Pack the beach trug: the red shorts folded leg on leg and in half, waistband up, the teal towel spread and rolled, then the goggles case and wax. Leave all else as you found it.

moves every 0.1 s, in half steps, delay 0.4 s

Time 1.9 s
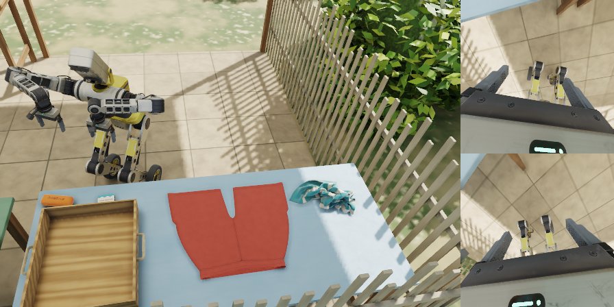C547 R292821574500600500403500524110e239777622 L358825566500600500403500524110e426782589

hold
B500500502
B500500506
B500500511
B500500518
B500500524
B500500529
L502500500 B500500535
B500500540
R502500500 B500500545
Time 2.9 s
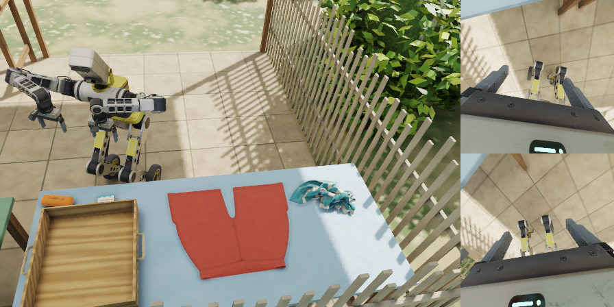C547 R295821572500600500402500520110e241777618 L361825566500600500402500521110e428782592

B500500550
B500500555
B500500559
B500500564
R502500499 B500500568
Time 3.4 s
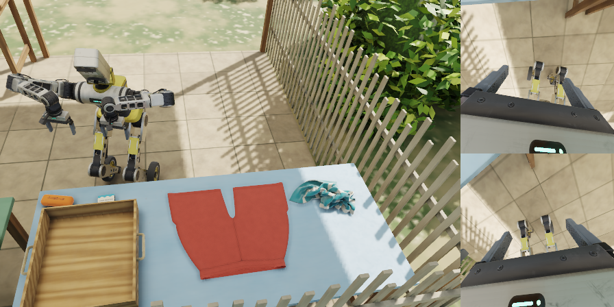C547 R308821567500600500400500507110e248777605 L375825571500600500400500507110e437782605

B500500571
R500500500 B500500573
B500500576
B500500579
B500500581
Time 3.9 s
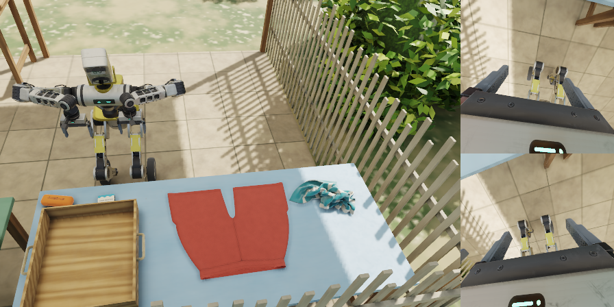C547 R332821563500600500401500483110e264777586 L396825582500600500401500483110e448782630

L501500502 B500500582
B500500583
L500500500 B500500584
B500500585
B500500585
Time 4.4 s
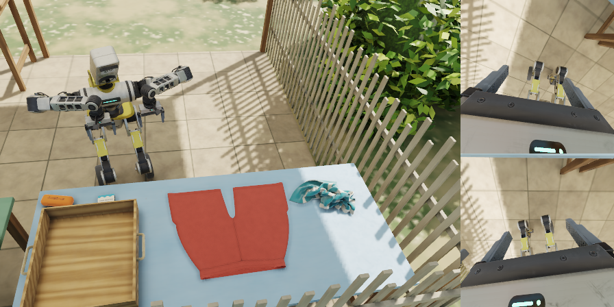C547 R361821566500600500411500455110e290777569 L417825603500600500411500455110e453782664

B500500584
B500500583
B500500582
B500500580
B500500578
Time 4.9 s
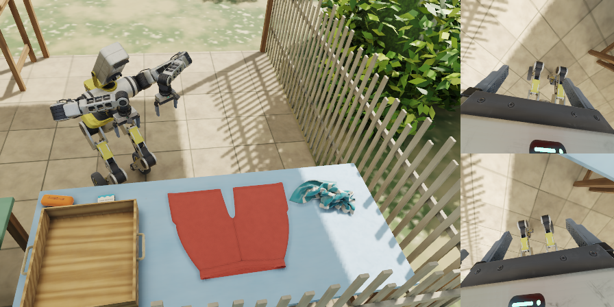C547 R391821579500600500429500429110e323777559 L432825632500600500429500429110e447782702

B500500575
B500500572
B500500569
B500500566
B500500562
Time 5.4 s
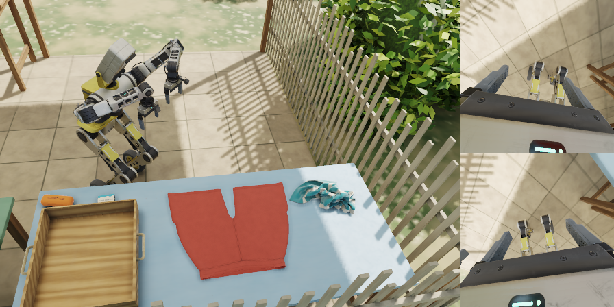C547 R415821600500600500455500411110e356777560 L437825663500600500455500411110e430782734

B500500558
B500500553
B500500548
L500500498 B500500543
B500500538
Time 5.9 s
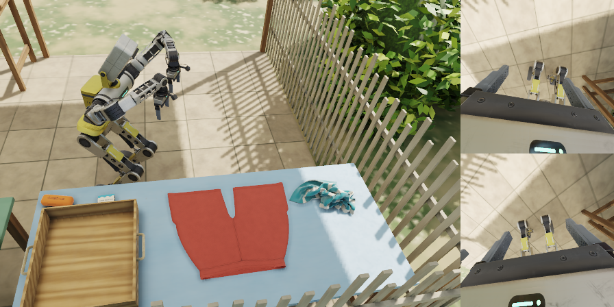C547 R428821623500600500479500402110e382777568 L434825689500600500479500402110e409782756

B500500532
B500500527
R500500498 B500500521
B500500515
R499500498 L500500498 B500500510
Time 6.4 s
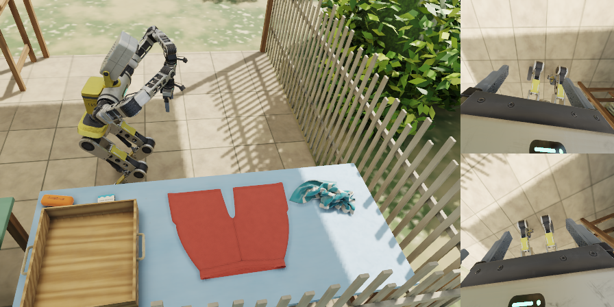C547 R434821640500600500497500400110e399777578 L428825706500600500497500400110e392782767

hold
B505500500
B514500499
B524500500
B534500501
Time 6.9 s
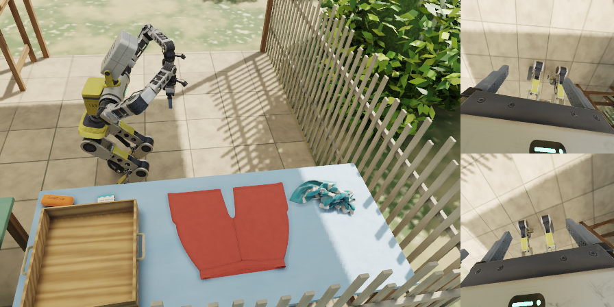C547 R436821647500600500504500400110e405777583 L425825712500600500504500400110e384782771

B542500500
B549500500
B556500500
B561500500
B564500500
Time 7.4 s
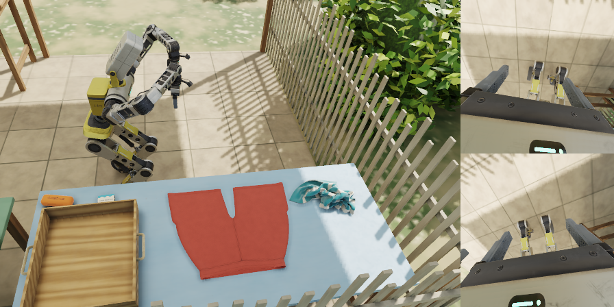C547 R445821647500600500504500400110e414777583 L434825713500600500504500400110e394782771

B566500500
B568500500
B567500500
B565500500
B561500500
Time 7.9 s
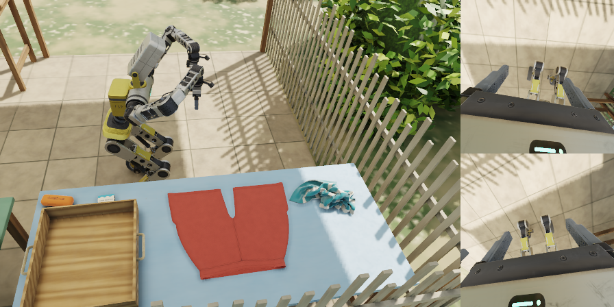C547 R476821649500600500504500400110e445777584 L466825714500600500504500400110e425782772

R500500500 B556500500
B550500500
B543500500
B534500501
B525500501
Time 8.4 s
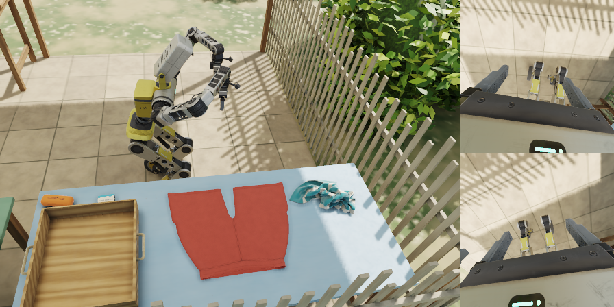C547 R513821650500600500504500400110e482777586 L502826716500600500504500400110e461782774

B516500500
hold
hold
hold
hold
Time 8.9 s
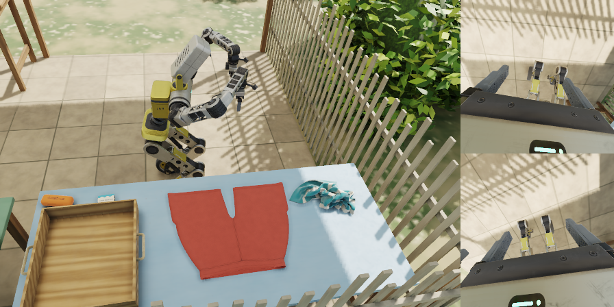C547 R535821651500600500505500400110e504778587 L524826717500600500505500400110e482782775

hold
hold
hold
R500492500e500490500 L500492500e500490500
R500476500e500476500 L500476500e500476500
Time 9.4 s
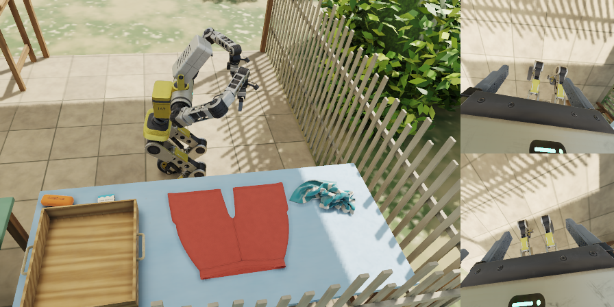C547 R536821651500600500505500400110e505777587 L525825717500600500504500400110e484782775

R500460500e500462500 L500460500e500462500
R500450500e500456502 L500450500e500456498
R500450500e500456502 L500450500e500456498
R500456500e500458502 L500456500e500458500
R500458500e500458500 L500458500e500458500
R500458500e500458500 L500458500e500458500
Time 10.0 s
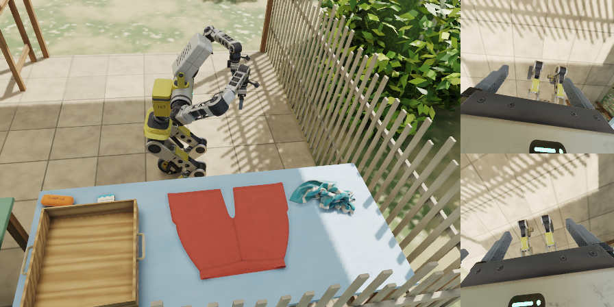C547 R536816651500600500504500400110e505773587 L525820717500600500505500400110e484778775

R500462500e500460500 L500462500e500460500
R500474500e502464499 L500474500e501464502
hold
R500500500 L500500500
hold
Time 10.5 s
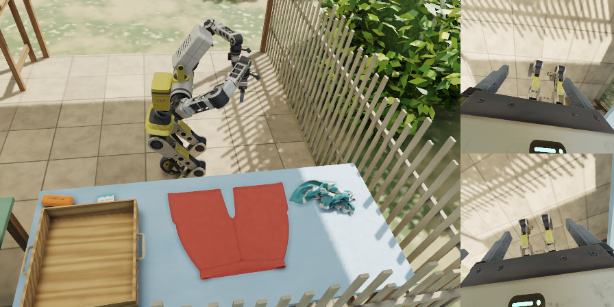C547 R536803651500600500505500400110e505761587 L525807717500600500505500400110e484766775

hold
hold
hold
B501500496
B504500491
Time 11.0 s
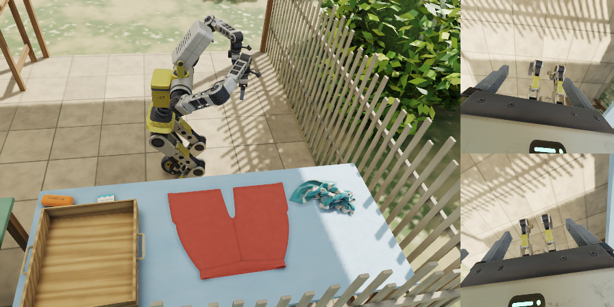C547 R536800651500600500504500400110e505756587 L525804717500600500505500400110e484761775

B507500485
B509500479
B512500472
L500500498 B515499466
R500500498 B518499461
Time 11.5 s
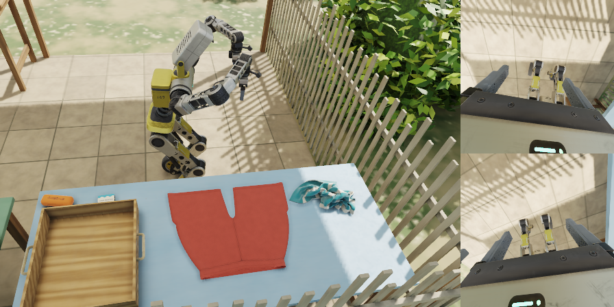C547 R537800650500600500503500400110e505756586 L527804715500600500503500400110e486761775

B520499456
B521499451
B523499446
B526499441
B528499437
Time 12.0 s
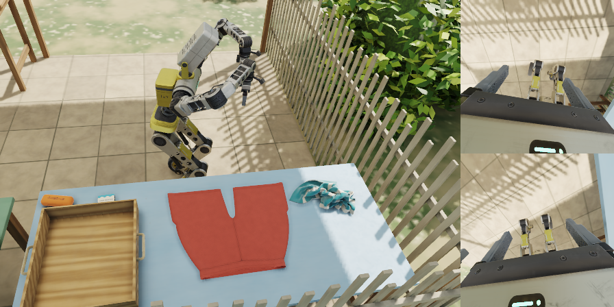C547 R541800637500600500490500400110e502756579 L540804703500600500490500400110e505761768

L500500498 B530498433
B531498429
B533498426
B534497424
B535497421
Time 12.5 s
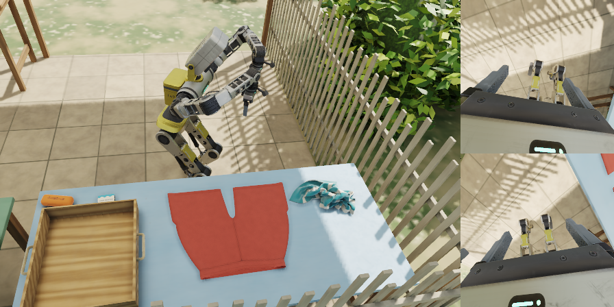C547 R546800614500600500469500405110e495756566 L559804679500600500469500405110e538761751

R499500498 B535497419
B536497418
B537497417
B537498416
B537497415
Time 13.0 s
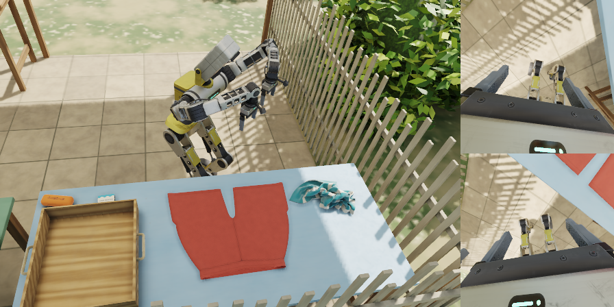C547 R544800583500600500443500418110e482756552 L575804641500600500443500418110e575761716

B537497416
B537497417
B536497418
B535497419
B534498421
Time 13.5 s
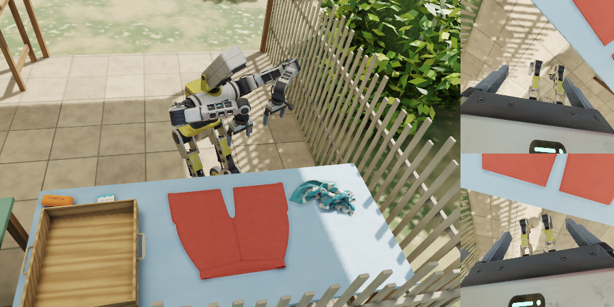C547 R531799551500600500420500441110e462756541 L580804596500600500420500441110e603761668

B533498424
B532498427
B531498430
B530498434
B528499438
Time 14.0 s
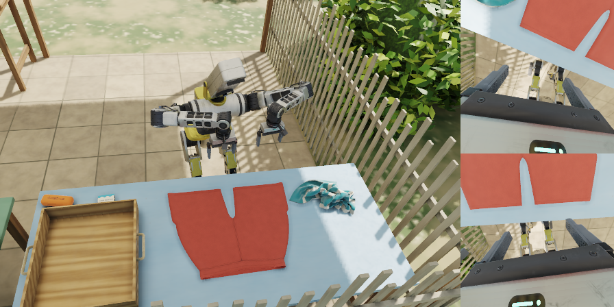C547 R510800525500600500405500468110e442756538 L570804554500600500405500468110e615761614

B525499442
B523499447
B521499452
B519499457
R502500500 L502500500 B517499462
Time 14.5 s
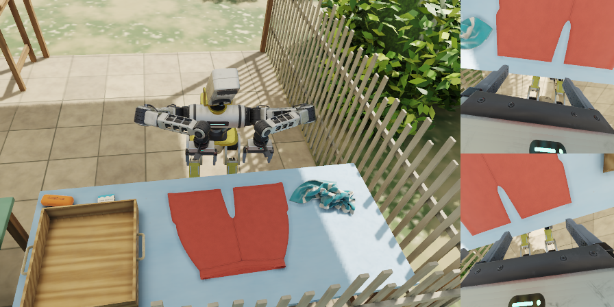C547 R487800510500600500400500493110e424756539 L553804522500600500400500493110e611761568

B514500468
B511500474
B509500480
R500500500 B507500486
L502500500 B504500492
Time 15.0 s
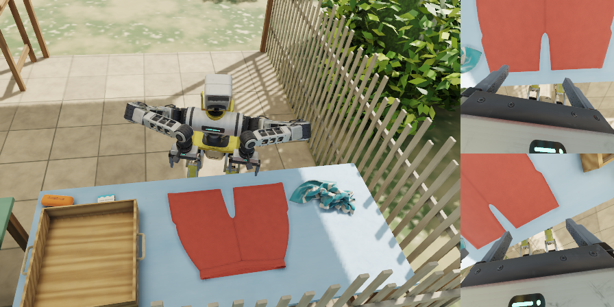C547 R471800503500600500400500510110e412756543 L537804504500600500401500510110e602761538

R502500500
hold
hold
hold
R500502500 L496502491
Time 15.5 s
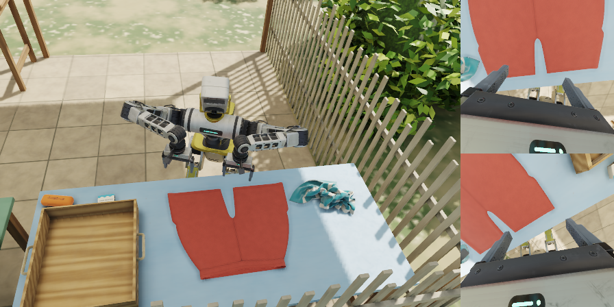C547 R465800501500600500401500516110e408756545 L531804499500600500401500516110e597761527

R498506501500498500494 L492504480498498500494
R496512501500496500500 L484508463496496499500
R494518501500494500486 L475514447494494501493
R493528503500492500500 L469520431492492500500
R491534504500490500493 L465526420490490500492e454500469
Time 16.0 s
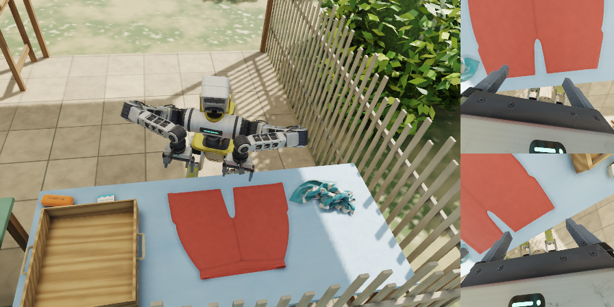C547 R465800502500600500401500515110e408756545 L531804498500600500401500515109e597761527

R491538504500490500500 L462532417487490501500e450502470
R491542502500490500492 L462536417487490501492e450508468
R491546502500490500500 L461538419487490501500e448514467
R491548502500490500493 L461542421487490501493e448518467
R491550504500490500500 L462546425487490501500e448522469
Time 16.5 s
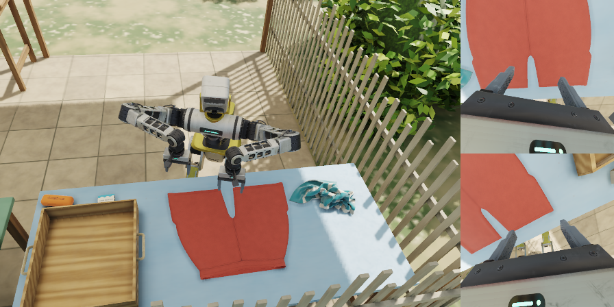C547 R463807502500600500400500508089e405759544 L523810480500600493400501508089e587761520

R493552503500488500492 L463548428487490501492
R493554503500488500500 L464550432487490501500
R491554502500490500493 L464550434487488501493
R491556502500490500500e491520496 L465552437488488499500
R493560503500490500495e493520494 L465556440488490499495
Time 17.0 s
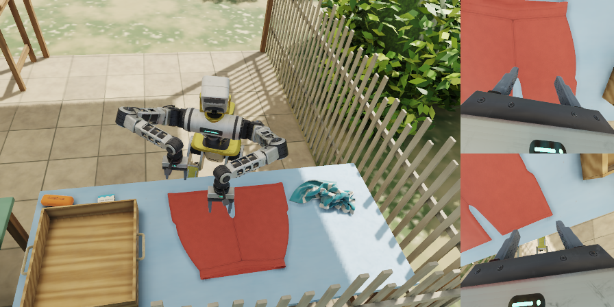C547 R461820503500600500400500498066e401765544 L513821459501598483400501498066e573766511

R494562501500492500500e492526492 L466560445488492499500
R494566501500492500495e492528492 L467566447488492499495
R492570500500492500500e494530490 L469570450488492499500
R493572503500492500496e492534490 L470572454490494500496
R496564501500494500500e496530489 L474566463492494500500
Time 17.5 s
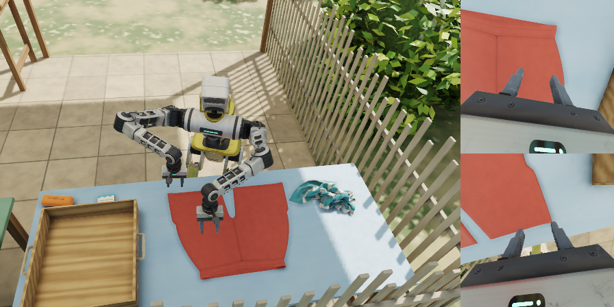C547 R459836504500600500401500488054e398771542 L503836442504596473401501488054e557775505

R496554501500496500500e498524491 L480556473492494500500
R498536501e497518495 L486538480
R498522500500498500500e499508498 L491524488
L495510495498500500500
hold
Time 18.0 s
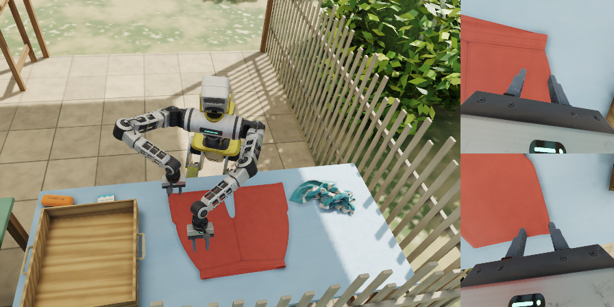C547 R457854504500600500402500482045e397780539 L496854430507594465402500482045e541789502

hold
R500500500
R500502500 L500502500
R500510500 L500510500
R500520500 L500518498
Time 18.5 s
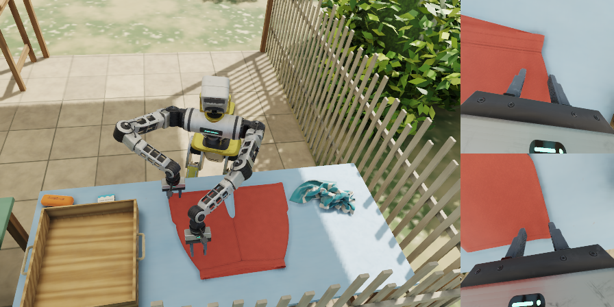C547 R457858504500600500402500481045e397782538 L494859428507593463402500481045e536795502

R502526500499500498500 L500522498
R502526500 L500524498
R500526502 L500522498
R500524500 L500520498500498500500
R500514500 L500512500
hold
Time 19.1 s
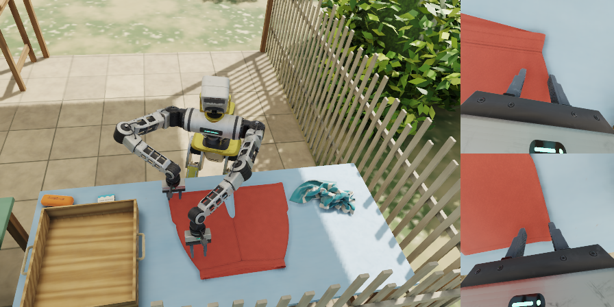C547 R457862504500600500402500481045e397784537 L494862428507593463402500481045e535797502

L500500500
hold
hold
R500502500
R500504500 L500502498
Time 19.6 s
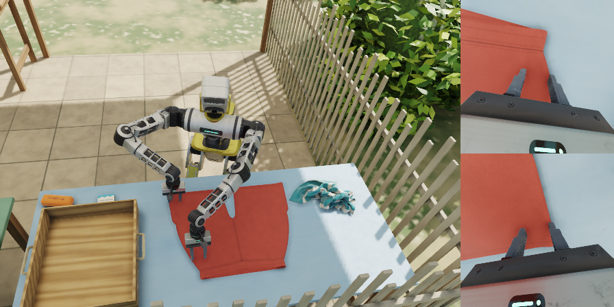C547 R457867504501600500402501481045e397786536 L494866427508593463402500480045e534800503

R500506500 L500504498
R500508500
R500508500 L500502500
R500506500 L500502500
R500506500 L500502500
R500506500 L500502498
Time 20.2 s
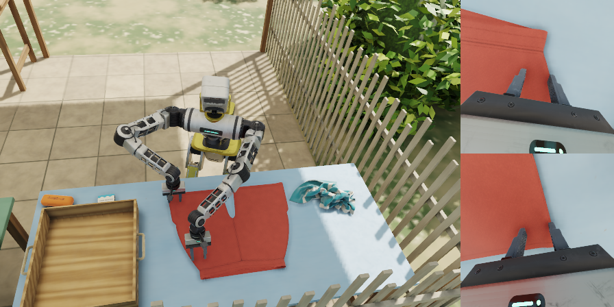C547 R457868504501600500402501481045e397787536 L494866427508593463402500480045e534800503

R500506500 L500502498
R500506500 L500502500
R500506500 L500502500
R500506500
R500504500500500500497
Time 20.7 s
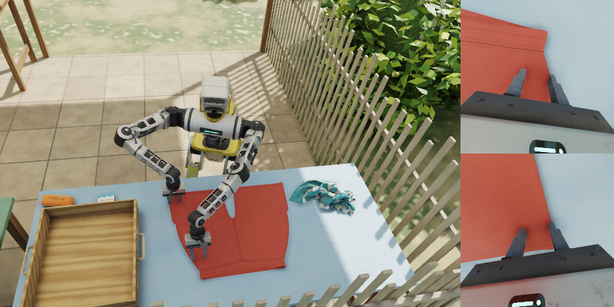C547 R457870504501600500402501481045e398788536 L494867427508593463402500480045e533801503

R500502500500500500496
hold
R500502500500500500503
hold
hold
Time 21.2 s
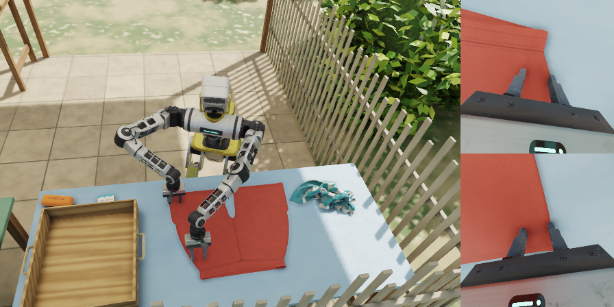C547 R457871504501600500402501481041e398789536 L494867427508593463402500480045e533801503

hold
L500510502
L499518504500502500500
hold
hold
L500500500500500500497
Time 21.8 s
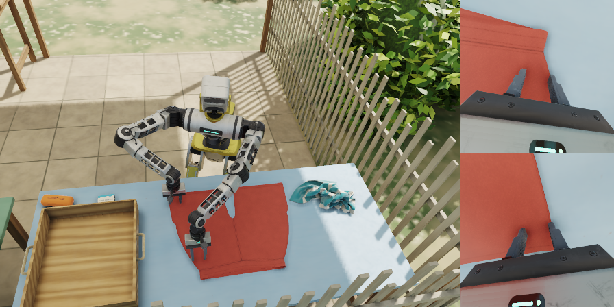C547 R457871504501600500402501481044e398789536 L494867427508593463402500480045e533801503

L500500500500500500509
hold
hold
hold
R500504500 L500502498
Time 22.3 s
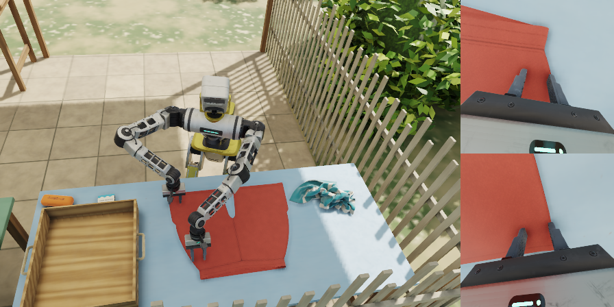C547 R457871504501600500402501481044e398789536 L494870427507593463402500481043e534802503

L500504498
R500506500
L500504500
hold
L500504498
L500504498
R500508500
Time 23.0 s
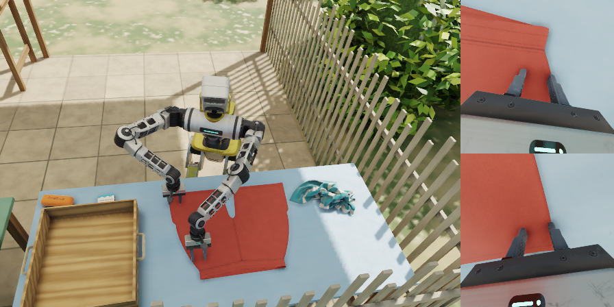C547 R457871504501600499402501481044e398789536 L494870427507593463402500481044e533803503

L500506498
R500506500
hold
hold
R500508500
R500508500500500500492 L500506500500500500492
R500506500
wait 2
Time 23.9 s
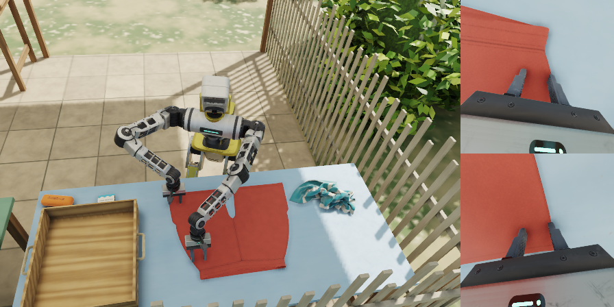C547 R457871504501600499402501481044e398789536 L494870427507593463402500481044e533803503

R498508500501500502495 L500506498500500500495
hold
R498508501500500500493 L500506500502500500494
R498508501500500500500
R498508501501500502494 L500506500500500500494
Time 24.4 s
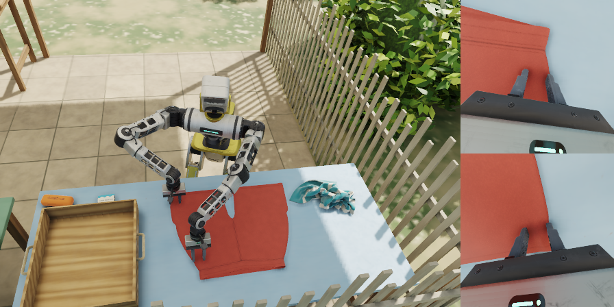C547 R457871504501600499402501481032e398789536 L494870427507593463402500481032e533803503

R498508501501500502500
R498508501500500500494 L500508498500500500494
hold
R498508501502500500494 L500506500500500500494
hold
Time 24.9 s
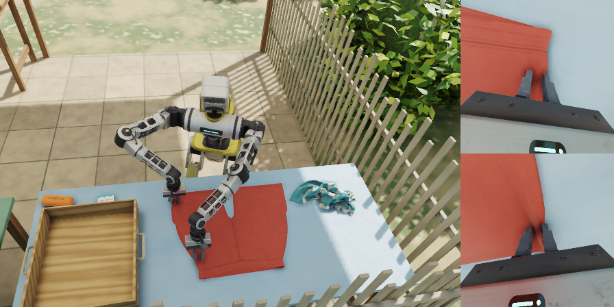C547 R457871504500600499402500480021e398789535 L494870427507593463402500481021e533803503

R496508501501500502496 L500508498500500500495
hold
L500508498502500500495
L500506498502500500495
hold
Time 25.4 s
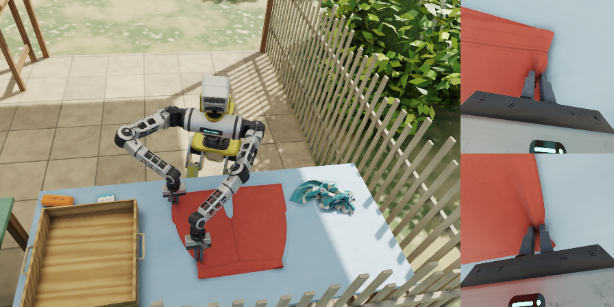C547 R457871504501600499402501481009e398789536 L494870427507593463402500481009e534803503

R498510501
L500508498
R498508501
hold
L500506500
hold
L500508498
hold
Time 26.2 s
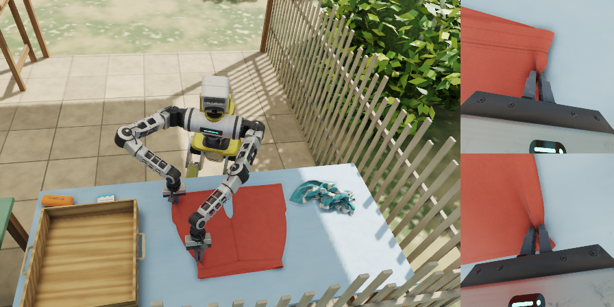C547 R457871504501600499402501481009e398789535 L494870427507593463402499481008e533803503

hold
R498510501
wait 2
R498508501
hold
L500506498
hold
R498510501
hold
R498508501
L500508498
hold
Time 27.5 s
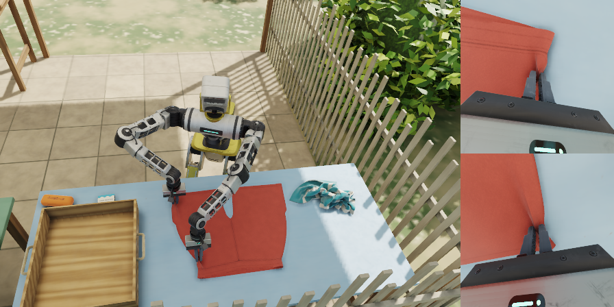C547 R457871504501600499402500481009e398789535 L494870427507593464402499481008e533803503

hold
R498510501 L500506498
hold
hold
L500508498
R498508501
hold
hold
L500506498
R498510501
hold
hold
R498508501
L500508498
hold
hold
R498510501 L500506498
hold
hold
L500508498
R498508501
hold
hold
L500506498
R498510501
hold
hold
R498508501
L500508498
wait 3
R498504501 L500504498498500500500
R498496501 L499500498
R498484501 L498494500498500500500
R498468501 L496486499496500499500
R500456500 L497478497
R502448500 L497472497496500499500
R502446500502500500500 L496470499494500499500
R504446501 L496468499494500499500
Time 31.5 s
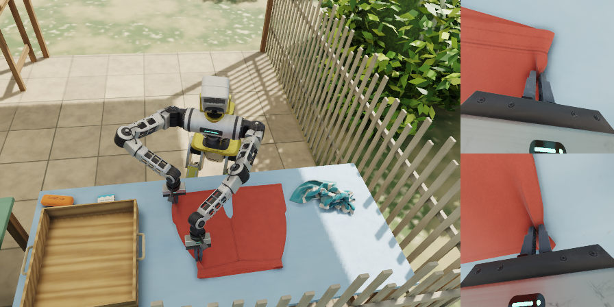C547 R457869504500600500402500481007e398788536 L494870427507593463402500481008e534802503

R504446501 L494468499494498499500
R504446501 L494468499494498499500
R504446501e506470508 L494468499
R506446501 L497466497496500499500
R508446502 L496466499496500499500
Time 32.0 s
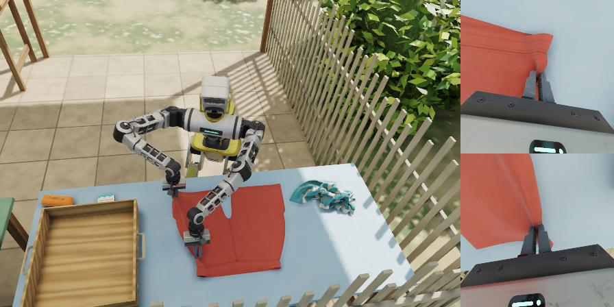C547 R458855504500600500402500481007e397782538 L493862427508591459402500481008e535797503

R508448502 L496464499496500499500
R510448502 L496462499496500499500
R510446502 L496462499496500499500
R512446503 L498462500496500499500
R514448503e516472504 L496462499496502499500
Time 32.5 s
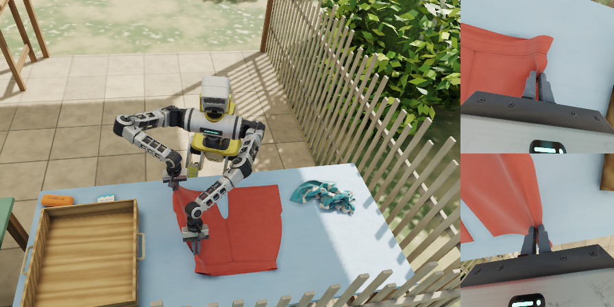C547 R459840504500600500402500481007e398775541 L492853427509589455402500480008e535792503

R512456503 L497464497496502499500
R510464502 L498472500496500499500
R508474502 L498480500
R504484501 L500488498
R502494500
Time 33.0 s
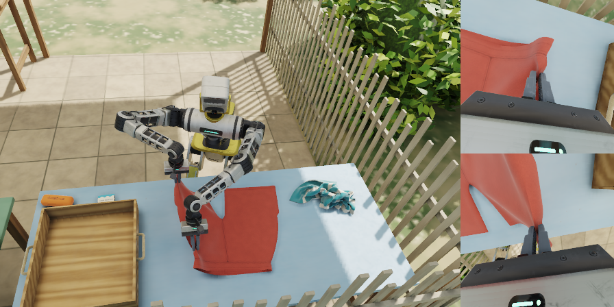C547 R462826505500600500402500481007e400769542 L491843427510587452402500480008e536786504

R500498500
L498500500
hold
hold
hold
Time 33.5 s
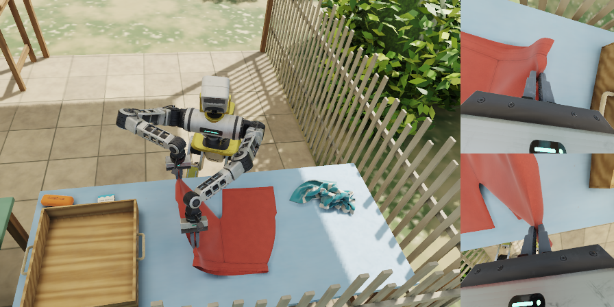C547 R464820505500600500402500481007e402766542 L490838426510587451402500480008e535784504

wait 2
R500492500 L500494500
R500482500 L500486500
R500468500 L502474500
R500454500 L502466500
R502446500 L502460500
R502446499e515474508 L502460500
R506460499 L504470499500500500500
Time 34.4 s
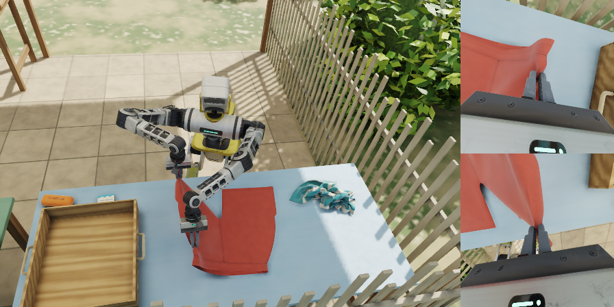C547 R464818505500600500402500481007e402766542 L490836427510587451402500480008e535783505

R512478501 L508486500502500500500
R530490503 L518496502506500501500
R548494507 L530500503508500502500
R565496511 L538500505508500502500
R571498512 L542500506506500501500
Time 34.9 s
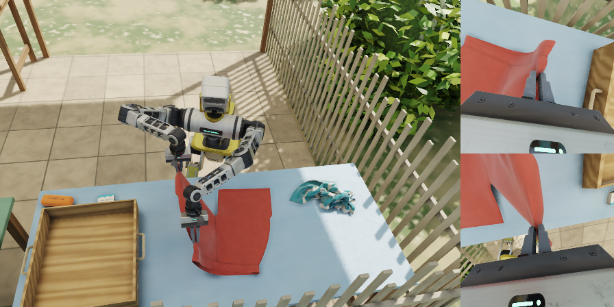C547 R465805505500600500402500481007e405760544 L491827427510587451402500480008e535779506

R569500512e553484484 L542500506506500501500
R563500511501500496500e546488486 L540502505506500501500
R559504510501500494500e538496486 L536504504506500501500
R557510509502500492500e532500487 L536506504506500501500
R556514507502498490500e530504486 L536510504506500501500
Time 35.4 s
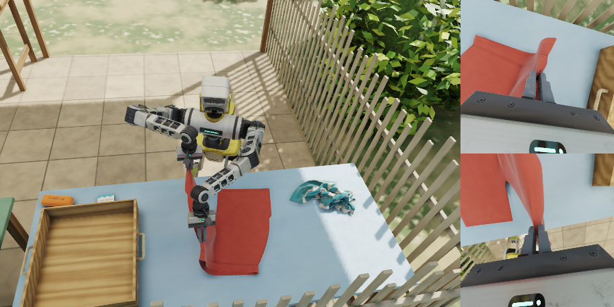C547 R478803507500600500402500481007e415757539 L499826428509590456402500481008e543777505

R556518507502500490500 L538512505506500501500
R554522508502500490500 L536516504506500501500
R552524508502500492500 L536516504504500501500
R544522506502500492500 L530516505504500501500
R536520506501500494500 L524512503504500501500
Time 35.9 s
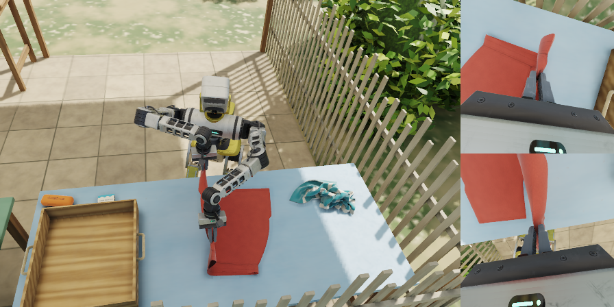C547 R495805509505600502402505480007e426756536 L509828429507592462402500481007e553776504

R524514503499500496500 L516510504
R514508501 L510506502
R506504501500500498500 L506502499
hold
hold
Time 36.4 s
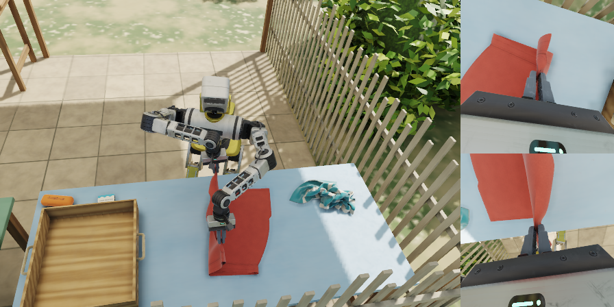C547 R508811511512599503403512481007e433759532 L518832430506594466402499481007e561777504

hold
hold
hold
hold
hold
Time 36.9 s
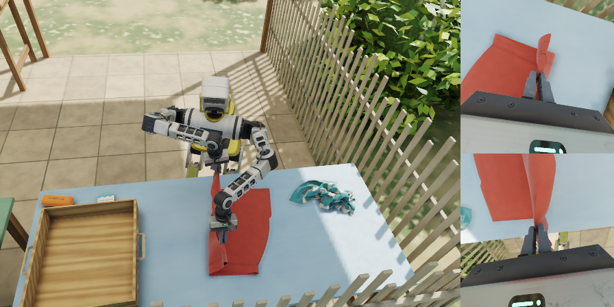C547 R510813511513599503403514481007e434760531 L519833430506594466402500481007e563777504

hold
hold
hold
hold
hold
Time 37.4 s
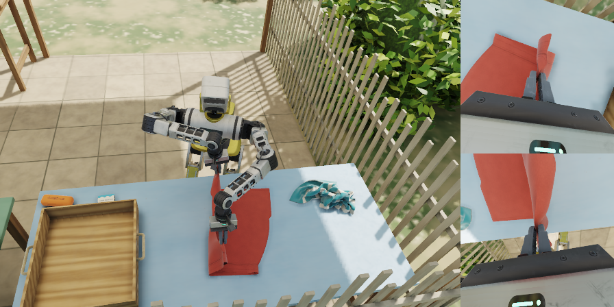C547 R510813511513599503403514481007e433760531 L519833430506594466402500481007e563777504

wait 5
R508500502 L504500501
R518502504501500496500 L510502502
R532506505502500492500 L520504503e516492504
R544508506502500490500 L526506504
R554512506502500490500e532506493 L530508503498500500500
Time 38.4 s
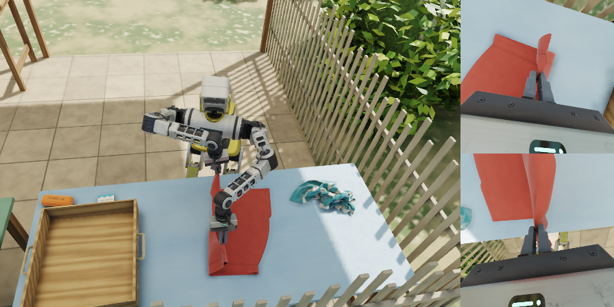C547 R510813511513599503403514481007e433760531 L519833431506594466402500481007e563777504

R558516507503500488500e532508493 L534510504
R557518509501500488500 L534512504498500500500
R555520509501500486500 L532514505496500499500
R554524508503500486500 L532516505
R552524508503500486500 L532516503496500499500
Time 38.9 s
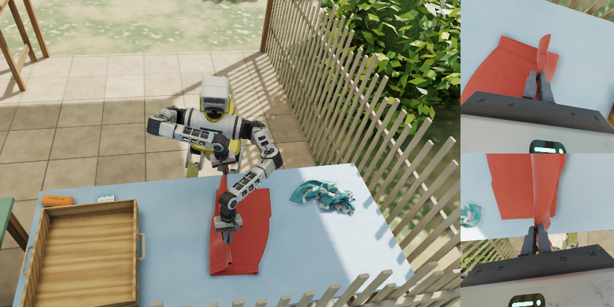C547 R521815513521598505404521481007e439761529 L526834431507593465402500481007e568776505

R552528508501500486500 L532518503496500499500
R550532507501500486500 L530520505494500499500
R548536507503500488500 L528524502494500499500
R545538508503500488500 L528526502494500499500
R541538508503500488500 L528528504494500499500
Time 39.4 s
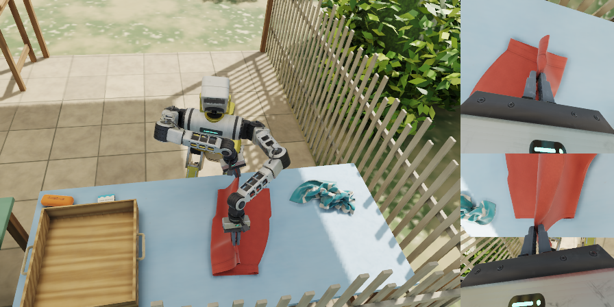C547 R536821515533594507407533482007e447766526 L535838433507592462402500481008e577777507

R536536506503500488500 L524526503494500499500
R526528504502500490500 L516518502496500499500
R514518503 L508510500
R505506503 L504504501498498500500
Re501494502
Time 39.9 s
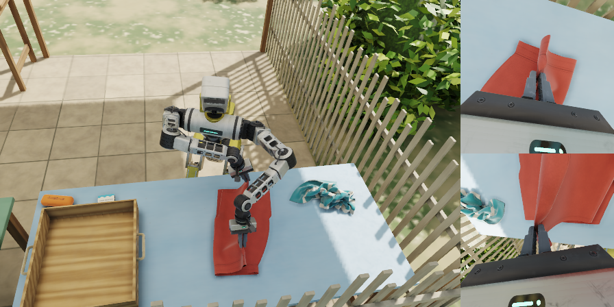C547 R548832517543590509412544483007e453773523 L543845434508590457402500481008e584779509

hold
R500500500
hold
hold
hold
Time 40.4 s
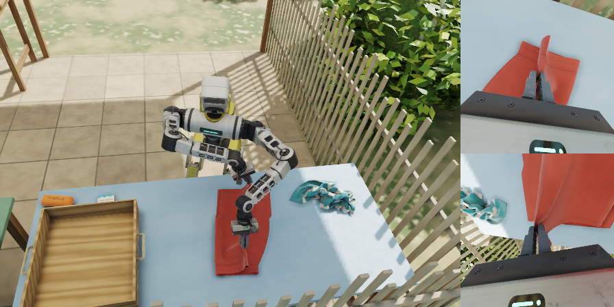C547 R551835517546589509413546483006e455776522 L544847434509589456402500480008e586780510

R498500500 L497500497500502500500 B500500501
R496500499500500498500 L495500497 B500500504
R496500499 L492500498 B500500507
R496500499500502500500 L490500498498502500500 B500500509
R493500496 L485500494 B500500512
R489500493500504500500 L479500493500504500500 B500500515
R487500493500504500500 L475500492500504500500 B500500517
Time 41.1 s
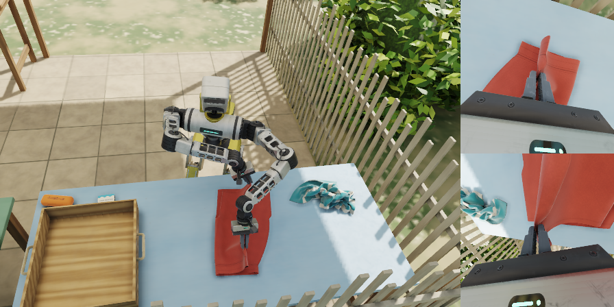C547 R551835517546588510413547483006e455776522 L544847434509589456402500480008e586780510

R487498493500506500500 L469500491500506500500 B500500518
R484498490500506500500 L463500489500506500500 B500500520
R480500487500506500500 L460500489500508500500e470498487 B500500522
R480500487500508500500 L458500488498508500500e470500487 B500500522
R478500487500508500500 L456500488498508501500e470502487 B500500522
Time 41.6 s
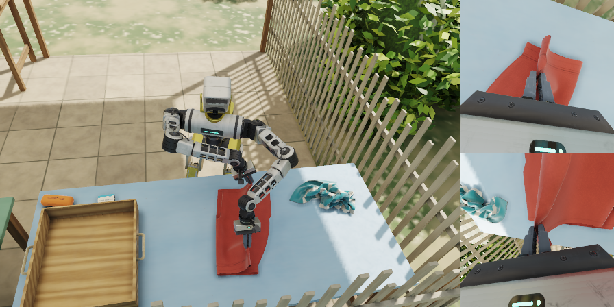C547 R553835518545588510414547481006e457775520 L548847435510589456402501478008e587780513

R476500486502508500500 L452500485500508502500 B500500522
R477500484502508499500 L452500485500508500500 B500500522
R477500484500508498500 L452500487500508500500 B500500522
R476500486500508500500 L452500487500510500500 B500500520
R478498487500508500500 L454500485498508500500 B500500518
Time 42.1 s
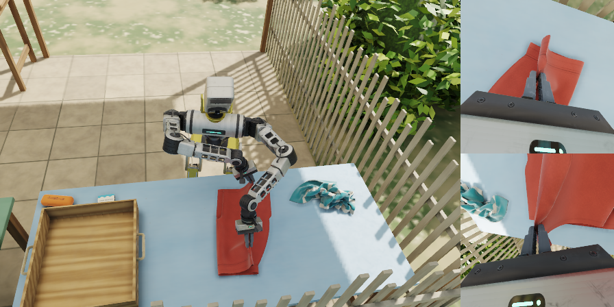C547 R554835519545589510414546479006e458774516 L550847436511589456403500477008e586780516

R478500487500508500500 L456500486498508500500 B500500516
R480500487500508500500 L460498489500508500500 B500500515
R484500490500506500500 L465500490500506500500 B500500512
R486500491500506500500 L469500491500506500500 B500500509
R487500493 L473500492 B500500506
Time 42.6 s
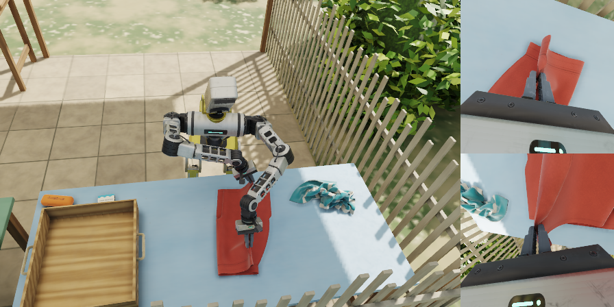C547 R554835519546588511414547480006e458773512 L549848435511589456403500477008e582782518

R489498495500502500500 L479500493498504500500 B500500503
R491500496500502500500 L483500494
R495500497500502500500 L487500495500502502500
R496500499502502500500 L490500498
R498500500
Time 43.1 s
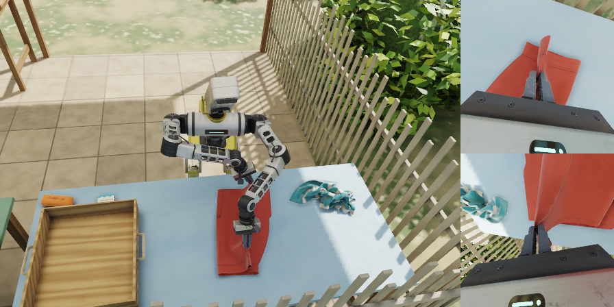C547 R552835518546588510414547481006e457771510 L547847435510589456402501479008e579784519

L498500500
R500500500500500500500
hold
hold
R500500500 L500500500
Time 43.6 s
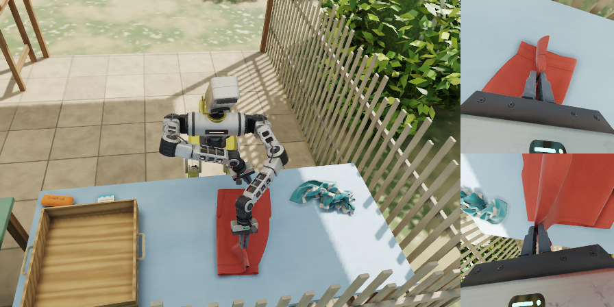C547 R551835517546588509413547483006e455771509 L544847434509589456402500480008e577785518

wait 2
R504504501 L502502500
R508510502 L504504499
R516518504 L510510500
R522526503 L512516501
R528532504 L514520501
R529536507 L515520499502500500500
R527538506 L516520500
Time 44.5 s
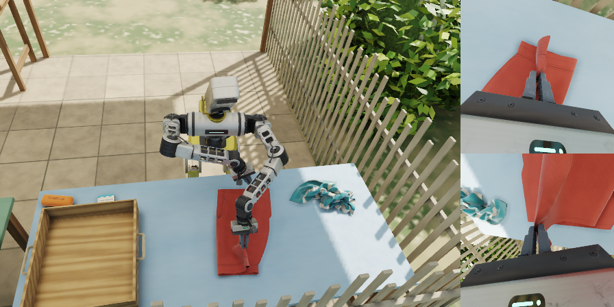C547 R552836517546588509413547483006e456772509 L544848434509589456402500480008e577785518

R527538506 L515522499500498500500
R528538504500498500500 L514524501
R526538504 L512524501500500500500
R525538506 L513524499
R523540505500500498500 L513526499
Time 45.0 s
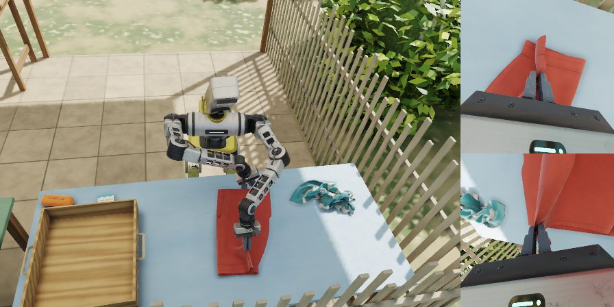C547 R559845518546588509413547483006e464776509 L548853434509590457402500480008e580787518

R524542503 L512526501502500500500
R523540505 L510526500
R519538505 L510526500
R518534504e525514508 L508524500
R514526503e519510506 L504518499
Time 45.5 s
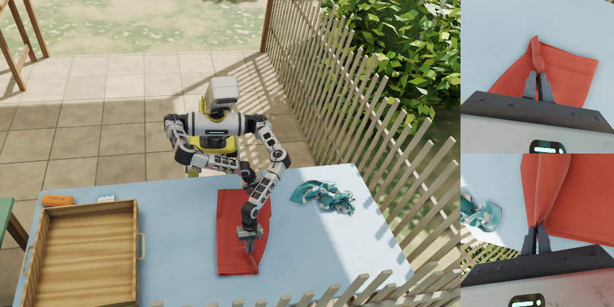C547 R566856519546588510413547482006e473783509 L552860434509590457402500480008e581791518

R507514504e510510502 L502510499500500500500
R501506502 L500506498
hold
hold
hold
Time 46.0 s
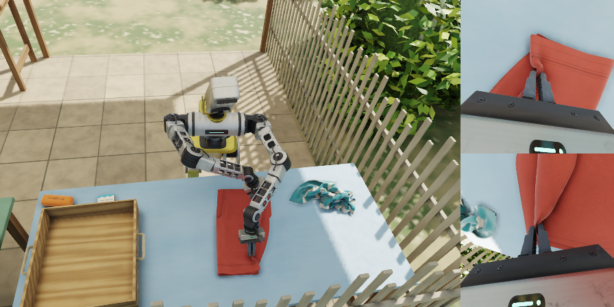C547 R571865520546588510414547482006e479789511 L554866435509590458402500480008e582794518

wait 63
R500502510 L499500504
R498502518 L498500510
R497500520 L500502510500500502500
R500500516500498500514 L501504506500498500513
R504502511 L503506503501496496500
R505502505 L503506503502496492500
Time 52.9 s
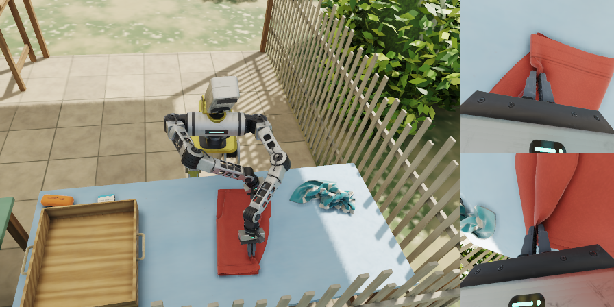C547 R571866520546588509414547482006e480789511 L554867435509591459402500480008e582794518

R504502501 L503504503
L502500500501500496500
hold
hold
hold
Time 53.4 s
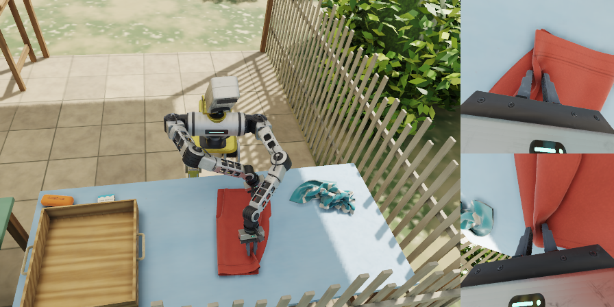C547 R572867524546588510414547482020e481788512 L555868437512590459403503478021e582794518

hold
R504500499 L504500501
R508500500500500498500 L508502502
R516500502501500494500 L516502502500498500500
R524498503502502492500 L522500501500498498500
R526498504502502490500 L526500502
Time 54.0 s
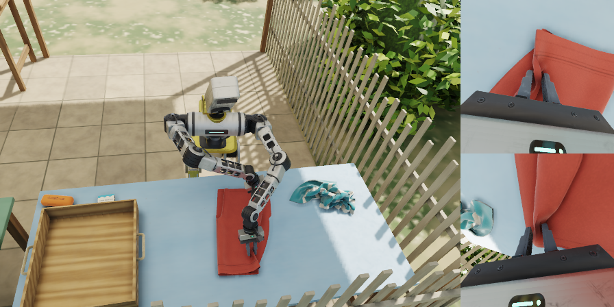C547 R572867524546588510414547482020e481789512 L555868437514590460403505478021e582794518

R526498504502500490503 L526500504500500498503
R526500502502500490500 L526500502500498498500
R528500502502500490500 L526500502500498498500
R528498502502500490500 L528500502
R528498502502500490500 L528500502500500498500
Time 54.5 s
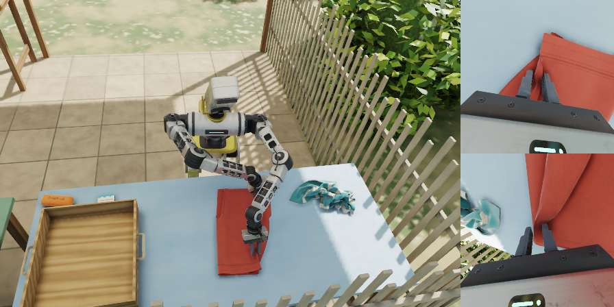C547 R577866524552585511417553483021e483791512 L561868437515590460403506477021e584794519

R526500504502500490500 L526500502503498497500
R524500502502500490500 L524500503
R518500502502500492500 L518502502
R512500501 L512500501
R506500501 L506500499
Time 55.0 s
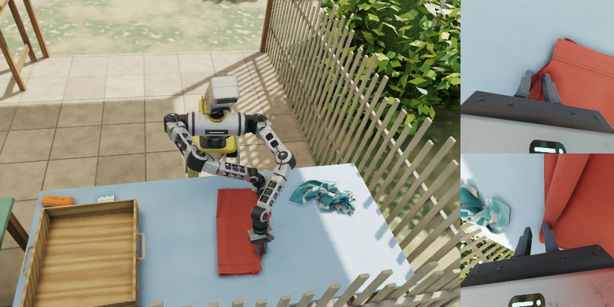C547 R585866525559580512422560484024e485796513 L568868438517590461403508476024e588793520

R502500500 L502500500
hold
hold
hold
R500496500 L500494500
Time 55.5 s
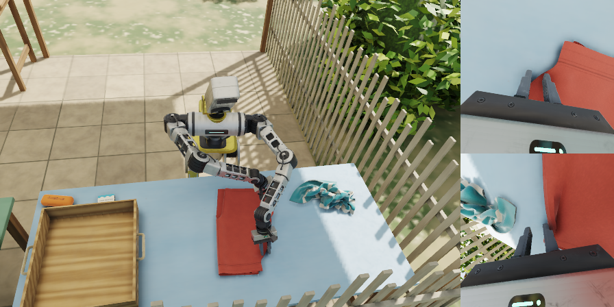C547 R588866525562577513425564485023e486799513 L572868438518591461404509475024e590794521

R498488500500500500503 L500486500498500500503
R496476499 L502474500
R494468499500500502504 L505466503500502500504
R490460498497500503500 L505456503500502502500
R485456494499502504500 L507450504499502504500
R472458489500506508500 L509454504501498504500
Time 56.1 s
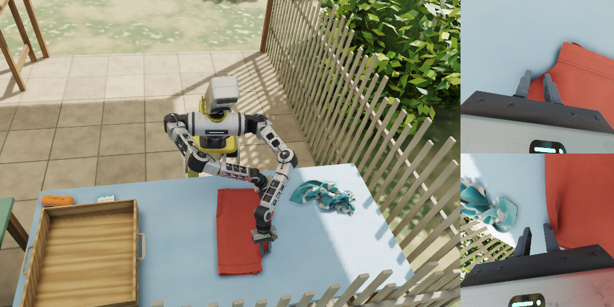C547 R588864525562577513425564485026e486798513 L572866438518590461404509475027e590793521

R458464486499510514505 L511460505503490505505
R437468479497514520500e469434501 L513464507503486505500e503478507
R416470472499518522503 L514466509503484507503e503478507
R403474465499518522500 L516470510504484507500
R397478464499518522500 L516476510505484505500
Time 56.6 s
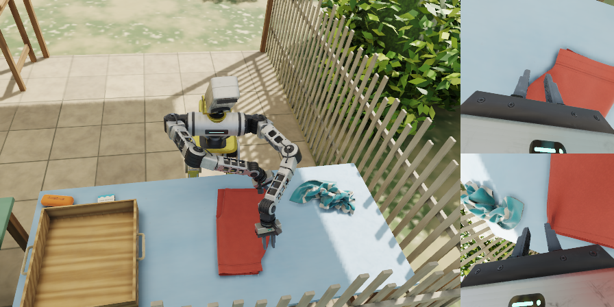C547 R583853523558580510421559486035e483789512 L574854439516591461403506475035e594787524

R404480463499518522500 L516478512505484505500
R412482465499518522505 L513478515504482507505
R424482466502522519500e459464507 L513478515504478507500
R434482466505528513500 L511480515504474507500
R439480463506530512500 L510480517504472509500
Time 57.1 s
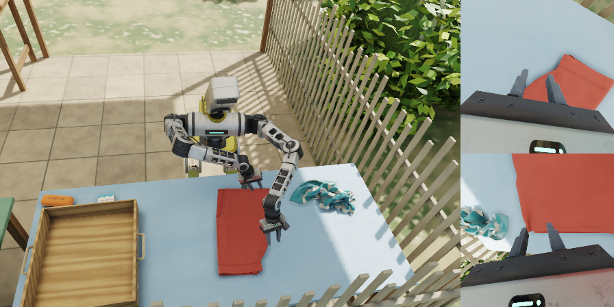C547 R559846515542591500409542500038e469773512 L578846442516593467408502461038e595782526

R443480464504530511505 L512480521504470509505
R445482463504530511500 L511480525504470509500
R447482461504530511500 L508480527504470509500
R452482460506530510500 L508484527504472509500
R456484461506530510505 L508484527504472507505
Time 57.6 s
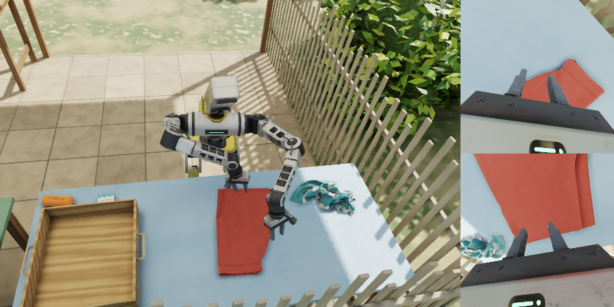C547 R539840505529596495407529523048e457764513 L581840446516595474420497440048e596780528

R458488461504530511500 L506486528504470507500
R462490462504530511500e498488510 L501490529504470509500
R467492464504530511500 L502494527504472509500
R473494465504530509504 L498496524504472509504
R477498468504530507500 L497498524504472507500
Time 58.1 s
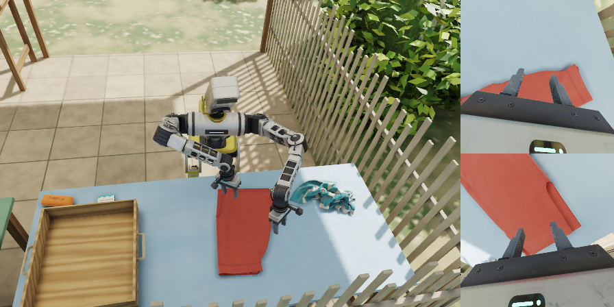C547 R526836495517598493416519550053e449761515 L583835454514597482440494420053e600777531

R478502470505530505500 L497500524504476507500
R478502470503532503500 L494502525504478507500
R481504469503532503503 L495502523505476505503
R482504469504532501500 L495504523505476505500
R482506471504530501500 L494506525504478507500e508492510
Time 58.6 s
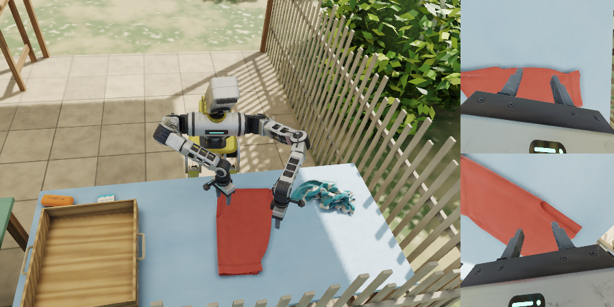C547 R518834486507600493432510573057e450759516 L583834461510599489464493407057e603775534

R484506472503530503500 L494508525503478507500
R488508471503532503503 L492508525503478505503
R492510473503530503500 L493510523505478505500
R493510476504526501500 L493510521505480505500
R494510480504522501500 L494510519503484505500
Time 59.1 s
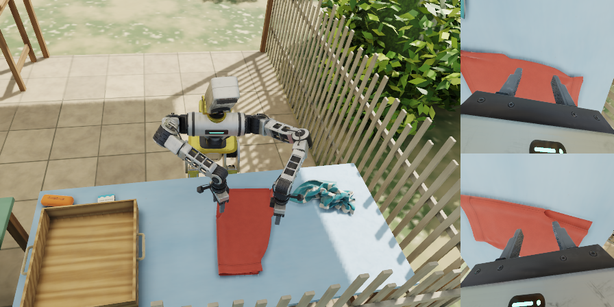C547 R513835477504600496457505590060e450761514 L582835468506600495486496401060e605774537

R498510483501520502500 L494508515503486505500
R499508487501516502500 L495508511501488502500
R500506492502512500500 L496508509501492502500
R499504494500508500500e508500500 L497504505501494502500
R501502496500504500500e508498502 L499502504
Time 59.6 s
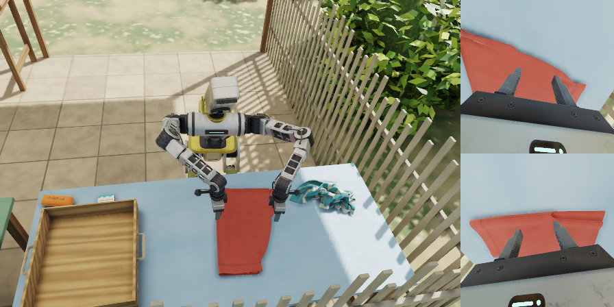C547 R510838471501600499481501598063e453765512 L580837474502600499504498400063e608774540

hold
R500500498
hold
hold
R504510501500500498500 L496510501500500502500
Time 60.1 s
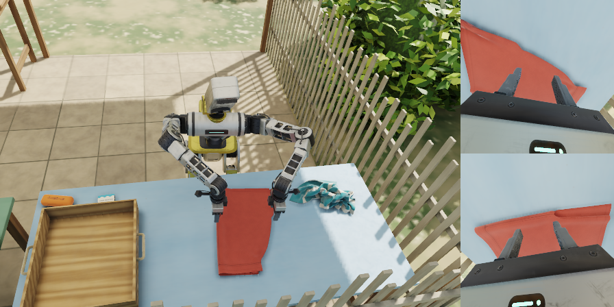C547 R511839469500600500490500599063e455766512 L579839475500600500511500401063e609775540

R508522500501500496500 L490522500499500504500
R515538499502502492500 L484538496500500508500
R519548498501502488500 L481550495499502512500
R519554498501500488500 L481556495499502514500
R516556500501500488500 L482556498497502512500
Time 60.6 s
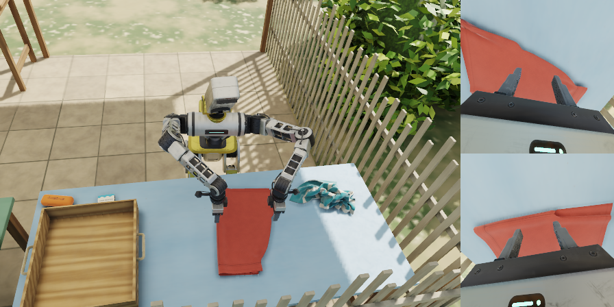C547 R511840469502600500489500599063e455767512 L578840476499600500511500401063e609775541

R513556499500502490500 L486556499498500510500
R510556500499502494500e493542484 L488556499500500508500
R508558500e501542486 L492558498
R506556499500500498500e509536490 L494556499
R506544499 L496544499
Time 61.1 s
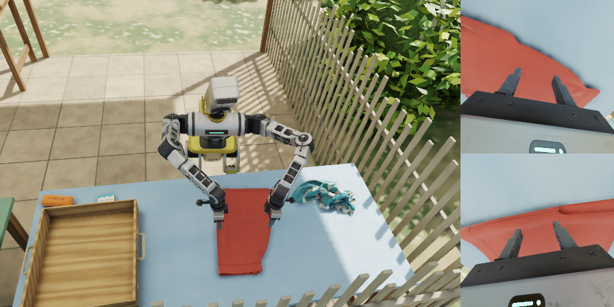C547 R516854468512599501490500600063e455774508 L573854475489599499509500400063e610782539

R504528501 L496528499
R502514500 L498514501
hold
R498502501 L502500500
hold
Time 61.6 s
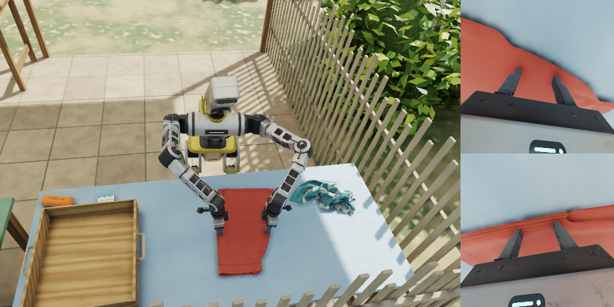C547 R518868468514599501491500600063e456784505 L572868474486599499509500400063e610789536

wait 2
R500504500 L500502500
R500506500 L498504500
R500506500 L498506500
R500508500
L500504500
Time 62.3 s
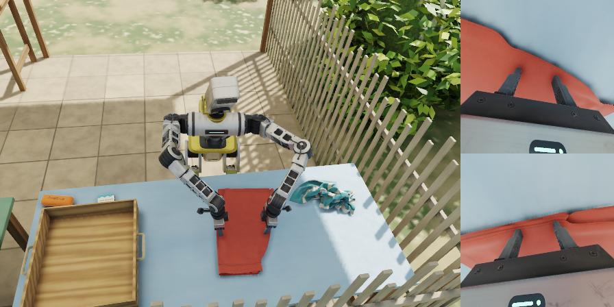C547 R518869469514599501491500600063e456785505 L572869474486599499509500400063e610790536

R500508500 L500506500
R500510500
L498506500
L498508500
R500510500500500500492 L500508500500500500492
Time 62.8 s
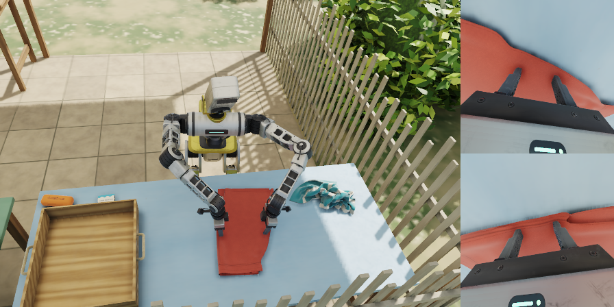C547 R518870468514599501491500600063e456785505 L571870474486599499509500400063e610790535

hold
R500510500
hold
R500512500500500500493 L500508500500500500493
hold
R499510498500500502492 L500510500500500500492
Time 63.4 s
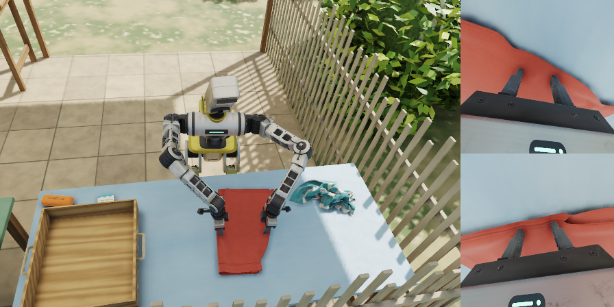C547 R518870469514599501491500600055e456786505 L571870474487599499509500400055e610790535

hold
R500510500500500500493 L500508500500500500492
hold
R500510498500500500491 L500510500500500500493
hold
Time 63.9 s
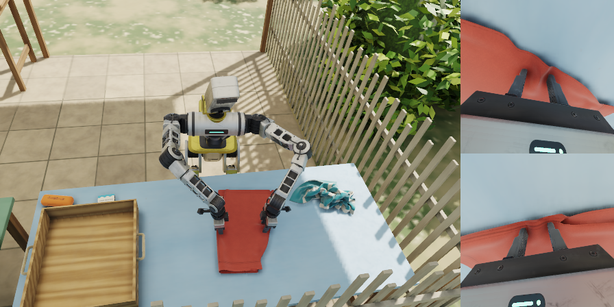C547 R518870469514599501491500600041e456786505 L571870474487599498509500400042e610790535

R500512500500500500493 L500510500502500500490
L500508500502500500490
R500510500500500500490 L501510502502500500493
R500510500500500500490
hold
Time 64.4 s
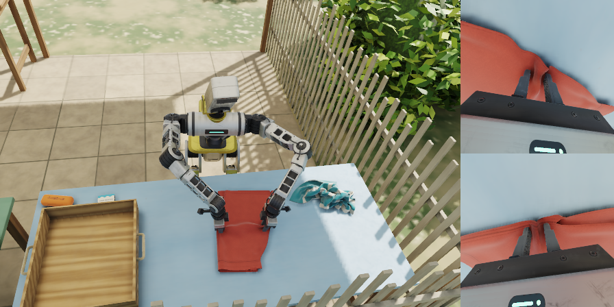C547 R518870469514599501491500600027e456786505 L571870474487599498509499400028e610790535

hold
R500502498 L500502498500500500500
hold
R500504498500500500503
hold
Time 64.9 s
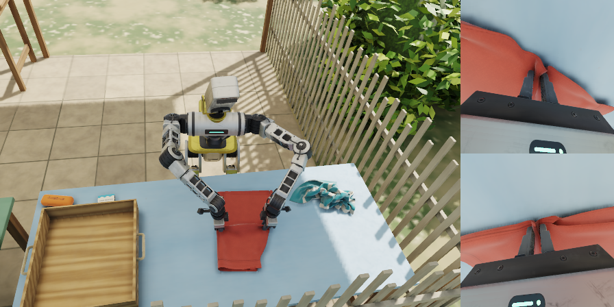C547 R518870469514599501491500600013e456786505 L571870474487599498509499400016e610790535

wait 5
R502504500
R502506500 L500506500
R502508500
R500508500500500500492 L500508500500500500493
R500508500500500500492 L500508500500500500493
R502508500500500500495 L500506500502500500493
hold
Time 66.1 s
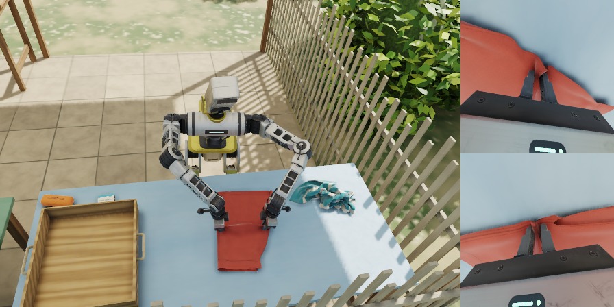C547 R518870469514599501491500600016e456786505 L571870474487599498509499400015e610790535

hold
hold
hold
L502506500
R500508500
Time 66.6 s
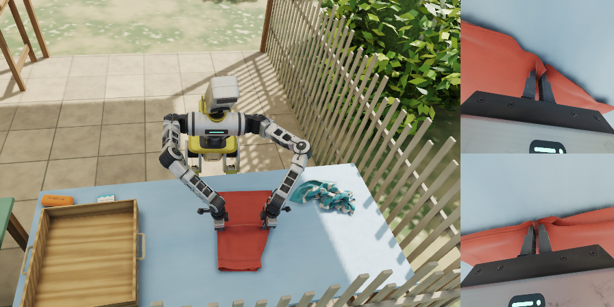C547 R518870469514599501491500600008e456786505 L571869474486599498509500400009e609790535

hold
hold
R502506500
hold
R502508500
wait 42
R500500500 L502498500
R500488500 L502486500
R500470500 L502470500
R500456500 L501456502
R500450498 L500452500
R498452500 L500454500
R498452500 L502454500
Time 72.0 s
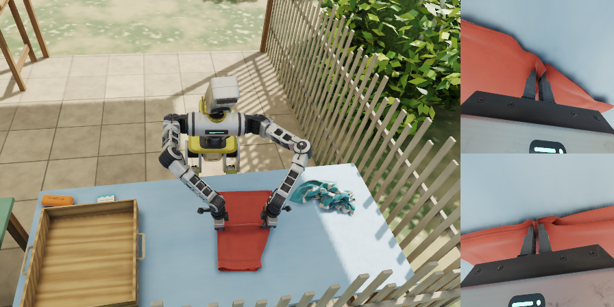C547 R518868469514599501491500600008e456785505 L571867474486599499509500400008e610790535

R498454500 L502454500
R500462498 L502462500
R500474498 L502474500
R500486500502498500500 L500486500
hold
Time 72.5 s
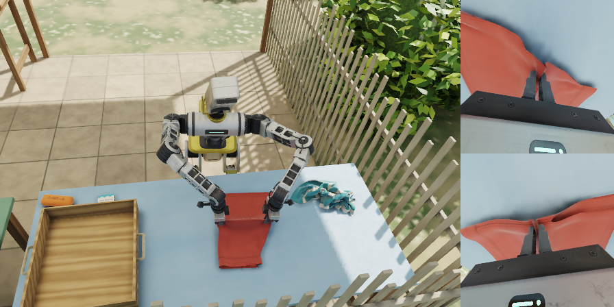C547 R518855469514599501491500600008e454778507 L572855474486599499509500400008e611785538

R500502500500500500500
hold
hold
hold
hold
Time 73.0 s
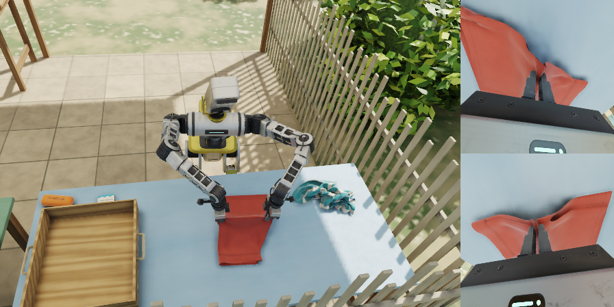C547 R518850468514599502491499600008e453776507 L572850474486599499509500400008e611783539

R500492500 L502492500
R500482502 L502482500
R500466502 L500466500
R500452502 L500454502e497478505
R500444502 L501446504e496472507
R499442504 L501444504
R500442502 L500442502
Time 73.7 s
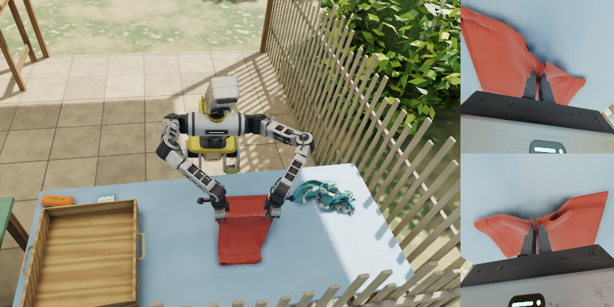C547 R518847469514599502491500600008e453775508 L572847474486599499509500400008e611782539

R500442502 L500442502
R500442502e505472515 L500442502
R500440502 L501442502
R499440504 L501442504
R499442504 L499442504
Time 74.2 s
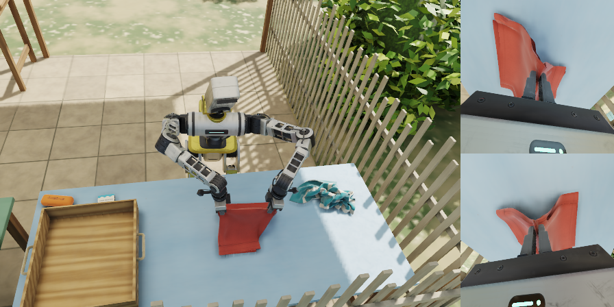C547 R518832469514599502491500600008e452769510 L572832475486599499509500400008e610776541

R500444502 L500444502
R500450502 L501450502
R500462502 L500464502
R500476502 L500476502
R500490500
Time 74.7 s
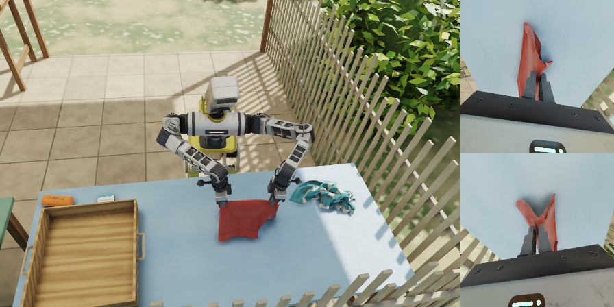C547 R517816470514599502491500600008e453762514 L572816476486599499509500400008e609771542

L500496500
hold
hold
hold
hold
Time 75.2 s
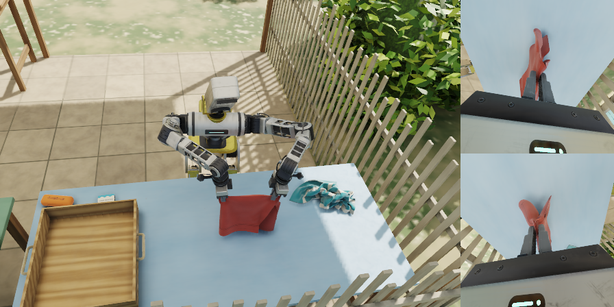C547 R517809470514599502491500600008e454760515 L572809476486599499509500400008e607768542

hold
hold
hold
hold
hold
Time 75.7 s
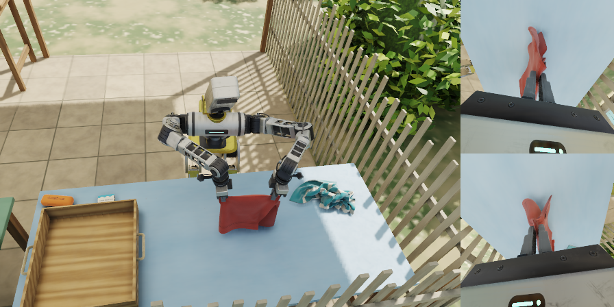C547 R517809470514599502491500600008e454760515 L572809476486599499509500400008e607768542

hold
hold
hold
hold
hold
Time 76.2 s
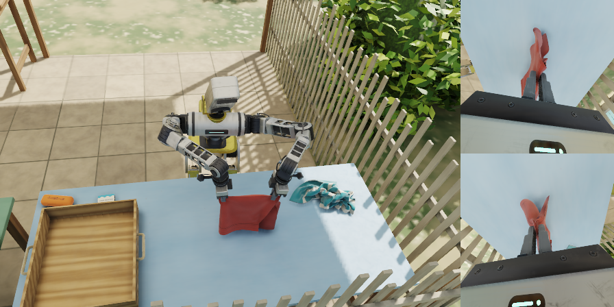C547 R517809470514599502491500600008e454760515 L572809476486599499509500400008e607768542

hold
hold
hold
hold
hold
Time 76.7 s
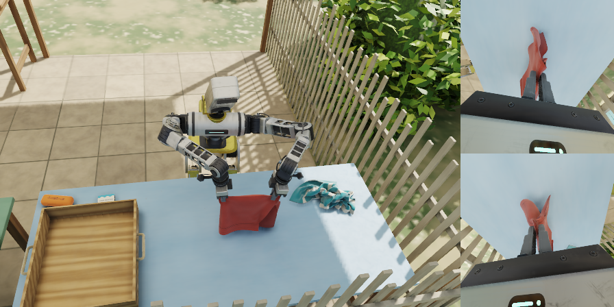C547 R517809470514599502491500600008e454760515 L572809476486599499509500400008e607768542

hold
hold
hold
hold
hold
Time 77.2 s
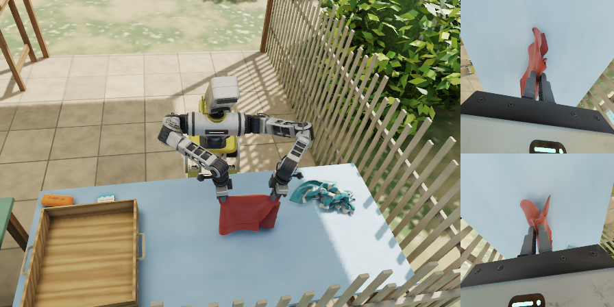C547 R517809470514599502491500600008e454760515 L572809476486599499509500400008e607768542

hold
hold
hold
hold
hold
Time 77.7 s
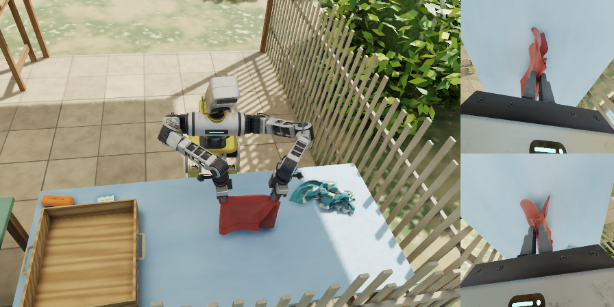C547 R517809470514599502491500600008e454760515 L572809476486599499509500400008e607768542

hold
hold
hold
R495490497496500501500 L497492497496500499500e495490503
R489478493490500500500 L491480494492500498500
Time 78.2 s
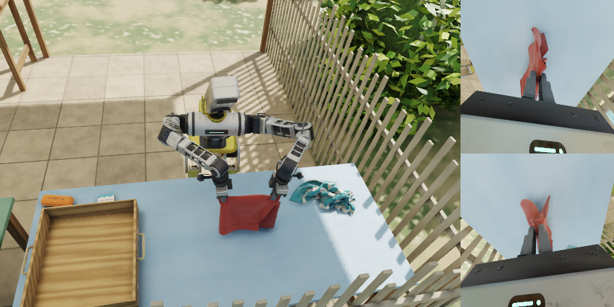C547 R517809470514599502491500600008e454760515 L572809476486599499509500400008e607768542

R480462489484500498500 L480462487486500499500
R471450485480500497500 L472448481480500499500
R461442481476500498500 L464440479474500498500
R455442479472500498500e454462532 L456442477472498498500
R452448477470500497500 L452446475472498498500
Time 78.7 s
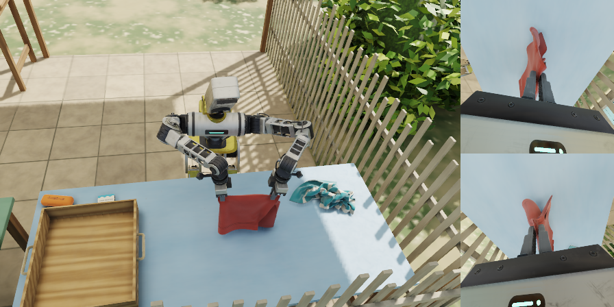C547 R516806469514599497491505599008e453759516 L570806475487599495509496401008e606766543

R450454476470500497500 L450454476472500496500
R446462477472500498500 L448462476472500498500
R441466478472500498500 L444468477470500497500
R439470478472500498500 L440472476470500497500e477476503
R436474477472500498500 L436474477472500498500e471474501
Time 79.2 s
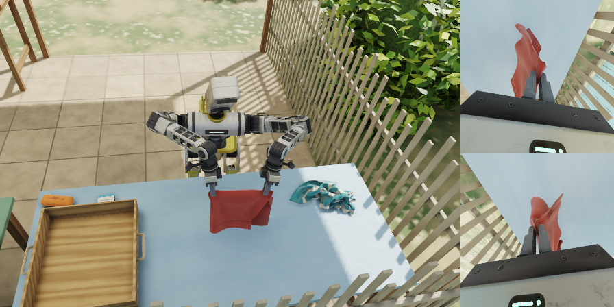C547 R505791464516595472491529595007e442750523 L559791469489595471510472405008e602760544

R432476476472500498500 L432476476472500498500
R430480476472500498500 L430480476472500498500
R431484478474500498500 L431484478472500498500
R437490481476500498500e438526519 L439488482476500498500
R452494487482500500500 L454494487482500498500
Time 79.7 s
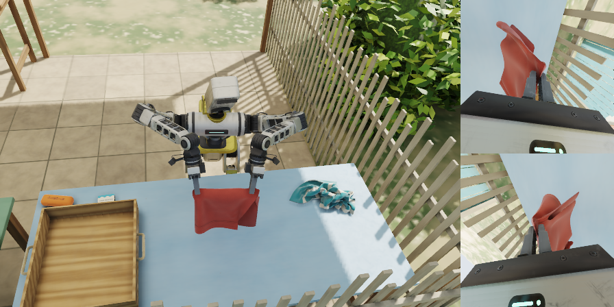C547 R488783457519584448492554584007e425747531 L543783462492584446508447416008e595754544

R471498491490500500500 L471498491490500498500
R489498495 L489500495
L499498498498500501500
hold
L501500502
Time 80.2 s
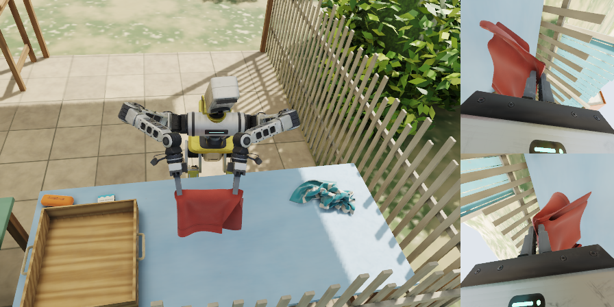C547 R472780452520571432493570571007e409752537 L526780457493571430507430429007e586750542

R500500502498500500500
hold
L500498500
hold
hold
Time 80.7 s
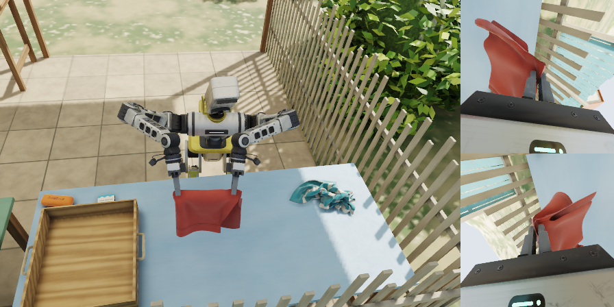C547 R471780452520570432493571570007e407753537 L526780457493570429507429430007e585749542

R498498500
R498496500
hold
hold
hold
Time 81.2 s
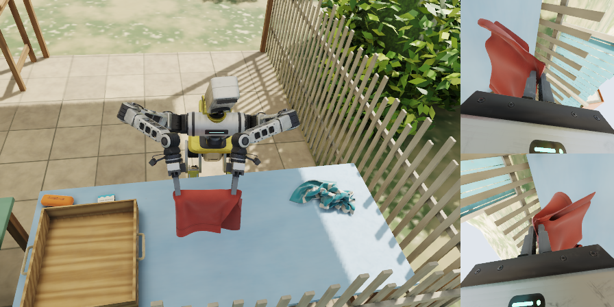C547 R471780452521570431493571570007e407753538 L526780457493570429507429430007e585749542

hold
hold
B498500500
B491500500
B478500500
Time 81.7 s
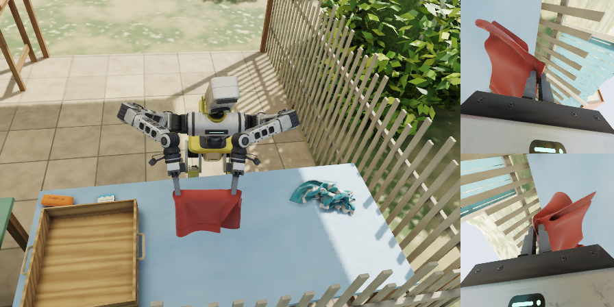C547 R471780452521570431493571570007e407753538 L526780457493570429507429429007e585749542

B465500500
B453500500
B445500500
R500498502 B440500500
B439500500
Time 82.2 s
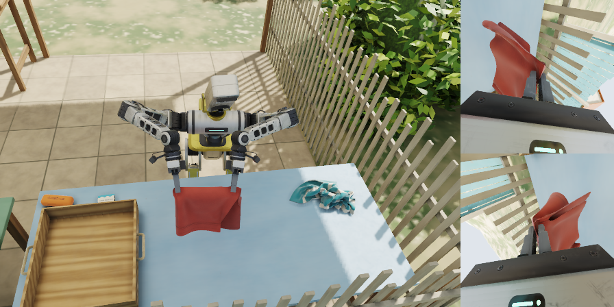C547 R470780458521570432493571570007e407753542 L525781463493570429507430429007e585750546

B440500500
B445500500
B454500500
B465500500
B477500500
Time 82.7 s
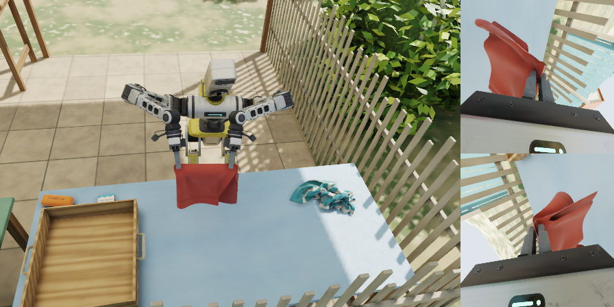C547 R467780489521570431493571570007e404753572 L522780494493570429507429430007e582749576

B490500500
B499500496
B502500490
B501500482
B499500474
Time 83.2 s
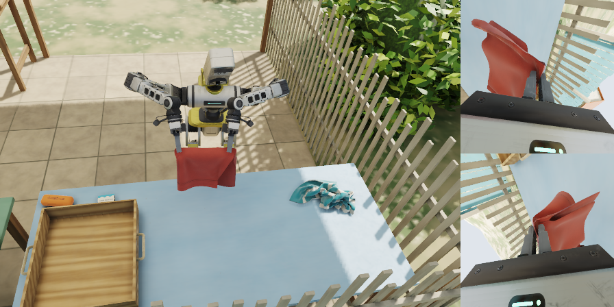C547 R465780510521569431493571570007e401753595 L520780515493570429507429430007e579749599

R498498501 B499500466
B499500460
L498500500 B500500453
R498498501500502500500 B500500446
B500500440
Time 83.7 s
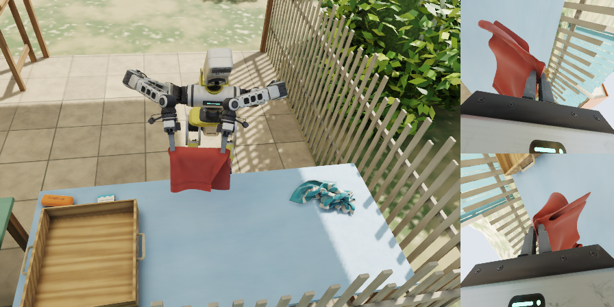C547 R456780511516570430497571570007e399753600 L511780513488570430503429429007e576749595

R498500501 B500500436
L500498502 B500500431
B500500427
B500500424
B500500421
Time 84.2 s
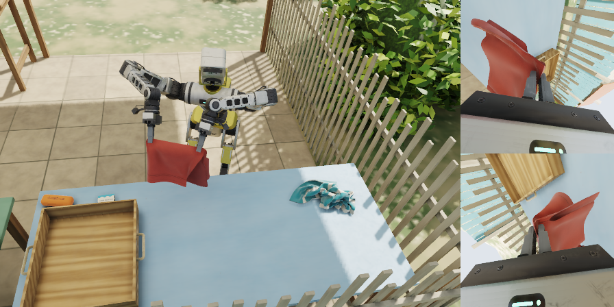C547 R428780522501570428512571569007e390753619 L482780513475570433488430430007e564749581

L500498500 B500500419
R500498502 B500500418
B500500418
B500500418
B500500419
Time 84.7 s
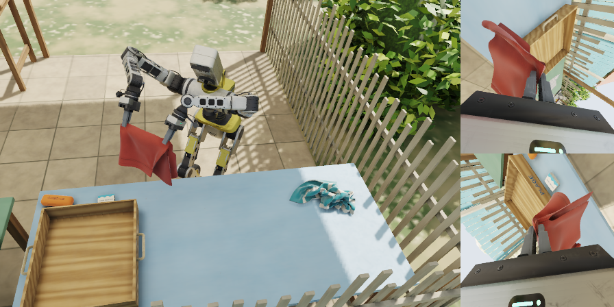C547 R394780547481570431531571563007e385753650 L443780523457570444469430436007e541749565

B500500421
B500500424
B500500427
B500500431
B500500436
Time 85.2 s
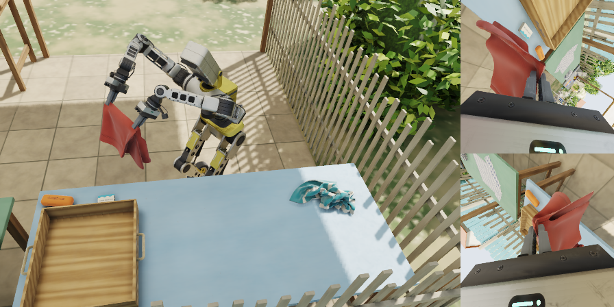C547 R366780584461570440549571550007e390753685 L405780545441570460451430449007e511749555

B500500442
L502500499 B500500448
R500498498 B500500454
B500500460
R500500498 B500500467
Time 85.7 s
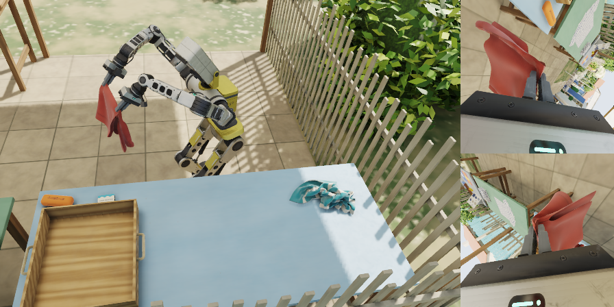C547 R353780621446570453561571536007e403753713 L380780573433570476439429464007e484749555

B500500475
L500498498 B500500483
R500500498 L501498496 B500500491
B501500497
L502500499 B507500500
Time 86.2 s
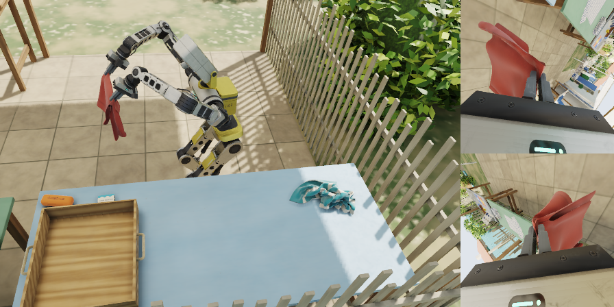C547 R350780643439570462566571526007e414753727 L369780592430570487434429474007e468749558

R500498500 B515500500
B524500500
B531500500
B539500501
B546500501
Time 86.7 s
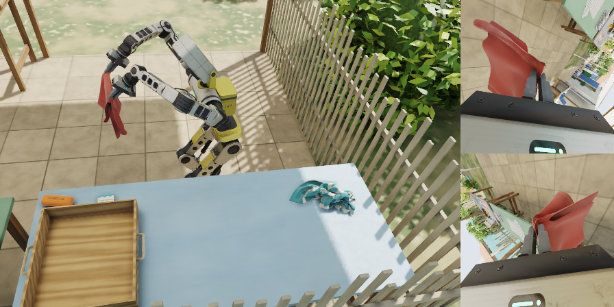C547 R348780646438570463566571524007e415753729 L367780594429570489434429475007e464750558

B552500500
B556500500
B561500501
B565500501
B568500500
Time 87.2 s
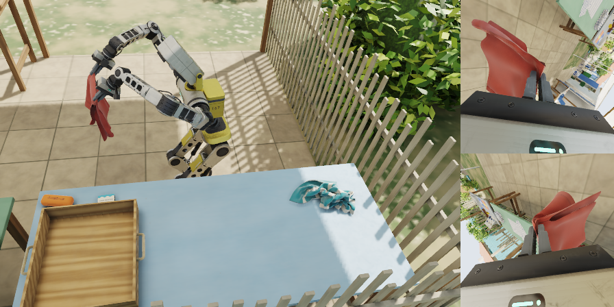C547 R329780638439570463566571524007e398753723 L348780587430570489434429475007e447749552

B569500500
B569500501
B569500501
B568500501
B566500501
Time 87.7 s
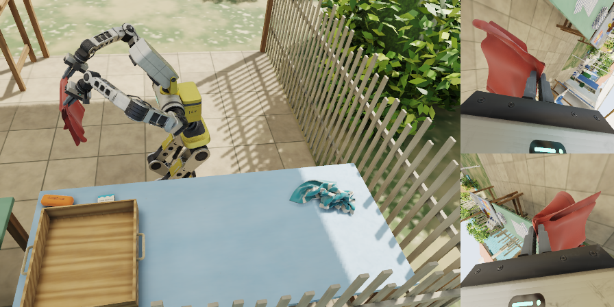C547 R296780626439570463566571524007e366753711 L315780574430570489434429475007e415750540

B563500501
B558500500
B553500500
B547500500
B541500501
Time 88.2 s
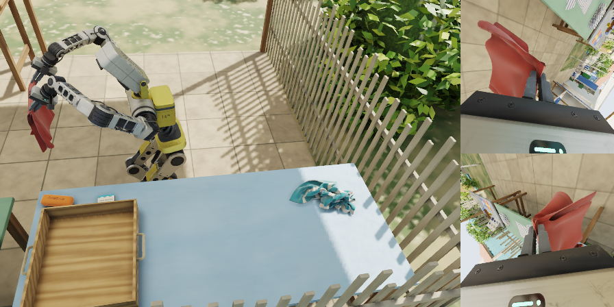C547 R261780612439570463566571525007e330753697 L280780560430570489434430475007e380750526

B534500501
B526500500
B518500500
B510500500
B504500501
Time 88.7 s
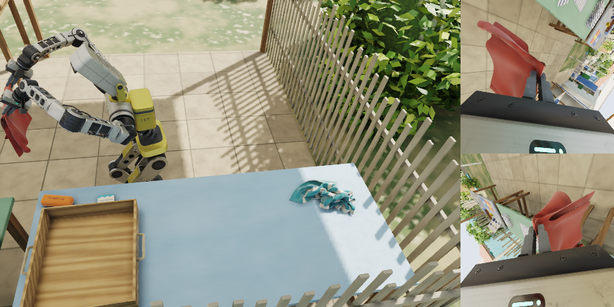C547 R236780602439570463566571525007e304753687 L255781551430570488434430475007e354750516

B501500506
B502500513
B505500521
R499500498 B507500528
L500500498 B509500535
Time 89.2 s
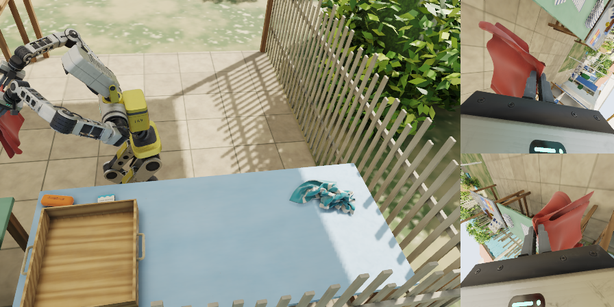C547 R229780599439570462566571525007e296753684 L249780548430570488434429474007e346750513

B510500542
B511501549
R500500498 L500500498 B512501554
B514501559
R500500500500498500500 L500500498 B515501564
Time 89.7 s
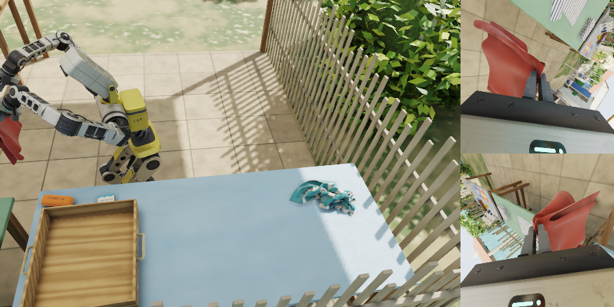C547 R228780583443570456563571531007e287753675 L253780534431570481437429468007e352750510

R500500500 B516501569
L502498499 B516501573
B517501576
R502498500 B518501579
B519501581
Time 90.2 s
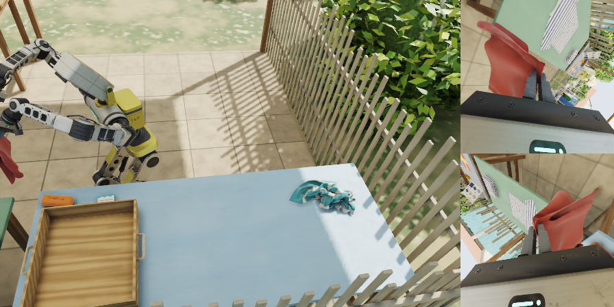C547 R231780547455570445554571545007e268753651 L266780505437570466446429455007e367750503

B519501582
B519502582
B519502582
B518501582
B518501581
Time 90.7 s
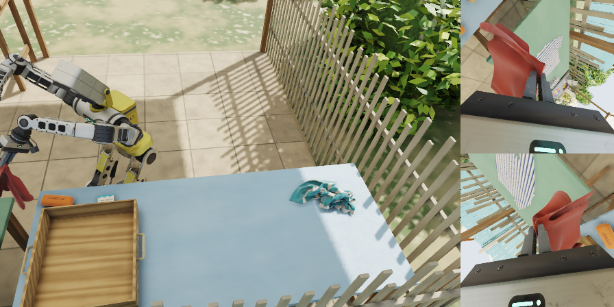C547 R247780502473570434539571559007e251753613 L293780472450570449461429441007e390750501

B518501579
B518502576
B517501573
B515501569
B514501564
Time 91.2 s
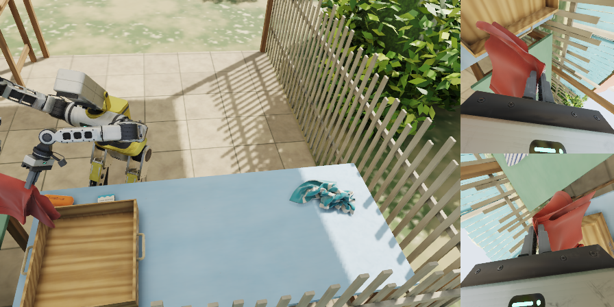C547 R277780462495570429518571568006e247753569 L330780447468570436482429432007e413750505

B513501559
B513500554
B511500548
R498498501 B510501541
R498498501 B508501535
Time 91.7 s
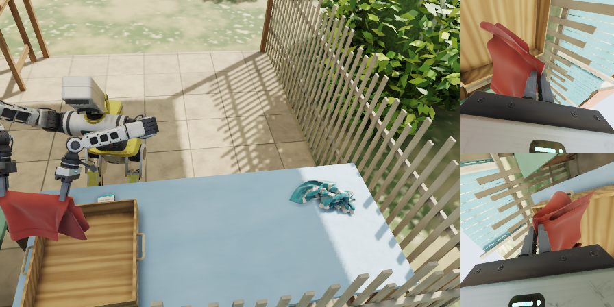C547 R311780437514570430500571571006e255753531 L366780437486570430500429429007e432750514

L498500500 B506500528
B504500521
R496498501 L498498501 B503500513
L500498502 B502500506
R498500501
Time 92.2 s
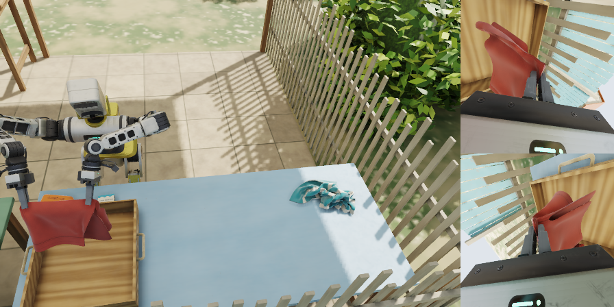C547 R335780426525570433488571570006e265753508 L389780435498570429512429430007e442750523

hold
L500498500
R500498500
hold
hold
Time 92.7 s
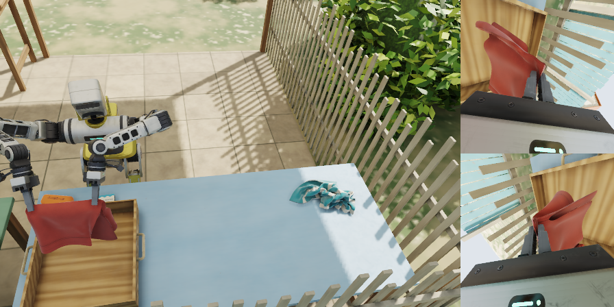C547 R340780424528570434486571569006e267753503 L394780435500570429514429431007e444750525

hold
hold
hold
hold
hold
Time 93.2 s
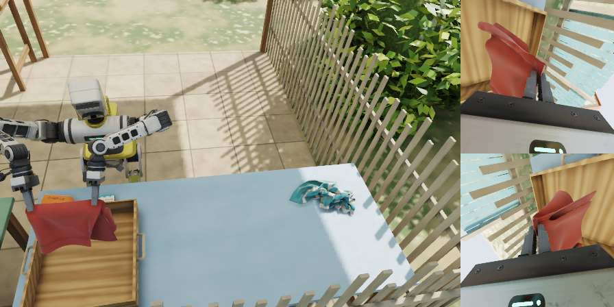C547 R340780424528570434486571569006e267753503 L394780435500570429514429431007e444750525

hold
hold
hold
hold
hold
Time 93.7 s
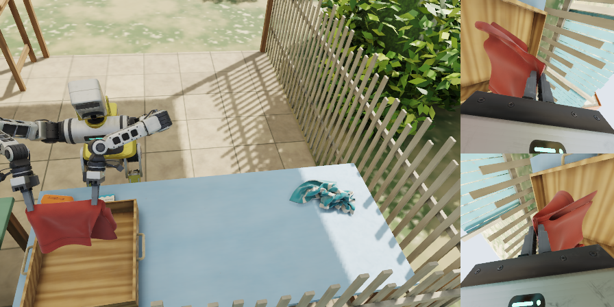C547 R340780424528570434486571569006e267753503 L394780435500570429514429431007e444750525

hold
hold
R501500494 L501500494498500500500
R503500486498500500500 L505500487
R508500473494500499500 L508500473496500499500
R513500462490500498500 L511500461492500498500
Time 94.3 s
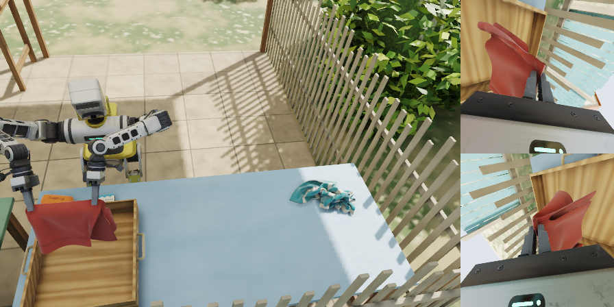C547 R340780424528570434486571569006e267753503 L394780435500570429514429431007e444750525

R516502450488502499500 L516502450488500497500
R518502441488502499500 L518502441486500497500
R519504437486500497500 L519504437486500497500
R519504437486500497500 L519504437486500497500
R518506439486500497500e533508475 L520504439486500497500
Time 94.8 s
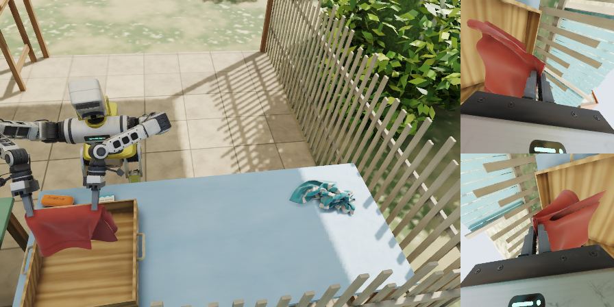C547 R342780417528566431487574566006e270754500 L396780428501567426513426434007e443751523

R520506441486500497500e534508477 L522506439484502496500
R520508441484500498500 L520508439484502496500
R518512439484500498500 L518510439484500496500
R521518435484500496500 L521516437484500496500
R522522433482500496500 L524524434484500498500
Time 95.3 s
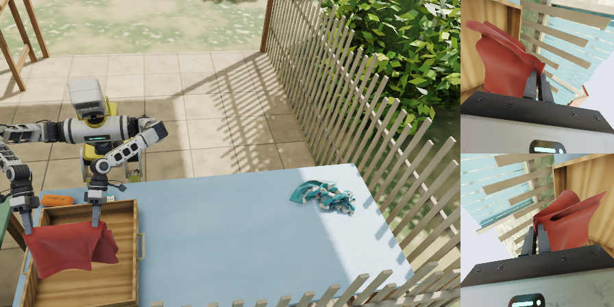C547 R347782400529557423489582557006e278756493 L401782410502557418511418443006e440757516

R523530436482500496500 L523530436482500498500
R520536441482500496500 L520536441482500496500
R515540454482500496500e522542474 L515540454482500496500
R510542467484502498500e511540480 L512544468484500498500e491526486
R505548481490502498500e508532485 L506548481
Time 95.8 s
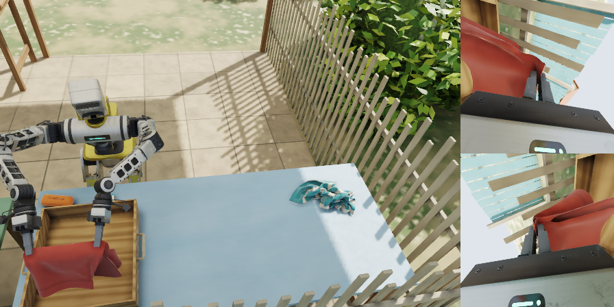C547 R353787382531545416491589545006e289763485 L407787393503545411509411455006e436766508

R503552488496500499500 L502552490496500499500
R501552494 L501552494
R499546498 L501546496
R498534500 L500532500
R500520500 L502520500
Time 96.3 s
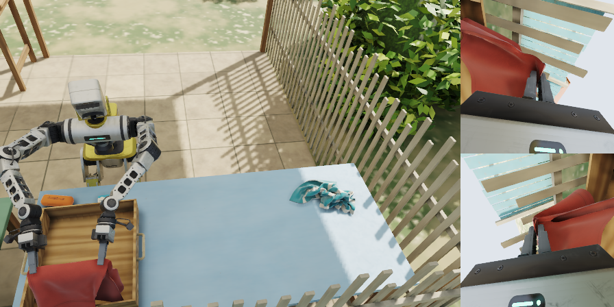C547 R356799373531534411494594534006e295773478 L410799383504534406507406466006e433775502

L502508500
R500500500
hold
hold
hold
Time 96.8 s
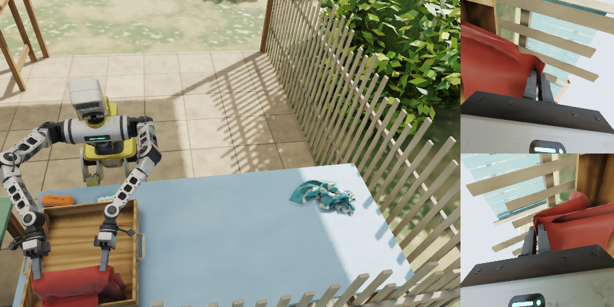C547 R356809372531534411493594534006e295779476 L410809382504534406506406466006e434780501

hold
R500498500498500500500
hold
hold
hold
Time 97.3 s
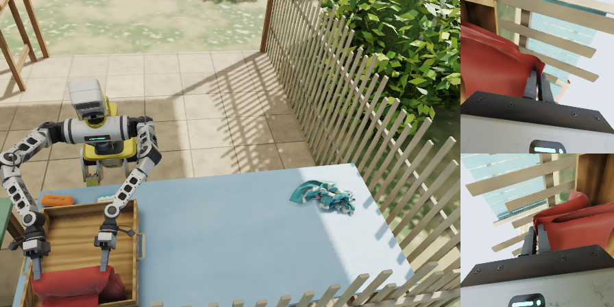C547 R356809372531534411493594534006e295779476 L410809382504534406506406466006e434780501

hold
hold
hold
hold
hold
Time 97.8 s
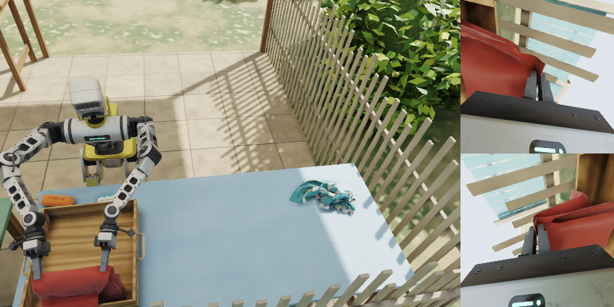C547 R356809372531534411493594533006e294779476 L410809382504534406506406466006e434780501

hold
hold
hold
hold
hold
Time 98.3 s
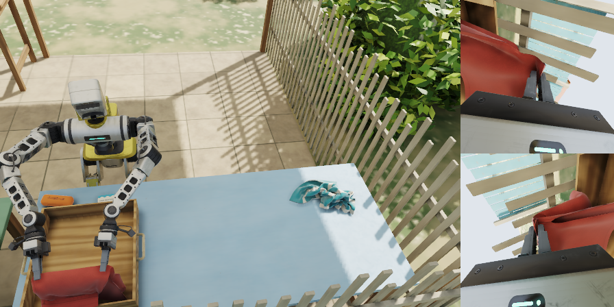C547 R356809372531534411493594533006e294779476 L410809382504534406506406466006e434780501

hold
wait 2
R497502503500500500500 L499502504
R496504507502500500500 L498504508502500500500
R492508515504500501500 L494508515504498501500
R489512522506500501500 L491512522506498501500
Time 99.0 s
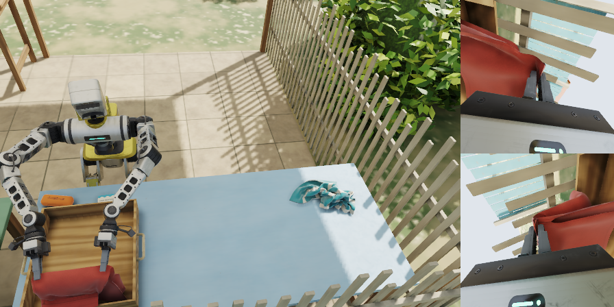C547 R356809372531534411493594533006e294779476 L410809382504534406506406466006e434780501

R485516529508500502500 L487514530508500502500
R484516535510500502500 L486514536510500502500
R483516539510500502500 L485516540512500503500
R483514539512500501500 L483514539512500503500
R483514539512500501500e467494511 L483512539512500503500e507476512
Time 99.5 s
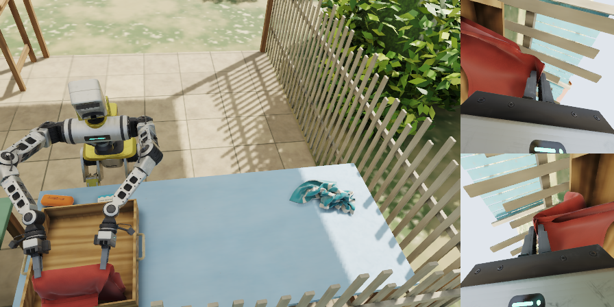C547 R355811375531537412493593536006e291778477 L409811385504537407507407464006e435779502

R483510539512500503500e469496511 L483512539512500503500
R485512540512500503500 L485512540514500501500
R487514540514500503500 L487514540514500501500
R485516538514500503500 L487516538514500503500
R486520536514500503500 L486520536514500503500
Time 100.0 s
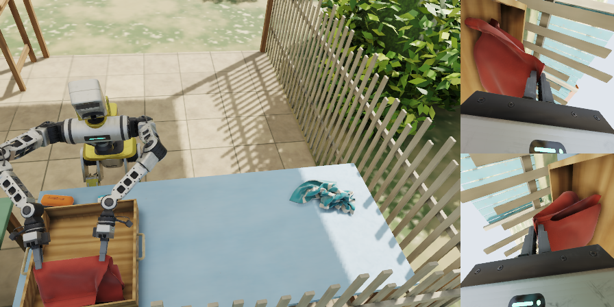C547 R351815385531546417492589545006e282776480 L404815396503546411509411454006e439774505

R486524536514502503500 L486522536514500503500
R488524534514500503500 L488524536514500503500
R488526534516500504500 L488526534514500503500
R488528532516500504500 L488528532514500501500
R491526529512500503500 L489526528514500501500
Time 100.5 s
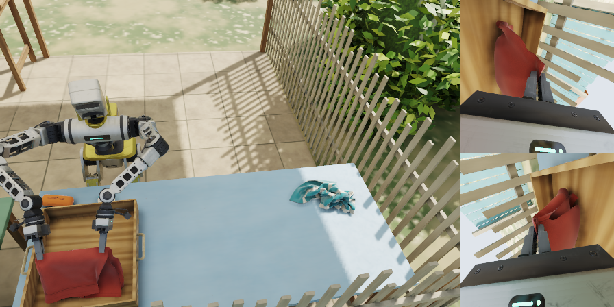C547 R346820396530556423489582556006e276774483 L400819406502557418511418444006e441770508

R493520523510500500500 L493522523512500503500
R494514517508500502500 L496516516508500502500
R498510510 L498510510
R499504504502500500500 L499504504502500500500
hold
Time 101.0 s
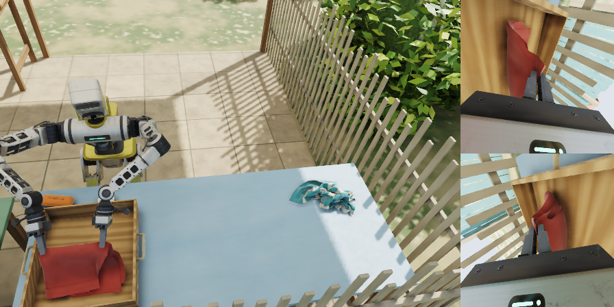C547 R343827405528567431487574566006e272774485 L397826415500567426513426433006e443770508

hold
hold
hold
hold
R499502504502502500500e504492501 L499502504
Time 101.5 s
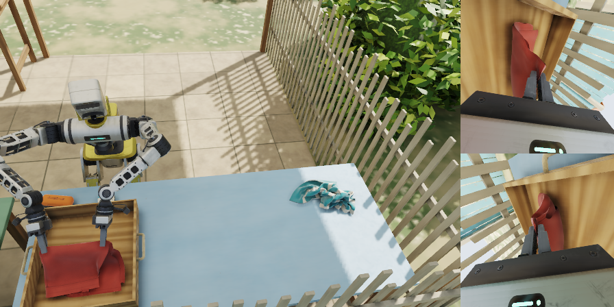C547 R343829407527570434487571569006e271774486 L396829418499570429514429431006e443771508

R498508508 L498508510502500500500
R496514516506500501500 L498516516506500501500
R495524523508500502500 L495524521508500502500
R494528527510500502500e490514500 L494528525510500502500
R493532529512500503500e486522499 L495532530510500500500
R493534529512500503500e488520499 L495534532510500500500
R495536530512500503500 L493536529510500502500e500500500
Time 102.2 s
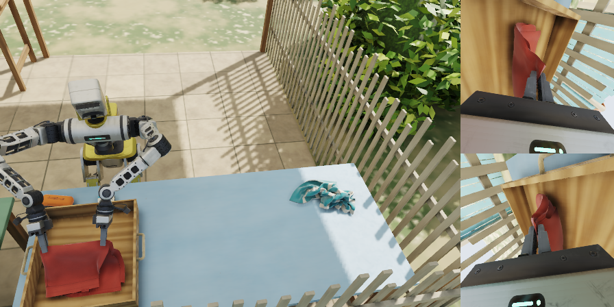C547 R342831409527571435487570571006e271774486 L396831420499572430514431429006e444771508

R493536529512500503500 L494536527512500503500e499504498
R493536529512500503500 L493536529512500503500
R493538529512500503500 L495538530512500503500
R496538528512500503500 L496538526512500501500
R496538528512500503500 L494538525512500501500
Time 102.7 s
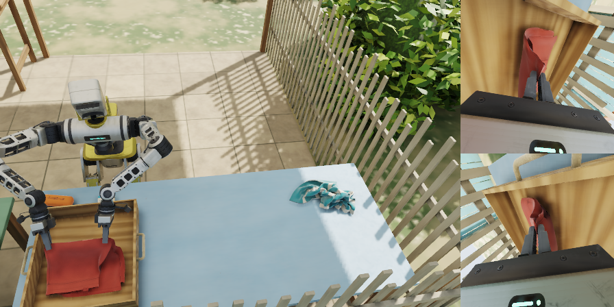C547 R341840417525578442485562577006e268778486 L395840427498578437515438423006e445772508

R494538525512500501500 L494538525512500503500
R494538525512500501500 L496538526512500503500
R497538524512500503500 L497538524512500503500
R497536522512500503500 L495536521510500502500
R495532519510500502500 L496532518508500502500
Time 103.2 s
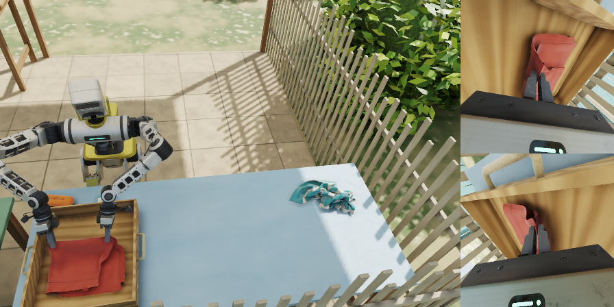C547 R339850424523584451484553583006e267781485 L393850435497584446516447417006e445775507

R497522514508500502500e505500497 L497522514506500501500
R498512508 L498512508504500501500
R500504502 L499504504502500500500
L500502500
L500500500
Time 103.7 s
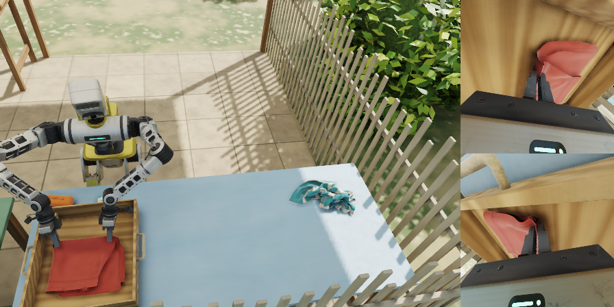C547 R338860431522589460483544588006e267784484 L392860441495589454517456412006e446780506

hold
R500500502500500500510 L500500500500500500503
R500502502500500500503
R500502502500500500504e496510499 L500502500500500500508
Re496510499 L500502502
R500502502500500500507 L500502502500500500508
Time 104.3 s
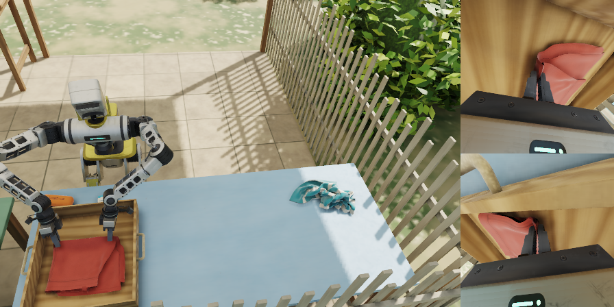C547 R338862431522590462483542589006e268784484 L392862442494590456517458411006e446780506

L500502502
R500502500
R500502500
hold
hold
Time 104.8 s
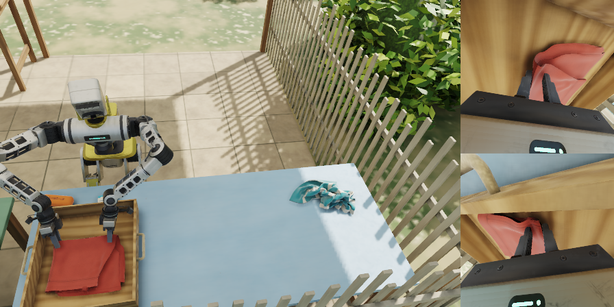C547 R338862432522590461483542589022e267785484 L392862442494590456517457411023e446780505

hold
R499500506502500500500 L498500508502500500500
R496498516506500501500 L496500516506500501500
R494496527510500502500 L494498525510500502500
R492496533514500503503 L492496533514500503500
R493494531514500503500 L494494534514500501500
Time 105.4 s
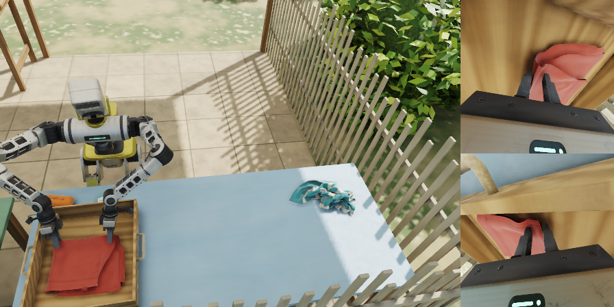C547 R338863432522590462483542589022e267785484 L392862442494590456517458411023e446780505

R495492523514500503500 L497492524514500501500e501490504
R496486516512500501500 L496486516512502503500
R498478510510500500500 L497480512510502502500
R498472508508500502500 L498474510508500502500
R500466508508500502500 L499466506508498502500
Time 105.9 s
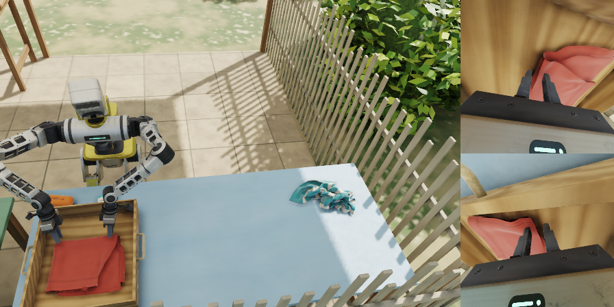C547 R336862439520593470482534593025e265784485 L390862449493593465518467408023e447780506

R501458506508500502500 L499458504508500502500
R499454504508500502500 L499454504508500502500
R499452504508500502500 L499450504508500502500
R500452502508500502500e505476505 L500450502508500502500
R500462500506500501500 L500462502506500501500
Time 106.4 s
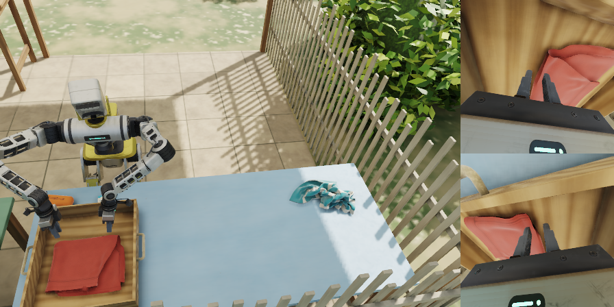C547 R336855442518596479482525595025e264782486 L389855452491596473518475405023e448777508

R500476500 L500476500
R500488500
L500498500
hold
hold
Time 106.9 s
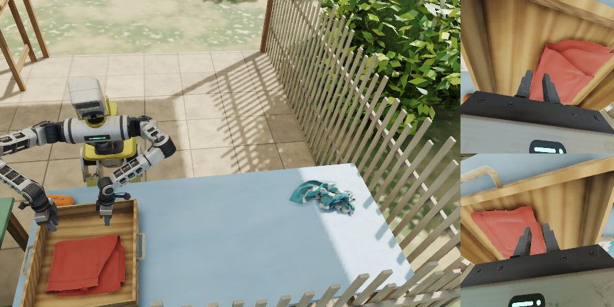C547 R335843443517597485482518597025e265777488 L389843453489597480519482403023e449773510

L500500500
R500502500
R500504500
hold
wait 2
R500496500502498500500 L500498500502502499503
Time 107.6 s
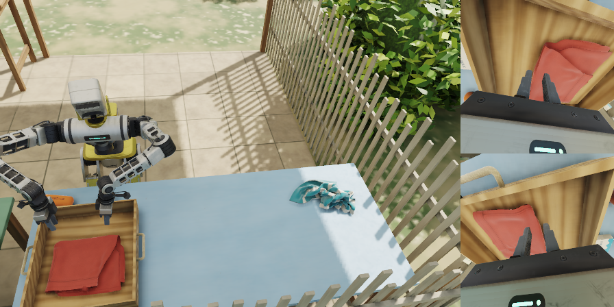C547 R335841443517597485482518597025e265777488 L389842453489597480519482403023e449773510

R500492500501496502503 L502492500502504499505
R498486500501492502500 L503486503502508499500
R498478501501486504503 L505480503503512497504
R496472501503482507500 L507472504505518495500
R496468501504476509505 L511466507506522493505
R497462503504472509500 L512462509508524494500
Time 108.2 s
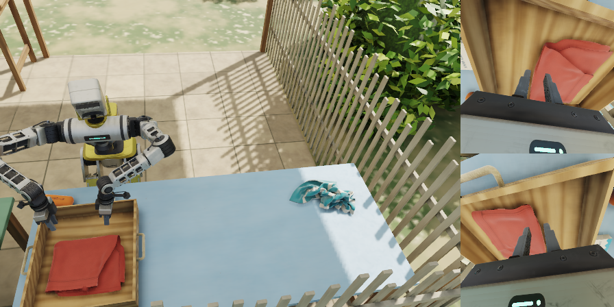C547 R335841443516598487480517597028e266776488 L389841453490598481517483403028e448772510

R497458505504470509505 L512460509508528492505
R497458505504470509500 L512460509508530492500
R497460505506470512505 L512460511508528492505
R497462505506470512500 L514464511508528492500e491484504
R499466506504470511505 L514466511508530492504e489484504
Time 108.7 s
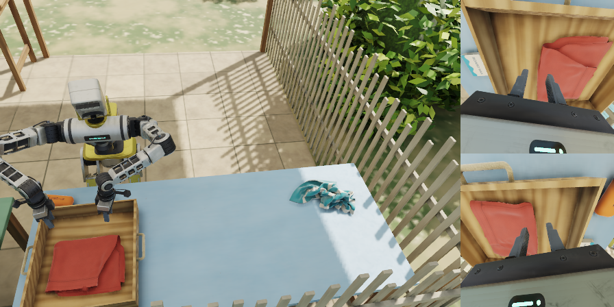C547 R334833443512599492461512591036e268774488 L392833455491599488499488401037e449771511

R498468508504470509500 L514468511508530492500
R500470508504468509500 L514468511508528494503
R500472508503468505500e510486502 L516472512505530497500
R500472508500468502505e503486507 L515474514500532498500
R502474511500468500500e499490506 L513474515500532500500
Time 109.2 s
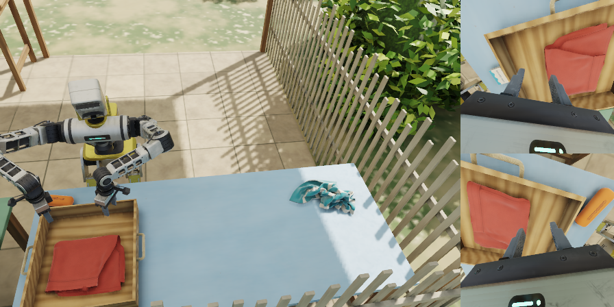C547 R334822445504600498435504576051e272770487 L395822458497600497470496405051e447767512

R503474513500468500500 L513474515500532500505
R505476513500468500500 L515476516500534500500
R507476516500466500505 L516476518500534500503
R509476516500466500500 L514476518500532500500
R509478516500468500503 L514476518500532500500
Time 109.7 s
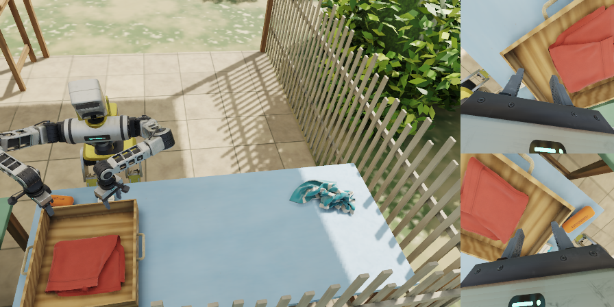C547 R334814448500600500415500553056e274767487 L399814462500600500444500417054e448765514

R510480517500468500500 L514480518502532500500
R510480519500468500500 L514480520502532500505
R512482519500468500500 L514482520500532500500
R513484522500468500504 L514484520500532500500
R512486519502470500500 L514486520500530498500e511496515
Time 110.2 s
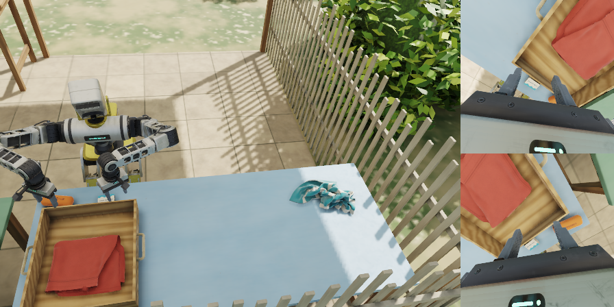C547 R336808452500600500403500524064e275766488 L403808466500600500421500439062e453765518

R510488517502474500500e505492503 L512488517500526498503e509496514
R509492514500480500500e503490503 L509492514500520500500e510498511
R509494512500484500500 L506494512500516500500
R506496508500488500500 L504496507500512500500
R503500505500494500500 L503498503502506500500
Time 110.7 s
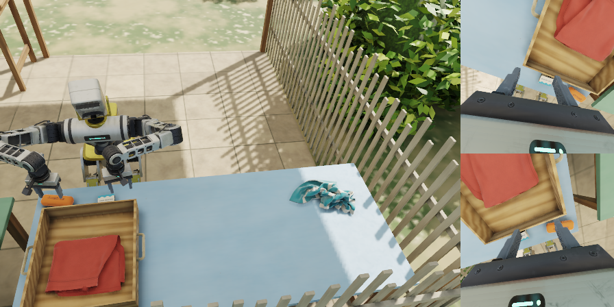C547 R339803457500600500400500494068e276765488 L407803472500600500406500466067e457765521

R501500502 L501500502502502500500
hold
hold
R500500500500498500500
hold
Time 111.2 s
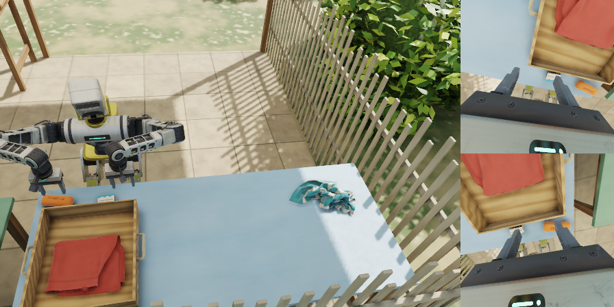C547 R341801460500600500402500480068e277763488 L409801474500600500402500479070e459764523

hold
B499500500
B493500500
L500500500 B481500500
B467500500
B455500500
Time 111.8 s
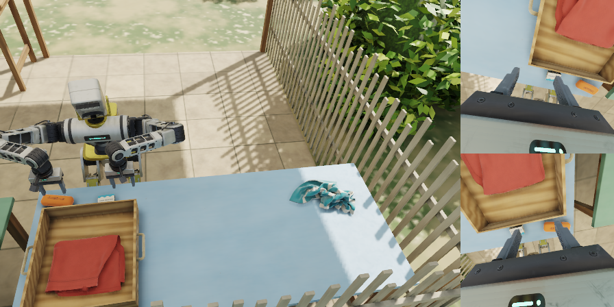C547 R341801460500600500402500479068e277764488 L409801474500600501402500479070e459765523

B447500501
B441500501
B439500501
B440500500
B445500500
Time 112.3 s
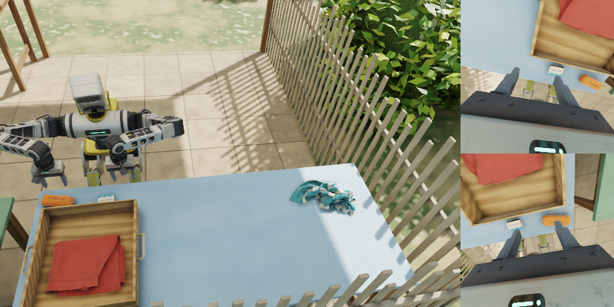C547 R338802473500600501402500479068e274764501 L406802487500600501402500479070e456765536

B453500500
B464500501
B476500501
B489500500
B498500502
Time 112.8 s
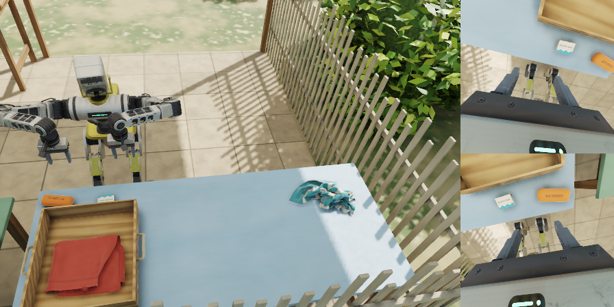C547 R332801505500600500402500479068e268764533 L400801519500600501402500479070e450765568

B501500508
B501500516
B500500523
B499500530
L502500500 B499500536
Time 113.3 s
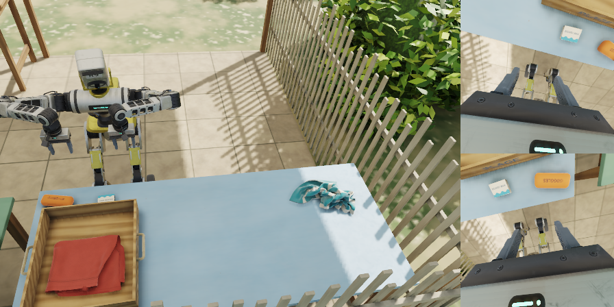C547 R330801516500600500402500479068e266763544 L398801531500600501402500479070e448765579

B500500542
R502500500 B500500548
B500500554
B500500559
B500500564
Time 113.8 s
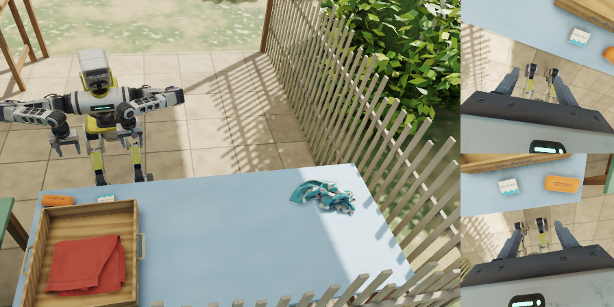C547 R341801515500600500405500469068e274764536 L407801536500600501405500469070e452765589

B500500568
R502500500 B500500572
B500500575
L501500502 B500500578
B500500581
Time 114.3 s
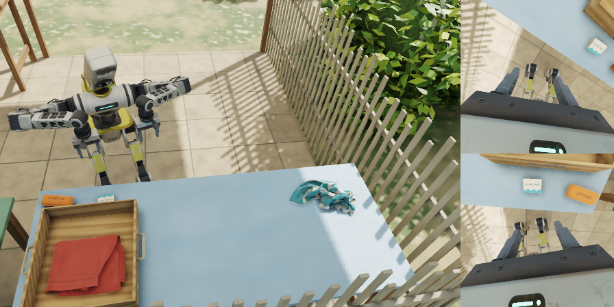C547 R364801516500600500413500450068e295763523 L425801551500600501413500450070e457765613

B500500582
B500500583
B500500583
B500500583
B500500582
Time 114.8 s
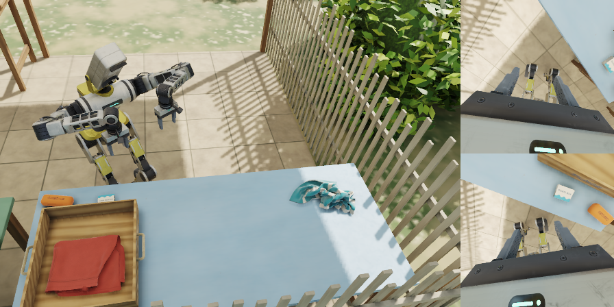C547 R395801527499600500432500427068e327763513 L443801578500600501432500427070e456765646

B500500581
B500500579
B500500576
B500500573
B500500569
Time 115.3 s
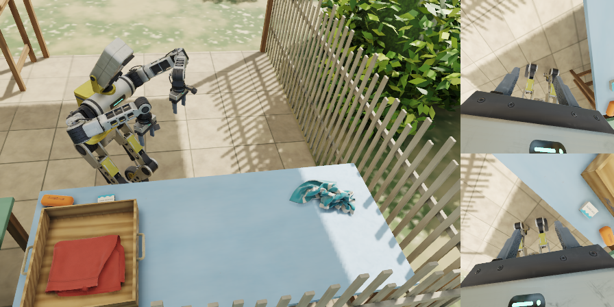C547 R424801548499600500458500409068e363763513 L453801611500600500458500409070e444765680

L500500498 B500500565
B500500561
B500500556
B500500550
R500500498 B500500544
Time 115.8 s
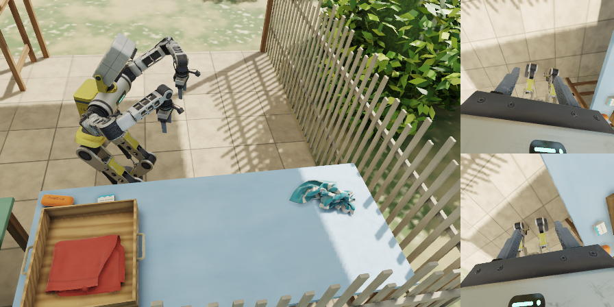C547 R443801573499600500485500401068e394763523 L453801642499600500485500401070e424765706

B500500537
B500500531
L500500498 B500500524
R499500498 B500500518
L500500498 B500500511
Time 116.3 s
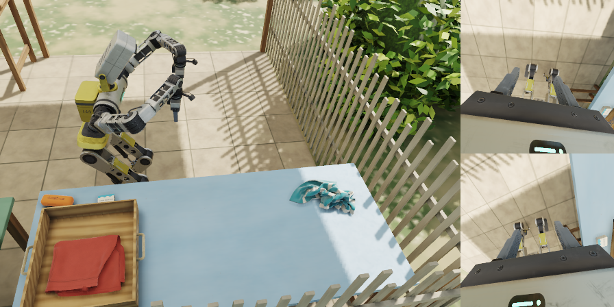C547 R451801595500600500506500400068e414763535 L447801664499600500506500400070e406765721

hold
B503500500
B508500499
B514500500
B520500501
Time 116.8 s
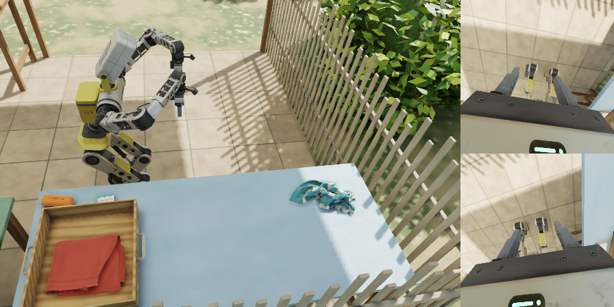C547 R453802603500600500514500401068e421764541 L444801672499600500514500401070e398765725

B525500501
B530500500
B535500500
B539500500
B544500500
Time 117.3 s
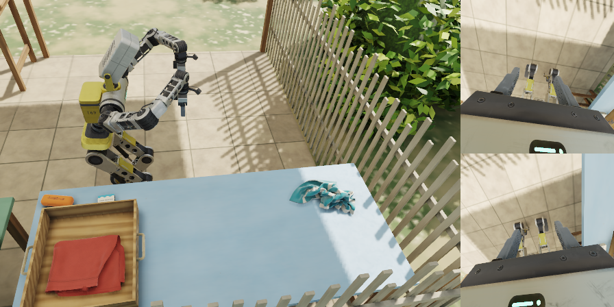C547 R459801604500600500514500401068e427764542 L449801673499600500515500401070e404765726

B548500500
B552500500
B556500501
B560500501
B563500500
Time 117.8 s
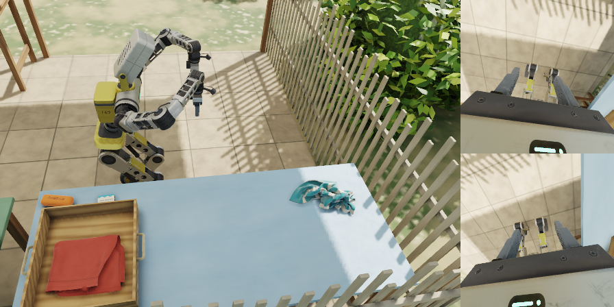C547 R479801607500600500514500401068e446764545 L469801676499600500515500401070e423765729

B565500500
B568500500
B570500500
B571500501
B572500501
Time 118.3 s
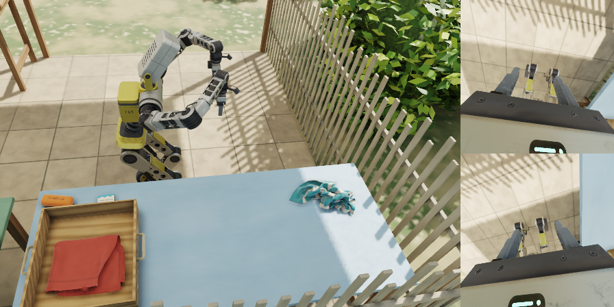C547 R510801611500600500515500401068e478764549 L500801680499600500515500401070e455765733

B573500500
B574500500
B573500501
B573500501
B572500500
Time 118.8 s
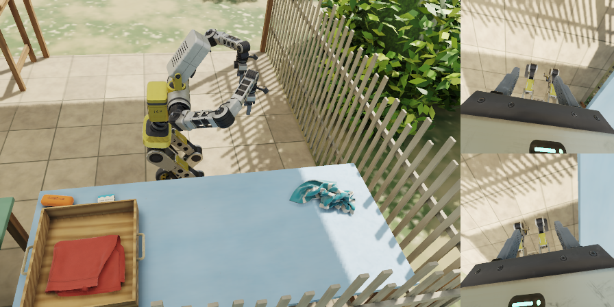C547 R548801617500600500515500401068e516764555 L538801686499600500515500401070e493765739

B571500500
B569500500
B567500500
B564500500
B561500501
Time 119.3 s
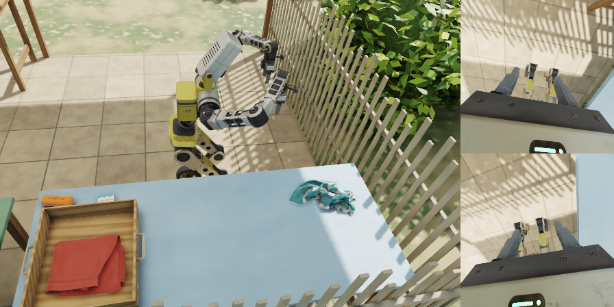C547 R588801623500600500515500401068e556764561 L578801692499600500515500401070e532765744

B558500501
B555500500
B551500500
B547500500
B543500500
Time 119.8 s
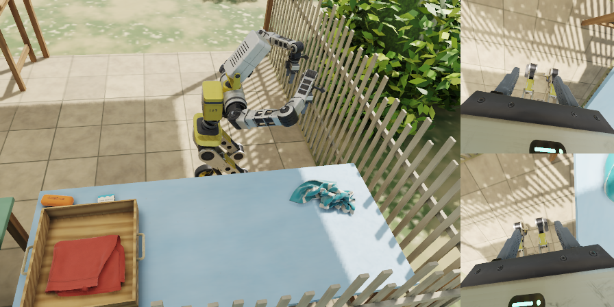C547 R624802628500600500515500401068e592764566 L614802697499600500515500401070e568765750

B538501500
B533501501
B528500501
B523499500
B517500500
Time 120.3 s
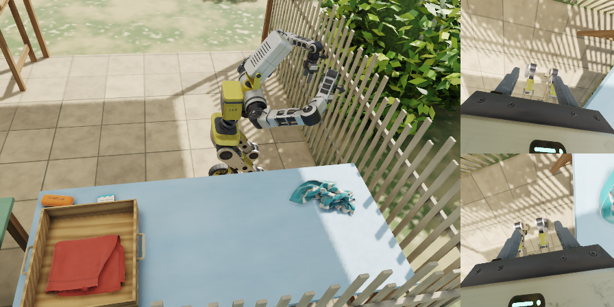C547 R651802632500600500515500401068e619764570 L641802701499600500515500401070e595765754

B512500500
B507500500
B503500498
B501500494
B503500488
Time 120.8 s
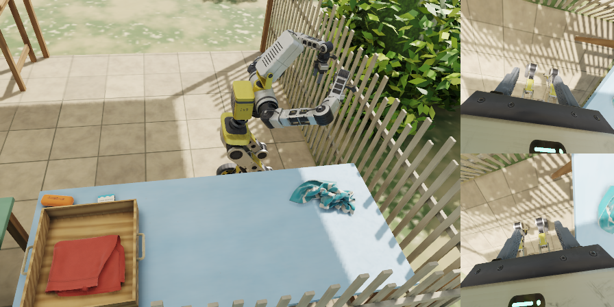C547 R666802634500600500515500401068e634764572 L655802703499600500515500401070e609765756

B506500480
L502500499 B508500473
R500500498 B510500466
B511500460
L500500498 B513499454
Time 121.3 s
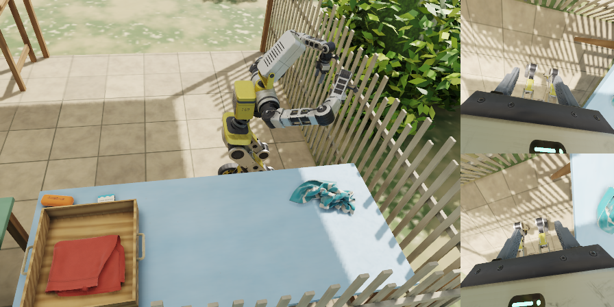C547 R667801633500600500513500401068e635764571 L658801702499600500513500401070e614765755

R500500498500502500500 B514499448
B516499442
B517499437
B519499433
L500500498500502500500 B520499429
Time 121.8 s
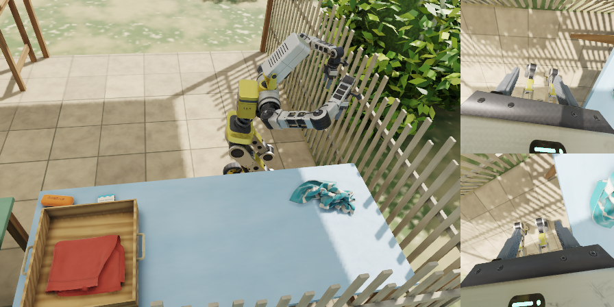C547 R669801618500600500500500400068e628764562 L669801688499600500500500400070e632765747

B521499426
B521498423
R498500500 B522498420
B523498418
B523498417
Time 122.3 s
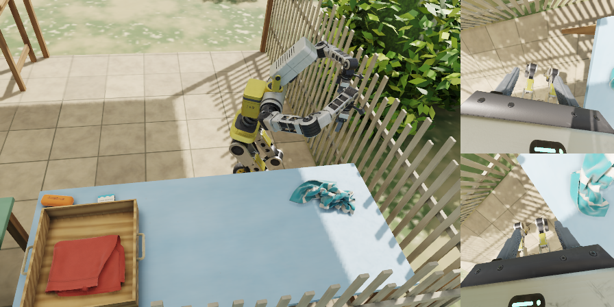C547 R666801593500600500474500403068e612764548 L683801660499600501475500403070e662765726

B523498417
B523499417
B522499418
B522498419
B522498421
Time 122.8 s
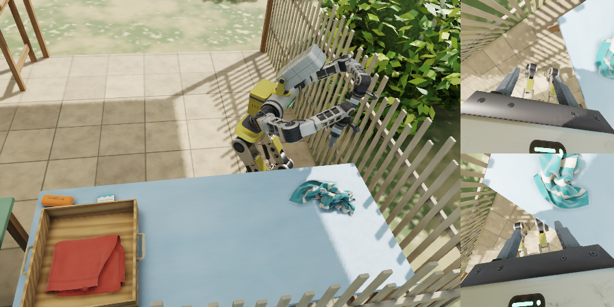C547 R654801563500600500446500416068e589764536 L691801622499600501446500416070e691765691

B522498423
B520499426
B519499430
B518499434
B517499439
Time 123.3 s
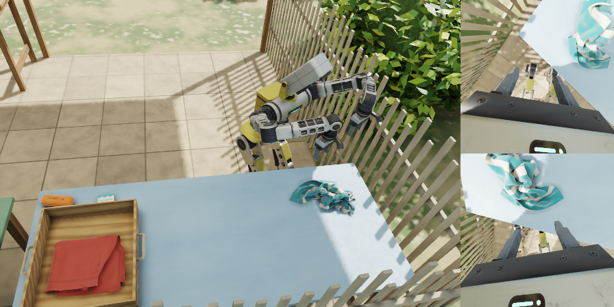C547 R633801538500600500423500436068e563764533 L686801582500600501423500436070e707765648

B516499444
R502500500 B514499449
B512500455
B511500461
L501500502 B509500468
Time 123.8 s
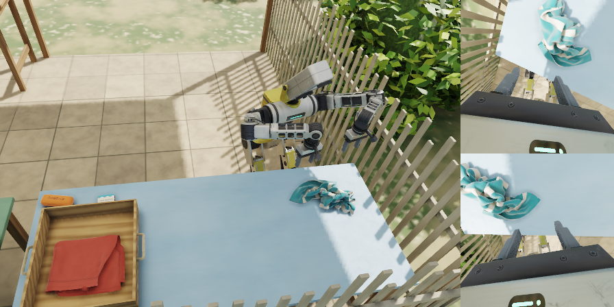C547 R610801522500600500409500459068e541764536 L673801551500600501409500459070e711765610

B507500475
B505500481
L502500500 B503500488
R502500500500498500500 L502500500500498500500
hold
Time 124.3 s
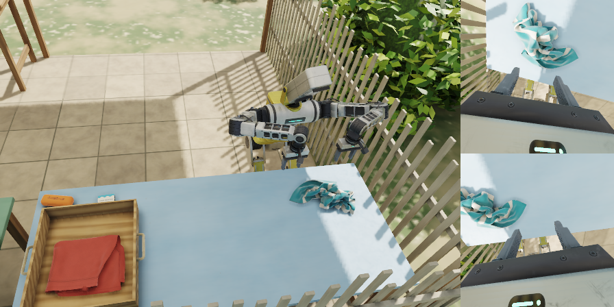C547 R594802516500600500403500474068e528764541 L661801535500600501403500474070e708765586

R502500500500500500500
hold
hold
hold
R504504501500502500500 L501504502500496500500
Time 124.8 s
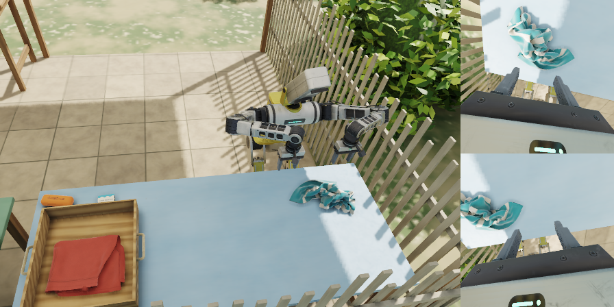C547 R590801515500600500403500477068e525764542 L658801531500600501403500477070e707765581

R508510500500504500500 L503510505500492500497
R514520501500508500500 L504518507500486500500
R522528503500514500495 L506526510500480500494
R528538502500518500500 L509532512500474500500
R533546501500520500493 L510538517500470500497
R532550503500520500500 L510542517500468500500
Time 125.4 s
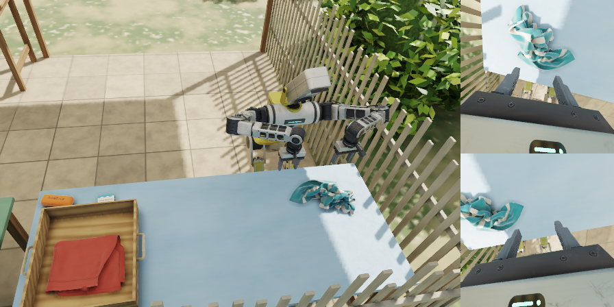C547 R591803515500600500402500480068e526764542 L658803532500600501404500473067e707765581

R532550505498520500496 L510544517500466500496
R530554505498520500500 L513544515500466500500
R530556505500520500496e521508490 L513544515500468500496e518510519
R528556504500522500500 L513546515498468500500
R528554504500522500497 L513544515498468500497
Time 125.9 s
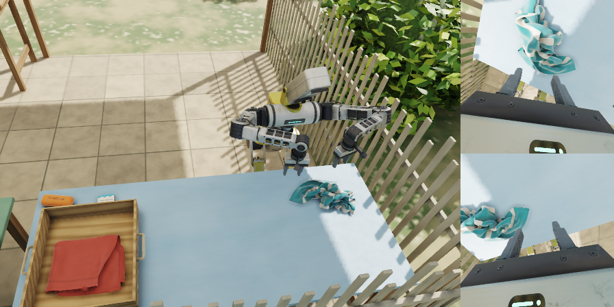C547 R599815516500600500400500497055e531766538 L661813536500600501415501448056e712768584

R528556504500520498500 L513546513500468500500
R527560506500520498496 L514548511500466500497
R523562505500520500500 L513548513500466500500
R523564507500520500497 L513548513500468502497
R523566507498522500500e527516490 L513550513500468502500
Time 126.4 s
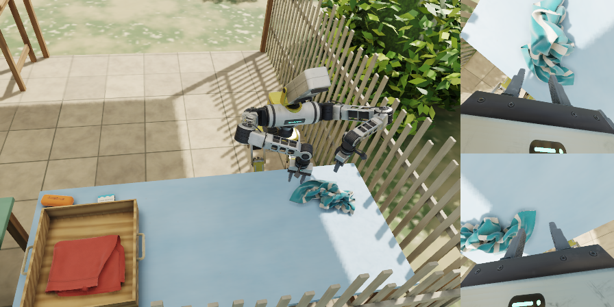C547 R607830517499600500401499517048e537769535 L664825540500600500435500424049e717772589

R523564507498520500500 L513550513500468500500
R519558506500518500500 L512544511500472500500
R513550505500514500497 L511536507500478500500e505508505
R509534504500510498500 L509526504500484500500
R505520503500506498500 L505514505500490500497
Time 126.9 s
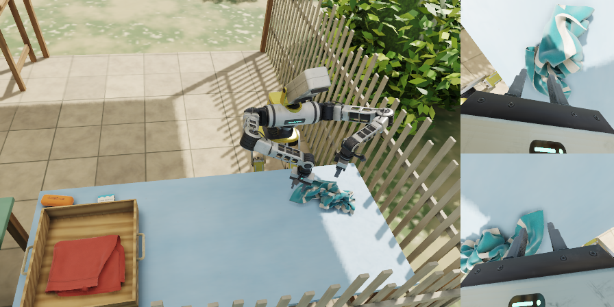C547 R614848519500600500407500536041e544775532 L668839544500600500462500407043e721777592

R504508501 L501506502
R502502500 L500502500
R500500500
hold
hold
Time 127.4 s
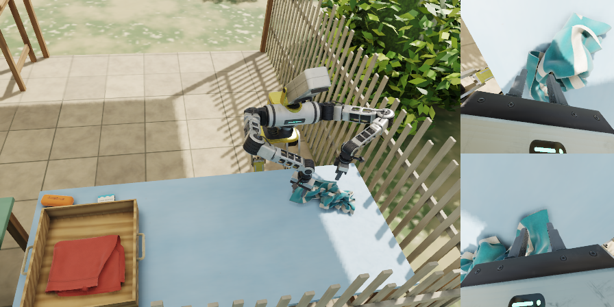C547 R617858520500600500411500546038e549780530 L670846545500600500478500403040e723780593

hold
R500504502 L501506504500498500500
R498510501 L501514513
R497518503500502502500 L501526521500496500500
R497522505 L503534523500496500497
R499522506 L503538521500494500500
R498522501 L502540519
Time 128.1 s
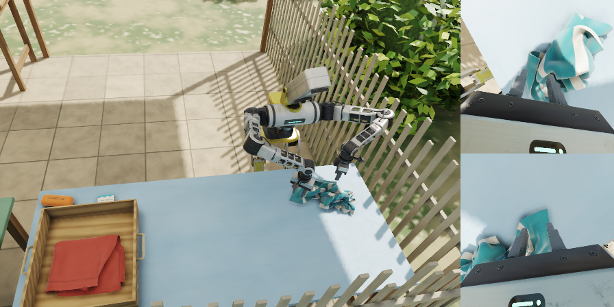C547 R617858521500600500411500545038e549780530 L671847546500600500478500402040e724780593

R498522501 L501540513500496500500
R500522500 L500542508
R500522500 L501544506e498510491
R500520500 L501542502
R500514500 L500532500
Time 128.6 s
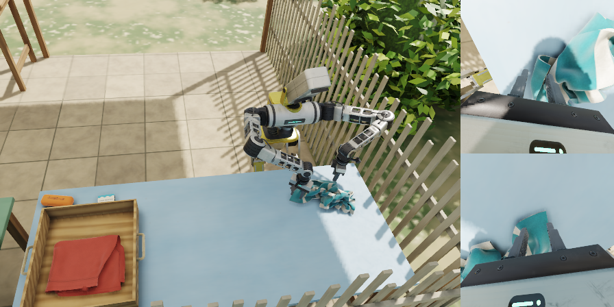C547 R616864522500600500411500546038e550783529 L671857552500600500482500402037e726784595

R500508500500502500500 L500522502
R500504500 L500510500
hold
L500500500
hold
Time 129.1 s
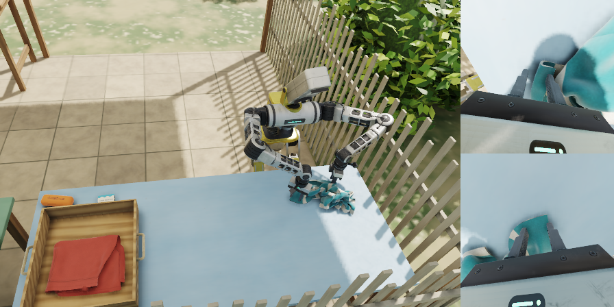C547 R616869522500600500411500546038e551786528 L671868553500600500483500401037e726788594

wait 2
R500502500 L500502500
R500504500
R500506500 L500504500
R500508500 L500504500
R500508500
R500508500 L500504500
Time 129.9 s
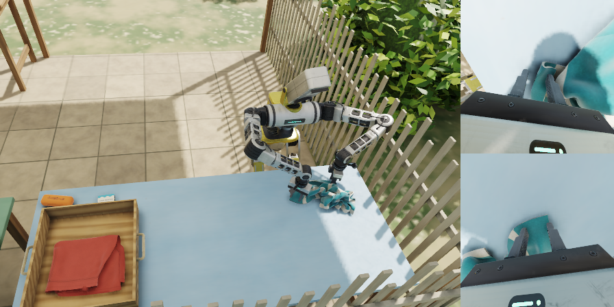C547 R616870522500600500412500547038e551786528 L671869553500600500483500401037e726789593

hold
L500504498
hold
L500504500
R500506500500500500493 L502504500500500500494
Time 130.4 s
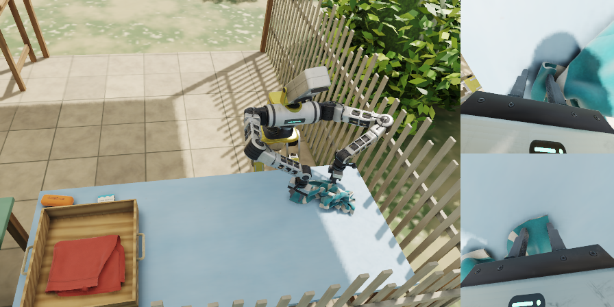C547 R616871522500600500412500547038e551786528 L671869553500600500483500401037e726789593

hold
L500504500
R498508500
R498508500500500500493 L500506500502500499495
hold
hold
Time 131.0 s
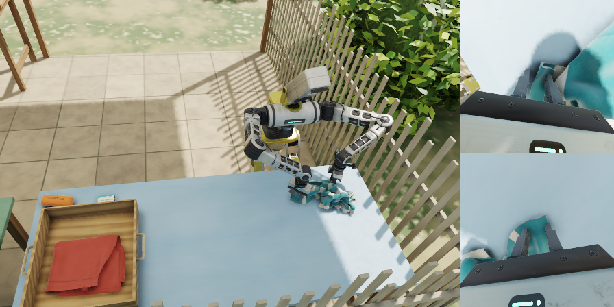C547 R617870522500600499412500547032e551786528 L671870553500600499483499401031e726789593

hold
R498508501501500502493 L501504502500500500494
hold
L501506502
hold
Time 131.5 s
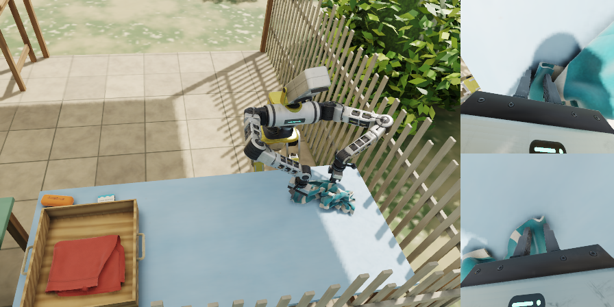C547 R617871522500600499412501547025e551786528 L671870552501600500483500401026e725789592

R498508500500498500493 L500504502502500500492
hold
L501506502
hold
R498508501502500500494 L500506502502500500494
R498508501502500500494 L500506502502500500494
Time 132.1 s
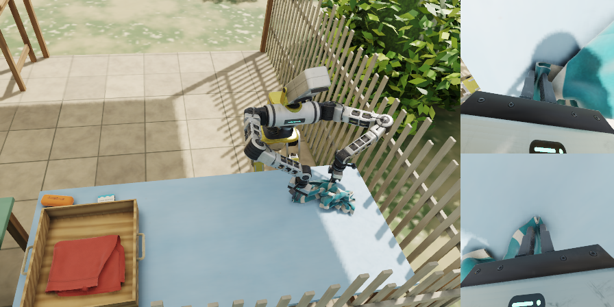C547 R617871522500600499412500547013e551786528 L671870552500600499483499401013e726789593

hold
hold
L500504500
hold
hold
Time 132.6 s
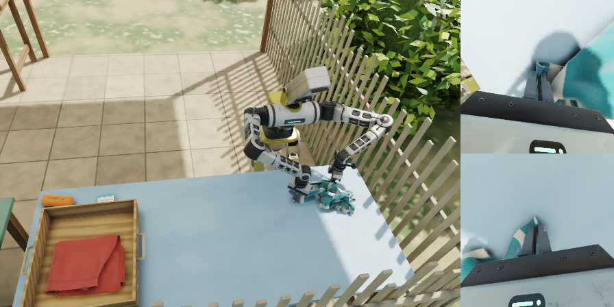C547 R617870522501600500411501547007e551786528 L671870553500600499483499401007e726789593

hold
hold
L500506500
hold
hold
L500504500
hold
hold
hold
hold
hold
L500506500
hold
R498510501
hold
L500504500
R498508501
hold
L500506500
hold
hold
hold
R498510501
hold
L500504500
R498508501
hold
L500506500
hold
hold
hold
R498510501
hold
hold
R498508501
hold
hold
hold
L500504500
hold
R498510501
L500506500
hold
R498508501
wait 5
R498506501501502502500 L500500500
R498500501501504502500 L500496500502498499500
R497488503500506500500 L500486500
R497476505500506500500 L498476500500498500500
R494462507500510500490 L496464499500496500490
R492454506502512500500 L497456497500494500500
R493446504502516500500 L495446495500494500500
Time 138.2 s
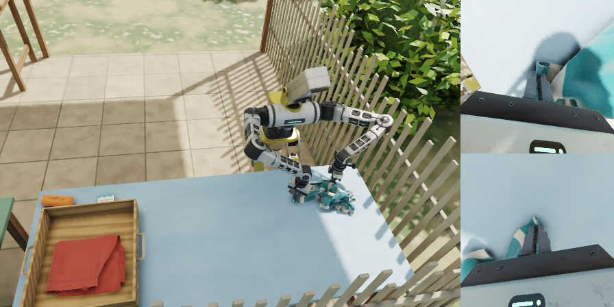C547 R616870522500600500412500548006e551786528 L671869553500600501484501401006e725789593

R491440504500518502500 L493442494500494500500
R487436501494520499500 L492438492496492499500
R484438498491522496500 L490438489490492500500e494470509
R480438497489522495500 L489438487488490499500
R478438497489522495500e467454525 L488438483488490499500
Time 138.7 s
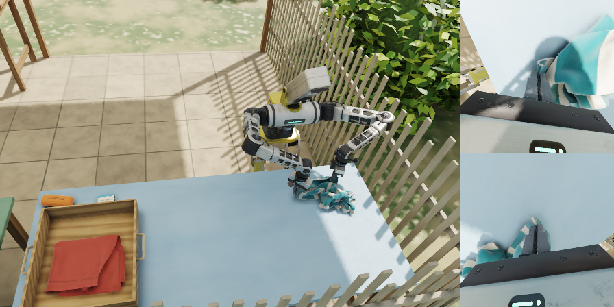C547 R615858523500600500419500558005e547781529 L670857552500600500488500401005e725785594

R474438496489524495500e465458527 L486440480488490497500
R472438496489524495500e463466526 L487440478488490497500
R472440496489522495500e465468527 L485440476488490499500
R475440494489522495500 L487438476486490499500
R475438494489522495500 L487438476486490499500
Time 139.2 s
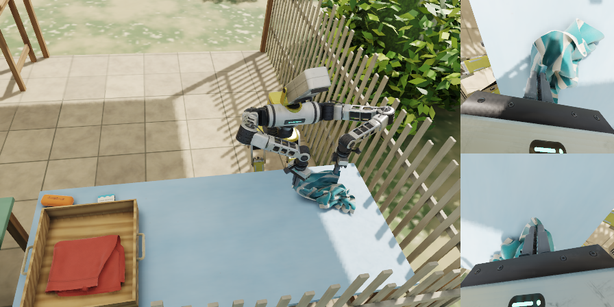C547 R609840523503600491432509573005e539770535 L667840548502600491496491400005e724778596

R475438494487522495500 L487440476486490499500
R479438495485520492500 L489440477484490498500
R482438496483518492500 L488438479482492498500e486468507
R483438494481514492500 L490438479480494499500
R484438490479512491500 L491438477476496498500
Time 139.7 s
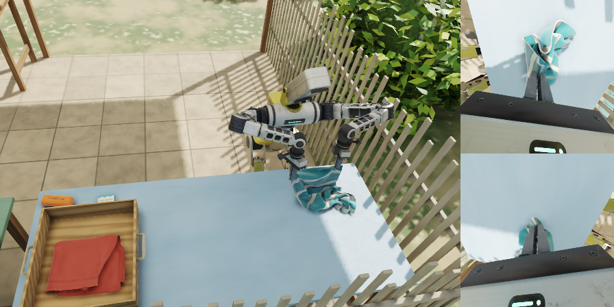C547 R602823522504598479449520584005e530761542 L663823542504598479505479402005e720770595

R486440489478510491500e474480531 L491440475476496497500
R487440487478510491500e478482532 L491440477476496497500
R487438485478510489500e479486528 L491438477476496498500
R490436483478510489500e482488527 L491438475476496498500
R490438483478510491500 L492438473476496497500
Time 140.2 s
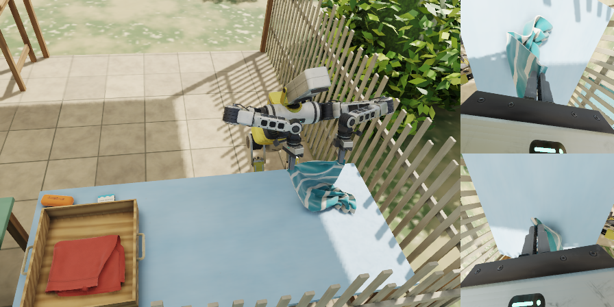C547 R597806520508592462464538585005e522755550 L661806536508592462511461409005e717763597

R490442483478510491500 L493440476476496497500
R493446484479510491500 L495446478478496499500
R495452485483508492500 L496454481482496500500
R497462487485506492500 L497462485486498499500e490484506
R496470491489506493500 L496470489488498497500
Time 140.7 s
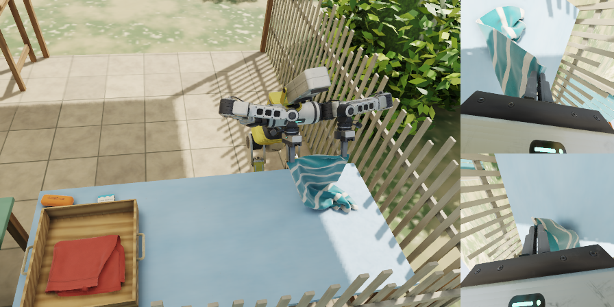C547 R594789516512581443476558578005e517751558 L658789529512581443513442420005e713757598

R497480495493504496500 L498480491490498498500
R499488496494502499500 L499490494
hold
L500498500
hold
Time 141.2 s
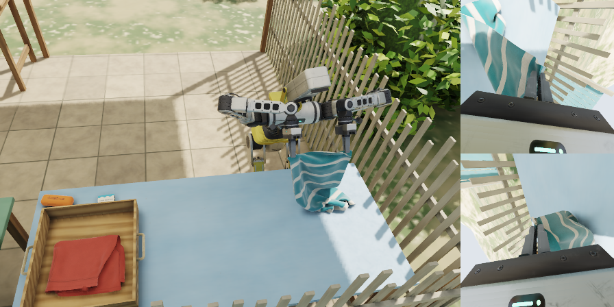C547 R593778512513572432485569571005e515750561 L657778525514572432514431429005e710752599

hold
hold
hold
hold
hold
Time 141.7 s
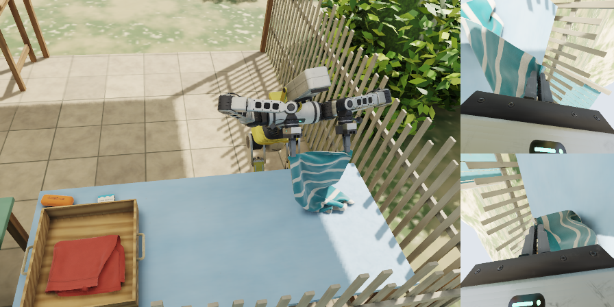C547 R593778512513571431486571569005e515749561 L657777524515571431514430430005e709752599

hold
hold
hold
hold
hold
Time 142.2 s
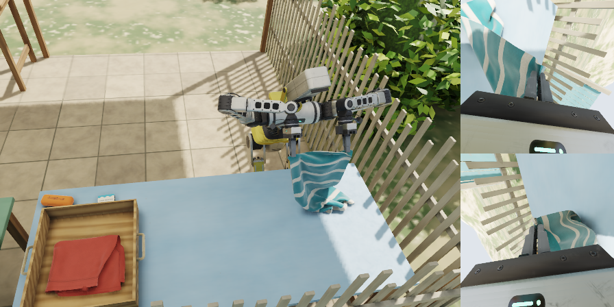C547 R593778512513571431486571569005e515749561 L657777524515571431514430430005e709752599

hold
hold
hold
hold
hold
R500498500 L500498500
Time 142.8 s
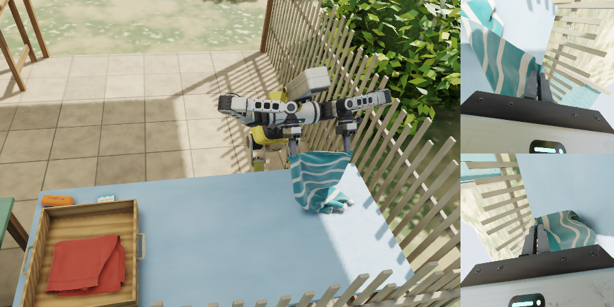C547 R593778512513571431486571569005e515749561 L657777524515571431514430430005e709752599

R500490500e499490504 L500490500e500492502
R500478500e499478504 L500478500e500480502
R500466500e500466502 L500468502e501468502
R500458500e500460500 L500458500e500460502
R500450500e500458500 L500448500e498456501
R500454502e500458500 L500452500e500458500
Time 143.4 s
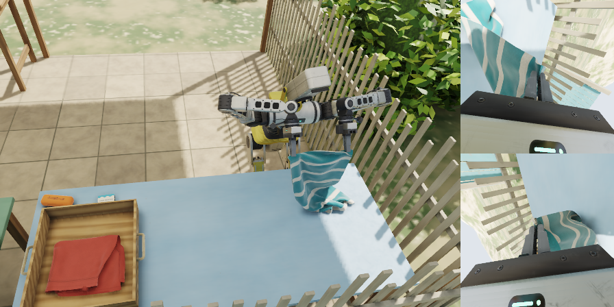C547 R592776512513571431486571569005e515749562 L657776524515571431514430430005e709751599

R500456502e500458500 L500456500498500500500e500458500
R500458500e500458500 L500458500e502460500
R500458500e500458500 L500458500e500460500
R500460500e500458502 L500460500e500458500
R500458500e500458502 L500458500e500458500
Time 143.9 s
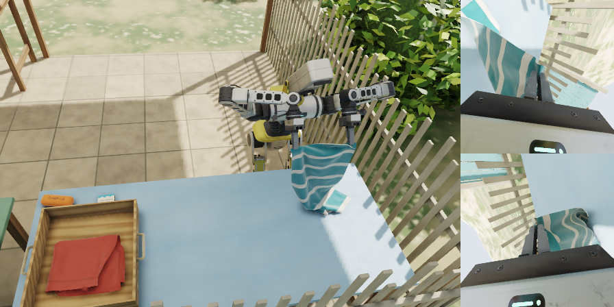C547 R592764512513571431486571569005e515738562 L657764524515571431514430430005e709741600

R500462500e500460500 L500460500e500460500
R500462500e500462500 L500462500e500460500
R500462500e498462500 L500462500e500460500
R500458500e500460500 L500460500e500460500
R500458500e500460500 L500460500e500460500
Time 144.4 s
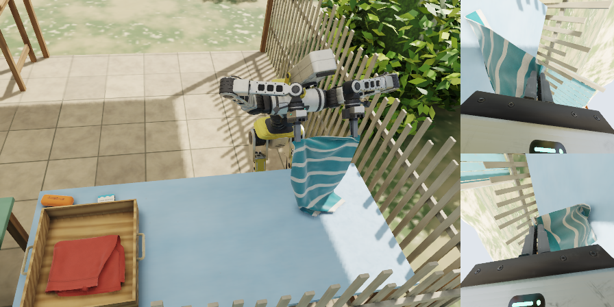C547 R592752512513571431486571569005e515726562 L657752525515571431514430430005e709729600

R500460500e500460500 L500460500e500460500
R500462500e498460500 L500460500e500460500
R500466500e498460500 L500464500e502460500
R500474500e498464500 L500474500e504464501
R500486500e498478500 L500486500e502480500
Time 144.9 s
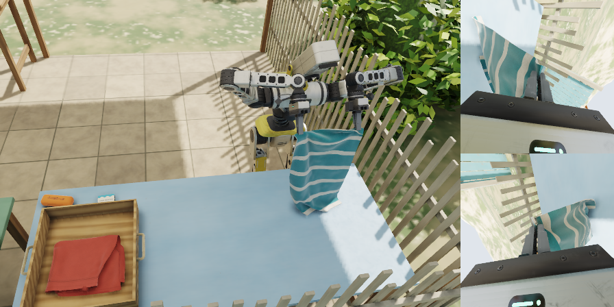C547 R593741512513571431486571569005e515716562 L657741524515571431514430430005e709718600

L500496500
hold
hold
hold
hold
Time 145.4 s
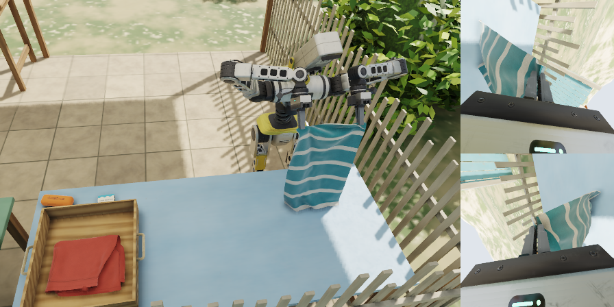C547 R593735512513571431486571569005e515706562 L657735524515571431514430430005e709709599

hold
hold
hold
hold
hold
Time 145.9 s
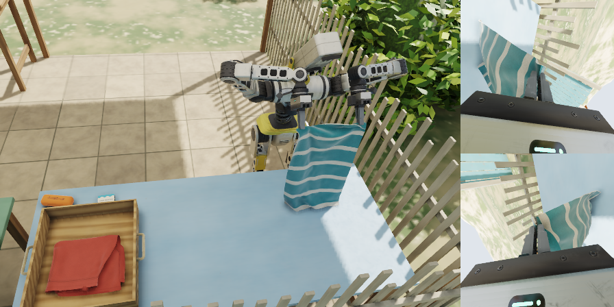C547 R592735512513571431486571569005e515706562 L657734524515571431514430430005e709709599

hold
hold
hold
hold
hold
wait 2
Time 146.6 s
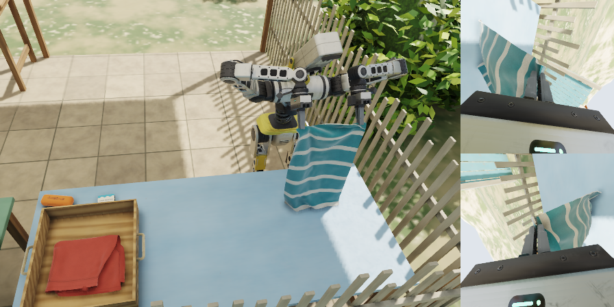C547 R593735512513571431486571569005e515706562 L657734524515571431514430430005e709709599

R500496498 L500496498
R499490496499500498500 L500490498496500499500
R499482494495500497500 L501482496494500499500
R498472491490500498500 L504474493492500500500
R499464487488500497500 L507466487488500499500
R500460482486500497500 L508460483484502496500
R502460474482500496500 L507460477482502496500
R503464470481500495500 L507464471480500497500
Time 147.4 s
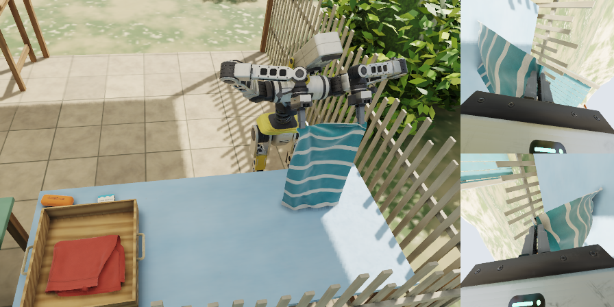C547 R592733511514570430487572568005e515706562 L657732524515570430514428432005e709709600

R505476462481500495500 L509476463480500497500
R508488457481500495500 L510488457482500496500
R510494449482500496500e506502491 L509494451482500496500e496504489
R511494445482500496500 L511494445482500496500e497504487
R511494443482500496500 L512494441482500498500e496508481
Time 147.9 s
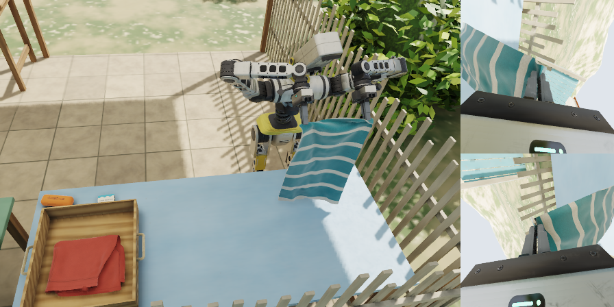C547 R593723505515559421489581558005e515706562 L659722519516559421512419442005e709708600

R512496437482500496500 L512496437482500498500
R513496433482500496500 L513496433482500496500
R513496433482500496500 L513496433482500496500
R513496433482500496500 L513498433482500496500
R513498433482500496500 L513498433481500495500
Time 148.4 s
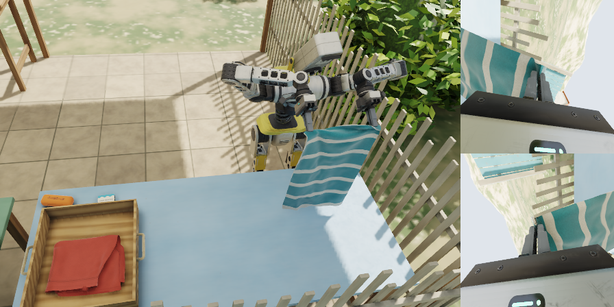C547 R595720491517545412492589544005e517707559 L662720505517545412509411456005e708710596

R513498433482500498500 L513498433481500495500
R513498435482500498500e522512476 L513498435482500498500e488512471
R512498437482500496500e524512477 L512498437484502498500
R512500439484500496500e524516477 L512498439484500496500
R512500439486498497500e526518475 L512500439486500497500
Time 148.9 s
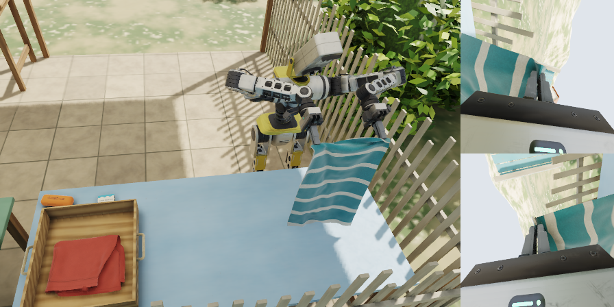C547 R599720473518530406495595530005e523710552 L665720486519530406506404471005e706714588

R512500439486500497500 L512500439486500497500
R512502441486500497500 L512500441486500497500
R512502441486500497500 L512502441486500497500
R512502439486500497500 L512502439486500497500
R512502439486500497500 L512502439486500499500
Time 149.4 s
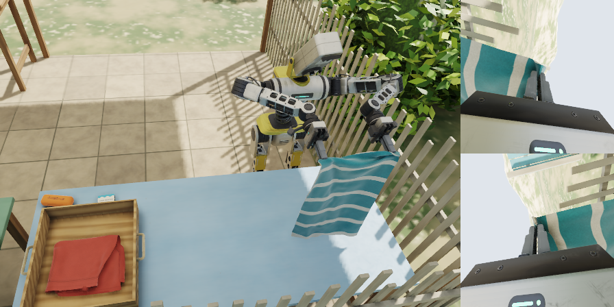C547 R603719455519516403497599516005e530714545 L669719468519516403503401485005e702718579

R512502439486500497500 L512502439486500499500
R512502441486500497500 L512504441486500497500
R511504443486500497500 L511504443488500497500
R511504445488500497500 L511502445488500497500
R511504451490500498500 L509502451488500497500
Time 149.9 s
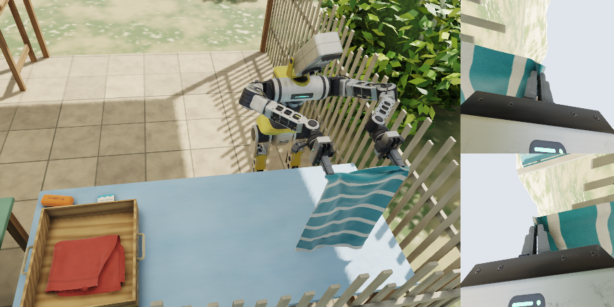C547 R606720438519504402500600504005e539722537 L672720451519503402501400497005e695725569

R509502459490500498500 L508504459490500498500
R507502469490500498500 L508502467492500498500
R503502476 L506500475494500501500
R502500484496500499500 L502500484
R502498490 L502500492496500499500
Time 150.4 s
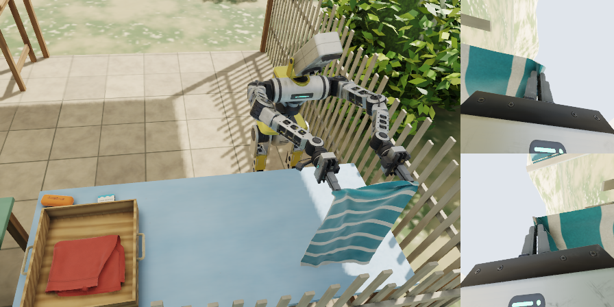C547 R609721422519493402502600493005e552731532 L675721436519493402499400507005e683735559

L501498496
hold
hold
R498500500
hold
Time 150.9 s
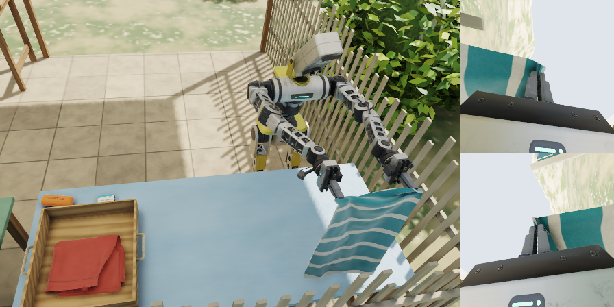C547 R610722416519488403503599488005e561737530 L676722430519488403498401512005e670741554

hold
hold
L502498500
hold
hold
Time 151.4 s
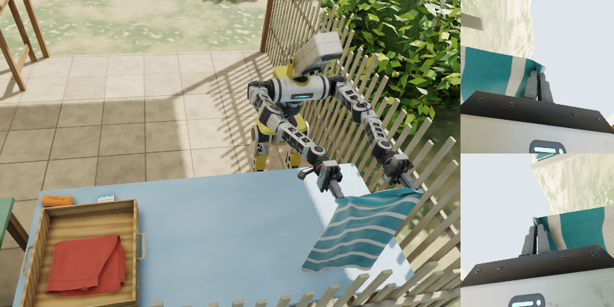C547 R610722416519488403503599488005e562737530 L676722429519488403498401512005e669741554

L500498502
hold
hold
hold
hold
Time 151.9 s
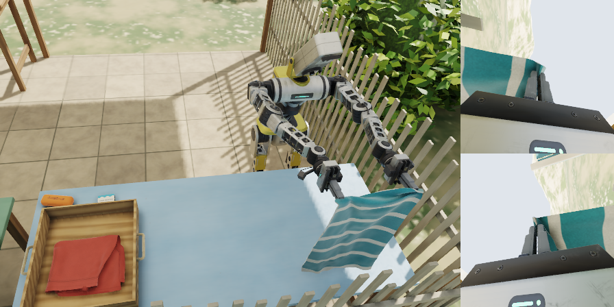C547 R610722416519488403503599489005e562737530 L677722429519488403498401512005e669741554

hold
hold
hold
hold
hold
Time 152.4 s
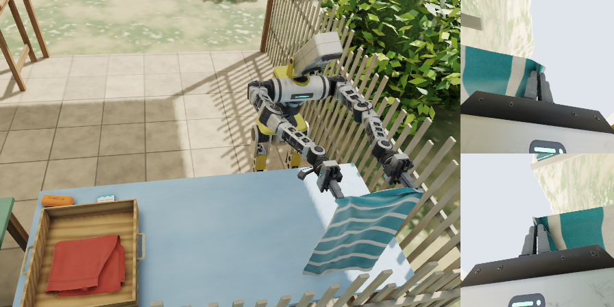C547 R610722416519488403503599489005e562737530 L677722430519488403498401512005e670741554

hold
hold
hold
hold
hold
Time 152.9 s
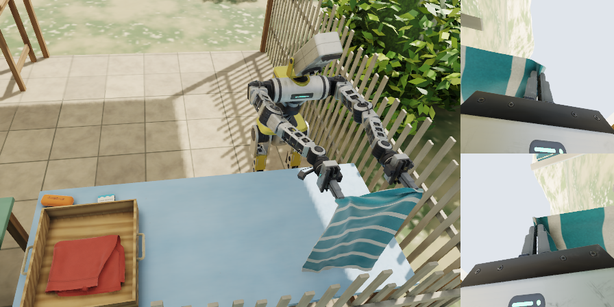C547 R610722416519488403503599489005e562737530 L677722430519488403498401512005e670741554

hold
hold
B504500500
B515500500
B525500500
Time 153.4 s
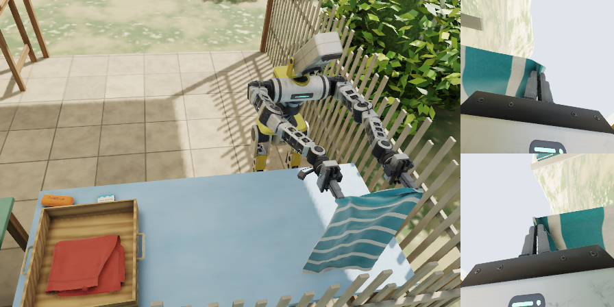C547 R610722416519488403503599488005e562737530 L677722430519488403498401512005e670741554

B527500500
B516500500
hold
hold
hold
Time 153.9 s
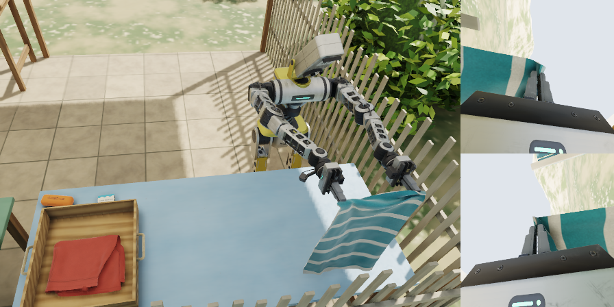C547 R612721411519488403503599488005e563737525 L678721425519487403498401512005e671741549

hold
hold
R500498502 L500498500
hold
hold
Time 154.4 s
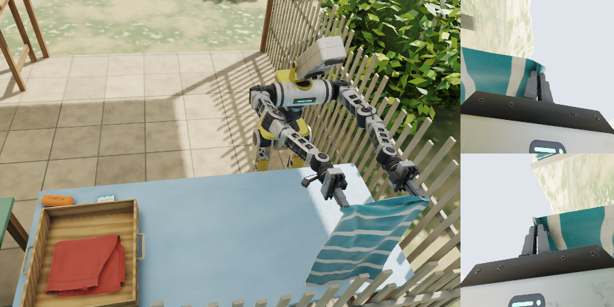C547 R612721407519488403503599488005e564737521 L679721421519487403498401512005e672741545

hold
L500500500
hold
hold
hold
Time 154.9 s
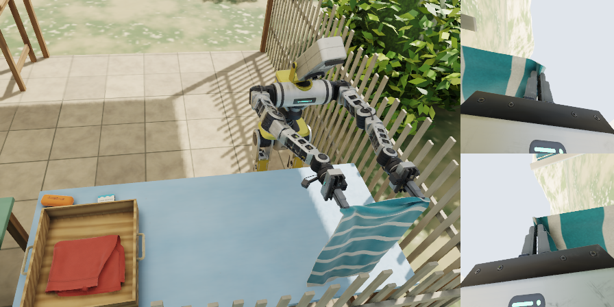C547 R612722407519488403503599489005e564737521 L679722420519488403498401512005e671741545

hold
hold
R500504500 L500502500
R500508500500500500500 L500506500500500500500
R500514502502500500500 L500514500502500500500
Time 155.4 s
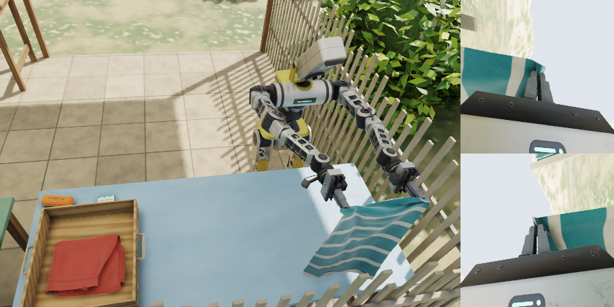C547 R613722407519488403503599489005e564737521 L679722420519488403498401512005e671741545

R500520502504500501500 L500522502504500501500
R499526504506500501500 L501528506506500501500
R499532506506500501500 L500532508506500501500
R496536509506500501500 L500536510508500500500
R494538515508500502500 L497538514510500502500
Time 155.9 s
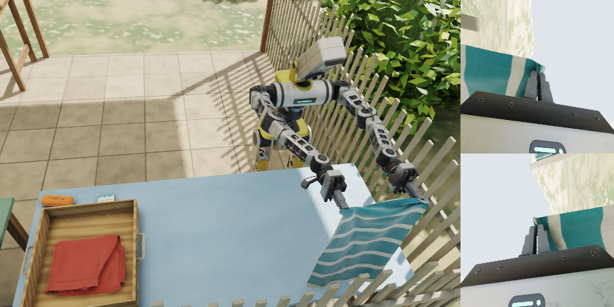C547 R612724407519489402503599489005e563737521 L679724420519488402498401511005e673741545

R492534525512500503500 L495534523512498503500
R494528536516500504500 L491530537514500503500
R490526551518500504500 L490526551516500504500
R488524561518500504500 L490524561518500504500
R486526562518500504500e451470515 L488526563520500503500
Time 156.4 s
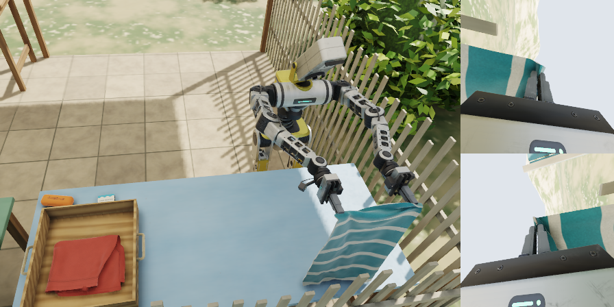C547 R612733409519495402501600495005e557738520 L678733422519496402499400504005e682741547

R488528559518500504500e459472517 L488528559520500503500
R489530555518500502500 L489532555518500504500
R490534551520500503500 L490536551519500505500
R491536549519500505500 L489536549519500505500e520482521
R491538549519500505500 L489538549519500505500
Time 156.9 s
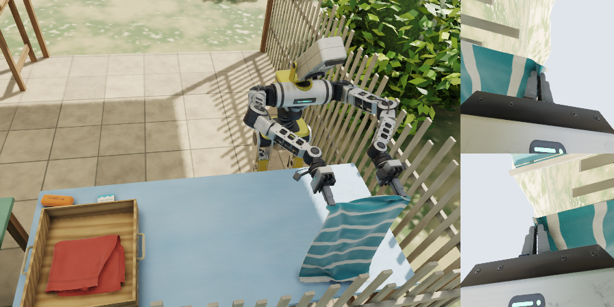C547 R609740423519511402498599510005e543731523 L676740436519510402502401490005e697735555

R489538547519500505500 L491540547520500503500
R490542545518500502500 L492542545518500502500
R492542545516500502500 L490542545518500504500
R492542543516500504500 L492542543516500504500
R492542543516500504500e488494507 L492542543516500504500
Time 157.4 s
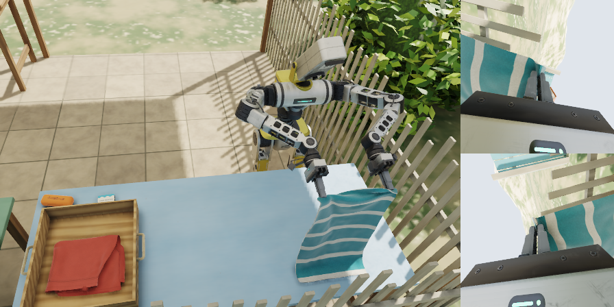C547 R606750438519528406494596527005e534727526 L673750451519527406506404473005e704731561

R490546543516500504500 L492546541516500504500
R490546543516502504500 L491546541516500504500
R491546541516502504500 L491546541516500504500
R492548541516500502500 L492546541516500502500e506500508
R492548541516500502500 L492548541516498502500e506500508
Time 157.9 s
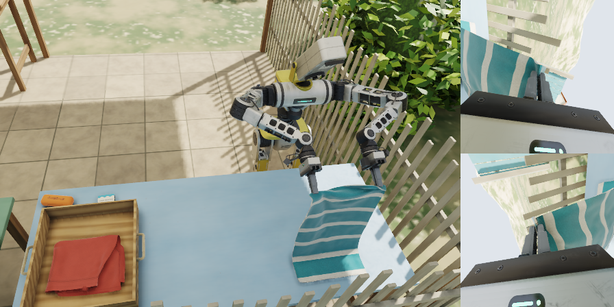C547 R604761450518542411491591541005e529727529 L670761463517542411508409459005e709732565

R492548541516500504500 L492546541516498504500e507504506
R492546541516500504500 L491548541516500504500e507506504
R492546541516500504500 L492546541516500504500
R491546541516500504500 L492546543516500504500
R490544543518500504500 L490546543518500504500
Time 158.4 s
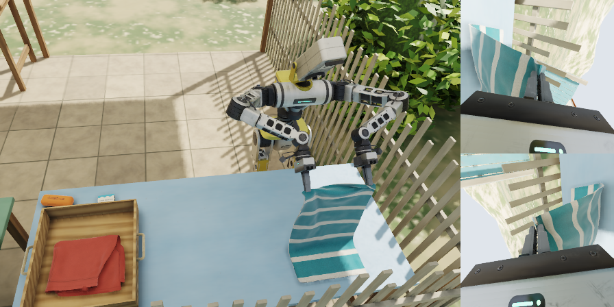C547 R601774462517555418490584554004e525729529 L668774475517555418510416446005e712733568

R492544543520500503500e498500501 L490546543520500503500
R492544543520500503500 L492544543520500503500
R492544543518500504500 L492544543519500505500
R492544543518500504500 L492544543518500504500
R492542541519500505500 L492542541518500504500
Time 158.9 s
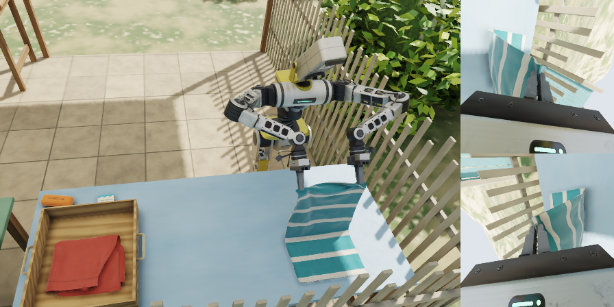C547 R599787473514567427487575565004e523731529 L666787486515567427513425435005e714735569

R491538539518500504500 L491538539518500504500
R492534535516500504500 L492534533516500504500
R493530529514500503500 L493530529514500501500e499500498
R497526524512500503500 L496526526512500501500
R495520519508500500500 L495518519508500502500
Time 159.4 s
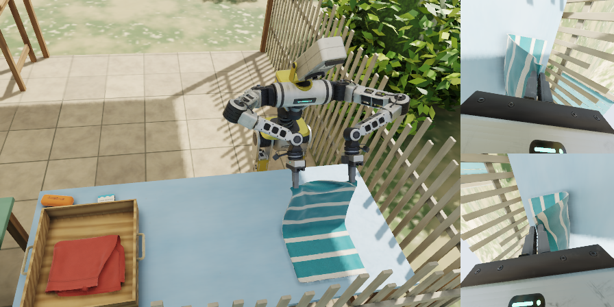C547 R597799485512579439484562577004e522732529 L663799498512578439516438423005e716738569

R496514516506500499500 L496516516508500502500
R497510512506500501500 L497510512506500501500
R499506506 L499506506
R500504502 L500502502502500500500
hold
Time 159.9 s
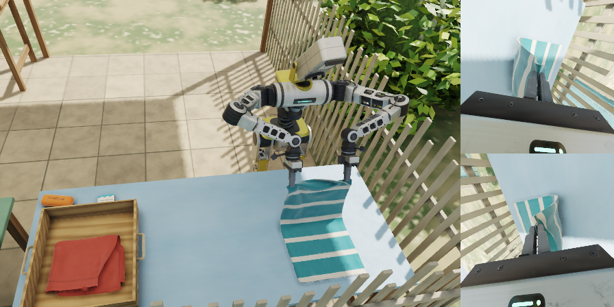C547 R595806492510585449483552584004e522735528 L662806506511585449517447417005e716739569

L500500500
hold
hold
hold
hold
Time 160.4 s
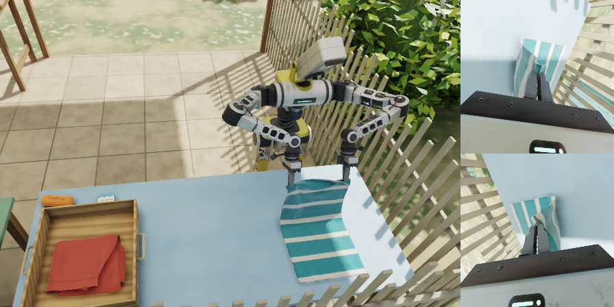C547 R595808494510586451483550585004e522735528 L661808507510587451517450415005e716740569

L500502500
hold
hold
hold
hold
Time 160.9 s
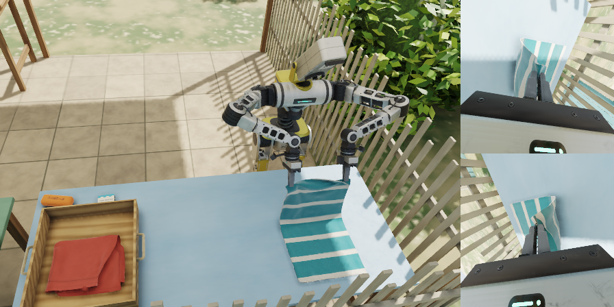C547 R595808494510586451483550585004e522735528 L661808507510587451517450415005e716740569

hold
R499502504502500500500 L499502504
R498506510504500501500 L498506508502500500500
R498514516504500501500 L496514516504500501500
R497522522506500501500e502500499 L495522521508500502500
R493528529510500502500 L496530528510500502500
R491534537512500503500 L494534536510500502500
R491540541512500503500 L491538539512500503500
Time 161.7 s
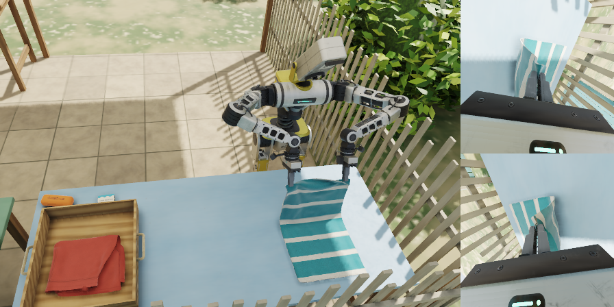C547 R594808495510587452483549585004e522735528 L661809508510587451517450415005e716740569

R490542543512500501500 L491542541512500503500
R492544543512502501500 L491544541512500503500e497516493
R492544543514500503500 L492544541514500503500e496514493
R492544543514500503500 L491544539514500503500
R492546541512500503500 L491546539514500503500
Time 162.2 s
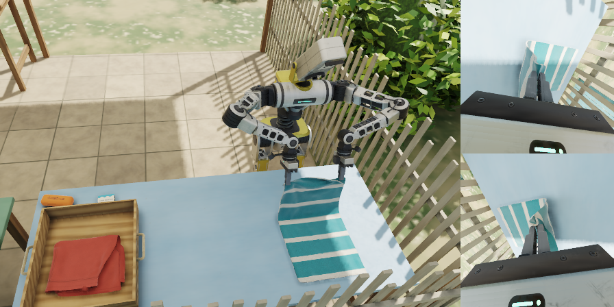C547 R593817503508591459482542589004e522738527 L660817516508591459518458411005e717744568

R492546541512500503500 L491544539512500503500
R492544541514500503500 L493544539512502503500
R492546541514500501500 L493546537512502503500
R491546539512500501500e497542497 L494546536514500503500
R491546539512500503500e497548497 L492546535514500503500
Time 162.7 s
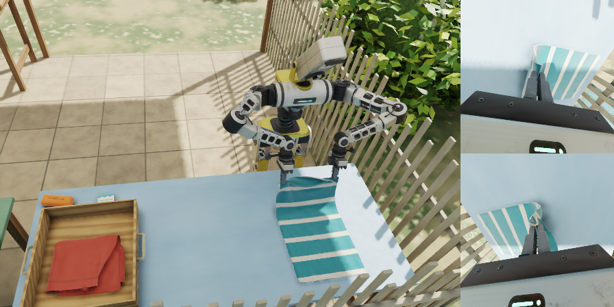C547 R590829515506595469482531593004e523744525 L657829527506595470519469407005e717749567

R491546539514500503500e505542497 L491548537512500501500
R493548537512500503500e510532494 L494548536512500501500
R493548537512500501500e509532498 L494548536514500503500
R493548537514500501500e497548503 L494548536514500503500
R491548537514500503500e497552505 L492548533512500503500
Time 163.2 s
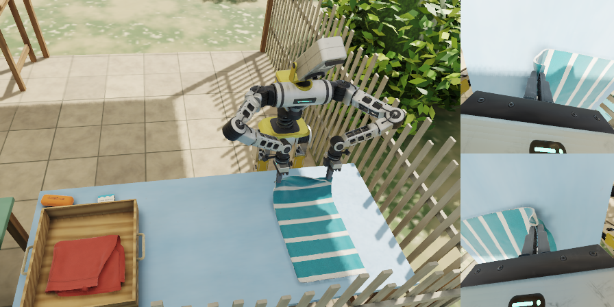C547 R588842526504598481481520596004e524754523 L655842537503598481519480404005e716756565

R492546535512500503500 L493546531512500503500
R495544532510500502500 L495544530512500503500
R494536525510500502500 L494536525510500502500
R495528521508500500500 L496528518506500501500e493516496
R497518514 L497520512504500501500e497508497
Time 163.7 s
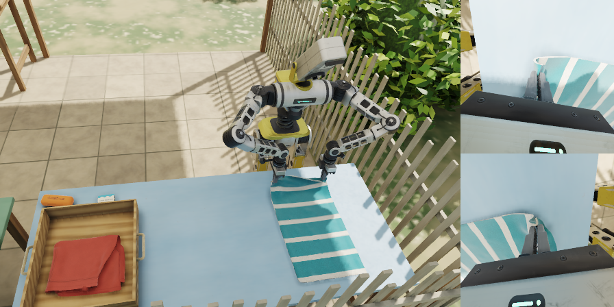C547 R586855536501600493481508598004e525765523 L653855547502600492519492402005e714765564

R498512510502500500500 L498512508504500501500e497504497
hold
hold
hold
hold
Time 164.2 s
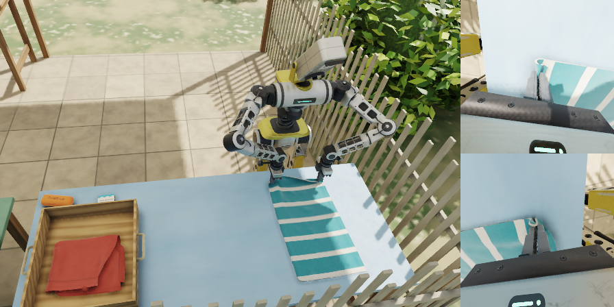C547 R585864543501600500481500598004e526772524 L652864553500600499519499402005e712771563

hold
R500502502500500500510 L501504502500500500510
R499504504500500500522e495512505 L501508502
R499504506e495512505 L500508502
R499502506502500500514e501506502 L500508502500498500508
R499504506e504504501 L500508502
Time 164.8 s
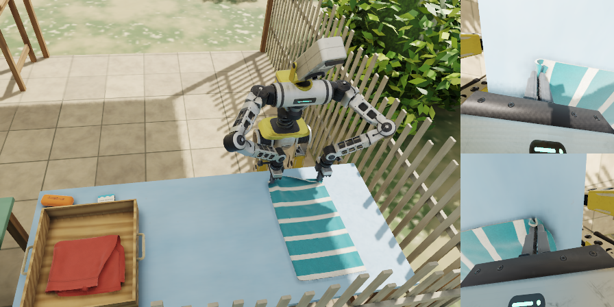C547 R585865543500600500481500598007e526772524 L652865553500600500519500402005e712771563

R499504504500498500500e504504501 L500508502
Re502502500
R500500502500500500500
hold
hold
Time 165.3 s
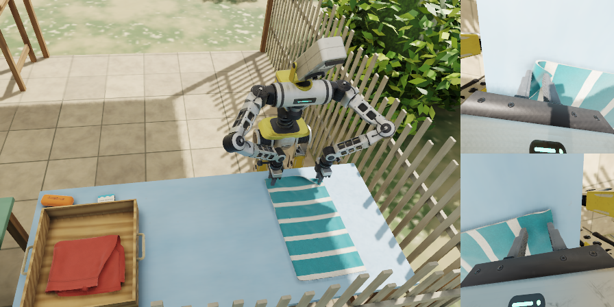C547 R584866545500600501481499598040e526774524 L652867554500600500520500402023e712772563

R500496500 L499500506
R500492500 L498500516e506512510
R500482502 L495502530e507518512
R500474502500500500503 L493502539
R500472502 L492502543
R499472504 L493502539500500500503
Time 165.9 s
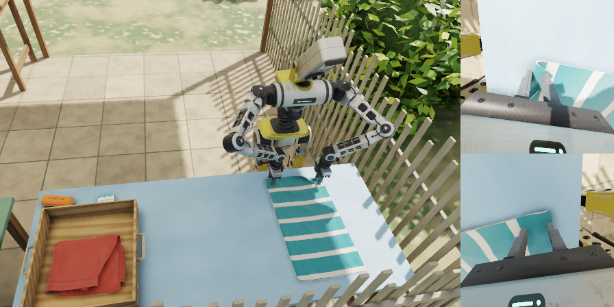C547 R584865545500600501480499598040e526774525 L652868555500600500520500402023e712773563

R499474506498500500500 L494500527
R499476506498500500497 L496498518
R501478506 L496492507
R503480507500500502496 L496486501
R504482509 L495476497
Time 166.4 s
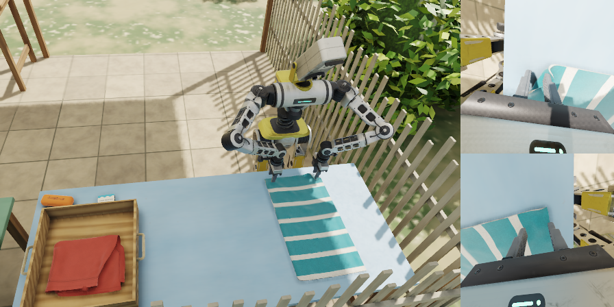C547 R584858546500600500480500598043e524771524 L650868565500600500520500402026e713777566

R506482510500500500497 L494466499500502498503
R507484512 L492456498
R509486512502500500497 L491452496500500500500
R509488512 L491452496e502468492
R508490510 L492454498e496470491
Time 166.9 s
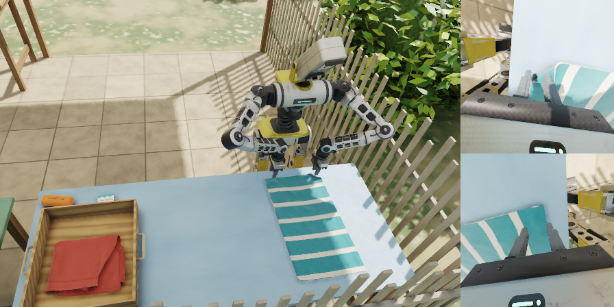C547 R585853548500600499480501598034e524768524 L649864566500600500520500402028e713777565

R506494508 L492464498
R505498505 L495478497
L499490498
hold
hold
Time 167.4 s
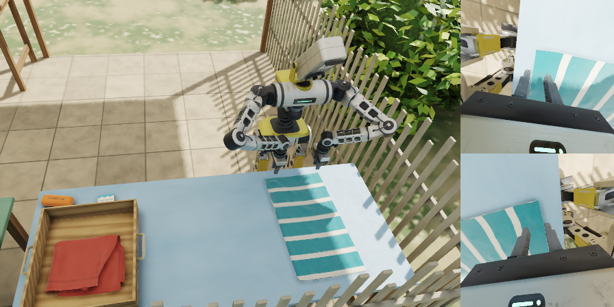C547 R587849551500600500480500598031e526768523 L646851566500600500519500402029e713769563

L500500500
L500500500500500500503
R499500498501500496500 L501500496499500504500
R497500493500500492500 L504500493498500508500
R495500485502500484500 L507500487497498514500
R494500480505498479503 L508502483495498521500
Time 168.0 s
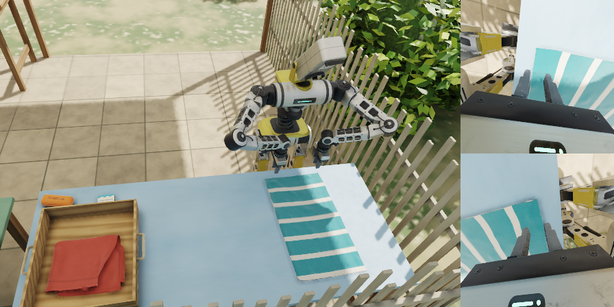C547 R587849552500600500480500598031e527768523 L646849565500600500519500402029e713767563

R493502478506498473500 L509504479494498527500
R495504478507498469503 L509504479495498532504
R494506482507498469500 L508506483495498532500
R495506487507498469500 L507508489493498531500
R496508491505500468500 L505508495492498533500
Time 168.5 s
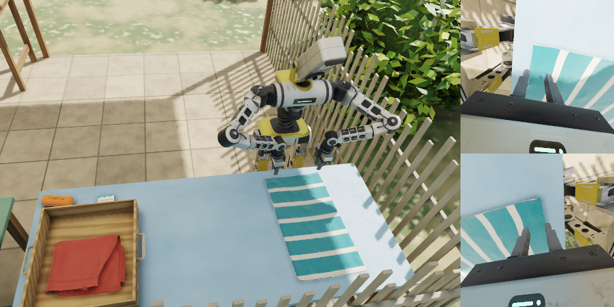C547 R586849549511599502480500598032e517767527 L647849563490599498520500402032e719767570

R497510497506500466500e456510549 L502508499492498533500
R497512503508498467500e462516547 L500512500493500531500e518512554
R497516503507498469500e471516538 L499516504493500531500e513518550
R499518506507500469500e480518532 L501520506492500533500e510518543
R499520506507500469500 L500520508492500533500e506518536
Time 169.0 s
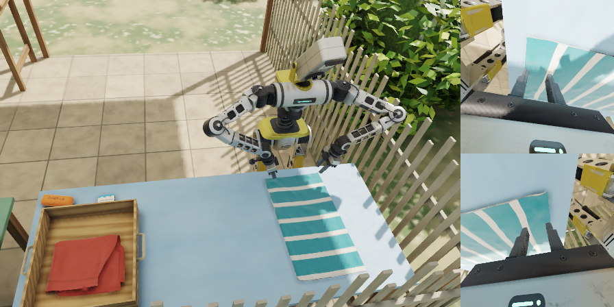C547 R585851544539592508478500598035e500766540 L649851559461592491522500402036e730767588

R497522505505500470500 L501520506493500529500e502528535
R499520504504500472500 L499520506494500527500e499538539
R498520508506500473500 L498520508492502525500e496546544
R498518508506500475500 L498520508492502525500
R499516506503500478500 L501516506495500521500
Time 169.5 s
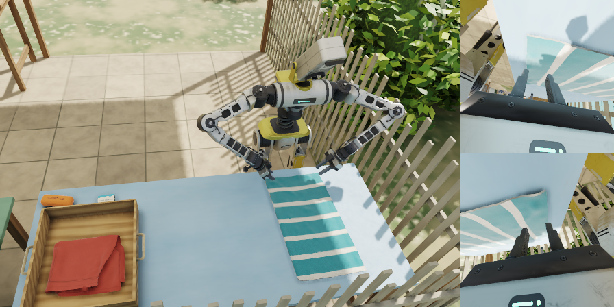C547 R585855546564575515478499598035e493770550 L649855560435575486522501403036e733772600

R501510504501500486500 L499508504495500513500
R501504502500500492500 L498504501496500507500
hold
hold
hold
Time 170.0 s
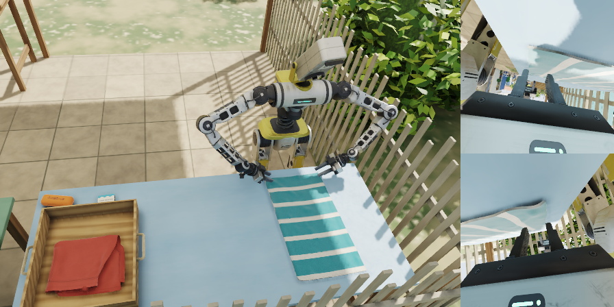C547 R584861547580557518479500598035e491780557 L649861562420557482522501403036e732783611

R500500500
R500502500500500500503 L500502500500500500503
R500508500 L500508500
R500514500502498500500 L500514500
R500518498 L500518498
R500518498 L500518498500500498500
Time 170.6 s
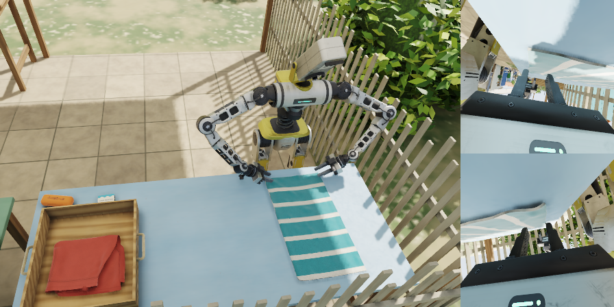C547 R584861547582554518479501598035e491781558 L649861562418554481522500403036e732784612

R500518500500500502500 L500516498
R500516500500500502503 L500516498502500499503
R499510498 L500510498
hold
R500500500
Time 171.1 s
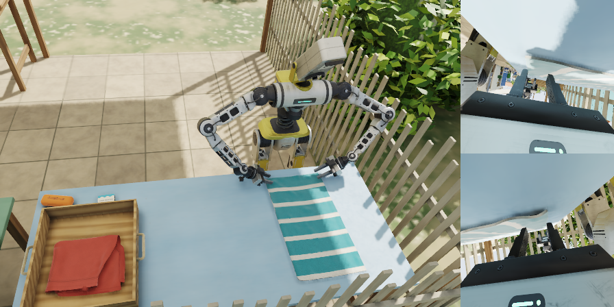C547 R584865547582554519478500597038e493784557 L649865562418554481522500403039e731787611

hold
hold
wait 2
R500502500 L500504500
R500504500 L500506500
R500506500 L500506500
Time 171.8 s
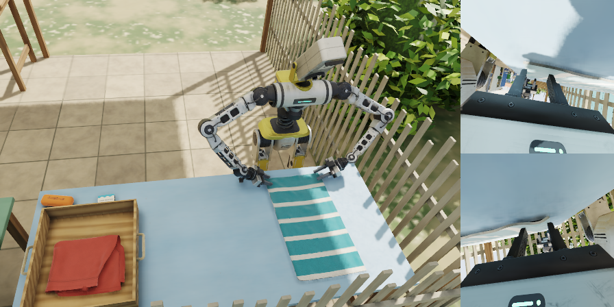C547 R584867547582555519478500597041e493785557 L649867561419555482522501403042e730788610

R500506500 L500506500
R500506500 L500506500
R500506500500500500497 L500506500500500500497
R500506500500500500508 L500506500
R500506500500500500490
L500506500500500500500
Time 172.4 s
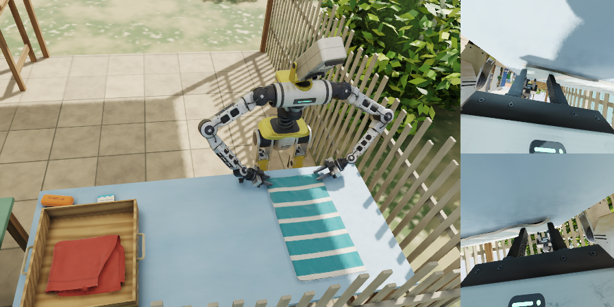C547 R584868547582555519478500597041e494786557 L649868561419555482522501403042e730789610

R500506500501500502495 L500506500500500500493
R500506502501500502503
R498506501500500502493 L501508502500500498493
R498506500500500502490
R498506500500500502490
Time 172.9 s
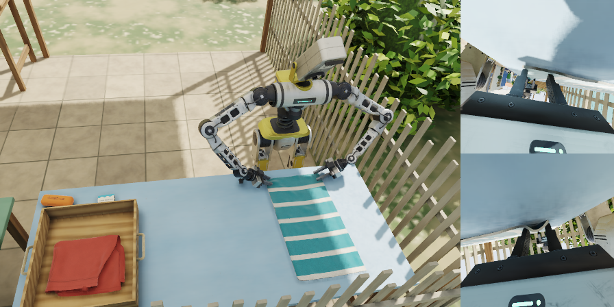C547 R584869547582554519478500597031e494786557 L649869561418554482522500403039e729789610

R498506500500500502503
R498506500500500502496 L501506502500500498493
hold
L502508500
hold
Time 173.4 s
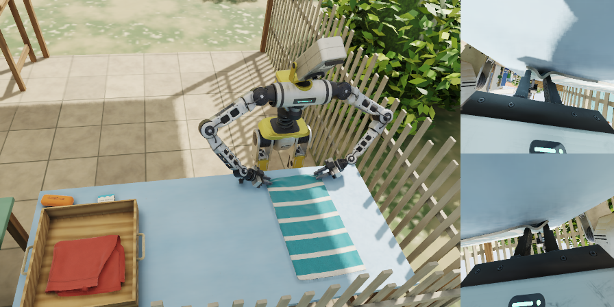C547 R584869547582554519478500597024e494786557 L649869561418554481522500402026e729789610

R498504501501500502490 L502508500502500499493
R498506501501500502490
R500506502500500502495 L501508502500500498494
R500506502500500502495 L501508502500500498494
hold
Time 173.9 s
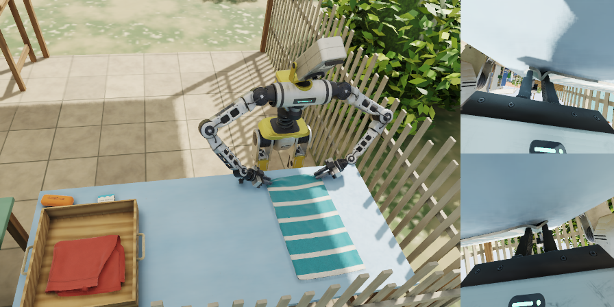C547 R584869547582554519478500597011e494786557 L649869561418554481522500402013e729789610

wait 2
R498506501501500502490 L501508502500500498490
hold
L501510504
hold
L501508504
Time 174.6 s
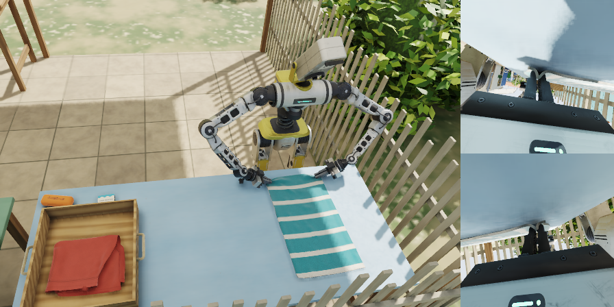C547 R584869547582554519478500597005e494786557 L649869561418554481522500402006e729790610

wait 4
R498504501500500500500 L501506502502500499500
R498500500502500499500 L500502502504500501500
R498494500505502495500 L500496500505500505500
R501486496508502492500 L501488496504498511500
R502478492511504488500 L501480494505496515500
R502474490514504485500 L502472492506496520500
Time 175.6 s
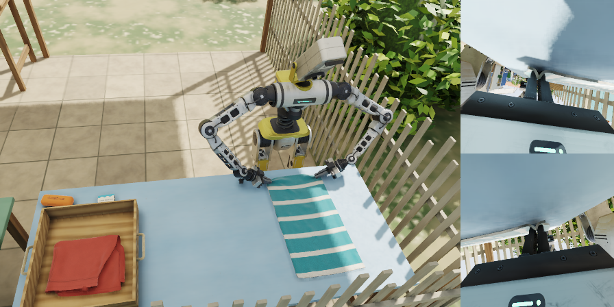C547 R584868547582554519478500597004e494786557 L649869561418554481522500403005e729790611

R502470490517506481500 L501468488507496524500
R505466489518506477500 L501466488508494527500
R503464486520506476500 L501464488509492531500
R503464486524508475500 L501464486511492533500
R504464484529508482500 L502466484518494529500
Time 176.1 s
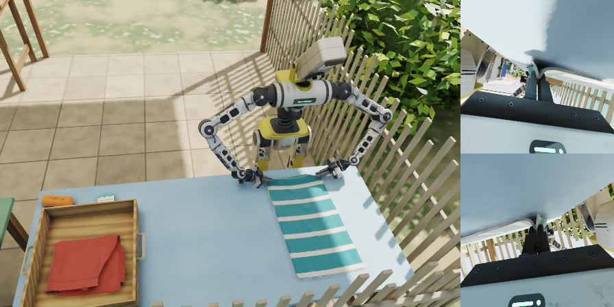C547 R584864545587544521480493598004e494787558 L649864560413545482524507403005e729790612

R504468484533506489500 L502468482526496522500
R505468481534504494500 L502468482528496521500
R504470482536504496500 L504470482530494519500
R504470482536504496500 L504470482532494520500
R504474484536504494500 L502474484530496519500
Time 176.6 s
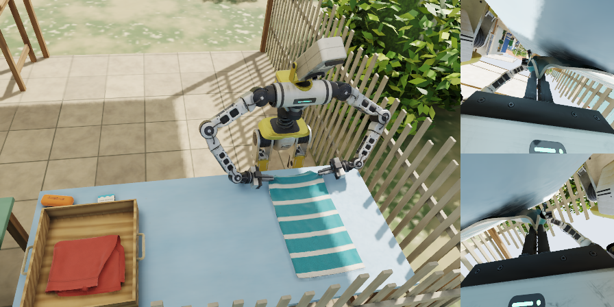C547 R585854542595521522483476596004e494789559 L650855556405522479526525407005e728793613

R503478486536504494500 L501480486530496519500
R503484488538504496500e507498489 L503484488530496519500
R502490492537502500500 L502490492533496518500
R501496496534502502500 L501494496534498514500
R500500500536502504500 L500498498534498512500e502494490
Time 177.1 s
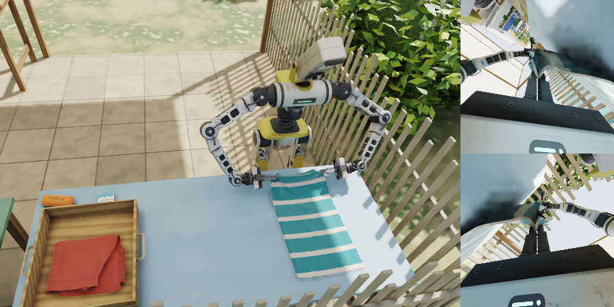C547 R586846537597508523484447583004e495789557 L651846551403509480522554419005e728792610

R500500500536500506500 L500500500535498508500
R500498498535500508500 L500500498535500508500
R500498500535500508500 L500500500535500508500
R500500500535500508500 L500500500535500508500
R500500500535500508500 L500498500535500508500
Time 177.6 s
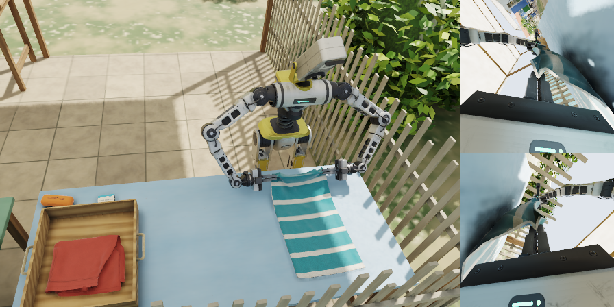C547 R587844535597501522487421560004e497789555 L651844549402501478514579441005e727793608

R500500498537500509500 L500498498535500508500
R500500500537500509500 L500500500535500508500
R500500500535500508500 L500500500536500506500
R500498500535500508500 L500500500537500507500
R500498500535500508500 L500500500537498509500
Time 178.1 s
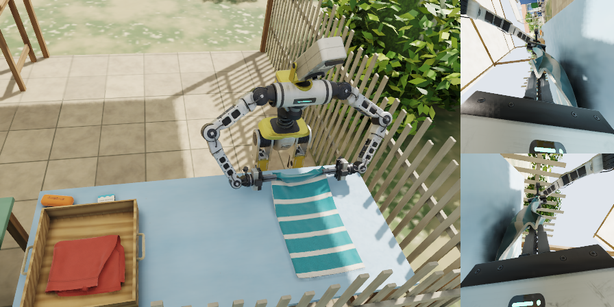C547 R587843535597500523493405531004e497789554 L651844549402501478508595470005e728792606

R500500500535500508500e502492492 L500500500535498508500
R500500500535500508500 L500500500535500508500
R500500498535500508500 L500500498535500508500
R500500500533500508500 L500500500533500508500
R500500500529500507500 L500500500529500507500
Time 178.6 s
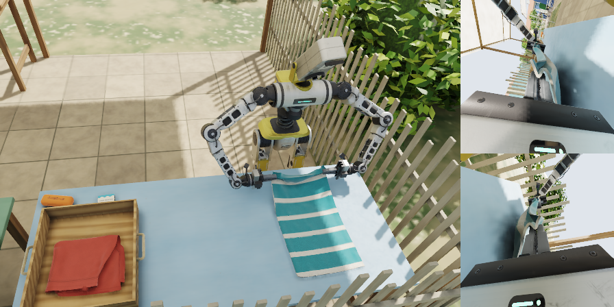C547 R587843535597500523501400498004e498788553 L651844549402501478501600504005e728791605

R500500500527500506500 L500500500525500506500
R500500500523500507500 L500500500523500505500e502492492
R500500500517500506500 L500500500519500505500
R498500500514500503500 L500500500514500503500
R498500500510500502500 L500500502510500502500
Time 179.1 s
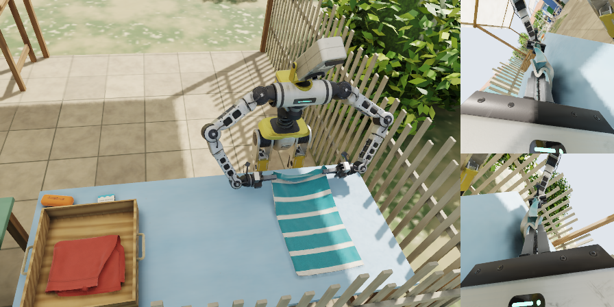C547 R587843535597500523508406467004e498787551 L651844549402501478494594535005e728790604

R500500500506500501500
L500500500502500500500
hold
hold
hold
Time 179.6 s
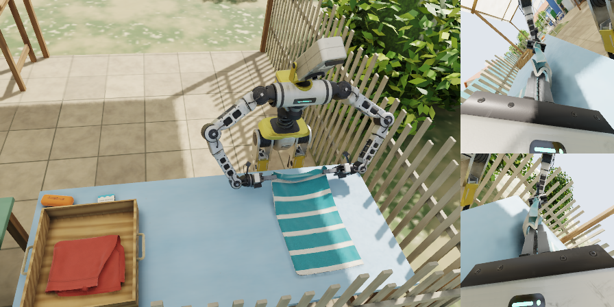C547 R587843535597501523512413452004e498786550 L651844549402501478490587549004e728789603

hold
R500500500516500504500 L500498500516500504500
R500500500531500507500 L500498500531500507500
R500498500537502509500 L502498500537498509500
R500498500537502509500 L502498500537498509500
R500500500537500509500e504494491 L500498500537500509500
R500500500537500507500 L500498500537500509500
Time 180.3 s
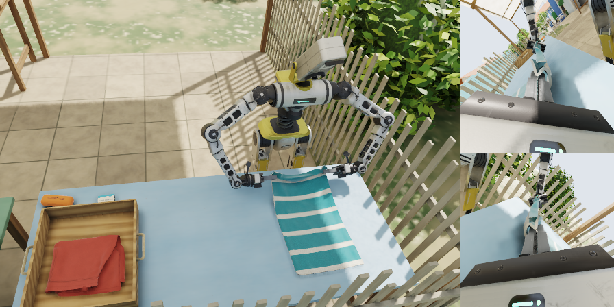C547 R587843535597501523513418445004e498786550 L651843549402501478489582556004e728789602

R500498498537500507500 L500500500537500509500
R500498500537500509500 L500498500537500509500
R500500500537500509500 L500498500537500509500
R500500500537500509500 L500498500537500509500
R500500500537500509500 L500498498537500509500e501492488
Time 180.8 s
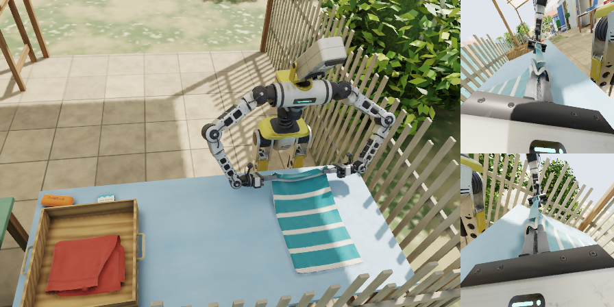C547 R587843535598500522518443420004e499785549 L651843549402501478482557581004e729787601

R500500500537500509500 L502500500537500509500
R500500500537500509500 L502500500535500508500
R500498500537500509500e504492491 L500498500537500509500
R500498500537500509500 L500498500537500509500
R500500500537500509500 L500500500537498509500
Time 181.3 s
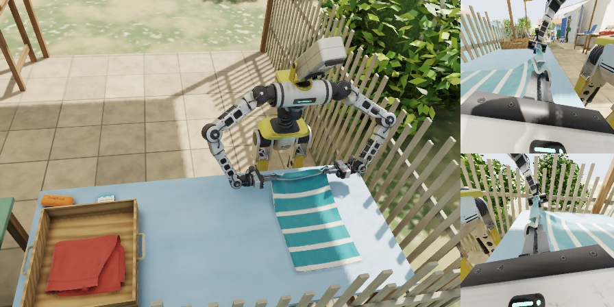C547 R587843534598500522521476405004e499784548 L651842549402501478479524595004e729786600

R500500500537500507500 L500500500537498509500
R498500500536500506500 L500498500535500508500
R498500500535500508500 L500500500535500508500
R500500500537500509500 L500500500537500509500
R502500500537500509500 L502500500537500509500
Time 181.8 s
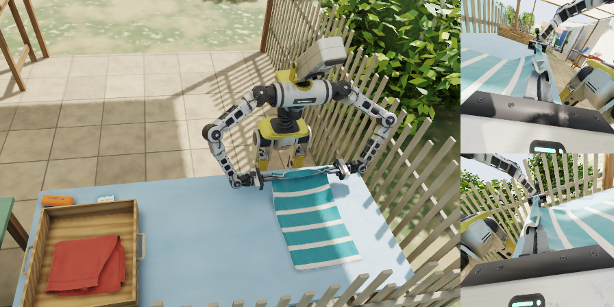C547 R587842534598500522522512403004e500783546 L651842549403501477478488597004e729785598

R500500500537500509500 L502500500537500509500
R500498500537500509500e507492489 L500500500537500509500e499494487
R500498500537500509500 L500500500537500509500
R500500500537500509500e497500503 L500500500537500509500
R500502500537500509500 L500500500537500509500
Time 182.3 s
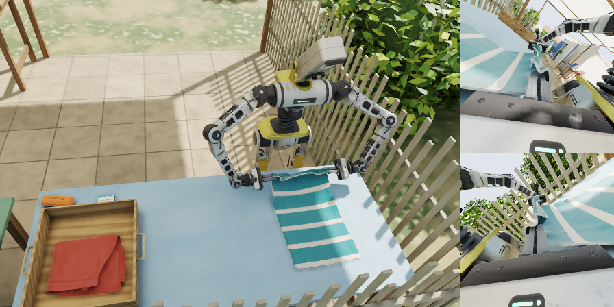C547 R587842534598500522519546413004e501782545 L651842549403501478480454587004e729784597

R498502500537500509500 L500500500537500509500
R500500500537500509500 L500500500537500509500
R500498500535500508500e497502503 L500500500537500509500
R500500500536500506500 L500498500537500509500e500502502
R498500500537500507500 L500500502537500509500
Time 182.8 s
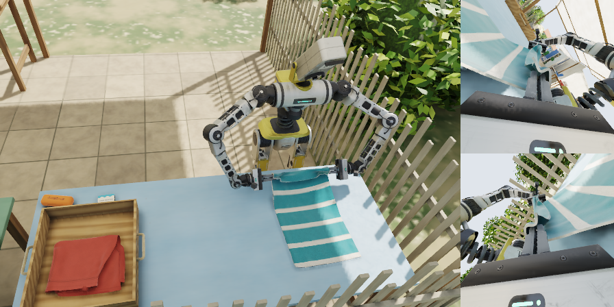C547 R587842534598500522514574435004e501781544 L651842549403501478485426565004e729782594

R500500500537500509500 L502502500537498509500
R500500500537500509500 L500500498537500509500
R500500500537500509500e494504507 L500498500537500509500e501502502
R500500500537500509500 L500500502537500509500
R500500502537500509500 L500500502537500509500
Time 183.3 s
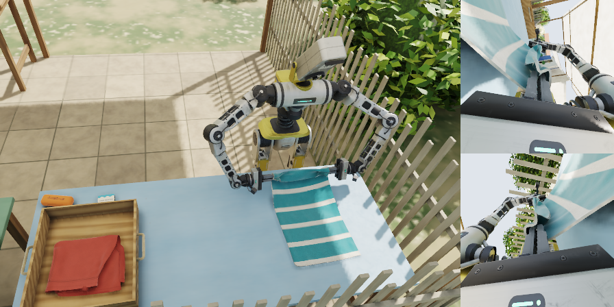C547 R587842534598499522508593464004e502781543 L651842549402501478491407535004e729782594

R500500500537500509500 L500498498535500510500
R500500500537500509500 L500500500537500509500e500502502
R500500500537500509500e497504505 L500500500537500509500
R500500500534500506500 L500500502533500508500
R498500500521500505500 L500500500521500505500
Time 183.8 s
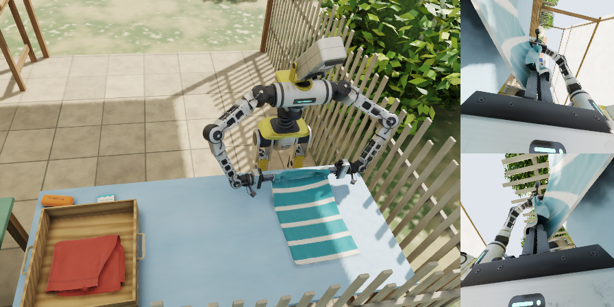C547 R587842534598500522500600499003e501781544 L651842549403500478499400501004e729782593

hold
R500500500
hold
hold
hold
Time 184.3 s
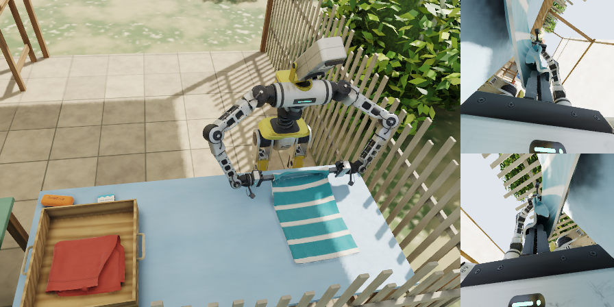C547 R587842534598500522494597525003e501781544 L651842549402500478506403475004e729782593

R500500500502500500500 L500500500504500501500
R500500500506500501500 L500500500506500501500
R500500502512500503500 L500500500512500503500
R500500502518498502500 L500502502518500504500
R500502502522498503500 L500504502521500505500
R499506504525500506500 L499504504525500506500
R499508504529500507500 L499506504529500507500
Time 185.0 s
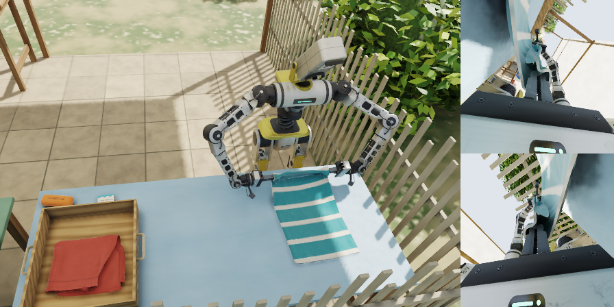C547 R587842534598500522494596527003e501781544 L651842549402500478506404473004e729781592

R499506504531500507500 L499508506531500507500
R499508506528500511500 L501510506530498503500
R500510508527502515500 L501510506531498499500
R498514508525502516500 L498514508530496497500
R498516508525502518500 L498516508530496495500
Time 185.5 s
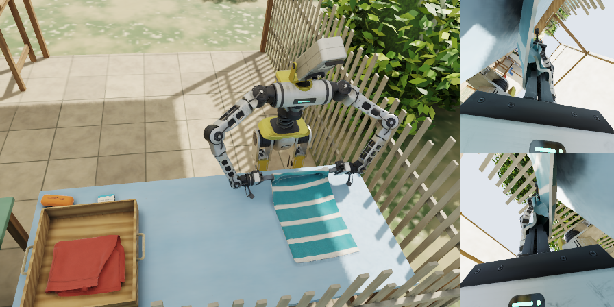C547 R587843535597499522490588547003e502781543 L651843550402500478510412453004e728781591

R498518510525504518500 L500518510530498495500
R498522510525504518500 L500522510530498495500
R498524510527502518500 L498524510532498495500
R497526512527502518500 L497526512532496495500
R497526512522504520500 L497526512530496493500
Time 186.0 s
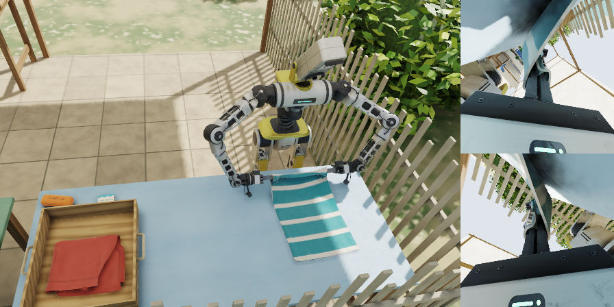C547 R587847537597507522480571568003e502780542 L651847551403508476512429430004e729780591

R497528512520504521500 L497526512527496490500
R497530512517504524500 L497530514526496485500
R497532514515506526500e507488489 L497532514524494483500
R497532514512506527500e509484486 L499534514523494481500
R496534516510506527500e512486484 L499534514521494480500
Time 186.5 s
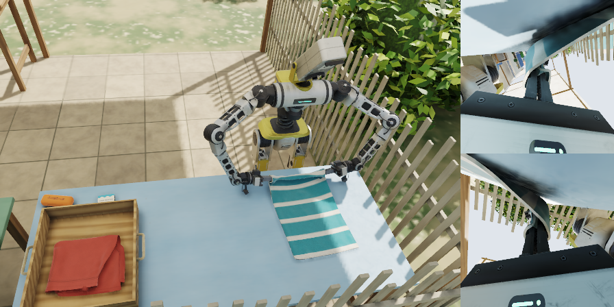C547 R586853540596519521472549583003e503779541 L650853554405519477511451413004e728779589

R497532514509504523500e514492485 L499530514518494484500
R498524510508504518500e511494488 L497524512513496489500
R496518507506502512500e508496492 L501518506510498492500
R499512506503502507500 L501512504508500494500
R500506502
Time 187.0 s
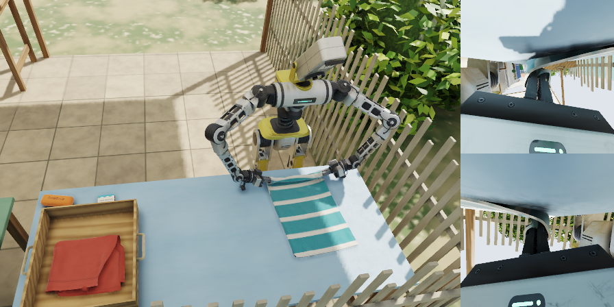C547 R585862544590539520467530590003e505776538 L650862558410539479509470405004e728777588

L500502502
R500502500
hold
L500502500500500500510
L500502500500500500509
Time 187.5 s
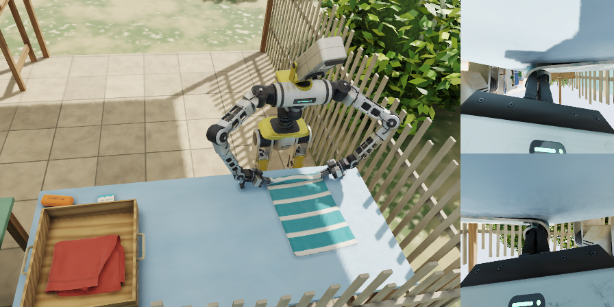C547 R585866545587546519467524591003e506776537 L649866560414547480509477403004e727777586

hold
hold
hold
hold
hold
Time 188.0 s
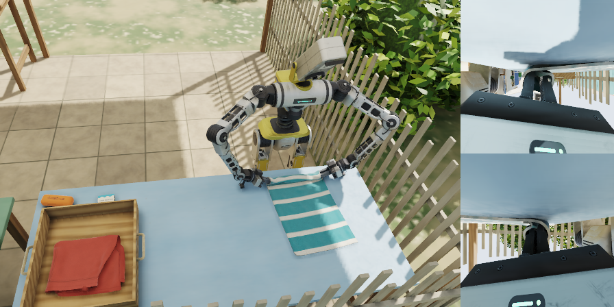C547 R585866545587546519467524591003e506776537 L649866560414547480509477403013e727777586

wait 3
L502500500
L506498501
L510498502
L513498505
L517498506
L516500504500498500500
L512500503
L508500502
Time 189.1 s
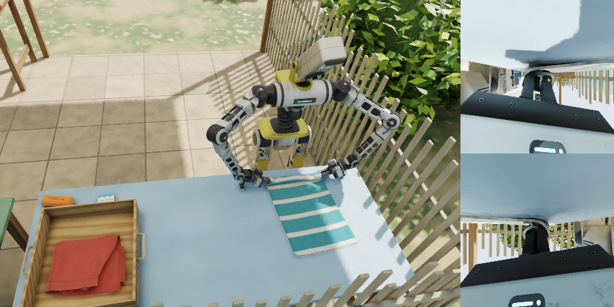C547 R585866545587546519467524591003e506776537 L651866560414547480509477403013e728776587

hold
hold
hold
hold
hold
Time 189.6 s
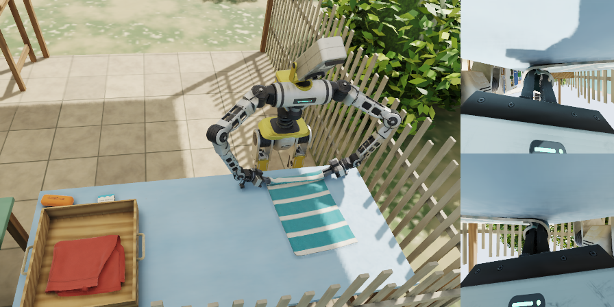C547 R585866545587546519467524591003e506776537 L653866561414547480510477403013e729775588

L506498501496502499500
L512498503494504501500
L518496504492506500500
L521496505490506500500
L523494505491506502500
L523494505491504502500
L521494505491504502500
L521496505494504501500
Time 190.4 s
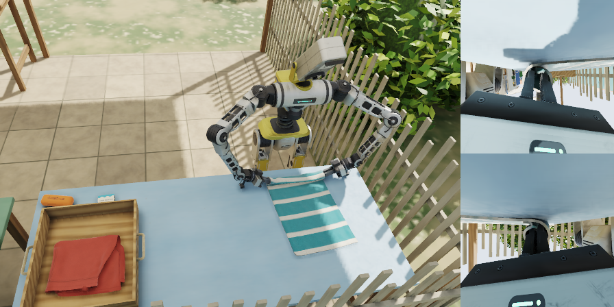C547 R585866545587546519467524591003e506776537 L656865562413546480507473404013e729775589

L518496504494502501500
L514498503496502501500
hold
hold
hold
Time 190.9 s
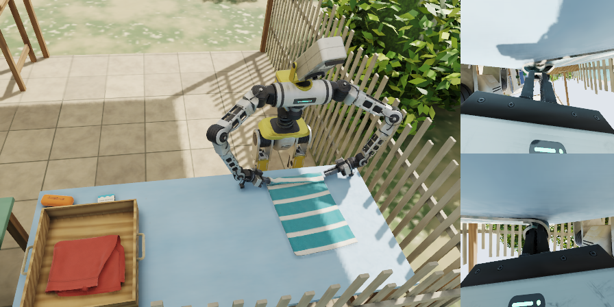C547 R585866545587546519467524591003e506776537 L662864563412543480504465406013e731773592

L504470499473508512506e509510539
L510442500446516522513e514518565
L514438503434516520500e511516560
L508446500431514515507e505514542
L502454499430514510500
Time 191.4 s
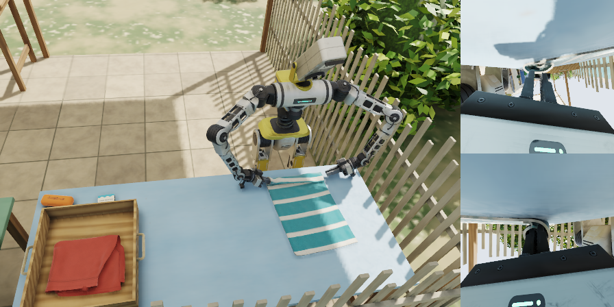C547 R585866545587546519467524591003e506776537 L664863563412543480503463407013e731773593

L502460499431512507507
L503470497430508502500
L500478498429506498505
L499484498430504494500
L499488498428504492506
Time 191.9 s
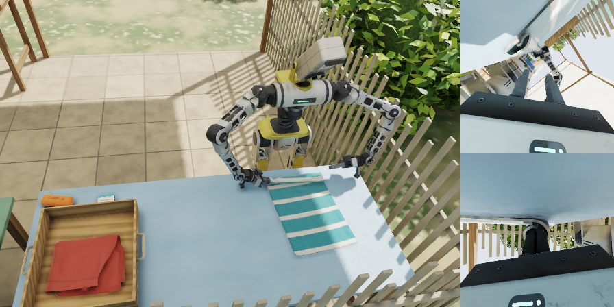C547 R585866545587546519467524591003e506776537 L666849563404515477501417444033e733777606

L500492498429502490500
L500494498429502490504
L500498500429502488500
L498500500430500484504
L500500500430498484500
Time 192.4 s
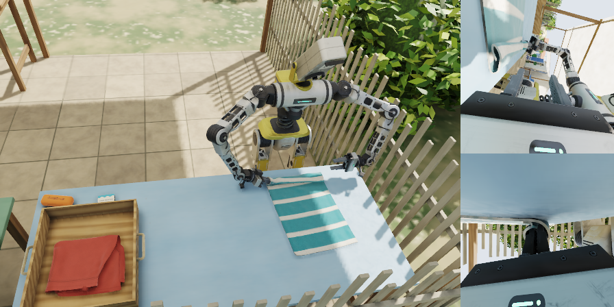C547 R585866545587546519467524591003e506776537 L666843563403502477496400508051e733779609

L500500500430500484503e500500502
L500500500430500484500
L500500500430500484504
L500502502430500484500
L500500500430500484504
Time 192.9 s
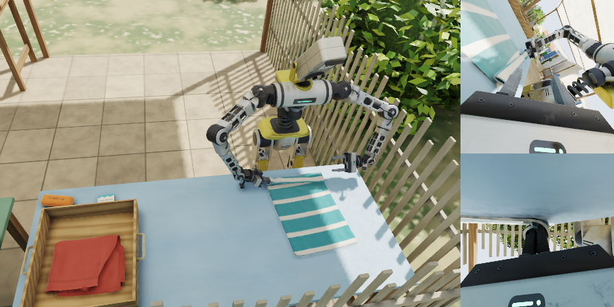C547 R585866545587546519467524591003e506776537 L666842563403500478485428568059e733781611

L500500498430500484500
L500500500436500485500
L500500500461500491500
L500500500486500497500
hold
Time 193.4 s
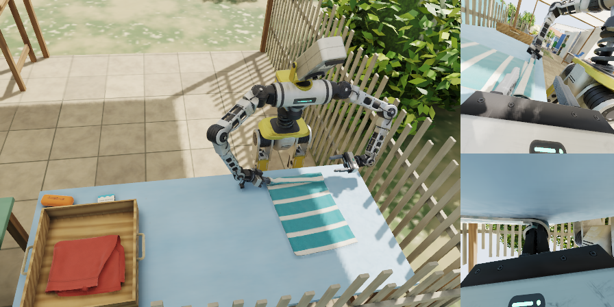C547 R585866545587546519467524591003e506776537 L666842563402500478478489597070e732782612

hold
L500500500471500493503
L500500500442500486500
L500500500432498484500
L500500500432498484500
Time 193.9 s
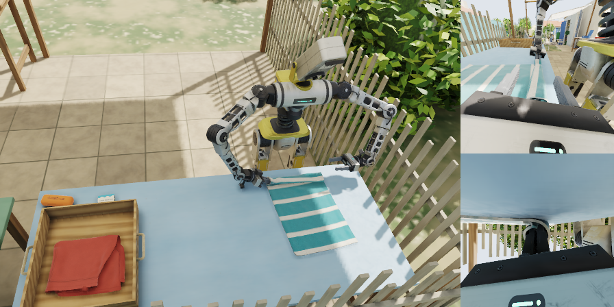C547 R585866545587546519467524591003e506776537 L666842563402500478479521595070e732782613

L500500500432500484500e500500500
L500500500432500484504
L500500500430500484500
L500502502430500484500
L500502500432500482500
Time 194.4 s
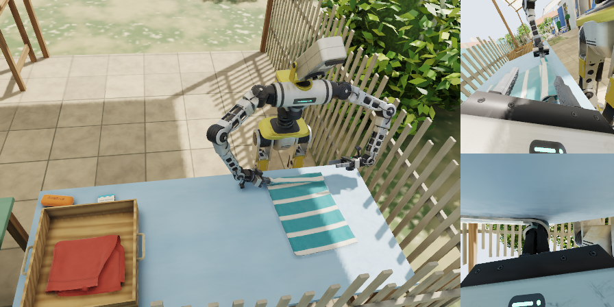C547 R585866545587546519467524591003e506776537 L666842563403500477483565574073e732783615

L500502500432502482500
L500504500433504478500
L500506500434502476500
L500510500434502474500
L500514500434504474500
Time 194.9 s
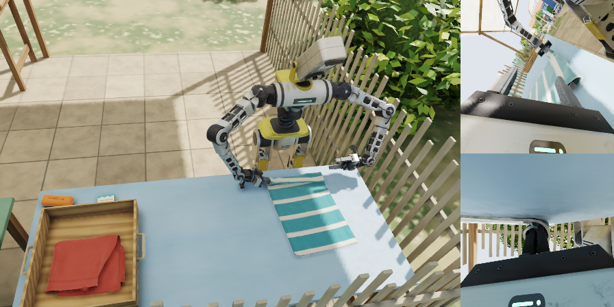C547 R585866545587546519467524591003e506776537 L666842563403500477496598518077e732784616

L500518500436508473500
L500522500437510471500e502496499
L498526500437512469500
L496532499438512467500
L496538499440514468500
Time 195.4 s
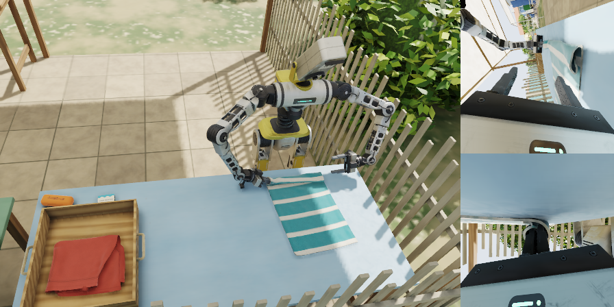C547 R585866545587546519467524591003e506776537 L666845563403508478518588456077e732784619

L494542499440516468500
L492548498442518466500
L490548500446518467500
L494530501468512478500
L498510500
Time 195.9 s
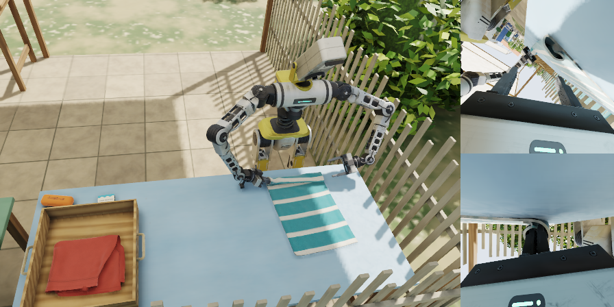C547 R585866545587546519467524591003e506776537 L666853563405524479529541414077e732784619

L500502498498500500500
L500500500500500500500
L498500500
L495504497
L489508493500498500500
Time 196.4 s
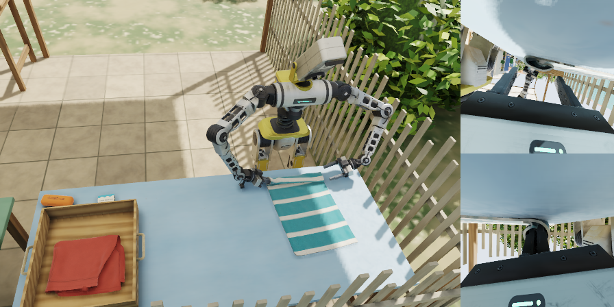C547 R585866545587546519467524591003e506776537 L664862563410538479523500403077e731787619

L481512492500496500500
L474514490500494500500
L470514489
L470512489500498500500
L469510491500498500500
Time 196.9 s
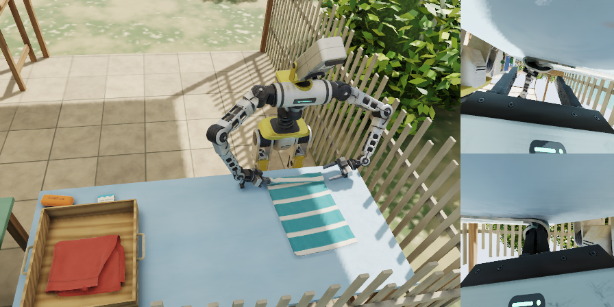C547 R585866545587546519467524591003e506776537 L663863562410538479523500403077e730788619

L469508491
L473506494
L482504496
L490502498
hold
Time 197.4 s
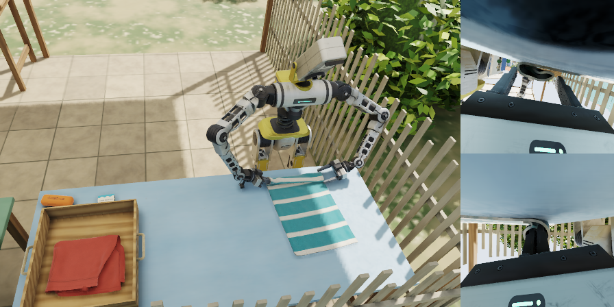C547 R585866545587546519467524591003e506776537 L655866559410537476526500404077e728793617

hold
hold
L500500500500500500489
hold
L500500500
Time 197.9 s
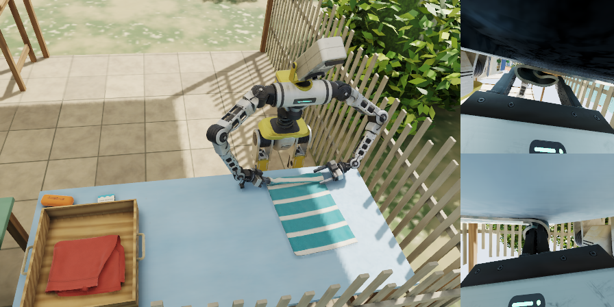C547 R585866545587546519467524591003e506776537 L650867558410537476526500404077e726796615

hold
L500500502500500500490
L499500506500500500490e502494499
L499500512500500500490
L499500514500500500490
L497500514500500500490
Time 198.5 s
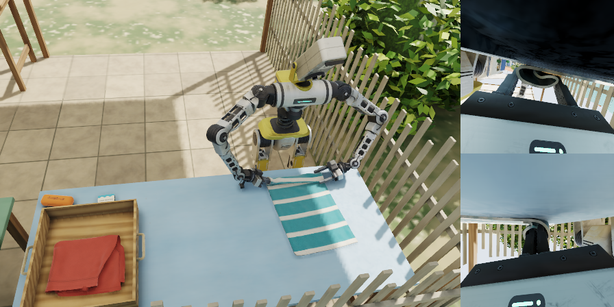C547 R585866545587546519467524591003e506776537 L650867558410537476526500404057e726796615

L495500511500500500490
L497500512500500500490
L499500512500500500490
L500500510500500500490
L498500508500500500490
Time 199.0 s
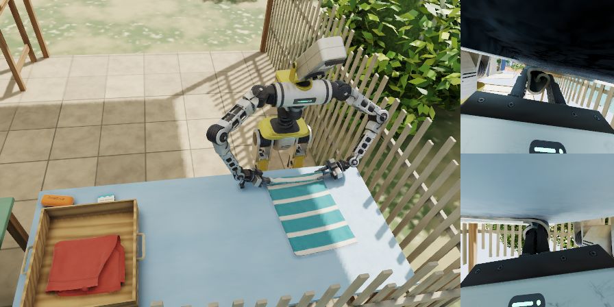C547 R585866545587546519467524591003e506776537 L650867561411537476526500404036e727795616

L499500504500500500490
L500502502500500500492
L500502500500500500494
L500500500500500500494
L500500500500500500495
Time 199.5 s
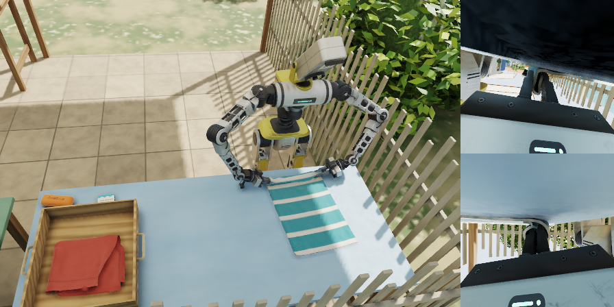C547 R585866545587546519467524591003e506776537 L649867564411537475526500404013e727794618

L500500500500500500495
L500500500500500500495
hold
hold
R500502500500500502510
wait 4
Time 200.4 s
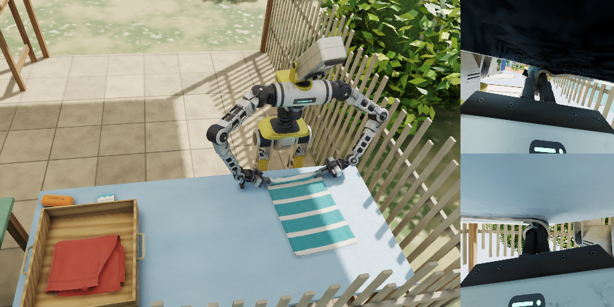C547 R585866545587546519467524591003e506776537 L649867564411537475527500404010e727794618

hold
R498500500
R496500499498498500500
R488500497496498499500
R482498496494496499500
R479496495494496499500
R475496494495498497500
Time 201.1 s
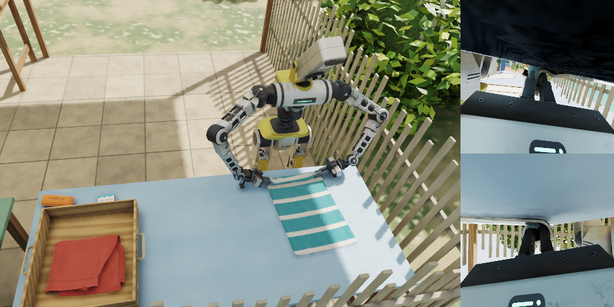C547 R584866545586547519467524591012e506775537 L649867564411537475527500404010e727794618

R473496494495498497500
R473496494495496497500
R473494494495496497497
R475494494495496495500
R475494494495496495500
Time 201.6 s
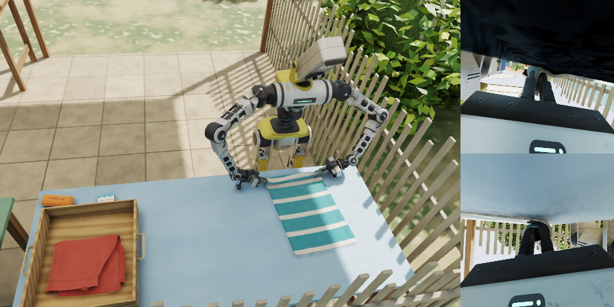C547 R579866544587546519465529589013e504774538 L649867564410537475526500404010e727794618

R477494495495496497500
R481494495495496497500
R487496495
R493498496498498500503
hold
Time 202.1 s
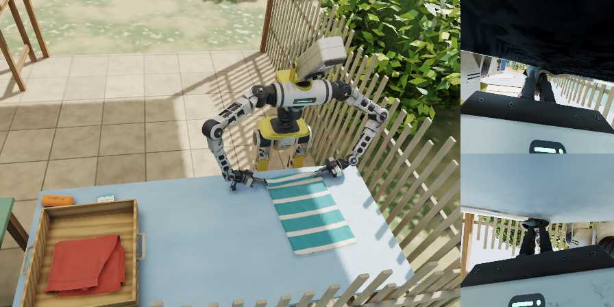C547 R572864542588544520463535586010e501773541 L649867564411537475527500404010e727794618

hold
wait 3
R496472499483490476505e482512525
R490446498463478455512e469520544
R488442499454478452500e471520545
R494446499449482455508
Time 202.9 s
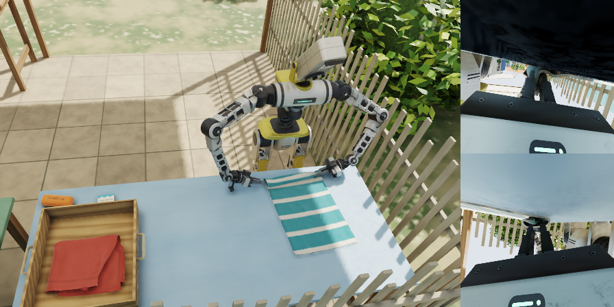C547 R569863542588543521462537584013e499772543 L649867564411537475527500404010e727794618

R500452500444486458500
R500460500440490459506
R500470500438492465500
R500478500435494469506
R500484500435496473500
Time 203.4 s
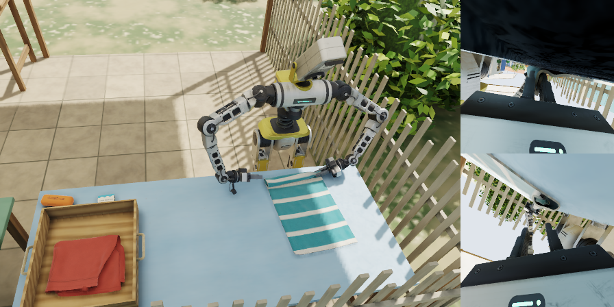C547 R568851541595520525469574560033e494776551 L649867564411537475527500404010e727794618

R500488500434496474506
R500492500432498474500
R500496500432498476503
R500498500431498478500
R500498500431500480504
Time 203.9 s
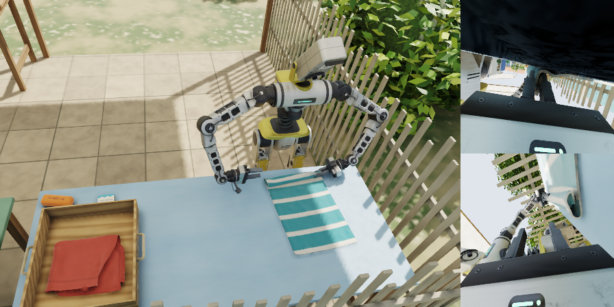C547 R568844541597504525495600505045e493778554 L649867564411537475527500404010e727794618

R502500500430500482500e500500502
R500500500430500482504
R500500500431500480500
R500500502431500480504
R500500500430500482500
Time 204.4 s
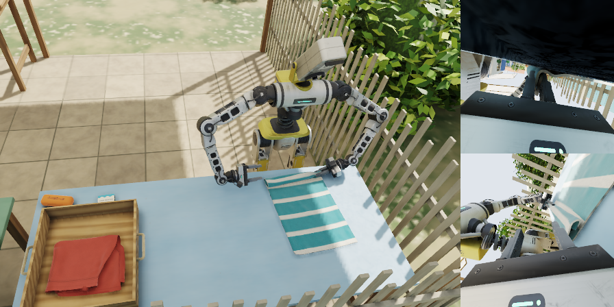C547 R568842541596499526516581443058e492780555 L649867564411537475527500404010e727794618

R500500500430502482504
R500500500430502482500
R500500500434500483500
R500500500460500489500
hold
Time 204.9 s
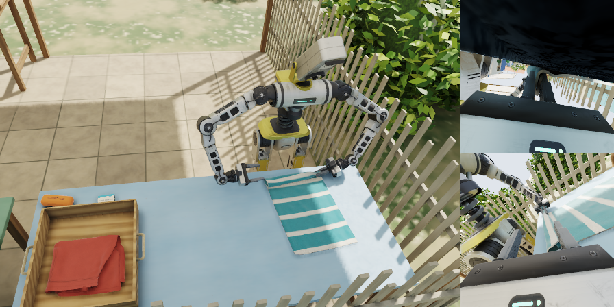C547 R568842541596500527526525407066e492781557 L649867564411537475527500404010e727794618

hold
hold
R500500500471500491500
R500500500442500485503
R500500500432500482500e500500500
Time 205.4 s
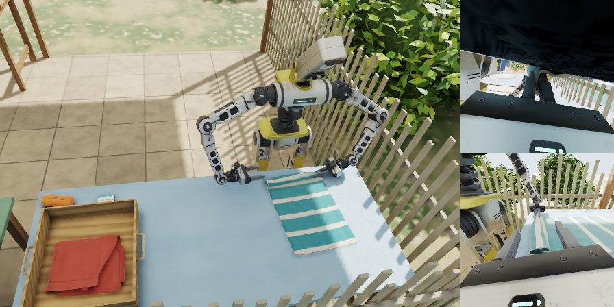C547 R568842541597500526525479406070e491782558 L649867564411537475527500404010e727794618

R500500500432500482500
R502500499430500482500
R502502500430500482504
R500500500433500480500
R500500500432500482500
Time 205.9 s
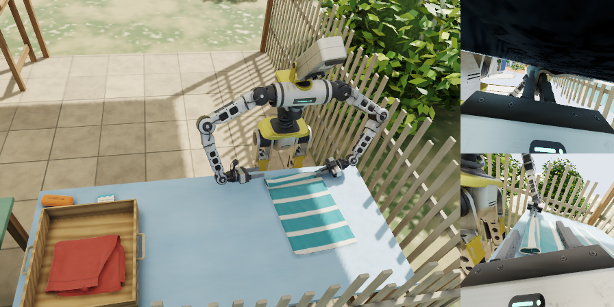C547 R568842541597500526522446419073e491782559 L649867564411537475527500404010e727794618

R500500500432498482500
R500500498432498484500
R500504500431498488500
R500508500429498490500
R500512500430496490500
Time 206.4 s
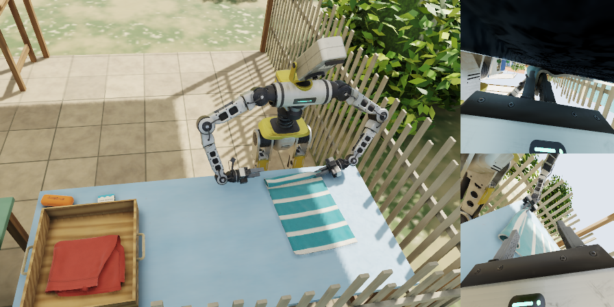C547 R568842541596500526508405469077e491783560 L649867564411537475527500404010e727794618

R500514500430496492500e499496498
R500518500430492494500
R500520500429490496500
R502526500431488496500
R502532500431488498500
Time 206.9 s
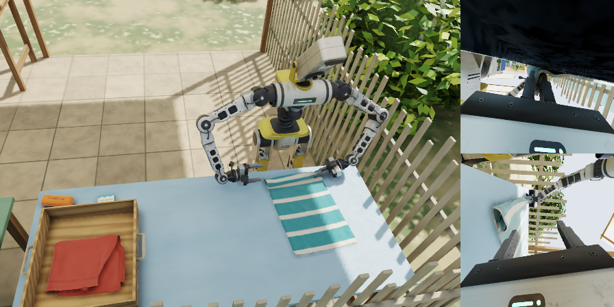C547 R568844541596506527497406534077e490783562 L649867564411537475527500404010e727794618

R503538503430486500500
R506542501432484501500
R508548502434482501500
R508550502437482504500
R506532501460488503500
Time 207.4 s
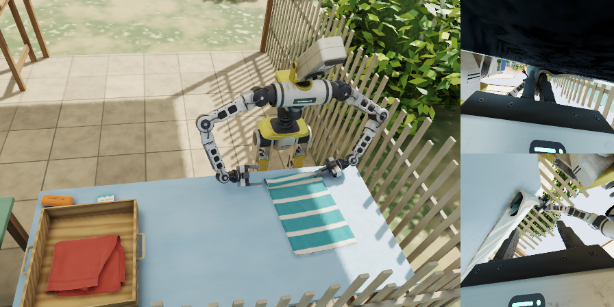C547 R568851541594521527487448584077e490783563 L649867564411537475527500404010e727794618

hold
hold
hold
R500500500500500500500
R502500500
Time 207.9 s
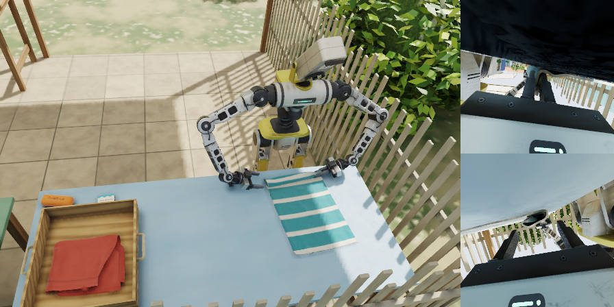C547 R570862542590537525474499597077e491786563 L649867564411537475527500404010e727794618

R506502501
R512504503
R522508503
R528512504
R532512505
R532510505
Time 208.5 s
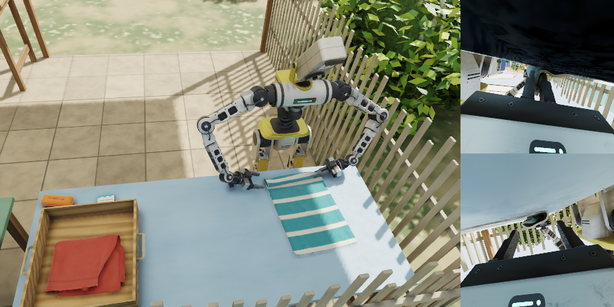C547 R571862542589537524474500596077e491786563 L649867564411537475527500404010e727794618

R534508506
R532510505
R531508507e513512489
R531508507
R525506506
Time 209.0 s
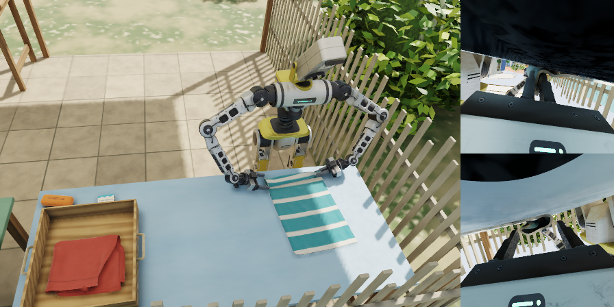C547 R579865543589537525474500596077e493790562 L649867564411537475527500404010e727794618

R516504504
R508502502
R502500500
hold
hold
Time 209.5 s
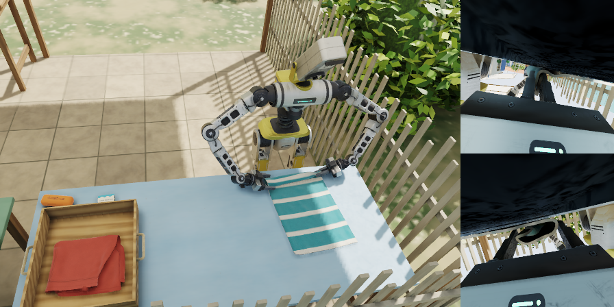C547 R587867545590537525474500596077e497794560 L649867564411537475527500404010e727794618

R500500502500500500489
R500500502500500500477
R499500504
R499500506500500500490
R499500506500500500490
R499500506500500500490
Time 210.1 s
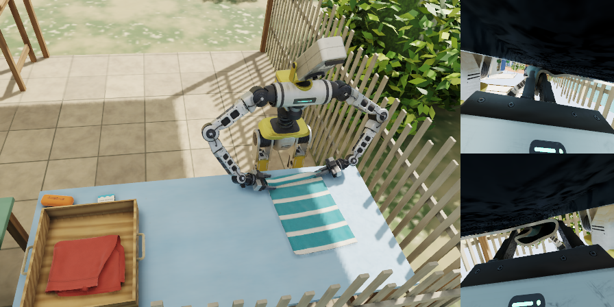C547 R587867545590537525474500596073e497794560 L649867564411537475527500404010e727794618

R499500506500500500490
R499500506500500500490
R499500504500500500490
R500500502500500500490
R500500502500500500490
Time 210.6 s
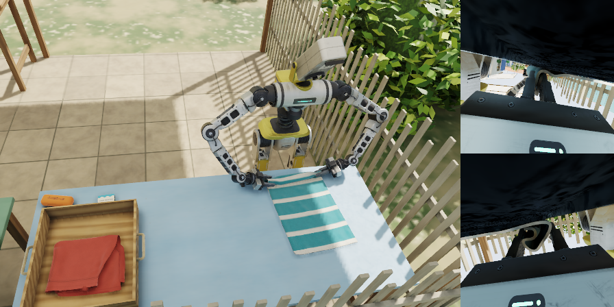C547 R587867546589537524474500596044e496794561 L649867564411537475527500404010e727794618

hold
R500500500
R500500500500500500490
R500500500500500500490
R500500500500500500490
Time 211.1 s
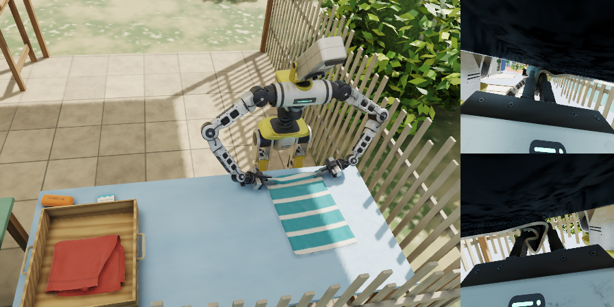C547 R587867547590537524474500596034e496794561 L649867564411537475527500404010e727794618

R500500500500500500492
R500500498500500500493
R500500498500500500495
R500502500500500500495
R500502500500500502495
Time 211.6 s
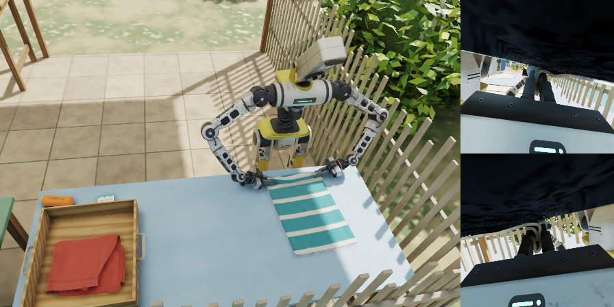C547 R587867548590537524474500596015e496794561 L649867564411537475527500404010e727794618

hold
hold
hold
hold
hold
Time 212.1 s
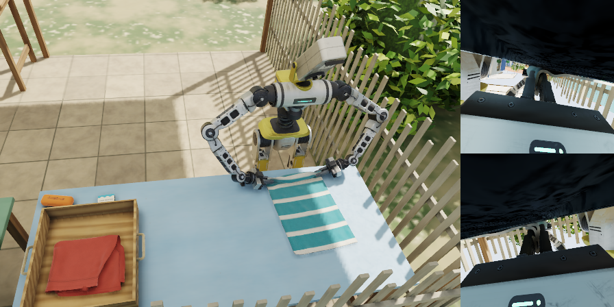C547 R587867547589538525474500596009e496794561 L649867564411537475527500404010e727794618

hold
R502474490512504491500 L502474490509498514500
R502448482526508484500 L504448482516496526500
R503442478531508481500 L505442479519494531500
R505446479533508481500 L503446478519494533500
R505450479540508487500 L503452476528494531500
R505454477547506492500 L505456477538494529500
R503458476550506497500 L505458477543496526500
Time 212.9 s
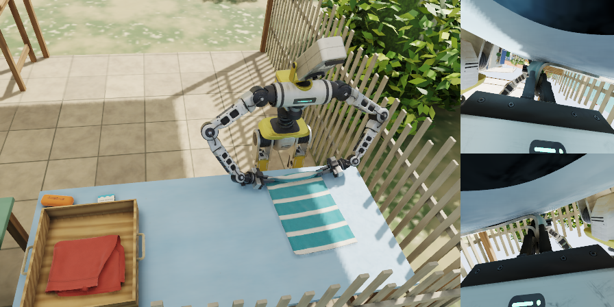C547 R587862546592530525476492597009e496793561 L650862562408530476528508404010e728793618

R503462478552506498500 L505462477545496527500
R503470480552504498500e506496483 L505470481545496527500e500498482
R504478484553504500500 L503478486545496527500e501498486
R502486490552504504500 L502486492545496521500
R499494498551502510500 L501494496545498517500
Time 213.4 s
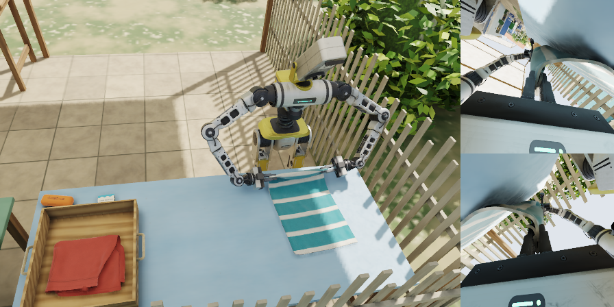C547 R588848539596510526480458588009e496793559 L651848556403511476526543414010e728793615

R498496500551500512500 L502498499548498513500
R500498498551500512500 L502498499549500511500
R500498498550500514500 L502498500549500511500
R499498498550500514500 L502498500548500513500
R498498500550500514500 L502498499548500513500
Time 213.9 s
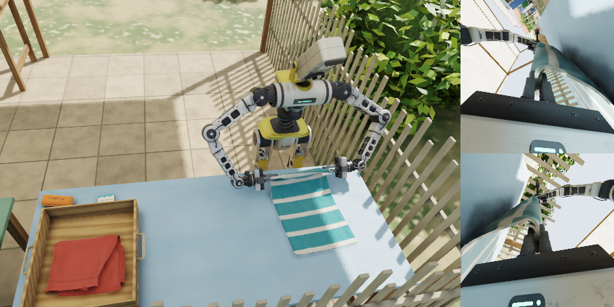C547 R589843536597500525485420559009e497792556 L651843552403500475515579441010e728792612

R500498500550500514500 L500498500548500513500
R498500500550500514500 L500500500546498513500
R498500500551500512500 L502500500549500511500
R500500500553500512500e503492488 L502500500549500511500e503490488
R500500500552500514500 L500500500548500513500
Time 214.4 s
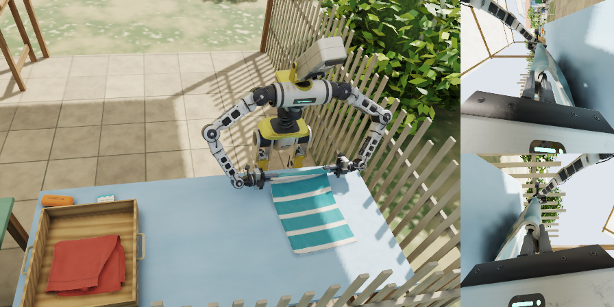C547 R589842536597500525496401515009e498790554 L652843552403500475504598483010e729791610

R499500498550500514500 L500500500548500513500
R498500500550500514500 L502500500549500511500
R500500500550500514500 L502500500547500511500
R500500500550500514500 L500500500546500513500
R498500500550500514500 L500500500548500513500
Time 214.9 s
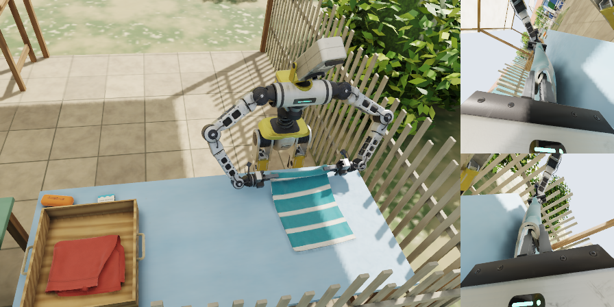C547 R589842536597500526508406468008e498789552 L652842552403500475493596528010e729789608

R498500500550500514500 L502500500548500513500
R498500500550500514500 L502500500549500511500
R500500500552500514500e505490489 L502500500549500511500
R500500500552500514500 L502500500548500513500
R498500500546500513500 L500500500544500512500
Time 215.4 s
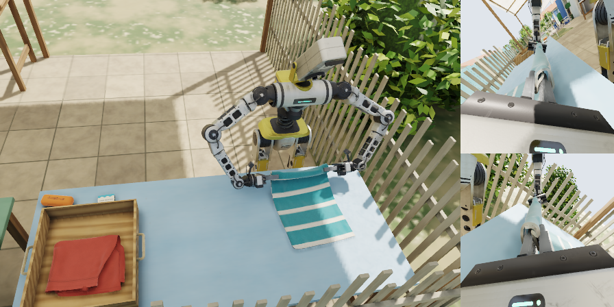C547 R589842536597500525519432429008e499788551 L652842552403500475483573566010e729788607

R498500500529500507500 L500500500527500506500
L500500500510500502500
L502500500
hold
hold
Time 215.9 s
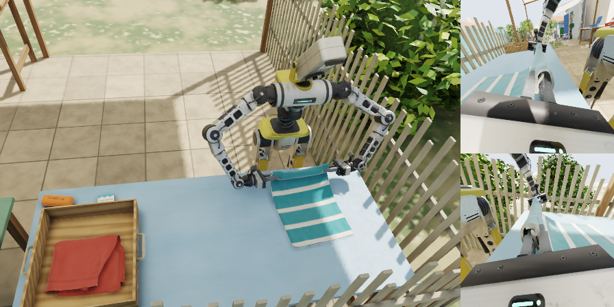C547 R589842536597500525525474407008e500786548 L652842552403500475476535591010e730787605

R498500500523500507500 L502500500521500505500e502492492
R498500500546500513500 L502500500545500510500
R498500500554500515500 L502498500552500514500
R498500500554500515500 L501500502552500514500
R500500500552500514500 L501500502551500512500
R500500500552500514500 L502500500551500512500
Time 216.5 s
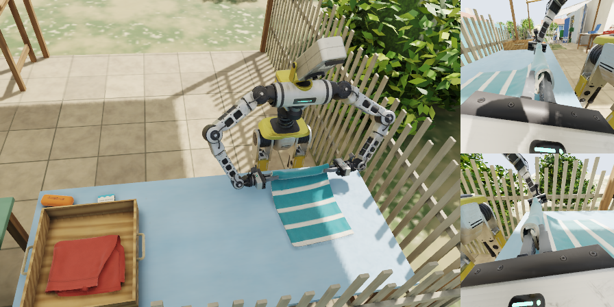C547 R589842536597500526525485404008e500786548 L652842552403500475476524594010e730786604

R498500500554500515500 L502500500552500514500
R498500500554500515500e505490487 L502500500552500514500
R498500500554500515500 L502500500552500514500e501490486
R498500500552500514500 L502500500552500514500
R498500500552500514500 L500498500553500512500
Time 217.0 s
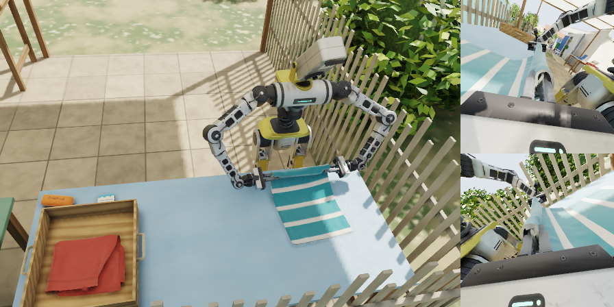C547 R589842536597500525524536410008e501784546 L652842552403500475476475594010e730785602

R498500500554500515500 L502500500553500512500
R500500500554500515500 L502500500552500514500
R500500500554500515500 L502500500552500514500
R498500500552500514500e500500500 L502500500552500514500
R498500500553500512500 L500500500552500514500
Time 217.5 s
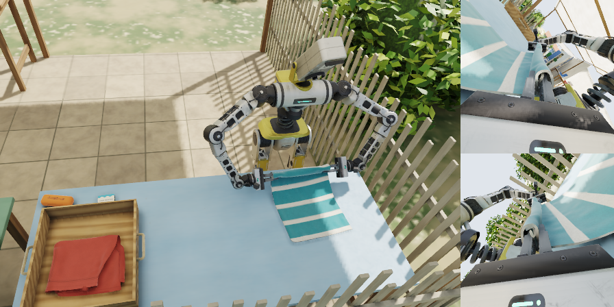C547 R589842536597500525516577439008e502782544 L652842552403500475482431570010e730783599

R498500501555500513500 L500500500552500514500
R500498500554500515500e498500501 L502500500554500515500e500498500
R500500500554500515500 L502500500555500513500
R498502501554500515500e500502502 L501500502553500512500
R498504501552500514500 L500504502552500514500e500502500
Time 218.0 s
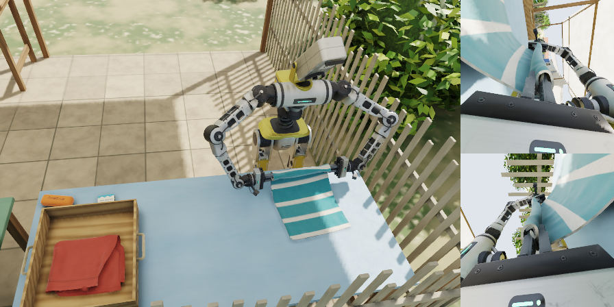C547 R589842536597500525504599484008e503781542 L652842552403500475493404528010e730782597

R497508503552502514500 L499508504552500514500
R499512506551502518500 L500514508554498508500
R498520510548504523500 L500520510553496502500
R497528512544504531500 L500528510554494496500
R495536511543506535500 L499536512554494490500
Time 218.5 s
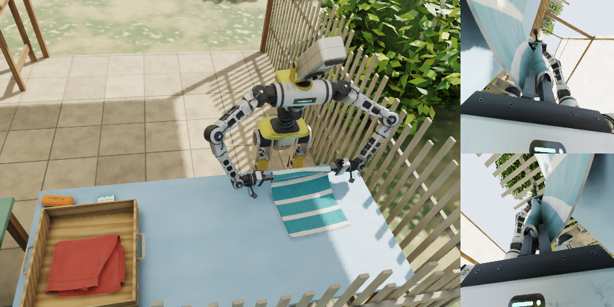C547 R589843536597501525491594533008e503781542 L652843552403500475505403478010e730781596

R495540511541506536500 L499540512552494487500
R497542514535506537500 L499542514548494487500
R496544516524508538500 L498542516539494480500
R496544518516508539500 L498544518533492473500
R494546517511508540500 L497546520530492470500
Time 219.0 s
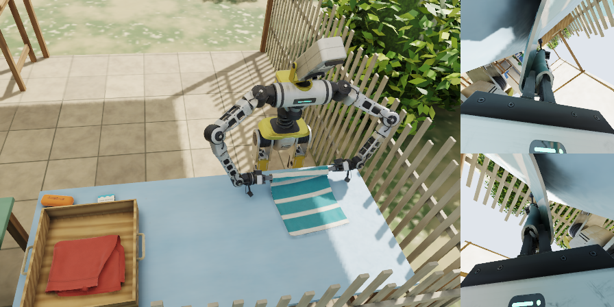C547 R588849538596513523474566570008e503779541 L651849555405513473508425434010e730780595

R494544517509506539500 L499544520527492471500
R495528511507504524500 L501528513517496481500
hold
R496502501501500502500
hold
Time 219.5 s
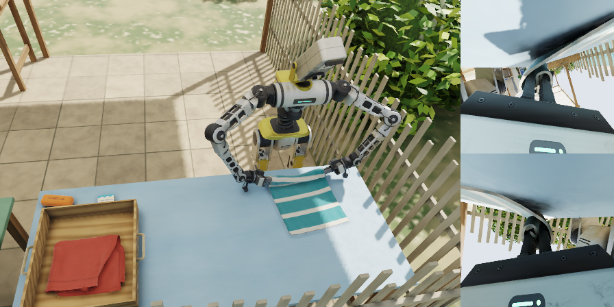C547 R587861543588541522462538584008e504776538 L651861559412542476502453412010e730777593

hold
R498500500500500502510 L502500500500500500510
R498500500500500502508 L502500500500500500506
hold
hold
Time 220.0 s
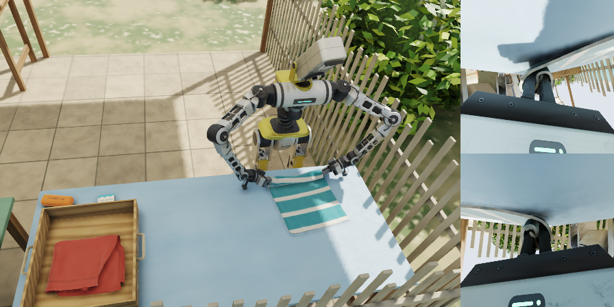C547 R587865544584550522459531586008e507774536 L650865561416550478500459409010e730776592

hold
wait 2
R499500498498498500500
R497500497496498499500 L502500499
R491498496494498499500 L508500500
R485498494495496497500 L514500503500502500500
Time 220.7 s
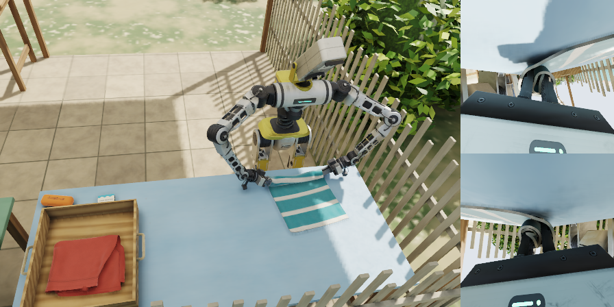C547 R587865544583551522459530586016e507774536 L651865561416550478500459409017e730776592

R477498493495496497500 L521498507500502502500
R473498492495498497500 L527496508
R473496494495498497500 L527494508498500501500
R475494494495496497500 L527496506
R475496494495496497500 L525496506498502501500
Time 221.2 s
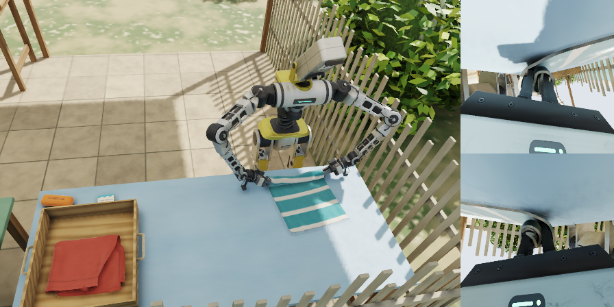C547 R585864544584550522458534584016e506773536 L652865561416550478499459409016e730775592

R475496494497496497500 L523496507497502503500
R475496494497496497500 L523496507
R477496495495498497500 L523498505498502501500
R479498495495498495500 L523496505496502501500
R479498495495496495500 L521496505
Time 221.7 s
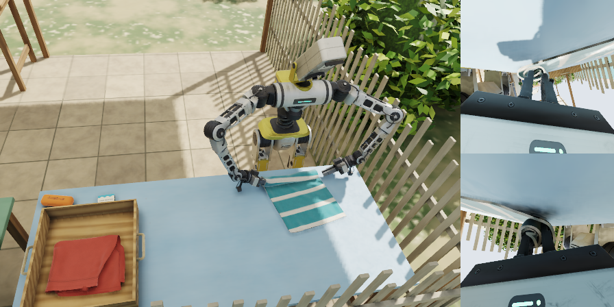C547 R578864542585548522456540581016e503771539 L659864563415548478499458409016e732773595

R485498494 L516498504498500501500e503504515
R491498496e491502512 L508500502e503506515
L504500501e502504511
L502500500e500500500
Le500500500
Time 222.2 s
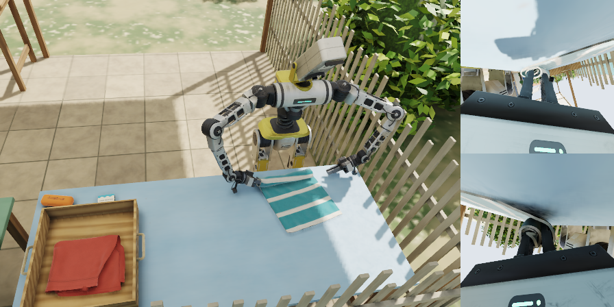C547 R572863540586546522456545578016e500771541 L666863565414547478499455411016e733771598

R500500500498500500500
hold
hold
hold
L494470501476506517505e502514525
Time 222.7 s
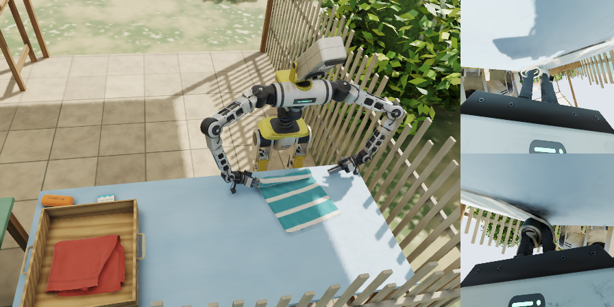C547 R570862540586546523455545577016e499771543 L667862565414546477499454411016e733772600

L489444502450514529512e503524542
L491440504437514524500
L489446502433512515507
L490454500430510508500e499514522
L490462500429508506506e498516518
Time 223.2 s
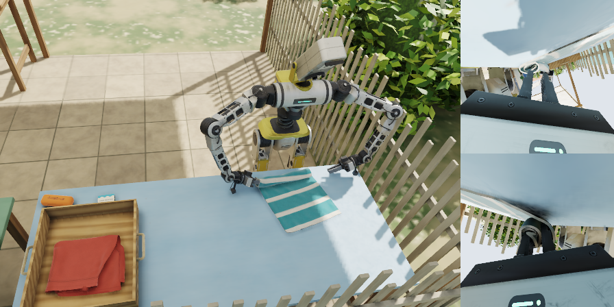C547 R570862540586546522456546577016e498771543 L666858565410536475500444417028e734773603

L491472502431506498500
L492480500430504492506
L492484500429502488500
L492488500429500486505
L492494500431500486500
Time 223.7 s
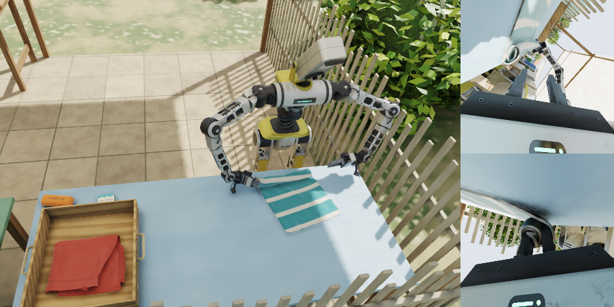C547 R570862540586546522456546577016e499771543 L663846565404508472502405468041e734777610

L494498501432500484504
L494500501431500480500
L494500501431500478503
L492500500433500478500
L492500500433498478504
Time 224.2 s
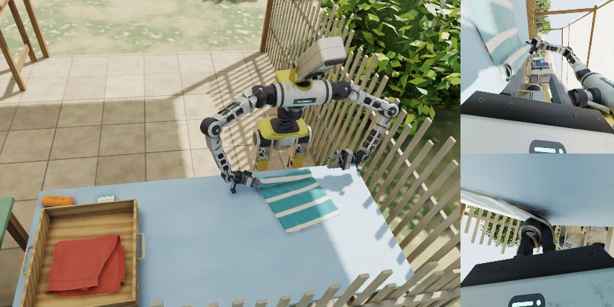C547 R570862540586546522456546577016e498771543 L661842565404500470490406533056e733780613

L494500501433498478500
L494500501431500478504
L494500501431500478500e500502500
L494500501433498478503
L494500501433498478500
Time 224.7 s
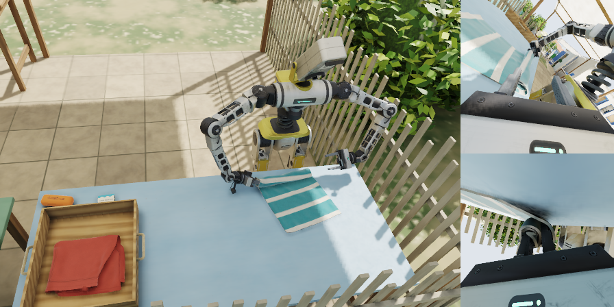C547 R570862540586546522456546577016e498771543 L659842566405500469474449582063e733781615

L494500501437500479500
L496500499460500487500
hold
hold
hold
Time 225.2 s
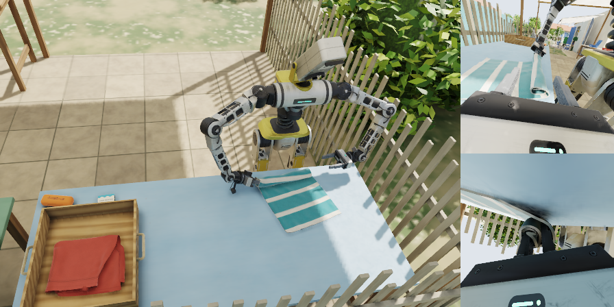C547 R570862540586546522456546577016e498771543 L658842566405500469469514594070e733782616

L498500501473500492503
L495500503445500481506
L493500503433498478500
L494500501433498478500
L491500502436500477500
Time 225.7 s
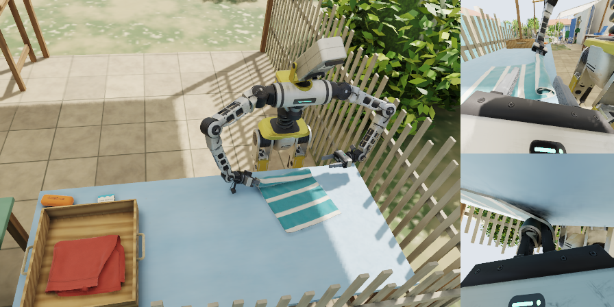C547 R570862540586546522456546577016e498771543 L657842566405500469470528591070e732783617

L491500502436500477505
L493500503433498478500
L493500503433498478500
L491500502434500476500
L492502500436500473500e500498502
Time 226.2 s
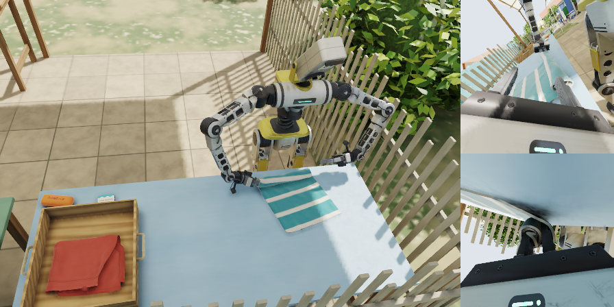C547 R570862540586546522456546577016e498771543 L655842566405500468482581556081e732784619

L491504502437500471500e501494502
L492506500437502469500
L489510502440502468500
L491514502440502468500
L491518502440506466500
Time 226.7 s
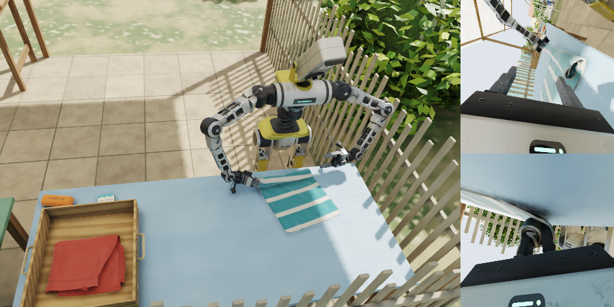C547 R570862540586546522456546577016e498771543 L653842567406502467503600497081e731785621

L491520502441510464500
L493524503443512462500
L493530503444512460500
L491536502445514461500
L491540504445516461500
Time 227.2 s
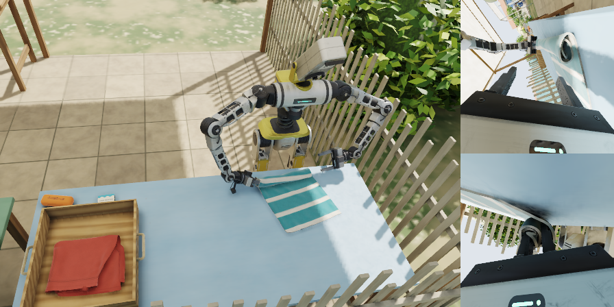C547 R570862540586546522456546577016e498771543 L650846567407513467531576443081e731785623

L487546503448518459500
L485546503451518462500
L492530500470512477500
hold
L500502500500500498500
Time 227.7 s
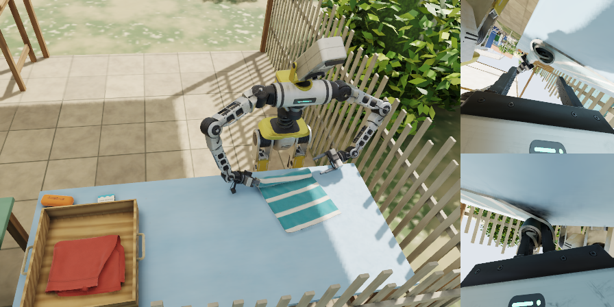C547 R570862540586546522456546577016e498771543 L648856568410530468539522411081e730787624

L500500500
L500498500500500500500
L500500500
L494504499
L487508495500498500500
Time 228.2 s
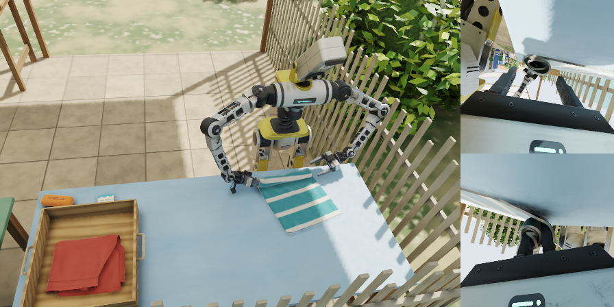C547 R570862540586546522456546577016e498771543 L646861568413537468534500406081e729790624

L478512491e493518488
L470516489500498500500e490522483
L468514488500498500500
L468512488
L466512488
L468510488
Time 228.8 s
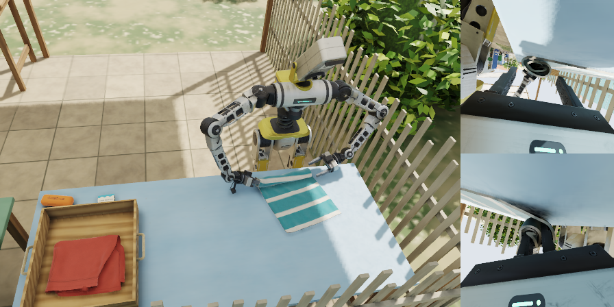C547 R570862540586546522456546577016e498771543 L644863567413537467535500406081e728793623

L474506490
L481504492
L489502495
hold
hold
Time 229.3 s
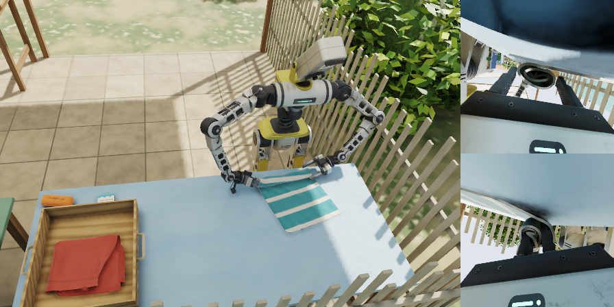C547 R570862540586546522456546577016e499771543 L634866564413537467536500407081e724799619

hold
L502500500500500500489
hold
hold
hold
L500500502500500500488
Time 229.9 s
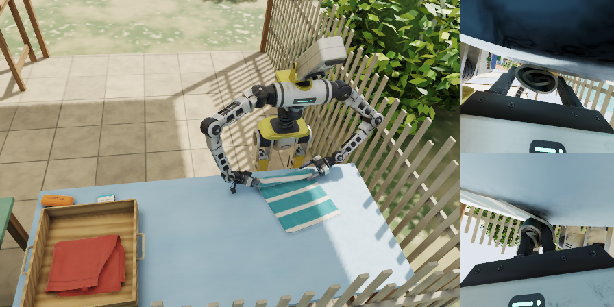C547 R570862540586546522456546577016e499771543 L632866563413537467536500407081e723801617

L497500505
L496500507500500500490
L496500509500500500490
L498500510500500500490
L496500509500500500490
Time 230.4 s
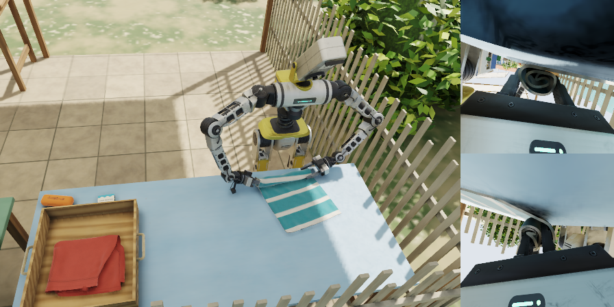C547 R570862540586546522456546577016e499771543 L632866563413537467536500407058e723801618

L496500509500498500490
L496500509500500500490
L498502508500500498490
L499502506500500500490
L499500504500500500490
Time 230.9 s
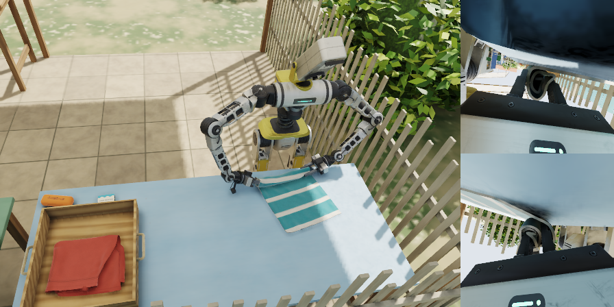C547 R570862540586546522456546577016e499771543 L631866565413537467536500407029e723801619

L500500502500500500490
L502502500500500498492
L500502500500500500492
L500502500500500500493
L502502500500500500493
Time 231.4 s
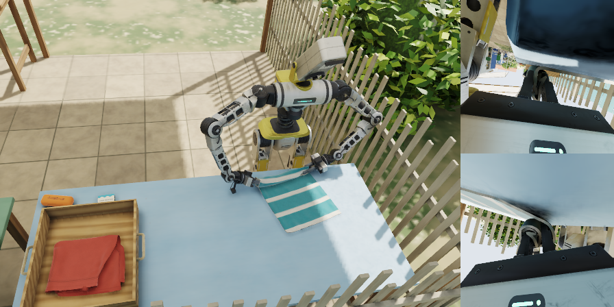C547 R571862540586546522456546577016e499771543 L630866567414537466537500407017e722801620

L502502500500500498493
hold
hold
hold
R496498499
R490498498500498498500
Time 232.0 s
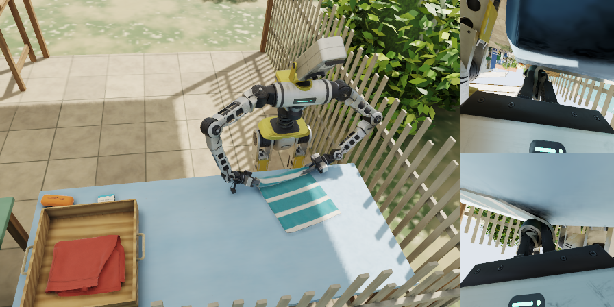C547 R571862540586546522456546577016e499771543 L630866567413537466537500407015e722801621

R483500494499498498500
R478500491497498497500
R476498490497496497500e489502514
R474498490497496497500
R474498490495496497500
R476498490495496497500
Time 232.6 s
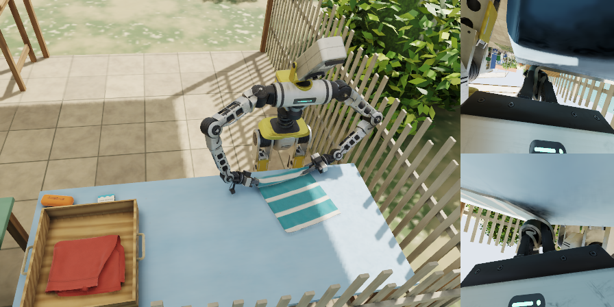C547 R569862539586545523455547576016e498771543 L630866567414537466537500407015e722801620

R476498490497496497500e491506514
R476498490497496497500
R475498492495496497500
R479498491495496497500
R485498494e493504511
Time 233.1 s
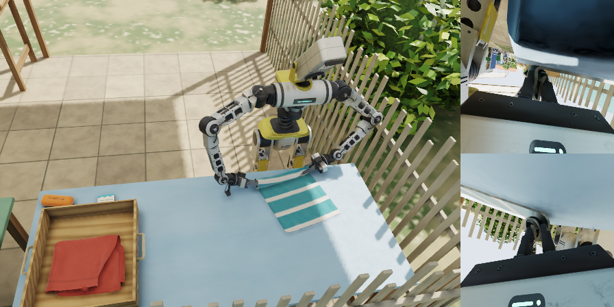C547 R562862537587543524454551572016e497772546 L630866567414537466537500407015e723801620

R491498496498498500500
hold
R499500498
hold
hold
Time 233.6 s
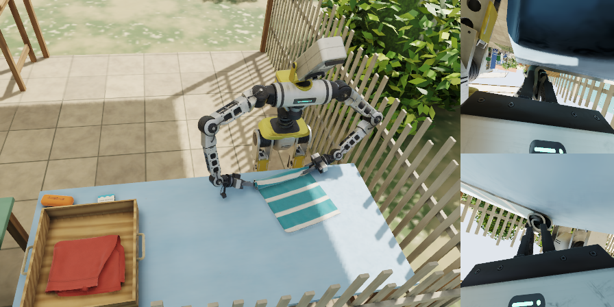C547 R556861534587542526453555569016e495773548 L630866567414537466537500407015e723801620

R494476499485492476505
R488452497468484454512
R488446497458482449500
R494448499451484454507
R499454498449486455500
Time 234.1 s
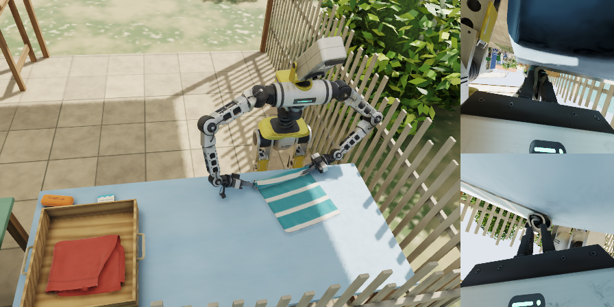C547 R555860534588541526453557567018e494773549 L630866567414537466537500407015e723801620

R498462500448488457506
R500474500443490462500
R500482500440494468506
R500486500437494471500
R500490500436496473505
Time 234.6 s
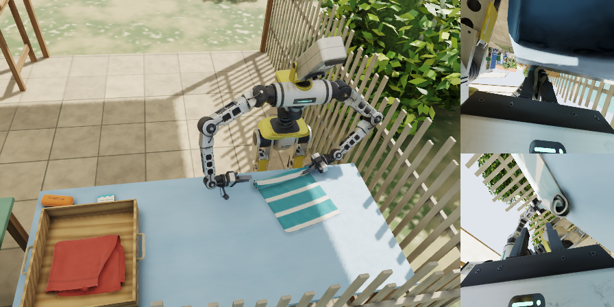C547 R553847533595511530480594527041e494777551 L630866567414537466537500407015e723801620

R500494500436496473500
R500498500436496473504
R502500500436498475500e502506499
R502500500436500477503
R500500500436500477500
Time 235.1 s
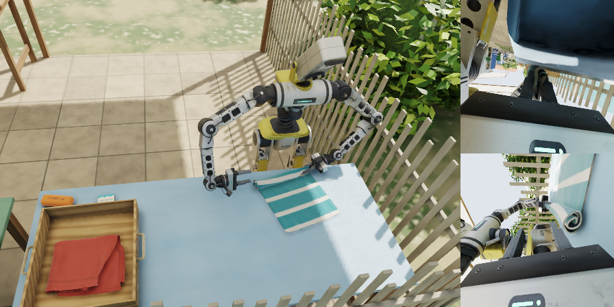C547 R553843533595501532509595470052e494780552 L630866567414537466537500407015e723801620

R500500500436500477504
R502500500436500477500
R502500500434500476504
R500500500434498476500
R500500500436498477503
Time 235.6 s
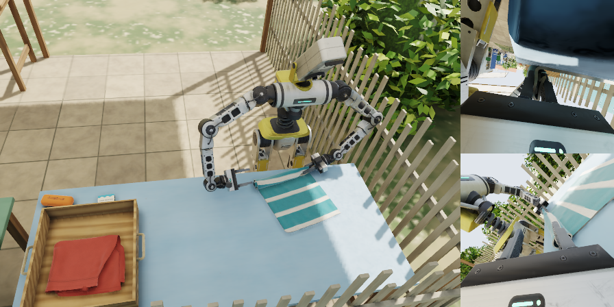C547 R553842533594499533528556422063e494781553 L630866567414537466537500407015e723801620

R502500500436500477500
R502500500439500480500e500498498
R500500500462500487500
hold
hold
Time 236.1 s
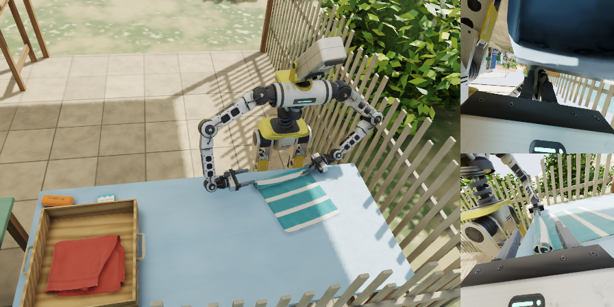C547 R553842533594499534534493406070e494783554 L630866567414537466537500407015e723801620

hold
R502498500474500490503
R502498499445500479506
R500500500436500477500
R500500500436498477500
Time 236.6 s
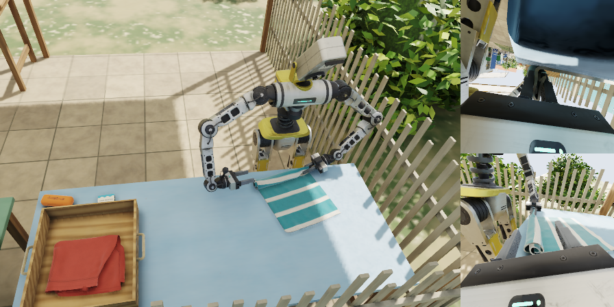C547 R553842534594500534533469411070e494783554 L630866567414537466537500407015e723801620

R502500500436498475500
R502500499436500475505
R502500500436500477500
R500500500436498477500
R500500500438498477500
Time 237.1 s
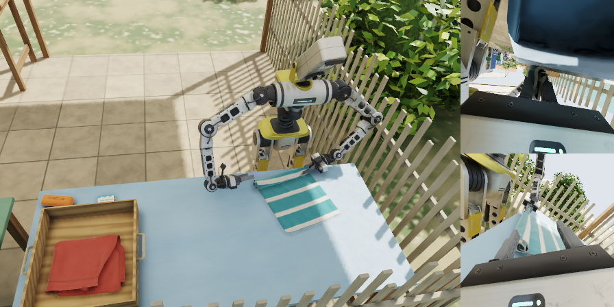C547 R554842533594500535523424439076e494784556 L630866567414537466537500407015e723801620

R502502500437496479500
R502504500434496483500
R502508500434496483500e496494499
R502512500434494483500
R502514499434494485500
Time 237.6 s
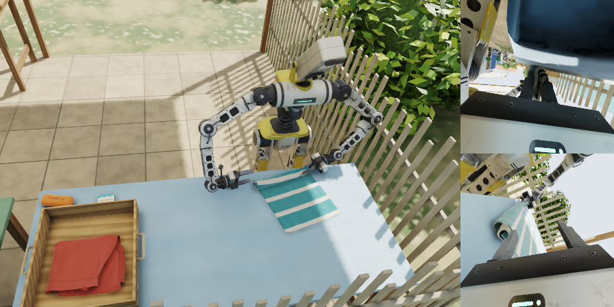C547 R554842533593501536503400494081e493785557 L630866567414537466537500407015e723801620

R502516500433492487500
R500520500433490489500
R500526500432488491500
R502532500434488491500
R504536501434486491500
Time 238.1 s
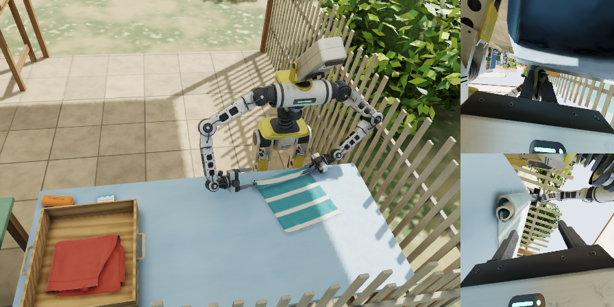C547 R555845533592510538487417554081e493785558 L630866567414537466537500407015e723801620

R504540501434484493500
R504544501433482495500
R506546501439482496500
R504530501464488498500
R502510500488496499500
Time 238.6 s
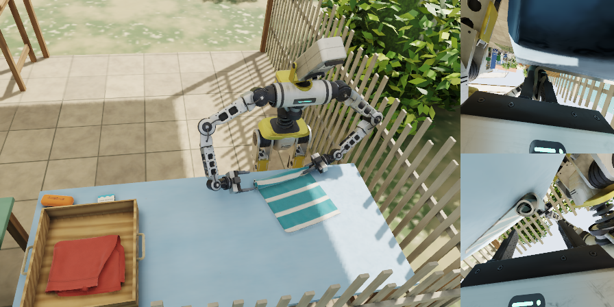C547 R555853534589526538472466590081e492785559 L630866567414537466537500407015e723801620

hold
hold
hold
hold
R500498500
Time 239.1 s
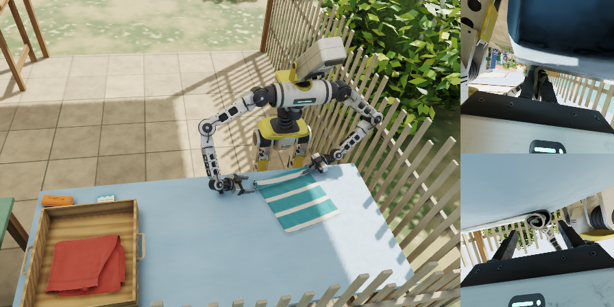C547 R556861534586537535462500593081e493787560 L630866567414537466537500407015e723801620

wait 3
R506502501
R513506505
R522510509
R528512511500498502500e508504492
R532512512
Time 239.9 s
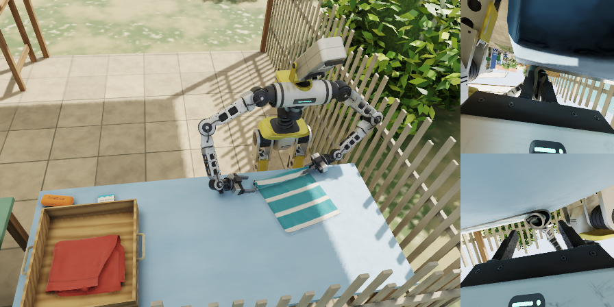C547 R556861534586537535462500593081e492787560 L630866567414537466537500407015e723801620

R532512512
R532512514500498500500
R534510514
R534510514
R529508515
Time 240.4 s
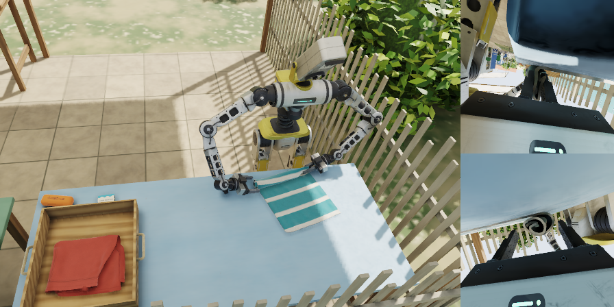C547 R563864536585538536461500592081e494788559 L630866567414537466537500407015e723801620

R524506512
R517504508
hold
hold
R500500500
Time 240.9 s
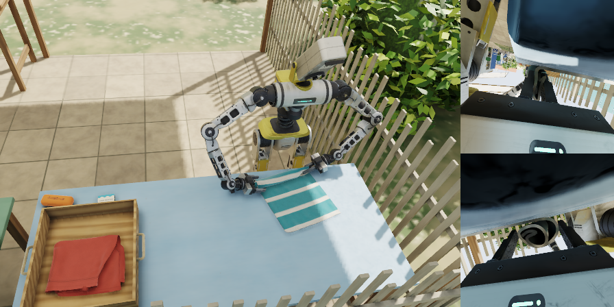C547 R572866540585538537460500592081e496792559 L630866567414537466537500407015e723801620

hold
R500500500500500500489
hold
hold
hold
R500500500500500500488
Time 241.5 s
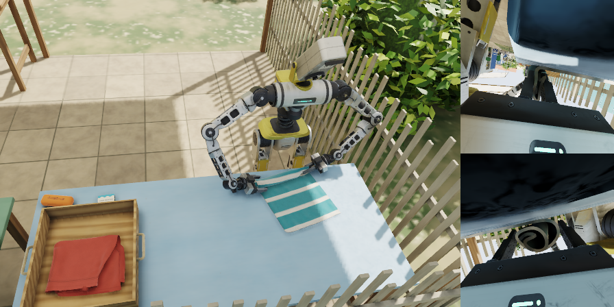C547 R573867541585538537460500592080e496792559 L630866567414537466537500407015e722801620

hold
R500500502500500500488
R499500504
hold
R500500502
R500500502500500500490
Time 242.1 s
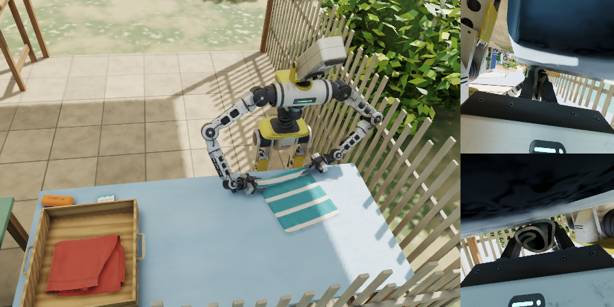C547 R573867541585538537460500592058e496792559 L630866567414537466537500407015e722801620

R498500501500500500490
R498500501500500500497
hold
R500502500500500500490
R500502500500500500490
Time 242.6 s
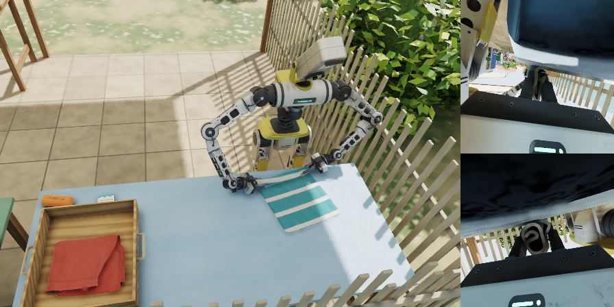C547 R573867542585538537460500592036e496792559 L630866567414537466537500407015e722801620

R500502500500500502494
R500504502500500502490
R498504500500502502490
R498506500500502500490
R500506500498500500490
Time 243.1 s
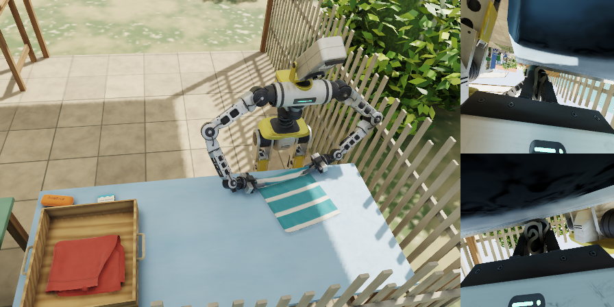C547 R573866542585537537460500592026e496792559 L630866567414537466537500407015e722801620

R500506500498500501491
R498506500500500502492
R498506500500500502492
R500506500500500502492
R500506500500500502492
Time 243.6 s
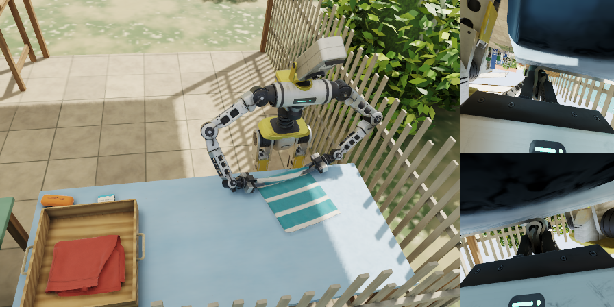C547 R573866542586537536461500592017e496792559 L630866567414537466537500407015e722801620

hold
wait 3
R504482491513504497500 L507476489505496513500
R510458482527508490500 L513452480510492527500
R515448479532508485500 L514444476513492534500
R515450481534510487500 L514448476515492534500
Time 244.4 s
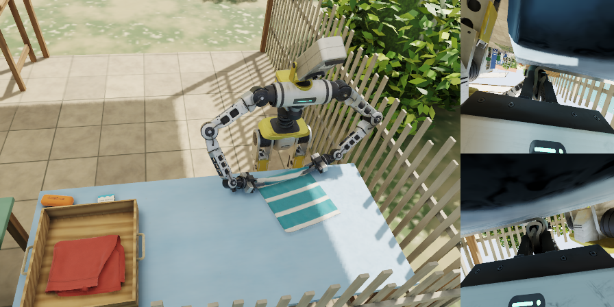C547 R573866542585537537461500592016e496792559 L630866567414537466537500407015e722801620

R515452481539510493500 L516454475525494534500
R515456481546508498500 L518456473536496533500
R515460479551508502500 L518458473540496532500e514482475
R517462479552508504500e506494483 L518460475540498532500e512486476
R516468483551508503500 L520468478540498532500e506492483
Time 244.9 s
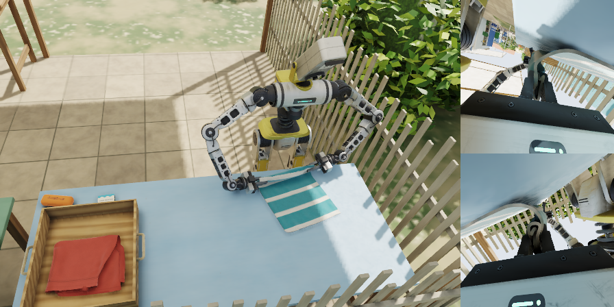C547 R576855538591520537467479592015e497792558 L633854562409519464540521411014e723800622

R513474487550508505500 L519476482542498530500
R510486494551506510500 L513486489545500527500
R506494499551504512500 L512494493548500523500
R506498499550504516500 L511498496549500520500
R506498501549504518500 L511498498549500518500
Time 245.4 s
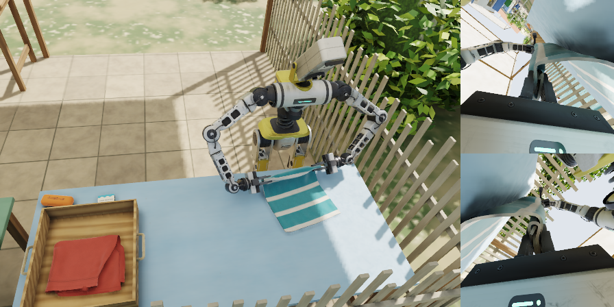C547 R581845533593504536474438574015e498792554 L638844555406504466529562427014e726796617

R504498501549502518500 L511498498549502518500
R504500501549502518500 L511498498551502518500
R504500499549502518500 L509498498551502518500
R504500501549504518500 L508500500549502518500
R504500501549504518500 L508500500550500516500
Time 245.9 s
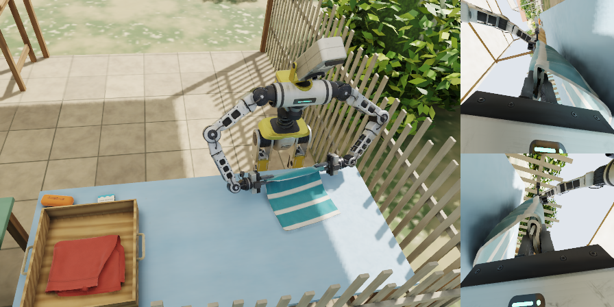C547 R583843533594501534487408538014e499791553 L641842553406500467514591462014e727795614

R504500501549502518500e500490490 L509500498550500516500e503488486
R504500501549502518500 L508500500551502518500
R504502501549502518500 L509500498551502518500
R502502500551502518500 L506500499550502516500
R504502501551502518500 L506500499550502516500
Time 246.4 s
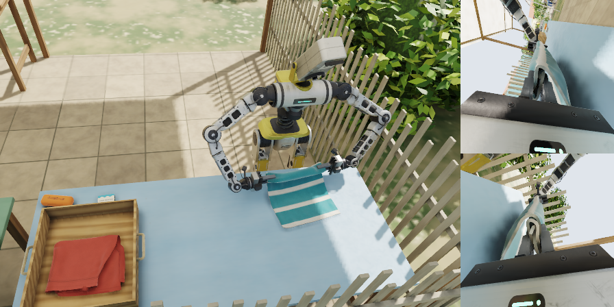C547 R585842533595500532503400492014e499790552 L643842553405501468498600508014e728792611

R504502501550504516500 L509500498552500516500
R503502503550504516500 L508500500552500516500
R501500502549502518500 L508500500550502514500
R502502500549502518500 L506502499550502514500
R502502500552502516500 L507502497552502516500
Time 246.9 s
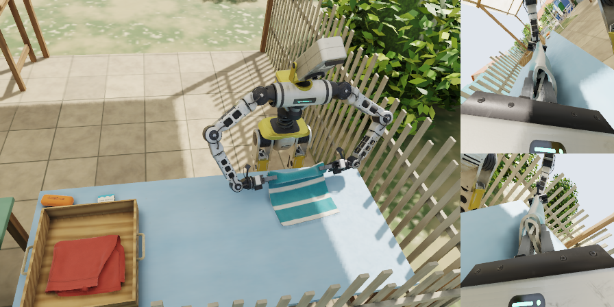C547 R586842533595500531517416448014e500789550 L645842552405500470484584552014e729790608

R503502503552502516500e502490490 L506500499552502516500e502490484
R503500503550502516500 L506498499552502516500
R501502502546502515500 L506500499548500515500
R500502502530502511500 L504500501529500509500
R500500500511500505500 L502500500
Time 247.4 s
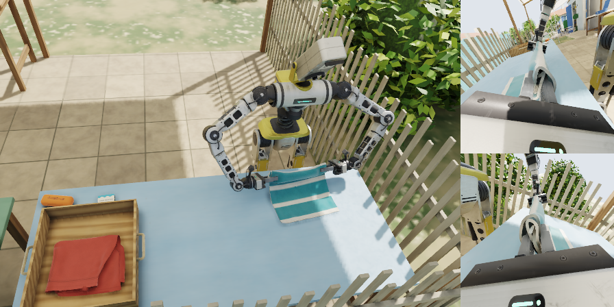C547 R588842534596500529525452416014e500788549 L647842552404500472475548584014e729788606

hold
R498502500 L502500500502500500500
hold
hold
R498500500
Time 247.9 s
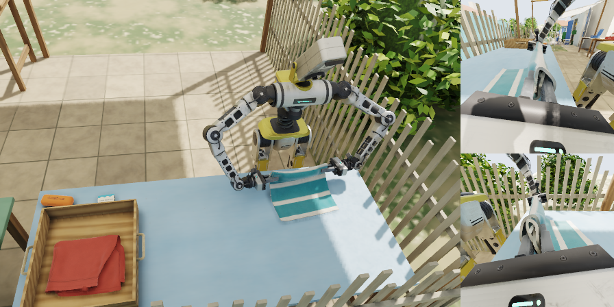C547 R588842534596501528528479406014e500786548 L648842552404500472473522594014e730787604

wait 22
R498500500521502507500 L502500499521500505500
R500498500542502512500 L504500499542500512500
R500498500550500514500 L504500501552500514500
R500500502552500516500 L504500501552500514500
R500500502552502516500 L504500499552502514500
R500498502552502514500 L504500499552502516500
R498500501552500514500 L504500501552500514500e500490484
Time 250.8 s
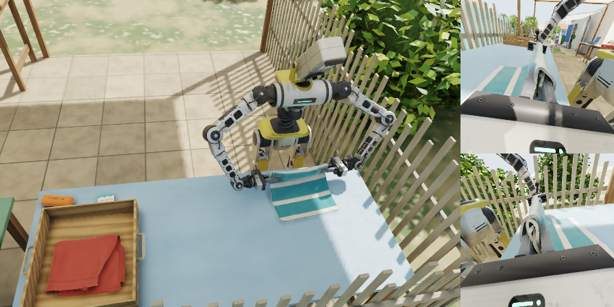C547 R588842534596500527527494404014e500786547 L648842551404500472472506596014e730786603

R498498500550500514500 L504500501552500514500
R500498500550502514500e505488489 L502500499552500514500
R500500502552502516500 L502500500550500514500
R498500501552500516500 L502500500550502514500
R498500501552500514500 L502500500552502514500
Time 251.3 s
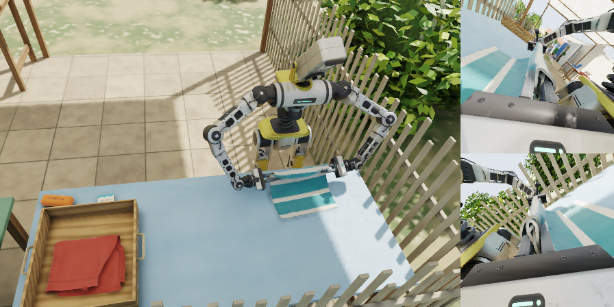C547 R589842535596500527524542413014e501784546 L648842551404500473476458587014e730784600

R498500501552500514500 L502500500552500514500
R498500501552500514500 L502500499552500514500
R498500501550502514500 L502500500552502514500
R498500500550502514500 L502500499550502514500
R498500500553500512500 L500500498550500514500e499500496
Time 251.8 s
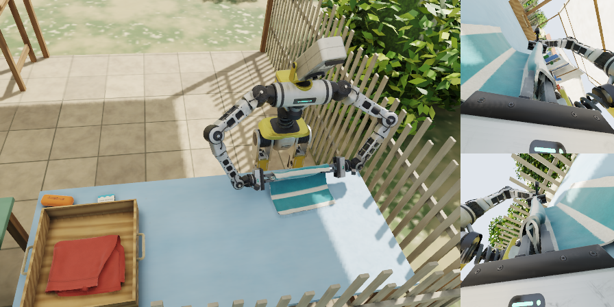C547 R589842535597500526515580442013e502782544 L649842551403500474484420558014e729783597

R498500501553500512500e500500500 L502500500552500514500
R498500501552500514500 L502500500552502514500e500502502
R498502501552500514500e497500503 L500500500550502514500
R500502502552502514500 L502502500550500514500
R497504503550502514500 L501502502552500514500e500502500
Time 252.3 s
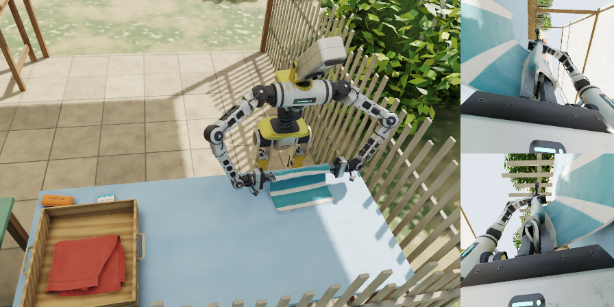C547 R589842535597500525504599485013e503781542 L649842551403500474496401514014e729782595

R497506505551500512500 L501506504552502514500
R498510508550500514500 L501512506551500512500
R498518508546502521500 L500518508551498503500
R496524507543504528500 L500524510552496496500
R496530509542506532500 L499530512553494492500
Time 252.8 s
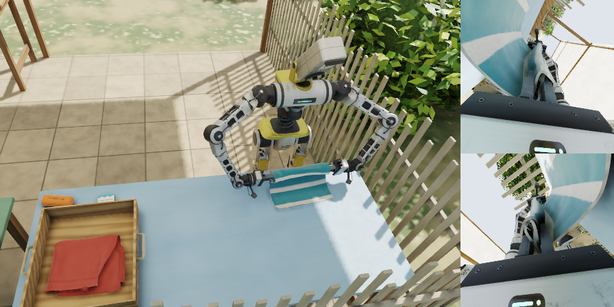C547 R589842535597501524491594532014e503781542 L649842551403500475509406467014e729782594

R497536512539506534500 L497534512552494489500
R497538514536506533500 L499538512548494487500
R497538514532506532500 L499540514542494485500
R494540515523506532500 L498540516535494483500
R494542517515506532500 L496542518529494480500
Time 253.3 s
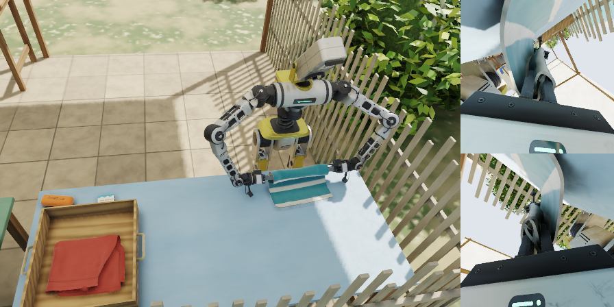C547 R588848538597511523476569569014e503779541 L648848553404511474512432428014e729780593

R496544518511506531500e511490486 L495544519526494477500
R496542518512506529500e519490480 L497542520523494479500
R495526511508504518500e513494487 L501526513515496487500
L501508506507500496500
L501502502
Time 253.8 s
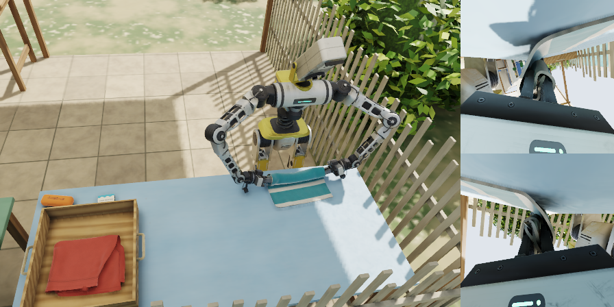C547 R587859542591534522464540584013e504776539 L648859557409534476509460409014e729778591

hold
hold
L502500500502500499510
L502500500502500499506
L500498500500500500494
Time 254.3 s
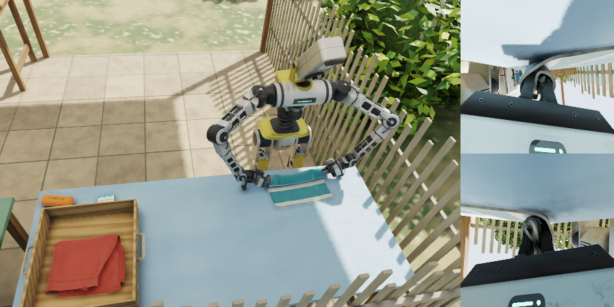C547 R587864544587545522462531587013e507775536 L647864560413545478508470405014e728778589

hold
hold
L500500498498502500500
L502500499496502499500
L508500502494502499500
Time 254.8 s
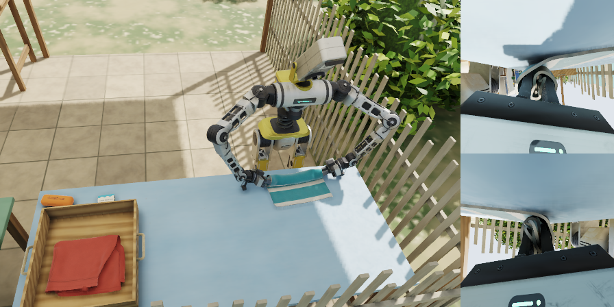C547 R587864544587545522462531587013e507775536 L647864560414546478508470405019e728778589

L515498506494502499500
L523498505495502497500
L529498507495504497500
L533498510494504499500
L535498508494502499500
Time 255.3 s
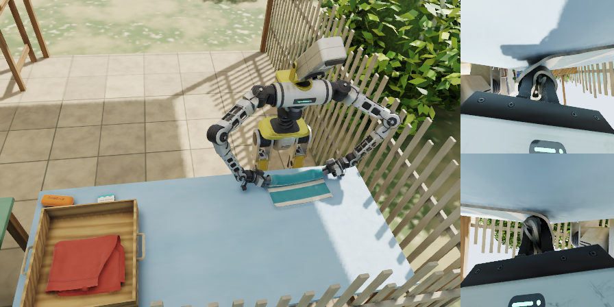C547 R587864544587545522462531587013e507775536 L648864560414545478507467406019e729778590

L533498508494502499500
L529496507494504499500
R500500500500500502500 L525496508494504501500
L525496508494502501500
L525498508496502499500
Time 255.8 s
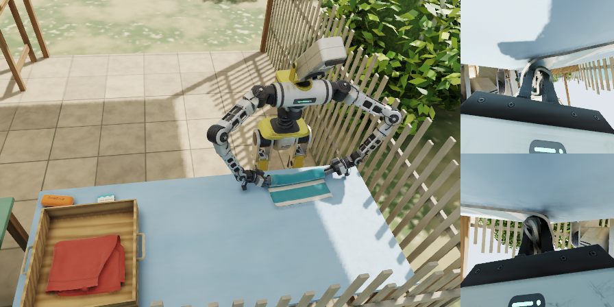C547 R587864544587545522462531587013e507775536 L656864562414546478504462408018e731775593

L521496505496504499500
L516498502496502501500
L510500502e503502513
R500502500 L506500501498500500500e503502513
Le501500504
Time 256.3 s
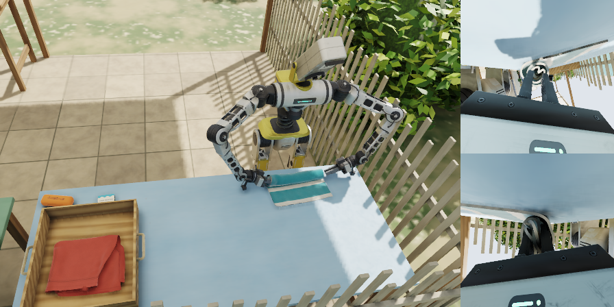C547 R587864544586545521462531587013e506775537 L663863564413545478501457410018e732772596

hold
hold
L504472501474508515506e504512528
L510446500449516525513e506520546
L512442503437518522500e504516544
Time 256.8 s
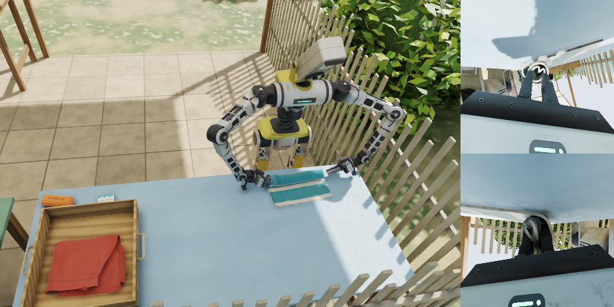C547 R587864544586545521462531587013e506775536 L665862564413544478500455411018e733772599

L506446501433516515507e501516531
L502454500432512511500e499514520
L502462500431510507507
L502472500430508500500
L500480500430506494507
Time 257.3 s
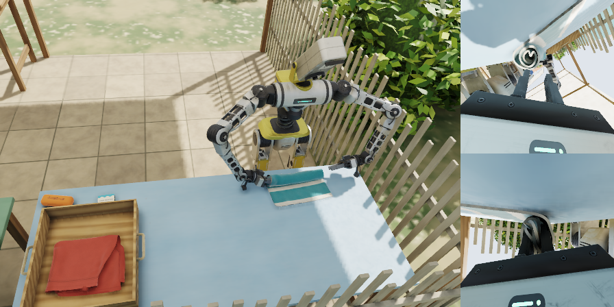C547 R587864544586545521462531587013e507775536 L667852564406522476500425433038e734775606

L500486500428504492500
L500490500429502490505
L499494498431502488500
L499496498431502488504
L500498498429502486500
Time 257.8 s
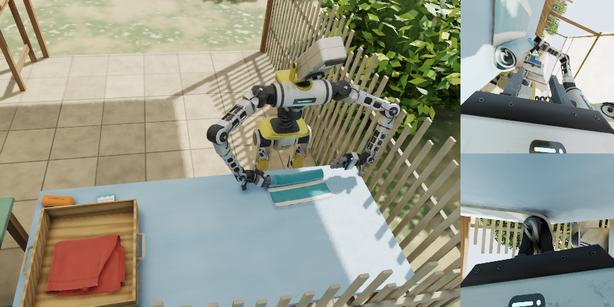C547 R587864544586545521462531587013e507775536 L667844564403505475497400494052e734778610

L500500500430500482504
L500500500432500482500
L500500500432500482503
L500502498430500482500
L500502500430500482504e500502500
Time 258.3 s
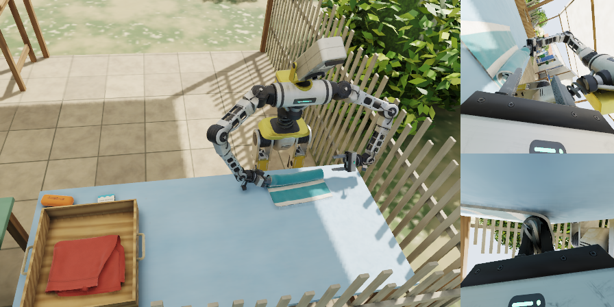C547 R587864544586545521462531587013e506775536 L667842564403500476486419557065e733780612

L498500500430500484500
L499498498432500484504
L500500500432500482500
L500500500436500483500
L500500500460500489500
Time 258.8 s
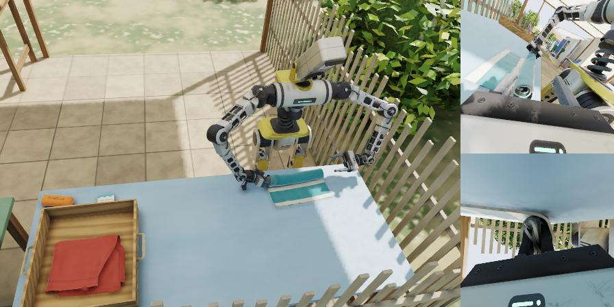C547 R587865544586545521462531587013e506775536 L667842564403500476476474594072e733781613

hold
hold
hold
L500500500473500494503
L500500500443500487507
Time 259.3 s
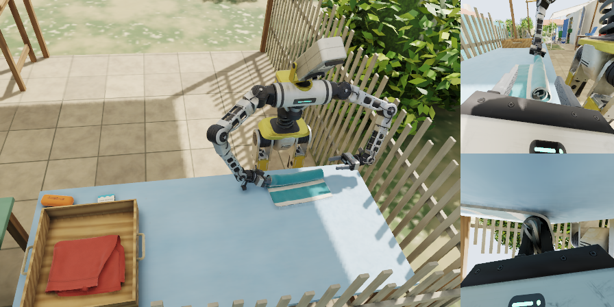C547 R587864544586545521462531587013e506775537 L667842564403500476477526594076e733782615

L500500500432500484500
L498500500432500482504
L498500500432500482500
L500500500432500484503
L500500500432500484500
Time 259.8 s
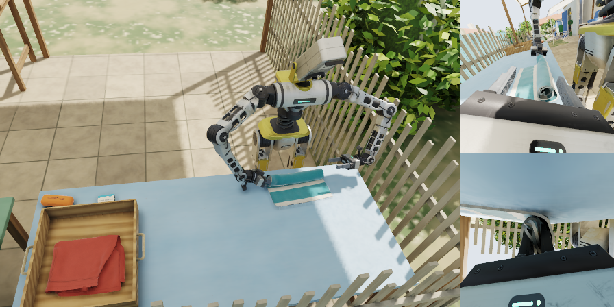C547 R587864544586545521462531587013e506775537 L667842564403500476479552583083e733782616

L498500500434500483500e500500500
L498500500435500481500
L500502500433500480500
L498506501433502478500
L498508500436504475503
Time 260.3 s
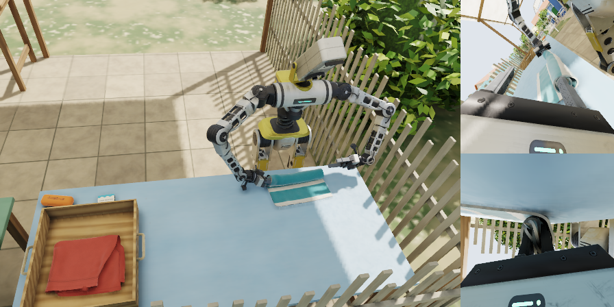C547 R587864544586545521462531587013e506775537 L667842564403500476491594534090e732784617

L498510500436504473500
L496512499436504473500
L496516499437506471500
L498520500439508471500
L498524500439510470500
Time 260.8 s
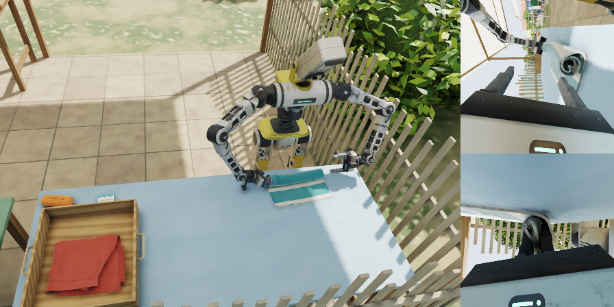C547 R587864544586545521462531587013e506775537 L666844564403505476512595473090e732783619

L496528499440512468500
L496534499440514468500e499502496
L494538499439514470500
L492542498442516468500
L490544500448518469500
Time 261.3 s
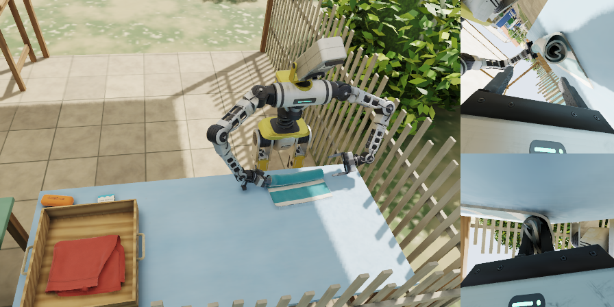C547 R587864544586545521462531587013e506775537 L665849564405518477530558424093e732783621

L492528498468512480500
hold
hold
L500500500500500500500
hold
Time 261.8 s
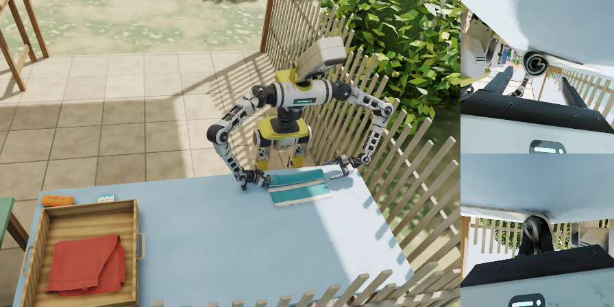C547 R587865544586545521462531587013e507775536 L663860563408533477525502403093e731786620

hold
L494504499
L486508497500500500497
L476512497500500502500
L468514495
L466514494
L466512496
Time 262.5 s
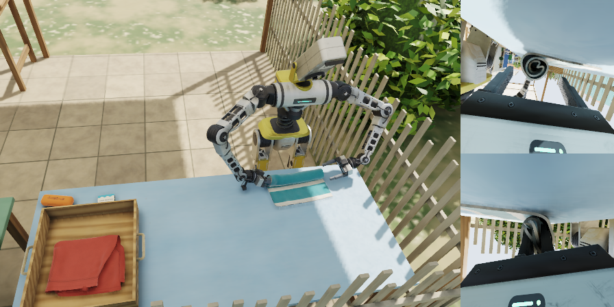C547 R587864544586545521462531587013e507775536 L663860563409534477525500403093e731787620

L464512496
L464510494500500500497
L470506495
L480504497
hold
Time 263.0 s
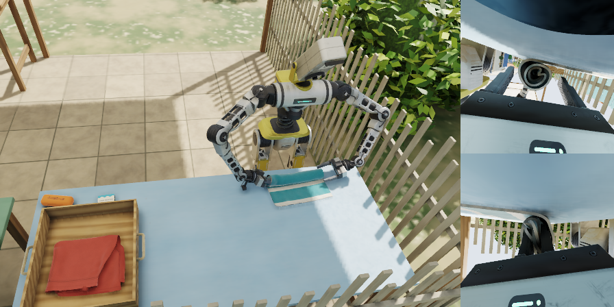C547 R587864544586545521462531587013e507775536 L654864562408533477525500403090e728792618

L498500500
L500500500
hold
hold
hold
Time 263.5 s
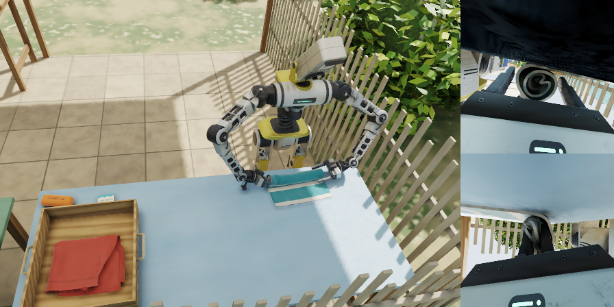C547 R587864544586545521462531587013e507775536 L648865561408533477525500403087e726796616

L500500500500500500486
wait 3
L500500500500500500487
L499500504
L499500506500500500490
L498500508500500500490
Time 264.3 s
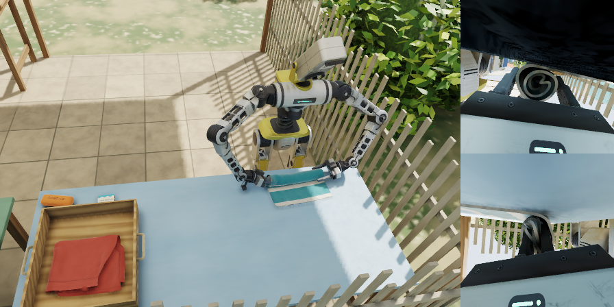C547 R587864544586545521462531587013e507775536 L648866561408533477525500403073e726796616

L498500508500500500490
L498500510500500500490
L498500508500500500490
L499500506500500500490
L499502504500500500490
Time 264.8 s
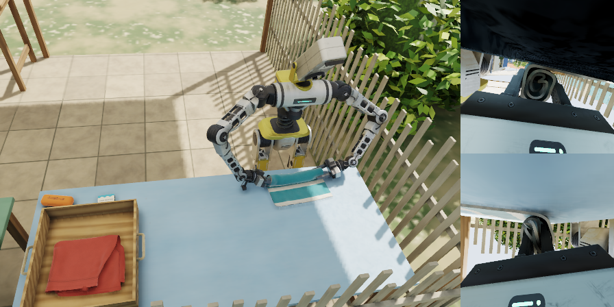C547 R587864544586545521462531587013e507775536 L647866562408533477525500403050e726796617

L499502504500500500490
L500502502500500500490
L500502500500500500497
L500502500500500500490
L500502500500500500490
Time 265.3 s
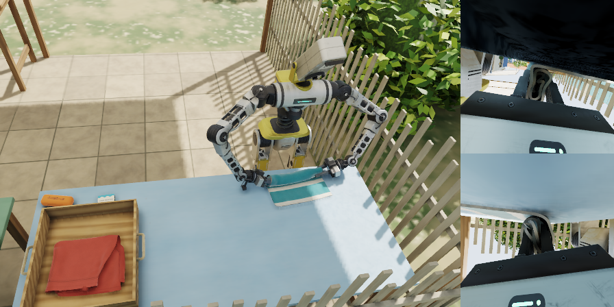C547 R587864544587545521462531587013e507775536 L647865564408533476525500403026e726795618

L500502500500500500490
L500502500500500498490
L500502500500500498490
L502502500500502500490
L502502500500502500490
L500502500
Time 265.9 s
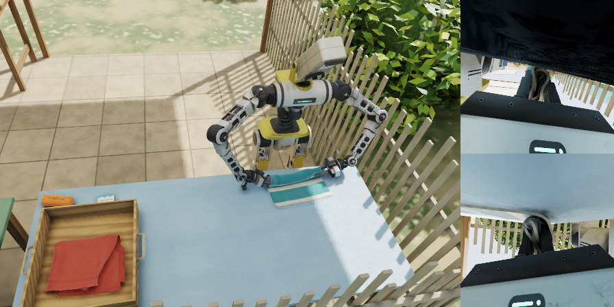C547 R587864544586545521462531587013e507775536 L647865564408532476525500403023e726796618

hold
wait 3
R498500500502500500510
R498500500502500500506
hold
hold
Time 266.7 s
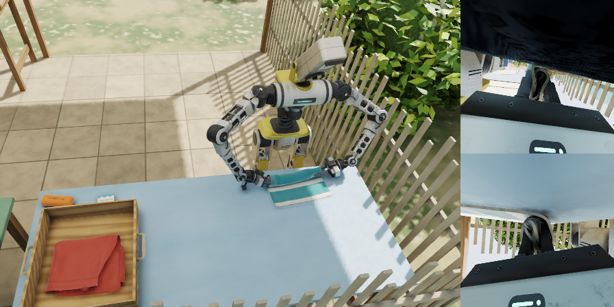C547 R587864544586545521462531587013e507775536 L647865564408532477525500403023e726796618

R500500500500500502497
hold
R500500500500500500500
hold
R500500500498498500500
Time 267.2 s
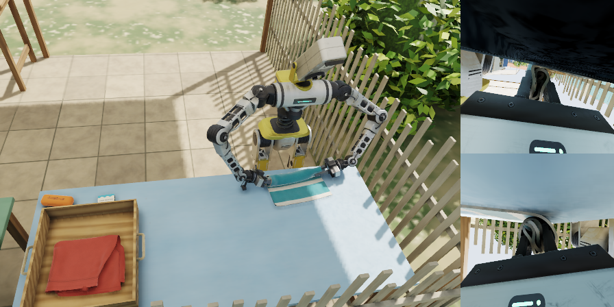C547 R586865544586545522462530587019e507775536 L647865564408532477525500403023e726796618

R498500500496496499500
R494500499494496499500
R488500497494496499500
R481498495492496498500
R471496491492496498500
R465496490492496498500
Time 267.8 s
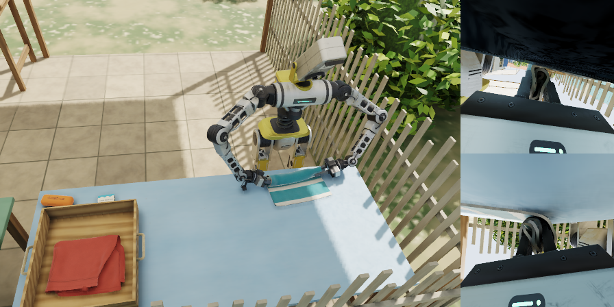C547 R586864544586546522461532586019e507775536 L647865564408532477525500403023e726796618

R463498489492496498500
R465498490492498500500
R467496490492498498500
R469496493495496497500
R469496493494496499500
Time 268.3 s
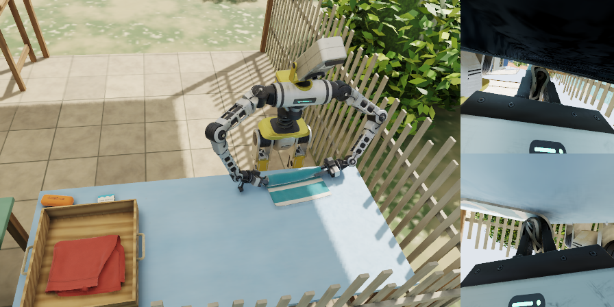C547 R581864543586545523458539582018e505773538 L646865564408532477524500403023e726796618

R471496491494496499503
R475496494495496497500
R481496495495498497500
R486498497e489504514
R495498497498498500500e491502510
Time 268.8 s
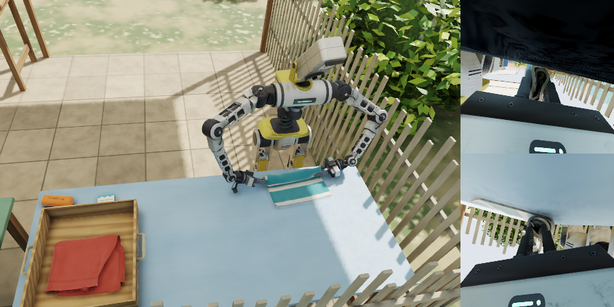C547 R572863541586545522456545578017e501771541 L647865564408532477524500403023e726796618

R498500500
hold
R500500500
hold
R496486499491498486503
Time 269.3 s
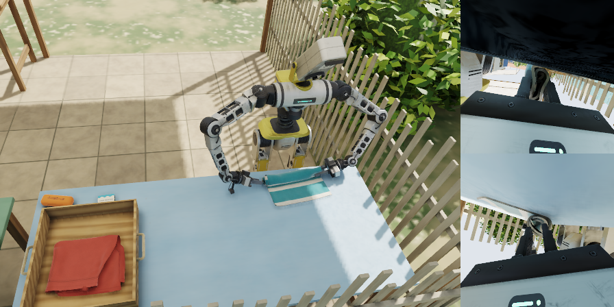C547 R568862540587544523455548576020e498771544 L647865564408532477524500403023e726796618

R490460498476490464500e475518537
R486446499462484452506e474522541
R489446502452484452500e482518533
R496450499447486455508e488516524
R498458500446486459500
R498466501443488464507
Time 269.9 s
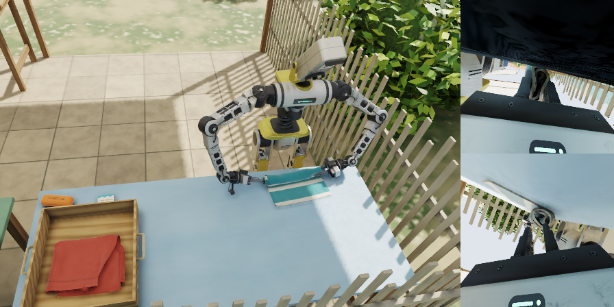C547 R567856539592532523462564566029e496773547 L647865564408532477524500403023e726796618

R500476502437492469500
R500484502435496471507
R500488500435498473500
R502492500434498474505
R500496500434498476500
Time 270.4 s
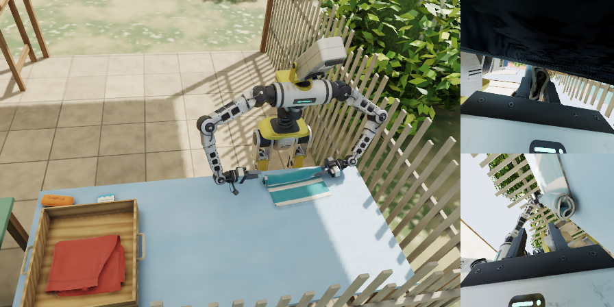C547 R565845540596507525488597519044e493777553 L647865564408532477524500403023e726796618

R500498500433498478504
R500500502433498480500
R500500502432500482504
R500500500432500482500
R500500500432500482503e500500500
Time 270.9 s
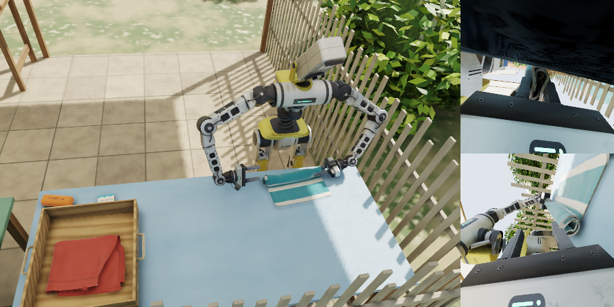C547 R565842540597500526512590457060e492780555 L647865564408532477524500403023e726796618

R502500500433500480500
R502500500433500480504
R500500500432500482500
R498500500430500482504
R500500500433498480500
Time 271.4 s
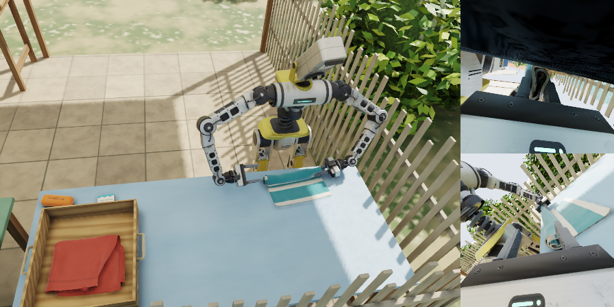C547 R565842540596500527524543413067e492781556 L647865564408532477524500403023e726796618

R500500500448498486500
R500500500475500494500
hold
hold
R502500500473500492504
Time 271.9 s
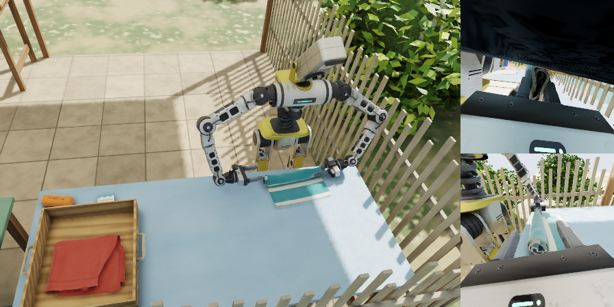C547 R565842540596499528527479406075e492782558 L647865564408532477524500403023e726796618

R502500500444500483507
R502500500435500481500
R502500500435500481504
R501500502433500480500
R501500502433500480504e500500500
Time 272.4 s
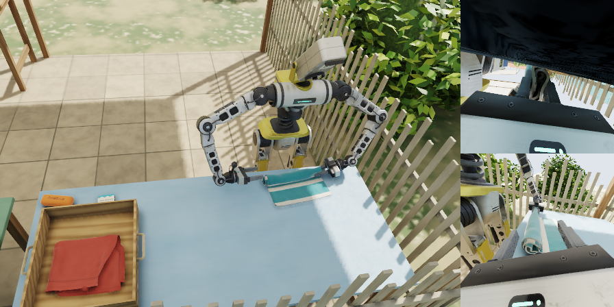C547 R565842540596500528525458413082e491782558 L647865564408532477524500403023e726796618

R500500500435500481500
R502500499435500481500
R502500500434500483500
R502500500434498485500
R500504500433498489500
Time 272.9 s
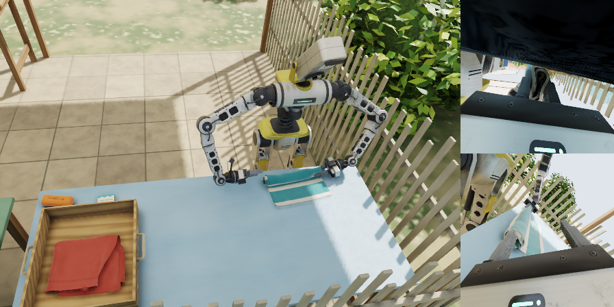C547 R566842540596500528512411456090e491783560 L647865564408532477524500403023e726796618

R502508500432496491500
R502512500432496491500
R502514500432496491500
R502516500432494491500
R502520500431492494500
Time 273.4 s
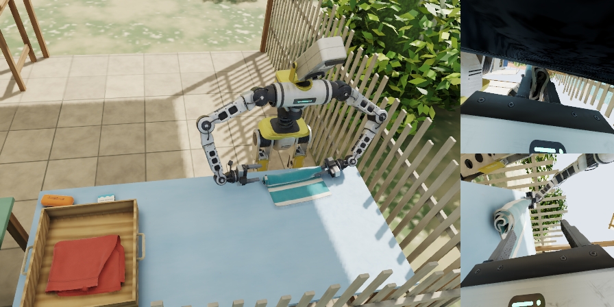C547 R566843540596504528499401517090e490783561 L647865564408532477524500403023e726796618

R502524500431488496500
R502528500433488497500e500498498
R504532501433488495500
R504536501433486497500
R505544503433484497500
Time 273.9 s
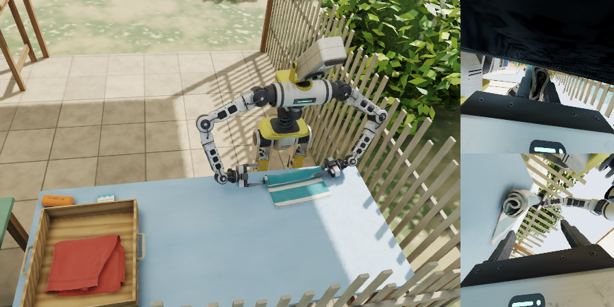C547 R567847540595516528489432573090e490783563 L647865564408532477524500403023e726796618

R507544504439482496500
R505528503462488497500
R502510500
hold
hold
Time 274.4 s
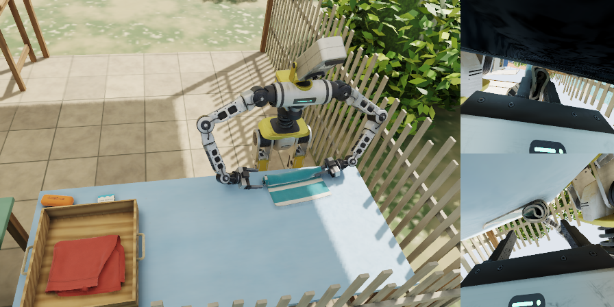C547 R568858541592530527476489596090e490785563 L647865564408532477524500403023e726796618

R506502501
R514506503
R523510507
R528512511500500502500
R532512512
R534510512
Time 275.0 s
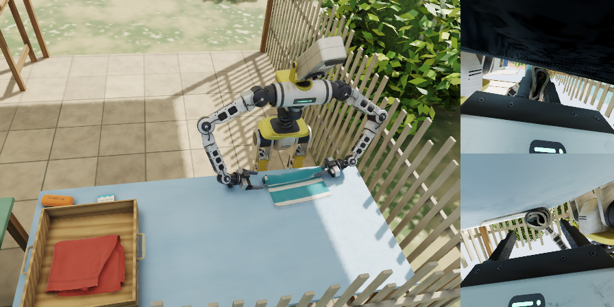C547 R569860541591532526472500596090e491787563 L647865564408532477524500403023e726796618

R533510510
R533508510500500500496
R534508512
R532508512
R527506508e509508490
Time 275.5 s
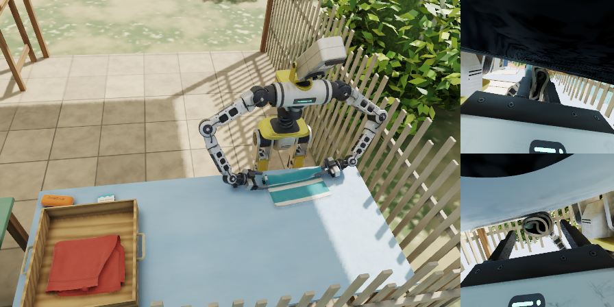C547 R577863544591533527472500596090e493791563 L647865564408532477524500403023e726796618

R518502504
hold
R502500500
hold
hold
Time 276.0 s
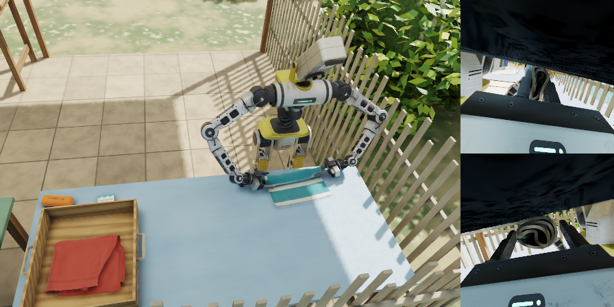C547 R585865547591533527472500596086e496794561 L647865564408532477524500403023e726796618

R500500500500500500486
hold
hold
hold
R500500500500500500487
hold
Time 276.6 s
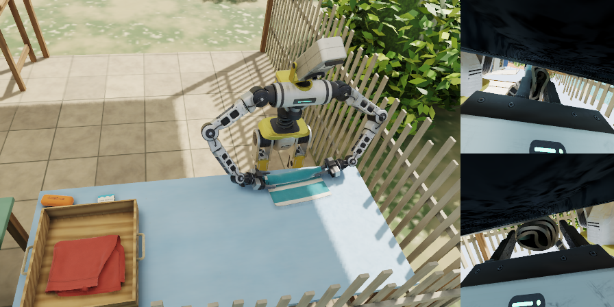C547 R586865547591533527472500596085e496795561 L647865564408532477524500403023e726796618

hold
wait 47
R500500500500500500490
R500500502500500500490
R500500502500500500495
hold
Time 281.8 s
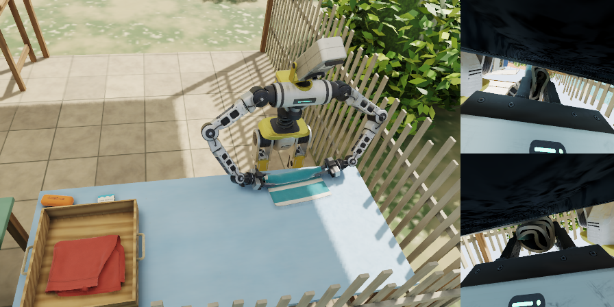C547 R586865547591533527472500596059e496795561 L647865564408532477524500403023e726796618

R500500500500500500490
hold
R500502502500500500497
hold
hold
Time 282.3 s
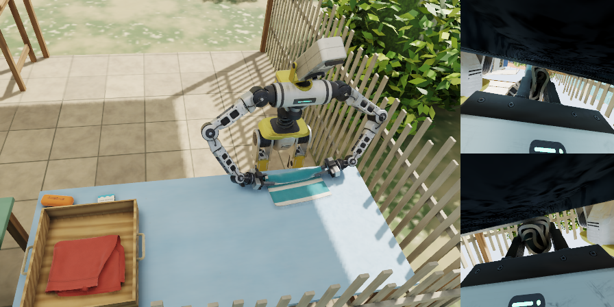C547 R586865547591533526472500596045e496795561 L647865564408532477524500403023e726796618

R498502500501500502490
hold
hold
hold
R498504500500500500490
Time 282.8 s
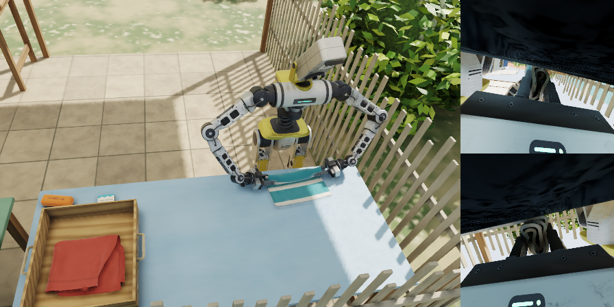C547 R586865547591532526472500596034e496795561 L647865564408532477524500403023e726796618

R498504500500500500490
R498504500500500502490
R498504500500500502490
R496504499500500502490
R498504500498500501490
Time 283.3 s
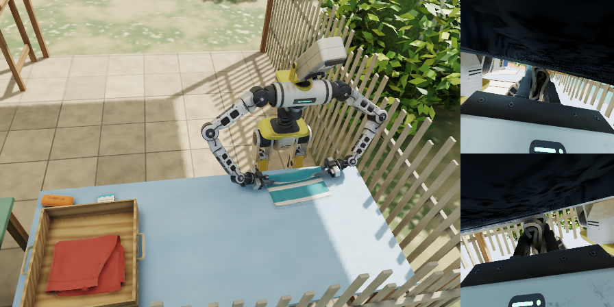C547 R586865547591532527472499596025e496795561 L647865564408532477524500403023e726796618

R498504500498500501490
R496504499500500502490
R496504499500500502490
hold
hold
hold
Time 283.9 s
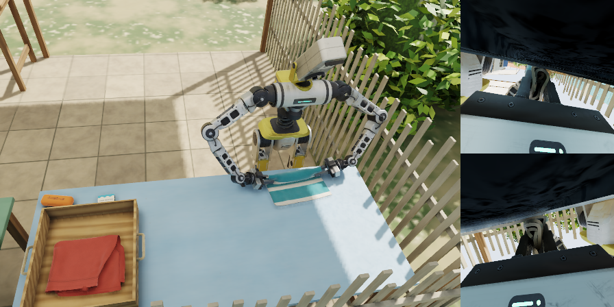C547 R587865547591532527472500596020e496795561 L647865564408532477524500403023e726796618

hold
R498478489513506495500 L502474490509496512500
R501454480527510488500 L505448479519492525500
R504444474534512485500 L506440473524490530500e506486491
R504448474538512486500 L506446475526490531500
R504452474543510491500 L506450473534492529500
R504454474550508495491 L506454473543494528500
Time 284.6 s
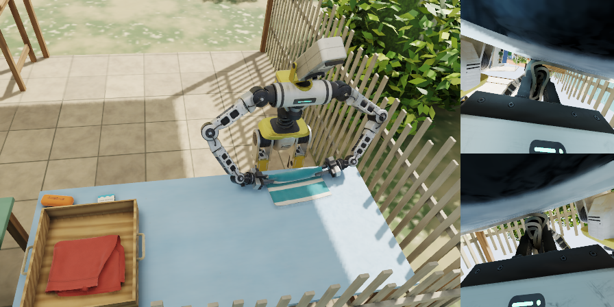C547 R586862546592528527474493596020e496794561 L647862563407528476526507404022e727795618

R502458474556506499491 L508458473547496529500
R502462476555506500491 L508464475547496527500
R502474482555506500500 L506474481549496526500
R500484490557504503500 L505484489550496524490
R497492493558504507500 L505492495551498520500
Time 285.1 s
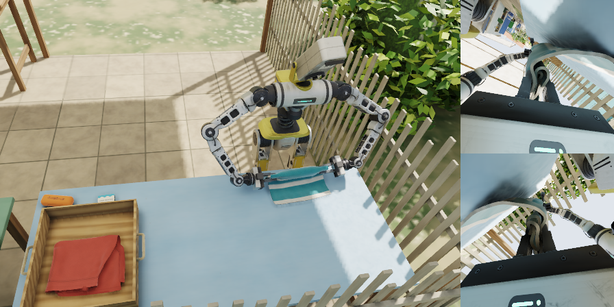C547 R588848539596509526480457588018e496793559 L648848555404510475527544414021e728793615

R497496495557502513500 L505496497554498517491
R496498499554502515500e499488487 L505498497554498515491
R497498497554502515500 L505498497554498515491e505490487
R497500497556502515500 L504500499554500515500
R496500499556502515500 L504500499554500515500
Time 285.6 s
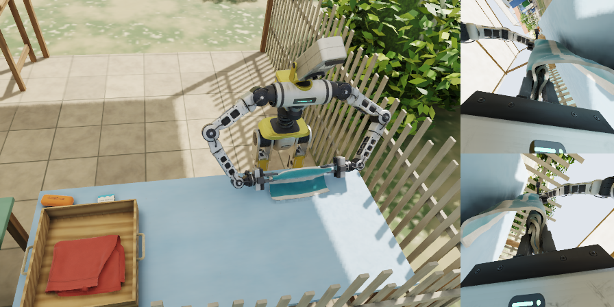C547 R589843536597500525486418556018e497792557 L649842552403501475515582445019e728792612

R496500499556502515500 L504500499556500515500
R496500499556502515500 L504500501557500513500
R496502499556500515500 L504502501555500513500
R496502499554500515500 L504502501555498513500
R496502499554502515500 L502502500557498513500
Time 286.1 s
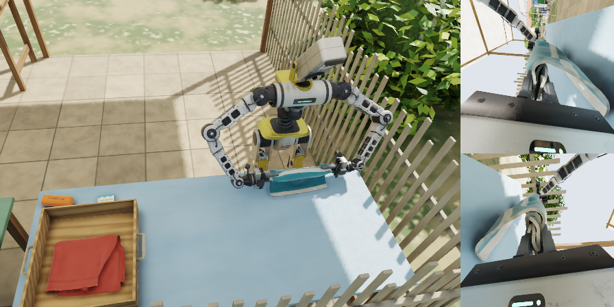C547 R589842536597500524498400509018e497790554 L649842551403500475502600491018e729791609

R496502499556502515500 L504502501556500515500
R496502499556500515500 L504502501556500515500
R496502499556500515500 L504502499555498513500e503490488
R496502499556502515500 L502502500555498513500
R498502500556502515500e503490488 L502502500557500513500
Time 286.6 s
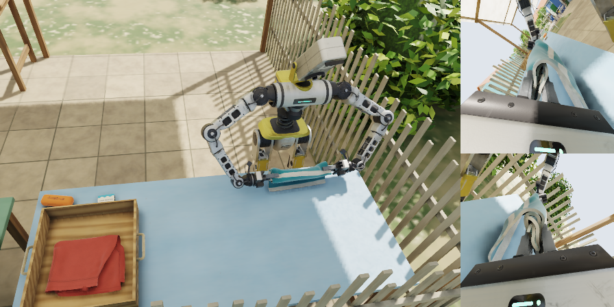C547 R589842535597500524510409460018e498788553 L649841551403500475490591541018e729789607

R496502499556500515500 L504502501557500513500
R496502499554500515500 L504502501557500513500
R498502501554500515500 L501502502557500513500
R498502501552500514500 L502502500551498512500
R498502500535500510500 L504502501533498508500
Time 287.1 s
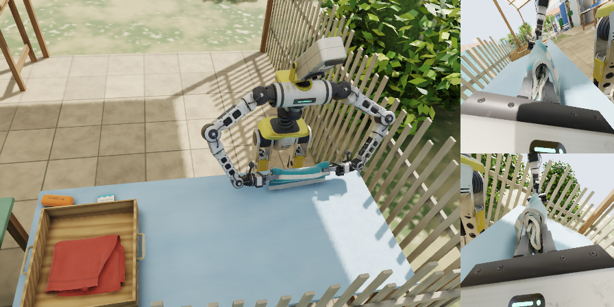C547 R589842535597500524520442421018e498787551 L649842551403500475480558579018e729787604

hold
hold
hold
hold
hold
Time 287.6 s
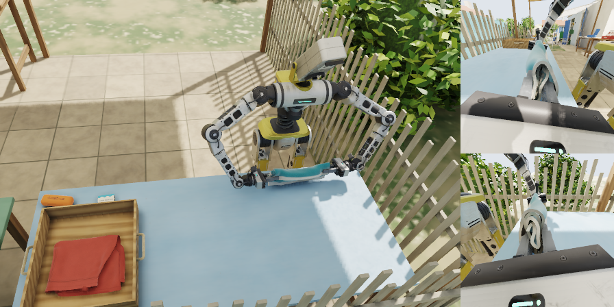C547 R589842535597500524524478405018e499786549 L649841551403500475476522595018e730786603

hold
hold
R496502501523500505500 L502502500523500505500
R496502501547500511500 L502502500547500511500
R498500501554500515500 L504502501555500513500
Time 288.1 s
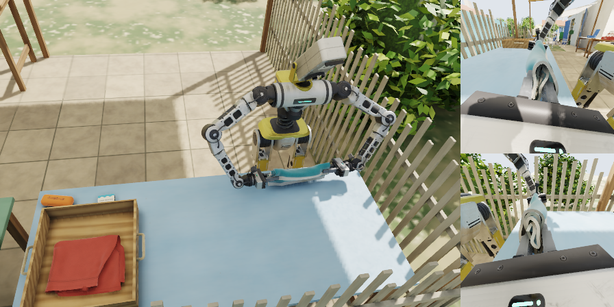C547 R589842535597500524524478405018e499786549 L649841551403500475476521595018e730786603

R498500501554500515500 L504502501555500513500e499490485
R496502501554500515500 L504504501555500513500
R496502499554500515500 L504504501555502513500
R498500501556500515500 L504502501555502513500
R498500501556500515500e505490487 L504502501555500513500
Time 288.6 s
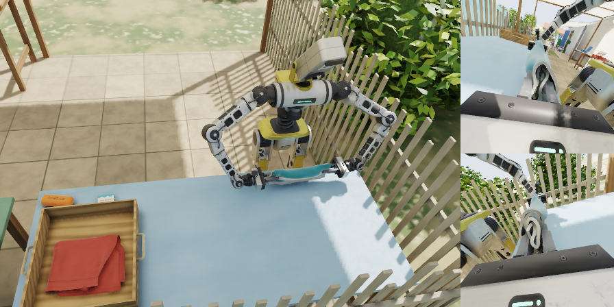C547 R589842535597500524524510403018e499785548 L649841551403500475475490596018e730785602

R496502501555500513500 L501502502554500515500
R496502501555500513500 L502502500556500515500
R496502501554500515500 L502502500557502513500
R498500501554500515500 L502502500555502513500e500486484
R498502501556500515500 L504502501555500513500
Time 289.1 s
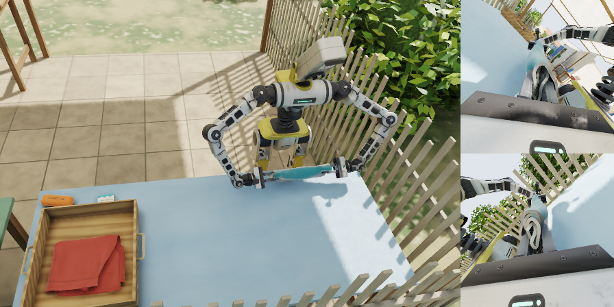C547 R589842536597500524519558421018e500783546 L650842551403500476480443579018e729784598

R498502500555500513500 L504502501555500513500
R498502501555500513500 L501502502555502513500e500498498
R496502501554500515500e500500500 L501500502555502513500
R498500501554500515500 L501502502555500513500e500498500
R496502501557500513500e500500502 L502502500555500513500e501502504
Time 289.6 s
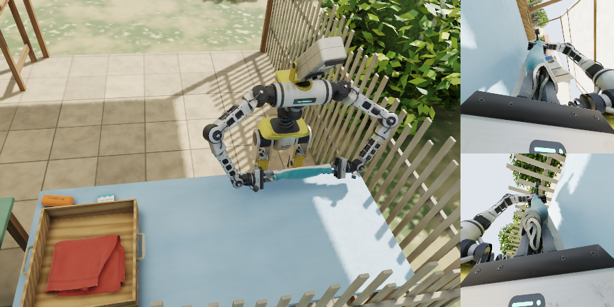C547 R589842536597500523510590458017e501781544 L650842550403500476490410542017e729782595

R498502501557500513500 L504502501557502513500
R498502501551500512500 L502502500553502512500e500500500
R498500500531500507500 L502502500533500508500
R498502501514500503500
hold
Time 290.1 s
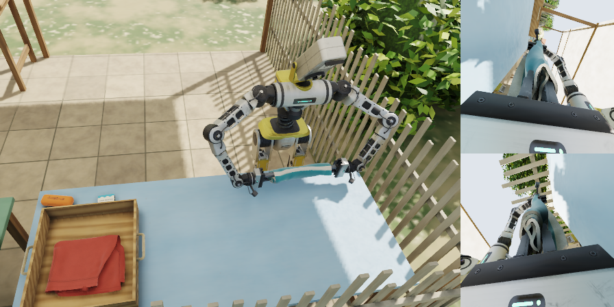C547 R589842536597500523499600507017e502781543 L650842550403500476502400494017e729782594

hold
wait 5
R497502495501500502500 L503502497502502499500
R498502489501500504500 L504504491503502497500
R500506482501500506500 L504506482503502495500
R504510474502500509500 L505510477506502493500
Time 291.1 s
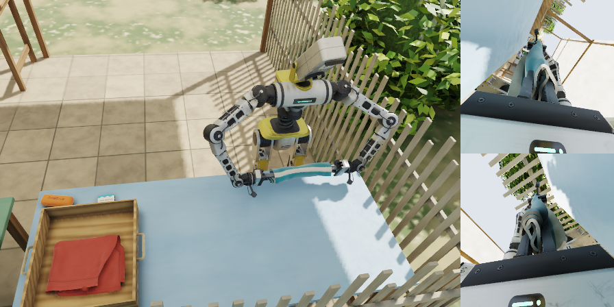C547 R589842536597500522494597525017e502781543 L650842550403500476506403475017e729782594

R505516470501500513500 L509516471507502489500
R505520470499500514500 L509520469505502487500
R503522470498500516500 L507522471506502485500
R502526472497498520500 L506526473506500481500
R502532476497498524500 L508532475507500477500
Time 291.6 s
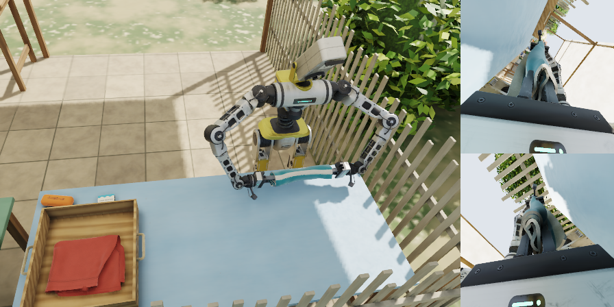C547 R590843531597504522490596526017e503780542 L651843546403504478502404473017e728781592

R503536478496500526500 L507536479508500475500
R501538486494500525500 L505538487506502475500
R497538493494500525500 L503540497506502475500
R495538505494500527500 L501538506506500473500
R493538513494500527500 L500536516506500473500
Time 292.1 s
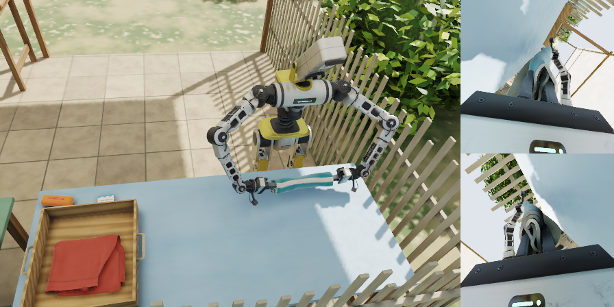C547 R591850524595521522474594523017e507779538 L652850538405521479487406468017e727780587

R493532523494498525500 L501532523505500477500
R492526525495498521500 L498528528505502481500
R490520526496500516500 L498520528504502484500
R490514526497500512500 L498514528503500486500
R491510522498500510500 L499508522502500490500
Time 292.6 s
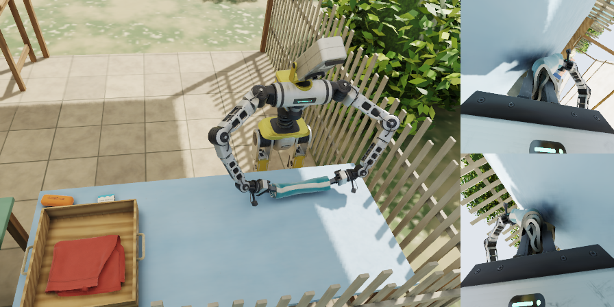C547 R591860525588542520454587519017e508777536 L652860539412542480466413464017e726778583

R492506515498500508500 L502506517502502492500
R494504507
L503502505
hold
hold
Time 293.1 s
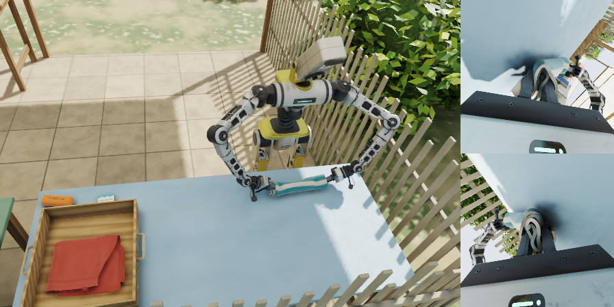C547 R589863531584552519446582516017e507775536 L651863545416552482458418462017e727776584

L500500500500500500500
hold
hold
hold
L501500502500500498510
L501502502500500498507
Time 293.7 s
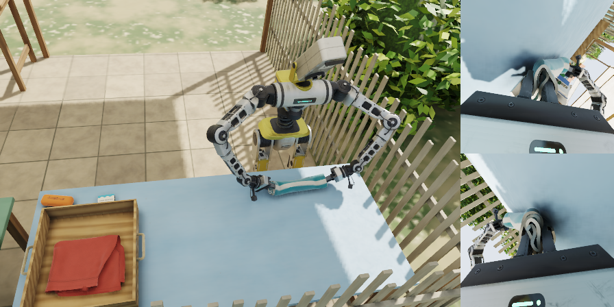C547 R589864532583552519445582516017e506775537 L650864545416552482458418462017e727776584

hold
L502500500
hold
hold
hold
L503500503500500498500
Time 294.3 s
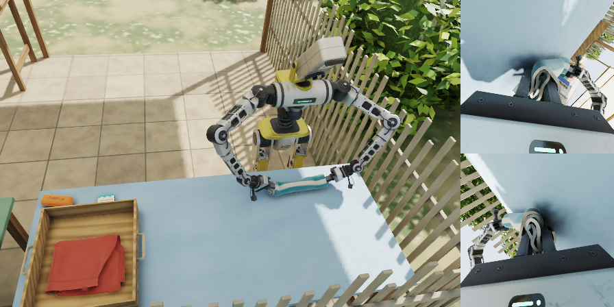C547 R589864532583552519445582516017e506775537 L650864546417552482457418462025e727776585

L505500503501500496500
L510500502
L516500504
L523500505
L530498505
L534498506e511496523
L533498508500500498500
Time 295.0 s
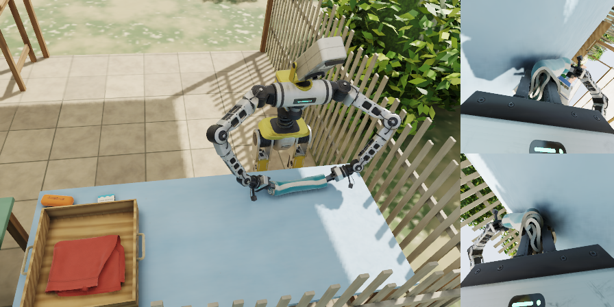C547 R589864532583552519445582516017e506775537 L651864546417553482456419462025e727775585

L529496509499500498500
L525494506
L525496506498502500500e509496523
L525494506499502498500e509496523
L525494506
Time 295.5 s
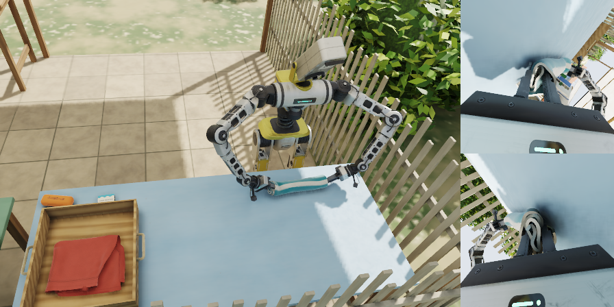C547 R589864531583552519445582516017e506775537 L659863548418554482455419461024e729774589

L523494505498502500500
L518496502
L512498503
L506498501500500498500
hold
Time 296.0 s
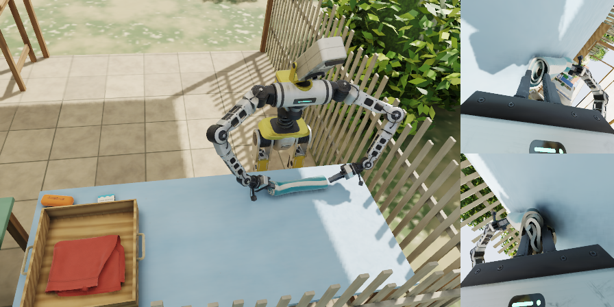C547 R589864532583552519445582516017e506775537 L666862549419555482454419463024e732772594

hold
L498500500498500500500
L497498497496500499503
L496494493492500498500
L494492488489500495505
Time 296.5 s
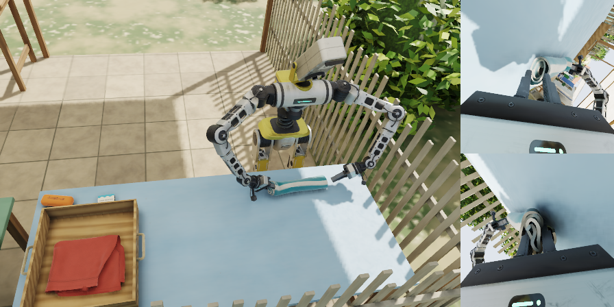C547 R589864531583552519445582516017e506775537 L669861550419556482453420464024e732771596

L491492486485502492500
L488488481483502492505
L487484478479500491500
L487482478476500488506
L485480478473502485500
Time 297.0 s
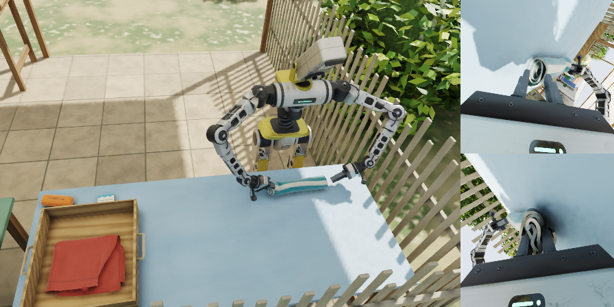C547 R589864532583552519445582516017e506775537 L668860548420556479451419469030e733770597

L481476475471504483507
L481478477472504479500
L483478478474504478507
L482478481477506476500
L479480485477508474508
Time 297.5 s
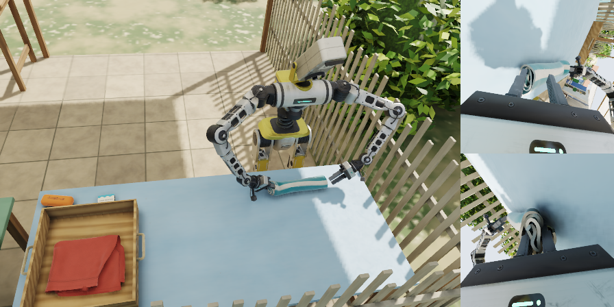C547 R589864532583552519445582516017e506775537 L664856543426559468442419486041e734769599

L478484487480510473500
L480486489482510471507
L481488492484512472500
L482490496488514471507
L482494498490516471500e475466447
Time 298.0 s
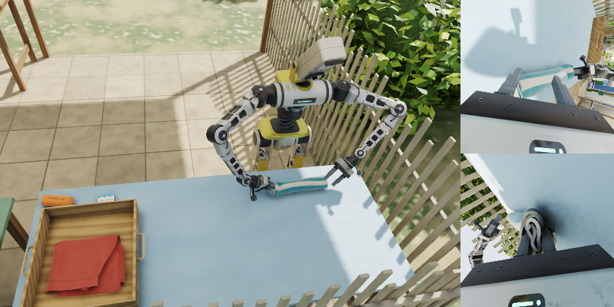C547 R589864532583552519445582516017e506775537 L659850537437565457426433508063e733765596

L482498500493518470506e477482458
L481500504495520470500e475482457
L483500504496520472507e470476454
L483502504500522473500e467478455
L482504506502524474505e463478455
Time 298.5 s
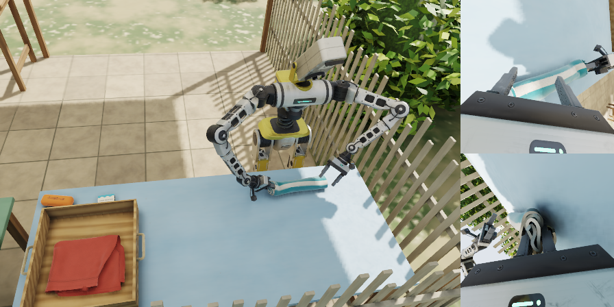C547 R589864531583552519445582516017e506775537 L654847535451574454413458526077e728755582

L484504509502524474500e457476453
L486506509502524474506e455476455
L486506509503526476500e454476459
L487506511505526479500e453476462
L488504509507528479500e452474466
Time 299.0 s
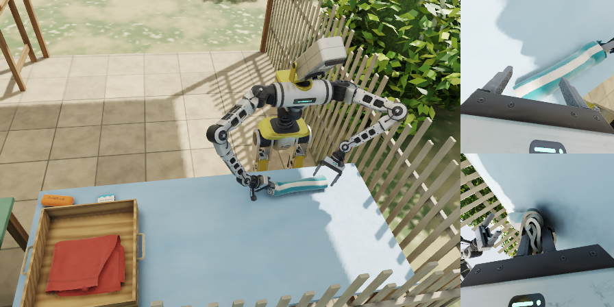C547 R589864532583552519445582516017e506775537 L649847537463584461413482545095e719750570

L489504510507528479503e453478471
L489504512506528481500e453478473
L491504512508528481500e452480475
L491504512508528481500e452480477
L491502512510530484500e453482481
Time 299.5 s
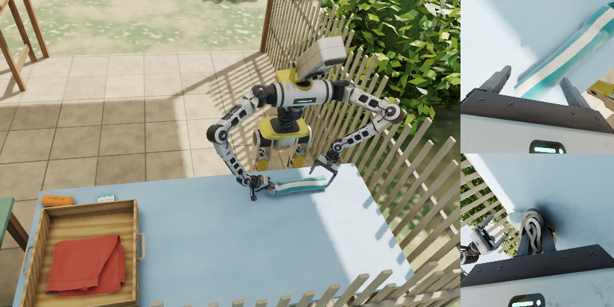C547 R589864532583552519445582516017e506775537 L645849539474593472425499566101e707744559

L495502511510530484500e457482484
L497500512510530484500e458484486
L497500512509528486500e461486489
L498500510509524488500e475494492
L498500508509522490500e491506496
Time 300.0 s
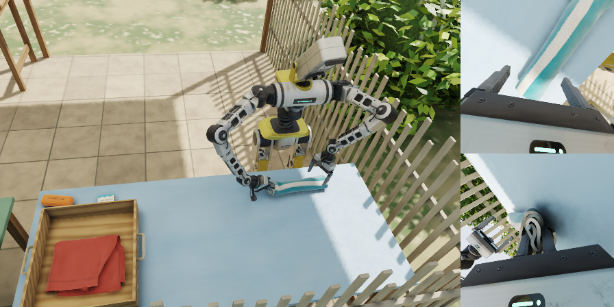C547 R589864531583552519445582516017e506775537 L642850543485598485446505584104e694738552

L498500508506518493500e507512497
L501500506505514495500e504512499
L501500504503512495500e504510499
L499498504503508497500e508512500
L500498502502504499500
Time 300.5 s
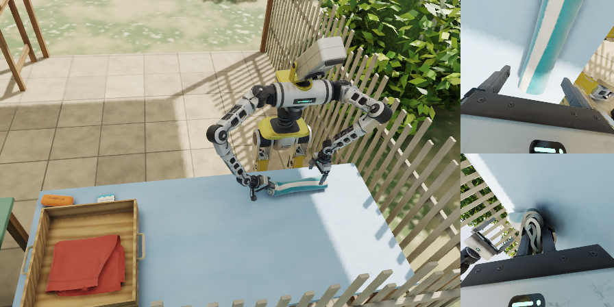C547 R589864531583552519445582516017e506775537 L642850546496600496469502595104e686736550

Le506506501
hold
hold
hold
L500510500e503514497
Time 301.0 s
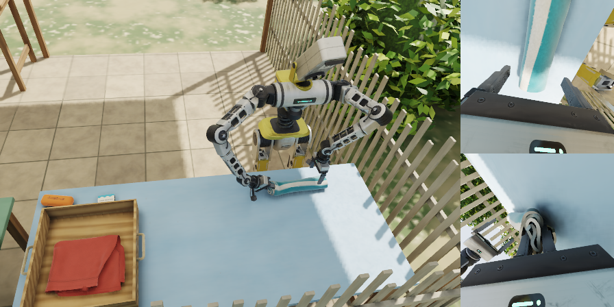C547 R589864532583552519445582516017e506775537 L642849547499600500478500598104e688739549

L498522500e503530495
L497534497500502498500e506548493
L497542497e512560494
L499544498e513560497
L499546498498500500500e516560500
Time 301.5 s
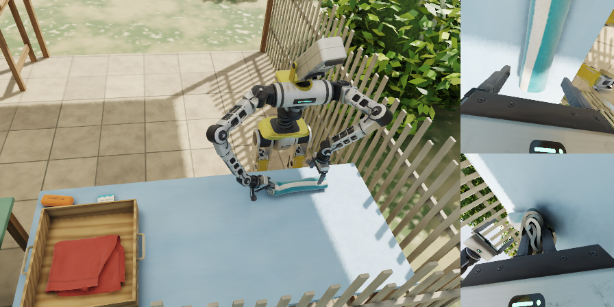C547 R589864532583552519445582516017e506775537 L642850547499600500478500598104e689740549

L498546500e514562503
L500544500e517558508
L500536500e514550509
L500524500e507530506
L500514500e501516502
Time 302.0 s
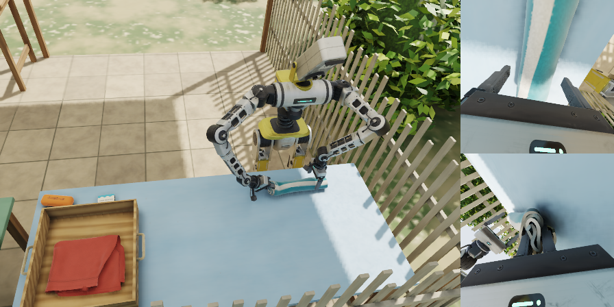C547 R589864532583552519445582516017e506775537 L641861546500600500479500598104e692755548

Le503508503
hold
hold
L500500500
hold
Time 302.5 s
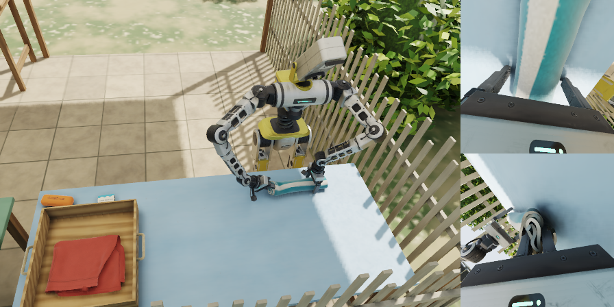C547 R589864532583552519445582516017e506775537 L641870546500600500479500598104e694766550

L500500500500500500495
hold
L500500500500500500495
hold
L500500500500500500495
hold
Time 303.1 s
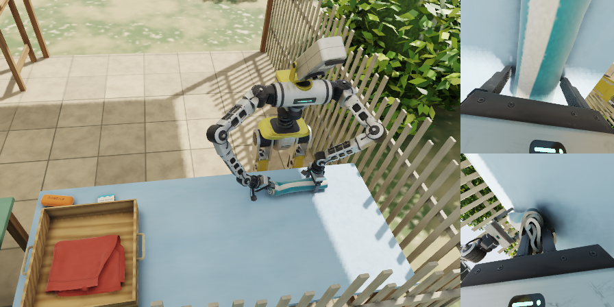C547 R589864532583552519445582516017e506775537 L641870546500600500479500598099e694767550

hold
hold
L500500500500500500495
hold
L500500500500500500495
hold
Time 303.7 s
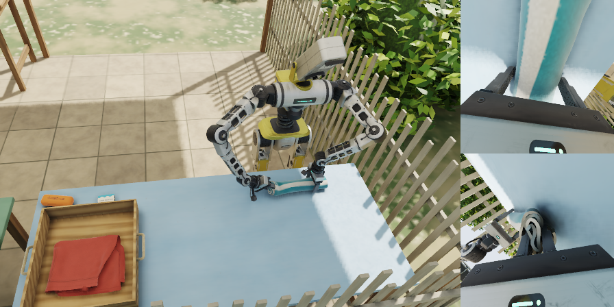C547 R589864532583552519445582516017e506775537 L641870546501600500479500598090e694767550

L500500500500500500495
hold
L500500500500500500497
hold
hold
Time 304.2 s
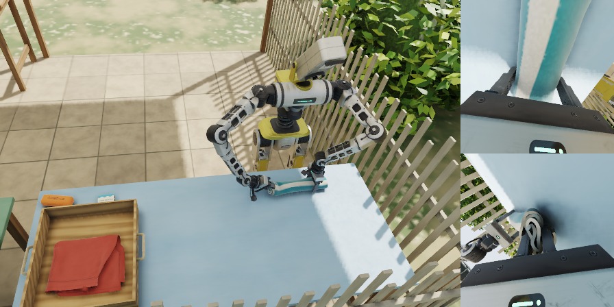C547 R589864531583552519445582516017e506775537 L641870546501600500479500598075e694767550

hold
L500500500500500500495
hold
L500500500500500500495
hold
L500500500500500500495
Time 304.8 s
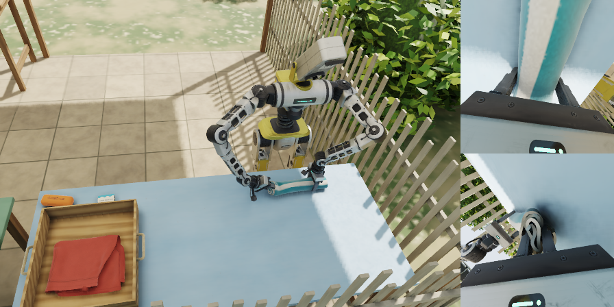C547 R589864531583552519445582516017e506775537 L641870546501600500479500598067e694767550

hold
L500500500500500500497
hold
L500500500500500500495
hold
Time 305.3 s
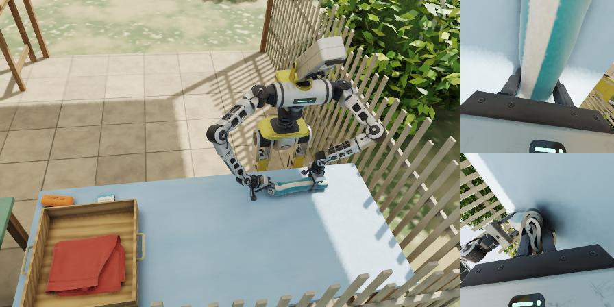C547 R589864531583552519445582516017e506775537 L641870546501600500479500598057e694767550

L500502500500500500495
hold
L500502500500500500495
L500500500
hold
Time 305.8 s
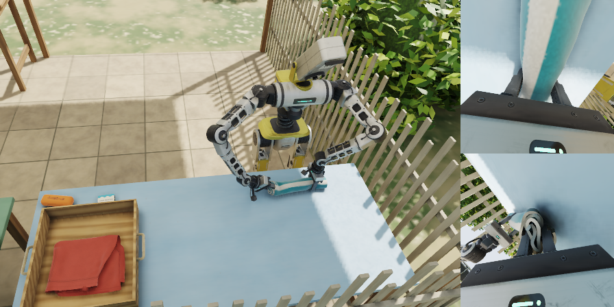C547 R589864532583552519445582516017e506775537 L641870546501600500479501598046e694767550

hold
L500502500500500500495
hold
L500502500500500500495
hold
L500500500500500500495
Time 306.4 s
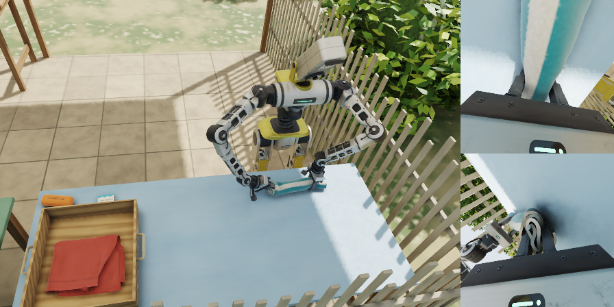C547 R589864532583552519445582516017e506775537 L641870546501600500479501598039e694767550

hold
L502502500500500500495
hold
hold
hold
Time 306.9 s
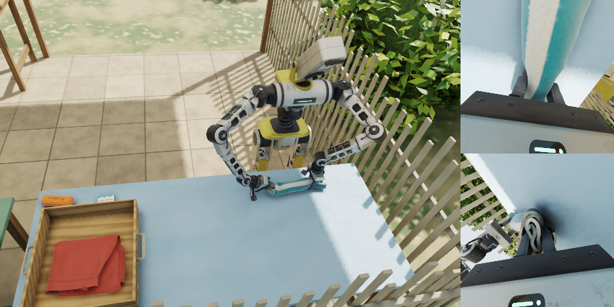C547 R589864532583552519445582516017e506775537 L641870546500600500479501598034e694767550

L500502500500500500495
hold
L500502500500500500505
hold
L502502500500500500505
R500500500501498502510
R500500500501498502507
R500500500500500502500
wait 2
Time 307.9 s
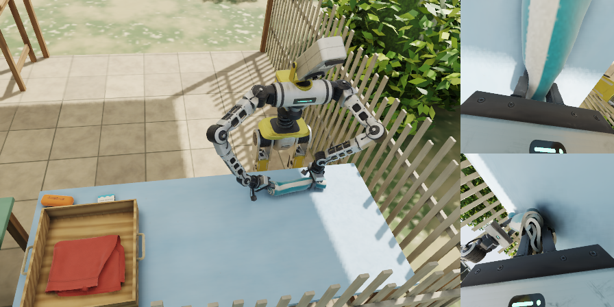C547 R589864532583552519445582516017e506775537 L641870546500600499479501598031e695767550

L500502498500500498505
R498500500
R492500498500500502500
R484500496
R477498495e482502516
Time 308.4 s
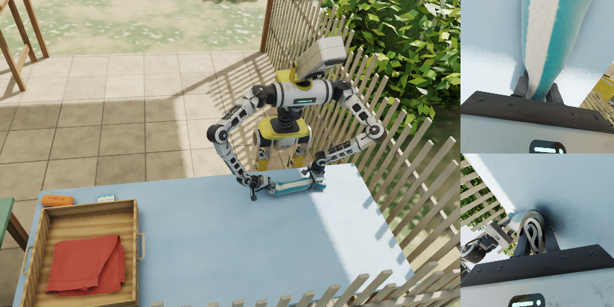C547 R589864532582553519444581516025e507774536 L641870546500600499479501598030e695767550

R467498492e479500518 L502502500
R463500491e482498516
R463498489498500501500e479496520
R465496492498498501500 L504504501500500500505
R467496490
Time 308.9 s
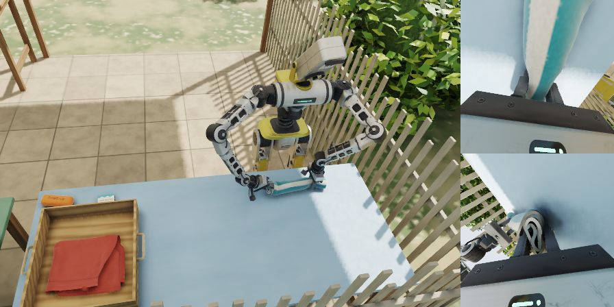C547 R586863531582554519444581516026e505774538 L640870546500600500479501598030e694767550

R469496491498498501500 L504502501
R471494491
R473494494498498500500e483498519
R476494497498500501500
R482496498498500501500
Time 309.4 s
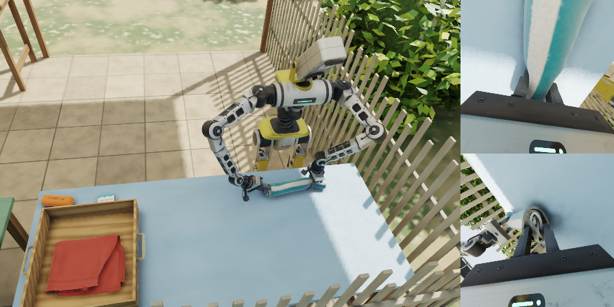C547 R577863529582554519443581515024e500773542 L640870546500600499479501598030e695767550

R491498496
R497500497
hold
R500498500
hold
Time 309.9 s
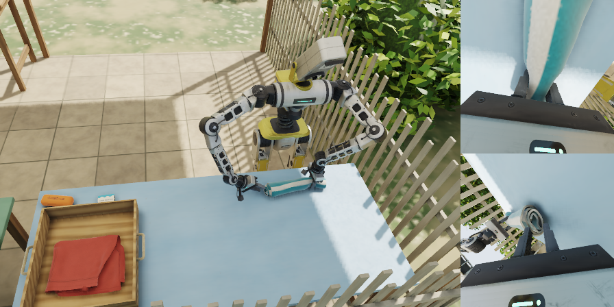C547 R570861528581555519442581512024e497771546 L641869546500600499479501598030e695767550

hold
R502500499498500500500
R505498497496500499503
R507496496494500501500
R510494492490500500500
R513490489486500499500
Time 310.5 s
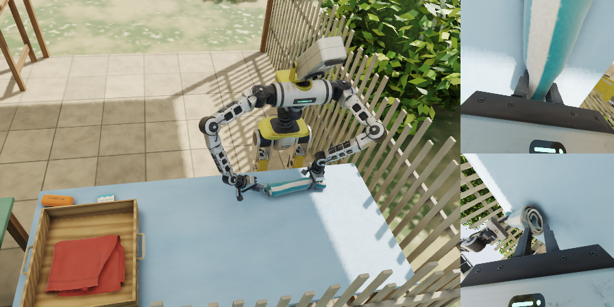C547 R570861527581555519442581512024e496771546 L641869546500600499479501598030e695767550

R517488490482500498507
R522486487478500497500
R524484485474500498505
R526480484469500501500
R527476482467500503507
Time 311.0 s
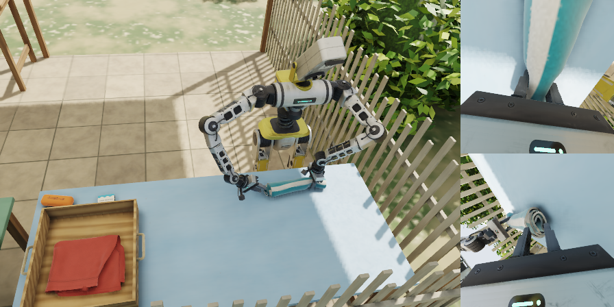C547 R572860525581556514443582505027e496770546 L641869546500600499479501598030e695767550

R529476482466498504500
R529476482468498507506
R526478485467498509500
R525480489467496511507
R525480491468494513500
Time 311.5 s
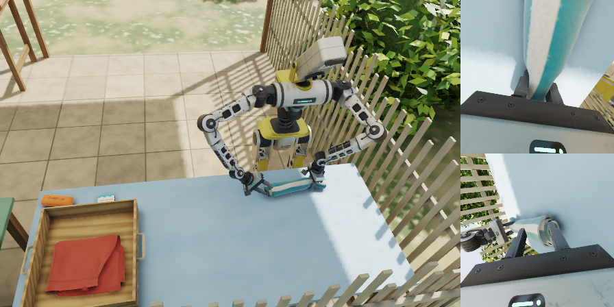C547 R579855521581558500443580484046e494770549 L641869546500600499479501598030e695767550

R525480491470494514507
R524484495472492516500
R521488499475490521507
R518490500476488523500e544456453 Le498502500
R518494502478486524507e540468462
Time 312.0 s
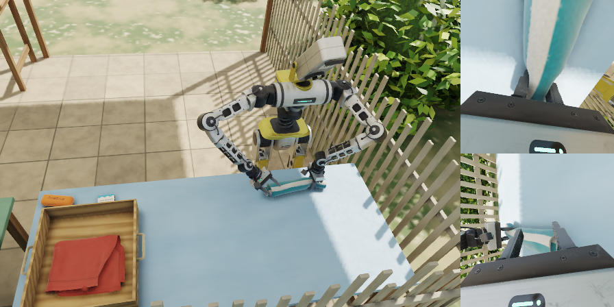C547 R586849518576563483437565458059e494766547 L641869546500600499479501598030e695767550

R515500508482484525500e536476467
R514502509484482525506e538482470
R514502509486482525500e540482470
R514504511488480526506e546482470
R511504513490478526500e546478472
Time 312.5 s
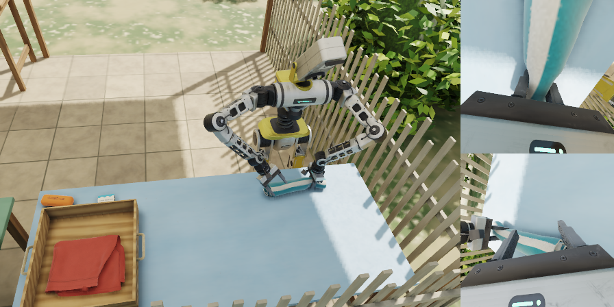C547 R592845517566571474432540438080e504756536 L641870546500600499479501598030e695767550

R509506514492476527506e547480474
R509506514492476525500e547480476
R509506514495476523504e548480478
R507508516497474524500e550482481
R505506515497474524500e551480483
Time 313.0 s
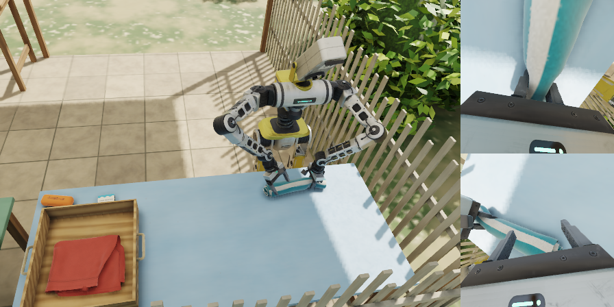C547 R595846520551582475439515423092e515751528 L641870546500600499479501598030e695767550

R505506515499474522500e551478485
R502506517501472521500e550480489
R503506515501472521500e547482490
R501506515501472521503e547484492
R501504515501472521500e545484494
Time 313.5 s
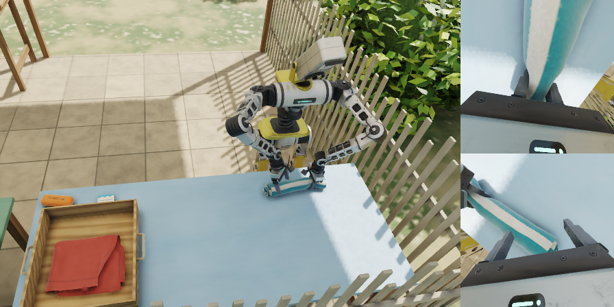C547 R597848524536591481457498410102e528746523 L641870546500600499479501598030e695767550

R498502516502470519500e546482496
R496502516504470519500e544482498
R497502514504472517500e541486499
R497500512503474515500e527494500
R496500509503476513500e511504498
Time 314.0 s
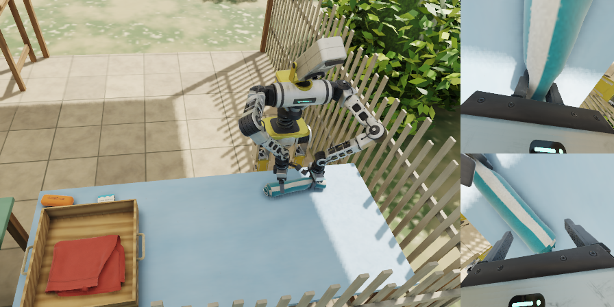C547 R597849529521597490484493402105e541741520 L641870546500600499479501598030e695767550

R496500509504480511500e500512498
R496500507504484511500e497514497
R496500507504486509500e495514497
R497498505503490507500e495510497
R498500501501494504500
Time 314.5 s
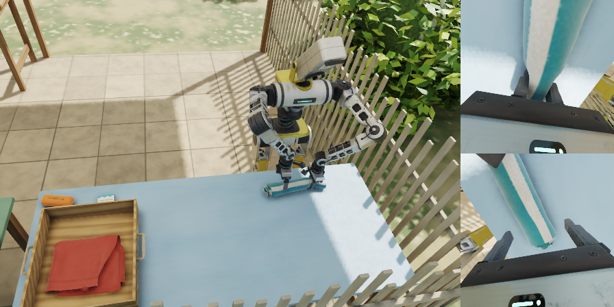C547 R596850532508600497510496401105e549739520 L641870546500600499479501598030e695767550

R500500500500496502500e492512498
hold
hold
hold
R501510502e499514498
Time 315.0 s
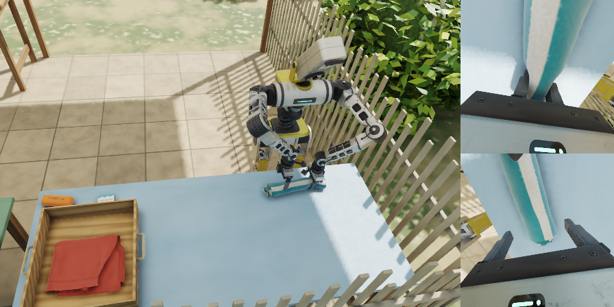C547 R595849534500600500522500402105e548741519 L641869546500600499479501598030e695767550

R503522503e497530495
R503534503502498500500e493548494
R503542503e491556494
R504544501e491558496
R502546500e488560499 Le500500500
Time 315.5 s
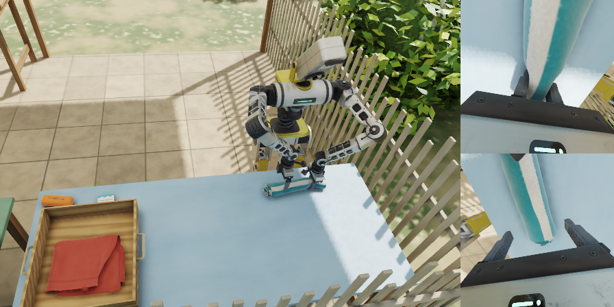C547 R595850534500600500523500403105e547744519 L641870546500600499479501598030e695767550

R501548502e485564503
R500544502e485556505
R500534500e490544506
R500526500e493530504
R500514500
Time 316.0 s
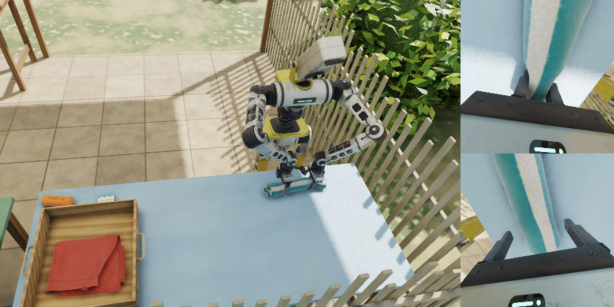C547 R596861535500600501524501403105e545759518 L641870546500600499479501598030e695767550

R500504500
hold
hold
hold
R500500500500500500495
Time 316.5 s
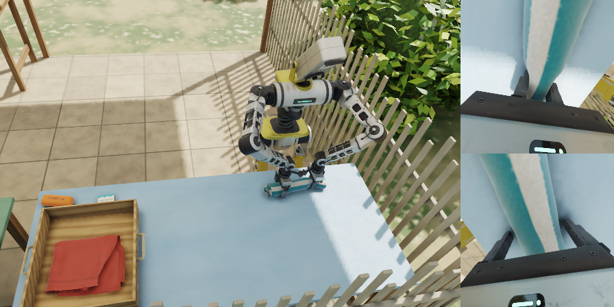C547 R596870535500600500524501403105e543769519 L641870546500600499479501598030e695767550

hold
R500500500500500500495
hold
R500500500500500500495
hold
R500500500500500500497
hold
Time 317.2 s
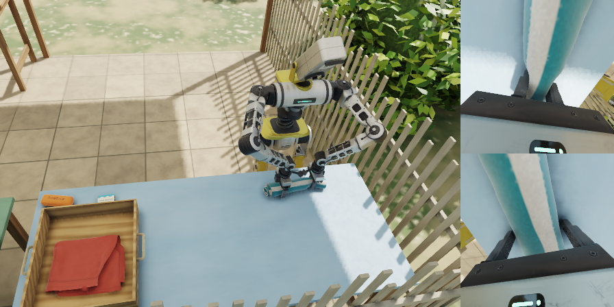C547 R596870535500600500524500403097e543769519 L641870546500600499479501598030e695767550

R500500500500500500495
hold
R500500500500500500495
hold
R500500500500500500495
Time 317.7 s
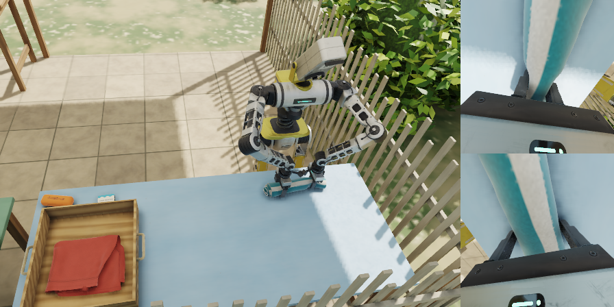C547 R596870535500600500524500403084e543769519 L641870546500600499479501598030e695767550

hold
R500500500500500500497
hold
hold
hold
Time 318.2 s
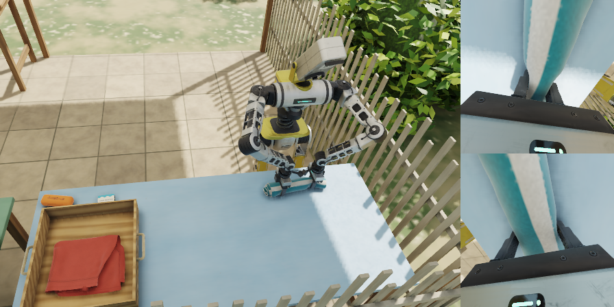C547 R596870535500600500524500403074e543769519 L641870546500600499479501598030e695767550

R500500500500500500495
hold
R500500498500500500495
hold
R502500500500500500495
hold
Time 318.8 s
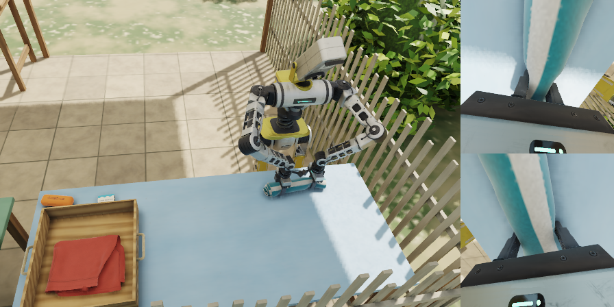C547 R596870535500600500524500403066e543769519 L641870546500600499479501598030e695767550

R500502500
hold
R500500500500500500495
R500500500
R500500500500500500495
hold
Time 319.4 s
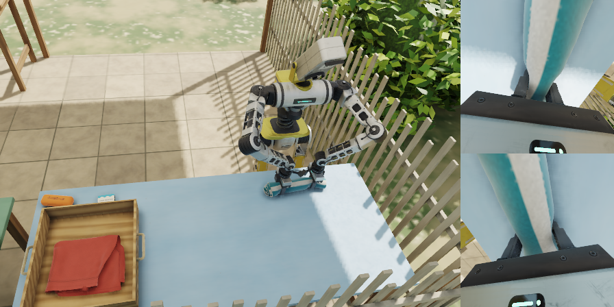C547 R596870535500600500524500403056e543769519 L641870546500600499479501598030e695767550

R500502500500500500495
hold
R500502500500500500497
hold
R498500500500500500495
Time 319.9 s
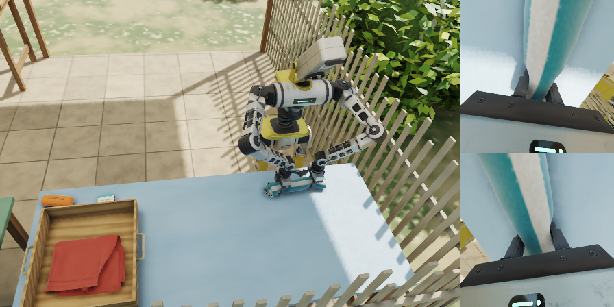C547 R596870535500600500524500403047e543769519 L641870546500600499479501598030e695767550

hold
R500502500500500500495
hold
R500502500500500500495
hold
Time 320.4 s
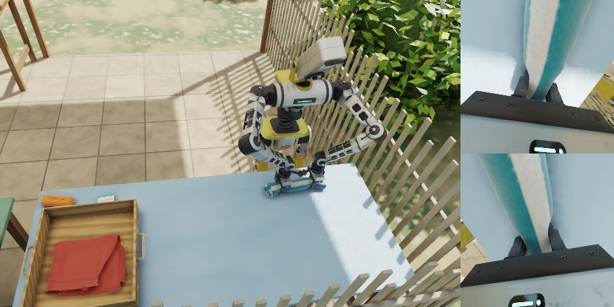C547 R596870535500600500524500403039e543769519 L641870546500600499479501598030e695767550

R500502500500500500495
hold
hold
hold
R500500500501500502495
hold
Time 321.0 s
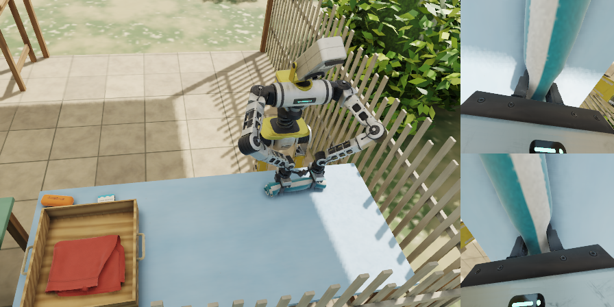C547 R596870535501600500524500403033e542769519 L641870546500600499479501598030e695767550

R500502500500500500505
hold
R498502500500500500505
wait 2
R500492500 L502494500502498499500
R500480500e483498502 L502482499e511496505
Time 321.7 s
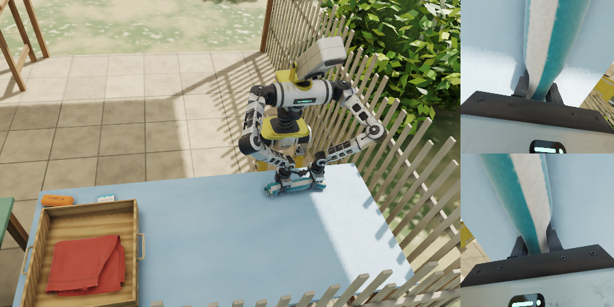C547 R596870535500600500524500403032e543769519 L641870546500600499479501598030e695767550

R500464498500502500505e474496504 L501464496500496500505e527500515
R501450496e477480501 L501450496500496500500e536498521
R501440494500500500505 L502442492500496500500e527484515
R501440494 L502440490500498500505
R502440492 L502440490
R504440491 L504440491
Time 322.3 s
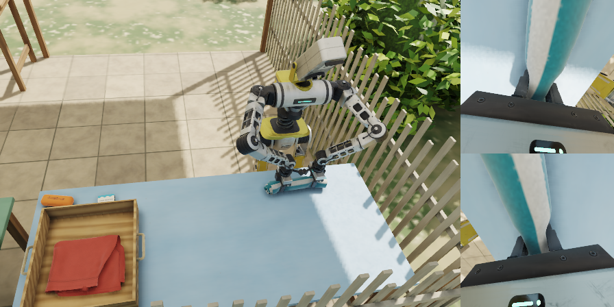C547 R596865535500600500524500403031e540769519 L641865546500600500478500597029e698766552

R505442489501502502500 L505442487
R505442487 L505442487
R505444487 L506442485
R505448487500500500500 L506446485502502500500
R505460489 L505460489
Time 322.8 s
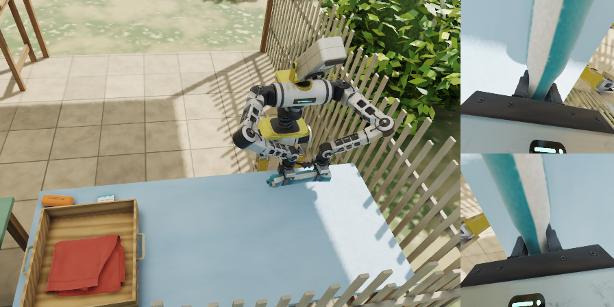C547 R597849533500600500524500403031e535759519 L642849543500600500477500597028e703758555

R504474493 L502474492
R501486496 L501488496
L500498498500500500505
hold
L500500500
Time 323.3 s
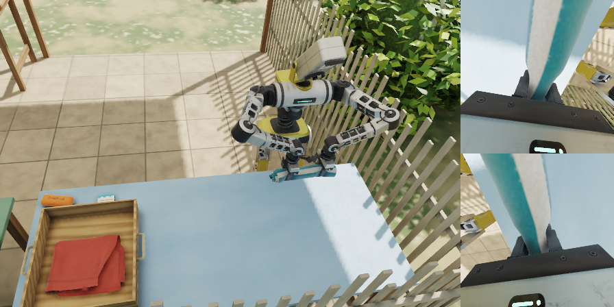C547 R598835530500600500523500403031e533751520 L643835540500600501478499597028e706750557

L500500500500498500500
hold
hold
B497500500
B487500500
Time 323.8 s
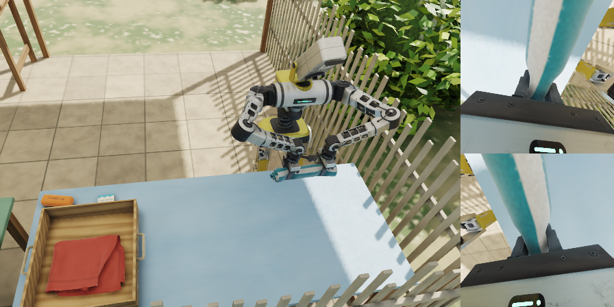C547 R599833529500600500523500403031e533750521 L643833539500600501478499598028e707749557

B474500500
B461500500
B451500500
B444500500
B440500500
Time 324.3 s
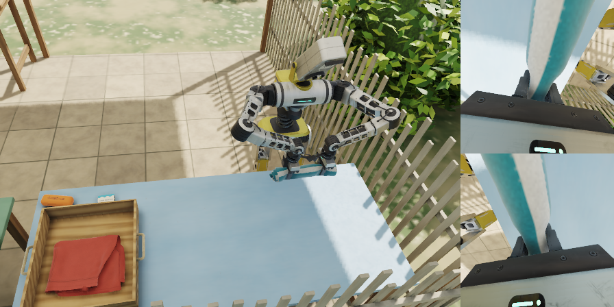C547 R598833531500600501523501403031e532750523 L643833541500600501477499597028e706749560

B439500500
R500500500 B442500500
B448500500
B457500500
B468500501
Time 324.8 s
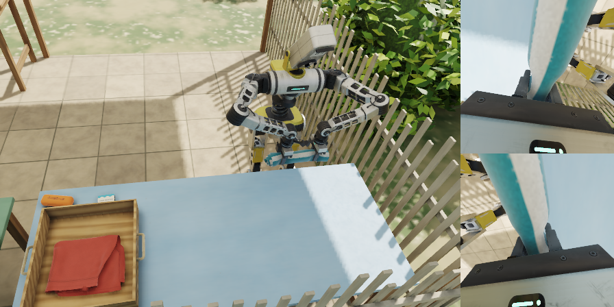C547 R592833557500600500523500403031e526750549 L636833567500600501477499597028e700749586

B481500501
B494500499
B500500495
B501500489
B500500482
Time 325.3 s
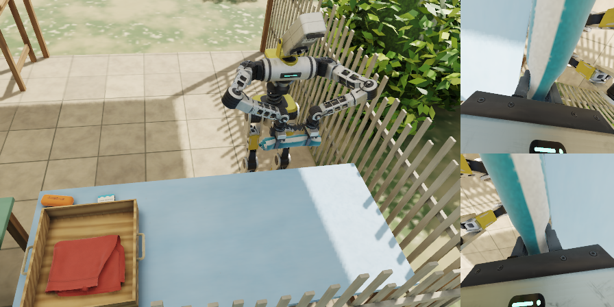C547 R586833584500600500523500403031e521750575 L631833594500600500477500597028e694749612

B500500475
R500500500500502500500 Le498492500 B500500469
B500500462
L500500502500500498505 B499500456
R498500501500500500505 L500498500499500498505 B499500451
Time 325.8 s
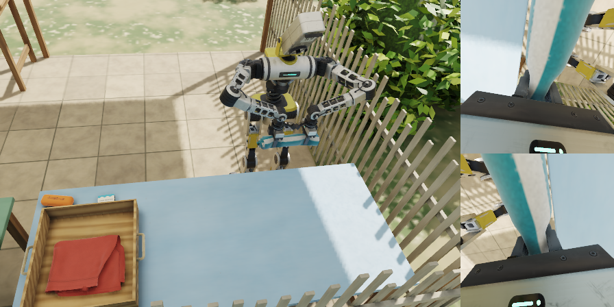C547 R583833585500600500520500402031e517750578 L628833594500600501480499598028e692749610

Re500492500 B500500445
L500500500500502500505 B500500440
R500500500500500500505 B500500436
B500500431
R498498500500500500505 L500498500500500500505 B500500427
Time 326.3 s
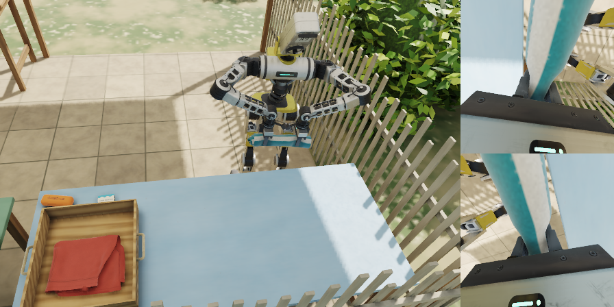C547 R570833587500600500504500400030e504750591 L616833589501600500495500600027e681748596

B500500424
R500498500502500500505 L500500500 B500500422
R500500502 L500500500 B500500420
R500500502500500500505 B500500418
B500500417
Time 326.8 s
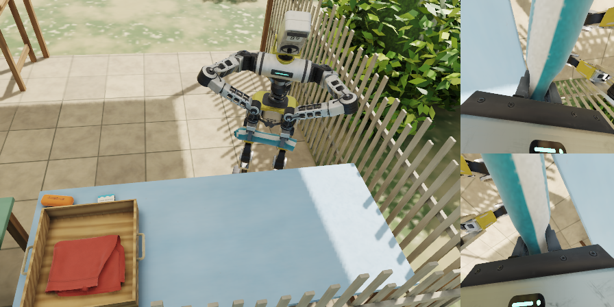C547 R549833596500600500478500402029e487749616 L594833586501600500521499598026e658748576

R500500500500500500505 B500500417
L500500500500500500505 B500500417
R500500500500500500505 B500500417
B500500418
R500500502500500500505 L502500500500502502500 B500500421
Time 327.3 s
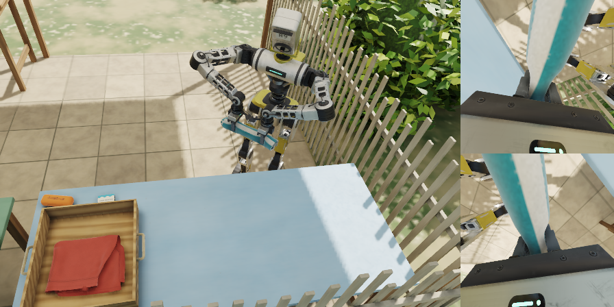C547 R528833613500600500450500414027e474749651 L567833590501600500549499587026e626748560

B500500423
B500500426
B500500430
B500500434
B500500438
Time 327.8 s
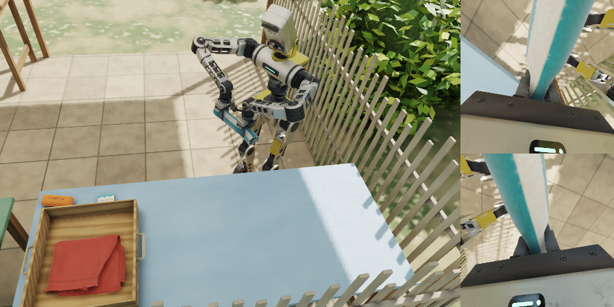C547 R513833635500600500426500433025e473749688 L543833601501600500574500567026e589748555

B500500442
B500500447
R500498498502502500505 B500500453
B500500460
B500500466
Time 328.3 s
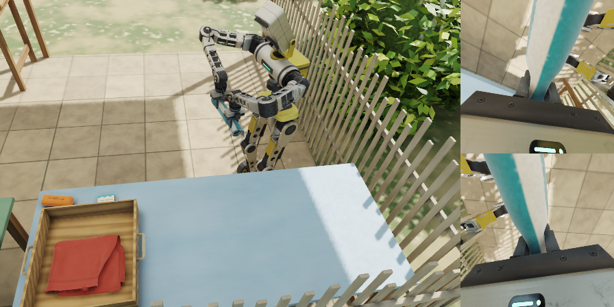C547 R506833657500600500411500455025e482749719 L526833617500600500589500546026e559748560

R498500500 B500500472
B500500479
L500500498 B500500486
L501500496500500500505 B500500492
B501500498
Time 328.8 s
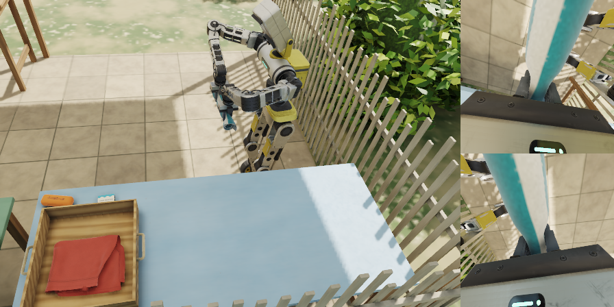C547 R505833672500600501404500471025e491749736 L518833629500600500595500530025e540748567

R500500500 B505500500
L500500500 B511500500
B516500500
L498500500 B522500500
R500500500 B527500500
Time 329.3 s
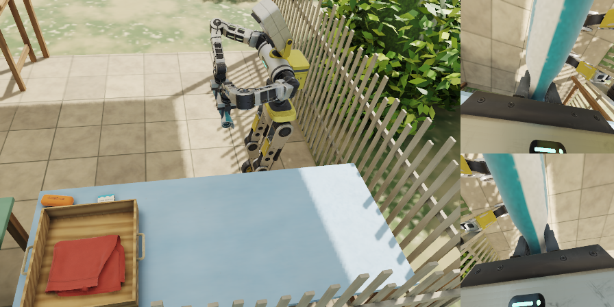C547 R505833676500600501403500475025e494749741 L516833632500600500597500526025e536748569

B532500500
B536500500
B541500500
B546500500
B550500500
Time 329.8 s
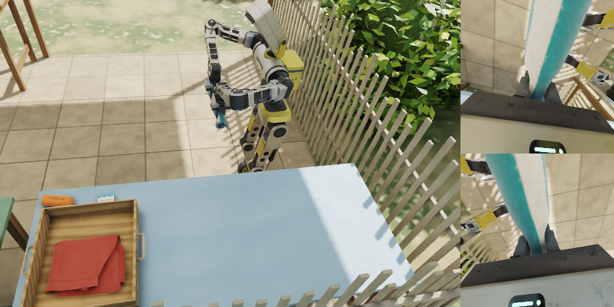C547 R495833674500600501403500475025e485749739 L507833630500600500597500526025e526748567

B554500500
B558500500
B561500499
B563500499
B566500500
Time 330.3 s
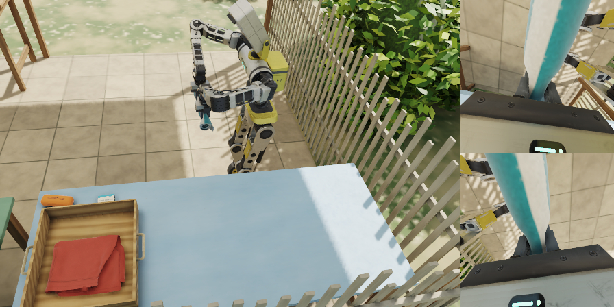C547 R473833668500600501403500475025e462749733 L484833624500600500597500526025e503748561

B568500500
B570500500
B572500500
B573500500
B573500500
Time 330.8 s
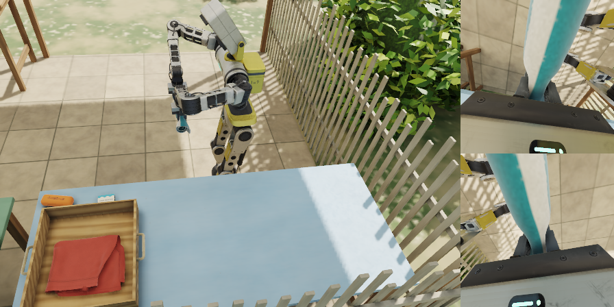C547 R440833659500600501403500475025e429749724 L451833615500600500597500526025e470748553

B573500500
B573500500
B573500500
B572500500
B570500500
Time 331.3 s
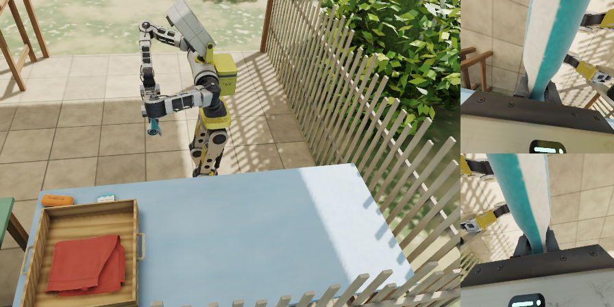C547 R401833650500600501403500476025e391749715 L412833605500600500597500526025e432748543

B568500500
B566500500
B563500499
B560500499
B557500500
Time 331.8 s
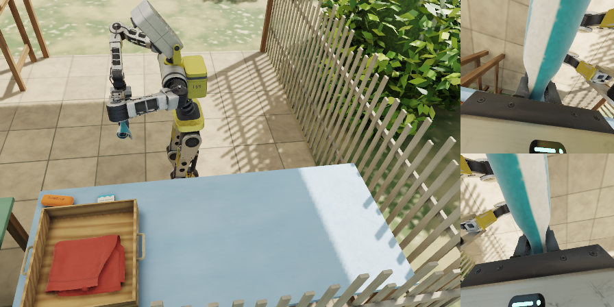C547 R363833640500600501403500476025e352749705 L374833596500600500597500526025e393748533

B554500500
B549500500
B545500500
B541500500
B536500500
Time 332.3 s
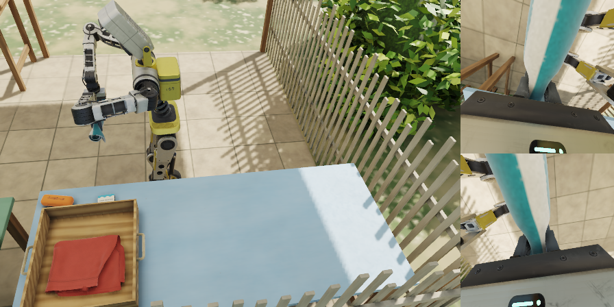C547 R329833631500600501403500476025e319749696 L341833587500600500597500526025e360748525

B531500500
B526500500
B521500500
B515500500
B509500500
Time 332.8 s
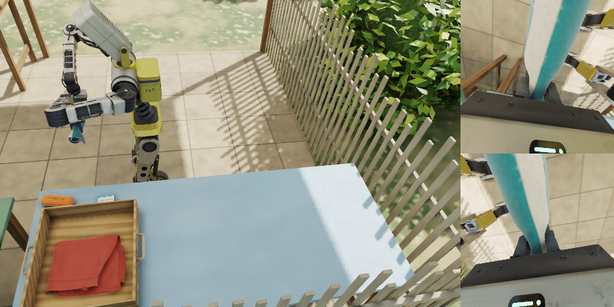C547 R306833625500600501403500476025e296749690 L317833581501600500597500526025e337748519

B504500500
B502500503
B502500509
B504500516
B506500523
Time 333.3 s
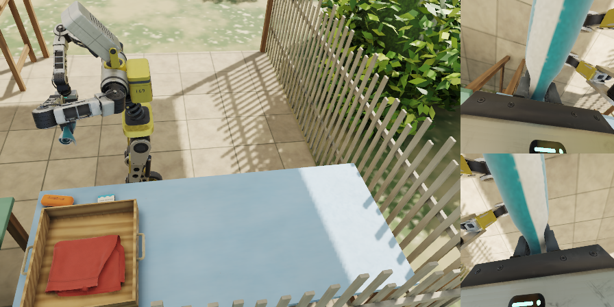C547 R296833623500600501403500476025e286749688 L307833579501600500597500526025e327748516

B507500530
B509500537
R500500498 B511500544
L500500498 B512501550
B513501555
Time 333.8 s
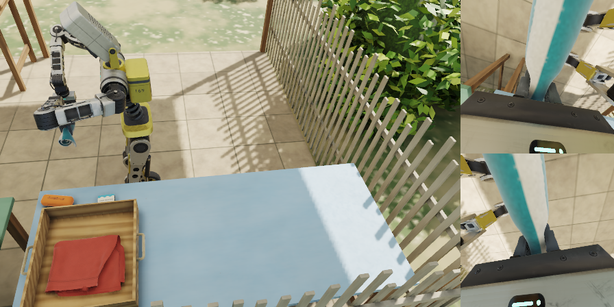C547 R294833619500600501404500471025e281749683 L307833575500600500595500530025e330748513

B514501560
B515501565
B516501569
B517501573
L502500499500498500500 B518501577
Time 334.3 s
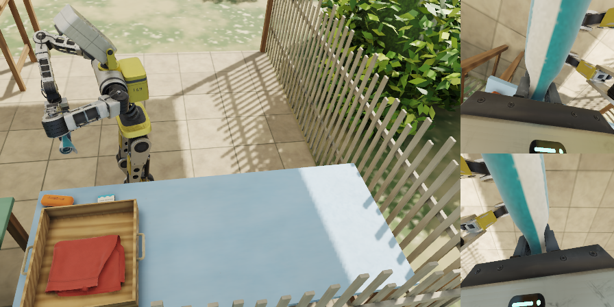C547 R290833601500600501410500456025e266749662 L311833560500600500589500545025e343748504

B519501579
B519501581
B519502582
B519502583
B519502583
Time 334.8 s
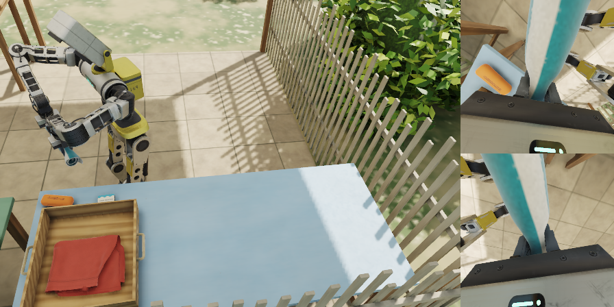C547 R290833573500600501425500434025e250749626 L321833540500600500574500567025e367748494

B519501582
B519501581
B519501579
R500500500500498498500 B518501577
B517501574
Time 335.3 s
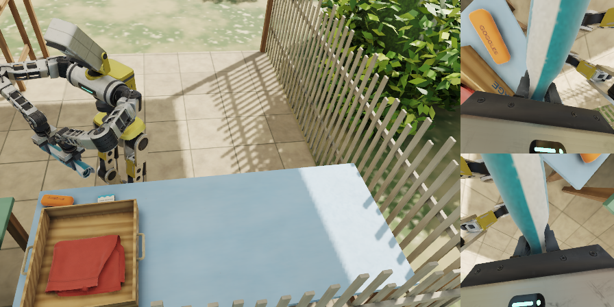C547 R299833542500600501449500414025e245749580 L339833520500600500549500587025e397748491

B516501570
B516501565
B515501560
L498500500 B513501556
B511501550
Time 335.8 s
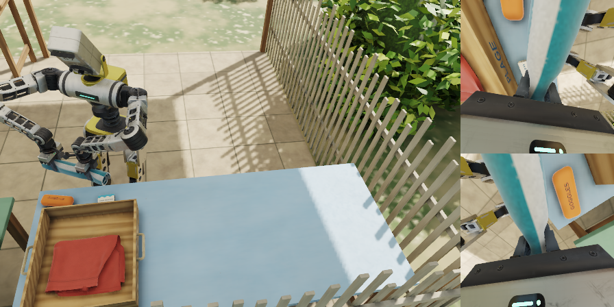C547 R316833517500600501478501403025e253749537 L360833507500600500521500598025e425748497

B510500544
B509500537
B507500531
R500498500498498500500 B506500524
R500498502 B504500517
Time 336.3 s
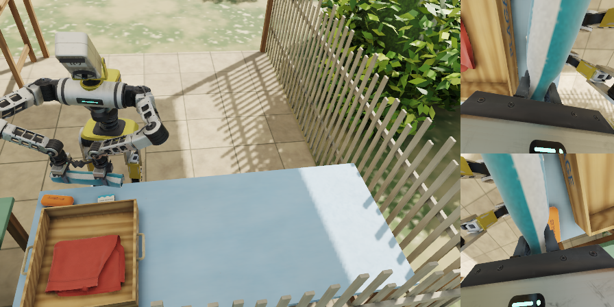C547 R333833502500600501500501400025e268749507 L379833502500600500499500600025e444748506

R498500501 L498498500 B502500509
hold
R498500500500498500500
hold
hold
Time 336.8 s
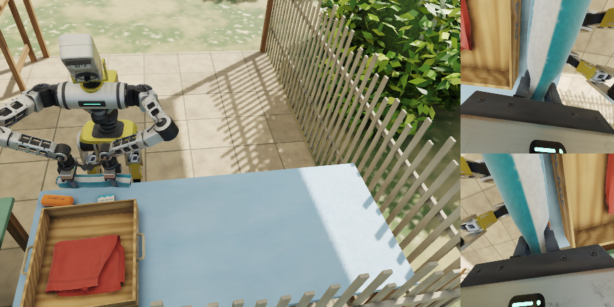C547 R343833496500600500511500401025e277749494 L388833501500600500488500599025e452748513

R499500494 L499500494
R501498488 L501498488
R500498475502496500500 L501498478502498500500
R500498463 L499498467502496500500
R501498453502496500500 L500500457502496500500
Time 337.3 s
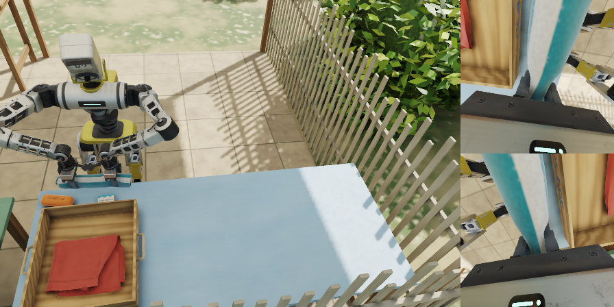C547 R343833496500600500512500401025e277749494 L388833501500600500487500599025e453748513

R500498445502496500500 L502500449502496500500
R501500441502494500500 L500498447504496501500
R501500441504494501500 L500500447504496501500
R500502438504496501500 L500502445504494501500
R500504436504496501500e523508491 L501504443504494501500e478510489
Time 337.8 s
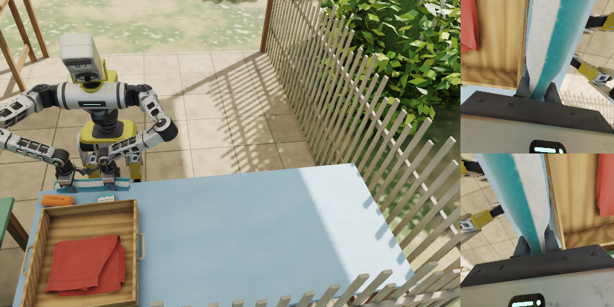C547 R343833488500600502514502401025e277750494 L388833494500600502486498599025e451749512

R502508437506494501500e527510490 L501508443504496501500e474510488
R503514443506494501500e529516490 L502514447504496501500e476518488
R502522457506496501500e527522492 L503522460506496501500e476522488
R500532471506498501500e527526492 L502532472508496502500
R501546480506498501500e526534494 L502546482508496502500e487516495
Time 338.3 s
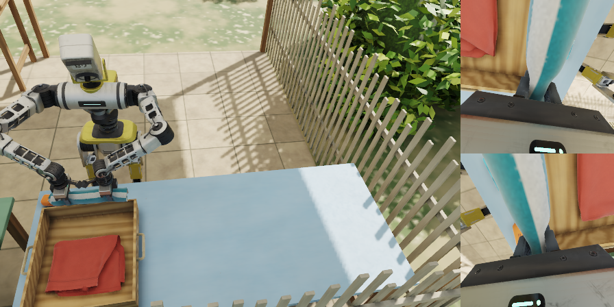C547 R343833471499600505517506402025e281752492 L388833479499600506483494598025e447752509

R501558488508500502500e526540496 L500558490506498501500e479546493
R501562496e523538497 L499562494504500501500e482552496
R500558500 L502558500
R500550502 L501548502
R499542504 L499540504
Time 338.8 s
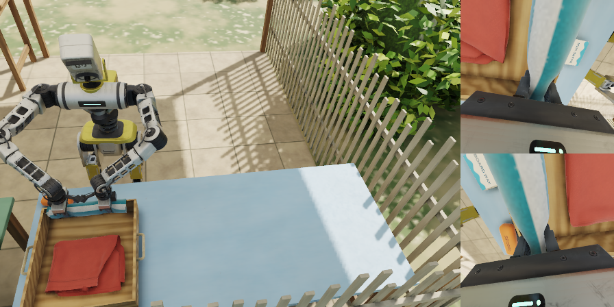C547 R344841460497599511520512403025e289759490 L389841469497599512480488597025e440758506

R499528504 L500528502
R499516504 L500518502
L500508502
R498502500
hold
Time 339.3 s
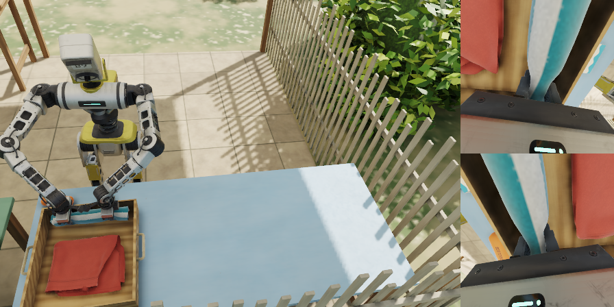C547 R344856460497599513519514403025e293768489 L389855469497599513481486597025e437769506

hold
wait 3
R500504502502498499500 L500504500
R500508502 L500508502
R500510502 L499512504
R501510504 L499512504502498499500
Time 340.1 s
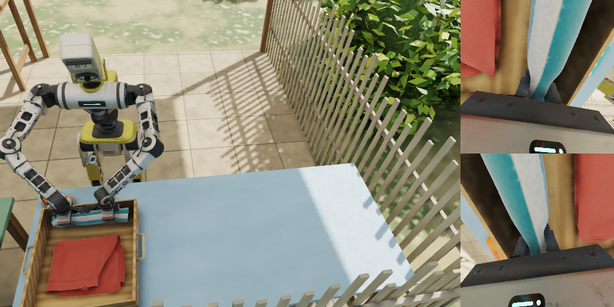C547 R344858460497599513519514403025e294769490 L388858469497599513481487597025e436770506

R499512506 L501510504
R499512506 L499510504502500500500
R499510504 L499510504
R499508504 L499510506
R499508506 L499510506
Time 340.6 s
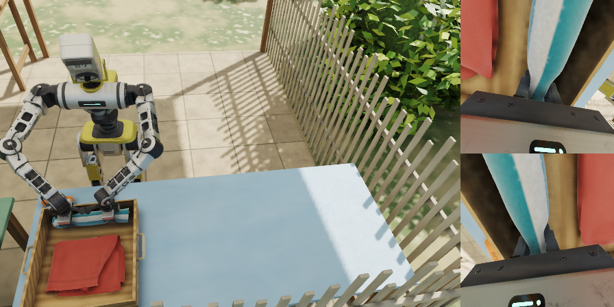C547 R344860460498599514520514403025e294771490 L388860469498599514480486597025e435772506

R498510508 L501510506
R498508508 L499508506
R498508508 L498508508
R498508508 L498508510
R498508510 L500506510
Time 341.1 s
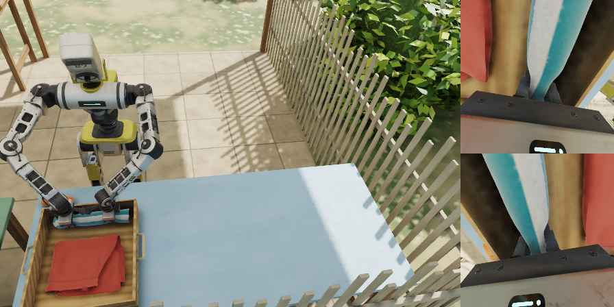C547 R343863462498599514520514403025e294772490 L388863471497599514481486597025e435773506

R498506510 L500506508
R498504508 L499504506
Re502496499
L500502502
hold
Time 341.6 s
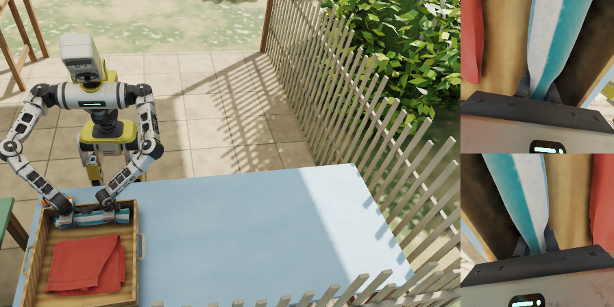C547 R343865464498599514520514403025e293773490 L388865473497599514481486597025e436774507

R500502500502500500513 L500502502500500500513
L500500500e497494497
R500500498500500500513 L501500496502500500512
R501500494 L500500492
R502500490500500500512 L502500490500500500512
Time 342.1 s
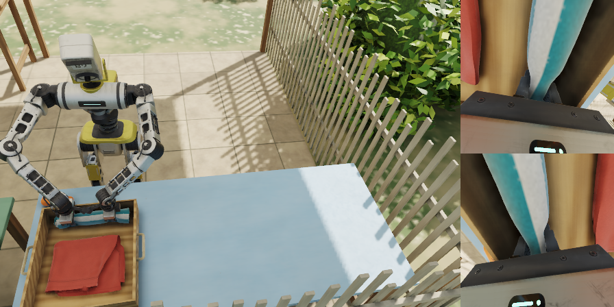C547 R343865464498599514520514403025e293773490 L387866473497599514481486597028e436775507

R503500488 L503498488
R503498488500500500508 L503498488500500500508
R502498490 L502498490
R502498492 L502498492
R501496494 L501496494
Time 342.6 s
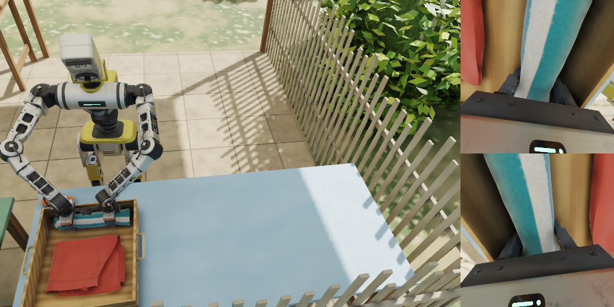C547 R343866463497599514519514403062e294773490 L388866472497599514481485597063e435774506

R501494496 L499496498
R501488496 L499488496
R501480496 L501478496
R501466494 L501466494
R501456494 L501458494
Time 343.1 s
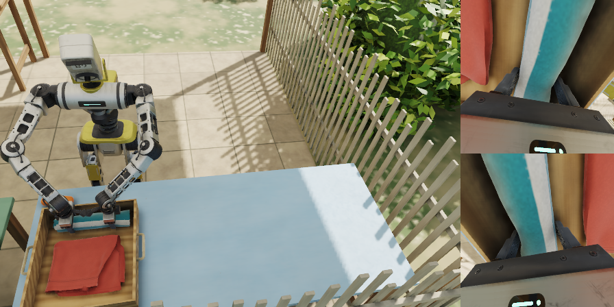C547 R344865461497599514519514403070e295774490 L388865470497599515481485597071e434775506

R500448492e488466497 L501448494
R501444494e493464496 L501444494
R501442494e490468498 L501444494
R501446494e492468498 L501446494e508466500
R501452496 L501450496e506466499
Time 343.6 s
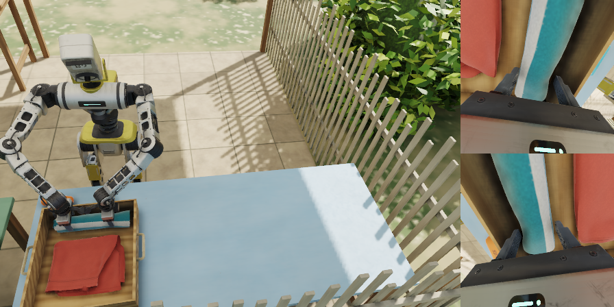C547 R344857459497599514520514403070e294770490 L388857468497599514481485597071e436771506

R499458496 L501458496
R500474498 L500476498
L500490498
L500498500
hold
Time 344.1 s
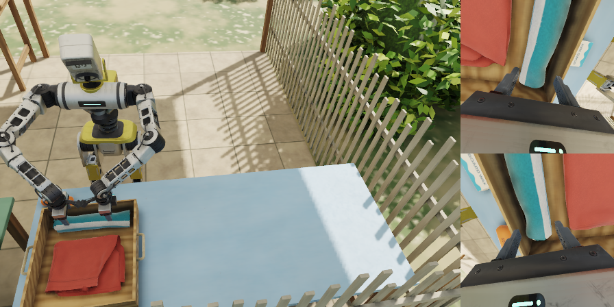C547 R344842458497599514519514403070e291761489 L389842467497599514481485597071e438761506

hold
R498500501 L500500502500498500500
R495500505 L499500504498496500500
R492498508498502500500 L496498509496490499500
R489496514498502500503 L494498515497486497504
R483496521498502500500 L491498521495480497500
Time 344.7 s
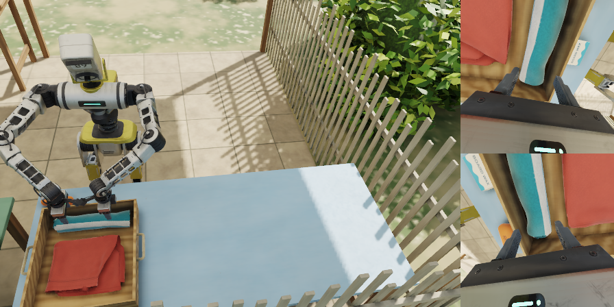C547 R344840458497599514519514403070e291759489 L389840467497599514481485597071e439760506

R478496524496504499500 L488496524494476499503
R473496527496504499500 L485494527492472498500
R472496531496504499505 L486496532491470496503
R472498531496506499500 L484498533491468496500e503476503
R474498531496506499500e461486516 L485498531493466496503
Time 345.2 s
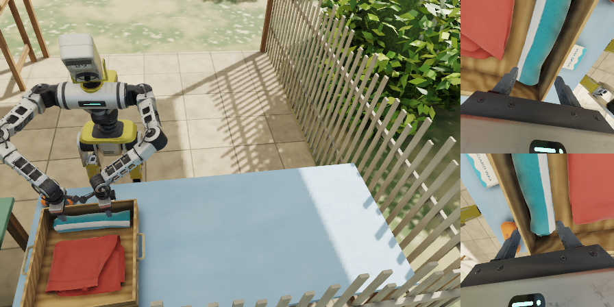C547 R341839462498599512518512402073e286758490 L387839471498599510468490594078e441758506

R476498531496504499500 L485498529495466497500
R479498528496504499500 L485500529495466497503
R479502530498504501500 L487502530499466498500
R479502528498506501503 L487500528500466500503
R481502528496506499500 L487502528500466500500
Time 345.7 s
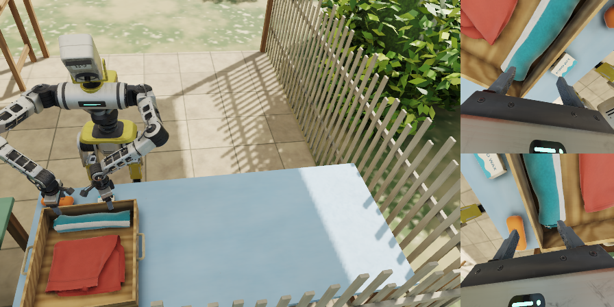C547 R334838470499600508513508401078e275755494 L383838479499600502441498581084e442753507

R481502528496504499500 L485502529500466500503
R481504528498504500500 L485504527500466500500
R483504527498506500500 L486504525500466502503
R484504525498506500500 L488506526500466500500e490498498
R484506525496504501504e483494510 L488506524500466500503e488496497
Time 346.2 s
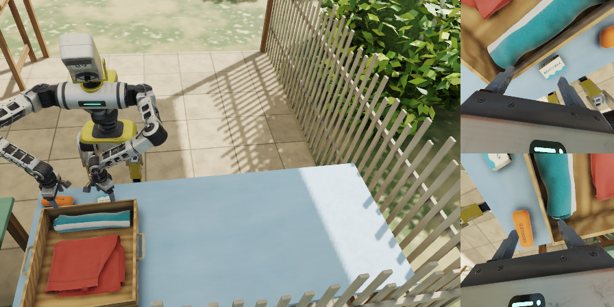C547 R328838478500600504509504400081e267753498 L379839487500600500418501558093e441751507

R484506525496504501500 L487506522500466500500
R486506524498506500500 L489508520502466500500
R486514524 L490516518502466500500
R486522524500504500500 L491524514500466500504
R489526522 L491532512500468500500
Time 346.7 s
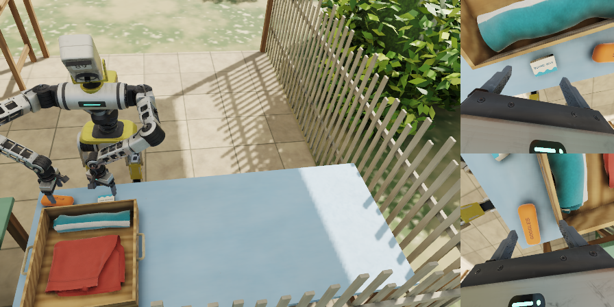C547 R323840485500600501504501400085e261753502 L376840494500600499404501528099e439751506

R492528519500502500503 L491536510500470500500
R492526515500502500500 L494534509500474502500
R493522513 L494530507500480502500
R496516507500502500500e495518505 L497522505500486500500e488510497
R497510505e490520508 L500512502500492500500
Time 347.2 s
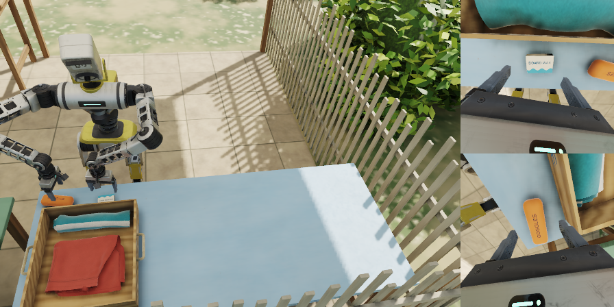C547 R320845491500600500500500400086e258755504 L373846498500600500400500497103e436755505

R498506501e497512503 L498506500500496500500
Re500502500 L500502500
hold
hold
R496506499 L498508500500498500500
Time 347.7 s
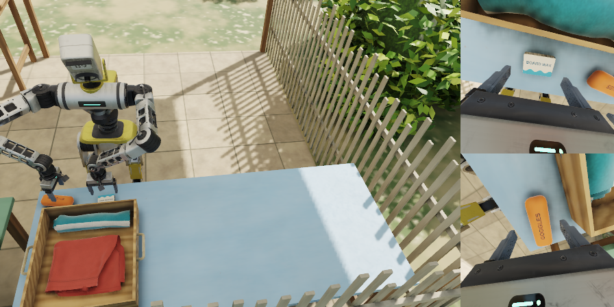C547 R318850494500600500499500400088e256760505 L372852499500600500402500482103e434759504

R490516498500500500497 L496518499500496500500
R486526497 L496528501500494500500
R484532496 L496536501500494500500
R488536497 L496540499500496500500
R492538498 L498538500498496500497
R494538499 L498536500498498500497
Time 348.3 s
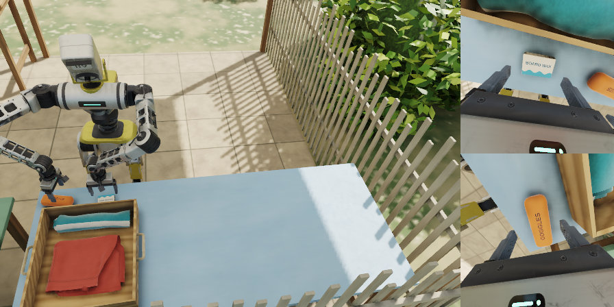C547 R318851493500600500499500400088e256761506 L372854499500600500402500480103e433761504

R496538501500500500495 L500536500
R498530501 L500530500
R500522500 L500520500e492508500
R500512500e501514502 L500510500
hold
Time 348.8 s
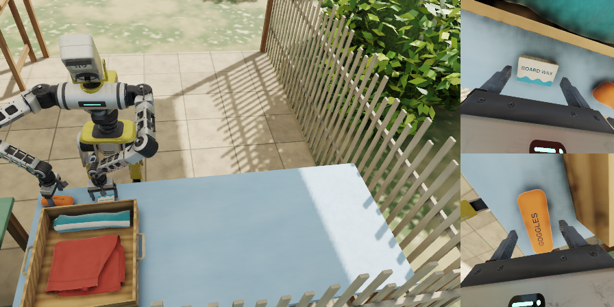C547 R315861493500600500499500400085e256766506 L371864499500600500403500477100e430769504

hold
R500498500500500500497
R500498500500500500495 L500500498500500500495
R500500500500500500495
R500500500500500500495 L500500500500500500496
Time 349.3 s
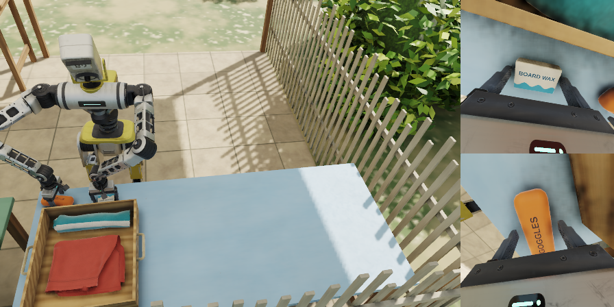C547 R314866493500600500499500400081e257769506 L371869499500600499403500477100e429771504

R500500500500500500496
R500500500500500500495 L500500500500500500495
R500500500500500500495
R500500500500500500495 L500500500500500500497
hold
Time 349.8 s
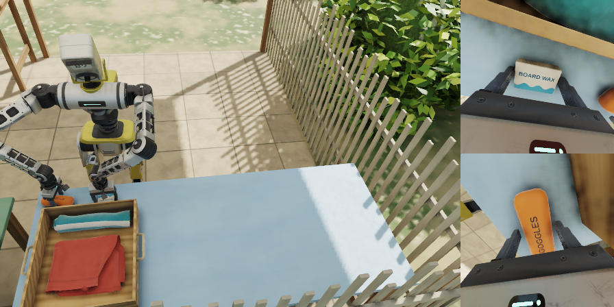C547 R314866493500600500499500400071e257769506 L371869499500600499403500477091e429771504

R500500500500500500495 L500500500500500500495
hold
R500500500500500500495 L500500500500500500495
hold
R500500500500500500495
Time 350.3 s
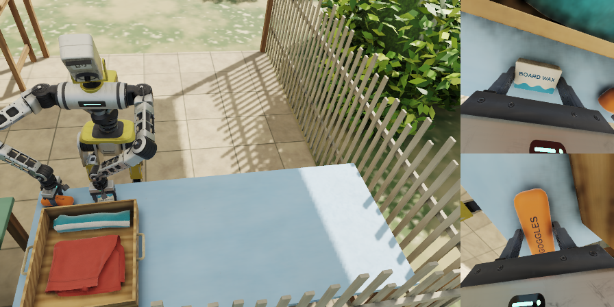C547 R314866493500600500499500400061e257769506 L371869499500600499403500477083e429771504

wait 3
R500496500 L500496500
R500488500 L500492500
R500478498 L500486500
R502468500 L500480500
R502456500500498502500 L500472500502500500500
R502448499 L502466500
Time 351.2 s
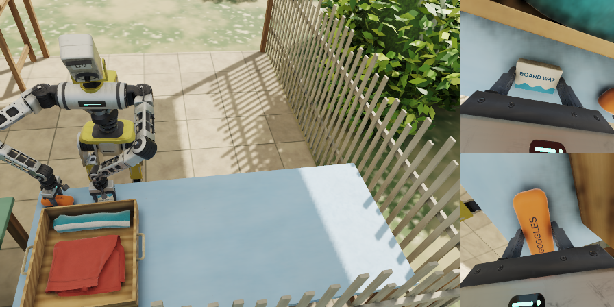C547 R314866493500600501499501400055e257769506 L371869499500600500403500477080e429771504

R502442499500498500500 L504460501
R505438497 L504458501
R511432490500496500500 L506454501
R518432484500494500500e506464493 L510454500e514464501
R526440475500494500500 L513456499e516462502
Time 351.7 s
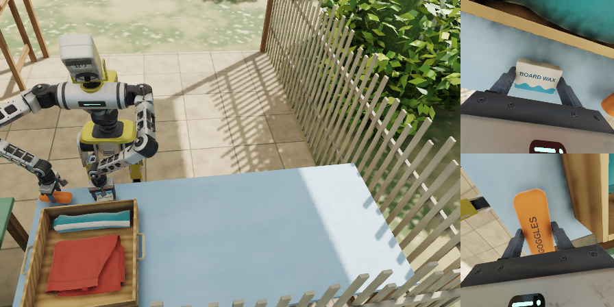C547 R315856493499600500499500400055e255764507 L371863499500600500403500477080e431767504

R532452468500494500500 L511462498
R536470461500494500500 L511470498
R539486458500492500500 L511476498500502500500
R542494452500494500500 L511480498
R547496449498494500500 L511484496
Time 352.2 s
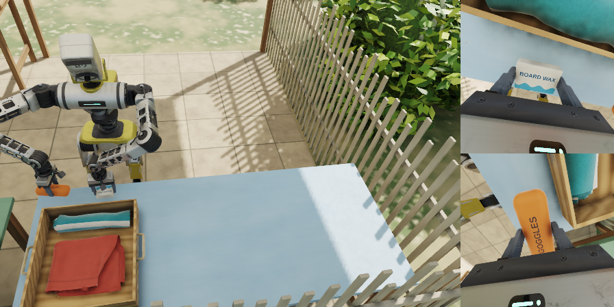C547 R319838489500600500504500400055e254756507 L373851499500600500403500477080e435759505

R548496445498494500500 L509486496500502500500
R548498443500494500500e559498468 L509486498
R544498442500494500500 L511486498
R540500442498494500500 L511488496
R539506437498494500500 L509490496
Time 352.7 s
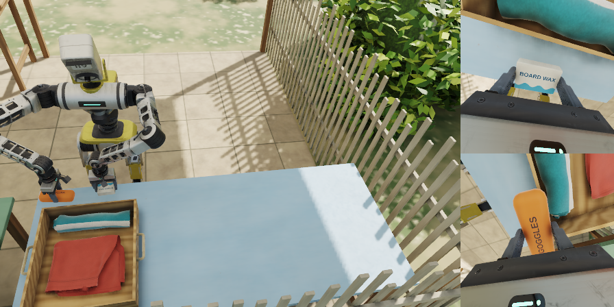C547 R330834477500600500510500400055e266755499 L376844499500600500403500478080e439754506

R540512433 L509488496
R537520437500496500500 L509490496
R532524442498494500500 L509490496
R523530454498496500500 L507492496
R516534467498498500500 L507492496
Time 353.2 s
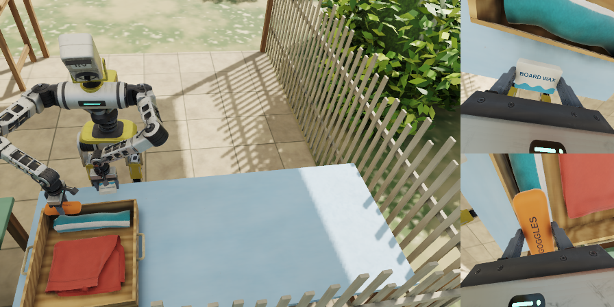C547 R342834461500600500516500401055e281756492 L379841498500600500402500478080e442752507

R509542479 L505494495
R505548487e525524500 L503496495
R502546492 L503498497
R501538496 L503498497
R500526498
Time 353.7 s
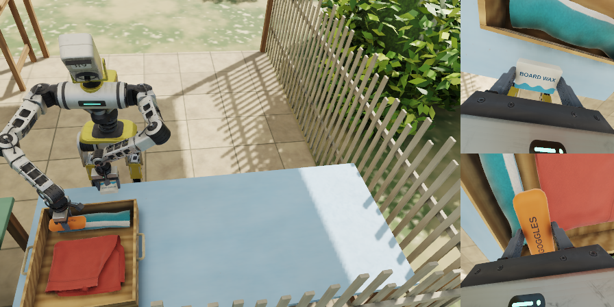C547 R350841447500600500519500402055e295764489 L381838497500600500402500478080e444750508

R500516498 L500498498
R500508500
hold
hold
hold
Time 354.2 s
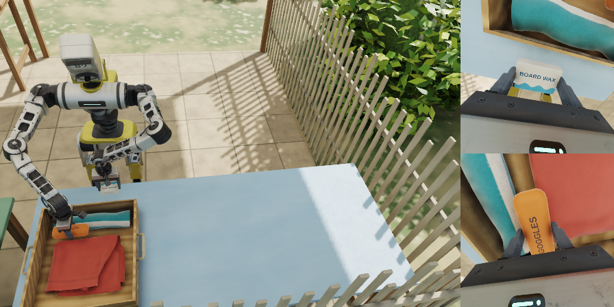C547 R350853445500600500519500402055e300770489 L382838496500600500402500478080e445750509

R500504500
R500508500
R500514500
R500516500502498500500
R501514506
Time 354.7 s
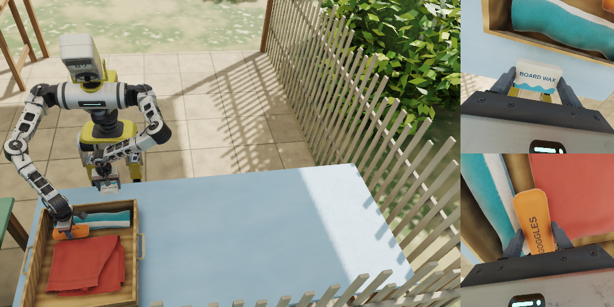C547 R350854445500600499519499402055e300771489 L382838496500600500402500478080e445750509

R501510515
R500508518
R498508518
R498506516
R499504512
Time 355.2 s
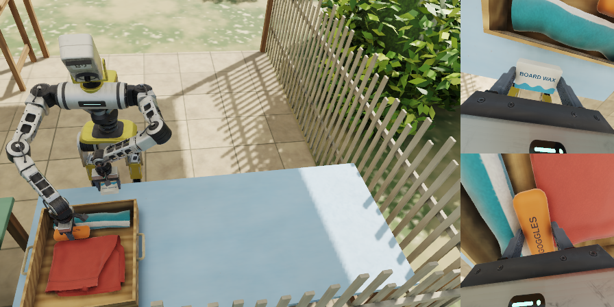C547 R351857446500600500520500402055e302773490 L382838495500600500402500478080e445750509

hold
hold
hold
hold
R500502502
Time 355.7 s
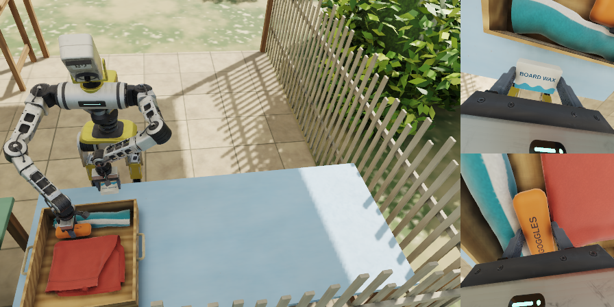C547 R350859450500600500520500402055e299773490 L382838496500600500402500478080e445750509

R500506502
R500508500
R500508500
R500508502
R500508502
R500510502
R501510502500502500500
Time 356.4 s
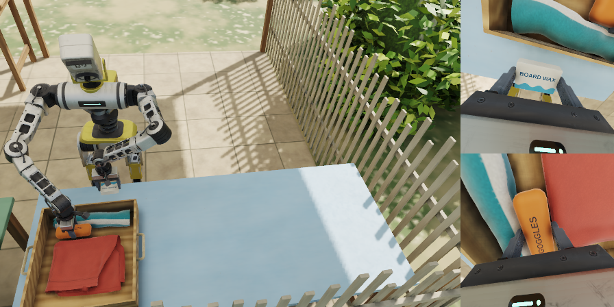C547 R350860449500600500520500402055e299774490 L382838496500600500402500478080e445750509

R501510502
R500510502
R499512504
R499514504
R500498502
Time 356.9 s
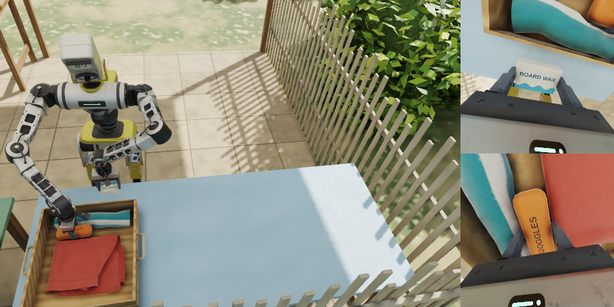C547 R350862449500600500519500402055e300775490 L382838496500600500402500478080e445750509

hold
hold
R500498500
hold
hold
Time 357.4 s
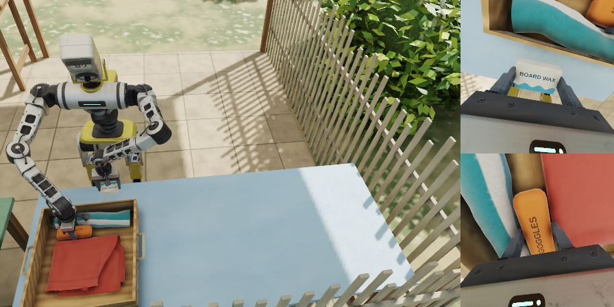C547 R350863449500600500519500402055e300776490 L382838496500600500402500478080e445750509

R500500502
R500504502500500498510
R500504502500500500507
R500502500500500500500
hold
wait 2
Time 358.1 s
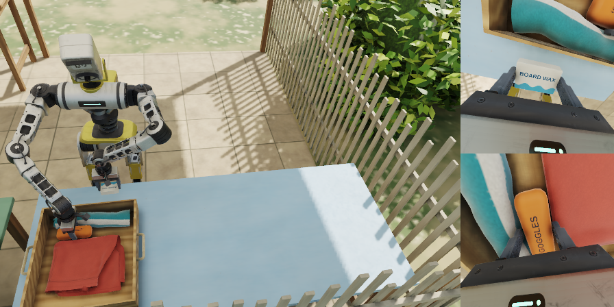C547 R350863450500600500519500402065e300776490 L382838496500600500402500478080e445750509

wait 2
R500498500
R500492500
R500486500
R500480500
R500474500
R500468500
R500462498
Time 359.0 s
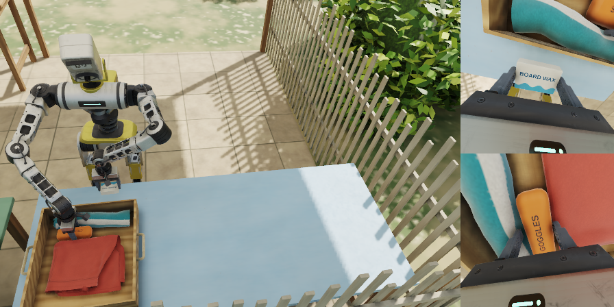C547 R350862450500600500519500402062e300776490 L382838496500600500402500478080e445750509

R500456500
R500456500
R498472500
R500490500
hold
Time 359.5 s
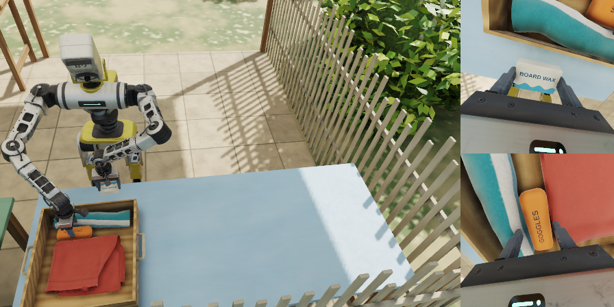C547 R350855450500600500519500402062e297772490 L382838496500600500402500478080e445750509

hold
R500496500 L501498494
R500492500500500500503 L504496484
R498484500e499484498 L509492471
R496478501500500500503 L513490460
R493470503 L514490448
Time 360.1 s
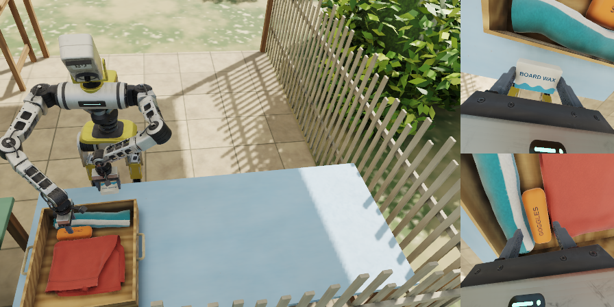C547 R350848450500600500519500402062e295768489 L382838496500600500402500478080e445750509

R489468502500498500504 L515494442
R487466501 L514498440498502500500
R487464505500500500503 L514500438
R482464508 L514502438500502500500
R477466509500500500505 L514504438500502500500e483512492
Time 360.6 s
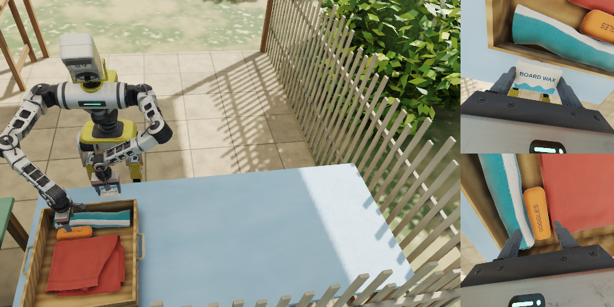C547 R349843450500600500519500402066e293765489 L385836487500600500402500478080e446750509

R473470510 L512510439e479512491
R471470512500500500505 L512514441e478516491
R469472518 L509524445e472528487
R465476519502500500504 L510536449e470536489
R465480519 L507544461e471534491
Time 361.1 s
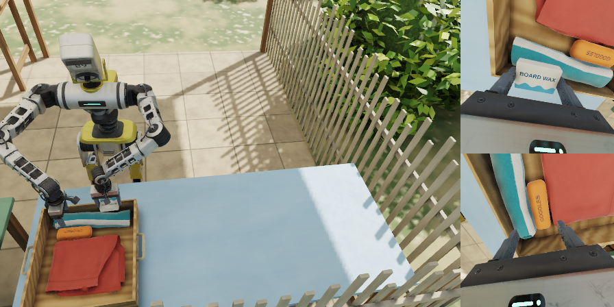C547 R345834451500600500520500402078e287759490 L389836470500600500402500480080e443753508

R471482518 L502548472
R478488515 L500550484
R481492512500500502503 L500548492
R486496509 L499536496
R493498504500500500500 L500522498
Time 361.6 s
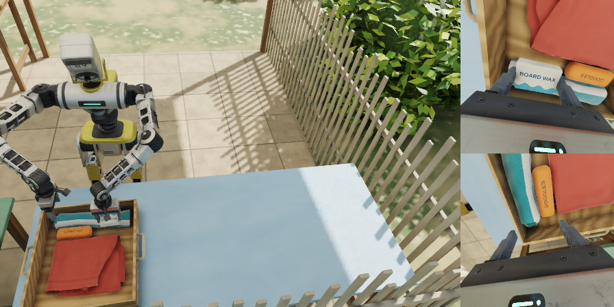C547 R336827456500600500520500402087e276755493 L391844455500600500402500480080e436761505

L500510500
hold
R500500502
hold
hold
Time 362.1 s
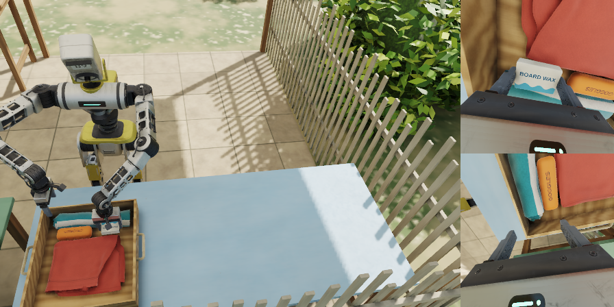C547 R331825459500600500520500402090e272754496 L391855453500600500402500480080e431769504

L500502500500502500500
L500508500
L498514500
L496516499
L496516499
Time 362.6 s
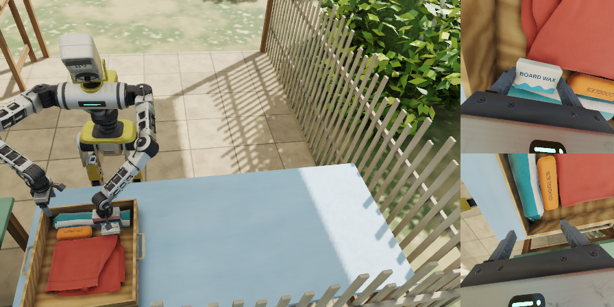C547 R331825459500600500520500402090e271754496 L391855453500600500402500480080e431769504

L496514501
L494512507
L493508511
L493508513
L493506513
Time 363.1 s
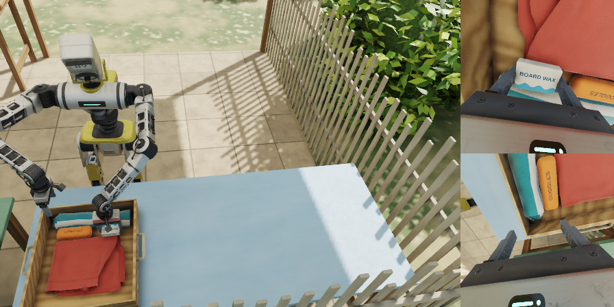C547 R331825459500600500520500402090e271754496 L390859453500600500402500481080e429772505

L495504511
L496502509
hold
hold
hold
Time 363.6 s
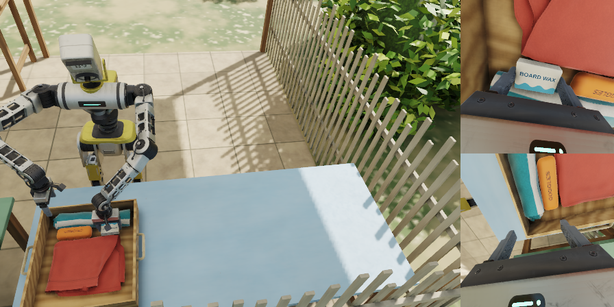C547 R331825459500600500520500402090e271754496 L388862456500600500402500481080e429773505

hold
L500502500
L500506500
L500508500
L500508500
L500508500
L500508502
L500508502
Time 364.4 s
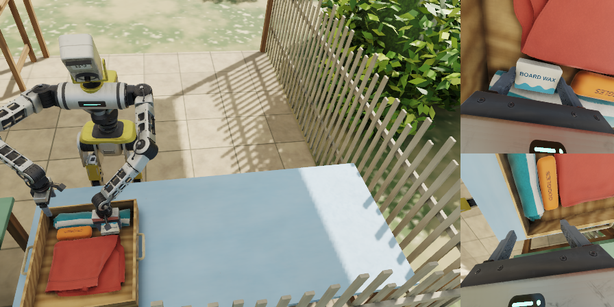C547 R331825459500600500520500402090e271754496 L388862456500600500402500481080e430773505

L500508500
L500508500
L500508502502500500500e492500498
L500508502
L500510502
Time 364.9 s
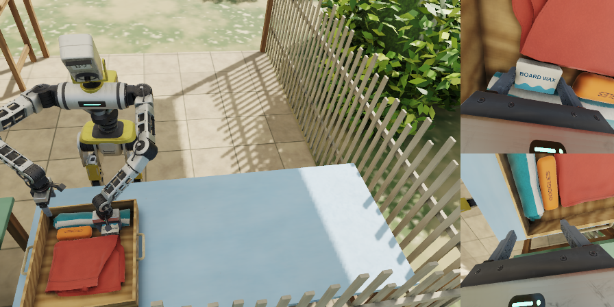C547 R331825459500600500520500402090e271754496 L388865457500600500402500481080e429775505

L500512502
L500512502
L500512502
hold
L502500500500500500500
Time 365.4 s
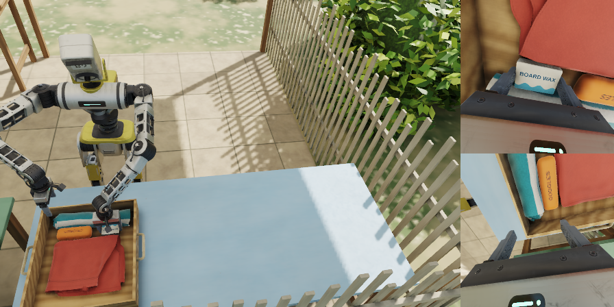C547 R331825459500600500520500402090e271754496 L388866456500600501402500481080e427775505

L501500502
hold
hold
hold
hold
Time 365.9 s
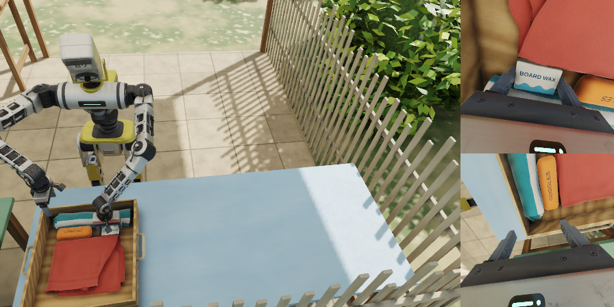C547 R331825459500600500520500402090e271754496 L388867456500600500402500481080e427776505

L500500502500500500512
hold
hold
hold
hold
hold
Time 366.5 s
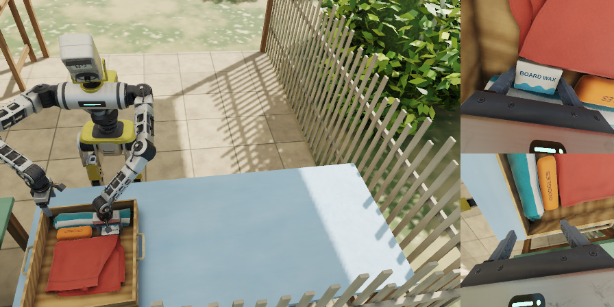C547 R331825459500600500520500402090e271754496 L388867457500600500402500481092e427776505

hold
L500498500
hold
L500492500
L500486500
L500476500
L500470500500500500503
L500462500
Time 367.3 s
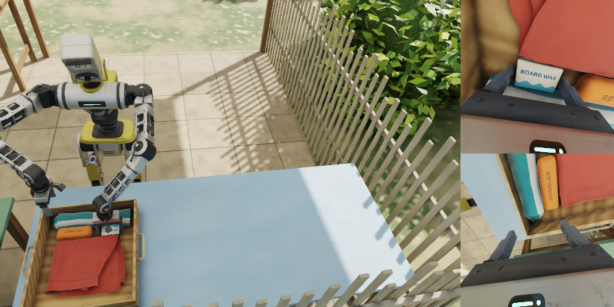C547 R331825459500600500520500402090e271754496 L388867457500600500402500481092e427776505

L500456500500500500503
L500450500
L500452500
L500470500
hold
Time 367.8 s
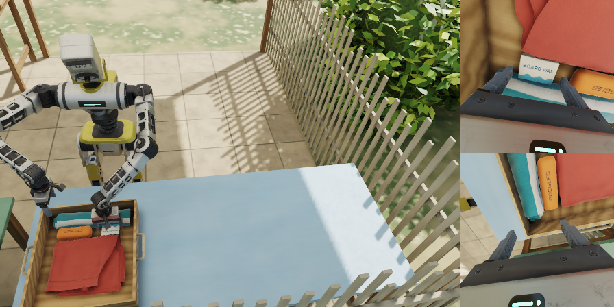C547 R331825459500600500520500402090e271754496 L388858457500600500402500481096e430771505

hold
L500500500
hold
R500498500 L502492500500502500500
R500496502500500500505 L501484502500504500505e502482499
R499492504 L503468503500510500500
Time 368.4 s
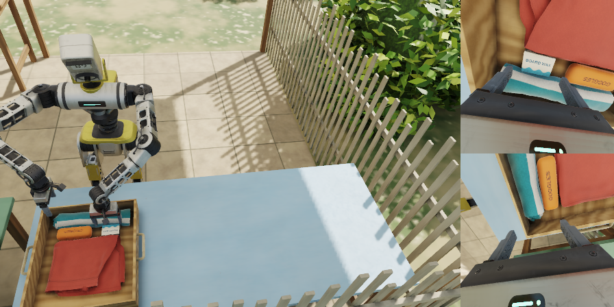C547 R331825459500600500520500402090e271754496 L388850456500600500402500481096e433766505

R499488504500500500505 L503456507500516500507
R499484504 L506446508500520500500
R499484504 L510444511502526500500
R499484504 L511446513502532500500
R497486503500500500504 L512452517500534500504
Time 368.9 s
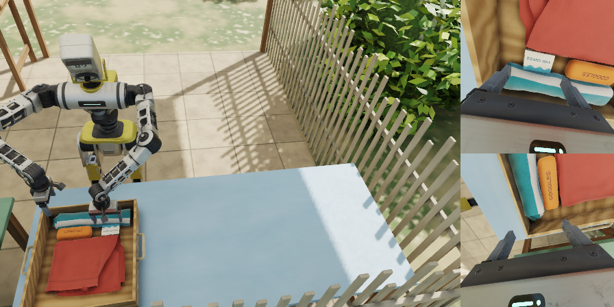C547 R331823459500600500520500402100e271753496 L389845457500600500401500487105e434762505

R497486503 L514456518500534500500
R497488503500500500503 L516458518500534500500e524470512
R497488503 L516462520502536500500
R497488503 L515466522502536500500
R497490503 L513468522500536500500
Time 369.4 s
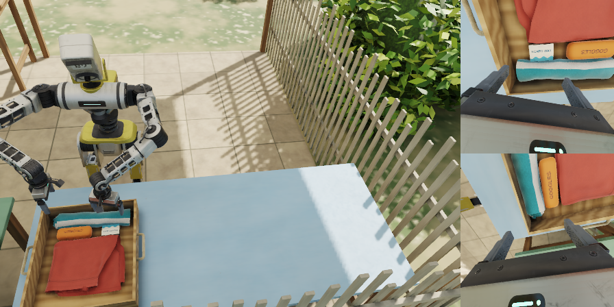C547 R331819460500600500520500402104e270751497 L392831461500600500401500515109e441754507

R497490503 L514470520500534500500
R497490503 L513472522500534500500
R500490502500500500503 L513474524500536500500
R500490502 L513476524500536500500
R500492502 L513478524502534500500e517484514
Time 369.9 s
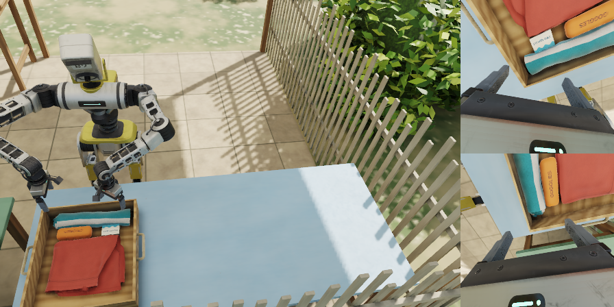C547 R330816461500600500520500402107e268750498 L396821466500600500412500547109e449748511

R498494501 L512482521502530500500
R498496501 L509488516500524500500
R500496502 L507492512500516500500
L504496509500510498500
hold
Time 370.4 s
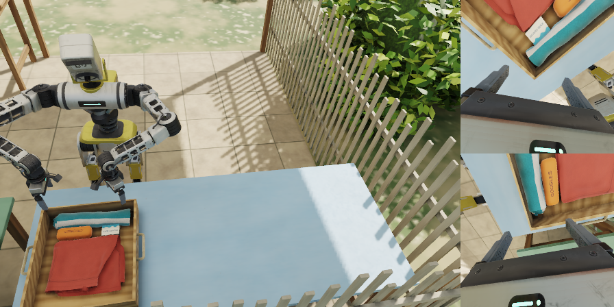C547 R330814462500600500520500402110e268749498 L399814473499600500432499573109e455744515

R498500500 L500500500500502500500
hold
L500500500
hold
hold
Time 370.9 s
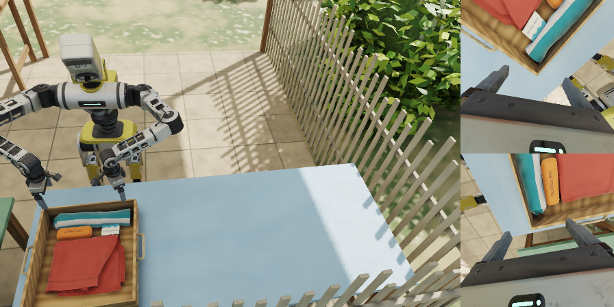C547 R329813462500600500520500402110e267749498 L401813475500600500441500580109e457743517

hold
hold
hold
hold
hold
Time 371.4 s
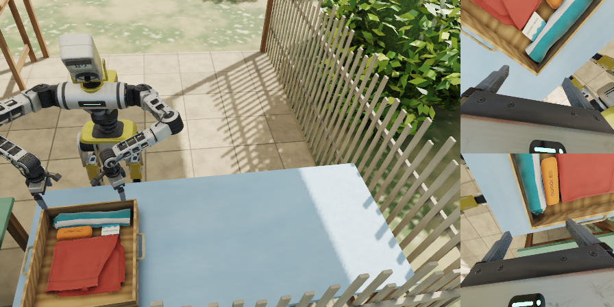C547 R329813462500600500520500402110e267749498 L401813475500600500441500581109e458743517

hold
hold
hold
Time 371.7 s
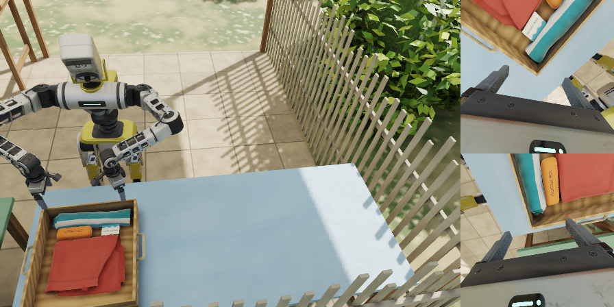C547 R329813462500600500520500402110e267749498 L401813475500600500441500581109e458743517

hold
hold
hold
hold
hold
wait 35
done
